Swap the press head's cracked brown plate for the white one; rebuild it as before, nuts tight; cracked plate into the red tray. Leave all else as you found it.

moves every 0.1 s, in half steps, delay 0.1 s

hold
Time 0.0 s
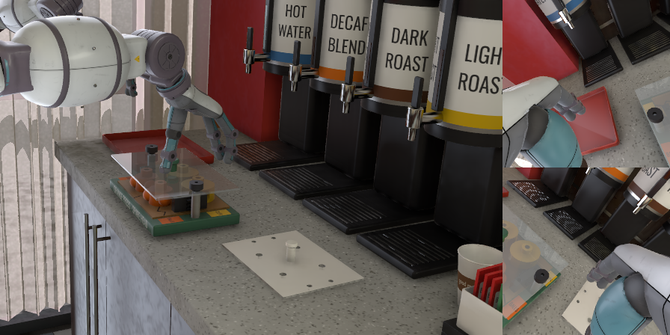C519 R476610580500600500575500567119t521486652i530630654m506630655e374560484 L412604689501600500426501433119t522514652i530370654m506370654e309570750

hold
Li501500500m501500500
Li503500500m502500500
Li503500500m503500500
hold
hold
Li501500500
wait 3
Ri501500500m501500500
Ri503500500m502500500
Rm503500500
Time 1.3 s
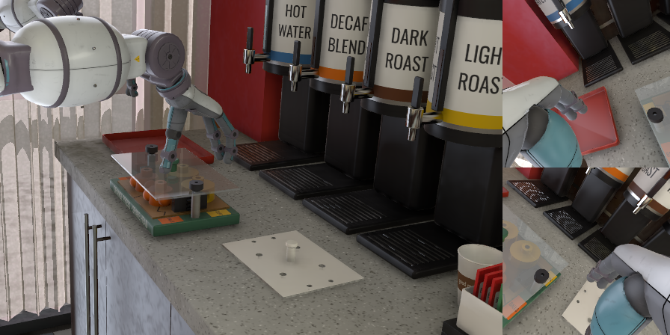C519 R476610580500600500575500567119t521486652i531629654m506630655e374560484 L412604689501600500426501433119t521514652i534371654m509370654e309570750

Ri502501500
hold
Ri501500500
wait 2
R500500503 L500500503
R500500507 L499500506 B499499499
R501500512 L497500510 B498498498
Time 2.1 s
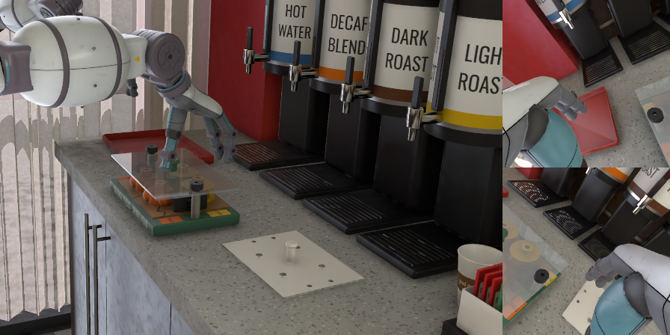C519 R475610580500600500575500566119t521486652i534630654m509630655e374560484 L412604689501600500426501433119t521514652i534371654m509370654e309570750

R499500516500498500500 L495500514500498500500 B497496497
R500500520 L493500517 B497495497
R500500527 L494500522 B496494496
R499502533500498500500 L494500529500498500500 B495493495
R498500538 L490500534 B494492494
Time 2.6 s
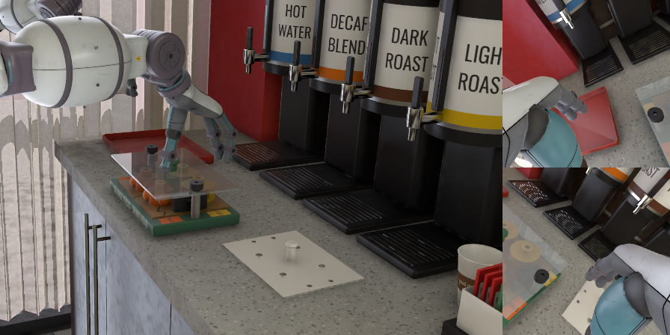C519 R476610580500600500575500566119t521486652i534630654m509630655e377559482 L412604689501600500426501433119t521514652i534371654m509370654e308572749

R499500540500498500500 L489500535500498500500 B493491494
R500500544500496500500 L488500538500496500500 B493490493
R501500549e524492522 L488500541e471500518 B492489492
R500500552503496500500e523486525 L487500544500496500500 B492489491
R498500556e524486527 L485500548 B491488491
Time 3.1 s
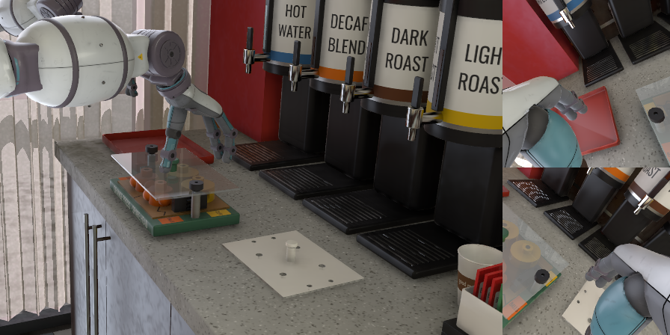C519 R476610580500600500575501566119t521486652i534630654m509630655e381557478 L412604689501600500426501433119t521514652i534371654m509370654e305573746

R498498558502496499500 L485500551500496500500 B491488491
R499500560 L484502553 B490487491
R500500562500496500500 L484500553500496500500 B490487490
R499500563500496500500 L483500555500496500500 B490486490
R499498563502496499500 L483500555500496500500e463504520 B490486490
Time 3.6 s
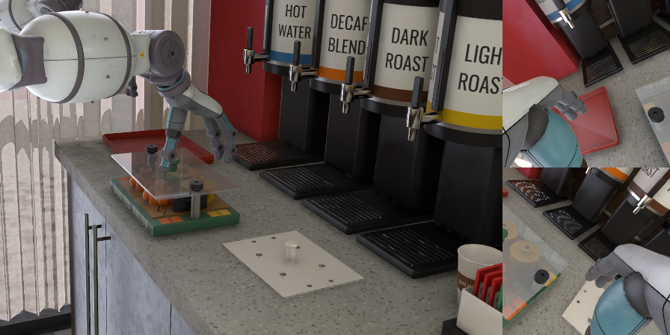C519 R475610580499600500575501567119t521486652i534630654m509630655e384552474 L411604689501600500426500433119t521514652i534371654m509370654e302576742

R499498563502496499500 L484500556500496500500 B490486490
R499500563502496499500 L482498557502496499500 B490486490
R499500563500496500500 L484500556502496499500 B490486490
R499500563501496502500 L484500553500496500500 B490487490
R500500562502496499500e519472546 L484502553501496502500e466504515 B490487490
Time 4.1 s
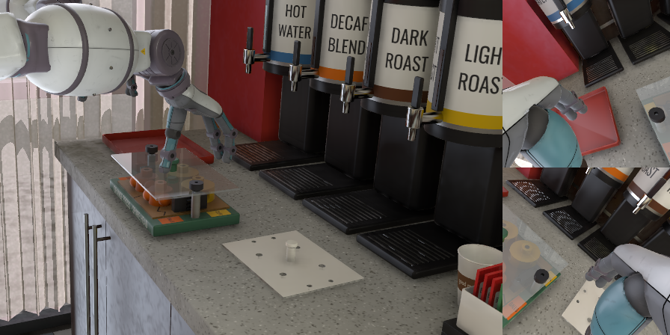C519 R475610580500600499575501567119t521486652i534630654m509630655e387545472 L412604689501600500426501433119t521514652i534371654m509370654e299578736

R501500559502496499500e517474544 L483502552500496500500e466502515 B490487490
R498498556e516476543 L484498549500496500500 B491488491
R499500553500496500500e518482539 L486498545500496500500 B492489492
R499500550e517484537 L487500544500496500500 B492489492
R501500549e515484534 L491502541 B493490493
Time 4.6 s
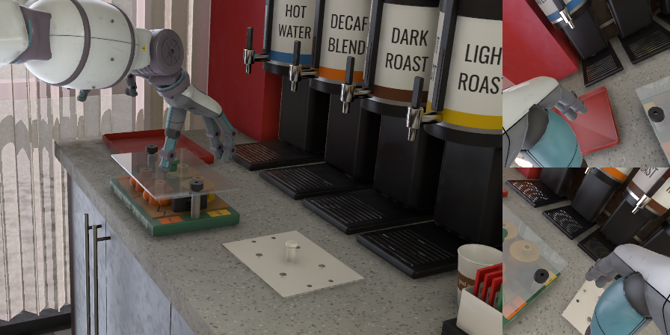C519 R475610580500600500574500567119t521486652i534630654m509630655e388538472 L411604689501600500426501433119t521514652i534371654m509370654e296579731

R501500542503498500500e512486531 L490500537500498500500 B493491493
R500498537502496499500e510488527 L489500533500496500500 B494492494
R499500533 L491500529 B494492494
R500500530500498500500 L493500525 B495494496
R499500523 L495500521 B496495496
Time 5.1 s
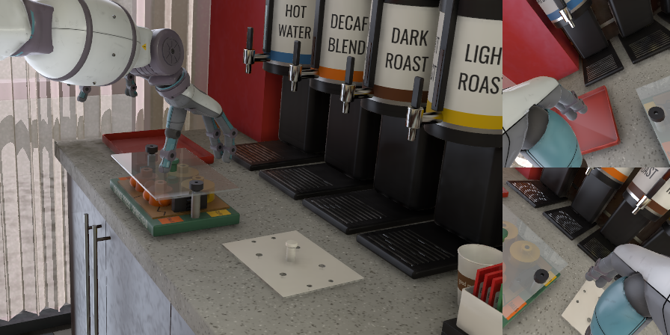C519 R475610580500600500575500567119t521486652i534630654m509630655e389535472 L411604689500600500426500433119t521514652i534371654m509370654e294581727

R500500517 L495500516 B498496497
R499498513 L497502512500498500500 B499497498
R500502507
hold
hold
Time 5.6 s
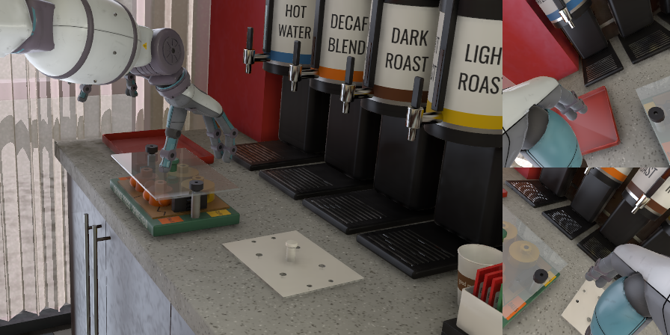C519 R475610580500600500575500566119t521486652i534630654m509630655e389535472 L412604689500600500426500433119t521514652i534371654m509370654e294581726

hold
hold
hold
R501502504500506500500t500502501i500494501m500497500e500496507 L505504496500506500500t500498501i500505501m500503500
R499506513500512500500t500506501i500491501m500494500e501490514 L512508493500512500500t500494501i500509501m500506500
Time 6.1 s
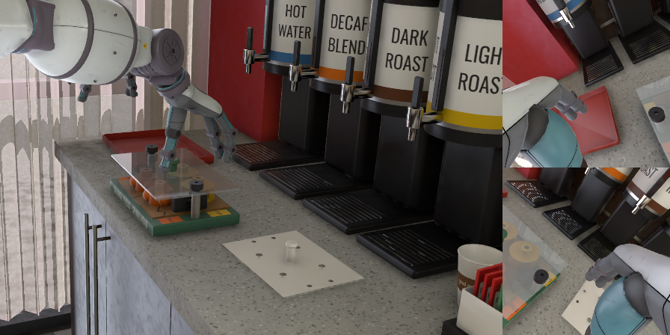C519 R475610581500600500576500565119t521487652i534628654m509630655e389534472 L412605689500600500425501434119t522513652i534372654m509371654e294582726

R498510521500520500500t500509501i500489500m500491500e502484526 L521514487500520500500t500491501i500511500m500509500
R500512527500528500500t500511501i500490500m500490500e503478535 L527518486500528500500t500489501i500510500m500510500
R501514532500534500500t500511501i500490500m500489500e506476545 L531522482500534500500t500489501i500510500m500511500
R499514533500536500500i500490500m500489500e506476550 L535524480499536498500i500510500m500511500
R498518534499536498500i500490500m500489500e509480553 L535526477499536498500i500511500m500511500
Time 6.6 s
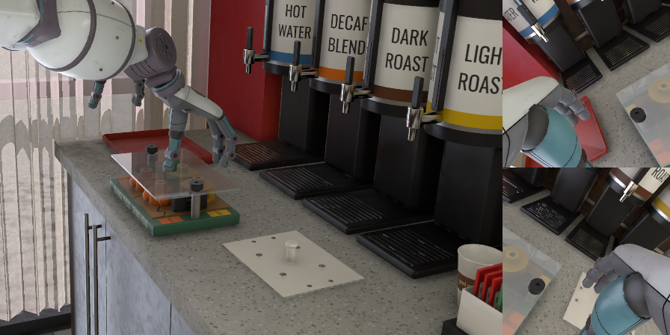C519 R475614588499600500590501543088t522503655i534610655m509613654e391529482 L419609685500600501411500455089t522497655i534390655m509387654e297586726

R499516536499536498500t500501498i500490500m500490500e512486553 L534524478499536498500t500499498i500510500m500511500
R499516536500536500500t500505499i500490500m500490500e516492553 L534524478499536498500t500495499i500510500m500511500
R500516534500536500500t500508499i500489500m500489500e520496552 L535524480499536498500t500492499i500511500m500511500
R500516534500536500500t500510500i500495500m500489500e523500552 L535522477499536498500t500490500i500505500m500510500
R500516534500536500500t500510500i500495500m500495500e525506551 L536524479500536500500t500490500i500505500m500505500
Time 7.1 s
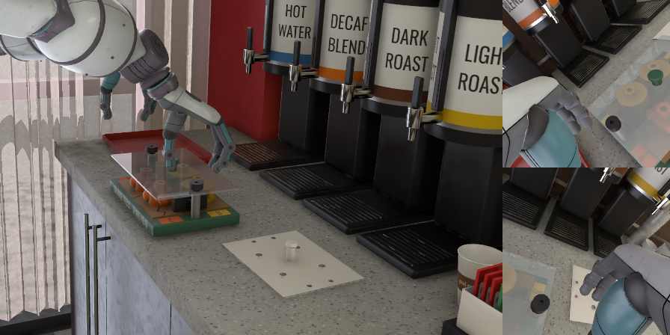C519 R475618597499600500599501512064t522511653i534594655m509596655e395527496 L428616679500600500401500487064t522490653i534406655m509404654e302592725

R499516533499536498500t500511500i500496500m500495500e528512552 L535524480500536500500t500489500i500503500m500505500
R499516533499536498500t500511500e528514552 L535524480497534500500t500489500i500503500
R500516530500536500500t500501500e530518548 L532522479497534500500t500498500i500502500
R500514527500534500500t500507499i500495499m500494499e535528541 L530522480499536498500t500493499i500505499m500505499
R501512522500532500500t500501500i501500500m500499500e536534533 L525518484500534500500t499499500i500501500m500501500
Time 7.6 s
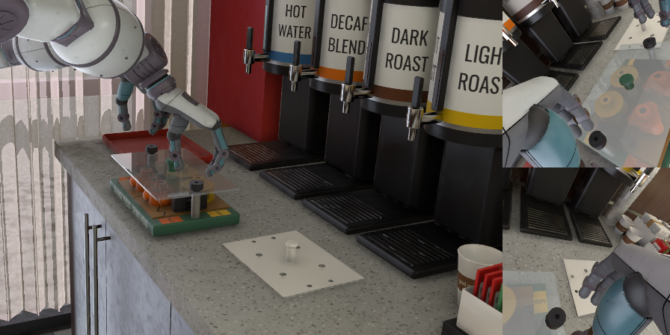C519 R474622605500600500598500479048t522522653i534589654m509590654e403532509 L437621674500600500402500520047t522478653i534411654m509410654e310598722

R500512517500530500500t500502500i500501500e534536527 L519516486500530500500t500499500
R499510513500522500500t500501500e528532522 L515510489499522498500t500499500i500498500m500498500
R498508511500514500500e519524516 L511508495499514498500m500499500
R498510514e516520515 L510512493500506500500i500499500
R500512517500502500500e517520513 L511514492
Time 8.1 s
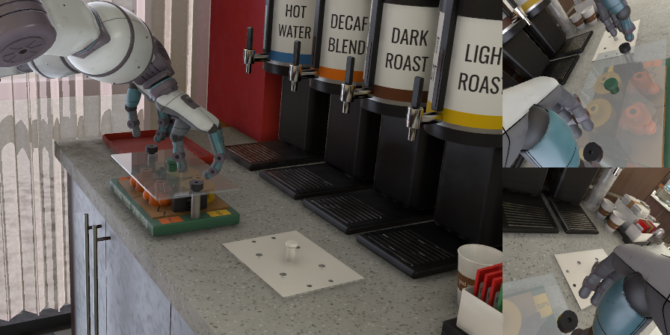C519 R474625609500600500592500462045t522525653i534590654m509590654e409539514 L441625671500600500407500537045t522475653i534410654m509410654e315601720

R501510512e511514509 L510512493
Re505506504
R498500501500500500500
hold
hold
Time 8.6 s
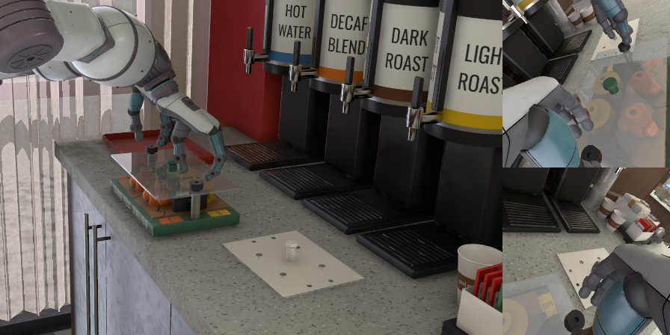C519 R474626610500600500592500461045t522525653i534590654m509590654e411541515 L442626670500600500407500537045t522475653i534409654m509410654e316602720

hold
L504496505500502500500
L501492509
L501496512500502500500
L500504510500502500500
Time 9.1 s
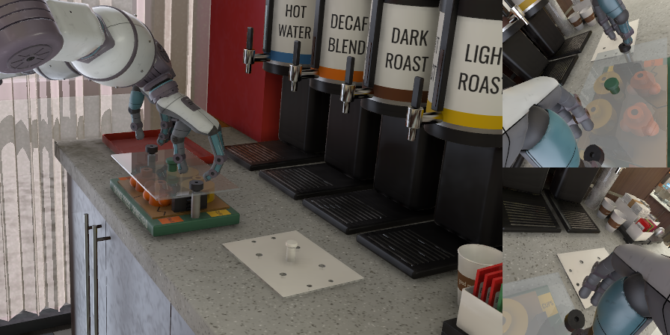C519 R474626610500600500592500461045t522525653i534590654m509590654e411541515 L443625672500600500408500538045t522475653i534409654m509410654e316602720

L500506507
hold
hold
hold
R500512500e512520496 L502512499
R501526502e525540490 L502524499
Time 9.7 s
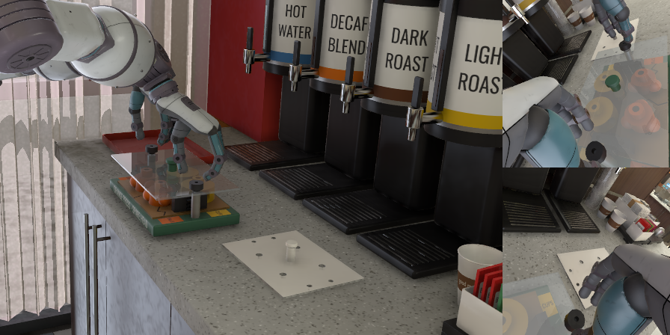C519 R474626610500600500592500461045t522525653i534590654m509590654e412542515 L443626673500600500408500539045t522475653i534409654m509410654e316603720

R503536500e531550488 L502534499
R501534502e528548487 L503532500
R500532500e523542491 L498530501
R500526500500498500500e517532493 L497524500
R500514500e508516497 L497516500
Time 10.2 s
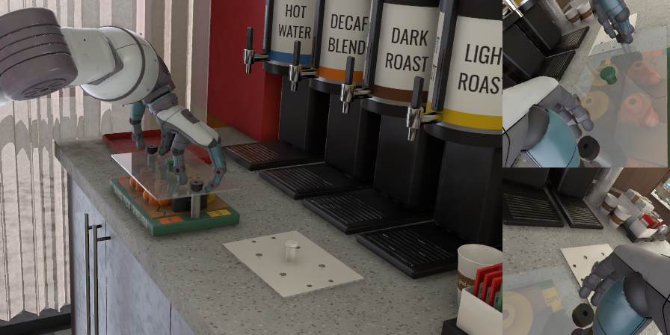C519 R474634611500600500592500462045t522525653i534590654m509590654e417552512 L443633673500600500408500539045t522475653i534409654m509410654e315606720

R500512500e504508499
Rt499499501
hold
Rt500500501i500499500m500498500 L501514502t500499500m500501500
R503504500t500503500i500496500m500495500e503506500 L501506502t500496500i500504500m500504500
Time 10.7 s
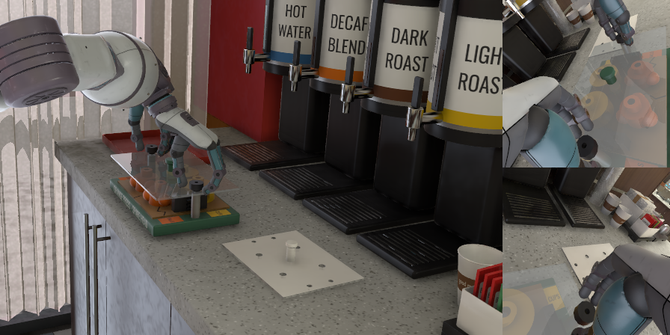C519 R474634611500600501593501462043t522526653i534590654m509590654e419554511 L443633672502600499408502538045t522475653i533409654m509410654e315606721

R503498500t500504500e504510499 L501498502
R503496500t500505500i500496500m500495500e503508498 L501496502502502503500t500496500i500504500m500504500
Rt500504500i500496500m500495500 Lt500497500i500504500m500504500
Rt500504500i500496500m500495500 Lt500497500i500504500m500504500
Rt500504500i500496500m500495500 L497498500500500500500t499497500i500504500m500504500
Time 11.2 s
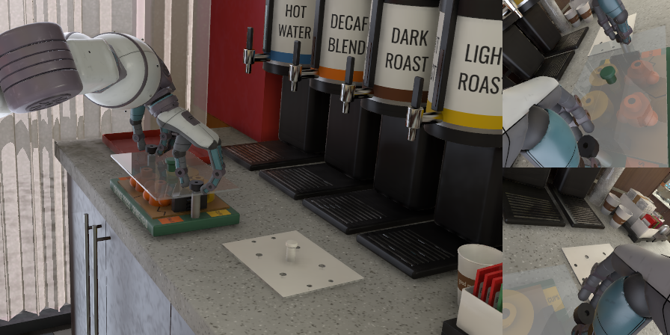C519 R474634611500600500593500462032t522531653i534584654m509582655e419556511 L443633673500600500408500539034t522470653i533414654m509416654e315606720

Rt500504500i500496500m500495500 Lt499497500i500504500m500504500
Rt499500500i500496500m500495500 Lt500497500i500504500m500504500
Ri500496500m501500500 Lt500496500i500504500m500504500
R500500500500496500500i500496500 L500500500500494500500t500501500i500504500m500504500
R500500500500468500500i500496500m500501499e503522460 L500500500500466500500i500504500m500499500
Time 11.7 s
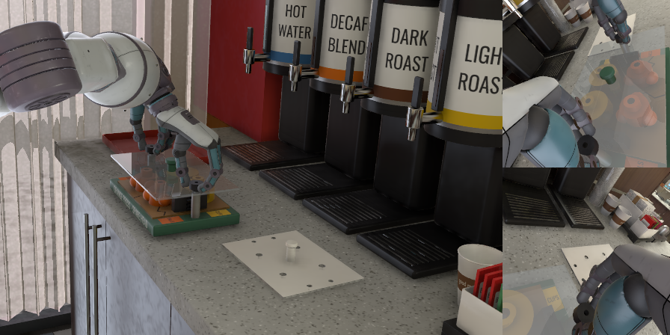C519 R474633611500600500593500463026t521532654i534579655m509579655e419556511 L442633673500600500408500539025t521467653i533420654m509422654e315605721

R500500500500438500500t501511498i499497499m499493498 L500500500500438500500t500495499i500501499m500501499
R500502497500420500500t502520494i499493497m499489496 L500500500501420502500t501484496i499506498m500507497e497478500
R499500498500412500500t503529491i498488496m499486495e494540410 L500500500501414502500t503474493i498510497m500512496
R499500498500412500500i498487496 L500500500502412499500t503473492i498513496m499513495
R500500497503414500500 L502498499503414500500
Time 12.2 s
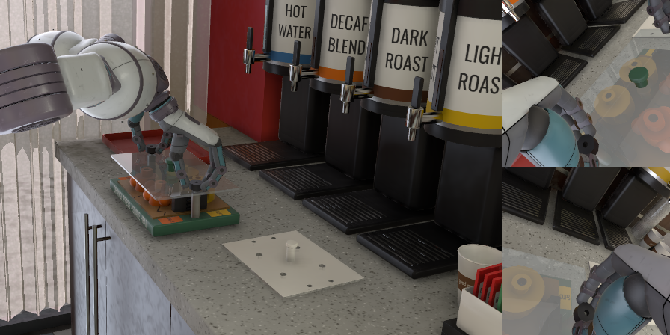C519 R474633611500600498597500523021t523535653i533578654m509577654e419565491 L442633673500600499402499478022t521465653i533422654m509423654e316600719

R502500499503418500500t501527491m499486494 L502498499503418500500i498513496m499512495
R502502499503424500500 L500500500503422500500t503473491e552474462
R502502499501428502500 L501500502503428500500
R502502499501438502500 L501500502502438503500
R502502499501464502500 L501500502502464503500
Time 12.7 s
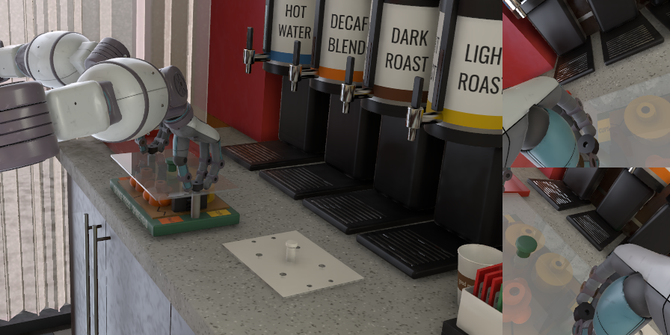C519 R474633611501600499559500581021t523536653i533578654m508577654e419574482 L442633673501600499440500420021t521464653i533422654m508424654e328595711

Rt500526491 Le512490489
R502502499501498502500
L501500502500500500500
hold
hold
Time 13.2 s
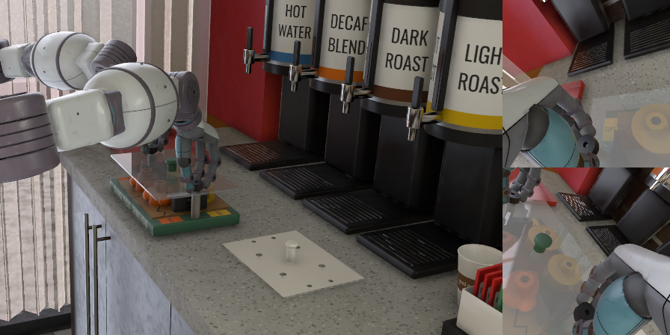C519 R474633611501600500550499586021t522536653i533578654m508577654e419575481 L442633673501600500449500414021t521464653i533422654m508424654e330594710

L500500500500500500500
Rt499526491
hold
hold
R502506499 L501500502t501480494i499510497m500509497
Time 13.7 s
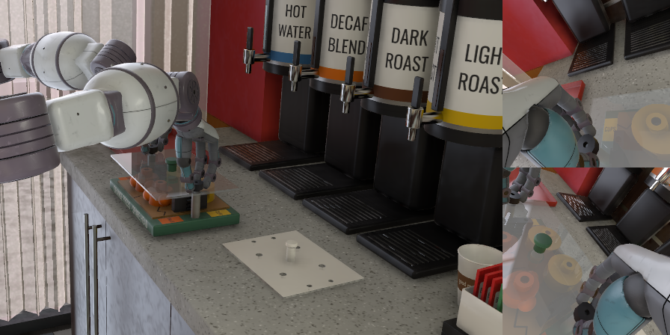C519 R474633611500600500550499586021t522536653i533577654m508577654e419575481 L442633673501600500449500414021t521464653i533422654m508424654e330594710

R502512499t499524493i499488496m500488495 L502500503t500493498i500503499m500503499
R502520499t498523493i499489496 L504500505501500502500t500501500i500499500m500499500
R502526499t499522494m500489496 L505500506
R502534499t499521494i498491497 L507500510i500499500m500499500
R503538498t503522494 L507500512t500499500i500499500m500499500
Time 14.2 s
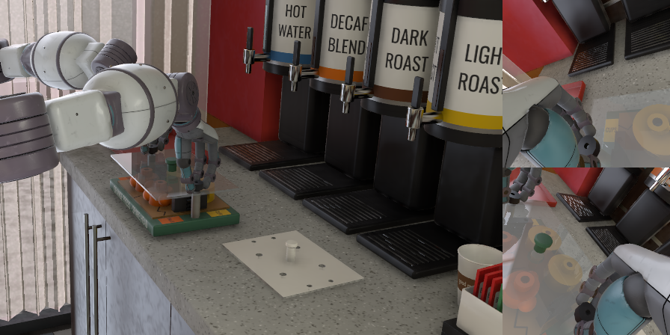C519 R474634611501600501550498586021t520535653i534576654m509578654e419575481 L442632674500600500449501414027t522469654i534421654m509423654e330594709

R503540498 L507502510t499500499i500497500m500497500
Rt504521494i499492498 Lt499502499i500493500m500491500
Lt499504499i500490500m500489500
hold
Lt499503499
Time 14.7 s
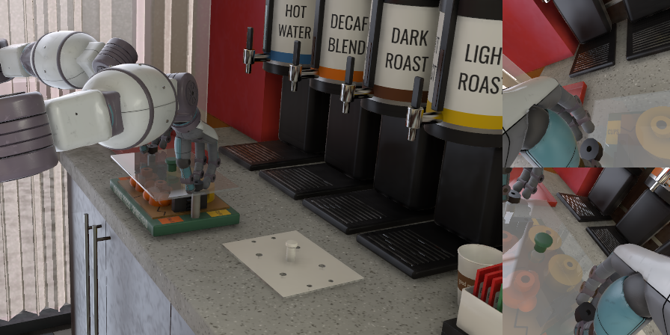C519 R474634611501600501550499586021t520535653i534576654m509578654e419575481 L443632675500600501449501414043t522475653i534411654m509412654e330594709

Lt499500500m500498500
L507506502t500499500
L510508503
L511508502
hold
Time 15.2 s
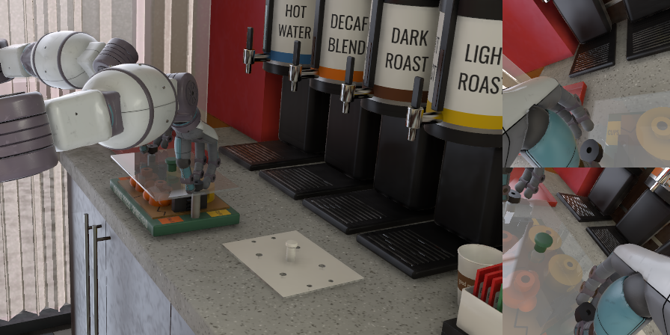C519 R474634611501600501550499586021t520535653i534576654m509578654e419575481 L443632675500600500449501414045t521475653i534410654m509410654e330594709

Lt501498500
L506506501
L507506502
L527506503t501498501
L549506506
L558506522t502495500
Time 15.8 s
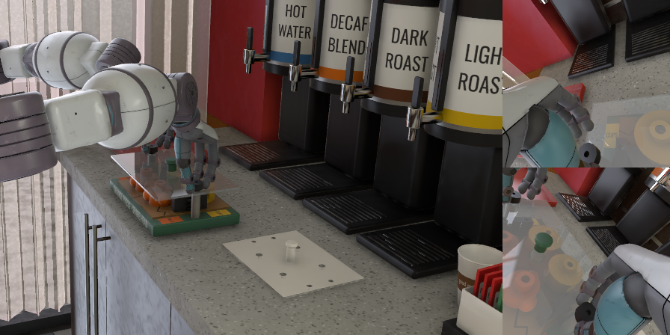C519 R474634611502600501550498586021t520536653i534576654m509578654e419575481 L447632675500600500448500414049t521479654i534410654m509410654e333594707

L546508543e510496490
L520508557500500500500t500491499
L492506557t498493499
L469504540
L456504517t496499500
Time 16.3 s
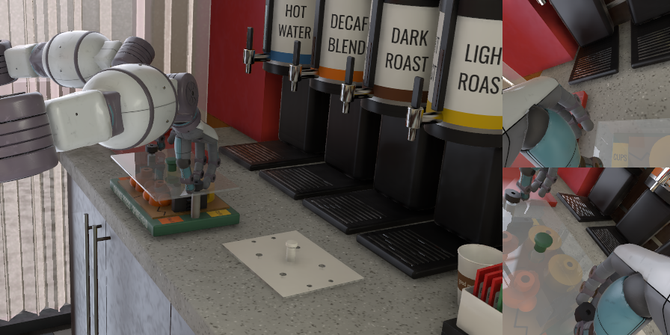C519 R474634611501600501550499586021t520535653i534576654m509578654e419575481 L449633686500600500449500414040t523470653i534410654m509410654e331595709

L457504489t499503500
L468504466t499504500e487496509
L493504453t500504500e507488492
L518504450t501505500
L542504462t503504501
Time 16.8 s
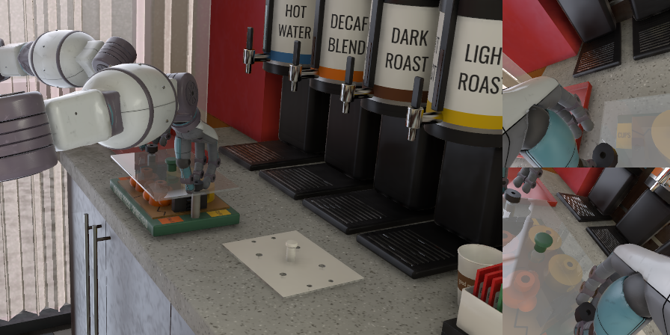C519 R474634611502600501550499586021t520535653i534576654m509578654e419575481 L442632678501600500448501415045t516476653i534410654m509410654e328594711

L559506482t507500501
L558506515t507496500
L548508542t505492500
L523508555t502491499e490500507
L494506556t499493499e470496524
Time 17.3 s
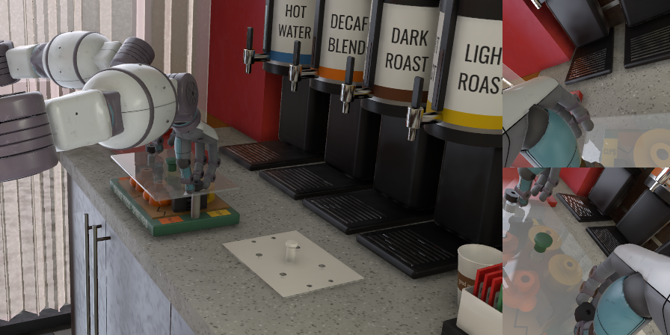C519 R474634611501600501550499586021t520535653i534576654m509578654e419575481 L452632681500600500448500414045t527476654i534410654m509410654e334594706

L469502540t496496499
L456506517t495499500
L459506488t495501500
L468506466t496503501
L492504451t498504501
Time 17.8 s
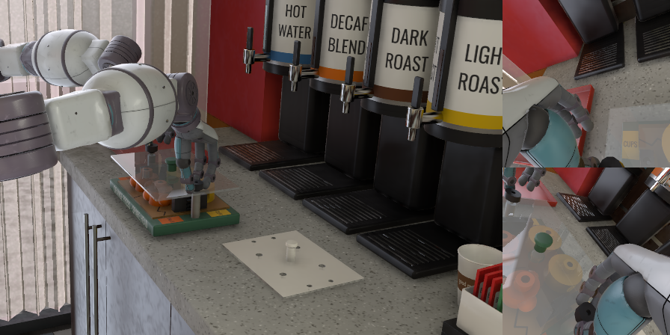C519 R474634611501600501550499586021t520535653i534576654m509578654e419575481 L442632683501600500448501414040t520470652i534410654m509410654e326595712

L518504450t499505501e526490478
L543504464
L560504484t506502500
L561506515t507497500
L548508542t507492500
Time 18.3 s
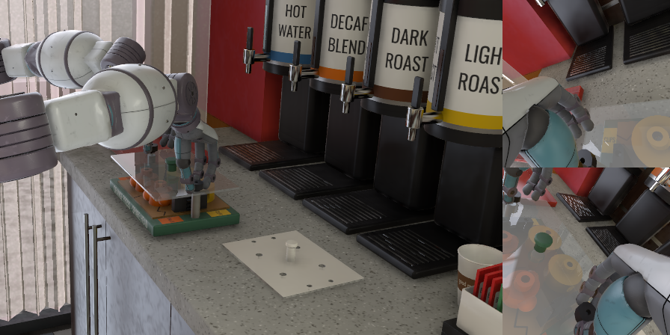C519 R474634611501600501550498586021t520536652i534577654m509578654e419575481 L450632676500600500448500415053t521483654i534410654m509410654e334594706

L521508556t503490499
L495506558t500491499
L469504542t496494499e462500533
L454504519t495498500e456496535
L457506489t495501500e466496525
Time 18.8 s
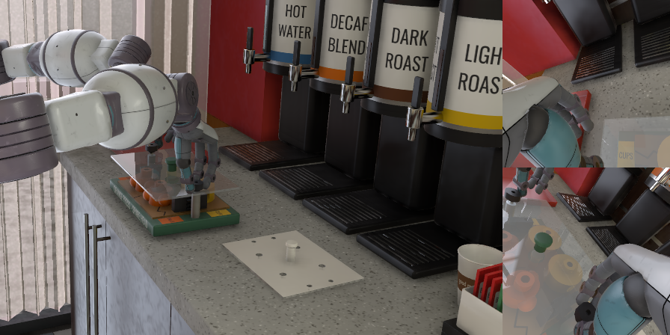C519 R474634611501600501550499586021t520535652i534576654m509578654e419575481 L446632686500600500449500414038t524468652i534410654m509410654e328594711

L470504465t496504500
L495506452t498504500
L518506450t500506501
L524506465t503505501
L518506484t507502501
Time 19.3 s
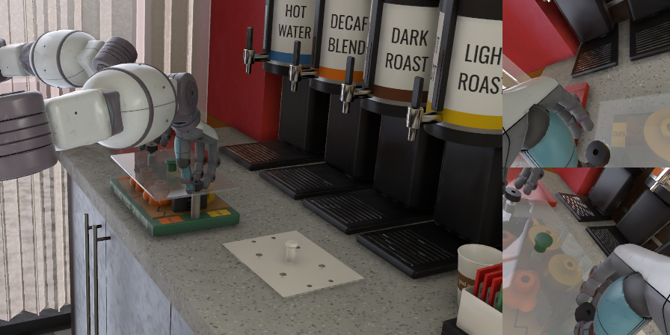C519 R474634611501600501550498586021t520535652i534576654m509578654e419575481 L443632676500600500448500415046t517476653i534410654m509410654e330594710

Lt506500500
L507506502t505499500
Lt504497500
hold
Lt503496500
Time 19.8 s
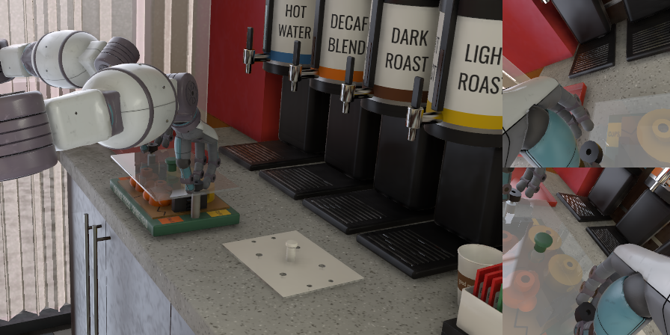C519 R474634611501600501550498586021t520535652i534576654m509578654e419575481 L444632675500600500448500414047t522477653i534410654m509410654e330594709

hold
Lt502495500
hold
L511506502t501495500
L532506504t501495500
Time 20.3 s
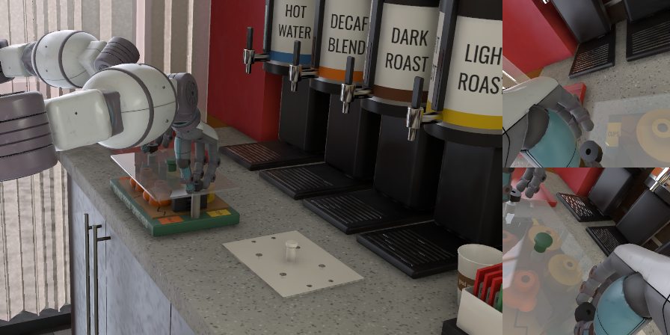C519 R474634611501600501550498586021t520535652i534576654m509578654e419575481 L444632675500600500448500414046t523477654i534410654m509410654e330594709

L552506507t500494500e527492476
Re504512502 L553506526t501491499
L541506547t499489499
L514508557
L488504555t497495499
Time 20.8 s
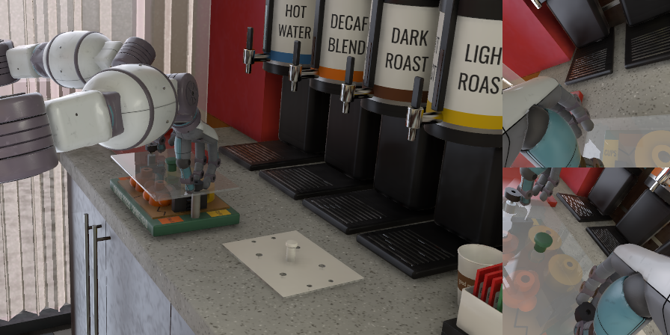C519 R474634611501600501550499586021t520535652i534576654m509578654e419575481 L452632682499600500448500414040t524470653i534410654m509410654e334594706

L466504535t497500499e456498535
L457504512t499504500
L460502482t499505500
L473508463t500504500
L499504451
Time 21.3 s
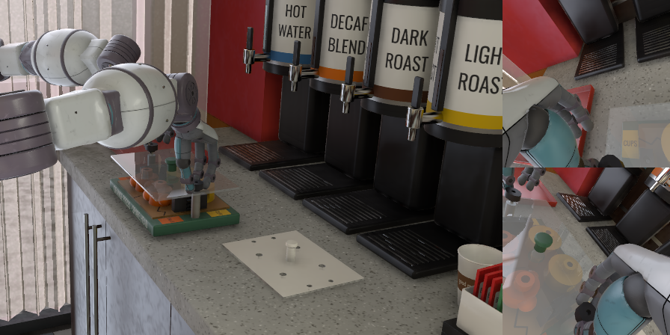C519 R474634611501600501550499586021t520535652i534576654m509578654e419574481 L442632683501600500448501414042t520472653i534410654m509410654e326594712

L519504451t501503500e526490478
L520506463t504502501e523490481
L509508479i500501500m500501500
L500510490i500504500m500504500
L499510491
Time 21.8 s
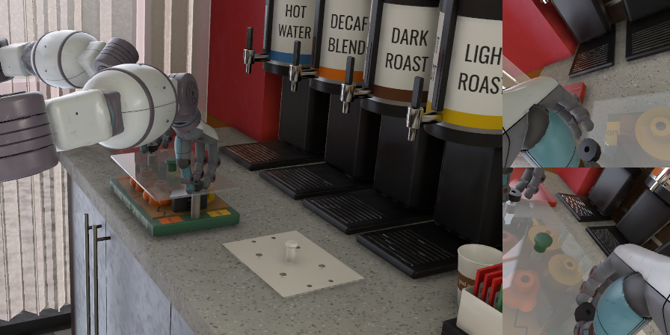C519 R474634611501600501550499586021t520535652i534576654m509578654e419575481 L443632674500600500448500414044t521476653i534411654m509411654e330594709

Li500504500m500504500
R503536498 Li500504500m500504500
R503522498 L506504501i500504500m500504500
R503508498t502516496i499494498m500492497 Li500504501m500504501
R503504498t500505499i500498499m500497499 L504504499i500504501m500504501
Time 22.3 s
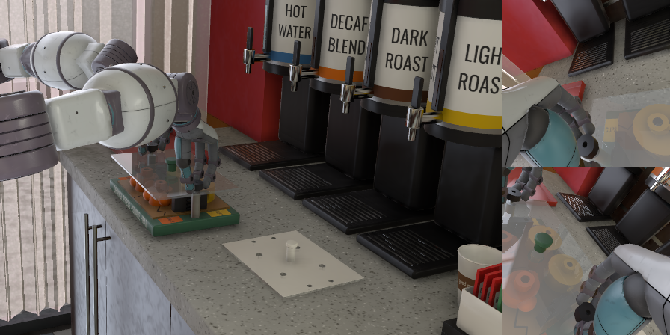C519 R474633611501600500550499586022t521535653i534577654m509578654e419574481 L443633673500600500448500414038t521476653i534418655m509418654e330594709

R503502500t499500500i499500500m499500500 L502504499i500505500m500505500
R504502502t499500500i500501500m500501500 L502512499i500507500m500506500
R506502505t500500499 L500524500i500507500m500506500
R507500510t500500499i500501500m500501500 L500534500i500507500m500505500
R509500513t499499500i500503500m500503500 L502542499i500509499m500501500
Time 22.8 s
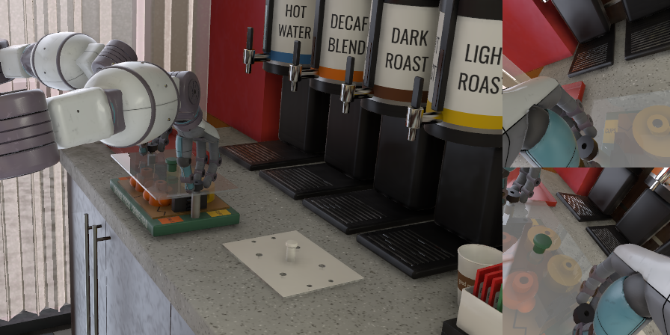C519 R474633612500600500551500586027t521531653i534578654m509579654e419574483 L443633674502600501449501414032t522476653i534423656m509425655e330594710

Rt500496500i500508500m500508500 L502544499i500510499
Rt500494500i500510500m500510500 Li499510499
Rt501495499 Lt500495499i499505498m500502499
Ri500505500 Lt500487499i498508497m500505498
Rt501500500 Lt501479496i498511495m500508496
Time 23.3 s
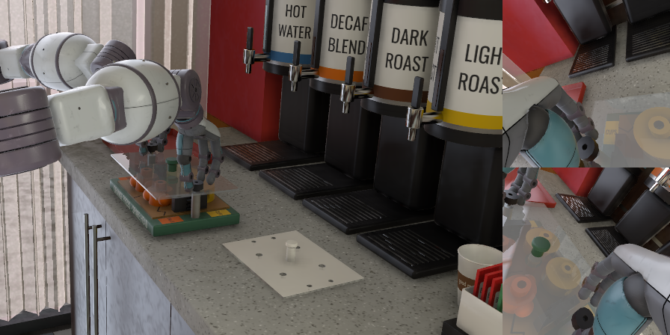C519 R475632613500600500551499586046t521523653i534589654m509590654e419573484 L443633674503600501449502414029t522476653i534427656m509426655e330595710

Rt500503500 Lt502475495i497515495m500510496
R507508502t500503501
R510510503 Lt502480495m499510496
Li497514495
hold
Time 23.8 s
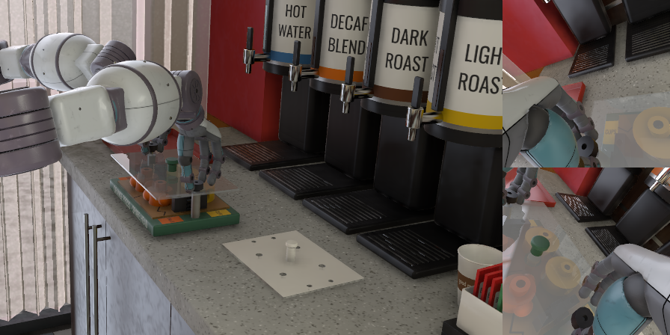C519 R475633613500600500551500586045t521525654i534590654m509590654e420574484 L443633674503600501449502414021t522469652i534429655m509427654e330595710

hold
R529506506e508508514
R551506512t500502499e513508528
R553508528e518508541
R539506546t500506499
R513506555
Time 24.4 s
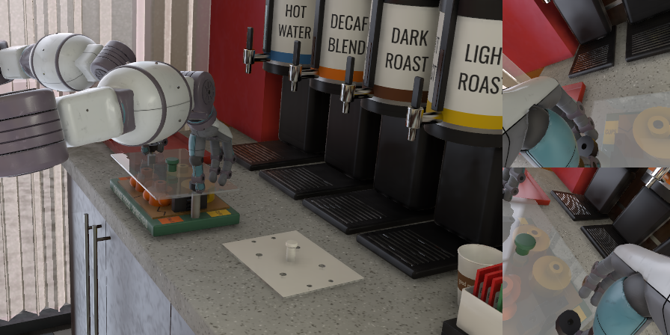C519 R483633616500600500551500586048t518522653i534590654m509590654e423575491 L443633674503600501449502414021t522469652i534429655m509427654e330595710

R489504553t504506500
R468504534
R455506510t504500500
R458506483t503498501
R471504464t502496501
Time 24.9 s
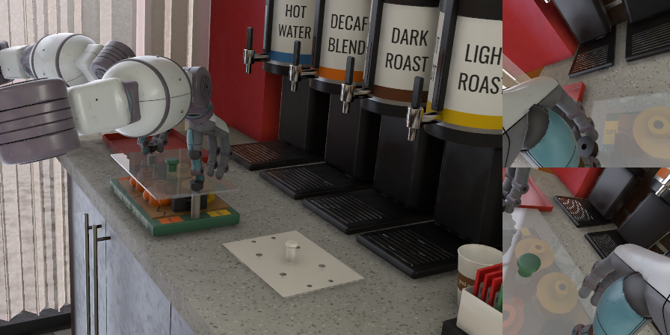C519 R476633624501600500550500586038t523531652i534590654m509590654e422572493 L443633674503600500449502414021t522470652i534429655m509428654e330595710

R497506452t500494501
R523506454t498493501
R545506470t494493500
R559508489t490497500
R554508520t490504499
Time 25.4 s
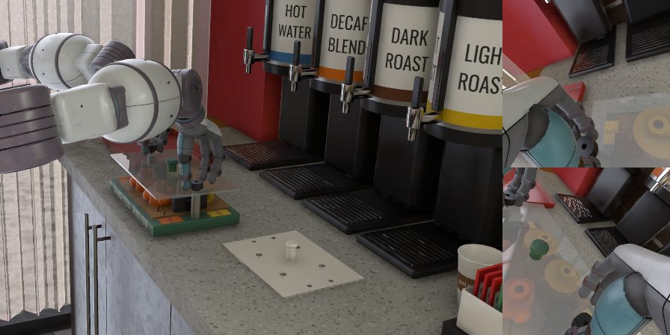C519 R478633614500600500551499586051t526518654i534590654m509590654e421574487 L443633674503600501449502414021t522469652i534429655m509428654e330595710

R541508542t494508499
R514508554t497508499e515498548
R490504551t501507500e509494536
R466502535t504506500e501488514
R455504513t506502501e493488490
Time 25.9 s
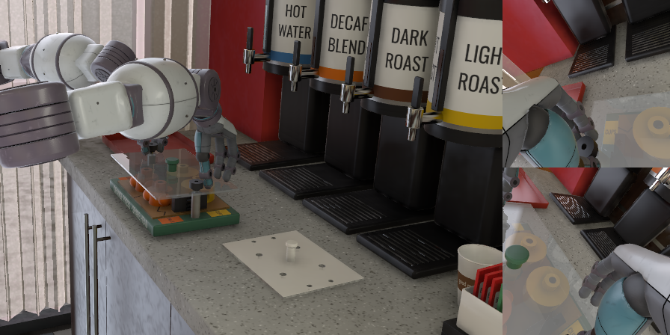C519 R482633624500600500550500586042t515528652i534590654m509590654e423573496 L443633674502600501449502414021t522470652i534429655m509428654e330595710

R459504485t506498501e489496468
R473506463t505495501
R496508451t502492501
R522508452t498491501
R545508467t493491501
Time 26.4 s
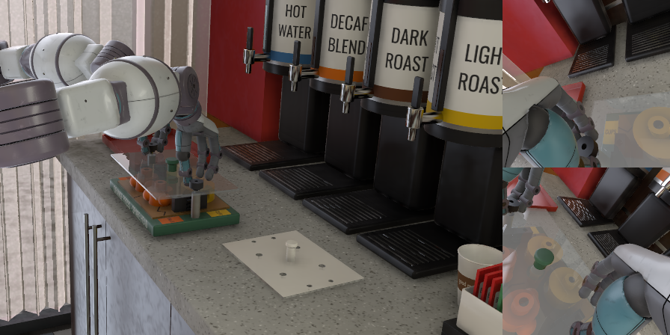C519 R473632617501600500551499586040t530530653i534590654m509590654e420573487 L443633674503600500449502414021t522469652i534429655m509428654e330595710

R559508489t491496500
R554510520t491503499
R539510543t495506499
R514508554t498507499
R490506551t502508500
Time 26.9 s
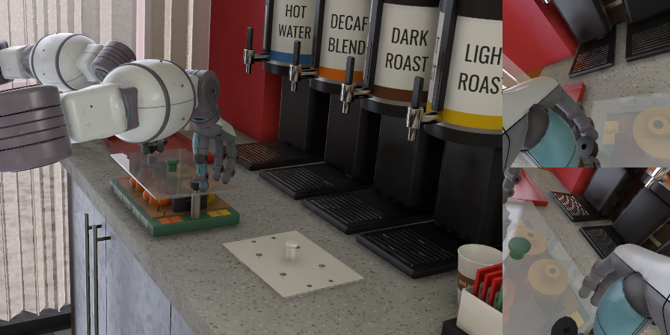C519 R484633619500600500550500586050t516520653i534590654m509590654e423573494 L443633674503600501449502414021t522470652i534429655m509428654e330595710

R467504536t505506500
R455504513t506503500e495494489
R458506483t506498501
R472508461t505495501
R499506451t502493501
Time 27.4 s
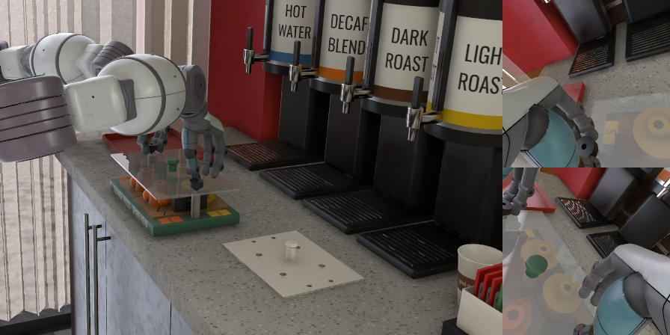C519 R474632622501600500550500586037t524533652i534590654m509590654e421572491 L443633674503600500449502414021t522470652i534429655m509428654e330595710

R519506451t498492501
R522508469t493492501
R516508488t491497500
Rt492500500
hold
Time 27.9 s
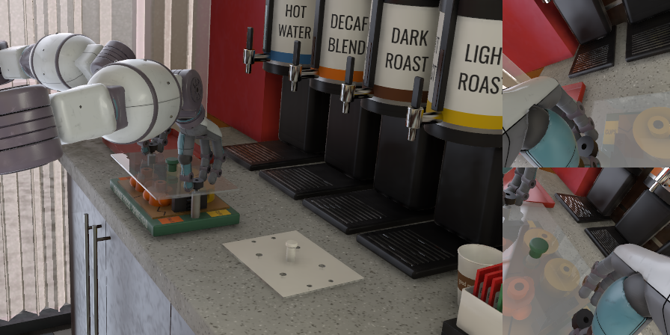C519 R476633614500600500551499586048t522522654i534590654m509590654e420573485 L443633674503600501449502414021t522470652i534429655m509428654e330595710

R510506503t497503500
R528506502t499504499 Lt501482496i497513495
R546506506t500505499 Lt501483497i497512496m500509497
R549506524t502506499
R538504542t503505500 Lt501484497m500508497
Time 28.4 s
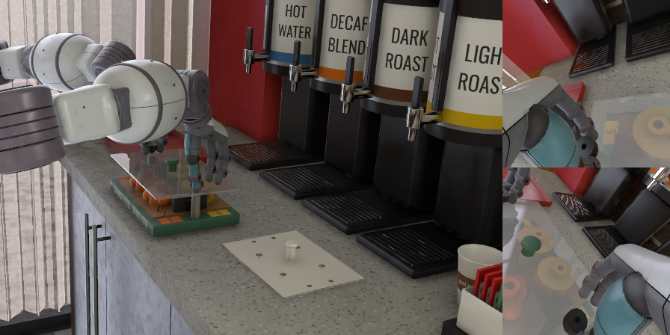C519 R481633615500600500551500586046t518523653i534590654m509590654e421574489 L443633674503600501449502414021t521470653i534429655m509427654e330595710

R513504552t504505500 Li498512496
R489504550
R466506532t503501500e500490510
R457504509t502499500e495496486
R460506482t501497500
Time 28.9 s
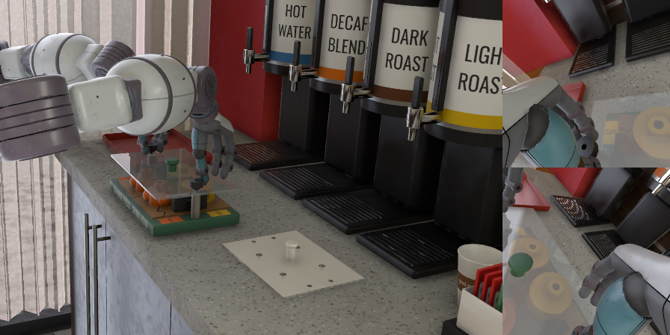C519 R479632625500600500551500586040t522529653i534590654m509590654e423571495 L443633674502600500449502414021t522470653i535429655m509427655e330595710

R473506463t500496501
R500506453t498495501
R520506453 L500540497t501488497i498508497m499506497
R523506471t495498500 L502526496t500496499i499503499m500502499
R516506488t494503499 L502512496t500501500i499500500m501500500e505496496
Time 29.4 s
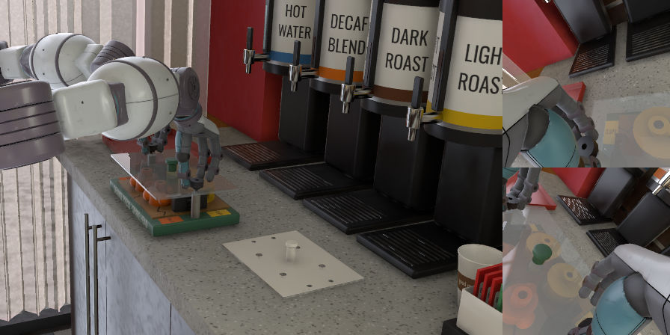C519 R475632615501600500551499586048t524521654i534590654m509590654e420573485 L443633674502600500449502414021t522469653i535429655m509427655e330595710

R503504498t497504499 L500506497i500499500m501500500e500490497
R497500492t499503499m500499500e498500494 Lt501501500e500498497
R495498489t501501500i500497501m500495500 L500506497t501501500i500499500m499499500
R492506486 L500506497t501503500i500498500m499498500
R497498492i500496500m500495500 L502500499t500506500i500493499m499492499
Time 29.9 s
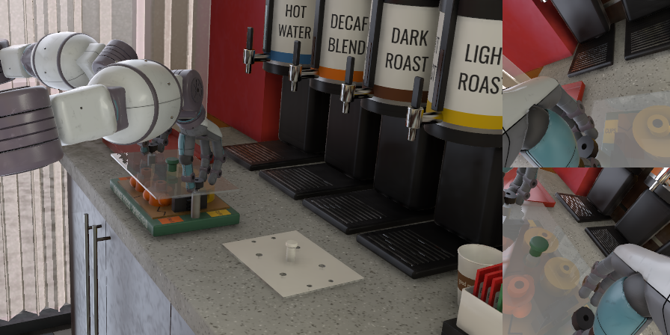C519 R475633612500600500551500586044t520523653i534589655m509587654e419574483 L443633673500600500448500414026t522472653i535426656m509424655e330594709

Ri500494500m500495500 L500494500t499497500i499502499m500501499
R500502500i500494500m500495500 L500494500t499493501i499502500m500501500
Ri500495500m500495500 L500496500i499501500m500499500
Ri500494500m500495500 Lt500494500m500497500
Ri500494500m500495500 Li499504499m500503499
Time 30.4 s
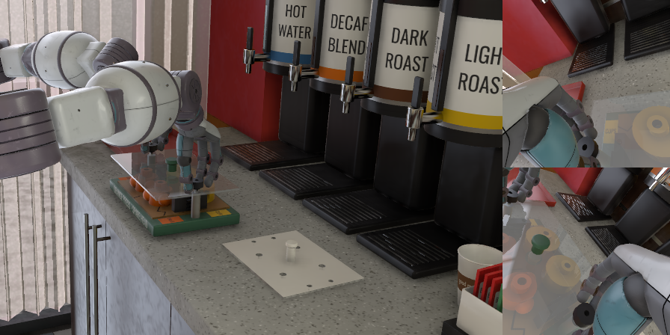C519 R475633612500600500551500586037t521523653i534581655m509579654e419574482 L443632673500600500448500414026t521469654i534425655m509421654e330593709

Ri500494500m500495500 Lt501491498i499509498m500507498
Ri500494500m500495500 Lt502485496i499511497m500509497
R500500500i500499500m500495500 L500500500t502483496i499510497
Rm500495500 L500498500t502482496i498510497m499508498
R499498498t501507500i499496499m500499499 L500496500t501488497i498508498m499505499
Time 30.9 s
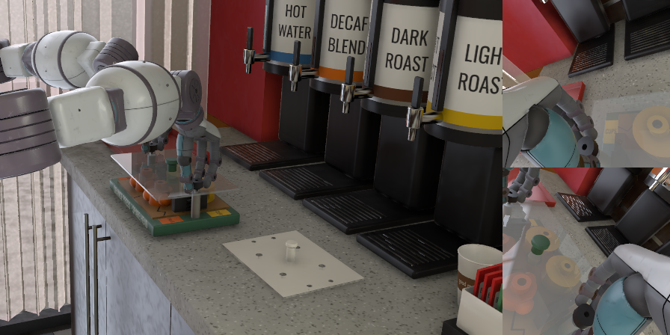C519 R475633612500600500551500586031t521523653i534576655m509573655e419574482 L443632673500600500448500414021t521467653i534427655m509424654e330593709

R499496498t501513499i499492498m500497498 L500496500
R499496498t501518497i498489497m500494496 L500496500m500505498
R499496498t501515497 L500494500
Rt501516496i498487496m499491496
Rm499491497
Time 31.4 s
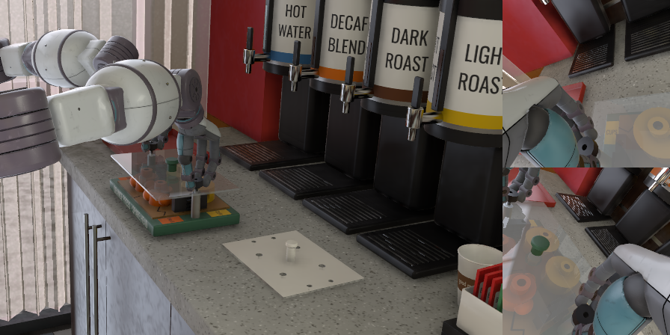C519 R475632612500600500551500586021t521531653i534574655m509572654e419573482 L443631673500600500448500414022t521468653i534427655m509424654e330593709

hold
hold
hold
hold
L497500500
L494496499
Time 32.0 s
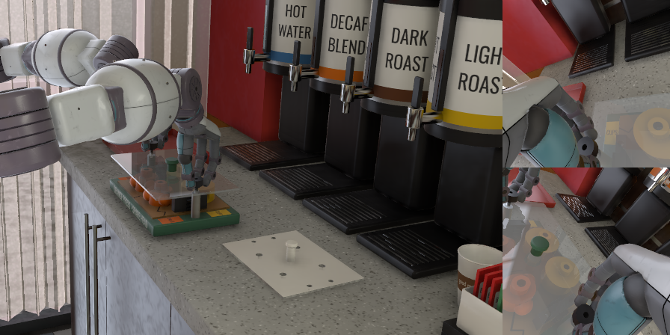C519 R475632612500600500551500586021t521531653i535573655m509571654e419573482 L443631673500600500448500414022t521468653i534427655m509424654e330593709

L494496499
Lt501486497m500506498
Lt501485496i498509496m500507497
Rt503516497 Lt501483496i498510496m499508497
Rt503517496 Lt501482496
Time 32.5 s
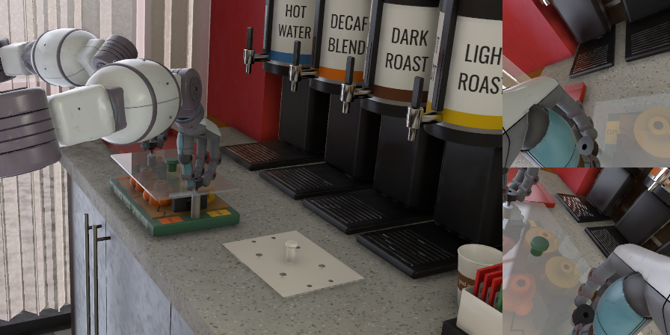C519 R475632612500600500551500586021t521531653i535573655m509571654e419573482 L443630673500600500448500414021t521467653i534427655m509424655e330593709

R499488498t503519496i497486496m500491496 L497486500t502480495i498512496m499509496
R500470497t502520495 L494470502
R502460486 L482464513t501484496i498510497m500508497e486482508
R506464471 L468472528t501486497i498509498m500506498e466482522
R514478448 L453486547e445492537
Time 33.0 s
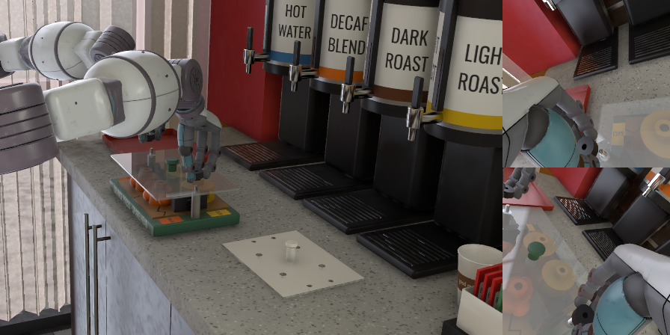C519 R475625609500600500551500586021t522530653i535573656m509570654e417572480 L439624676500600500448500414021t521467653i534427655m509424655e327590711

R521490428e484520450 L439496562i498509497e434504548
R527498411e479534441 L429500572e419508552
R529506400e478540439 L424506573t502485496m500507497e417514553
R531496400e474528440 L424494573t502482496i499510497m500508497e413506546
R527500398498500501500e474528444 L421498572t503480495i498511496e413508544
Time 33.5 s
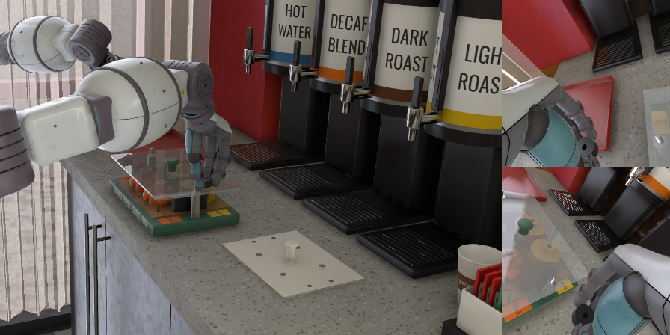C519 R483624586500600501550499586020t522530653i535573656m509570654e412578465 L421624694500600500448500414021t521467653i534428655m509424654e306591724

R527500398 L431514565t502484496i498509497m500507497e415514537
R529500400 L444530556t502485496i498508497
R531504400 L463558537
R530508402 L480580520
R528522416 L493596508e486542508
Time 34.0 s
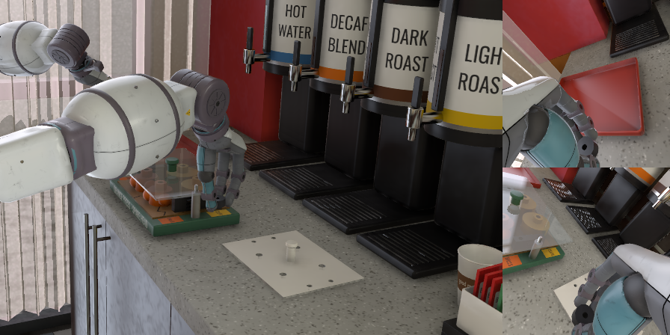C519 R490624560500600501550499586020t522530653i535573656m509570654e404586452 L407635706500600500448500414021t521468653i534428655m509424654e289599731

R521540433 L498598504m499506497e489534505
R512564459 L500584500
R505586479 L500564500
R501596494 L500544500
R500596497e502528496 L500528500t502487497i499507497m500506498
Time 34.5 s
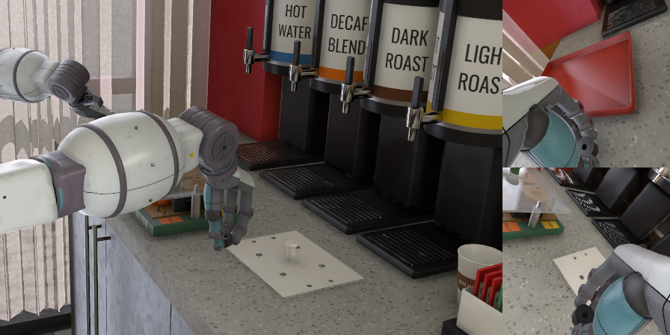C519 R494642550500600500550500586020t522530653i535573656m509570654e402593447 L407654706500600500448500414021t521467653i534427655m509424654e288607732

R500580500e499524496 L500514500t501494499i499503499m500503499
R499562498e500518497 L500502500t500501500i500500501m500499500
R498540501 Li500499500
R498526501t503518496i497487495m499493497 Lm500499500
R500514500t501508499i498494498m499497499 Lt500501500i500499500m500499500
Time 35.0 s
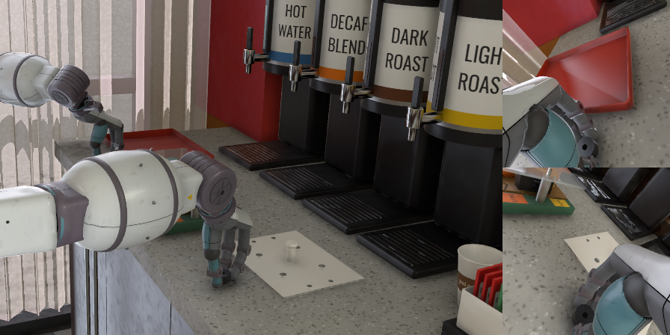C519 R494656550500600500550500586020t522530653i535573656m509570654e402596446 L407656706500600500448500414024t521469653i534426655m509423654e288608732

Rt500501500i500501500m500501500 Lt500502500i500498500m500498500
Rt500500499 Lt500505500i499493500m500493500
Rt500500499i500502500m501501500 Lt501507500i500486499m500488500
Rm500501500 Lt501504500i500488499m500491500
Rt501500500i500503500m500503500 Lt501500500i500493500m500496500
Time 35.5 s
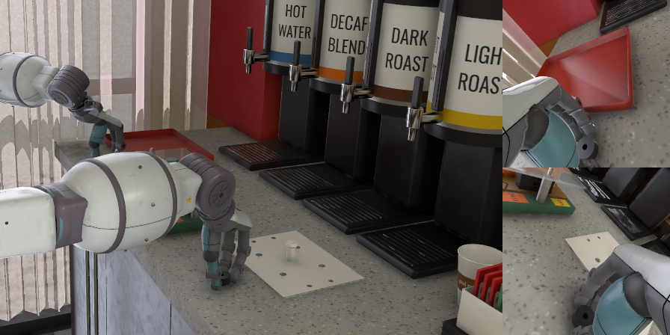C519 R494656550500600501550499586024t521527653i535573655m510571654e402597446 L407656706500600500448500414042t521476653i534413655m509412654e288608732

R502506499t501496500i500508500m500508500 Lt500498500i500499500
Rt500493500i501515500m500515500 Lt500497500m500501500
Rt500492500i500520499m500513500
Rt500493500i499518499 L503502500t500498500
Rt500494500i498512499
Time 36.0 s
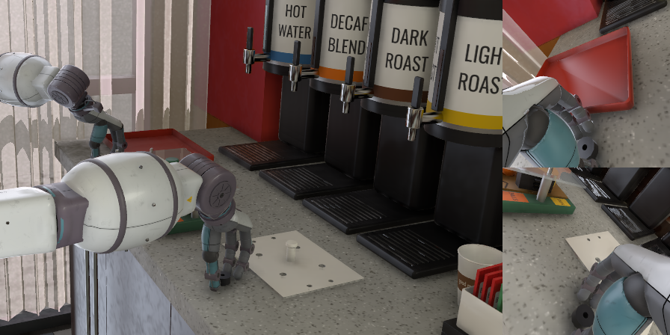C519 R494657550500600500550500586047t522522652i534592654m509587654e402597447 L407656706500600500448500414040t521472653i534412655m509412654e288608732

Rt500503501i499501500
Rt500506501i500498501
Ri501493501
Ri500497501
R501506502i500496500
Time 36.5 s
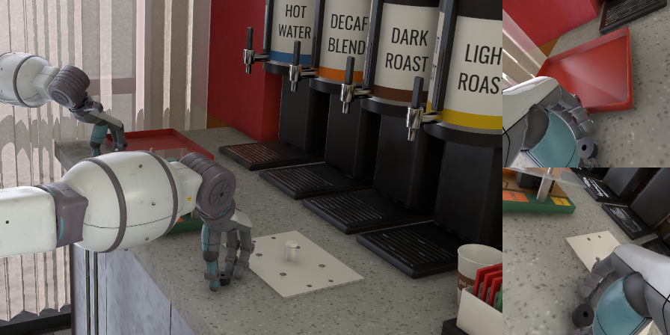C519 R494656550500600500550500586044t522524654i534591655m509587654e402597447 L407656706500600500448500414039t521472653i534412655m509412654e288608731

Rt500505499i500499500m499498500 L503496500
R501502502t501513498i500495499m499495499 L502478499
R503500500t501520496i499492499m499492498 L500456500e502476499
R502498499t501516497i499492499m500494498 L500436500e503466498
R499492498t499492502i500502501m501505502 L500428500e505464496
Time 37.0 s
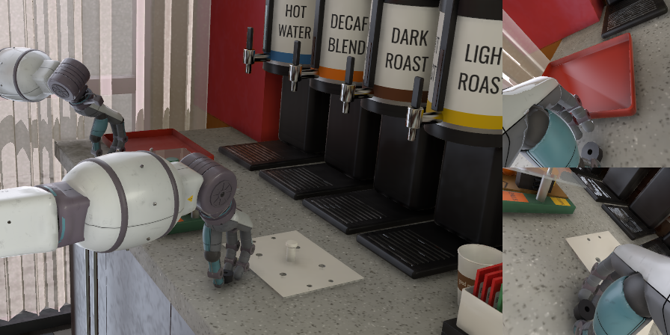C519 R494657550500600500550500586023t522539651i533585654m508581653e402597447 L407648706500600500448500414039t521472653i534412655m509412654e288604731

R500476500t499487503m501508502 L500438500
R500458500t499486502i501503501 L500460500
R501434502t500496500m500502500 L500482500
R500414503
R498400507t500502500i500499500
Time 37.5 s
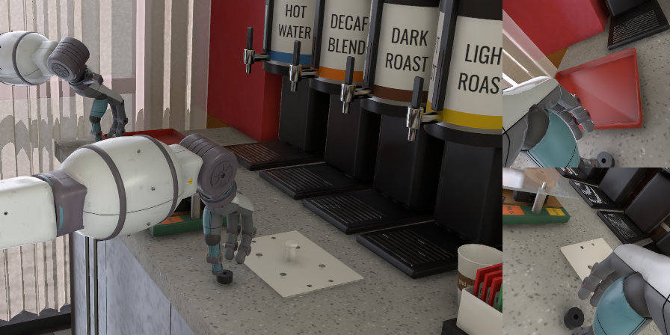C519 R494643550500600500550499586041t521527653i534588655m509588654e402593447 L407638706500600500448500414039t521472653i534412655m509412654e289600731

R493398517498502501500
R485414538498506501500t500501500
R479440562500510500500e515474524
R470468588500516500500
R463486606500518500500
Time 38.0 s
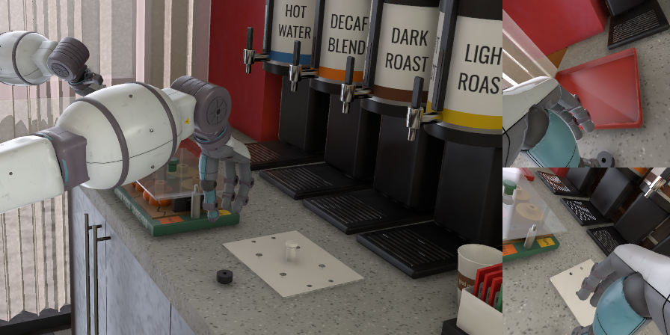C519 R489624562500600500557500582039t521528653i534587655m509588654e405585452 L407638706500600500448500414039t521472653i534412655m509412654e289599731

R458494615500520500500
R455496619502520499500
R457498621502520499500e530458565
R457500621502520499500e531458574
R455502619500520500500e531454584
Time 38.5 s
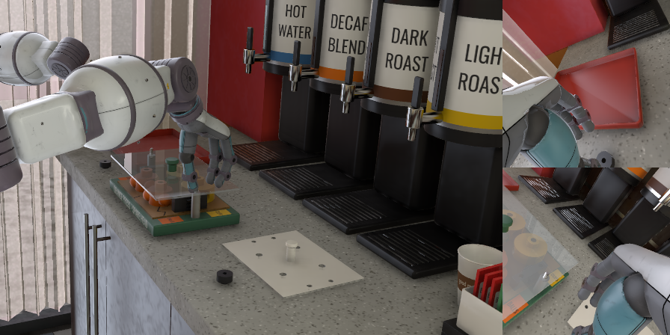C519 R477623593500600500571500570039t521528653i534587655m509588654e412574469 L407639706500600500448500414039t521472653i534412655m509412654e289600731

R455500619500520500500e529450590
R455498619502520499500
R455498619502520499500
R457500618502520499500
R460500611502518499500e513462607
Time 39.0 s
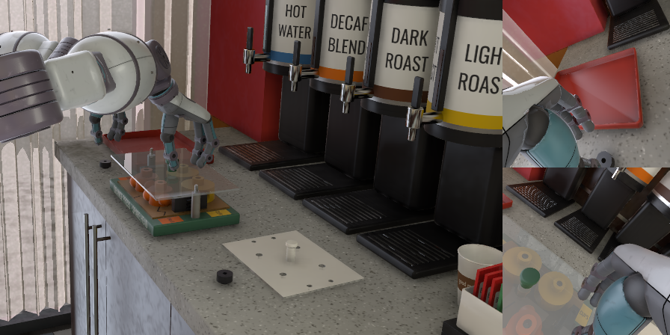C519 R465624624500600500583500556039t521528653i534587655m509588654e418560496 L407638706500600500448500414039t521472653i534412655m509412654e289600731

R466500596500516500500e511474596
R474498576500512500500
R480498554502508499500
R486500532502506499500
R495500514
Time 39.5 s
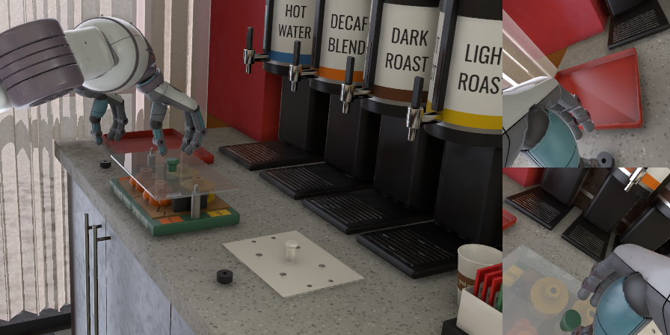C519 R458624642500600500588500547039t521528653i534587655m509588654e419554514 L407639706500600500448500414039t521472653i534412655m509412654e289600731

hold
hold
hold
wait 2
R497498500
R494496499 L498500501
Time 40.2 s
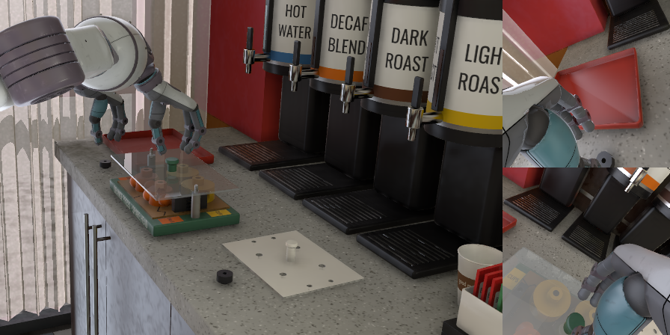C519 R458624643500600500588500547039t521528653i534587655m509588654e419554515 L407639706500600500448500414039t521472653i534412655m509412654e289600731

hold
hold
hold
R499510498
R498522497500498500500
R498528497
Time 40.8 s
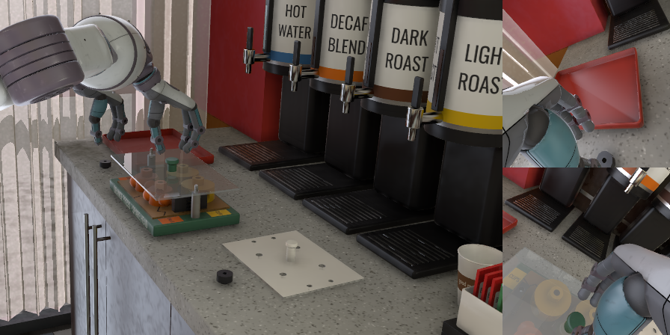C519 R457624642500600500588500547039t521528653i534587655m509588654e419555514 L407638706500600500448500414039t521472653i534412655m509412654e288600731

R499530498
R497530500
R498530501t500502500i500496500m500498500
R500526500t500505500i500493500m500495500
R500522500t500505500i500493500m500495500
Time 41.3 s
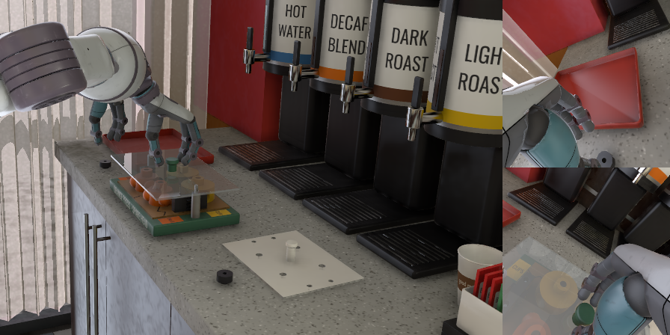C519 R457632642500600500588500547036t521529653i534585655m509587654e420557515 L407638706500600500448500414039t521472653i534412655m509412654e288600731

R500514500t500505500i500493499m500495500
Rt500504500i500493499m500495500
Rt500505500i500494500m500495500
Rt500505500i500495500m500495500
Rt500506500i500495500m500495500
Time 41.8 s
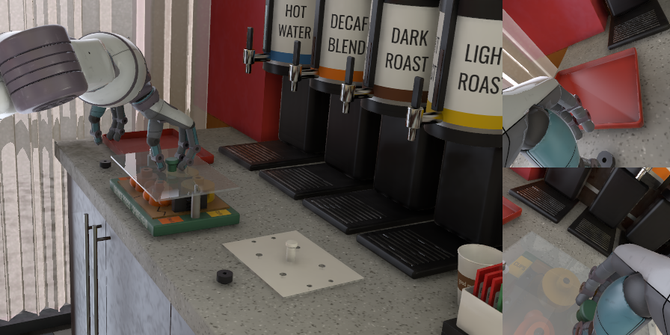C519 R457634642500600500588500547021t521535654i534575655m509579655e421557515 L407638706500600500448500414039t521472653i534412655m509412654e288600731

Rt500506500i499500500m500495500
Rt500501500m500495500
Rt501507498i499496499m500498499
R502506499t501514496i499491497m499495497
Rt502522493i499488496m499492495
Rt502522493m499491496
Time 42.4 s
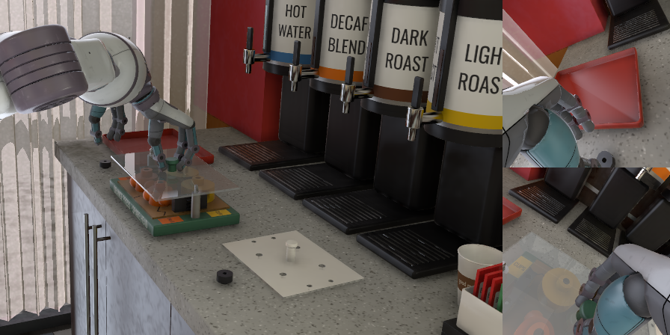C519 R457634642500600500588500547015t521538653i534572654m509575654e421557515 L407638706500600500448500414039t521472653i534412655m509412654e288600731

R502504499
R502498499
R502492499i497489497
R500478500
R500466500e496494495
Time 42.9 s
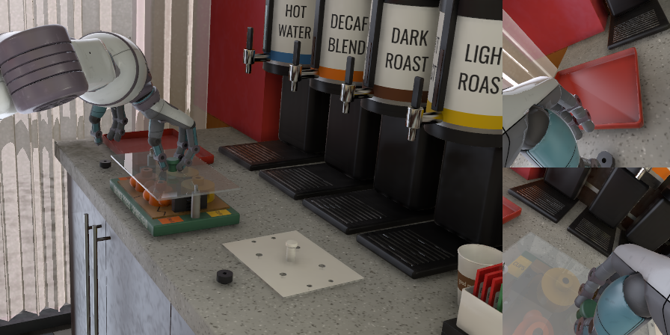C519 R457633642500600500588500547014t521540653i534573655m509575654e420557515 L407639706500600500448500414039t521472653i534412655m509412654e288600731

R500462500
R500468500
R500480500
hold
R500496500
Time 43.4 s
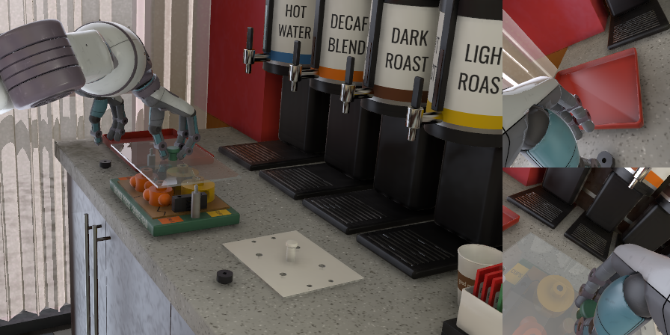C519 R457627642500600500588500547014t521540653i534573655m509575654e419555514 L407639706500600500448500414039t521472653i534412655m509412654e288600731

hold
hold
R497496500
R497496500
R497496500
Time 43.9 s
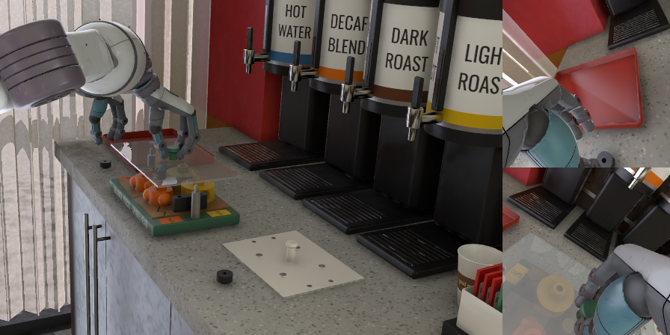C519 R457626642500600500588500547014t521540653i534573655m509574654e419555514 L407639706500600500448500414039t521472653i534412655m509412654e288600731

hold
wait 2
R502484493t501519494i498488495 L502480499t500504500i500496500m500496500
R507472483 L505460494t500507500i500493500m500493500
R518474457 L516446481500504500500t500510500i500490500m500490500
R529490432 L531444465500510500500t500511500i500490500m500489500e538472485
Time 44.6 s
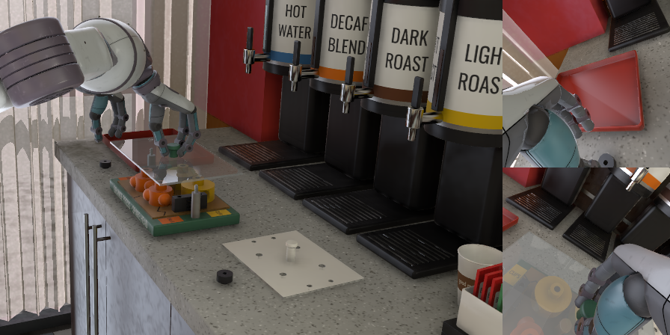C519 R458623640500600500588500547013t520539653i534572654m509574654e418554510 L408634706500600500448500414049t521477653i534407655m509407654e291597730

R542498405 L553460444500518500500t500511500i500489500m500489500e552474480
R552498388 L569480428500524500500t500511500i500489500m500489500e567486473
R555498378 L574494419500526500500t500511500i500489500m500490500e572494470
R555500376 L576498417502524499500m500493500e574496466
R555496378 L574498419500524497500e570494464
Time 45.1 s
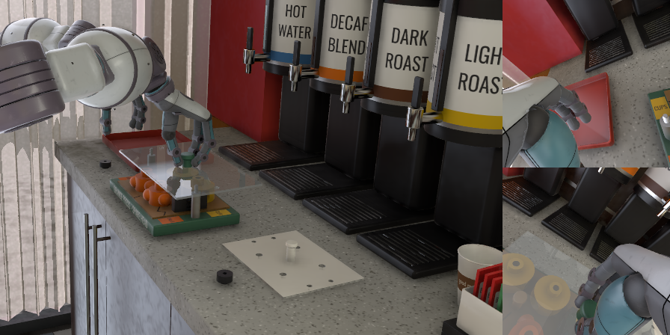C519 R470623613500600500588500547013t520539653i534572654m509574654e415562485 L424626689499600500433500426084t521494653i534389655m509390654e308593723

R554500377e476546409 L573502420499526498500e568500461
R555498376e475550414 L572502425499526498500e566502462
R557502374e471550420 L565512430500522500500e559508462
R557494377e470540428 L551524448499516498500e543512474
R554498377e470542435 L528544467499510498500e524522485
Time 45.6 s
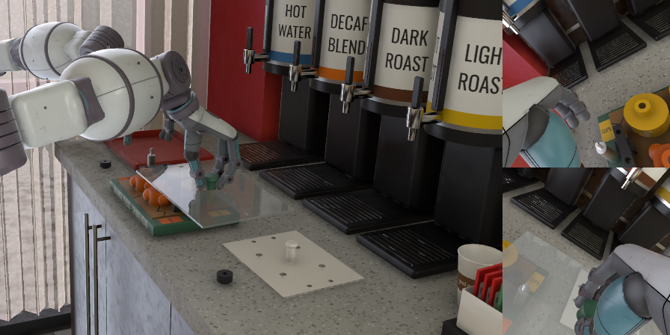C519 R486623581500600501588499548013t520539653i534572654m509574654e408574462 L443628669499600500419499442088t521496653i534388655m509388654e325594713

R552496378499502498500e471544440 L511546487
R553498380 L502540496
R554498377 L498522501
R555498376
R555498376
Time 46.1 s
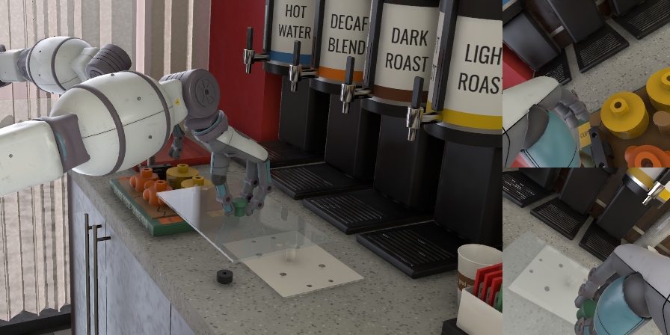C519 R501623548501600501588499547013t520539653i534572654m509574654e401585448 L445637667500600500417500444088t521496653i534388655m509388654e326598713

R555498376 L500500500
R555498378
R555498378
R554498377e496518491
R554498377
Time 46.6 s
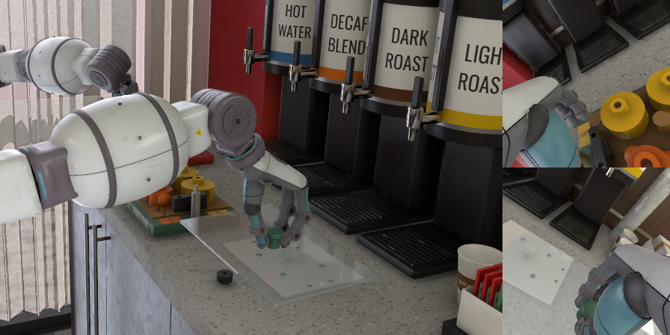C519 R517623516501600501588499547013t520539653i534572654m509574654e398590443 L446637667500600500417500444088t521496653i534388655m509388654e326598713

R550506385
R546512400
R533534426
R520560453
R510588476497502500500t503519494m500491496
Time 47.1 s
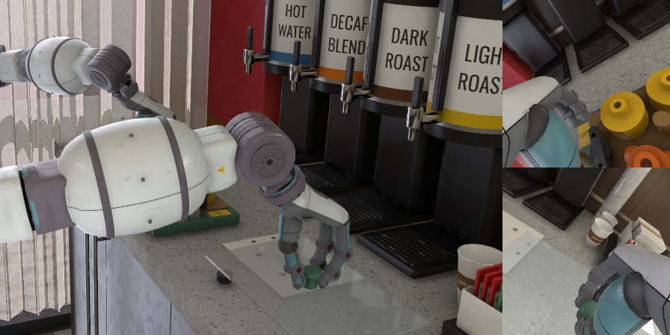C519 R528628490501600502588499547013t520539653i534572654m509574654e398592444 L445637667500600500417500444088t521496653i534388655m509388654e326598713

R503602490
R498594501499500498500
R497574502
R497548502
R498528501
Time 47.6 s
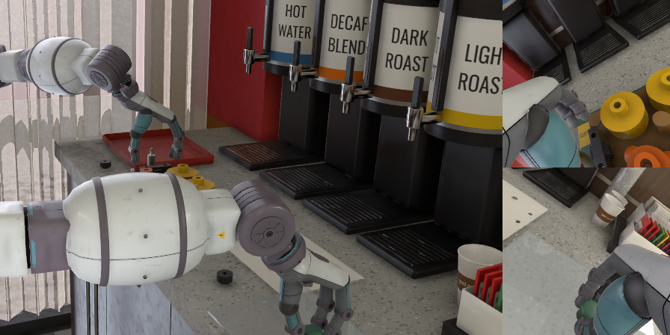C519 R529652488501600500588499547013t521539653i534572654m509574654e398597442 L446637666500600500417500444088t521496653i534388655m509388654e326598713

R500516500
R500514500
R500508500
hold
hold
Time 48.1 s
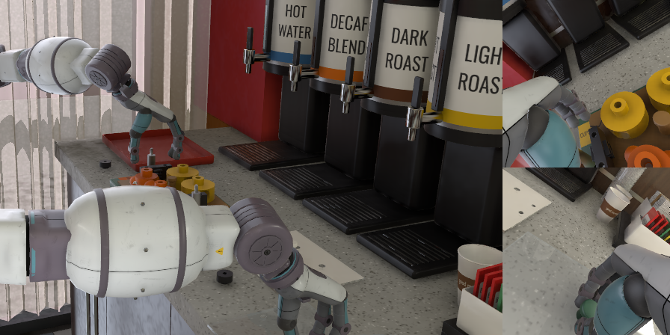C519 R529655489501600500588499547013t521540653i534572654m509574654e398598442 L445637667500600500417500444088t521496653i534388655m509388654e326598713

hold
hold
R499506498t502515496i498491497m500493497 L500512500
Rt501505499i499497499m500498499 L502524499
R500504497t500499500i500501500m500501500 L502532499
L502530499t500498500i500502500m500502500
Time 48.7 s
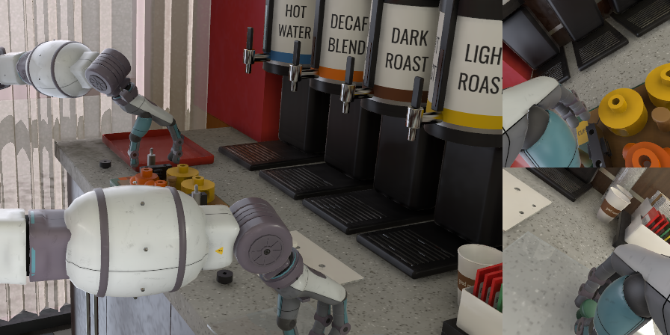C519 R529655489501600500588499547015t521539653i535573655m509575654e398598442 L445641666500600500417500444088t521496653i534388655m509388654e326600713

Rt500499500m500501500 L500528500t500494500i500505500m500505500
Rt500499500i500501500 L500524500t500491500i500508500m500508500
R500502500t500496500i500503500m500503500 L500516500t500489500i500510500m500510500
Rt500492500i500509500m500508500 Lt500499500i499500500m500501500
Rt501487500i499514499m500512500 Lt501493500i499503500m500501499
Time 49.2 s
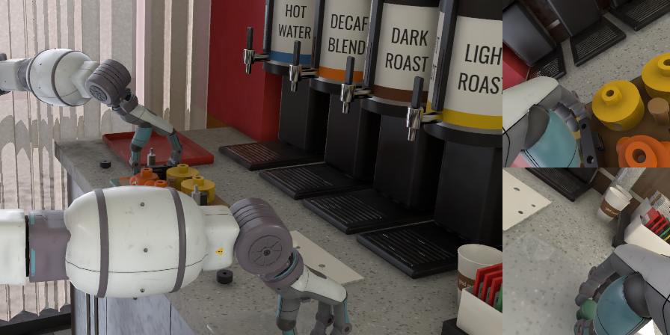C519 R529655489501600501588499547023t521535653i535578655m509580654e398598442 L445645666500600500417500444074t521490653i534393655m509397655e325603714

Rt501487500i499511500m500509500 Lt501485499i499507500m500503499
Rt501489500i499505500m500504500 Lt501481499i499510500m500507499
hold
R500502500 Lt502479498i499515499m500507499
Rt500499500 Li499516499
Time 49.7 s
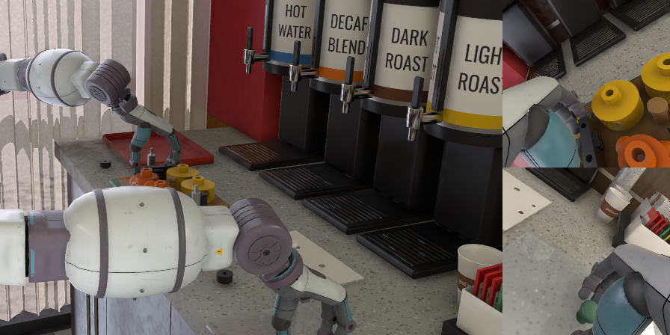C519 R529655489501600501588499547046t522522653i533588654m509588654e398598442 L445645666500600500417500444068t520487653i534393655m509403653e325603714

Rt500501501
Rt500502501
Rt500503501
R502500499t500498500i500505500m500505500 L503498500
R503484500t500493500i500508500m500508500 L503482500e502486499
R501462502t500490499i500511500m500511500 L503460500e500470497
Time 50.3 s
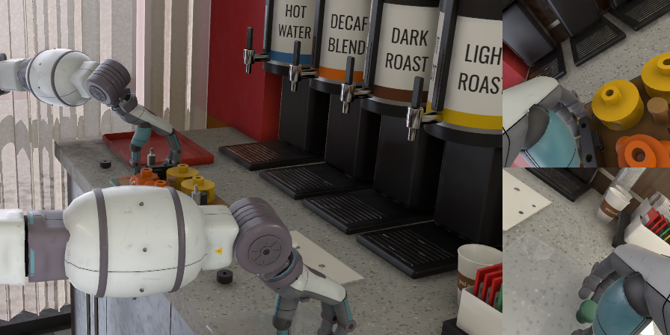C519 R529654488501600501588499547052t522520654i533592654m509592654e398598442 L445644666500600500417500444066t520487653i534393654m509407653e326602714

R500432500t500490500i500511500m500511500 L501430502
R498410504t500491500i500511500m500511500 L502410503
R493406515t500491500i500511500m500511500e501486504 L502412506
R488410534t500492500i500509500m500509500e505484506 L502424516
R477434556500502500500t500495500 L503448538t504481498
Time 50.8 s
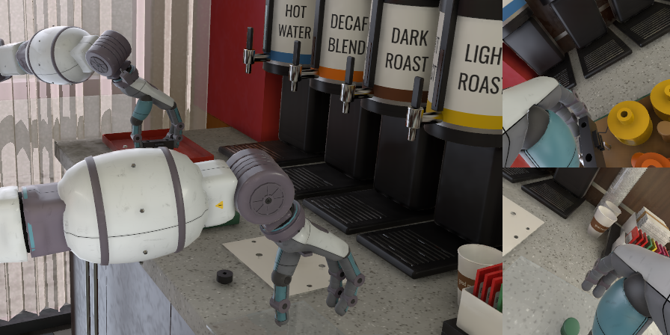C519 R528633492501600501588498547084t521506653i534610655m509610654e398594443 L446625668500600500417500444066t520486653i534392654m509407653e326593712

R467454581t500498500 L503472562500498500500
R456478603498502501500 L505490585e476500518
R451492617500504503500 L508504596e473506520
R448502619 L506524590e471514521
R448496622503502500500 L506540570
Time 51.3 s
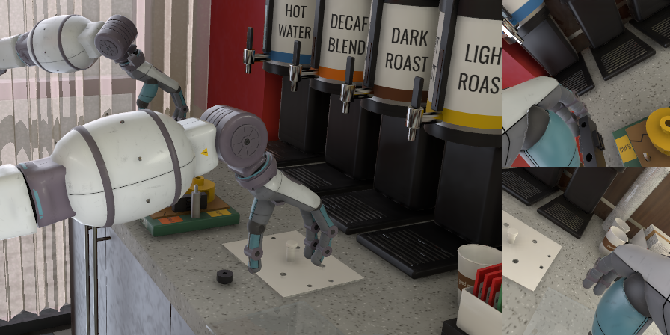C519 R516626518501600500590499544088t521503653i534612655m509612654e398591443 L447623688500600500418499443066t521486653i534392654m509407653e320593716

R445500619500502500500 L502570543502498499500
R448500619500502500500 L501590519
R449500621501502502500 L502600506e488548511
R448500622501504502500 L501596502e493540508
R447498620 L497578500e492532506
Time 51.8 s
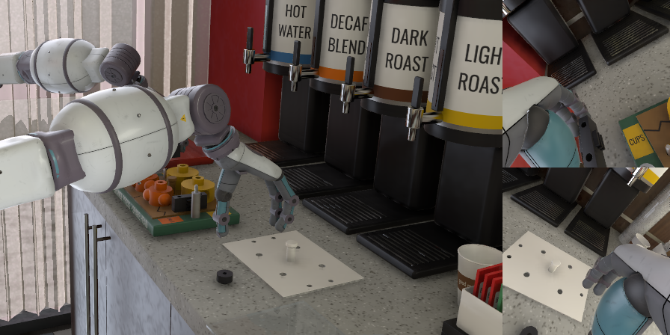C519 R501627549501600500591499541088t521503653i534612655m509612654e402583450 L448645694500600500418500443066t521486653i534392654m509407653e317604719

R445498619501502502500e530468548 L497556500
R447498620503502500500 L499536498
R448502619500504500500 L500524497
R448500619 Lt504481498i498517499
R447498620501502502500 L500502500
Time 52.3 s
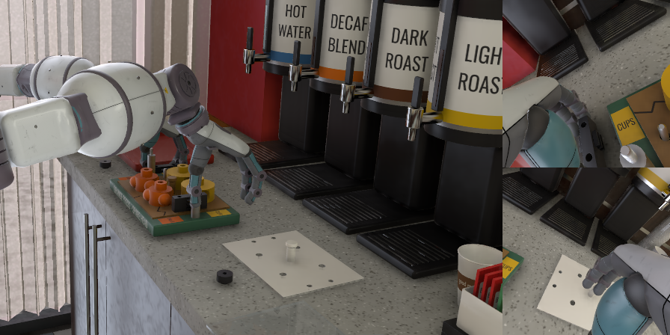C519 R487627580501600499592500539088t521503653i534612655m509612654e410572466 L447654694500600500418500443066t520486653i534392654m509407653e317608720

R447498620501502502500e530464579
R448500619501504502500
R452506611
R457510601502502499500
R466528576
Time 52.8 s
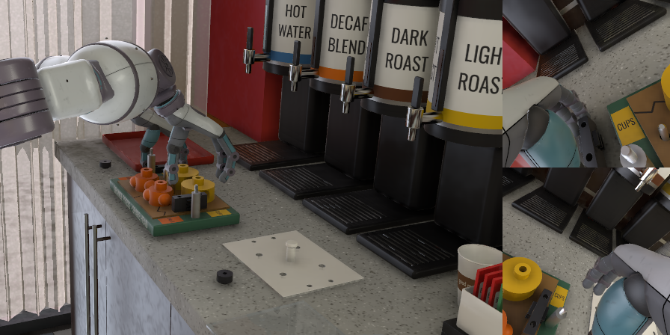C519 R473628610500600500593500536088t521503653i534612655m509612654e417562488 L447654694500600500418500443066t521486653i534392654m509407653e317608720

R478544548
R489548523
R497536510
R500518503
R500506500
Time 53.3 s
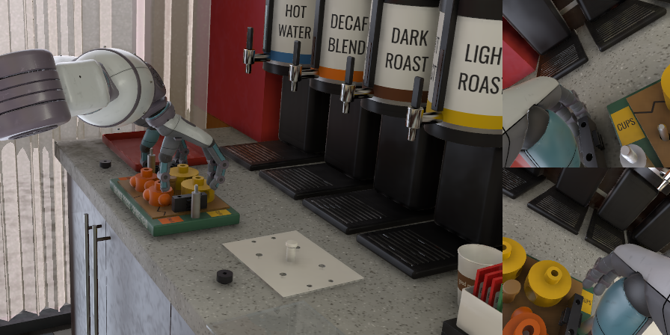C519 R470637617500600500593500536088t521503653i534612655m509612654e419563495 L447654694500600500418500443066t521486653i534392654m509407653e316608720

hold
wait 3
R503502500
hold
R503502500
hold
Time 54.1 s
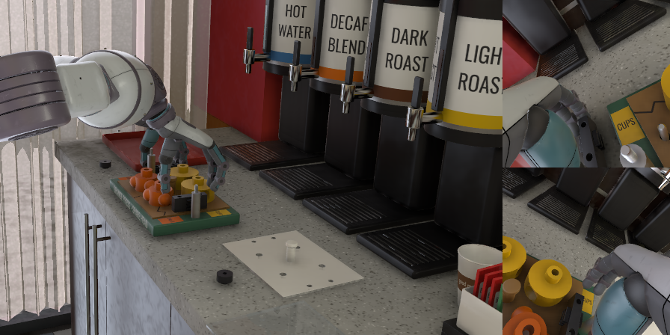C519 R470637617500600500593500536088t521503653i534612655m509612654e419563495 L447654694500600500418500443066t521486653i534392654m509407653e317608720

hold
R500502500 Lt503482498
R501512502e504510499 L500504500t501491500i499508500
R501524502e507514502 Lt500501500i500500501
R501530502e507514502 Li500499500m500499500
R501532502t500502500i500498500m500498500 L501502502t500501500
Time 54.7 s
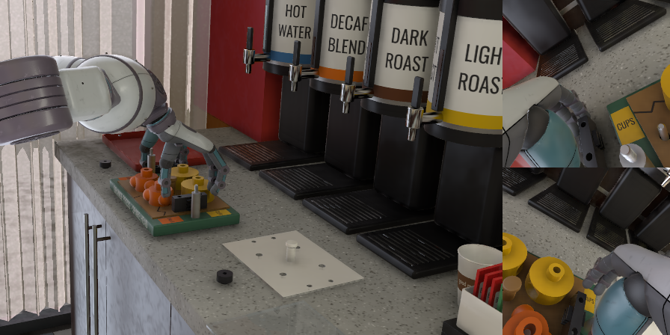C519 R470641617500600500593500536088t521503653i534612655m509612654e420566495 L447654694500600500418500443069t521487653i534390655m509407653e316608720

R501530502t500505500i500495500m500495500 L501500502m500498500
R500524500t500508500i500491500m500491500 L500496500t500501500i500499500m500498500
R498514501t500510500i500490500m500490500 Lt500506500i500495500m500494500
Rt500510500i500499500m500495500 Lt500510500i500491500m500486501
Rt500498500m500495500 Lt500508500i500493500m500485501
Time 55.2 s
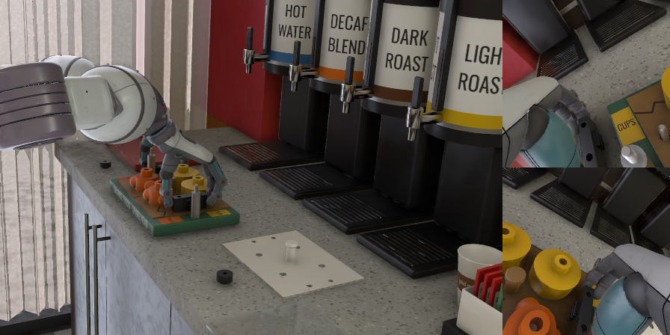C519 R470646617500600500593500536073t521510653i534606654m509601654e421567496 L447654694500600500418500443081t521493653i534385654m509399653e317608720

Rt501505500i500495500m500498500 Lt500504500i499498500m500490501
R502502499t501513500i499489500m500495499 Li499502500
Rt502520499i499487500m500493499 Li500503500
Rm500494499 Lt500499500i500503500m500499500
Rt502520498i499485499m500495499 Li500503500
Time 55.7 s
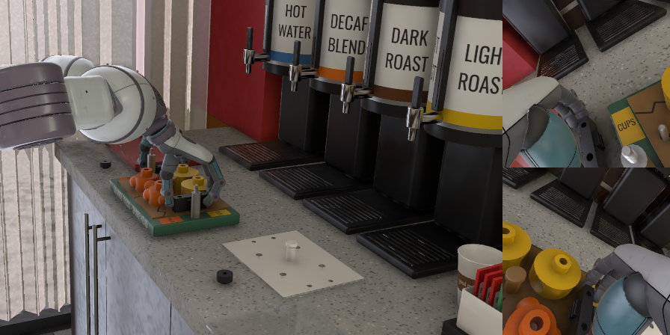C519 R470646617500600500593500536067t521513653i534607655m509594653e421567496 L447654694500600500418500443090t521497653i534384654m509389654e316608720

Rt502520498i499483499m500496499 Li500503500
hold
R500498500 L500498500
R501484502 L500482500
R501462502 L500462500
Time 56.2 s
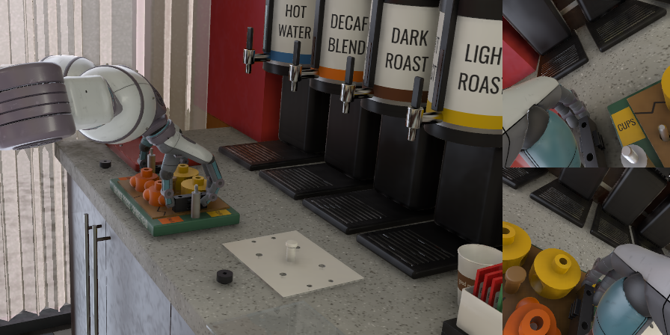C519 R470645617500600500593500536064t520513653i535607655m509590653e421567495 L447652694500600500418500443088t521496653i534387654m509388654e316608720

R500430500 L500434500e505468496
R502408499 L502416499e504454495
R501408494t504518498 L505414489
R501420484i498484499m500501500 L508426484t500499500i500502500m500501500
R505450459e486498463 L509452481500502500500
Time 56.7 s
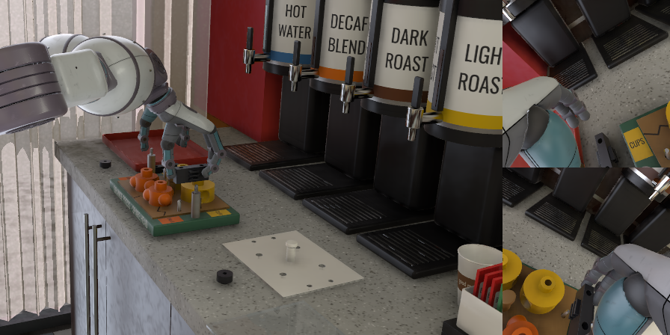C519 R470625616500600500593500536064t521514653i535607655m509590653e417559493 L448633692500600500418500443088t521496653i534388654m509388654e319598718

R509476434t503517499i498485499 L510470483500506500500
R510494409t503516499 L509484479500514500500
R510496394500502500500t503515499 L513482473500522500500
R509498387i498483499 L516482464500530500500e510494493
R509500387498502501500 L520486453500536500500e513498491
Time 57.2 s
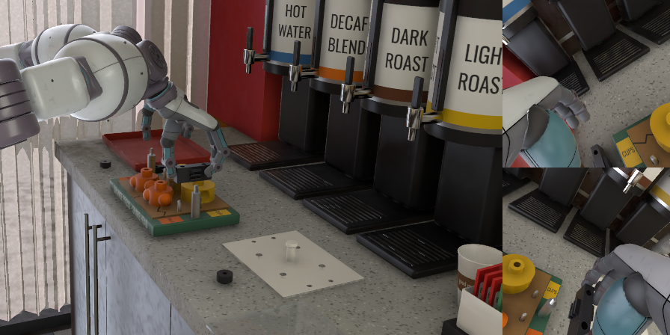C519 R473621592501600500594499535065t522513653i534607654m509591653e411566472 L451627686500600500410500456087t521496653i534389654m509389654e321596716

R512502387 L525494442500538500500e524504485
R513506392498502501500t503517499 L529500437498538501500e529510482
R511516400 L527500436497536500500e532508479
R509530417498502501500 L529498437499536498500e529508479
R503560446 L525502440499538498500e531510478
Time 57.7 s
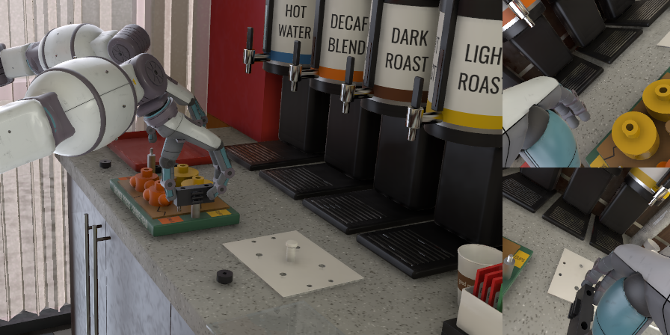C519 R476624565500600500594500534065t522513653i534607654m509591653e402579451 L458626670500600500401500489087t521496653i534389654m509389654e329598711

R502586472 L524508445500536500500
R503602490 L521508460500530500500
R500602497e505532496 L514510472497524500500
R499586498e504530495 L507514480497514500500
R498564501 L506518481500506500500
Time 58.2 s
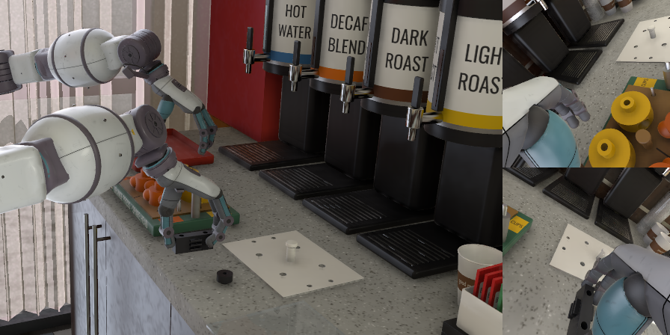C519 R477649562500600499594501533065t522513653i534607654m509591653e401588448 L463629660500600500401500514087t521496653i534389654m509389654e334601707

R498540501 L505522484500502500500
R498524501 L505526489
R500512500 L503522498
hold
Rt502519498
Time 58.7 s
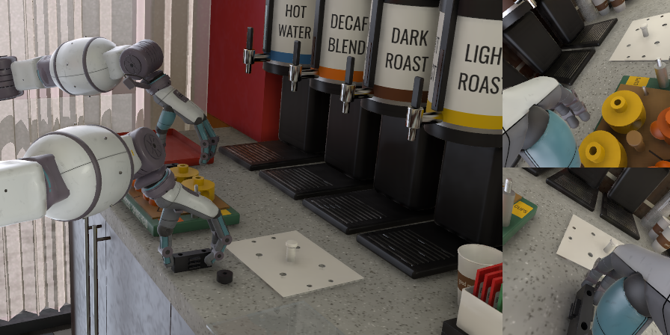C519 R477654562500600500594500533065t522513653i534607654m509591653e402589448 L464633657500600500401500515087t521496653i534389654m509389654e336604706

L500500500
Rt502514499i499487500 L500502500
R500504500t501505500i499496500 L500512500
Rt500499500i500501500 L500524500
Rm500501500 L500532500e492510506
Rt500499500m500502500 L500534500
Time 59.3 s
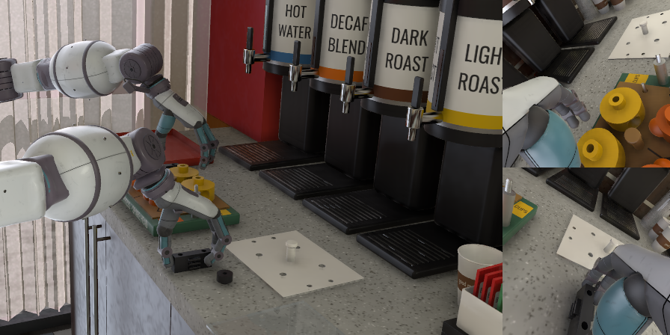C519 R477655562500600500594500533068t521512653i534609654m509591653e402590448 L464637657500600500401500515087t521496653i534389654m509389654e335606706

R500498500t501499500i500501500m500502500 L500532500
R500496500t501497500i500503500m500504500 L499532498t500498500i500503500m500502500
Rt500494500i500507500m500509501 L500530500t500494500i500506500m500505500
Rt500492500i500508500m500516501 L500526500i500506500
Rt500495500i500505500m500515501 L500514500t500495500i500506500m500505500
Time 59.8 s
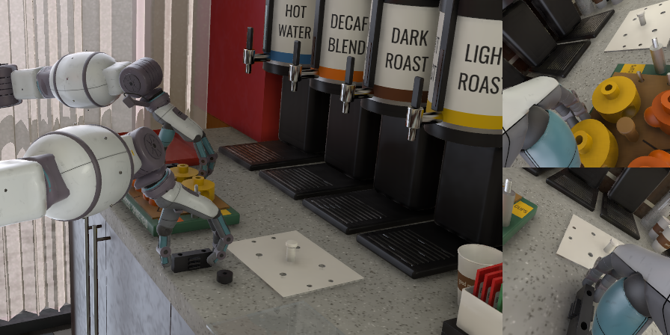C519 R477654562500600500594500533083t522505653i534616654m509602654e402589448 L464645657500600500401500515077t521491653i534394654m509393654e335610707

Rt500498500i499500500m500510501 Lt500495500i500506500m500505500
Lt500495500i500500501m500505500
Ri500497500 Lt500501500i500499500m500505500
Ri500497500 Lt500499500i500501500m500500501
Ri500497500 Lt501492500i500505500m500502500
Lt501483499i499509500m500506499
Lt501478498i499511499m500510498
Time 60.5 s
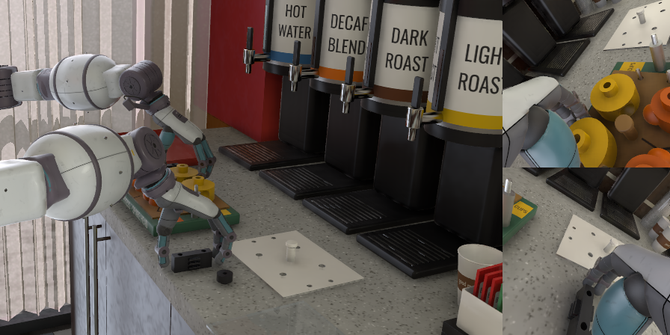C519 R477654562500600500594500533088t522503653i533613654m509612655e402589448 L464646657500600500401500515069t521487653i534397654m509398654e334610707

hold
Lt501478498i499512499m500511498
R500496500 L500498500
R500480500 L500484500
R501460502 L500464500
R501434504 L500436500e502464496
R499418508t500501500i500499500 L501420502e507456492
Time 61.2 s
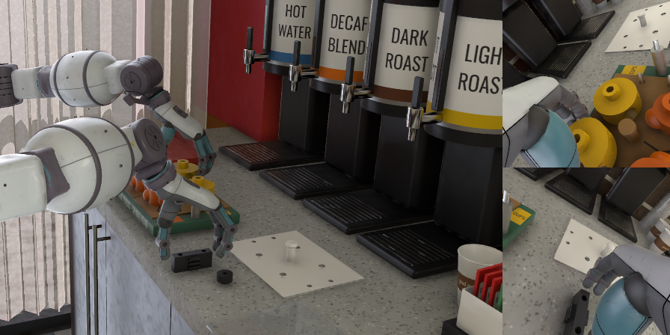C519 R477647562500600500594500533088t522503653i533613654m509612655e401587448 L464640657500600500401500515069t521487653i534398654m509399654e335607707

R497426517 L504424509500498500500e509460491
R498444528500496500500i500499500 L511444522500494500500e509470491
R501462546500488500500 L527468547500488500500e504478492
R500470562500478500500 L537486567500482500500
R498482583500470500500 L543498583500476500500
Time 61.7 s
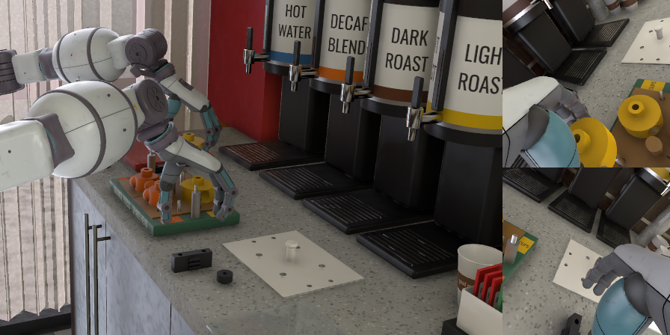C519 R476632572500600500591500541087t522504653i533612654m509612655e404579454 L468627666500600500400500507069t521487653i534398654m509399654e337599704

R497492601500468500500e537470565 L548500589502474499500
R497500611500466500500 L550500592502474499500
R498500613502466499500 L550504592502474499500e523488474
R498500613502466499500 L545508586502474499500
R497500611502468499500 L541518577503472498500
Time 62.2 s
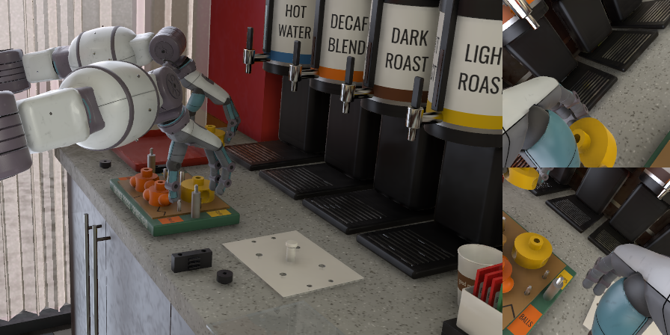C519 R475631600500600499574501567087t522504653i533612654m509612655e414571474 L481628690499600499401499483069t521487653i534398654m509399654e344597697

R495500612503468500500e535488586 L530544555503472498500
R497500611503466500500e535500586 L520570535502474499500
R499502607502466499500e534506587 L509588516502474499500
R497502598502470499500e528506583 L502590506502476499500
R497504574500476500500e520510562 L497576500503482500500
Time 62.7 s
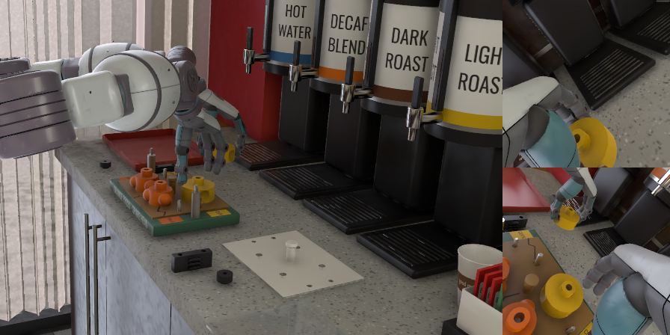C519 R474632628500600499551501586087t522504653i533612654m509612655e422570497 L485646698500600499408500461069t521487653i534398654m509399654e347604695

R498504548502482499500 L497554500502486499500
R500508530502490499500 L500532497502492499500
R498512521 L500518497
R498510514 L499508498
hold
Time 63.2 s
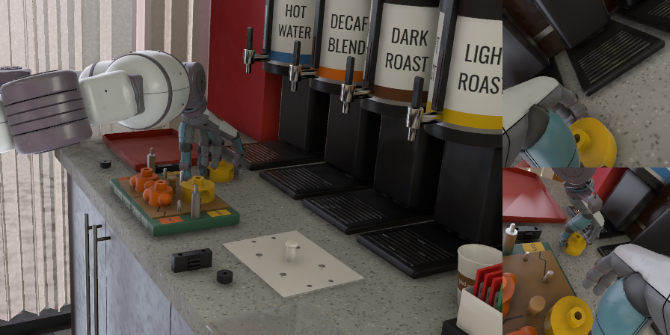C519 R473634637500600500543500590087t522504653i533612654m509612655e425571505 L485654698500600500411500455069t521487653i534397654m509399654e347608695

hold
hold
R500512497 L500504500t501484499i499508500m500508499
R500524500 Lt500495500i500503500m500503500
R500532500 Lt500501500i500499500m500499500
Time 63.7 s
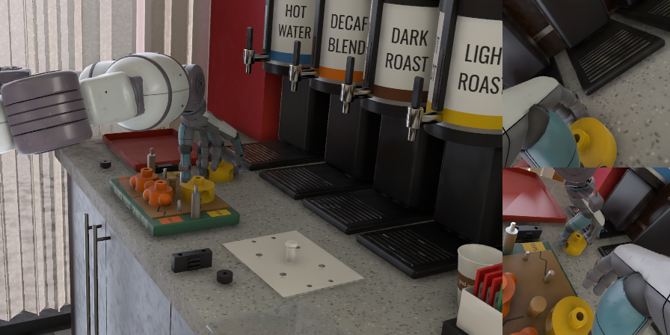C519 R473636637500600500544500590087t522504653i533612654m509612655e425572505 L485654698500600500411500455070t521488653i534397655m509398654e347609695

R501532502 L502502499
R500532500 L500500500i500499500m500499500
R500532500t500502500i500497500m500498500 L500498500t500501500i500499500m500499500
R500530500t500505500i500494500m500495500 Lt500503500i500497500m500497500
R498526501i500494500 Lt500506500i499493500m500492500
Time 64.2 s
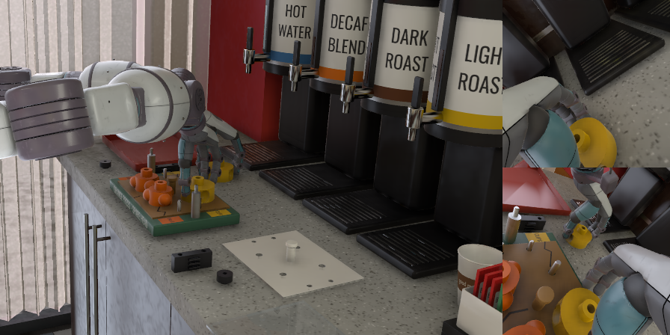C519 R473644637500600500544500590083t522506653i533609654m509610655e426575506 L485654698500600500411500455075t521490653i534395655m509396654e347608695

R498516501t500505500i500494500m500495500 Lt500506500
R500506500t500504500i500494500m500495500 Lt501503500
Rt500504500i500500501m500495500 Li500499500
Rt499504500i500501500m500495500
Rt499499500i500501500m500495500
Rt500506500i500495500m500497499
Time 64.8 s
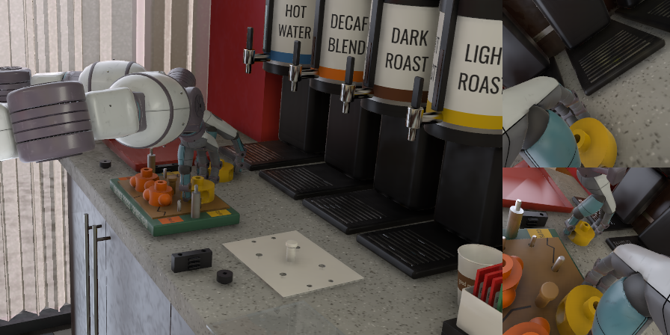C519 R473647637500600500544500590069t522513654i534603655m509602654e426575506 L485654698500600500411500455086t522495653i534389655m509389654e347608695

Rt501514500i499492500m500494499
Rt501521498i499490499m500491498
hold
Rt501521498i499489499m500489498
R500496500
R500482500t500520498
R500462500 L500496500
R500438500 L499482498
R502424499e494482499 L499462498
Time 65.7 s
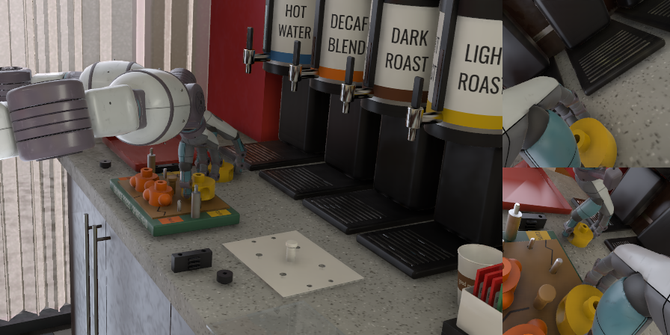C519 R473642638500600500544500590068t522514653i534603654m509602654e425573506 L485654698500600500411500455086t522495653i534389655m509389654e347608695

R512426496500502500500 L498440497
R528446494501506502500 L495424494t500497500i500502500m500502500e500456497
R553470491500514500500 L484422482500496500500t500495500i500505500m500505500e492452506
R575488487500520500500 L471430467500490500500i500505500m500505500
R591498486500524500500 L455450449500484500500t500496500i500501500m500502500
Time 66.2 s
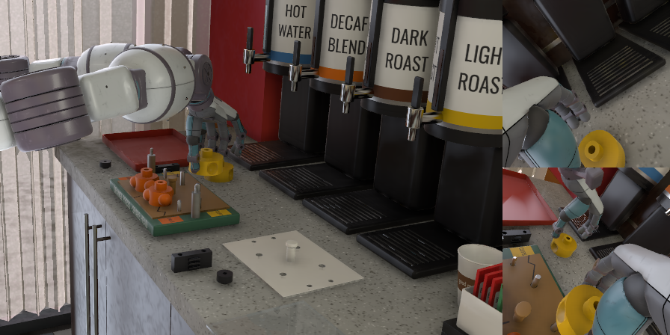C519 R481628636500600500550500587068t522514653i534603654m509602654e425570508 L483637695500600500412501453079t522492653i534392655m509392654e345598696

R601500486500526500500 L445470431498478501500t500490500i500504500m500504500
R604500484499526498500 L437490424500476503500t500498500i500501500m500501500e477478519
R604500484500526497500 L435496421500476503500t500502500e485482513
R595506485500528497500 L434498419500476503500e487484509
R585522485499528498500 L433502418500476503500e495490504
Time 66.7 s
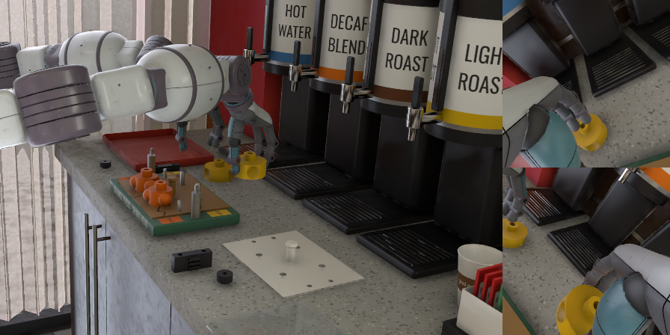C519 R508628633499600500568501573068t522514653i534603654m509602654e427573519 L468631677501600500423501436073t522488653i534395655m509395654e339593702

R565540490499528496500 L434500419500476503500t500501500e499488498
R540566493499528496500 L434502419500476503500e501486494
R520580497500526497500e505512516 L437498424500476503500
R504588499500522497500e509532506 L441500429500478503500
R499582498499518498500e512544499 L454506444500482503500
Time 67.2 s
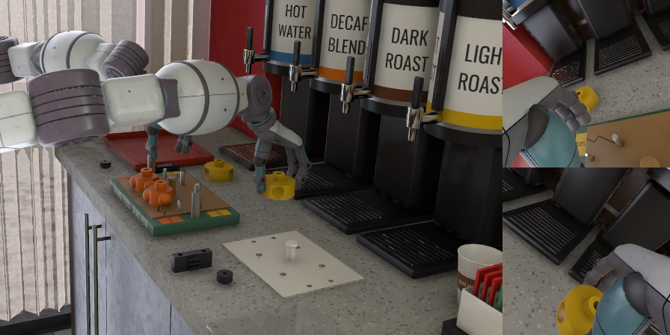C519 R520643631499600500584500554068t522514653i534603654m509602654e429578525 L451631657501600500439501421075t522489653i534394655m509395654e339591701

R501556502499514498500 L471504460500486503500
R498534501500508500500 L477508472
R497518502 L483510480
R497508500 L490506490
R500504500
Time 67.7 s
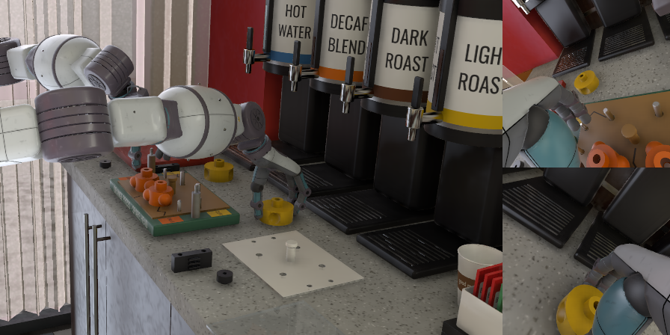C519 R520655631500600500588500547068t522514653i534603654m509602654e430582526 L444633648500600500445500416075t522489653i534394655m509395654e341592699

L499500498
hold
Rt501515499i499492500m500491499 L500502500500498500500
R499502498t500505500i500497500m500497500 L500512500e500500500
Rt500499500i500501500m500501500 L500524497500498500500e503504498
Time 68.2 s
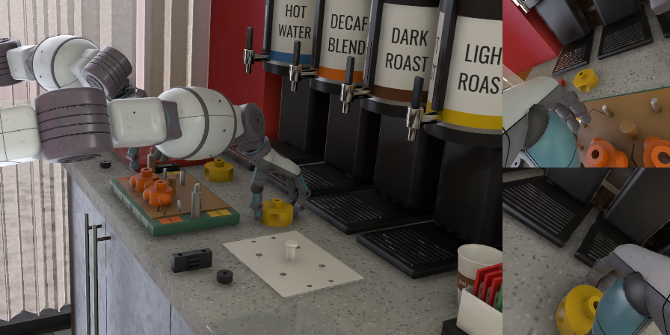C519 R520655631500600500588500547069t522513653i534603654m509602655e430582526 L444634648500600500446500416075t522489653i534394655m509395654e341592699

R500502500 L500532497
R500500500i500501500m500501500 L500536500
R500498500t500499500i500501500m500501500 L501536502
R500496500t500497500i500503500m500503500 L500534500t500498500i500502500m500502500
Rt500493500i500507500m500507500 L500532500t500495500i500505500m500505500
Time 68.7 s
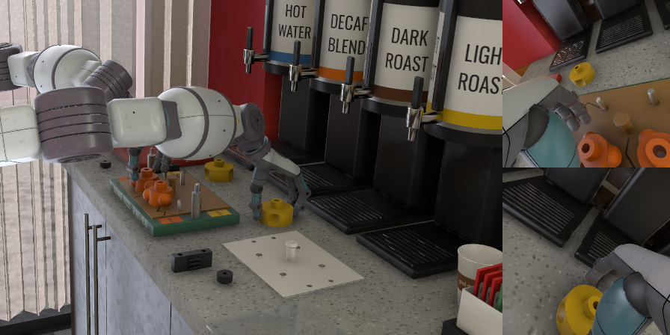C519 R520655631500600500588500547073t522511653i534605654m509604655e430582526 L444642648500600500446500416075t522489653i534394655m509395654e341596700

Rm500507500 L500526500t500495500
Ri499503500 L500516500t500495500i500505500m500505500
Lt500496500i500505500m500505500
Lt500496500i500505500m500505500
Lt500496500i500505500m500505500
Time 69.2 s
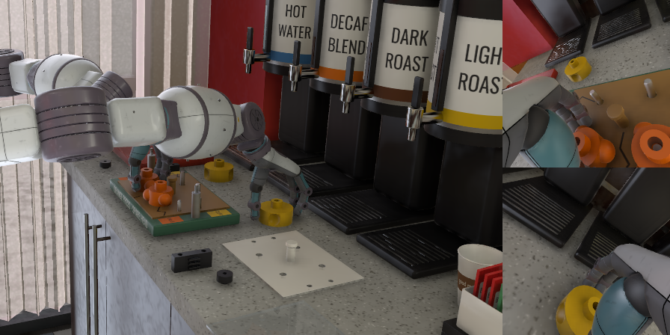C519 R520655631500600500588500547086t522505653i533611654m509611655e430582526 L444647648500600500446500416061t522483653i534402655m509402654e341599700

Li500501500m500501500
Lt500489499i500504500m500504499
Lt501481498i499508499m500507498
Lt501480497i499509499m500509498
R500496500 L500498500t501479497i499511499m500511498
R500482500 L500482500e500482497
R500462500 L500462500
R496436501 L500436500i499511498
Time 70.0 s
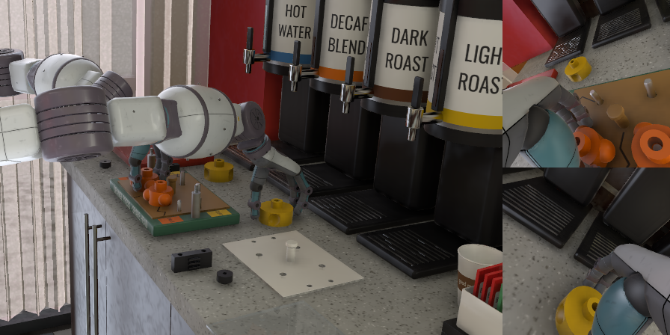C519 R520653631500600500588500547086t522504653i533611654m509611655e429580526 L444645648500600500446500416056t522481653i534404655m509404655e341596700

R490418500500502500500t500501500i500498500m500498500 L498422501
R472418498500506500500t500505500i500495500m500495500 L491422509e488460504
R449430498500510500500i500495500 L481436521500504500500e478462514
R423454496500516500500t500504500m500496500 L467458544500512500500e455480537
R407470498500522500500t500504500i500497500e480452463 L455476560500518500500e434496558
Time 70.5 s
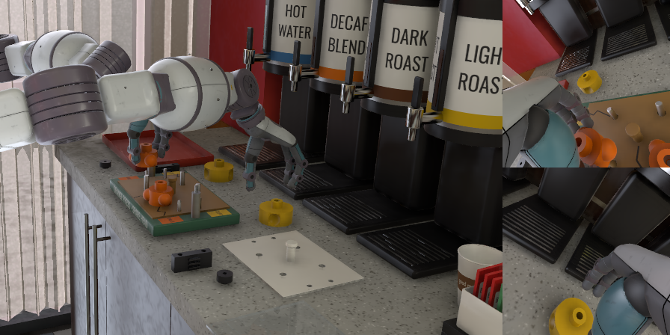C519 R512634630500600500591500542078t522509653i533607654m509607655e425567520 L442628651500600500445500417055t521481653i535406654m508405655e336587703

R394490498500524500500t499500500i500499500m500499500e491486460 L442496577500520500500e419510572
R393504496498524501500t500502500i500498500m500498500e492494466 L438504582498520501500e407516573
R397496498498524501500t500499500i500501500m500500499e487476475 L440496584498522501500e400510570
R393500496500524503500m500501500 L437500580498522501500e400518563
R390498496500524503500m500501500 L441510575500522500500e406522554
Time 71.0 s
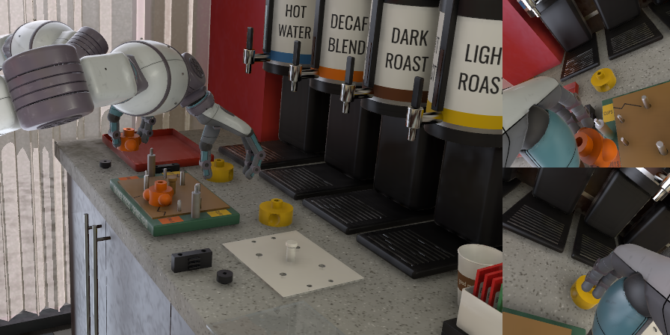C519 R485632629501600500598499521074t521510653i533605654m509605654e422562512 L426627670500600500430500429055t521481653i535406654m508405655e312591721

R392498497500522503500 L451526563500522500500e414528545
R397502498498522504500 L467556544500522500500e433538534
R406504497497522502500e500498507 L483576525498522501500e449544525
R423504496498520501500e506508508 L493590510498522501500t503479497i498509499e467548519
R443506497500516503500e501502512 L498588501500520500500e475546510
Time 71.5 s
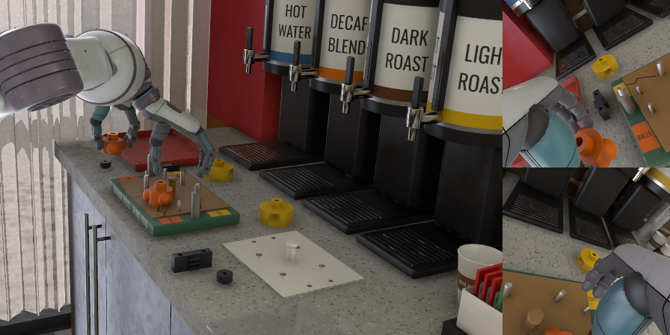C519 R458632627501600500600499501076t521510653i533606654m509606654e420558512 L417639683500600500417500445055t521481653i535406654m508405655e296601729

R460508499498510504500 L499574498500516500500e481536509
R471510501 L499554498499512498500
R484508499 L501532502499506498500
L500522500
L500510500
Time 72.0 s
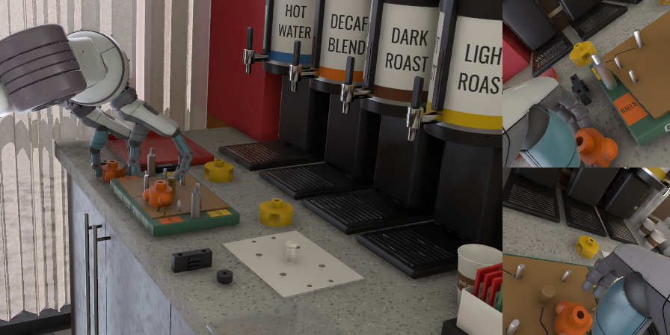C519 R450634626500600500600500495076t521510653i533606654m509606654e420557513 L417654683500600500411500455055t523481653i535405655m508405655e293608730

hold
R502502503
hold
hold
hold
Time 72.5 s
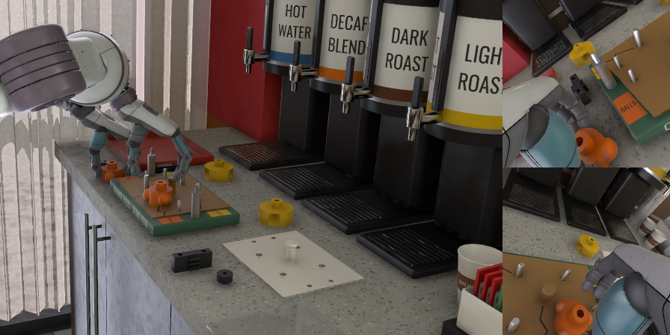C519 R450634626500600500600500495076t521510653i533606654m509606654e420557514 L416654683501600500411501455055t523481653i535405655m508405654e292608730

hold
R501502502
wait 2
R503514500500498500500 L502512499t500490499i499505500m500505499
R503528500500496500500 Lt500499500i500501500m500501500
R503536500500496500500 Lt500501500i500499500m500499500
R503536500 L500510500
R503536500 L500506500t500499500i500498500m500498500
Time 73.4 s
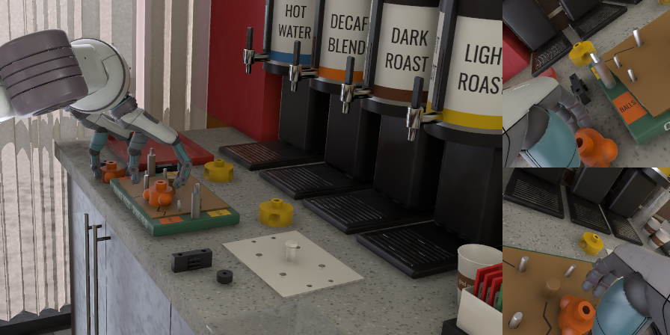C519 R451640626500600500600500497076t521510653i533606654m509606654e421559514 L417655683501600500411501455059t522483653i535404655m508404654e293608730

R501534502t500501500i500498500m500498500e508518501 L500500500t501500500
R500532500t500504500i500495500m500495500e508520501 Lt500504500i500494500m500495500
R500528500m500495500 Lt500508500i499490500m501491500
R500516500t500504500i500495500m500495500 Lt499507500
Rt500504500i500495500m500495500 Lt499503500i499496500
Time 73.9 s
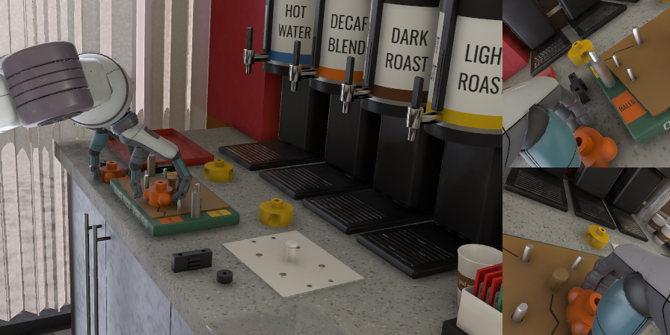C519 R451648627500600500600500497067t522513653i533601654m509601654e423563515 L417655683500600500411500454074t522490654i534395655m509395654e293608730

Rt500504500i500495500m500495500
Rt500499500i501500500m500499500
Rt500506500i500498500m500497500
Rt501515499i500494500m500494499
Rt501521497i499490499m500491498
hold
Rt501521497i499488498m499488497
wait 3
R497498500
hold
hold
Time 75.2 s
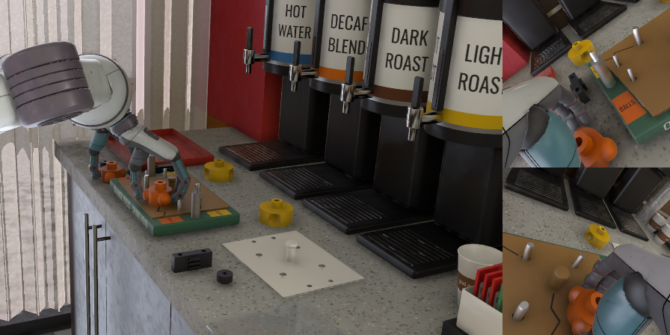C519 R451648626500600500600500497060t522517653i533597654m509597654e423563515 L417655683500600500411500454076t522490654i534394655m509394654e293608730

R500480500 L498482501
R500458500 L498462501
R497432500 L500436500e503466498
R498418497 L500420497e505458496
R503422488500498500500 L507410492e514454492
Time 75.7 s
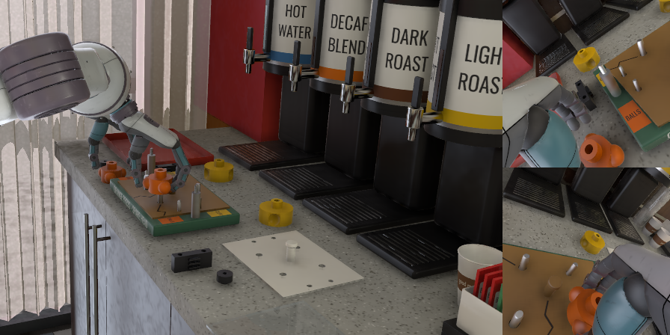C519 R451636626500600500600500497060t522517653i533597654m509597654e420558513 L417643683500600500411500454076t522490654i534394655m509394654e293602730

R510436470500494500500 L515410484t500498500i500501500m500502500e529458486
R520462446500488500500 L535426467t500495500i500505500m500505500e545460480
R528482423500484500500 L550448449502500499500t500492500i500508500m500508500
R533494406500482500500e486534389 L563472434503500498500t500490500i500510500m500510500
R533502399500480500500 L570490427t500490500i500511500m500511500
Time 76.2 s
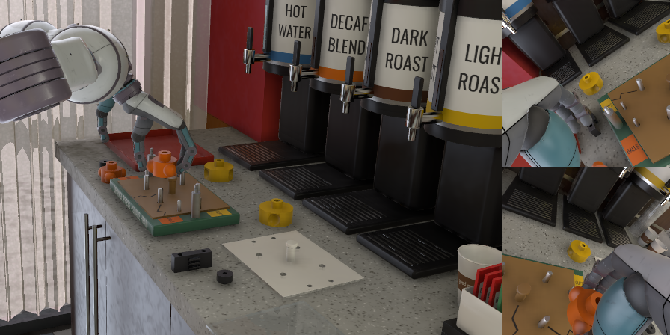C519 R456626611500600500600500508060t522517653i533597654m509597654e417559493 L426627673501600500411501454060t522482654i534402655m509402654e307593724

R534502396500480500500 L573498427t500490500i500511500m500511500e586490452
R533500399500480500500 L573498427502500496500t500491500i500507500m500510500e580486450
R527510408500478500500e470552401 L571498428t500492500i500505500m500505500e580490447
R524524421500478500500e473562416 L572500425502500496500t500497500i500504500m500503500e576494442
R519556441500478503500 L571510428i500502500e577498439
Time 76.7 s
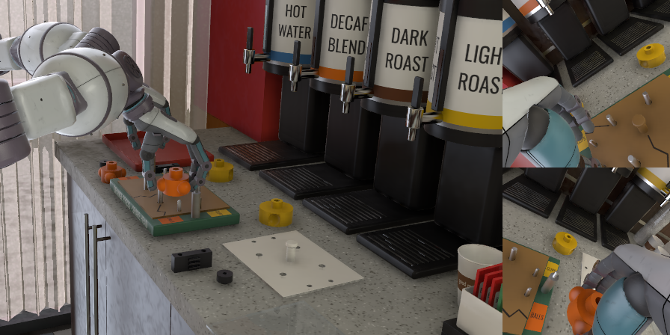C519 R464630586500600500596500527060t522517653i533597654m509597654e410573466 L446627654502600502411503454035t522470654i534414655m509415654e329591710

R515570467500480500500 L569508432501500494500t500493498i500505499m500505499
R504590485500480500500 L553528447t499498500i500501500m500501500
R498590497500482500500 L536542464m500499500
R498576501500484500500 L519542481
R498556501502488499500 L507534492t500501500
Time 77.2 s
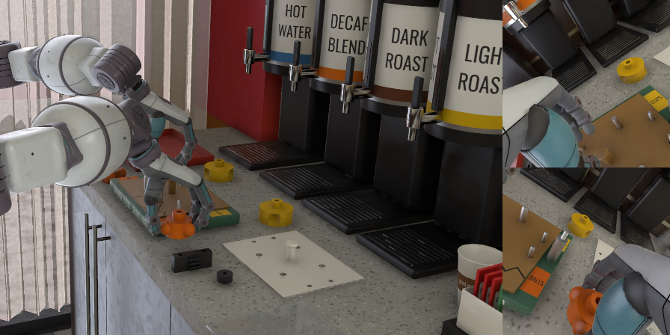C519 R466650582500600499590500544060t522517653i533597654m509597654e409583459 L459634641504600502411505454032t521468654i534416655m509416654e342594699

R498536501 L500520500
R499520498500498500500 Le498496501
R500508500
hold
hold
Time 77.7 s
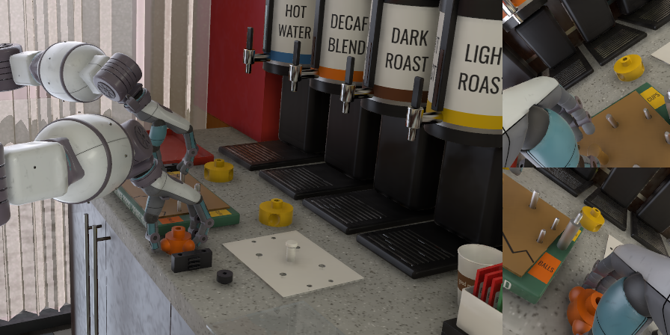C519 R466656582500600500588500547060t522517653i533597654m509597654e409585459 L459636641505600502411505454032t521468653i534416655m509415654e341595699

hold
R500500500t501516498i500492499m500492498 L499514498
Rt500505500i500497500m500497500 L499526498500498500500
Rt500499500i500501500m500501500 L499536498
L500536500t500498500i500502500m500501500
R500498500i500501500m500501500 L500536500t500494500i500505500m500505500
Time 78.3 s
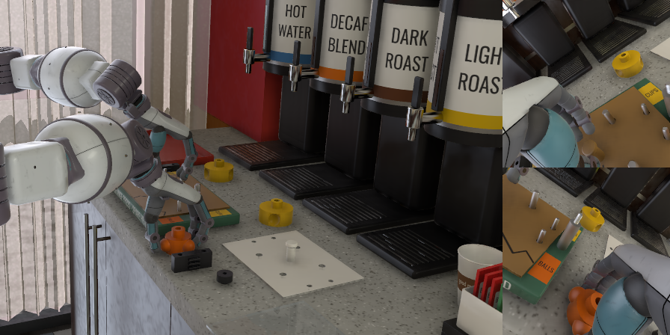C519 R466656582500600500589500546063t521515653i533598654m509598655e409585459 L459641641505600502412505454032t521468653i534416655m509415654e342599700

R500496500t501500500i500501500m500501500 L500528500i500506500
Rt500498500i500503500m500503500 L500516500t500495500i500506500m500505500
Rt500494500i500507500m500508500 Lt500495500i500506500m500505500
R497498500m500506500 Lt500496500i500506500m500505500
Rt500497500 Lt500495500i500506500m500505500
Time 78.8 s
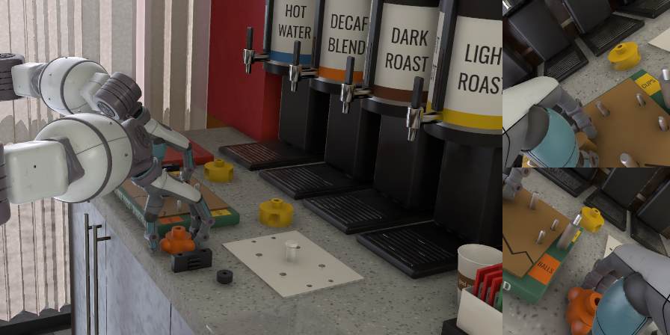C519 R466656582500600500589500546073t521511653i533604655m509604655e409585459 L459646641505600502412505454016t521460653i534425655m509423654e342601700

R500500500t500500499 Lt500495500i500506500m500505500
Rt500501500 Lt500500499i500502500m500505500
Lt500501499m500502500
Lt501491497i499506498m500502498
Lt502482495i498508497m500504497
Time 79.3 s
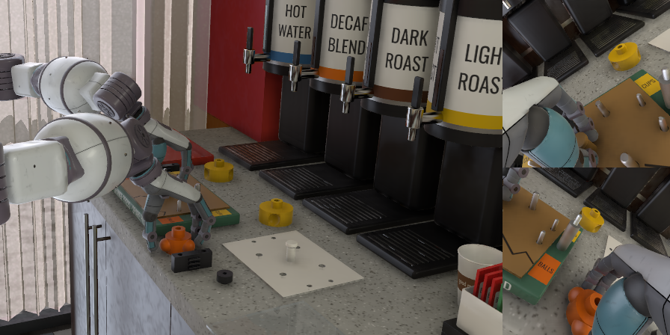C519 R466656582500600500589500546075t521510653i533606654m509606655e409585459 L459646641505600502412505454011t521460653i534429655m509428655e342601700

hold
Li498508497m500505498
L500498500m499506498
L500494500
L500488500t501485496i498509497
L500482500t502484495m500506497e502480496
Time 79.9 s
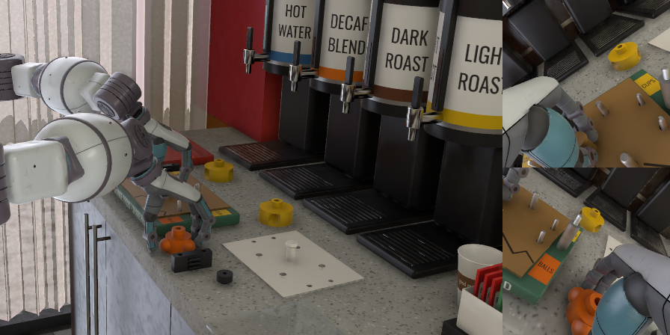C519 R466656582500600500589500546075t521510653i533606654m509606655e409585459 L459646641505600502412505454007t521456653i534430655m508428654e342601700

Re500508497 L500476500e500478497
L500468500t502483495i498510497m500507497
L500466500t502481494i498511496m500508497
L500464500t502480493m499508496
L500466500
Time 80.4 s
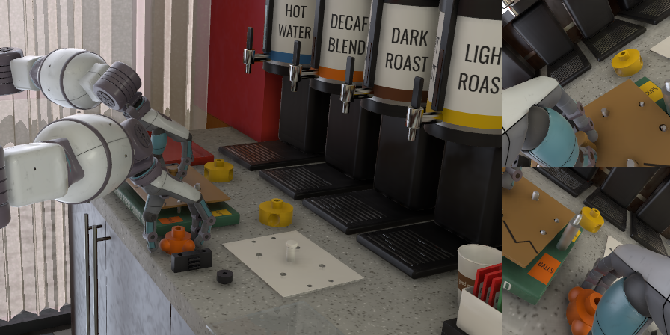C519 R466656582500600500589500546075t521510653i533606654m509606655e409586459 L459639641505600502412505454007t521456653i534430655m509428654e342596700

L500468500i498511496
L500474500
L500484500
hold
hold
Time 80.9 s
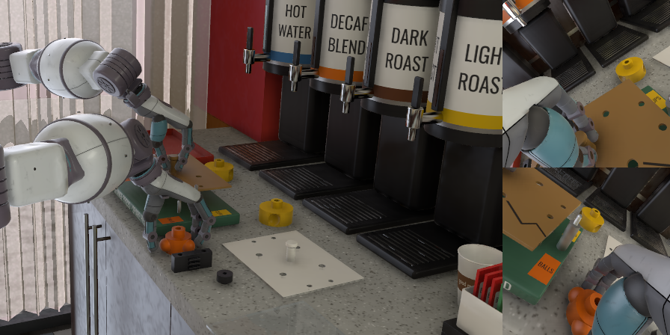C519 R466656582500600500589500546075t521510653i533606654m509606655e409586459 L459633641505600502412505454006t521455653i534430655m508428654e342594699

hold
R500484500 L502482499
R500464500 L500462500e499474496
R500440500 L498446507
R502426499t500501500i500498500m500498500 L494444519
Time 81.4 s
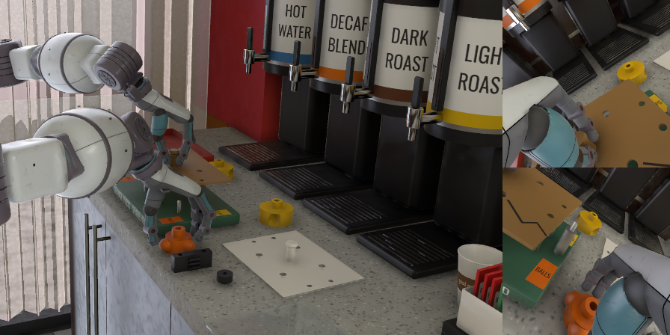C519 R466649582500600500589500546075t521510653i533606654m509606655e409584458 L459627641505600502412505454006t521455653i534430655m508428654e341590699

R509428499t500505500i500494500m500495500 L489458545
R523442498t500508500i500491500m500491500 L486478572e463492534
R545466494500500500500t500511500i500490500m500490500 L481494600e446500549
R569484489500500497500t500511500i500490500m500489500e507500510 L479498617
R588496485t500510500i500489500m500489500e512504516 L475500625500500497500
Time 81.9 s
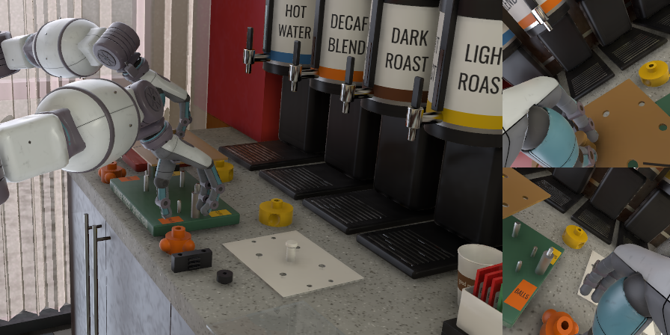C519 R475636581501600500588499547052t522521653i533594655m509593655e408579460 L454620662505600502412505454006t521455653i534430655m508428654e331589708

R596504482500500497500t500509500i500495500m500495500e514506519 L474504628
R601498483502498496500t500503500i500495500m500495500e516498525 L474498628
R599500483t500503500i500497500e516498525 L474500628
R600500481502500496500t500500499i501500500m500499500e521502532 L473500626
R601500483t500506499i500498500m500497499e521500536 L474498628
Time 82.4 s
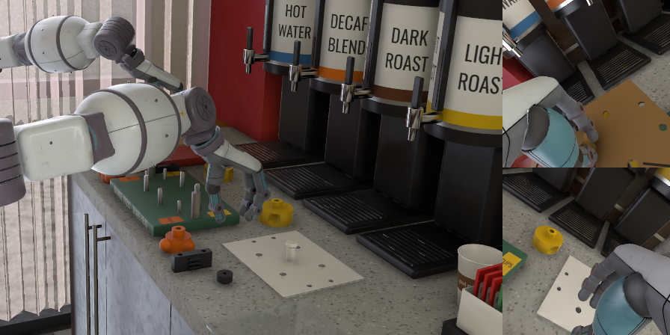C519 R501636577502600502588498548036t522529653i534586655m509585655e413580467 L447621695506600503412506454006t521455653i534430655m508428654e314593720

R601504483499500496500t500501500i500499500m500499500e523506538 L474500628
R597506484501498494500t500501500m500499500e524506540 L474498628500498497500
R581520486t500508499i500495499m500496499e520508535 L473498626
R561532488t499500500i500499500m500499500e517516527 L472502624502500499500
R535536494t500505499i500497499m500498499 L476508614t503482494i497511495m500509496
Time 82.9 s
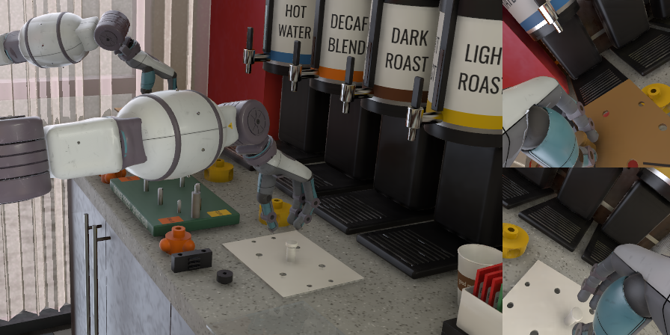C519 R524640574504600502587496548026t522535652i534582654m509582654e419582477 L440621729507600503412507453006t521455653i534430655m508428654e301596726

R515532497t500496501i500502501m500502501 L481520596
R503518500t500497501 L487542567e480520510
R499506498 L491564541e477526509
Rm500501500 L496588518e486540508
L498600507e483544507
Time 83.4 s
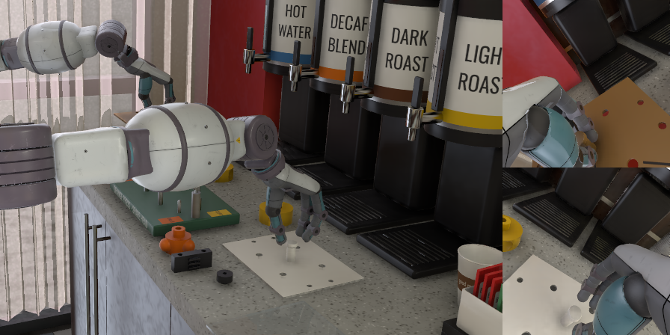C519 R526644573504600502587495548032t521532653i534584655m509584655e420584478 L437634745507600503412507453006t521456653i534430654m508428654e296603729

L500592500e486538505
L499570498e492530503
L500542497e496518501
L499528498
L499518498
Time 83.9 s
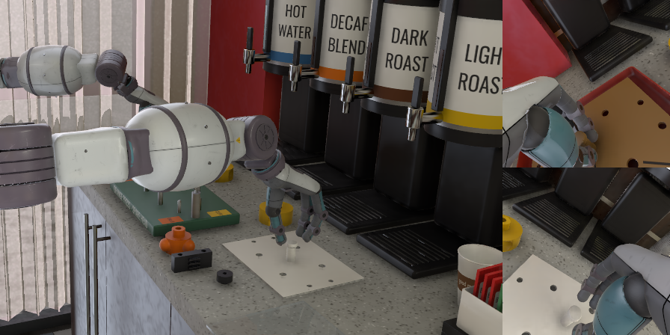C519 R526644573504600502587495548032t521532653i534584655m509584655e420583478 L437651745507600503412507453006t521456653i534430654m508428654e295610729

L500518500
L500510500
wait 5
R501502502
hold
hold
hold
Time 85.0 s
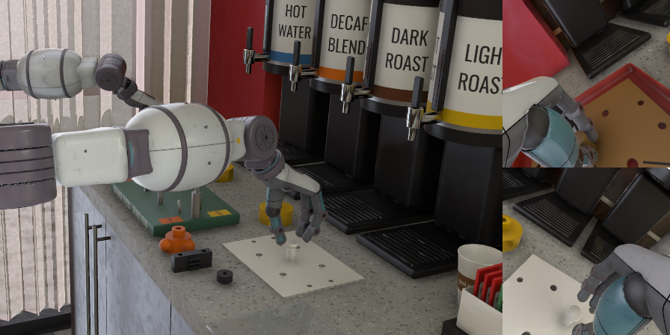C519 R526644573504600502587495548032t521532653i534584655m509584655e420583478 L437653745507600503412507453006t521455653i534430654m508428654e295611729

R500494507
R501488512500498500500
R501496514
R500508510
R499512506
hold
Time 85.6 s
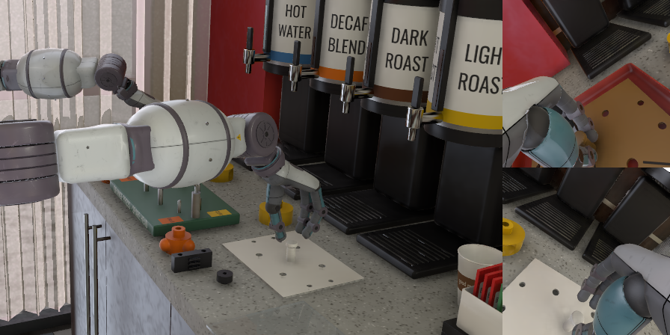C519 R526644576504600502587495549032t521532653i534584655m509584655e420583479 L437653745507600503412508453006t521455653i534430654m508428654e295611729

hold
hold
R501514502 L500506500t501491497i499506498m500505498
R501528502 L500508500t499500500i500501500m500501500
R500536500 Lt500501500i500499500m500499500
R500536500t500503500i500497500m500498500 L500506500
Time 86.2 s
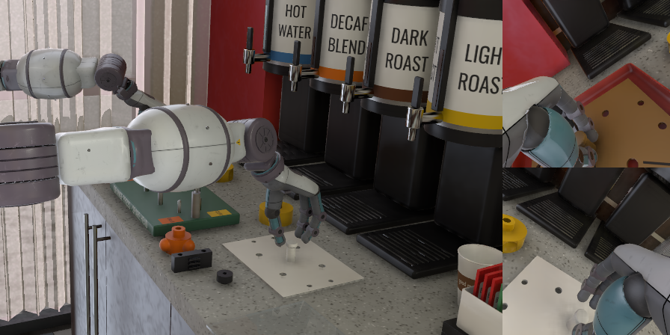C519 R526648576504600502587495549032t521532653i534584655m509584655e421584480 L437653745507600503412508453008t521457653i534430655m508428654e295611729

R500534500t500506500i500493500m500495500 L500502500t500501500i500499500m500499500
R500530500t500506500m500495500 Li500499500m500498500
R500518500t500505500i500493500m500495500 L500500500t500505500i499494500m500494500
Rt500505500i500493500m500495500 Lt501509499i500488499m500489500
Rt500505500i500493500m500495500 Lt501510500i499486499m501488500
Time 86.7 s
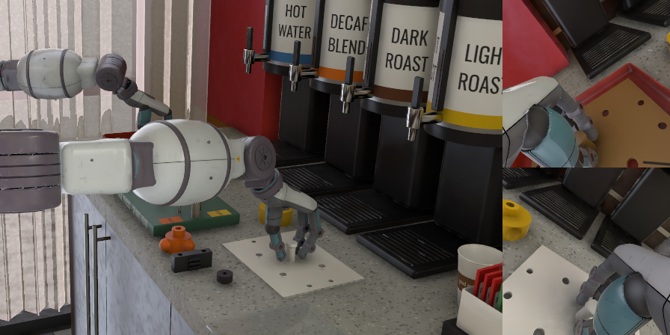C519 R526655576504600502587495549018t521538653i534576655m509578655e421586480 L437653745507600503412507453016t521460653i534425655m508423654e295611729

Rt500505500i500493499m500495500 Lt500506500i500492500m501494500
Rt500500499i500493500m500495500 Li500498501m500499501
R500500500500498500500t500499499i500498499m500495500
R500500500t500506498i499497498m500498499
Rt501515497i499495498m500497498 Lm500501500
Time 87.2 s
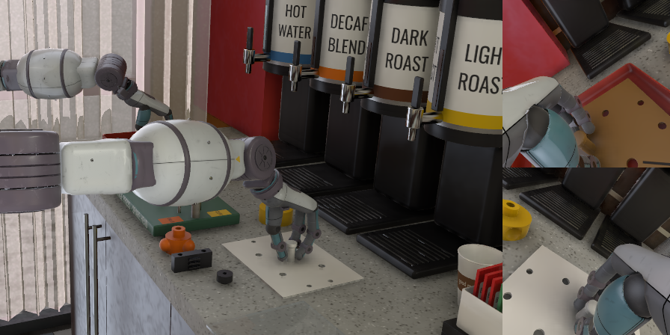C519 R526655576504600502587495550010t521539653i534568655m509571655e421586480 L437653745507600503412507453033t521468653i534415655m509415655e295611729

Rt502522494i498492497m499495497
Rt502516495
Rt502514496
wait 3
R500498500
R500496500
hold
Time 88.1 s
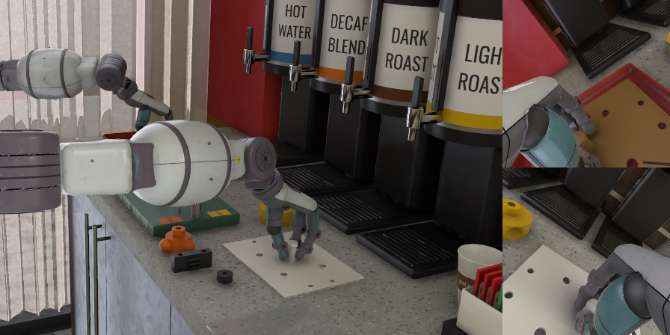C519 R526655576504600502587495550007t521543653i534569655m509572654e421586480 L437653745507600503412507453032t521468653i534416655m509416655e295611729

hold
hold
R500480500 L500482500t500502501i500498500m500498500
R500458500 L500462500t500506501i500495500m500494500
R500426500t502515495 L500438500t500509500i500492500m500491500
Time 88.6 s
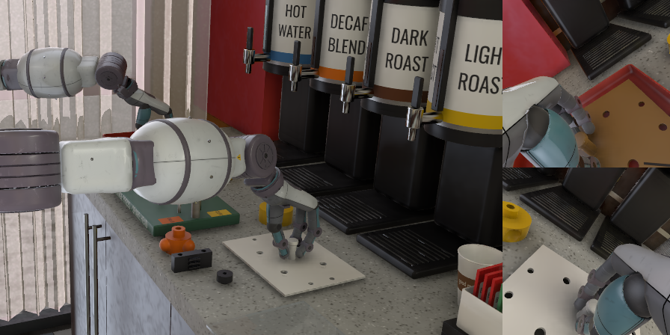C519 R526650576504600503587495550007t521543653i534569655m509572654e421585479 L437650745507600503412507453037t521471654i534413655m509413655e295610729

R497406500t502517495i498491497m500492497e494476499 L499426498t500510500i500490500m500490500e506466498
R491392509t502519494i498490496m500491496 L496430488t500511500i500489500m500490500e502464499
R480396517t503520493i498489496 L490450473t500511500i500489500m500489500e496474501
R463416537500502500500 L482474449498500501500t501510500i500491500m500491500e488486504
R444442558 L475488429498500501500e482490506
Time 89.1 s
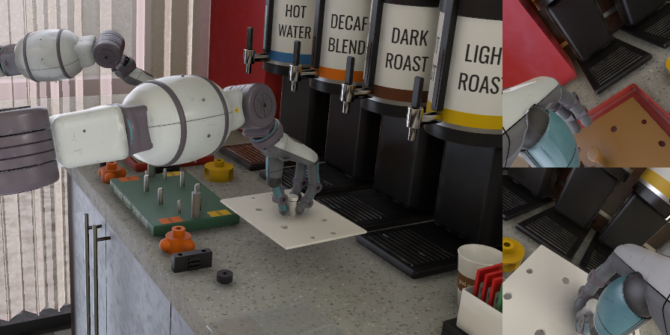C519 R522626580505600503587495549006t521544653i535568655m509572655e419577480 L435635739507600503412507453070t521487654i534397655m509397655e294603729

R423472578 L470498411498500504500
R411488589 L469498404498500504500
R403498595 L469500399498502504500
R403500598500502500500e502474530 L467500400498502504500e496492501
R403498598e505474538 L466500399499500506500e500488500
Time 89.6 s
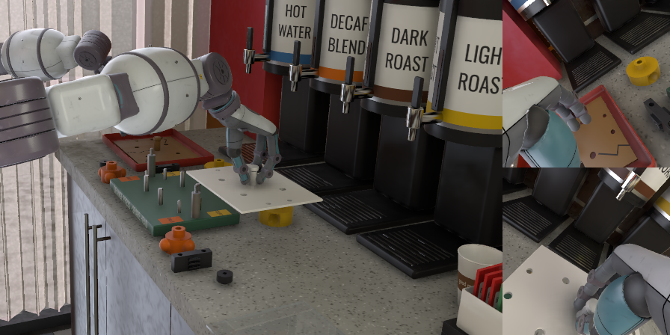C519 R499622602505600502587494548006t521544653i535568655m509572655e418569485 L427635714504600502411505454075t522490654i534395655m509395655e290602731

R402498596e506472545 L466500399498500507500e506488498
R403496595e505468551 L467500400e509492499
R405498597500500500500e504468559 L469504404496502505500e512494493
R403498598e504466566 L472516414e514498495
R405500594e503468569 L478528432498500504500
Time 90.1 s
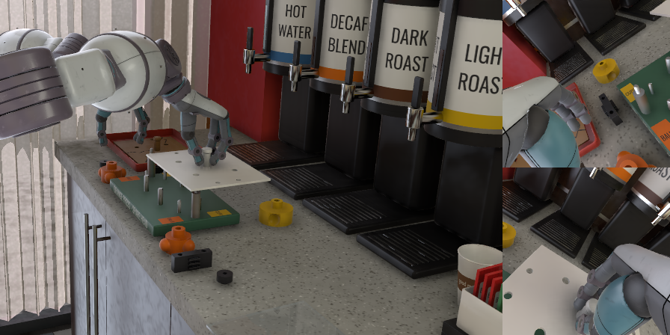C519 R473622627506600502588494548006t521544653i535568655m509572655e419560500 L418636688501600501411501454075t522490654i534395655m509395655e292600730

R417504583501502502500e501472566 L486532461
R432510567e501480559 L494530482
R456516545e502492540 L498520494
R476518525
R489514508
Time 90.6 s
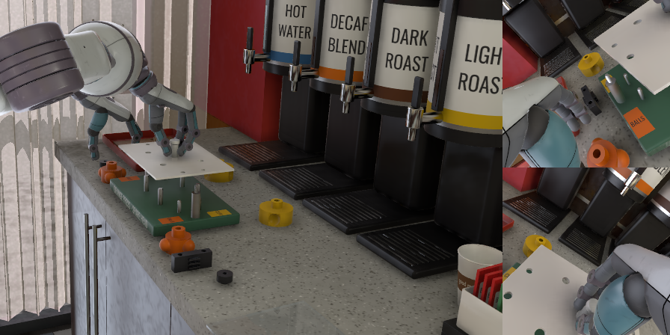C519 R457626642505600502588494547006t521544653i535568655m509572655e420556513 L416642683500600500411500454075t522490654i534395655m509395655e294602730

hold
hold
hold
R501512502500500497500
R501526502500502497500
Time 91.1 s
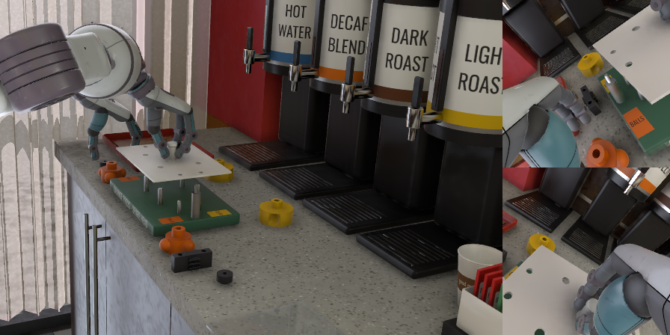C519 R456627642506600502588494547006t521544653i535568655m509572655e420557513 L416642683500600500411500454075t522490654i534395655m509395655e293602730

R500534500500502497500
R502534499
R499532498t503519494m499490495
R499528498
R500514500
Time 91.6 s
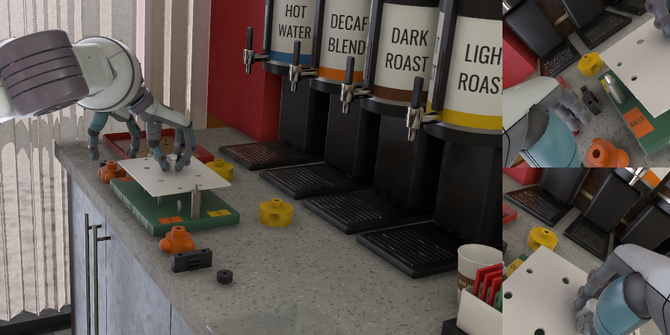C519 R457636642507600503589493546006t522543653i535568655m509571654e421559514 L416642683500600500411500454075t522490654i534395655m509395655e293602730

R500504500
hold
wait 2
R502504499 L500504500500498500500
R502508499500500503500 L500508500500494500500
R500510500 L500512497500492500500
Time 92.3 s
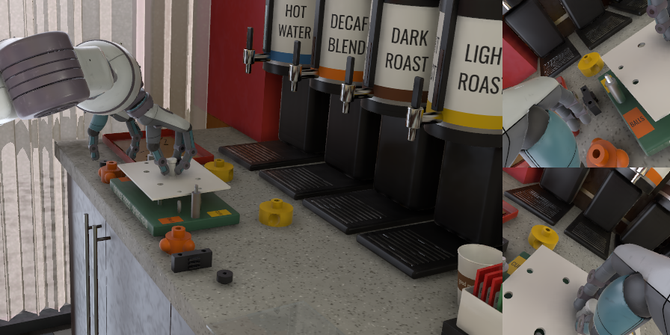C519 R457637642507600503589493546006t521543653i535568655m509571654e422560514 L416642683500600500412500453075t522490654i534395655m509395655e294602730

R500510500 L500512497500492500500
R499510498 L500510497500492500500
R499510498 L500510500500492500500
R500510500 L499510498500494500500
R500510500 L500510497500496500500
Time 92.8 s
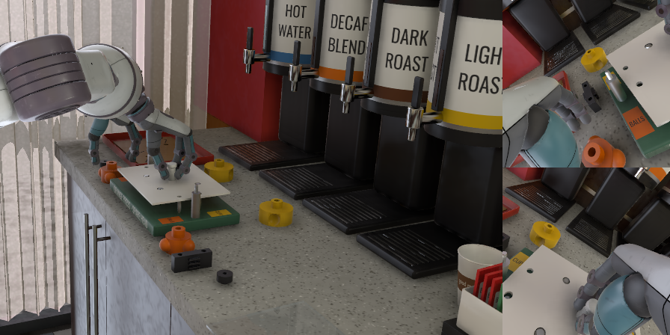C519 R457640642506600502589494546006t521543653i535568655m509571654e422561515 L416645683500600500416500446075t522490654i534395655m509395655e295604729

R500510500 L502510499
R500510500e506514498 L500510500500498500500
R500510500e506514498 L500510500
R500510500e503506500 L500510500
R500510500 L500512500
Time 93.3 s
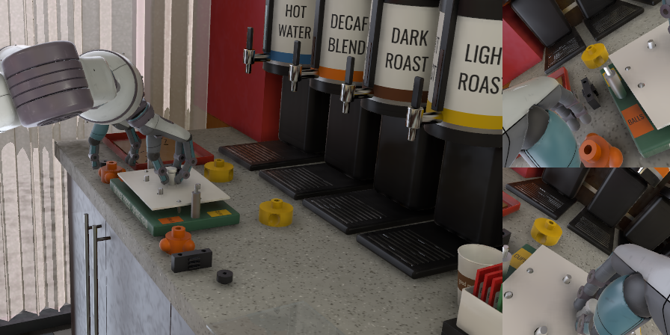C519 R457643642506600502589494546006t521543653i535568655m509571654e423563515 L417648682500600500417500445075t522490654i534395655m509395655e296605729

R500510500 L500512500
R500510500 L500512500
R500510500 L500510500
R500510500 L499510498
R500508500 L499510498
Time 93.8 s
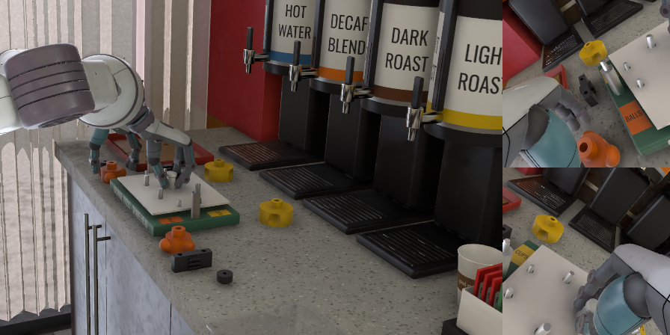C519 R457646642506600502589494546006t521543653i535568655m509571654e423564515 L417651682500600500417500445075t522490654i534395655m509395655e296606729

R497508500 L500510500
R497508500t503515495i497492497m499493496 L500510500
R500506500t501505499i499497499m500498499 L498510501
R500504500t500499500i501500500m500501500 L500510500t500498500i500501500m500502500
Ri501500500 L500510500t500495500i500504500m500505500
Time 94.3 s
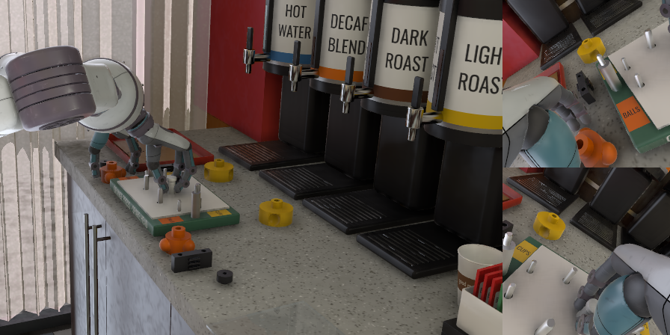C519 R457648642506600502589494546008t521542653i535569655m509572654e424565515 L417654682500600500417500445075t522490654i534395655m509395655e295608729

R500502500t500499500i500501500 L500510500m500505500e500498500
Rm500501500 L500508500t500496500i500504500m500505500
Rt500497500i499503500m500503500 Lt500496500i500505500m500505500
Rt500493500i500510500m500507500 Li500505500m500505500
Rt500490500i501516500m500512500 Lt499496500i500505500m500501500
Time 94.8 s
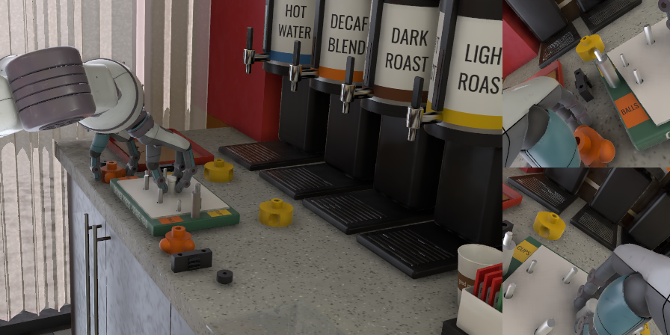C519 R457648642506600502589494546013t521540653i535572655m509575654e424565515 L417656682500600500417500445062t522484654i534401655m509402655e295608729

Rt500490500i499513499m500509500 Lt499500500i500501500m500501500
Rt500492500i499505500m500504500 Lt500492499i500503499m500504499
Rt500494500 Lt501485498i499506499m500508498
Lt502480497i499509499m500510498
Li499509499m500510498
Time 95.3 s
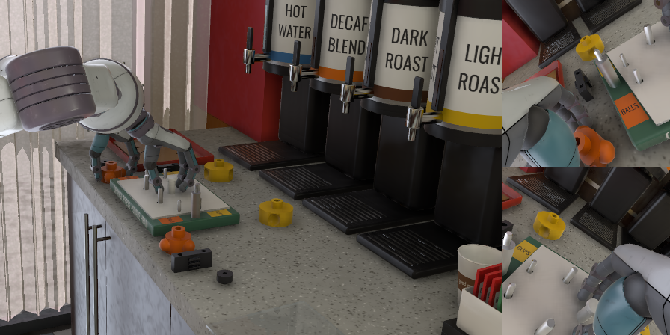C519 R457648642506600502589494546035t521529653i534585655m509585654e424565515 L417656682500600500417500445057t522481653i534403655m509404654e295608729

Lt501480497i499512499m500512498
R500500500t501495500i500504500m500504500
R500498500t501494500
R500488500t501494500i500504500m500504500 L500488500m500511497
R500472500t500495500i500505500m500505500 L500470500500496500500
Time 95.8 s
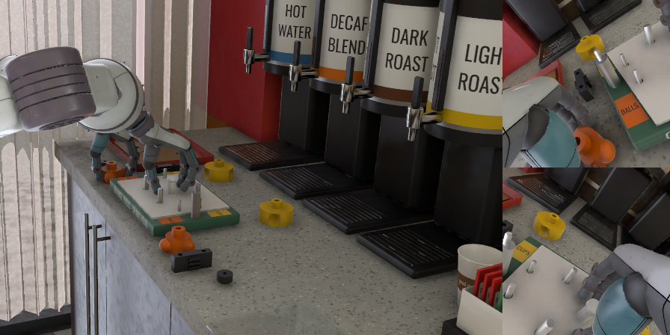C519 R457647642506600502589494546045t522523653i534588655m509588654e424565515 L417655682500600500417500445056t522481653i534404655m509405655e295608729

R500448497t499495500i500508500m500508500 L500442500500492500500
R500428493t499493500i500510499m500510500 L499414498500488500500e514456492
R504422478t500491500i499511499m500511500 L504400492500484500500e525446487
R505430456500500503500t500491500i499510500m500510500 L514398482501482502500e544446478
R511452433t500495500i500506500 L531418460501482502500e565454467
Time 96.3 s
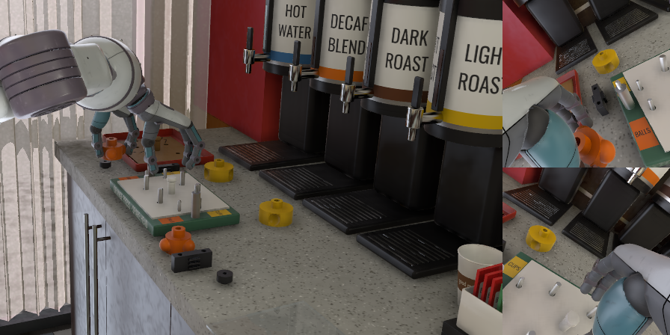C519 R457630638505600502589494546070t521512653i533603654m509603654e420558509 L417634681500600499424500435056t522481653i534404655m509405655e301598727

R515474412500500503500 L550442439501482502500e581454456
R517490398498500504500e485520405 L561470421501482502500e598466444
R517496394e482530404 L568486413503482500500e605476436
R514506393498500504500e478538402 L567502409503482500500e604490429
R516498397e473532406 L571498411502484499500e598486424
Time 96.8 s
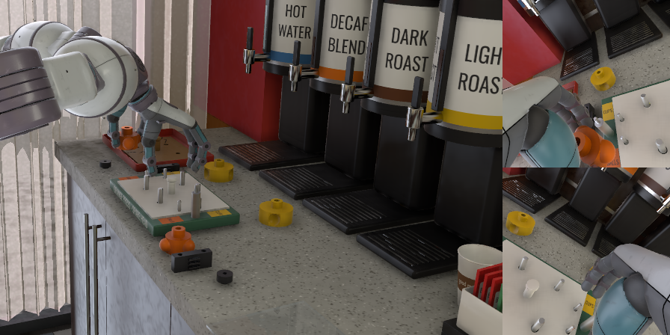C519 R462627612503600502589496546075t521510653i534605654m509606654e415563484 L433626661500600500435500424056t522481653i534404655m509405655e326590712

R515500395498500504500e471536410 L561514421500484500500e584496429
R515502395498500504500e469538414 L546534437500484500500e566510442
R513510406498500504500e471540422 L528546460502486499500e545520463
R511524420e476542436 L513542483502490499500e523520484
R506544441497500502500 L503530498499494498500e508512494
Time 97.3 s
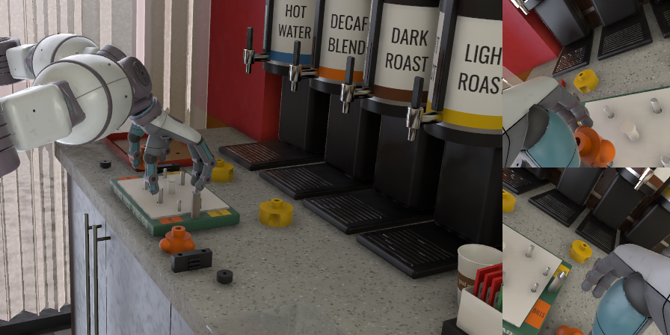C519 R466629586500600501589499546075t521510653i534605654m509606654e408574462 L444635647499600501446500416056t522481653i534404655m509405655e341592699

R504560465 L500512500e500504500
R503562483 Le502500499
R501552494 L500500500
R500530500
hold
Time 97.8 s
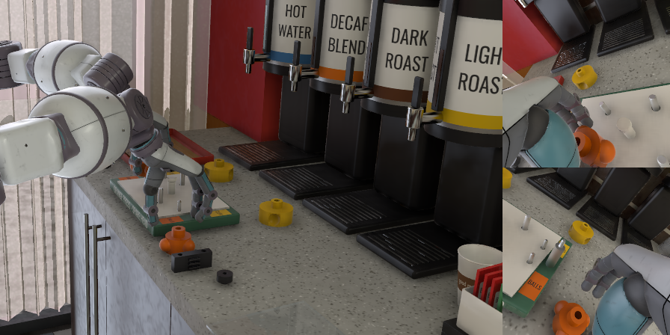C519 R467642581500600500589500546075t521510653i534605654m509606654e407580458 L444637647500600500447500415056t522481653i534404655m509405655e342593699

R498502501
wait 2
L500500500
hold
R500500500
hold
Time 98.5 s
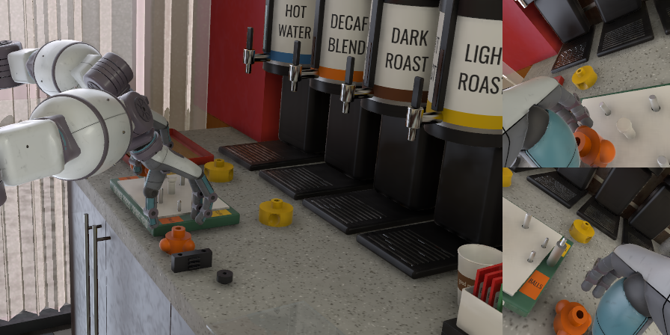C519 R466642582500600500589500546075t521510653i534605654m509606654e407580458 L444636647500600500447500415056t522481653i534404655m509405655e342593699

hold
R500504500 L500500500501500502500
R499508498 L500504500501500504500
R499510498 L499506498
R500510500500502500500 L499508498
R498510501 L500508500
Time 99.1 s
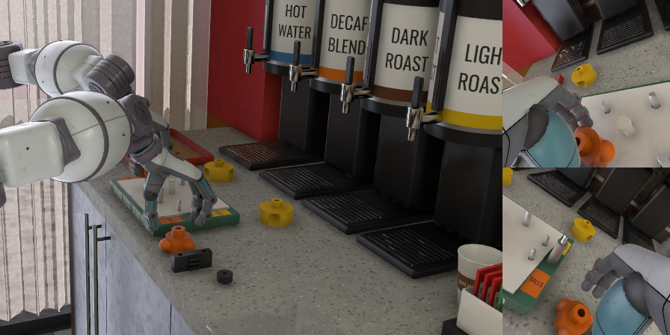C519 R466644581500600500589500546075t521510653i534605654m509606654e408580458 L444638647498600500447499415056t522481653i534404655m509405655e342593698

R498510501 L501510502
R499510498 L500510500
R499510498 L499510498
R500510500 L499510498
R500510500 L499510498
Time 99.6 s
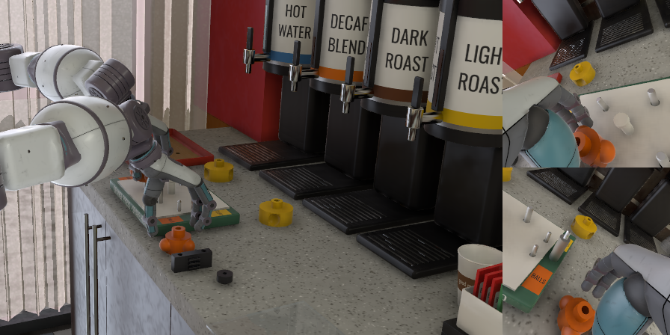C519 R466647582500600500589500545075t521510653i534605654m509606654e408581458 L444641647498600500447499415056t522481653i534404655m509405655e342595699

R500510500 L500510500
R499510498 L499508498
R499510498 L499508498
R500512500 L499508498
R500512500 L500510497
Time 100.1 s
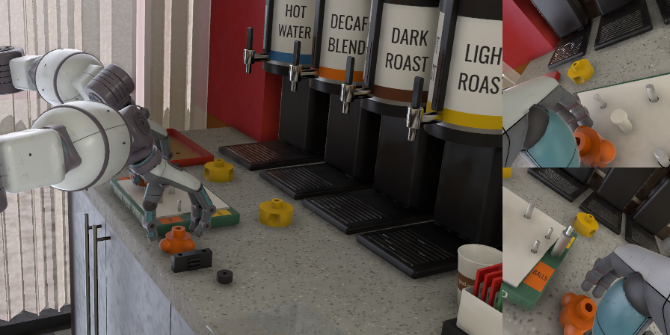C519 R466650581500600500589500545075t521510653i534605654m509606654e408582459 L444643647498600500447499415056t522481653i534404655m509405655e342597699

R500510500 L502510499
R500510500 L499510498
R498510501 L499508498
R497510500 L499508498t501489499i499505499m500506499
R499510498 L499506498t500501500i500501500m500501500
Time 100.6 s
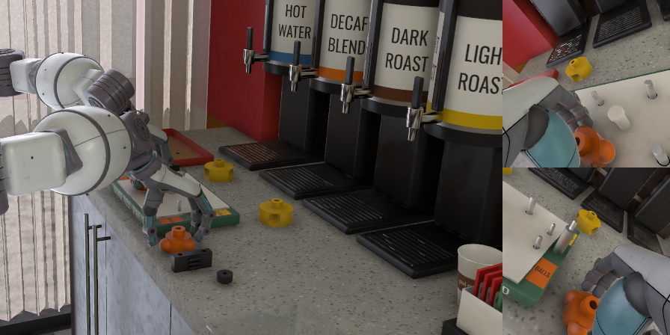C519 R466653582500600500589500545075t521510653i534605654m509606654e409582459 L444646647498600500447499415057t522481653i534404655m509405655e342599699

R502510499 Li500499500m500499500
R500510500 Lt500501500
R500510500t500506500i500496500m500497500 Li500499500
R499512498t500507500i500494500m500495500 L500498500t500501500m500499500
Rm500495500 Lt500505500i500495500m500495500
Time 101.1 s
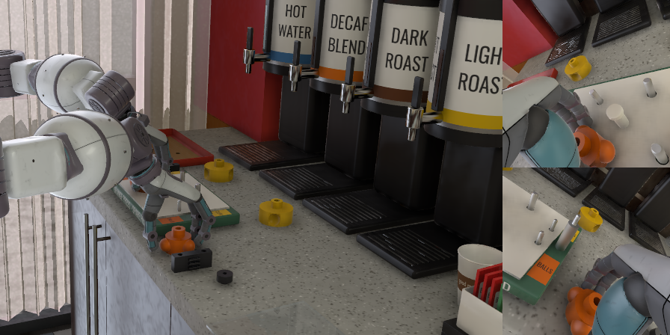C519 R466656581500600500589500545068t521514653i534602654m509603654e409583459 L444647647498600500447499415061t522483653i534402655m509402655e342599699

R500504500t500504500i500495500m500495500 Lt500507500i499491500m500491500
Rt500504500i500495500m500495500
Rt500499500i500500501m500499500 Li500497500
Rt501507500i499498500m500497499 Lt500501500m500500499
Rt501515498i499494499m500494498
Rt502521497i499490498m499491498
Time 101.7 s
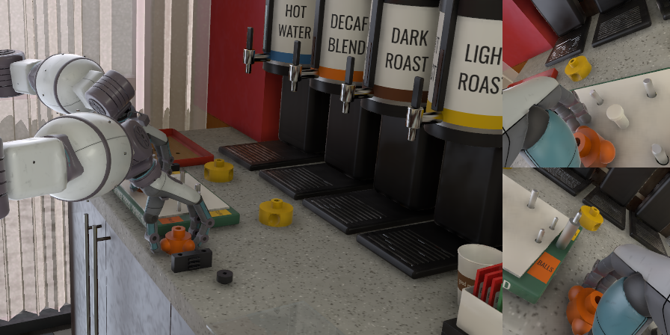C519 R466656581500600500589500545061t521518653i533598655m509600654e409583459 L444646647498600500447499415076t521490653i534394655m509394654e342599699

Ri500491499
Rt501520497i500489499m499489498
L500490500t500504500i500496500m500495501
L500472500t500505500i500495500m500494501e499480498
R499490498500502500500 L500450500m500495500e501468494
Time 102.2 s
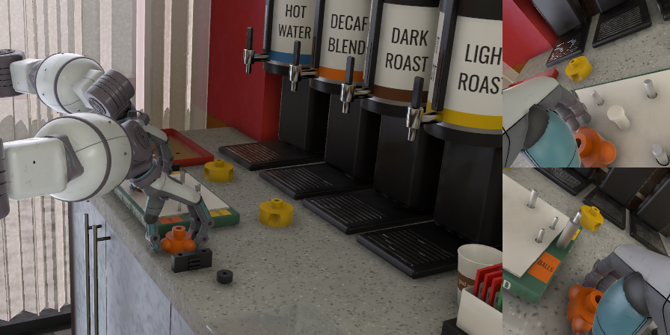C519 R466656582500600500589500545059t522519653i533598654m509599654e409583459 L444644647498600500447499415082t521493653i534390655m509391655e342597699

R499474498500504500500 L501434502e501460492
R498450501502508499500e496490498 L510434510500504500500
R500426503502512499500 L522450526500508500500
R499410506500516500500 L537472547500514500500
R498402514498518501500 L553488566500520500500
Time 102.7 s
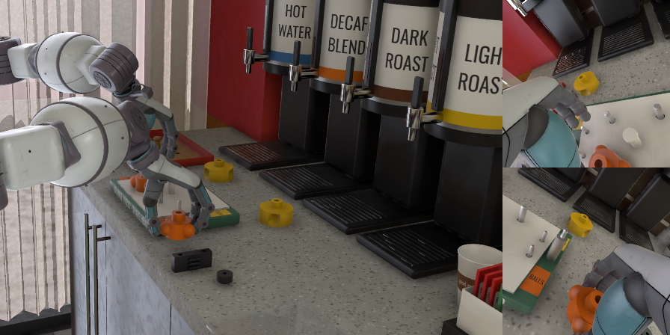C519 R466642582500600501593500538059t522519653i533598654m509599654e408579460 L448630652498600501442499418086t521495653i534389655m509389654e341590699

R491412531498520501500 L562500579499524498500e486506515
R483430555499520498500 L567504585499524496500e489506513
R475454575499518498500 L569502588499524496500
R470476591500518500500e529446595 L569502588500526497500
R469492600500518500500e531454604 L571502587499526496500
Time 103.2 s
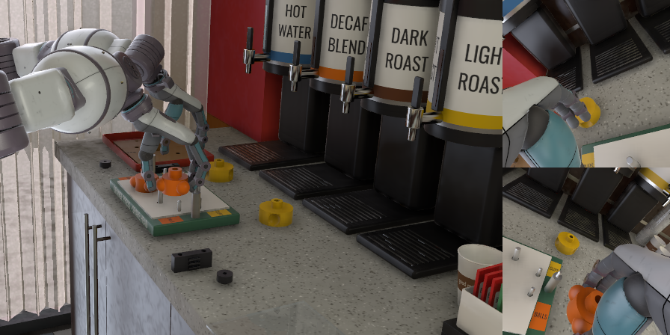C519 R460627597500600500598500521059t522519653i533598654m509599654e412564476 L465630674498600500425498433086t521495653i534389655m509389654e341592700

R469498600500518500500 L571502584499524496500
R467502598500516500500 L568506584499524496500
R468504595500516500500 L565512579499526496500
R472518580500516500500t500520497 L552524568501522494500e521520482
R479536560500516500500e516498580 L538546549502514496500e517524485
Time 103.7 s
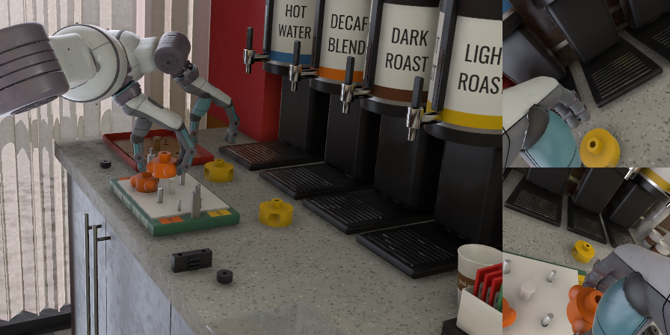C519 R452629621500600500600500505059t522519653i533598654m509599654e417554505 L482632695499600499413499452086t521495653i534389655m509388654e346597694

R488544534502514499500e519518553 L524554530e511528495
R496542515502510499500e522536526 L513550511500502497500e504526502
R500526503e519538509 L503532500
hold
R499498498500500500500
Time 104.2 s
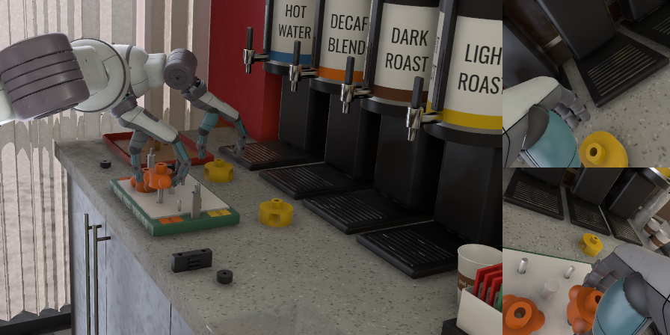C519 R451637626500600500600500497059t521519653i533598654m509599654e421560512 L486642698500600500411500454086t521495653i534389655m509388654e347602694

L498498501500500500500
hold
R500500500
R500502500 L502502499
R498506501 L499506498
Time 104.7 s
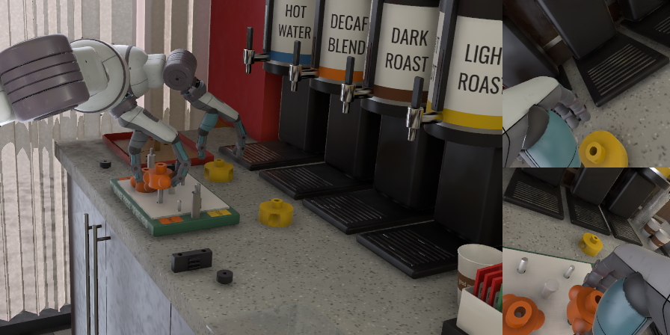C519 R450637626500600500600500497059t521519653i533598654m509599654e421560512 L486642699500600500411500454086t521495653i534389655m509388654e347602694

R497508500 L497508500
R498510501 L498512501
R500510500 L498510501
R500510500 L500512500
R499510498502500499500 L500510500
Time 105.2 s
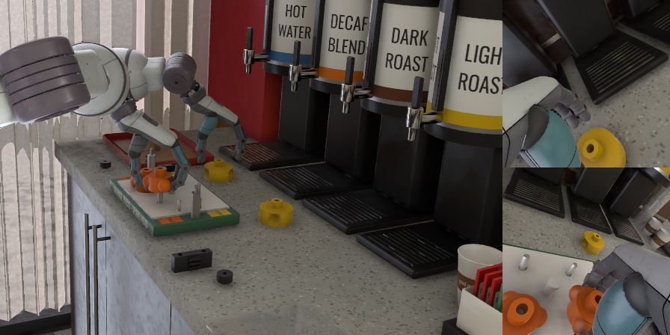C519 R450640626500600500600500497059t521519653i533598654m509599654e422561513 L485645699500600500411500454086t521495653i534389655m509388654e347604695

R497510500 L500510500
R500510500 L498510501
R498510501 L498512501
R498510501 L498512501
R500510500 L500510500
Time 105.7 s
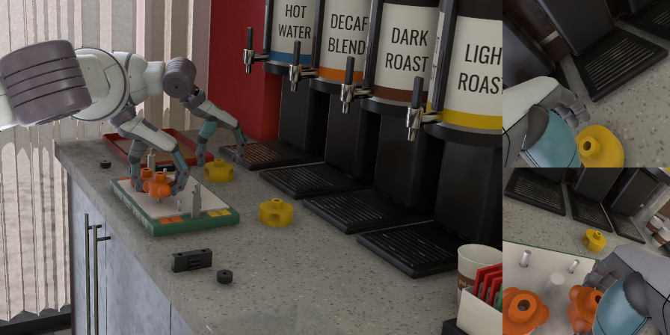C519 R450643626501600501600499497059t521519653i533598654m509599654e422562513 L485648699500600500411500454086t521495653i534389655m509388654e347605695

R499510498 L499510498
R497510500 L499510498
R498510501 L500510500
R498512501 L500510500
R500510500 L498510501
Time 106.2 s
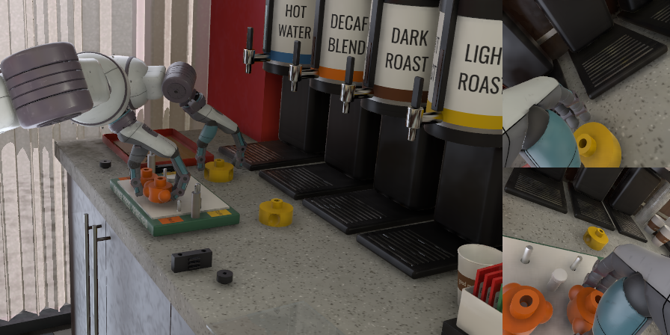C519 R450646626500600501600500497059t521519653i533598654m509599654e423563513 L485651699500600500411500454086t521495653i534389655m509388654e347607695

R499510498 L498510501
R497508500t500510499i500495499m500495499 L500510500
R498504501t499500500i500499500m500499500 L499512498
R498502501t500499500i500501500m500501500 L499510498t500497500i500502500m500503500
L498510501t500496500i500503500m500505500
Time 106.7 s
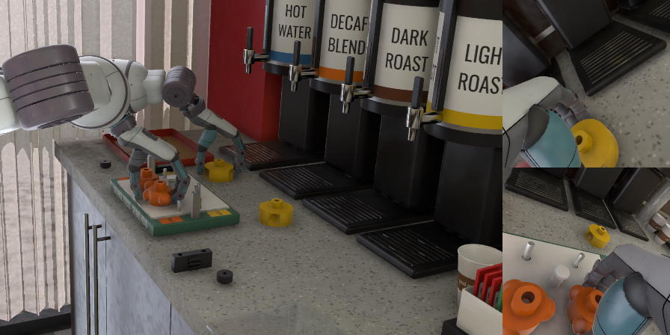C519 R450648626500600501600500497062t520517653i533599654m509601654e423564514 L485654698500600500411500454085t521495653i534389655m509389654e347609695

Rt500499500i500501500 L501508502t500496500m500505500
Ri500501500m500501500 Lt500496500i500503500m500505500
Rt501494500i500505500m500504500 Lt500496500i500503500m500505500
Rt501493500i500507500m499507500 Li500504500m500505500
Ri500505500m500505500 Lt500501500m500505500
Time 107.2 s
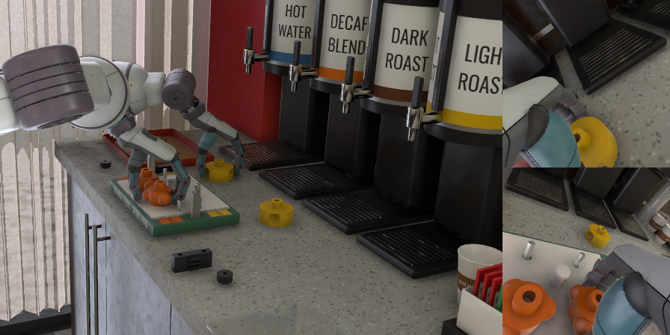C519 R450648626501600501600499497069t521514653i533603654m509604654e423564514 L485655699500600500411500454074t521490653i534394655m509397654e347609695

Ri500501500m500501500 L500500500t500502500i500504500m500505500
Lt500497500i499500500m500501500
Lt500488499i499503499m500503499
Rm500499500 Lt501479499i499506500m500506499
Lt501479498i500508499m500509498
Lt501478498i500511499m500512498
R502490499t500497500i500503500m500503500
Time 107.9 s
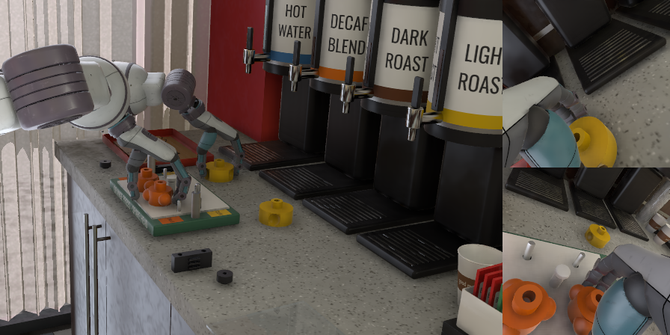C519 R450648626501600501600499497076t521510653i533606654m509606654e423564514 L485655699500600500411500454069t522487653i534396655m509399654e347609695

R500474500t500495500i500505500m500505500
R500454500e494488495
R500434500e490480493
R509430499i500501500e487474492
R523440501500496500500e491484491
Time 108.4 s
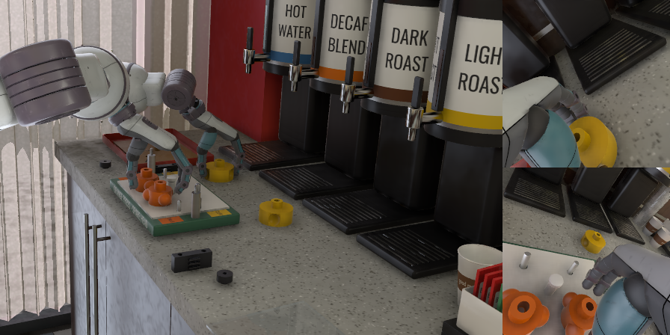C519 R451637626501600501600499497085t521505653i533610654m509611654e421559512 L485655699500600500411500454069t522487653i534397654m509399654e347609695

R544464503498490501500 L500490500500502500500
R571484503498484501500 L500472500500506500500
R590496501500482500500 L500448497500514500500e497472502
R598500503502480499500 L497426492500522500500e495462504
R601500503500478497500 L488418477500526500500
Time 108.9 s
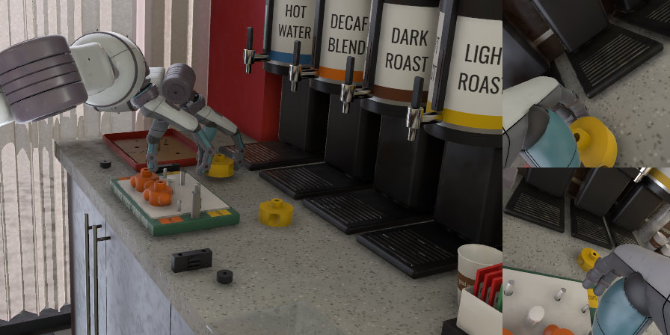C519 R467630627500600500600500509086t521505653i533611655m509611654e422562510 L485648698500600500408500461069t522488653i534397654m509399654e346605696

R604502504500478497500 L477426458500530500500
R604502504502478499500e515532511 L467448438500532500500
R604504504500478500500e516536515 L458470419498530501500
R605502505500478497500 L453488408498530501500
R605502505500478497500 L449498403498530501500e474508526
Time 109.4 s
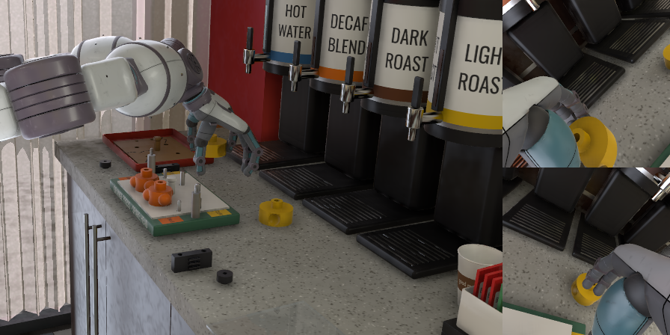C519 R494630629499600499596501529086t521505653i533611655m509611654e425569514 L477634683500600501401501487069t522488653i534397654m509399654e340602702

R601506503502478499500 L450500408498528501500e478506521
R594512503502476499500 L455500414498526501500e482508516
R577528504500482497500 L464502430497522502500e491510509
R554550503500490497500 L475502449497518502500e494508505
R530556503 L482506466498512501500
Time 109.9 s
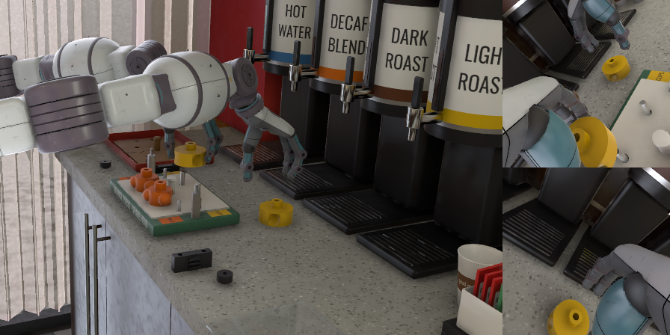C519 R517634631499600499589501546086t521505653i533611655m509611654e429579524 L466634662501600501400501510069t522488653i534397654m509399654e336604706

R514546499 L488510477498508501500
R503528500 L490510483
L494502492
hold
hold
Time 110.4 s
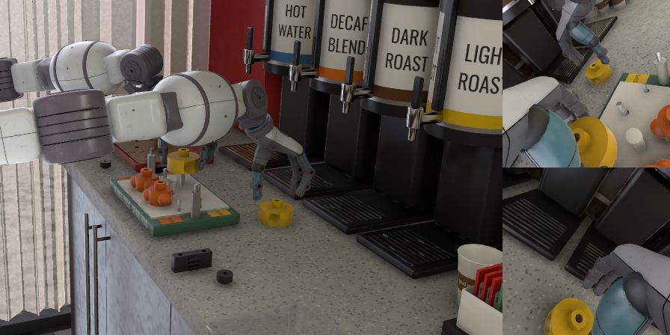C519 R520643631500600500588500547086t521505653i533611655m509611654e430582524 L464636657500600500401500515069t522488653i534397654m509399654e335605706

hold
R500502500 L500502500
R499508498 L497504500503500500500
R499510498 L497508500
R497510500 L500508500
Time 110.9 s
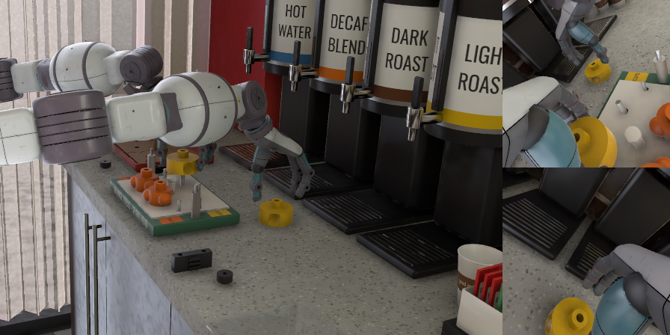C519 R520644631500600500588500547086t521505653i533611655m509611654e430582524 L464637657500600501401500515069t522488653i534397654m509399654e335605706

R498510501 L500510500
R500512500 L500510500
R499510498 L500510500
R499510498 L500510500
R499510498 L499508498
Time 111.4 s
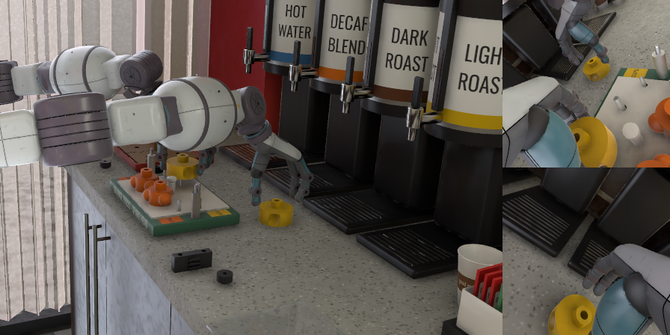C519 R520647631500600500588500547086t521505653i533611655m509611654e430583524 L464640657500600501401500515069t522488653i534397654m509399654e335607706

R500510500 L499508498
R500512500 L500510500
R500512500500498500500 L500510500
R500512500 L500510500
R500510500 L500508500
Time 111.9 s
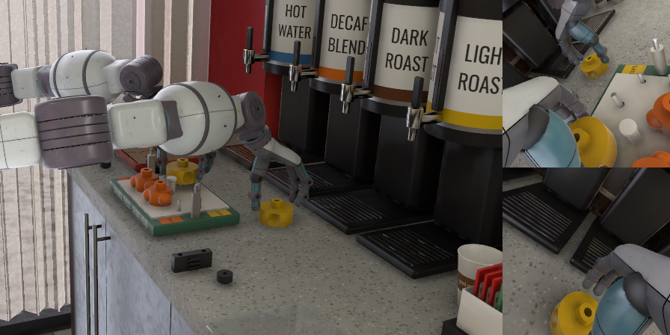C519 R520650631500600500588500548086t521505653i533611655m509611654e430584524 L464643657500600501401500515069t522488653i534397654m509399654e335609707

R499510498 L497508500
R499510498 L498508501
R500510500 L500510500
R498510501 L499510498e497502502
R498510501 L499508498t500489499i499505500m500506499e495500504
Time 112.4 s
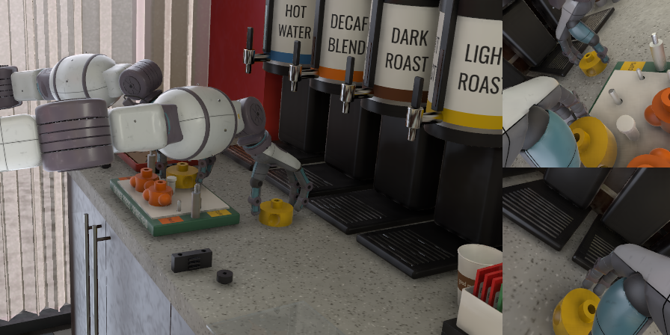C519 R520653631500600500588500547086t521505653i533611655m509611654e430586524 L464646657500600501401500515069t521487653i534397654m509399654e335610707

R499510498 L500504500t501500500i500501500m500501500e498498501
R500510500t500505500i500496500m500496500 L500502500t500501500i500499500m500499500
R500510500t500506500i500495500m500495500
R500508500t500506500i500495500m500495500 Lt500501500i500499500m500499500
R500504500t500505500i500495500m500495500 Li500499500m500499500
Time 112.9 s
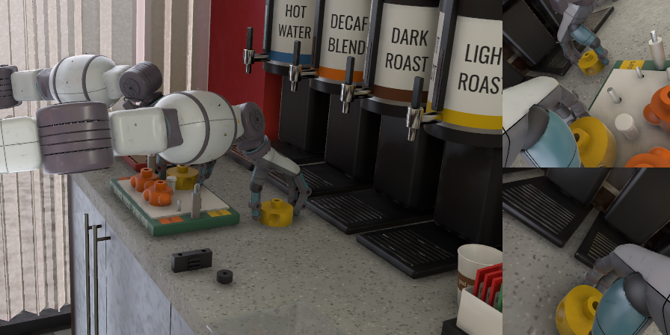C519 R520655631500600500588500547076t521510653i533606654m509606654e431587524 L464646657500600501401500515073t522490653i535395654m509397655e334610707

Rt500505500i500495500m500495500 Lt500504500i500495500m500495500
Rt500500501i501500500m500495500 Lt500507500i499492500m500490500
Rt500503500i500498500m500499500 Lt500505500i499495500m500492500
Rt501511499i499494500m500496499 Lt500502500m500496500
Rt501519499i499490500m500493499 Li500501500
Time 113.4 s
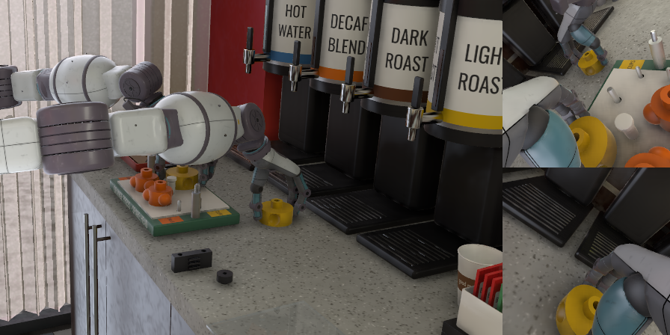C519 R520655631500600500588500547070t522513653i534604655m509603654e431587524 L464647657500600501401500515087t521496653i534388654m509388655e334610707

Rt501521498i499489499m500491498
Rt501521498i499488499m500489498
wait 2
L500482500t500501500i500499500m500499500
L500462500
L498438501
R500496500 L496430505
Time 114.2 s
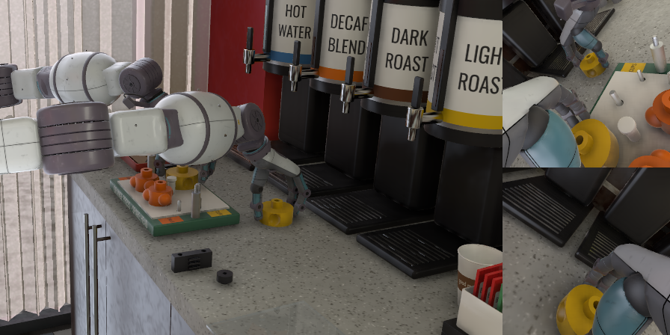C519 R520655631500600500588500547069t521514653i534603654m509602654e431587524 L464642657500600501401500515088t521496653i534388654m509388655e335607707

R500482500500496500500 L494436512e498464501
R498462501502490499500 L493454517e494470505
R493434500502484499500 L491470519500494500500
R484416502500476500500 L491480519500486500500
R462418505500470500500 L487486527500478500500
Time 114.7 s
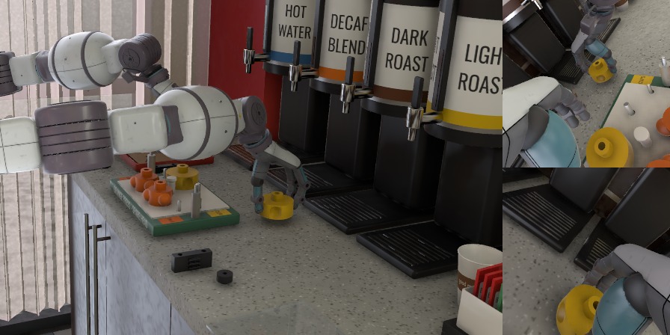C519 R519646631500600500583500555069t521514653i534603654m509602654e430584521 L462629661500600501401500512088t521496653i534388654m509388655e333600708

R441436508500470500500 L484486539500472500500
R418462513500470500500e494492455 L479490550500466500500
R401482517498470501500 L475494558500464500500
R396494516500470503500 L474498563500464500500
R394498518500472503500 L474500566500464500500e466488522
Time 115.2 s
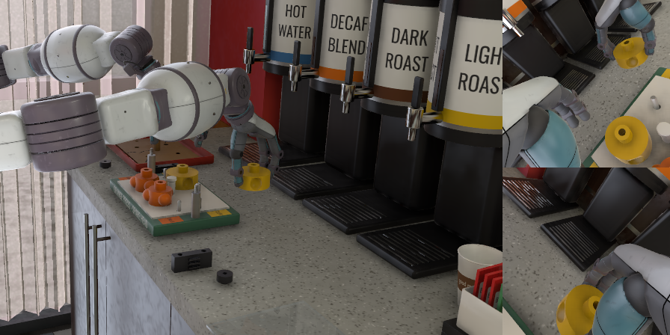C519 R499634634501600500565499576069t521514653i534603654m509602654e428580510 L457626673500600501401500483088t521496653i534388654m509388655e326598713

R399500514500474503500 L473502564500464500500
R409500514501476502500 L473502562500464500500
R433502509501480502500 L477508554500466500500
R454504509500484503500e501512492 L482510543501468502500
R471508504500490503500 L488514531501476502500
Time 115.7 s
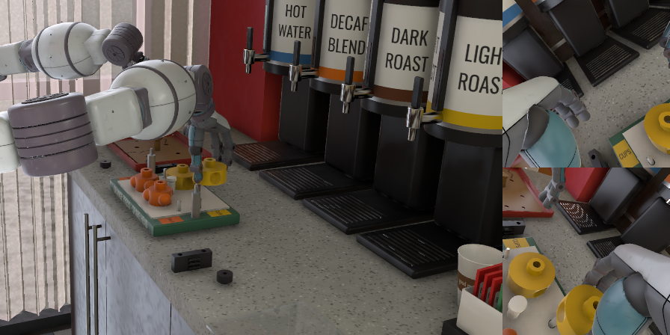C519 R477634636501600500547499588069t521514653i534603654m509602654e427580504 L450627688501600499412500453088t521496653i534388654m509388655e320597717

R478512504500494503500 L493516520501484502500
R487508502 L493524517e494504505
L492536516e489512508
L494556512500498500500e485526511
R498498501 L498570507e493534508
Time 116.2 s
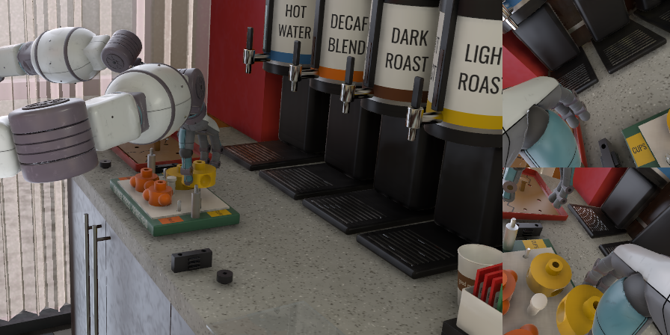C519 R473636637500600500544500590069t521514653i534603654m509602654e427581504 L448634694500600500417500444088t521496653i534388654m509388655e318600718

L500562503500500500500e496530505
L500540500e495518504
L499518498
hold
hold
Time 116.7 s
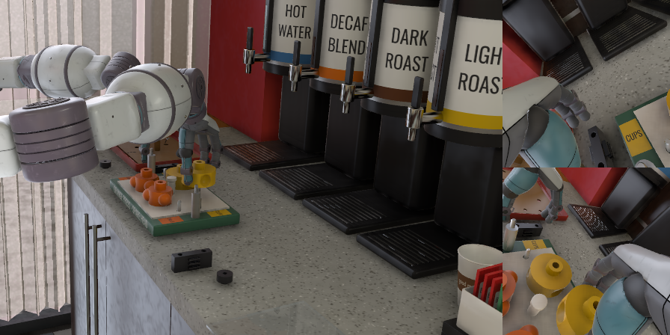C519 R473636637500600500544500590069t521514653i534603654m509602654e427581504 L448645695500600500417500444088t521496653i534388654m509388655e317604719

hold
hold
R498502501 L500504500
R498506504 L500508500
R500508503 L500510500500498500500
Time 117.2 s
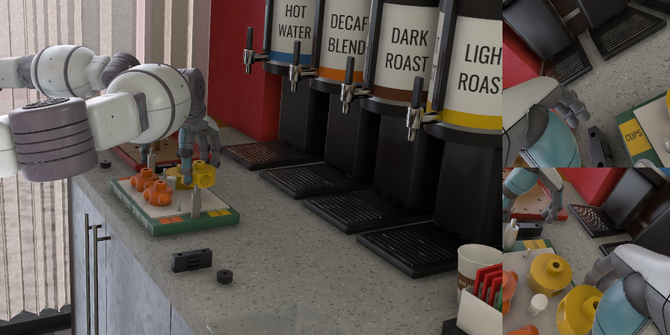C519 R473637637500600500544500590069t521514653i534603654m509602654e428581504 L448646695500600500417500444088t521496653i534388654m509388655e317605719

R501508502502500499500 L500510500
R500510500 L500510500
R499510498 L500510500
R499508498 L500510500
R500508500 L498512501
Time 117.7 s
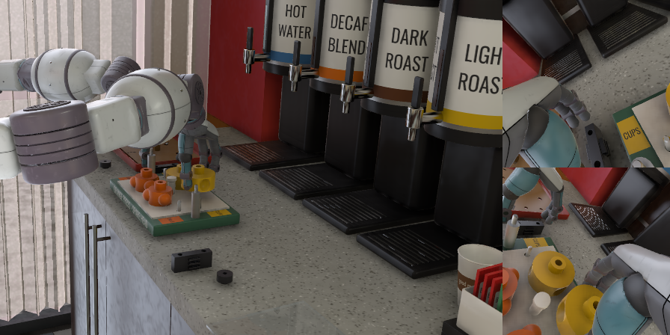C519 R473640638501600500544499590069t521514653i534603654m509602654e428582504 L448649695500600500418500443088t521496653i534388654m509388655e317606719

R500510500 L498510501
R500510500 L500510500
R500510500 L500510500
R500510500 L500510500
R497510500 L500510500
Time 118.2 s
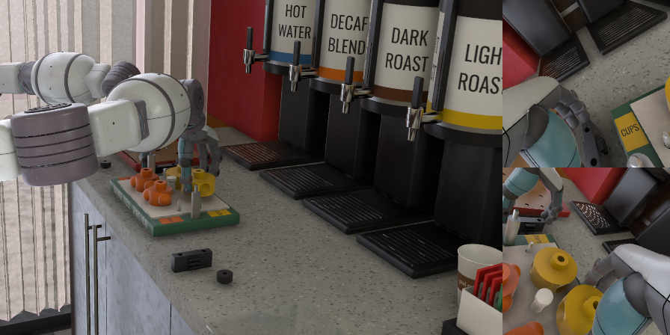C519 R473643638501600501544499590069t521514653i534603654m509602654e428583504 L448652695500600500418500443088t521496653i534388654m509388655e317608719

R497508500 L500510500t500498500i500503500m500502500
R500508500 L499510498t500495500i500506500m500505500
R500510500 L499510498t500491500i500509500m500508500
R500510500 Lt500490500i500506500m500510500
R500510500t501516499i499492500m500493499 Lt500499500i500501500m501500500
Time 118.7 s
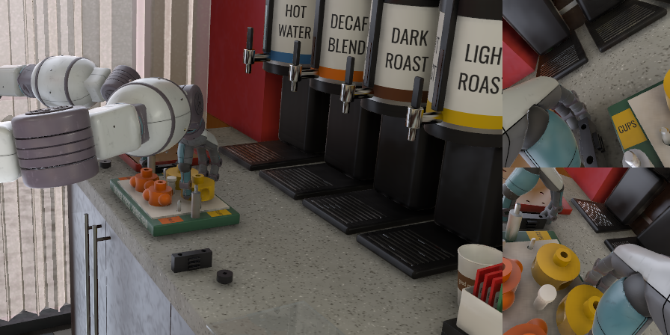C519 R473645638501600500544499590069t521514653i534603654m509602654e428584504 L448654695500600500418500443078t522492653i534394654m509392655e317609719

Rt500505500i500497500m500497500 Lt500493500i499504500m500500499
R500504500t500499500i500501500m500501500 Lt501485500i499508500m500503499
Lt501481499i499511500m499507499
Rt500499500i500501500m500501500
Ri500501500 Lt502481498i499516499m500507499
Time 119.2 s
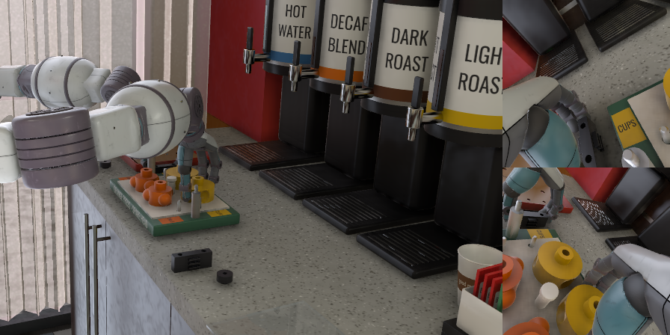C519 R473647638501600500544499590072t521512653i534605654m509604654e428585504 L448654695500600500418500443070t520487653i534393654m509400654e317609719

Rt500497500i500503500m500503500 L501502502t503481498i499518499
Rt500493500i500507500m500507500
Rt500493500m500507500
Rt500496500i499503500
R500496500m500501500 L500498500
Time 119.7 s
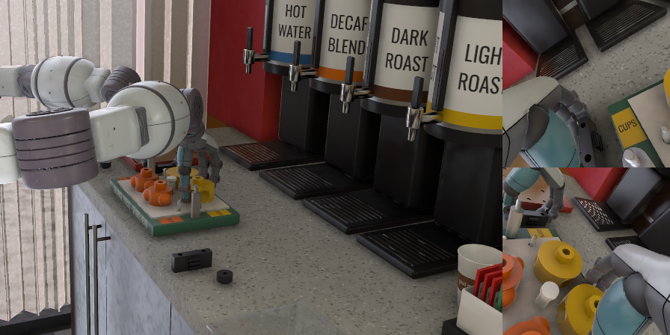C519 R473647638501600500544499590086t521505653i534612654m509611654e428585504 L448654695500600500418500443067t520486653i535393654m509406653e317609719

R500480500t500499500m500501500 L500484500
R500460500e497492500 L502464499e503476498
R500440497e497486500 L502436499e505462496
R501434492 L500418500e502456496
R500444480500504500500 L499404498
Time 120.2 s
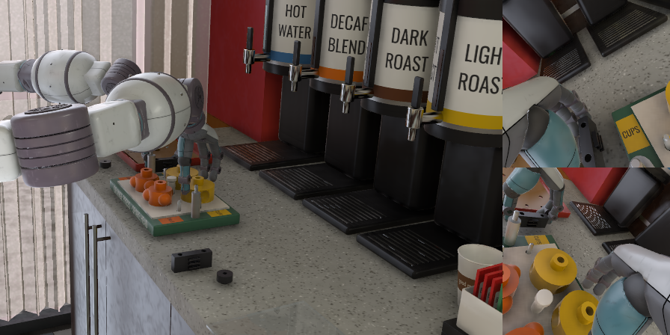C519 R473638637501600500544499590088t521504653i533612654m509612654e427581503 L448645695500600500418500443067t520486653i535393654m509406653e317602719

R500466463500512500500 L499402491t504481498
R503486436500520500500 L499414471
R505494415500524500500 L496430451e518462484
R503498399498528501500 L493454426501498502500e523468481
R504500393500530503500 L491472410e526476478
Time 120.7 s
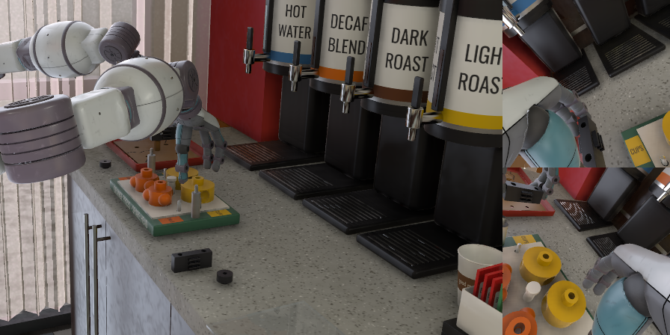C519 R474632622501600500557499582088t521504653i533612654m509612654e423579488 L447623688500600500418500443067t521486653i535393654m509406653e321593716

R506498392501530502500 L492490407500498500500e526482478
R504500393500530500500 L492504417500498500500
R504500393498532501500e465520421 L494526440
R505502395498532501500 L495544462t504481498i497518499
R505502395498530501500 L498560484
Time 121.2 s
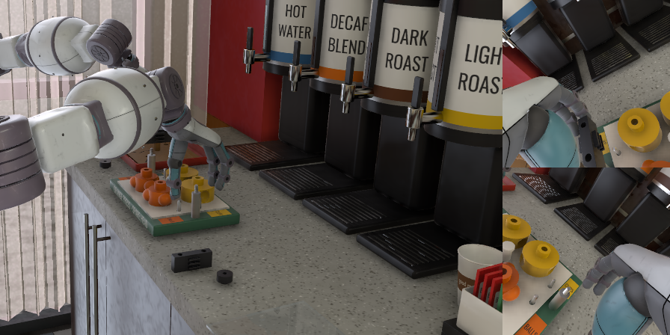C519 R475631594500600501578499563088t521504653i533612654m509612654e413583466 L445624667500600500419500441067t521486653i535393654m509406653e326592712

R504502396497530500500 L501566494
R503502399498530501500 L500556500
R505508408498528501500 L498536501e500516503
R504516430498522501500 L498516501e495500504
R503530453497516500500 L500504500e498498501
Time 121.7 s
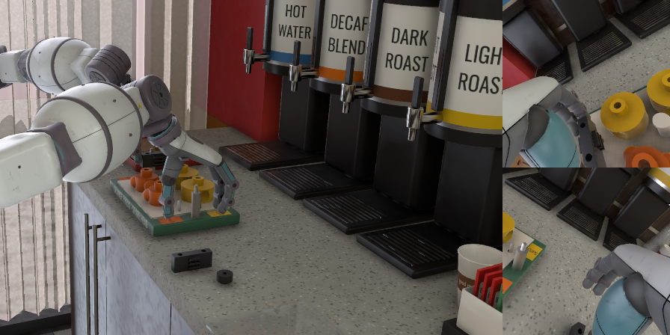C519 R477633568500600501592499540088t521504653i533612654m509612654e404590450 L445638666500600500419500441067t522486653i533393654m509406653e326598713

R502546472
R501560482498502501500
R501552492
R500538497
R498518501
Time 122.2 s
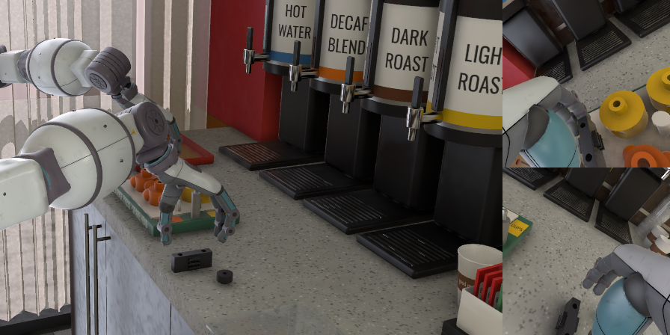C519 R477645562500600500594500535088t521504653i533612654m509612654e402594447 L445638666500600500419500441067t522486653i533393654m509406653e326598713

R498504501
R500500500
hold
hold
R500504500 L500502500502504499500
R498508501500502500500 L498504501503506498500
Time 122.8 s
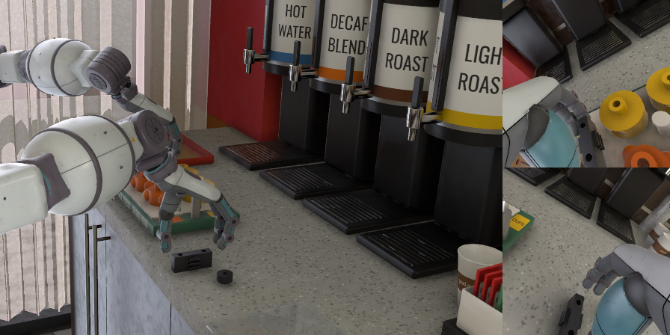C519 R477646562500600500594500535088t521504653i533612654m509612654e402594447 L445638666500600500419500441067t522486653i533393654m509406653e326598713

R498510501 L498508501
R498510501500502500500 L499510498
R500512500 L499510498t502481498i499518499
R499512498 L500510500
R499512498 L500510500
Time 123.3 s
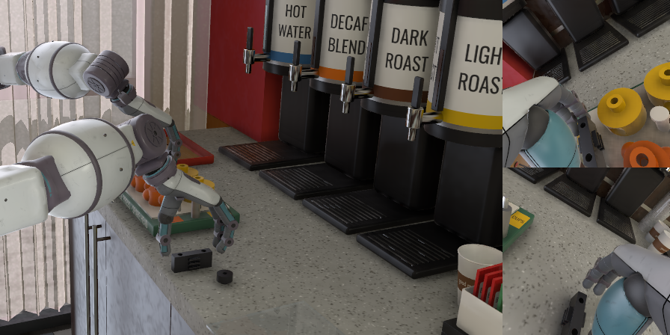C519 R477649562500600500594500534088t521504653i533612654m509612654e402594447 L445640666501600502417502444067t522486653i534393654m509406653e326600714

R500510500 L500510500
R500510500 L500508500
R500510500 L500510500
R500512500 L500510500
R500510500 L500510500
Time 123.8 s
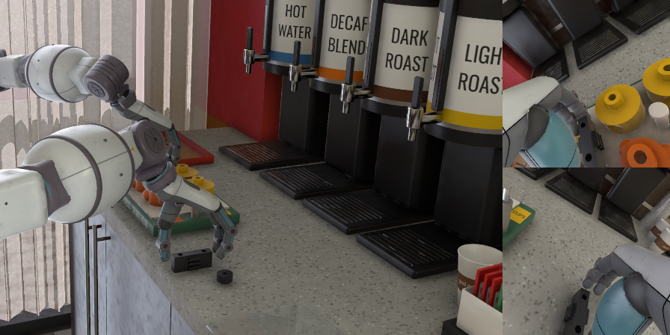C519 R477652562500600500594500534088t521504653i533612654m509612654e402595447 L445643666501600502417502444067t522486653i534393654m509406653e325601714

R500510500 L500510500
R500510500t500502500i500497500m500498500 L500510500
R500510500t500505500i500494500m500494500 L500510500
R500510500t500508500i500491500m500491500 L500508500t502487499i499513499
Rt500510500i500495500m500490500 L500506500t500496500i500504500
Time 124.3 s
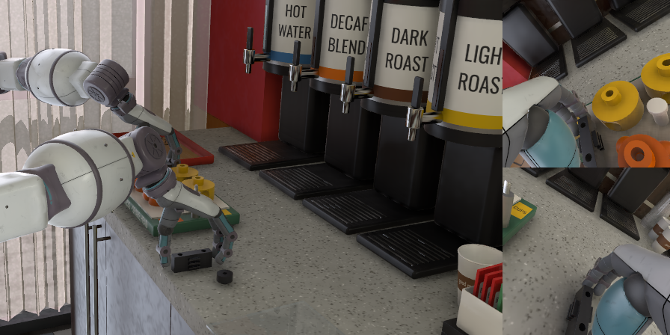C519 R477654562500600500594500534080t521507653i533607654m509608654e402595447 L445645666501600501417502444067t522486653i534393654m509406653e325603714

Rt500504500i501500500m500495500 Lt500501500i500499500
Rt500498500i500501500m500495500 Lm500499500
Rt501506500i500494500m500498499 Lt500501500m500498500
Rt501514500i499490500m500495499 Li500499500
Rt502521499i499488500m500494499 L500502500t500503500i500497500m500496500
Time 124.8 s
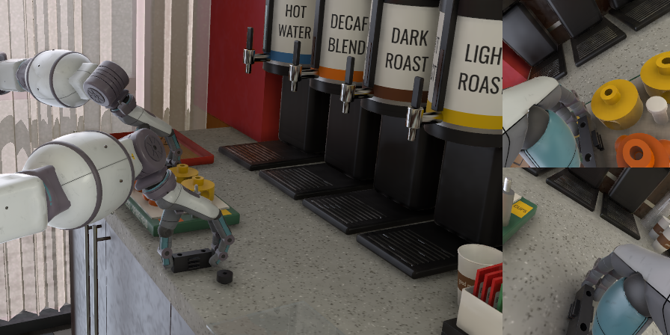C519 R477655562500600500594500534071t521511653i534606654m509598654e402596447 L445646666501600501417502444071t521489653i534391654m509404653e325603714

Lt500507500i500493500m500490501
Rt502520498i499485499m500494499 Lt500508500i499492500m500485501
Ri499483499 Li499496500m500488501
Lt500502500i499500500
R500496500t503518498i498482499 L500496500i500503500
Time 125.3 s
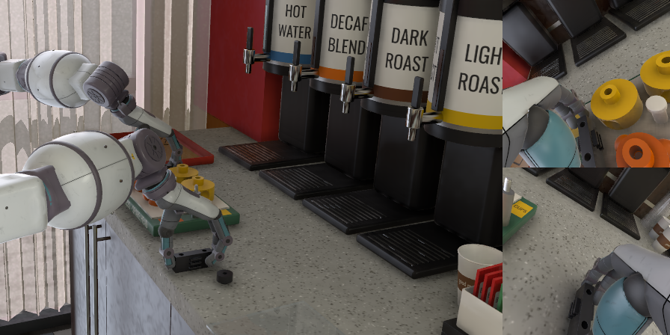C519 R477655562500600500594500534064t520514653i535607655m509590653e402596447 L445646666501600501417502444090t521497653i533383654m509389654e325603714

R500482500e501502504 L500480500e497482500
R501460502e501498502 L500460500i500503500
R500432500 L500436500i500503500
R498410501 L498424501t500497500m500502500
R498398504 L493424508t500494500i500505500m500506500
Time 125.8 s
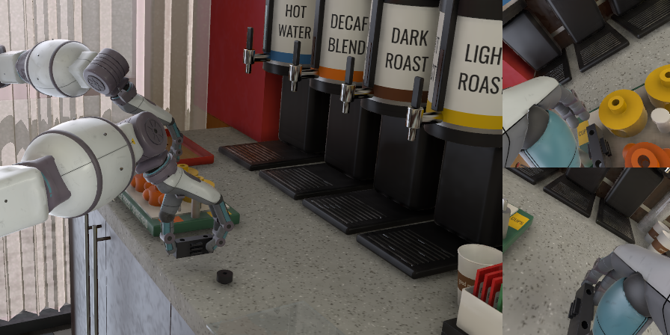C519 R477642562500600500594500534064t520514653i534607655m509590653e402593447 L445634666501600501417502444088t521496653i533388654m509389654e326596713

R499396513t504517499i498483499 L485440516t500491500i500508500m500509500e483470507
R498410534 L469462535t500489500i500510500m500510500e464478521
R495430558 L453484554500502500500t500489500i500510500m500511500e443496537
R491456583 L439496572t500489500i500510500m500511500e427508546
R489478600t503516499m500501500 L432500579498502501500t500490500i500511500m500511500e418512547
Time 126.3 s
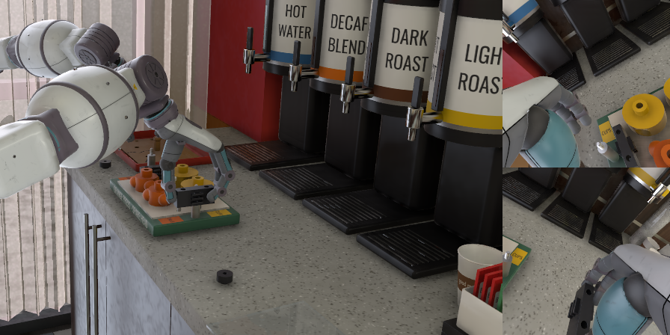C519 R476621573500600500594500534065t521514653i534607655m509590653e407583456 L435625676501600502417502444057t521481653i533402654m509405654e314593720

R487492608e544462581 L429500579t500491500i500511500m500504500e413510546
R488498610 L429500576498502501500t500498500i500504500m500504500e409508541
R488500610t503517498 L429500576t500498500i500503500e413512536
R489500607t503518498m500499500 L429502576t500501500i500501500m500501500e412512532
R488502603 L436514571498502501500t500493499i500505500m500503500e420518526
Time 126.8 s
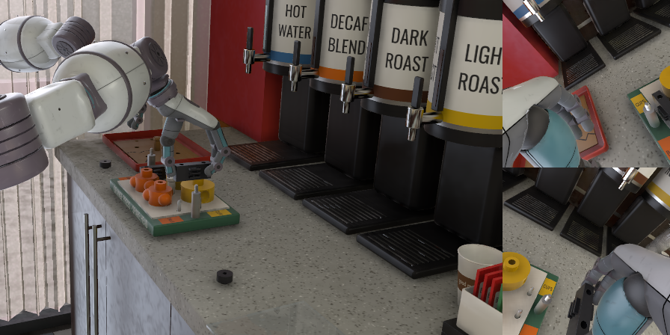C519 R472621601499600499594501534065t522514653i534607655m509591653e417573479 L416625697501600501416501445042t521474653i533411654m509412654e291596730

R490504591 L446526559498502501500t500498500i500501500m500501500e426520521
R491526566 L462558540t500495500i500502500m500503500e451526514
R498542541t502517499i498484499 L479574523t500501500i500498500m500499500
R501496494500500500500 L502498499
Lt500502500
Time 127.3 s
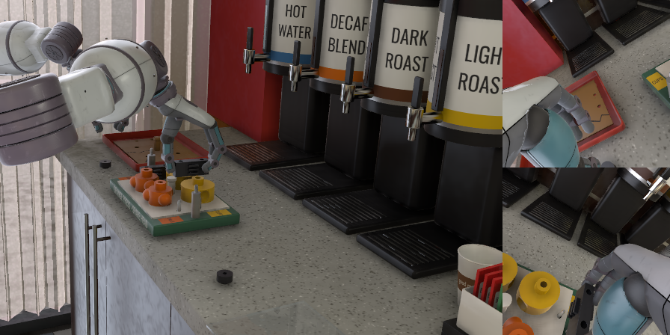C519 R470625615499600499594501534065t522513653i534607654m509590653e421570492 L409630705500600500416500446038t521471653i533412654m509413654e281599733

hold
L499498498
L501502502500500500500
R501504502 L501502502
R499514506 L500504500500496500500
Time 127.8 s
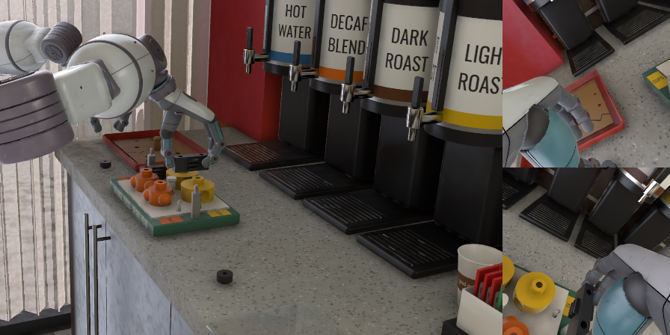C519 R470622614500600499594501534065t522513653i533607654m509590653e421570491 L409630705500600500416500446039t521471653i533412654m509412654e281599733

R499530513 L498510501500488500500
R501554514e511524509 L498522501500478500500
R501572512 L500532503500470500500
R500568507 L500538503501466502500
R501548502 L498538504501464502500
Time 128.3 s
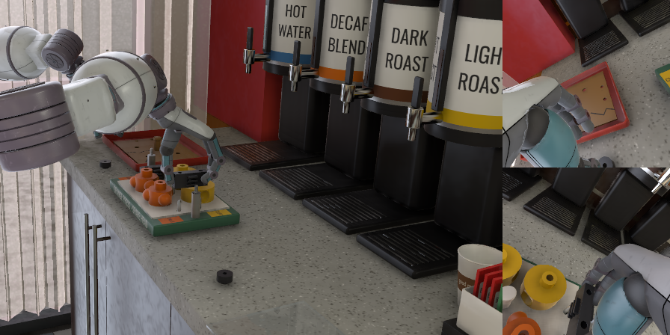C519 R470636617500600499594501534065t522513653i533607654m509590653e423574493 L409636705500600500429500430039t521471653i533412654m509412654e284601732

R498524501 L495534504500462500500e527504493
L495532504500462500500e527502493
L497528502501464502500
L498524501501470502500
R502500499 L500518500501478502500
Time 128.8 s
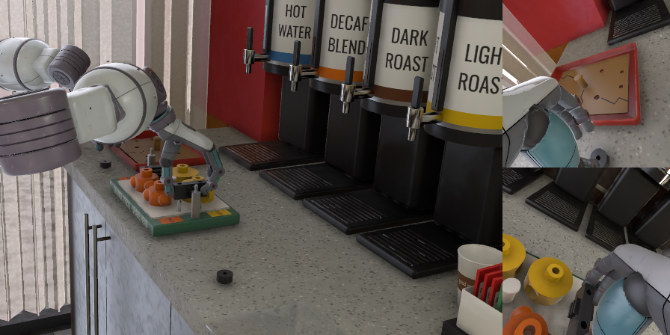C519 R470639617500600499594500534065t522513653i533607654m509590653e423576493 L408644706500600500455500411039t521471653i533412654m509412654e291603731

L498514501501484502500
L498518501
L500524503
L500520503
hold
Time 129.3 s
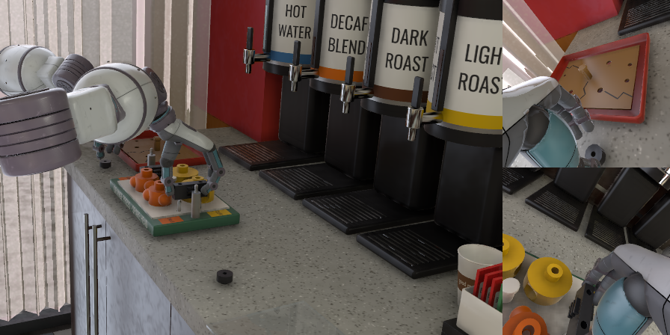C519 R470639617500600499594500534065t522513653i533607654m509590653e423576493 L407649707500600500462500408039t521471653i533412654m509412654e292605730

hold
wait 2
Rt502516499i499484499m500501500
R497502500502498499500 L497504500
R496504498504496499500 L496508498
R496508498504496499500 L496510498
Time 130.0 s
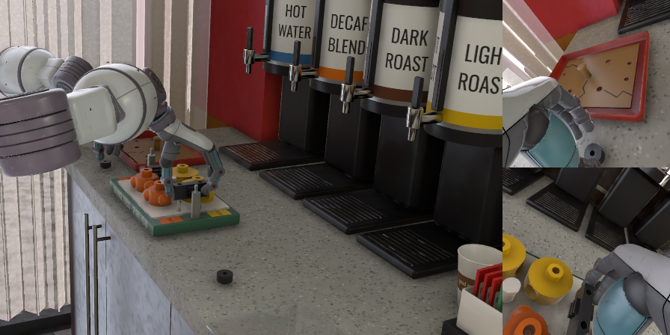C519 R470639617500600501594500535065t522513653i534607654m509591653e423576492 L407650706500600500461500408039t521471653i533412654m509412654e292606730

R500510500t502518498i499484499m500499500 L496510498
R501510502 L497510500e494496502
R500510500 L498512501
R500512500 L498510501
R500512500t503515499i498485499m500501500 L499512498
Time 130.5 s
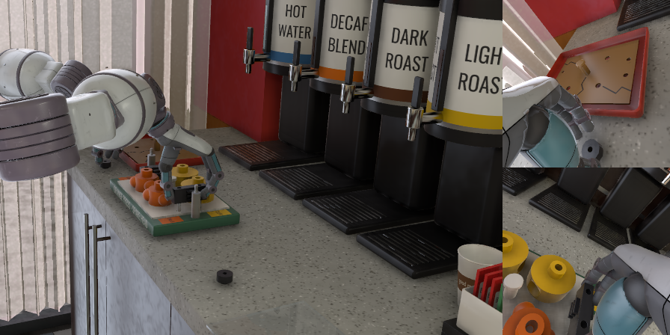C519 R470642617500600502593499536064t521514653i534608654m509590653e423577491 L406653706500600500461500408039t521471653i533412654m509412654e291606730

R500512500 L500512500
R498510501t503514500i498486500m500502501 L500512500
R500510500i499485500 L500510500t500496500i500504500m500504500
R500510500t502515499i499484499 L500510500
R500510500t502518498i499482499m500498499 Lt500496500i500504500m500504500
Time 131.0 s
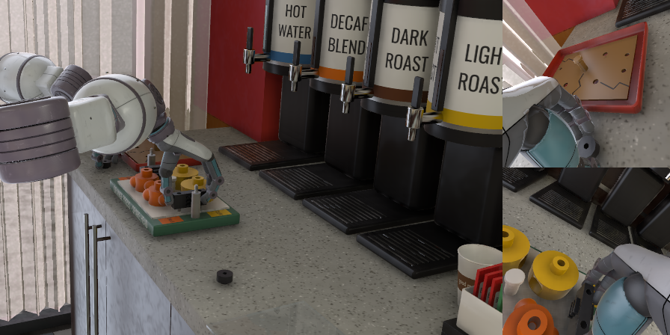C519 R470645617500600502593499536066t522514654i534608654m509592653e424578492 L406656706500600500461500408033t522469653i533415654m509415654e291608731

R498510501t502516498i498485499 Lt500497500i500504500m500504500
R498506501t501506500i499494500m500499500 L500500500t500497500i500504500m500504500
R500504500t501500500i500501500m500502501 Lt500497500i500505500m500504500
Rt500499500 Lt500497500i500505500m500504500
Rt500499500m500503500 Lt500502500i500499500m500504500
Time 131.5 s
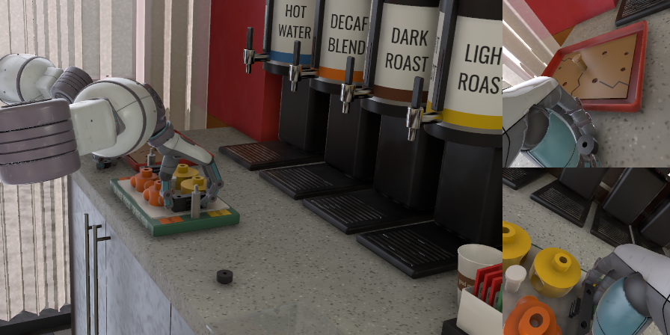C519 R470646617500600502593499536068t521512653i534610654m509592653e424579492 L406656706500600500461500408025t522466653i533420655m509420654e291608731

Rt500499500i500501500 Lt500499500i500501500m500501500
Rt500498500i500502500m500503500 Lt501490498i500505499m500502499
Rt501494500i500506500m500508500 Lt501484496i499508498m500504498
Rt501491500i500508500m500515501 Lt501488497i499506498
Rt500494500i500506500m500515501 Lt501487497i499507498m500505498
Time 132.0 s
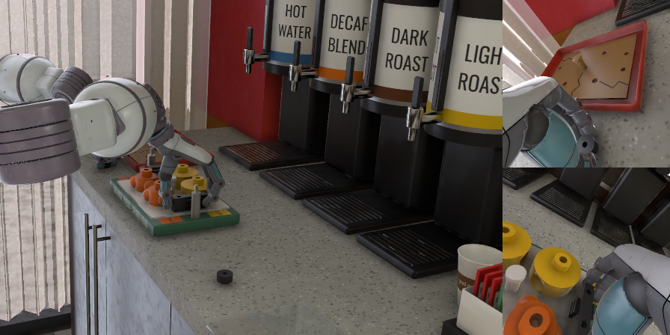C519 R470646617500600502593499536082t522506653i534616654m509602654e424579492 L406656706500600500461500408022t522464653i534421655m509422654e291608731

Ri500501500m500510501
Lm500506498
R500486500i500497500m500502500 Lt501487497i499508498
R500466500e496492495 Lt501486496
R500438497i500497500e494484495
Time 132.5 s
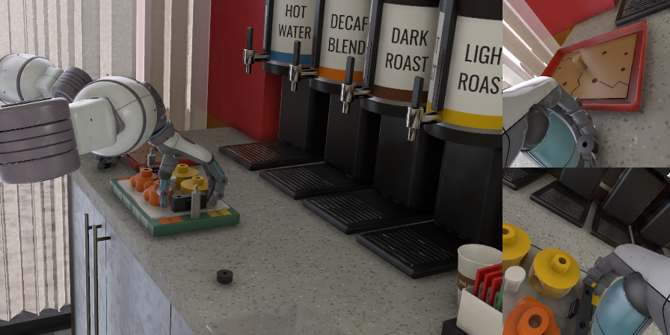C519 R470643617500600502593499536090t521503653i534615654m509612655e423578491 L407656706500600500461500408022t522464653i534421655m509422654e291608731

R503422490t500501500m500499500e490478490 Lt501485496
R513426473t500504500i500495500m500495500 L500486500m499507497
R522442452500498500500t500508500i500493500m500492500 L502468499t501485496i498509497
R535468423t500510500i500490500m500490500 L505458494
R545486398500498500500t500511500i500490500m500489500e474522423 L509462489t501484495
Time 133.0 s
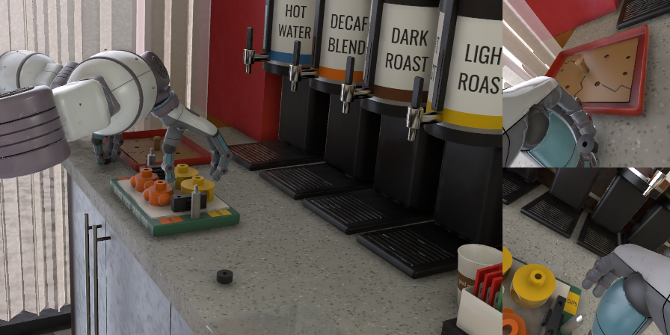C519 R474627607501600502593499537074t521511653i534607654m509604655e419575483 L407651706500600500461500408022t522464653i534421654m508422654e292606730

R553498382500498500500t500510500i500489500m500489500e470536415 L509472486500506500500
R555500378500496500500t500510500i500489500m500489500e468538415 L511482487500514500500t501483495e500486500
R555500378498496501500t500509500i500489500m500495500e465536421 L511488487500520500500m500507497
R555500378t500508500i500495500m500495500e464536427 L514490485500524500500i499510497
R555504378498498501500t500502500i500495500m500496500 L517494480500526500500t501483495
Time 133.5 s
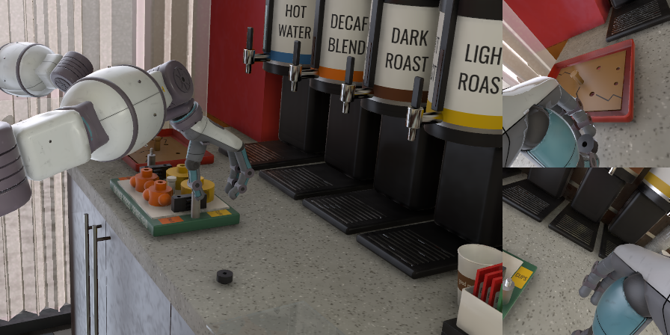C519 R489627576500600502592499540045t522525653i534590654m509591655e411584462 L410646702500600500449500414021t522463653i534421654m509422654e293603730

R555502378500496500500t500503500 L521494475499526498500
R554502377t500503499m500498499 L522498472499526498500
R554500377499498498500t499500500m500499500 L521498475500526500500
R555500378497498500500t499500500m500501500e472528461 L521498475500526500500
R555502378498496501500m500501500e478528469 L521498475499526498500e506500498
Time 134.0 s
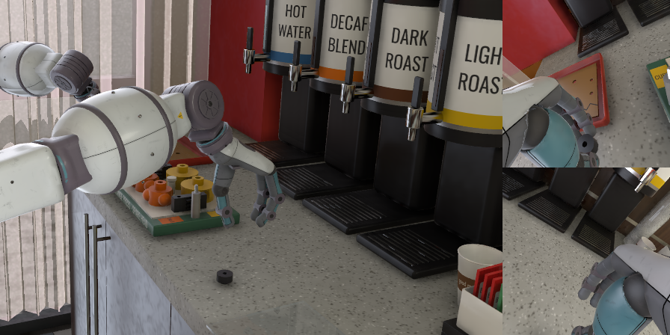C519 R504627544500600502591499542040t521527653i534588654m509588654e402591448 L415645695500600501430500428021t522463653i534421654m509422654e294604729

R555504378t500501500 L521498475499526498500e506500498
R555500378499498498500 L521494475499526498500e508500497
R554500377497498500500 L521496475498526501500e506500498
R554500377497496500500 L521496475498526501500e506500498
R553502382 L519500479499522498500e508502497
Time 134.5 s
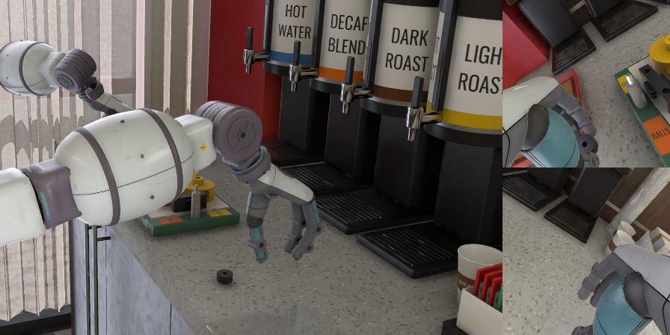C519 R519627512500600501589500546039t521528653i534588654m509588654e399595443 L421644689499600500415500447021t522463653i534421654m509422654e297604729

R551506386500498500500 L514500485499516498500
R542518405500498500500 L507498492499510498500
R531536428497498500500
R520558456
R511572477 L500502500
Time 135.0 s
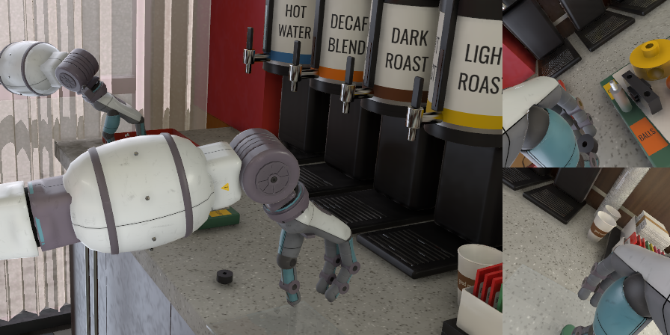C519 R529634490499600501588500547039t521528653i534587654m509588654e400596444 L423644686500600500411500454021t522463653i534421654m509422654e297604728

R503568490
R500548497
R498524501
hold
hold
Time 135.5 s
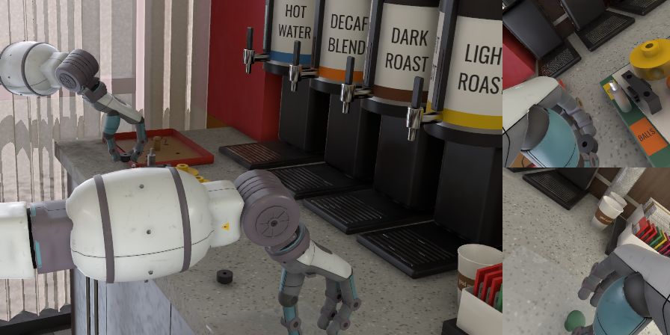C519 R530645489500600500588500547039t521528653i534587654m509588654e399599443 L423644686500600500411500454021t522463653i534421654m509422654e297604728

R500500500
hold
R500510500500498500500
R499520498500494500500
R499528498500494500500
R499530498
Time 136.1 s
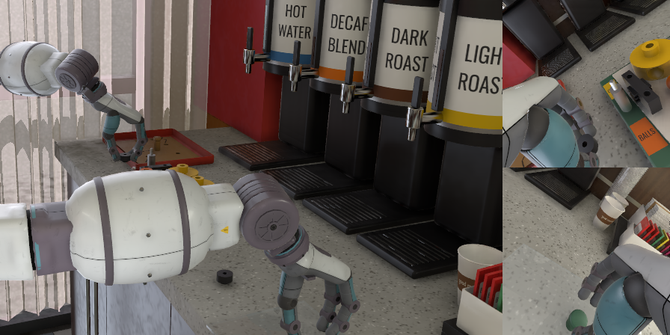C519 R530647489500600500587500549039t521528653i534587654m509588654e399599443 L423644686500600500411500454021t522463653i534421654m509422654e297604728

R500530500
R500530500t500501500
R500528500t500504500i500496500m500496500
R500524500t500505500
R500516500i500495500m500496500
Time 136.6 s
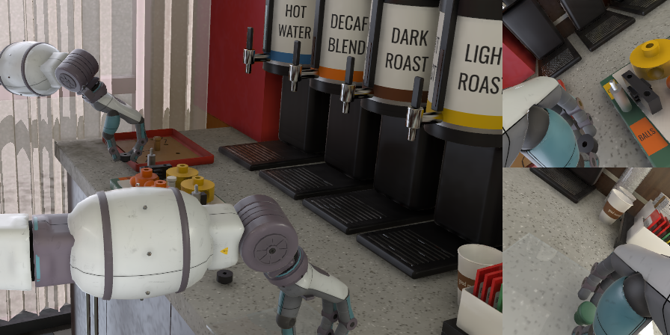C519 R530655489500600501587500550035t521530653i534585654m509586654e399601443 L423644686500600500411500454021t522463653i534421654m509422654e297604728

Rt500505500i500495500m500496500
Ri500495500m500496500
Rt501505500i500495500m500496500
Rt501506500i500495500m500496500
Ri500495500m500496500
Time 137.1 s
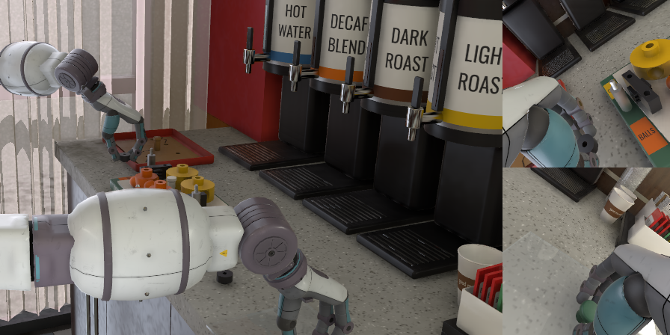C519 R529655489499600500587501550026t520532654i534578655m509580654e399600443 L423644686501600500411500454021t522463653i534421654m509422654e297604728

Rt501508499i500495500m500496500
Rt501509499i500495500m500496500
Ri499500500m500496500
Rt501502499m500496500
Rt501505499i499497499m500499500
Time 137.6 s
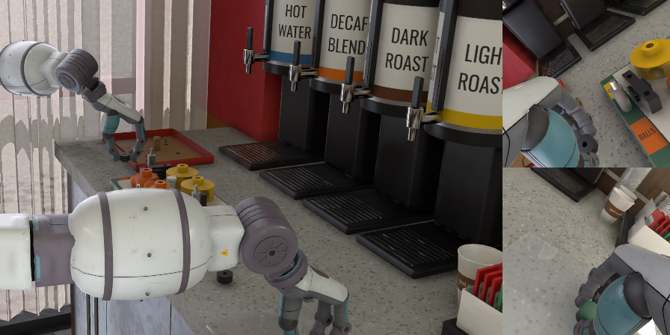C519 R529655489499600500587500550018t520535654i533574655m509574655e399601443 L423644686501600500411500454021t522463653i534421654m509422654e297604728

Rt502512497i499492498m500497498
Rt502520495i499490497m499494497
Rt503524493i498489496m499492496
Rt503522494i498490497
R502498499e496506495
R502478499e498504497
R503446500t502521494
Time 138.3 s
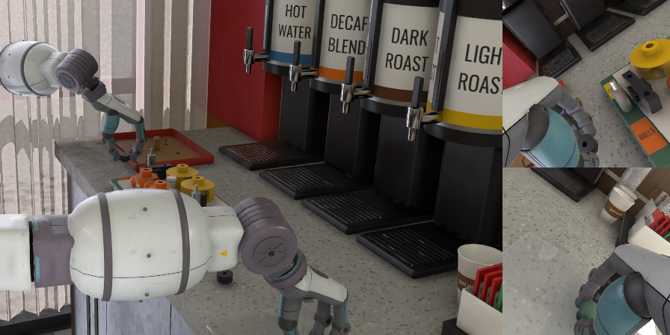C519 R529655489499600500587500550014t521538653i534572655m509573654e399601443 L423644686500600500411500454021t522463653i534421654m509422654e297604729

R501412502
R498388507
R494384512
R486402532t501518494m500489495
R477426554500500500500
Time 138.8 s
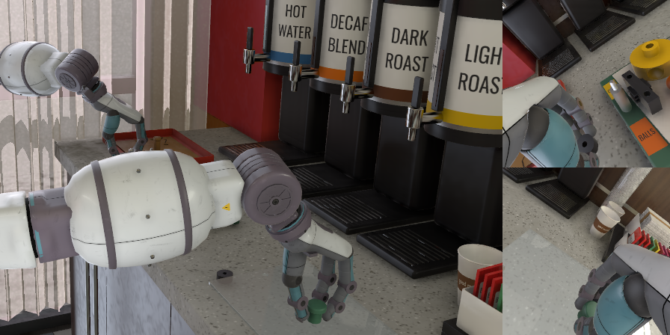C519 R529631490500600501587500550010t523541653i533567654m509577655e400595445 L423644686500600500411500454021t522463653i534421654m509422654e297604729

R464454580t498516495i500498499m499485494 Lt502483495i497511497
R455476602
R449492614e499504498
R448496619
R448498619t496514495i499500500m500484493
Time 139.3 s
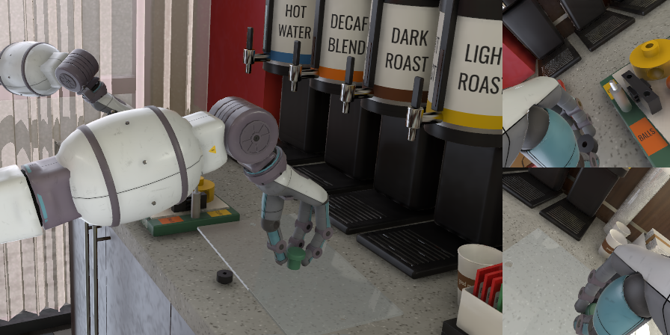C519 R518623514500600500587500550007t524543652i533565652m508577655e399594444 L423644686500600500411500454021t522463653i533421655m509422654e297604729

R447496620
R445496619
R445494619502502499500e520488525
R445496619t495514495i501500500m499485493
R445498619
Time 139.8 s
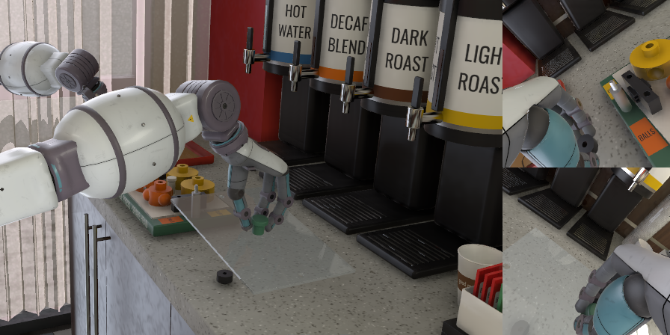C519 R503623545500600500587500549008t523543652i532565653m509577655e404590450 L423644686500600500411500454021t522463653i533421655m509422654e297604728

R447496620
R447496620501500502500i499497499
R445496619e532470554
R447496618e534472560
R447498618e533474562
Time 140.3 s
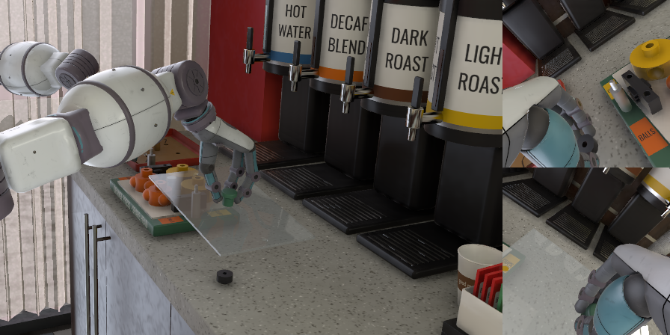C519 R488623576500600500587500548008t522542652i532563652m508577655e411582463 L423644686500600500411500454021t522463653i533421655m509422654e297604728

R447496620
R445496619t495514495m500484492
R445496619e530466582
R445496619502502499500e528470586
R445498619e525468593
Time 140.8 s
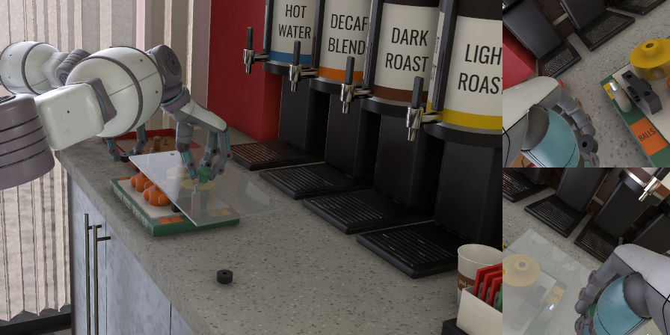C519 R474623607500600500588500548008t520541652i532563652m510577655e420573484 L423644686500600500411500454021t522463653i533421655m509422654e297604728

R447498618e523470600
R448496615e519472600
R454500603e514480591
R461504585 Lt500483495
R472512557
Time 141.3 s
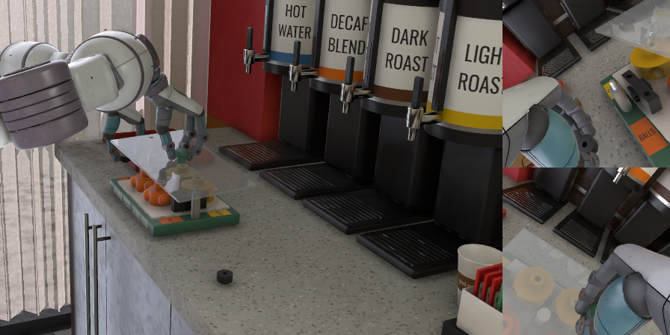C519 R460624637500600500588500547008t520541652i532562652m510577655e424567509 L423644686500600500411500454021t522463653i533421655m509422654e297604729

R484516532
R494512512
R500504503
hold
hold
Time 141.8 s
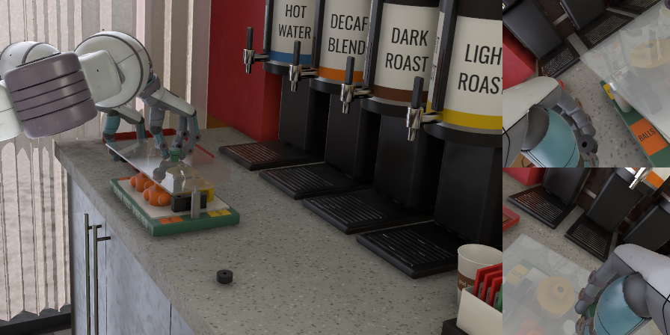C519 R457627643500600500588500547008t520541652i532563652m510577655e424566513 L423644686500600500411500454021t521463653i533421655m509422654e297604728

R497498502500504500500t498515496i500501500
R495498504499508498500
R495498506498512497500
R495498506496512495500
R495500506496512495500
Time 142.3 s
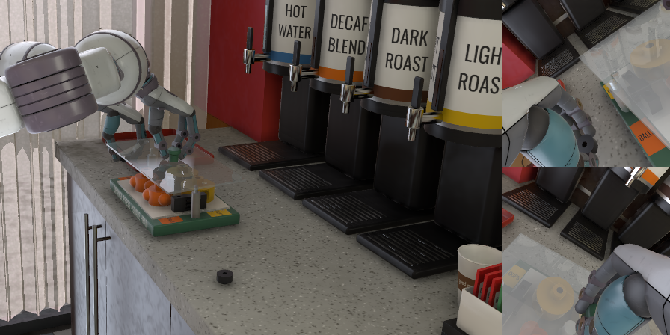C519 R456627644502600499591499541009t520541653i532563652m510577655e424564517 L423644686500600500411500454021t521463653i533421655m509422654e297604728

R496500505496512495500
R496502505498510497500
R496502505
R497500502499502498500
hold
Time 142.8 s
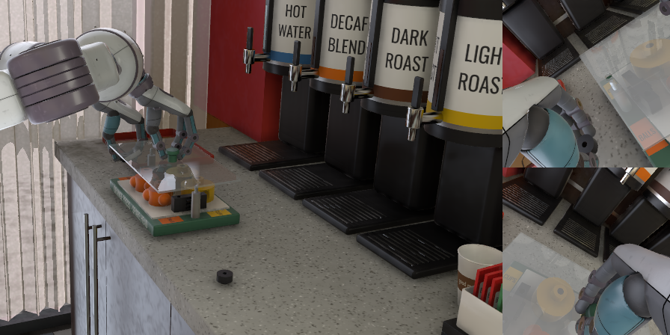C519 R456628645505600496594497535009t520541653i532563652m510577655e423563521 L423644686500600500411500454021t521463653i533421655m509422654e297604729

hold
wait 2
R500498500496502501500
R500498500494504499500
R501498502494504499500
R501498502496504501500
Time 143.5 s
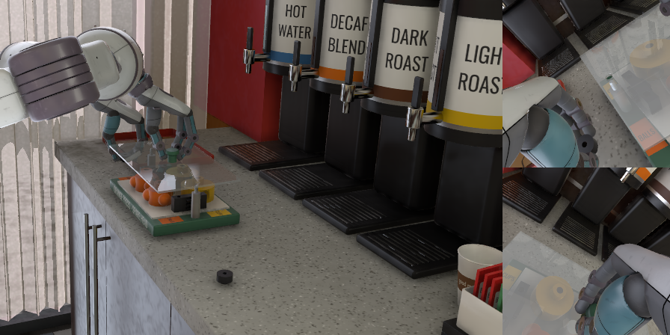C519 R456628645505600494594497533009t520541653i532563652m510577655e423562523 L423644686500600500411500454021t521463653i533421655m509422654e297604729

Rt499514495m498483491
hold
R499496498499500498500
hold
R500498500
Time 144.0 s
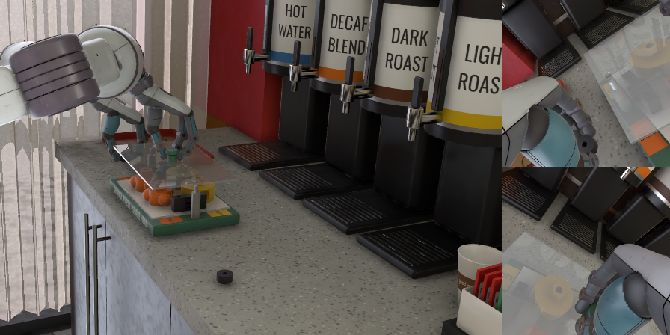C519 R456628645505600492595498532009t520541652i532563652m509577654e423561524 L423644686500600500411500454021t521463653i533421655m509422654e297604728

R500500500500498500500
R500502500500496500500
R500502500500496500500
R500504500
R500504500
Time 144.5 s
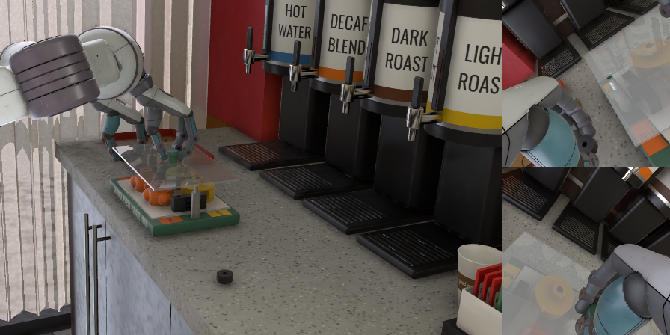C519 R456629645505600492594498534009t520541652i532563652m509577654e423562524 L423644686500600500411500454021t521463653i533421655m509422654e297604728

R501502502
R499502498
R495504496
R496504498e504510499
R500504500e504510499
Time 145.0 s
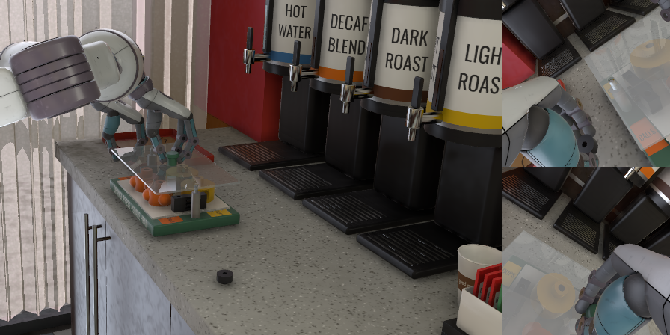C519 R456630644505600492594498534009t520541652i532563652m509577654e424563523 L423644686500600500411500454021t521463653i533421655m509422654e297604728

R501508502
R501508502
R500510500
R499510498
R499506498
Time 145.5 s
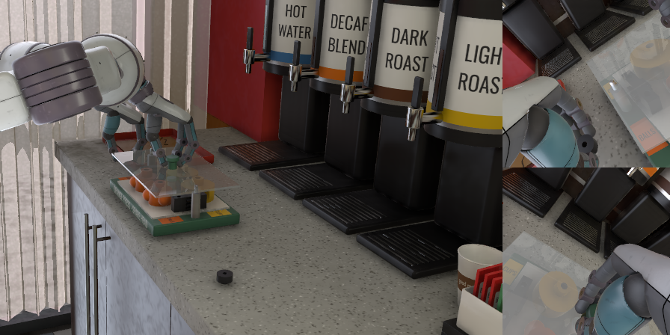C519 R456633645505600492594498534009t520541652i532563652m509577654e424564524 L423644686500600500411500454021t521463653i533421655m509422654e297604729

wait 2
R498498501t499509498m499489495
Rt500502500m500497499
Rt500499500m500501500
R500496500i500501500
Rt500499499i500502500m500500499
Ri500502500m500500499
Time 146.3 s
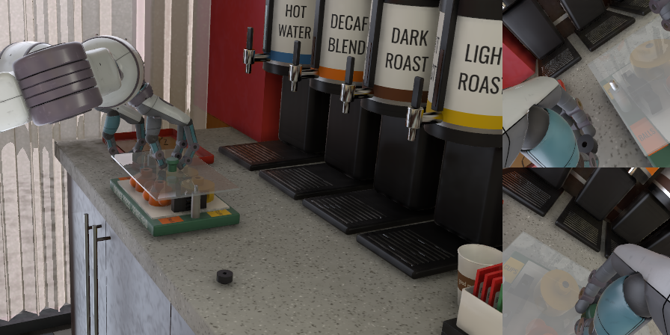C519 R456634645505600492594498534012t520539653i532564652m509579655e424564524 L423644686500600500411500454021t521463653i533421655m509422654e297604728

Rt500496500i500505501m500503500
R500494500t500492501i501513502m500507500
R500478500t501488501i501519502m500512499
R500462497t501493501i501516502m500511499
R501448492i501510501m500504500
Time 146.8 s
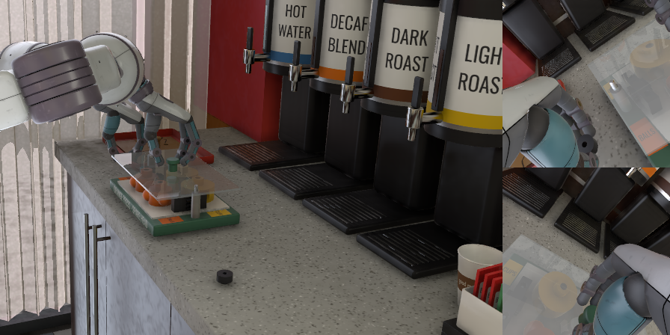C519 R456629645505600492594498534038t521528653i533583654m509591654e423562523 L423644686500600500411500454021t521463653i533421655m509422654e297604728

R506446481500498500500m500498500
R515460459501492502500m500496500e497500448
R526482434501484502500m500497500e500518418
R537498404502478503500e496528389
R541500386502476503500e490540371
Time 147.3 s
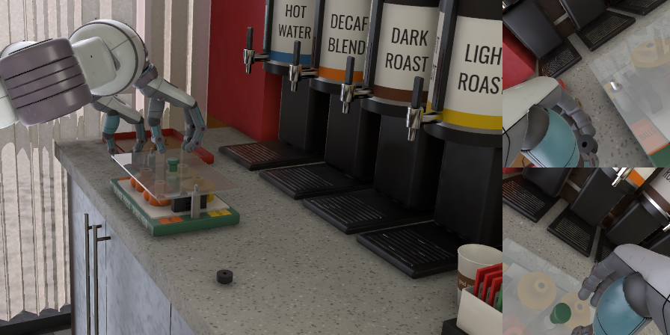C519 R461621632505600493590498543039t521528653i534587655m509588654e422563507 L423644686500600500411500454021t521463653i533421655m509422654e297604728

R544498377502476503500e484548366
R545500375502474503500e476548372
R547500374502474503500e471552378
R547502374501474504500
R547502374501474504500
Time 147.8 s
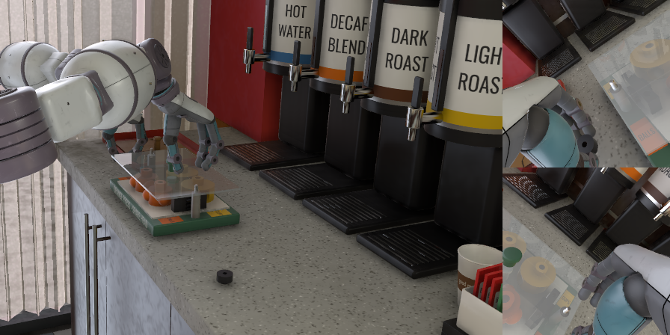C519 R474621599504600496577499563039t521528653i534587655m509588654e416576474 L423644686501600500411500454021t521463653i533421655m509422654e297604729

R547502374502474503500
R547502374502474503500e461550419
R547502374501474504500e466550433 Li499511496m500506498
R545502375501474504500
R544502384502474503500
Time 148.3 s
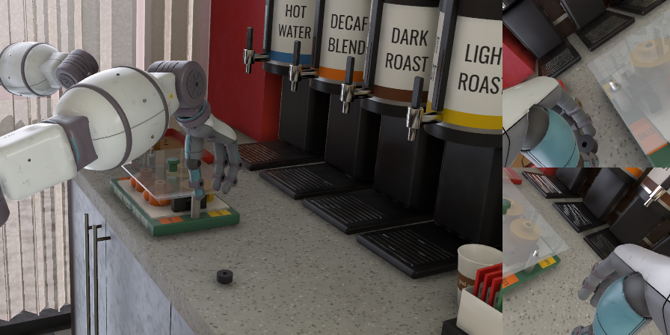C519 R486621567501600499560500580039t521528653i534587655m509588654e406588454 L423644686501600500411500454021t521463653i534422654m509422654e297604729

R535520403502478503500
R527538426500482503500
R519568454
R511588477
R503598490
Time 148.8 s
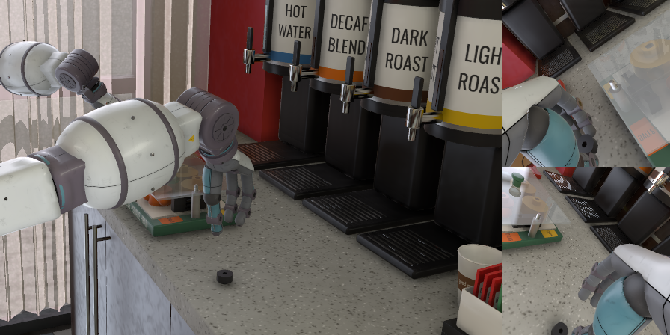C519 R493634550499600500549500587039t521528653i534587655m509588654e402595447 L423644686500600500411500454021t521463653i534422654m509422654e297604728

R500588497e496526491
R498568501e499522496
R498544501
R498520501
hold
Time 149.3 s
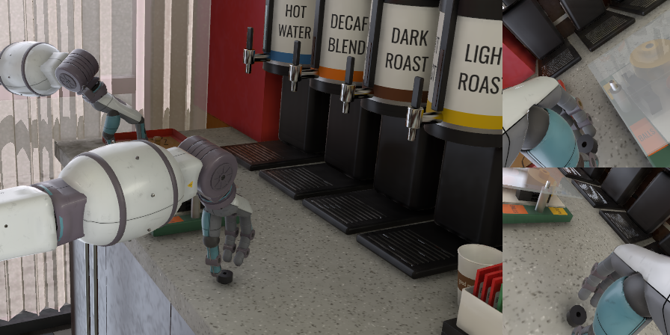C519 R493650549499600500549500587039t521528653i534587655m509588654e402599446 L423644686500600500411500454021t521463653i534422654m509422654e297604728

hold
hold
R502508503
R503518508
R501524509500498500500
R501526504t500502500i500498500m500499500
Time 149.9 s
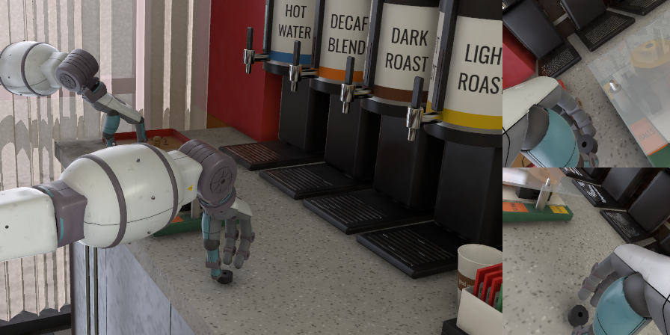C519 R493652550499600500549500587039t521528653i534587655m509588654e402599447 L423644686500600500411500454021t521463653i534422654m509422654e297604728

R501524502t500506500i500495500m500496500
R500520500m500496500
Rt500505500i500495500m500496500 Lt502483496
Rt500505500i500495500m500496500
Ri500495500m500496500
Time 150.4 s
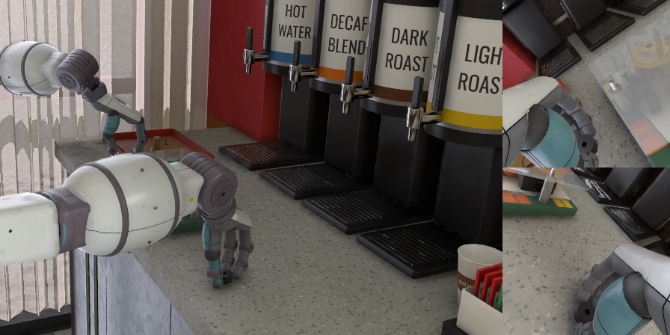C519 R493656551499600500549500587028t521534654i534581655m509583654e402600447 L423644686500600500411500454021t521464653i534422654m509422654e297604728

Rt500502500i500498500m500496501
Rt500501499i500500499m500496500
Rm500495500
R500504500t500503499i500498499m500499499
Rt501511498i499495500m500497499
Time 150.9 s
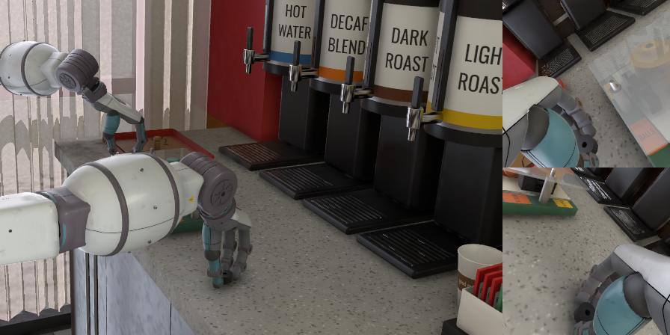C519 R493656551499600500549500587025t521534653i534580654m509578655e402600447 L423644686500600500411500454021t521464653i534422654m509422654e297604728

Rt502519495i499492498m500494497
Rt502523494i499490498m500491497
Rt502521494i499490497m500491496
Ri498490497
R501500502 L501498502500498500500
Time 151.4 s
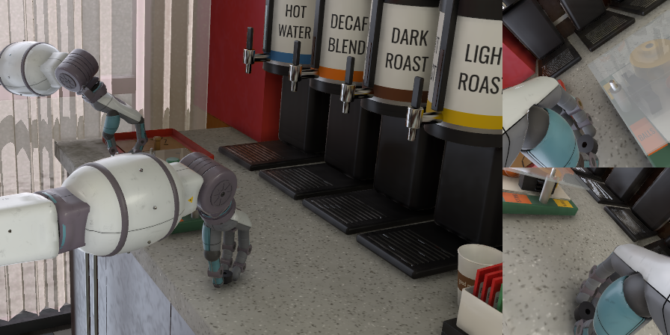C519 R493656551499600500549500587021t521537653i534578655m509578654e402600447 L423644686500600500411500454021t521464653i534422654m509422654e297604728

R501486502 L500488500500492500500
R501466502500498500500 L502474499500486500500
R500438500500496500500 L503458498501478502500t503483495
R500420500500494500500 L505448496501472502500
R499408506500494500500 L509450491500468500500e534462482
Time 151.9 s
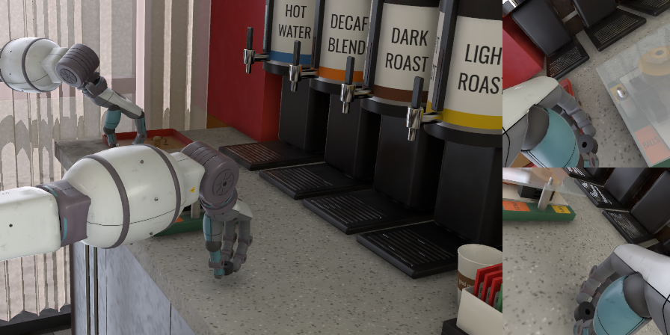C519 R493648551500600500547500588021t521537653i534578654m509578654e403597447 L423638686500600500418500443021t522464653i534422654m509422654e302600727

R495408516500494500500 L511460492500470500500
R490422537500492500500e516482523 L513470491501476502500
R482440557500492500500e522480531 L516478491501480502500
R476466579498492501500 L524482485503476500500
R473482592500492500500 L534482478503470500500
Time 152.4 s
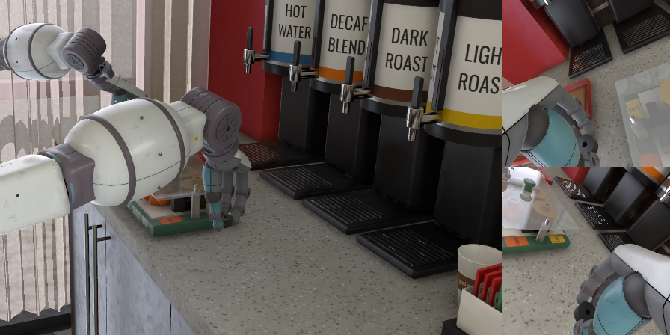C519 R490628560500600501541500591021t521537653i534578654m509578654e407591454 L427629684500600500433500425021t522463653i534421654m509422654e311594721

R472496597500492500500 L545486467501466502500
R472500597500492500500 L552494462500464500500
R470500598500494500500e529484550 L547500466500466500500e572484445
R469500600502494499500 L536502474503472500500e555470453
R469500600503492500500 L524502482503480500500e534466465
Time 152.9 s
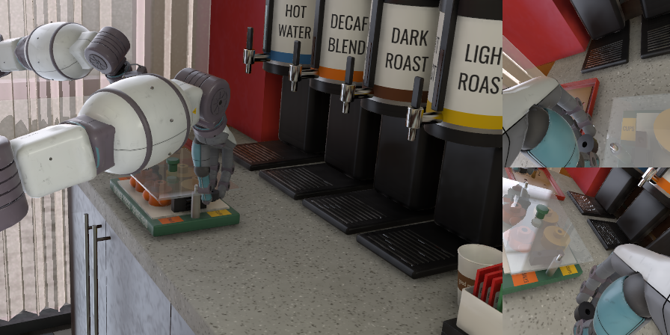C519 R482627585500600500535501594021t521537653i534578654m509578654e415585467 L438627676500600499459499409021t522463653i534421654m509422654e330589709

R469498597503492500500 L516502488502486499500e522476476
R471502590500494500500 L513506491500490500500e516482481
R476504576500494500500 L514512492500492500500e517488483
R483508555 L511508492e509490489
R491512531502498499500
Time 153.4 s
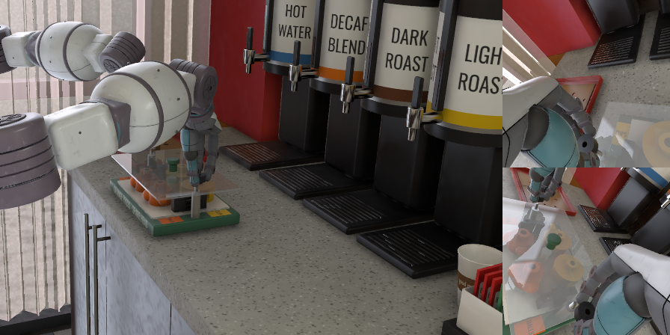C519 R474627608499600500529500596021t521537653i534578654m509578654e421581481 L443628673500600500470500405021t522463653i534421654m509422654e335584704

R495510514
hold
hold
hold
hold
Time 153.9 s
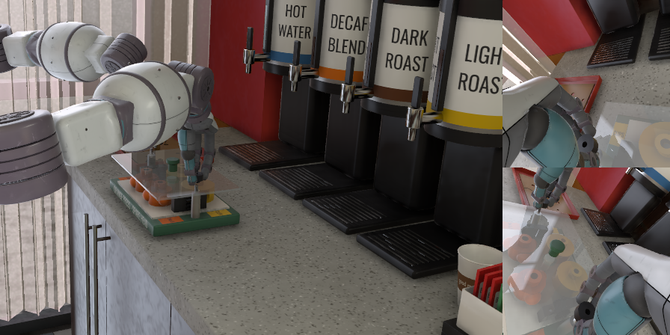C519 R473628611500600500528500596021t521537653i534578654m509578654e421582482 L443628673500600500470500405021t522463653i534421654m509422654e334584704

R502504499501500502500 L499502498e499490498
R502506499 L496504498e494482499
R502508499 L496506498e498480497
R499510498 L497510500e497490500
R500506500 L501506502e499490498
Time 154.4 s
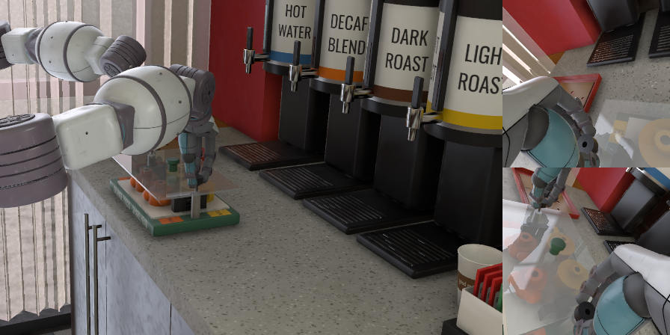C519 R474630611499600501528499596021t521537653i534578654m509578654e421582482 L442629672500600500470500405021t522463653i534421654m509422654e334581703

R500512500 L500512500e502500499
R500510500 L500508500e503506500
R500514500i498489497m499492498 L500510500e501508502
R500500500 L500500500t501483495e498500501
hold
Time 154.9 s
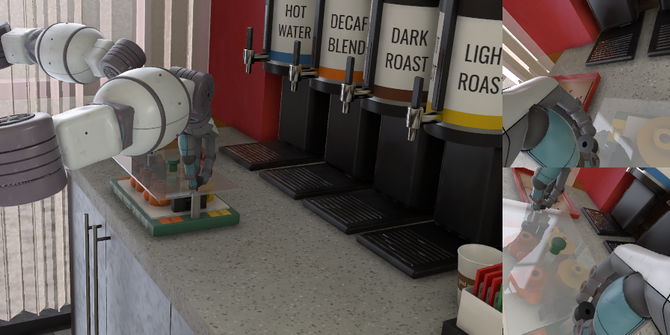C519 R474632611499600501529500596021t521537653i534579655m508578655e421583482 L442632672500600500470500405021t522463653i534421654m509422654e334581703

Rt502518495i498488496m500491496 L500496500
R499490498
L500496500
hold
hold
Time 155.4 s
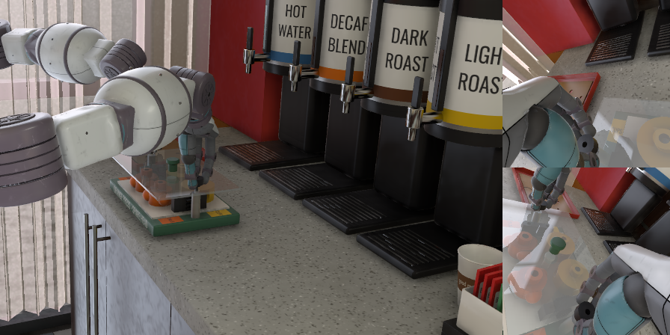C519 R474631611499600501528499596021t522537653i534578654m509578654e421582482 L442632672500600500470500405021t522463653i534422654m509422654e334581703

R499502498
R499504498
R499506498
R500508500
R500506500
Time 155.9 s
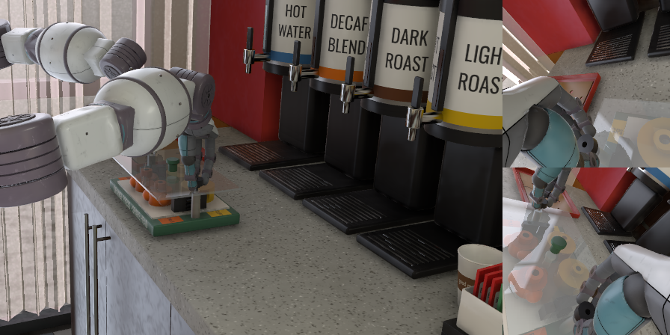C519 R474631611499600501529499596021t522537653i534578655m509578654e421583482 L442631672500600500470500405021t522463653i534422654m509422654e334581703

R499504498
R499500498
hold
hold
R499500498500522500500t501520494i498488496 L500500500500516500500t501482495m500507498
R499500498500552500500 L500500500500534500500i498511497
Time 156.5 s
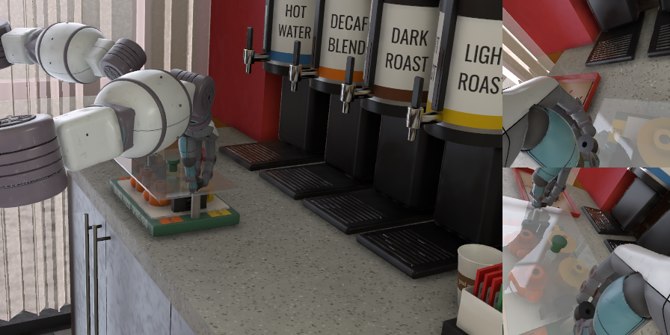C519 R474632611499600501530500595021t522537653i534578655m509578654e421582481 L443631672500600500469500405021t522463653i534422654m509422654e333581704

R497500500500570500500 L498500501500546500500m500507497
R497500500500574500500e492464506 L498502501499548498500e460506534
R497500500500574500500 L498504501499550498500
R497500500500560500500 L497502500499554498500
R498500501499532498500 L498502501499560498500e454516536
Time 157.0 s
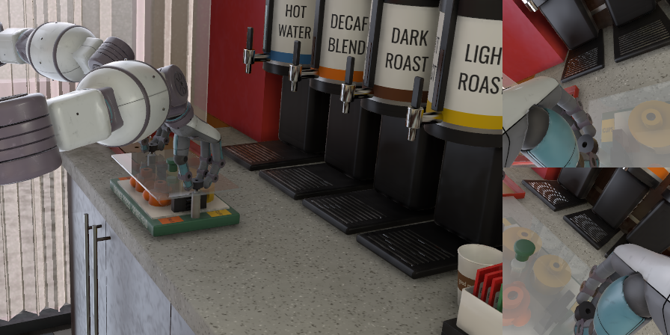C519 R474632611499600501580500561020t521538653i534579654m509579654e419573483 L442632672500600501432500426021t522463653i533422654m509422654e323584712

R499502498 L498502501499550498500t501491498i499506499m500504499
R499508498 L500502500t499500500i500501500m500501500
R499516498 L503502500498506501500t499501500i500500499m500499500
R499524498 L505502504i500500499
R499532498 L508500507t500500499i500499500m500499500
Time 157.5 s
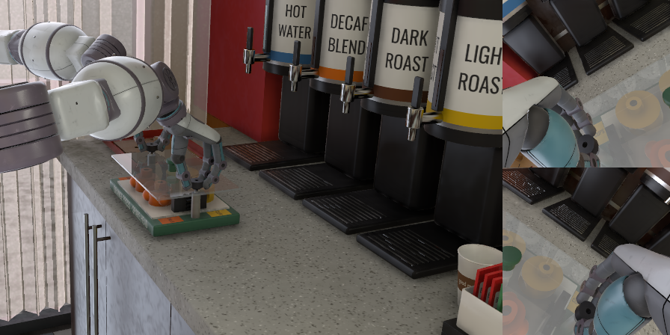C519 R474633611500600501584499554020t521538653i534578654m509578654e419572484 L442632672500600501415500448024t522466653i534420654m509421654e319586716

R499540498t503520494i498490498m500490497 L511498509t500501500i500499500m500498500
R499542498 L513498508t499504500i500495500m500494500
R502542499 Lt499506499i500491500m500491500
R502542499 Lt499506499i500492500m500491500
L505502504t499505499i500495500
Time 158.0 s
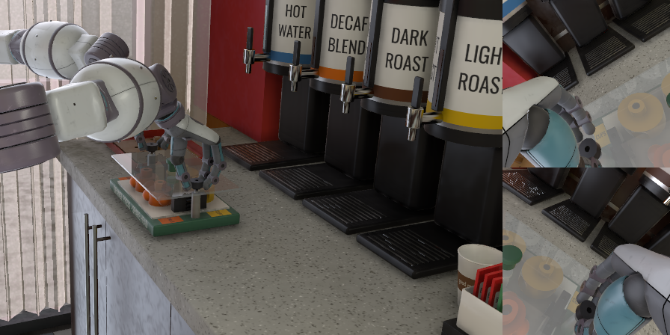C519 R474633611501600502584498554020t520538653i534579655m509579654e419572484 L444631673500600501415500448039t522473653i534413654m509414654e320586715

Lt500501500
hold
hold
L508508501
L511508502
L510508503
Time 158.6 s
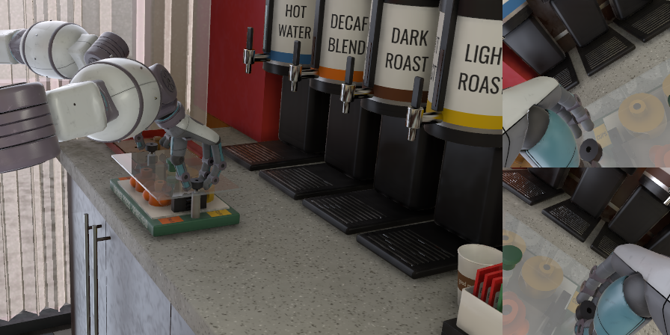C519 R474633611501600502584498554020t520538653i534579655m509579654e419572484 L444631674500600501415500448045t521475653i534410654m509410654e320586715

hold
Lt500499500
hold
L508504507
L510504530
L516506550
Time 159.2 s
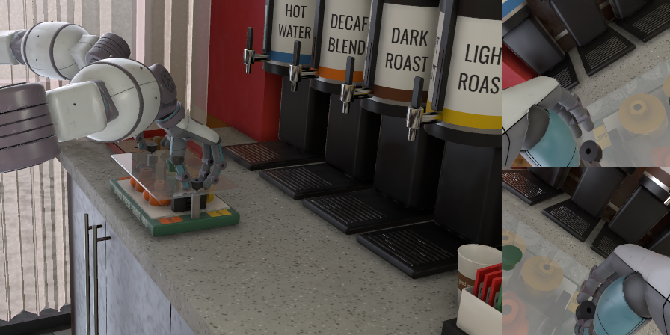C519 R473633611501600502584498554020t520538653i534579655m509579654e419572484 L444631675500600501415500448047t522478653i534410654m509410654e320586715

L533506552t499496500
L551506537t500492500e522504486
L559508506t502492500e538500475
L555506480t502494500e542496469
L535506460t503497500e531492475
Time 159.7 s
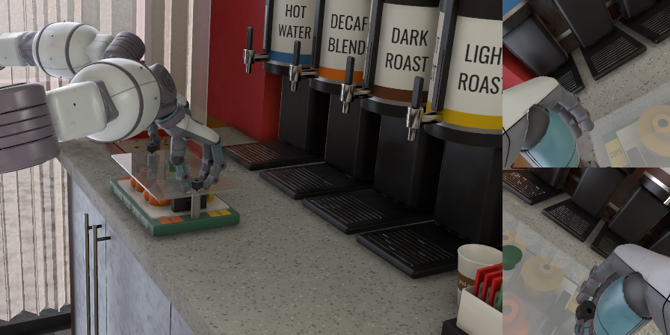C519 R474633611501600502584498554020t520538652i534579655m509579654e419573484 L454631681499600500415500448041t520472653i534410654m509410654e326587712

L511504450
L483506456t501502500
L464506471t500503500
L456504500t499505500
L458504523t497505500
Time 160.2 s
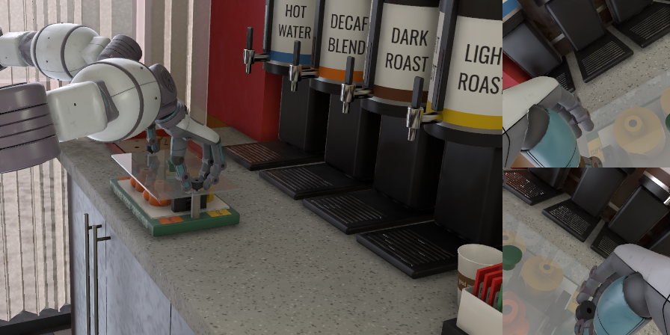C519 R474633611501600502584498554020t520538652i534579655m509579654e419572484 L449631672500600501415501448041t526472653i534410654m509410654e324586712

L475506548t494505500e461502528
L498506558t492500500e471502518
L527506554t493495499e497502502
L550508538t497491499e521506487
L557508508t499492499e535506477
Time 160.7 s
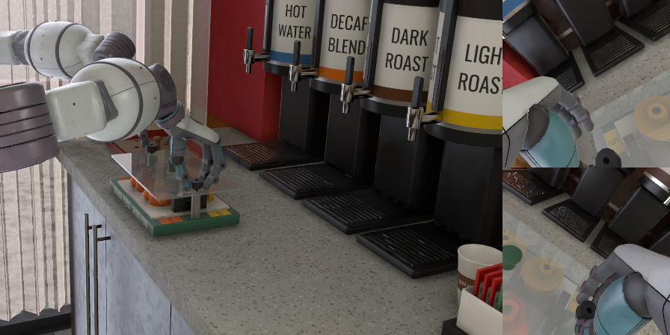C519 R473633611501600502584498554020t520538652i534579655m509579654e419572484 L449631683500600500415500447047t517478653i534410654m509410654e321587715

L555506480t501494500e540498471
L535504460t503499500
L511506450
L482504459t503502500
L463506473t502504501
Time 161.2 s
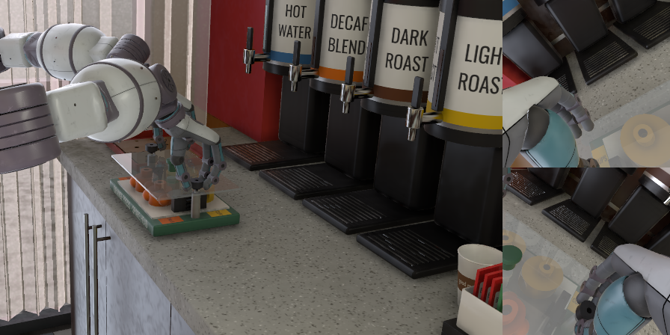C519 R474633611501600502584498554020t520538652i534579655m509579654e419572484 L454631673500600501415500448040t522470652i534410654m509410654e328587710

L453506500t501505501e461496528
L456506522t498506501e455496530
L474506549t495505501e458502528
L499508560t494500500e474506519
L527508554t494495499e495506504
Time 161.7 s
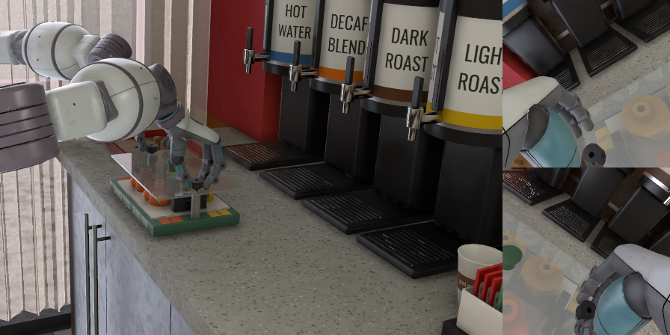C519 R473633611501600502584498554020t520538652i534579655m509579654e419572484 L445631678500600501415501448052t522483654i534410654m509410654e319586716

L549508536t497492499
L557506508t500492499
L553506481t501494500
L536506461t503495500
L511508450e517492485
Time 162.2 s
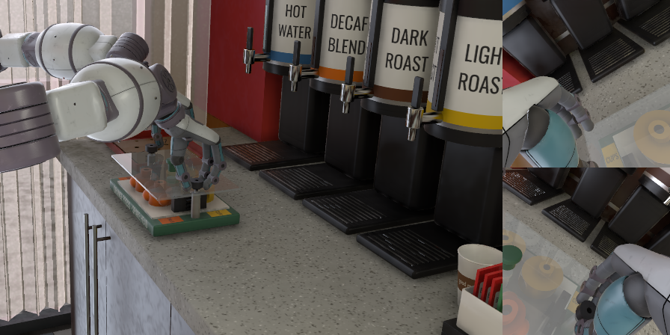C519 R474633611501600502584498554020t520538652i534579655m509579654e419572484 L456632679499600500415500448042t519472653i534410654m509410654e327588710

L484506457t502501500
L463504473
L454506499t501506501
L456506517t498507501
L474506522t494507500
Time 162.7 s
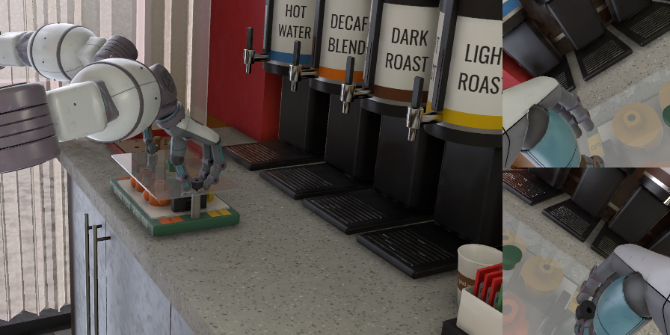C519 R474633611501600502584498554020t521538652i534579655m509579654e419572484 L447632673500600501415501447045t527475654i534410654m509410654e322587714

Lt493502500
L505508506t494500499
Lt496498500
L504504509
L505504531t498496500e489496508
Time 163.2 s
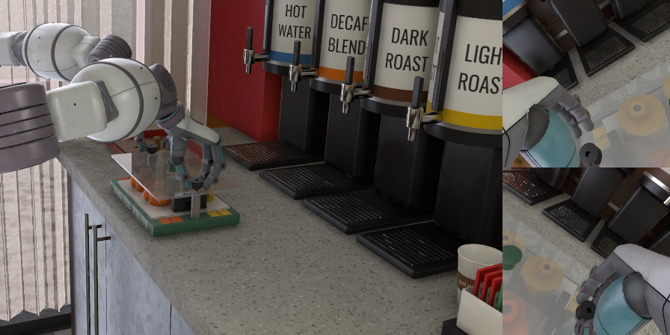C519 R474633611501600502584498554020t520538652i534579655m509579654e419572484 L445632674500600501415500447048t520478654i534410654m509410654e321587715

L511506549e485498511
L529506550t500493499
L549506536t502492499
L557506508t502493499
L552506480t502495499
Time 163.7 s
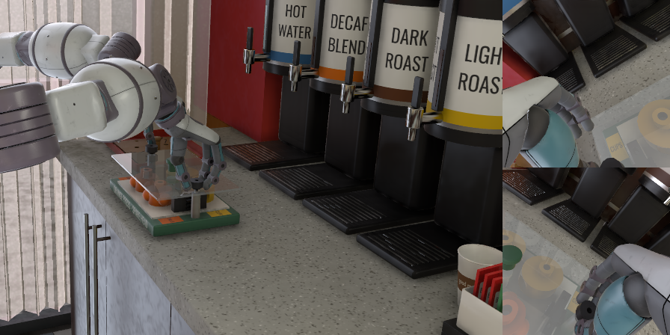C519 R474633611501600502584498554020t520538652i534579655m509579654e419572484 L452632683500600500415500448042t519473653i534410654m509410654e323588713

L532506459t502501500e528494477
Re506516501 L509506451e515490484
L484504455t501503501e497492500
L462508465t500504501e481496514
L445506493t499506501e460498529
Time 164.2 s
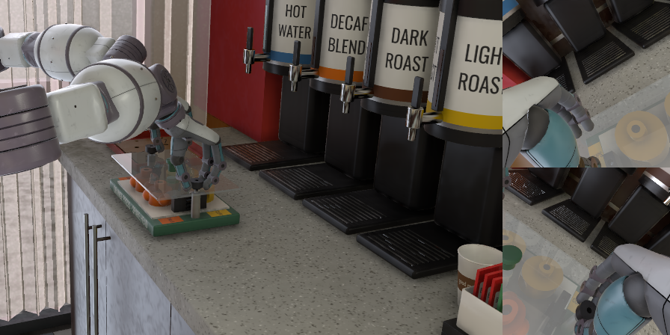C519 R474633611501600502584498554020t520538652i534579655m509579654e419573484 L452632672500600501415501447041t523471653i534410654m509410654e326586711

L443506514500498500500t499501500i500501500m500501500e452496533
L464504519498484501500t498501500i500504500m500504500
L487506509498468501500t498500500
L502508496500462503500i500504500m500504500
L505506496501454502500i500504500m500504500
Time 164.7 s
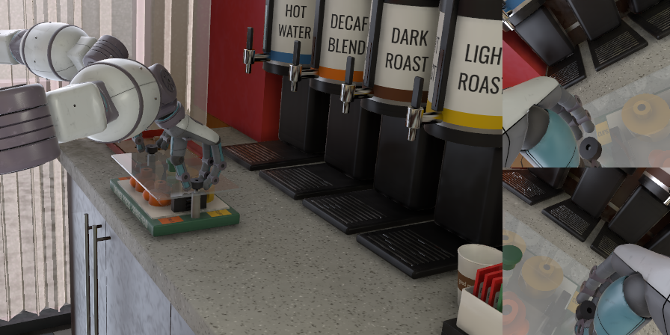C519 R474633611501600502584498554020t520538652i534579655m509579654e419573484 L443632673501600500426501433039t522474653i534414654m509414654e322585713

L504504502501430502500i500504500m500504500e551478455
R500538500 L506506501501416502500i500504500m500504500
R502524499 L507504500502438503500i500504500m500504500
R502510499t502514497i499492498m500493498 L507502500502470503500i500504500m500504500
R500506500t500504499i500498499m500498499 L502504503501490502500i500504500m500504500
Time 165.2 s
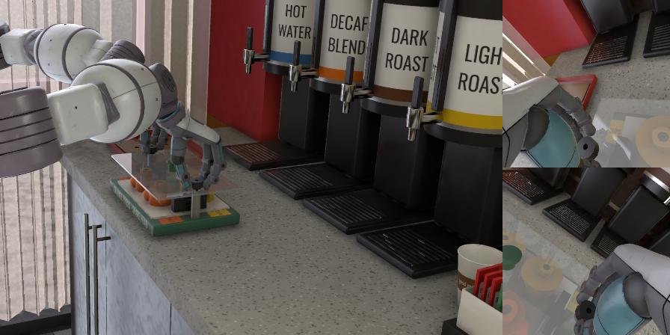C519 R474633611500600501584499554020t521538653i534579655m509579654e419573484 L443632673500600501469501405033t521474653i534421654m509420654e334582704

R501506502t499500500i499500500m500501500 L501504502i500504500m500504500
R502504503i499501500 L502512499i500504500m500504500
R505502504t500500499m500501500 L502522499i500504500m500504500
R509500506t500500499i500501500m500501500 L502528499i500502500m500499500
R513498508t500498500i500504500m500504500 L500536500t501491499i499502499m500502499
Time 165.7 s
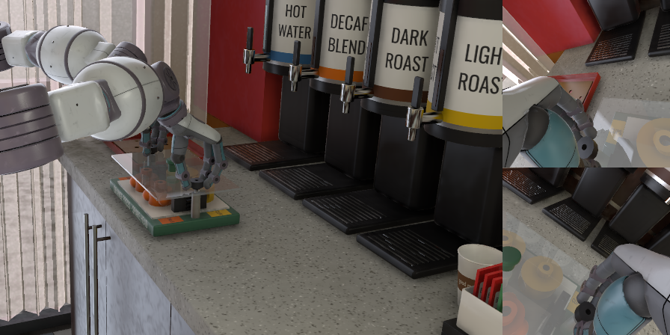C519 R474633611500600501584500554026t520534653i533580655m509580654e419573485 L443633673501600501470501405029t521474653i534425655m509424654e334583703

Rt500494500i500509500m500508500 L502538499t501483497i499505498m500506498
Rt501492500i500509500m500509500 Lt502476495i498509497m500509496
Rt501492499
Rt501497500 Lt502481496i498510498m499510497
hold
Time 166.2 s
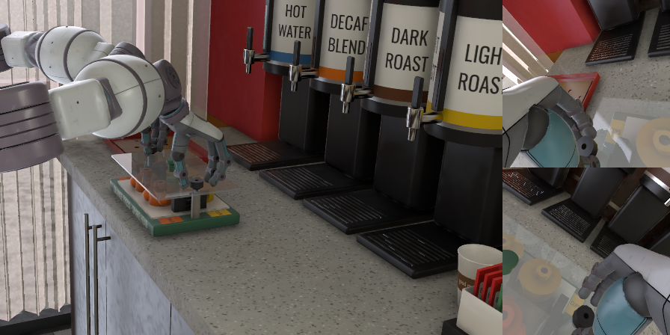C519 R475632612500600501584500554045t521524653i534590655m509590654e420572486 L443633673501600500470501405022t521468652i533426654m509424654e334584704

Rt500502501
R505506504
R508510504t500501500
R509510506
hold
hold
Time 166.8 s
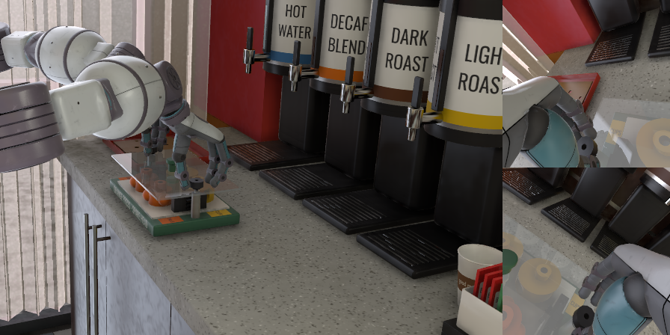C519 R475632612500600501584500554044t521526653i534590655m509590654e420572486 L443633673502600501470501405022t521468652i533426654m509425654e334583704

hold
R507504527
R514504549
R530506555
R548506539
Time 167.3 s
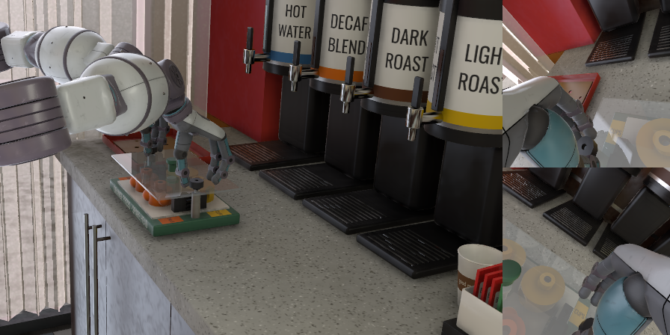C519 R477632620499600501584500554049t523521654i534590655m509590654e422571494 L443633673502600501470501405022t521467652i533426655m509425654e334583704

R559506509t499506499
R556506482t498506499
R538508460t496503500
R515508449t495500500e491516454
R486508453t496497501e488516447
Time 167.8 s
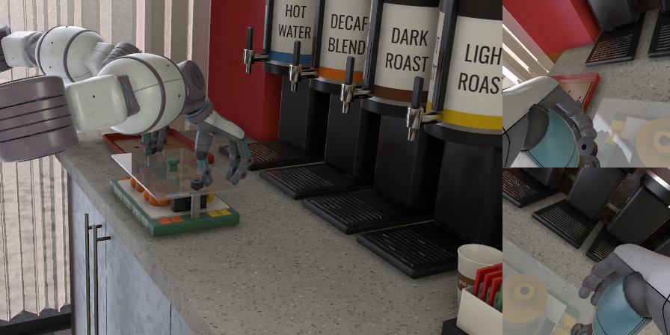C519 R487632615499600501584500554037t522532652i534590655m509590654e422573493 L443633673502600501470501405022t521468653i533426654m509425654e334583704

R466508468t497494501
R455506496t500493501
R455506520t502493501
R472506543t505495501
R494506554t507499500
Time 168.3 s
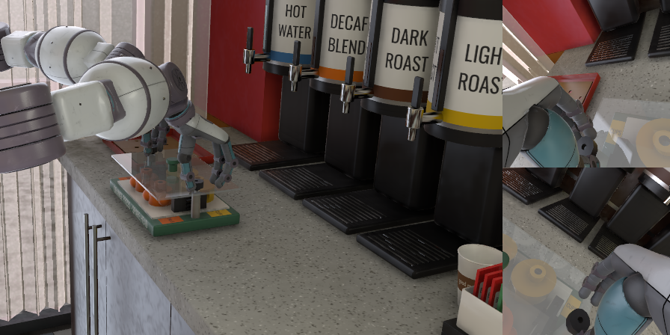C519 R476632614500600501584499554050t516520654i534590655m509590654e420572488 L443633673502600501470501405022t521467653i533426655m509425654e334583704

R525506551t507504500
R547508537t504506499
R557508510t501507499
R555508484t499508499e504514499
R537506463t497505500e497516472
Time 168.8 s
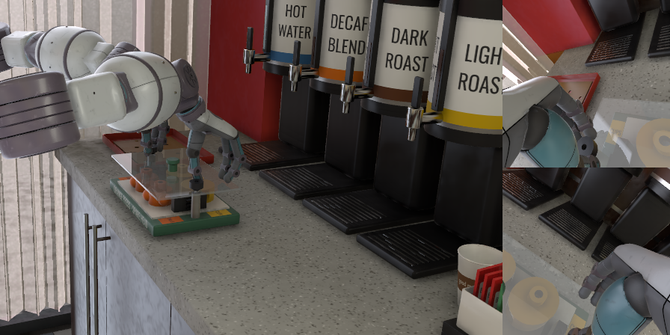C519 R485633620499600501584500554043t527527653i534590655m509590654e423572497 L443633673502600501470501405022t521468653i533426655m509425654e334583704

R515508449t495501500e491516454
R487508452t494498500
R465508466t495494501
R454506494t498492501
R454504521t501491501
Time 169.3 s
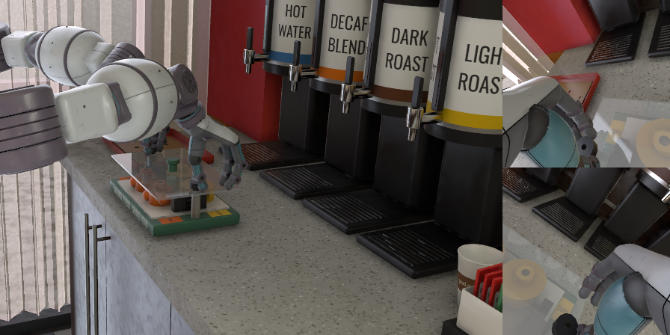C519 R481633610500600501584499554041t516529653i534590655m509590654e420573486 L443633673501600501470501405022t521467653i533426655m509425654e334583704

R470506544t504494501
R494506556t506498501
R525506551t507503501
R546508536t505506500e515506541
R556508509t502508499
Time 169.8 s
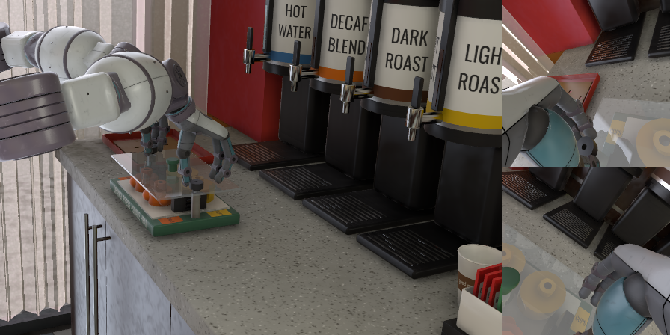C519 R480633621500600501584500554050t525519654i534590655m509590654e423571496 L443633673502600501470501405022t521468653i533426655m509425654e334583704

R557508483t499508499
R539508462t496506499
R515508449t495502500
R486508453t495499500
R464508467t496495501
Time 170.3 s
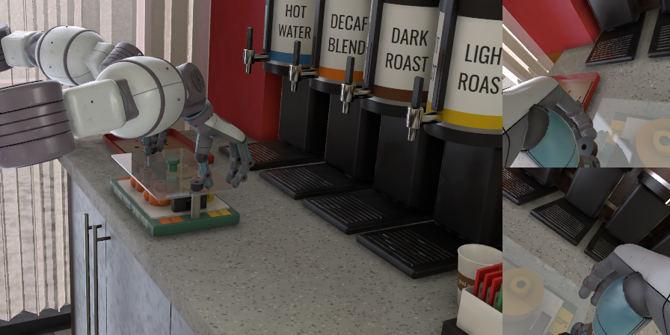C519 R486633613500600501584500554037t521532652i534590655m509590654e421573490 L443633673501600501470501405022t521468653i533426655m509425654e334583704

R452506495t499493501
R455504516t501492501
R473506520t504495501
R492506513t506498500
Rt506500500
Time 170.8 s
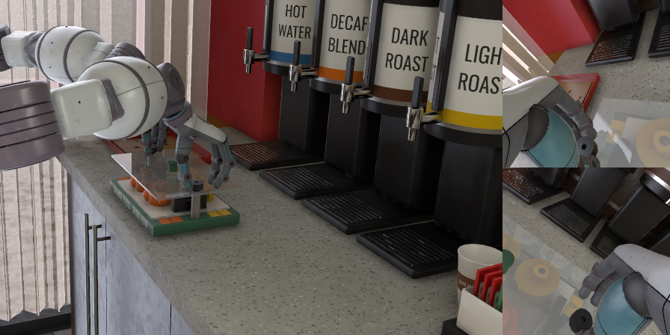C519 R477633613500600501584499554047t517523653i534590655m509590654e420572487 L443633673502600501470501405022t521468653i533426655m509425654e334583704

Rt506501500
R502504503500498500500t504501500i500497499m500499500e501510494 Lt502478494i499511496m500511495
R498506501500484500500t502502500i500494500m500496500 Lt503475493i498512496m500512495
R494508499500470500500 Li498512495m499512494
R495506496500462500500i500495500m500496500
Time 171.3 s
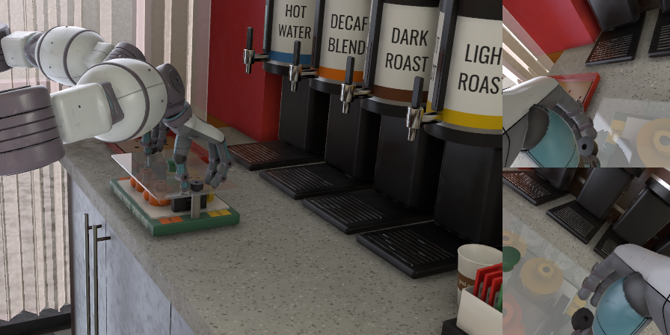C519 R475633612500600501578499563042t522523653i534585655m509587654e420574485 L443633673501600500470501405021t521467653i533426654m509425654e334584704

R494506495500458503500i500494500m500496500 Lt503474492
R498506497500448503500i500494500m500496500
R503506500500436500500i500495500m500496500e507540490
R506506501500434500500i500494500m500496500 L501534502
R507508500501454502500i500494500m500496500 L503526500
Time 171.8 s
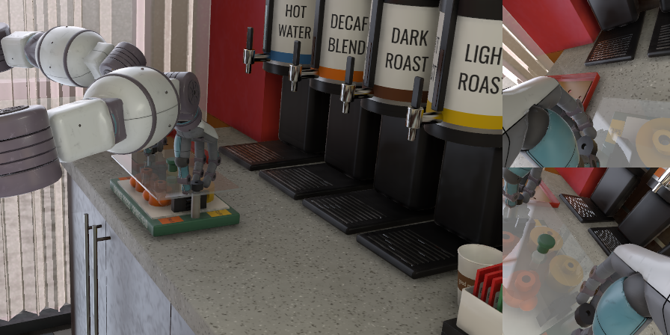C519 R474633611501600501538499593035t522524653i534578655m509581654e421582481 L443633673501600500470501405021t521467652i533426654m508424654e334584704

R504506502500478503500t500504500i500498499m501500500 L501518502
Rt500513498i499495497m500497498 L501508502
Rt501522496i498490496m500493497 L500500500
R502504499500500500500t502526493i498487496m499489496 L500498500
R502502499t504520495m499492497 Lt502478494i498511497m500511496
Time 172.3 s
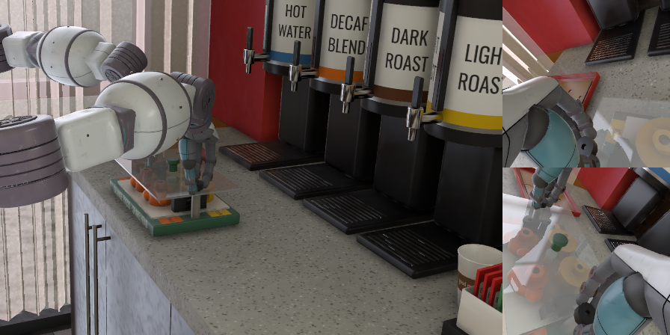C519 R474634612500600501528499596023t519532652i534575654m509577653e421583482 L443633673500600501470501405021t522467652i533426654m508425654e334583703

Rt505522494i498487496m499492497 Lt501483496i499508498m500509497
Rt505521494 Lt502481495i498510497m500510496
R502502499500504500500t505525493i497483495m500488496 L500500500500504500500t502480495
R502502499500522500500 L500500500500524500500t502481495i498509497
R500502500500542500500 L500500500498544501500t501483495i499508497m499509496e467502529
R500502500500554500500t507526493 L500500500498554501500
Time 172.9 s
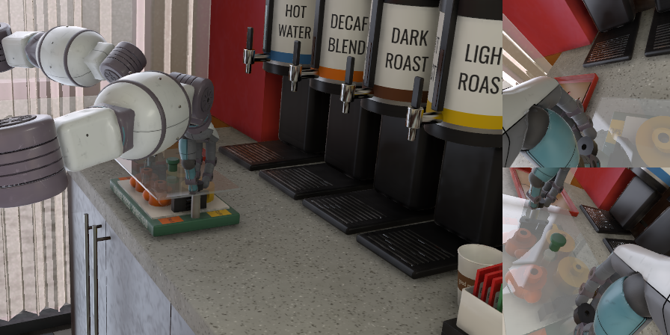C519 R474634612500600501537499593021t518533652i534573655m509576654e420581481 L443633673500600501459501409022t522467653i533426654m509425654e331584706

R502502499500556500500 L500500500499556498500t501480495i499510497m499510496
R499502498500556500500 L500498500499556498500t501477493i498511496m500511495e455512537
R499502498500556500500t508526492m499488495e498474514 L500498503497556500500t502474493i498512496m500512495
R500502500500556500500 L500500503497558500500e456516535
R500502500498554501500 L500498503499558498500t501474492
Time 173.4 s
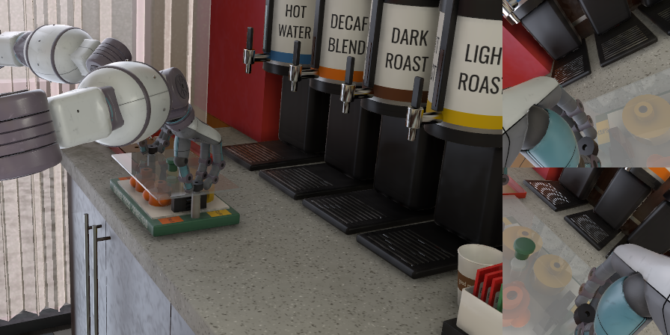C519 R474634612500600502577499564020t518534652i534573655m509577654e419573484 L443633673500600501420500440021t523468653i534426654m509426654e320587715

R500500500498554501500t510525493m499487495 L501500502499558498500t499474492
R498500501498556501500 L501500502497556500500e468522524
R497500500499556498500t513525493 L501500502497556500500
R497500500497554500500 L501500502497554500500t496474492m499509496
R497500500498542501500 L501498502499544498500
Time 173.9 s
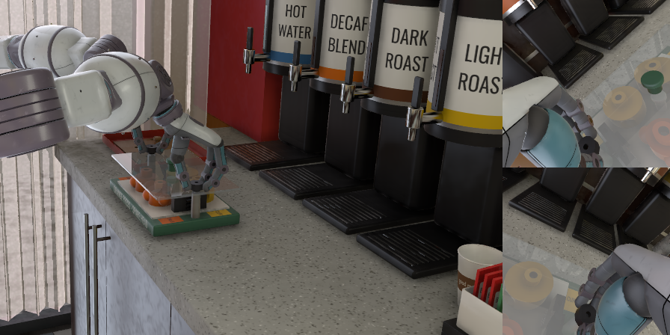C519 R474634612500600502598500520019t515535652i534572654m510577654e420566493 L443633673500600501401500486021t527468653i534425655m509428653e313593720

R500500500500490500500t516525493m498486494 L500500500500490500500t493474492i498514495
hold
Rt517526492 Lt491475492m500507496
hold
hold
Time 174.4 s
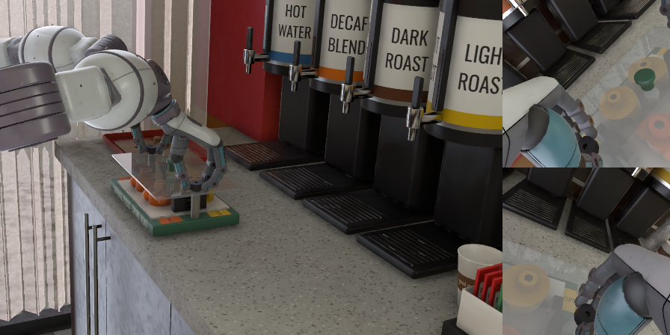C519 R474634611500600502598500521019t517534652i534572655m508575654e420566492 L443633673500600501401500485020t526467653i535426654m508427654e314593720

L500500500500522500500
R500500500t516526492i496485494m500488495 L500500500500544500500e490512507
Re502504499 L500500500500554500500
L500500500500556500500t492476492i497513495m500509496
L500500500498556501500
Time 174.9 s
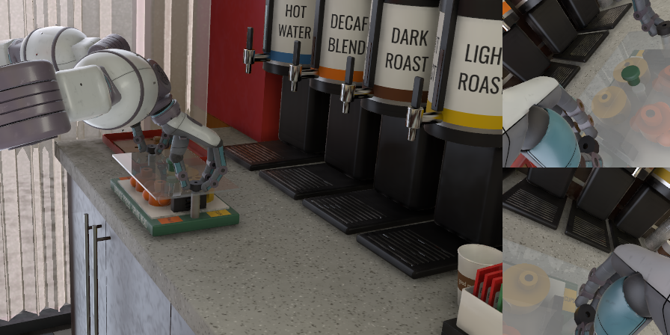C519 R474634611500600502598500521020t518534653i534572655m508575654e420567492 L443633673501600501401500514020t526466653i535425654m508427654e313597721

L500500500498554501500
Rt517527492i497484494 L500498500500542500500t489476492
R500500500500500500500 L500500500500498500500
hold
hold
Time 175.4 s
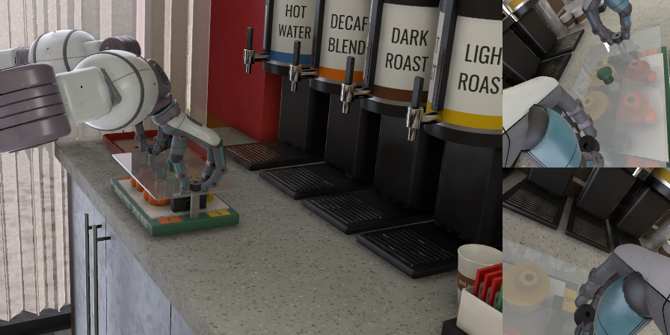C519 R474634611500600502598500522020t519533653i534572655m509575654e420567492 L443633673501600501407500537019t527466653i534425654m508427654e314600721

Lt488477492
hold
Rt514524493i497485494m499490495 Lt495480494i498513496m500508497
R500500500500500500500t507511498i498493498m500495498 L500500500500500500500t495491497i499506498m500504498
R500500500500496500500t500499500i499500500m501500500 L499500498500496500500t499500500i500499500m500500499
R501500502500494500500i500501500m500501500 L499500498500492500500t499500500m500499500
R500500500500492500500t501500500i500501500 L499500498500492500500t499500500
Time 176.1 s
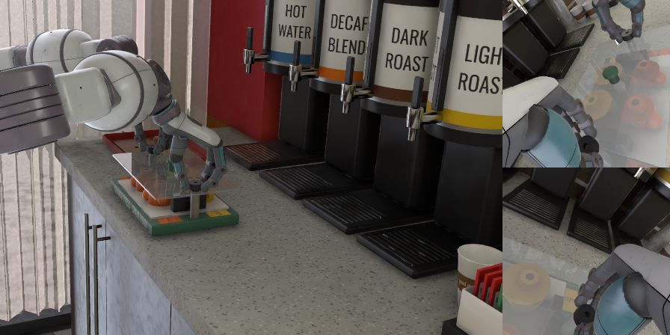C519 R474634611500600502597500524023t518531653i534573655m509576654e420567491 L443633673501600501406501533022t527467653i534423655m508426654e314600721

R500500500500492500500t501500500i500501500m500501500 L500500500500492500500t499500500i499500500m500499500
R500500500500492500500t501499500i500502500m500502500 L500500500500492500500t500501500i500499500m500498500
R500488500500494500500t502496500i499507500m500507500 L500488500500494500500t499505500i500493500m500493500
R500470500t503493500i500515499m500512500 L500470500t497510500i500487499m501484500e500476497
R496444495t502491500i499517499m501513500 L497452500t496511500i499485499m501483500
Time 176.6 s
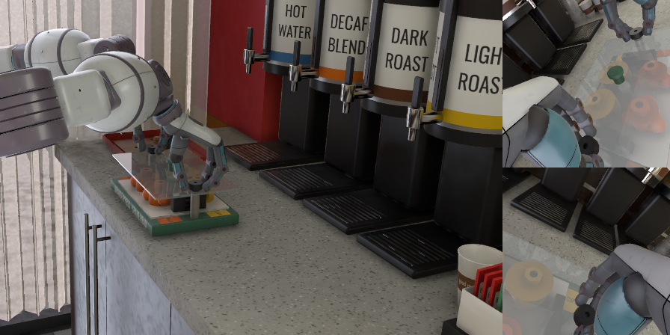C519 R474632612500600501595500531031t519528653i534578655m508581654e419567490 L443632673501600501404501527031t526471653i534418655m508420654e313597721

R489426488500498500500t501491500i500514500m501511500 L492440499t496510500i499488500m501486500
R478414476499492498500t501491500i500510500m500510500 L489448498501498502500t498510500i500490500m501490500
R464414464499486498500t501490500i500509500m500510500e477488455 L490462500500496500500t499510500i500491500m500491500
R458422459498482501500t500492500i500508500m500509500 L489472498500490500500i500493500
R459434458498482501500t500496500 L487472499500482500500t499503500
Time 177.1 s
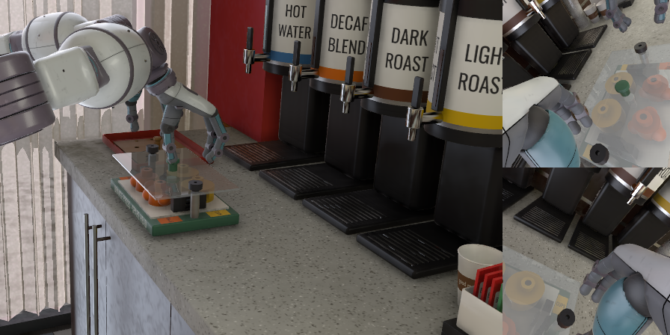C519 R469612606501600501593499537065t521514653i534599654m509600654e414563480 L441619673501600501403501525068t522487653i534399654m509399654e312591720

R466452468498486501500 L480468497500474500500t500499500
R478466476498492501500t500501500 L472460498500468500500t500498500
R488482487498496501500 L465456496498466501500e478454501
L460456497500464503500
L463458497501466502500
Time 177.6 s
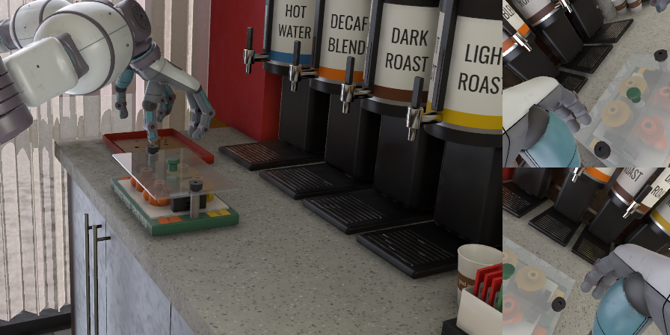C519 R462602599500600500589500546070t521512653i534603654m509603654e410562474 L434610672500600500400500498070t522487653i534397654m509397654e307582721

L468464496500468500500
L475472496500476500500
L482480499501484502500
L490490500500492503500
hold
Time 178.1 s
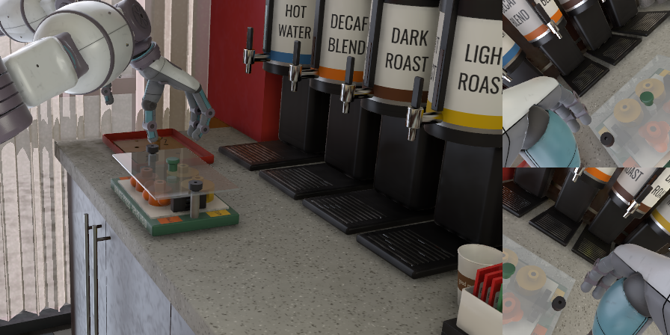C519 R462602599500600500589500546070t521512653i534603654m509603654e410562474 L427602671500600500403500476070t522487653i534397654m509397654e304576721

L500500500500500500500
hold
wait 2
R500498500
R497496500 L496498498
R496494498 L494496499
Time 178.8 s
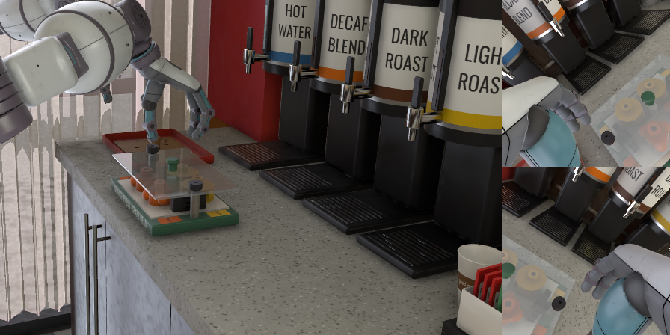C519 R462602599500600500589500546070t521512653i534603654m509603654e410562474 L427602671500600500403500475070t522487653i534397654m509397654e304576721

R496496498 L496496498
hold
hold
hold
hold
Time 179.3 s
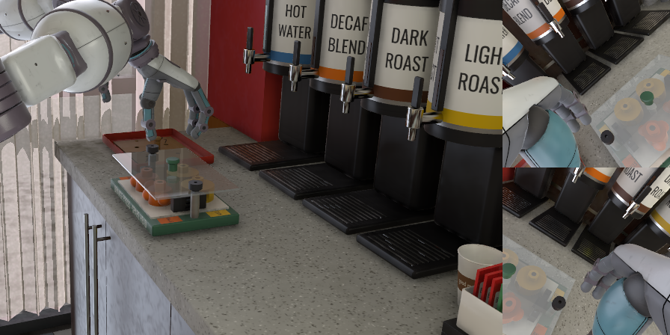C519 R462602599500600500589500546070t521512653i534603654m509603654e410562474 L426601671500600500403500475070t522487653i534397654m509397654e303576721

hold
hold
hold
hold
hold
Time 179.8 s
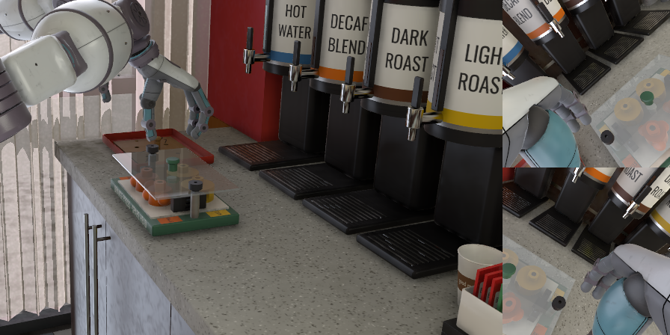C519 R462602599500600500589500546070t521512653i534603654m509603654e410562474 L426601671500600500403500475070t522487653i534397654m509397654e303576721

hold
hold
hold
hold
hold
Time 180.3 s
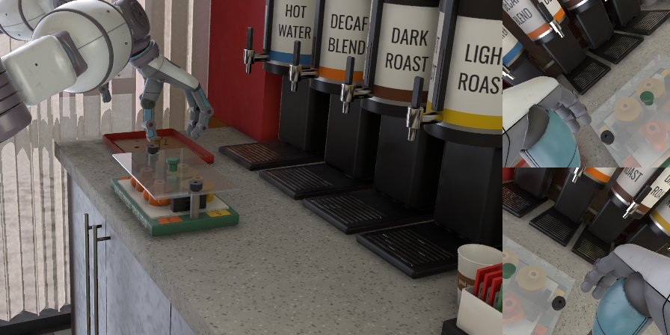C519 R462602599500600500589500546070t521512653i534603654m509603654e410562474 L426601671500600500403500475070t522487653i534397654m509397654e303576721

done
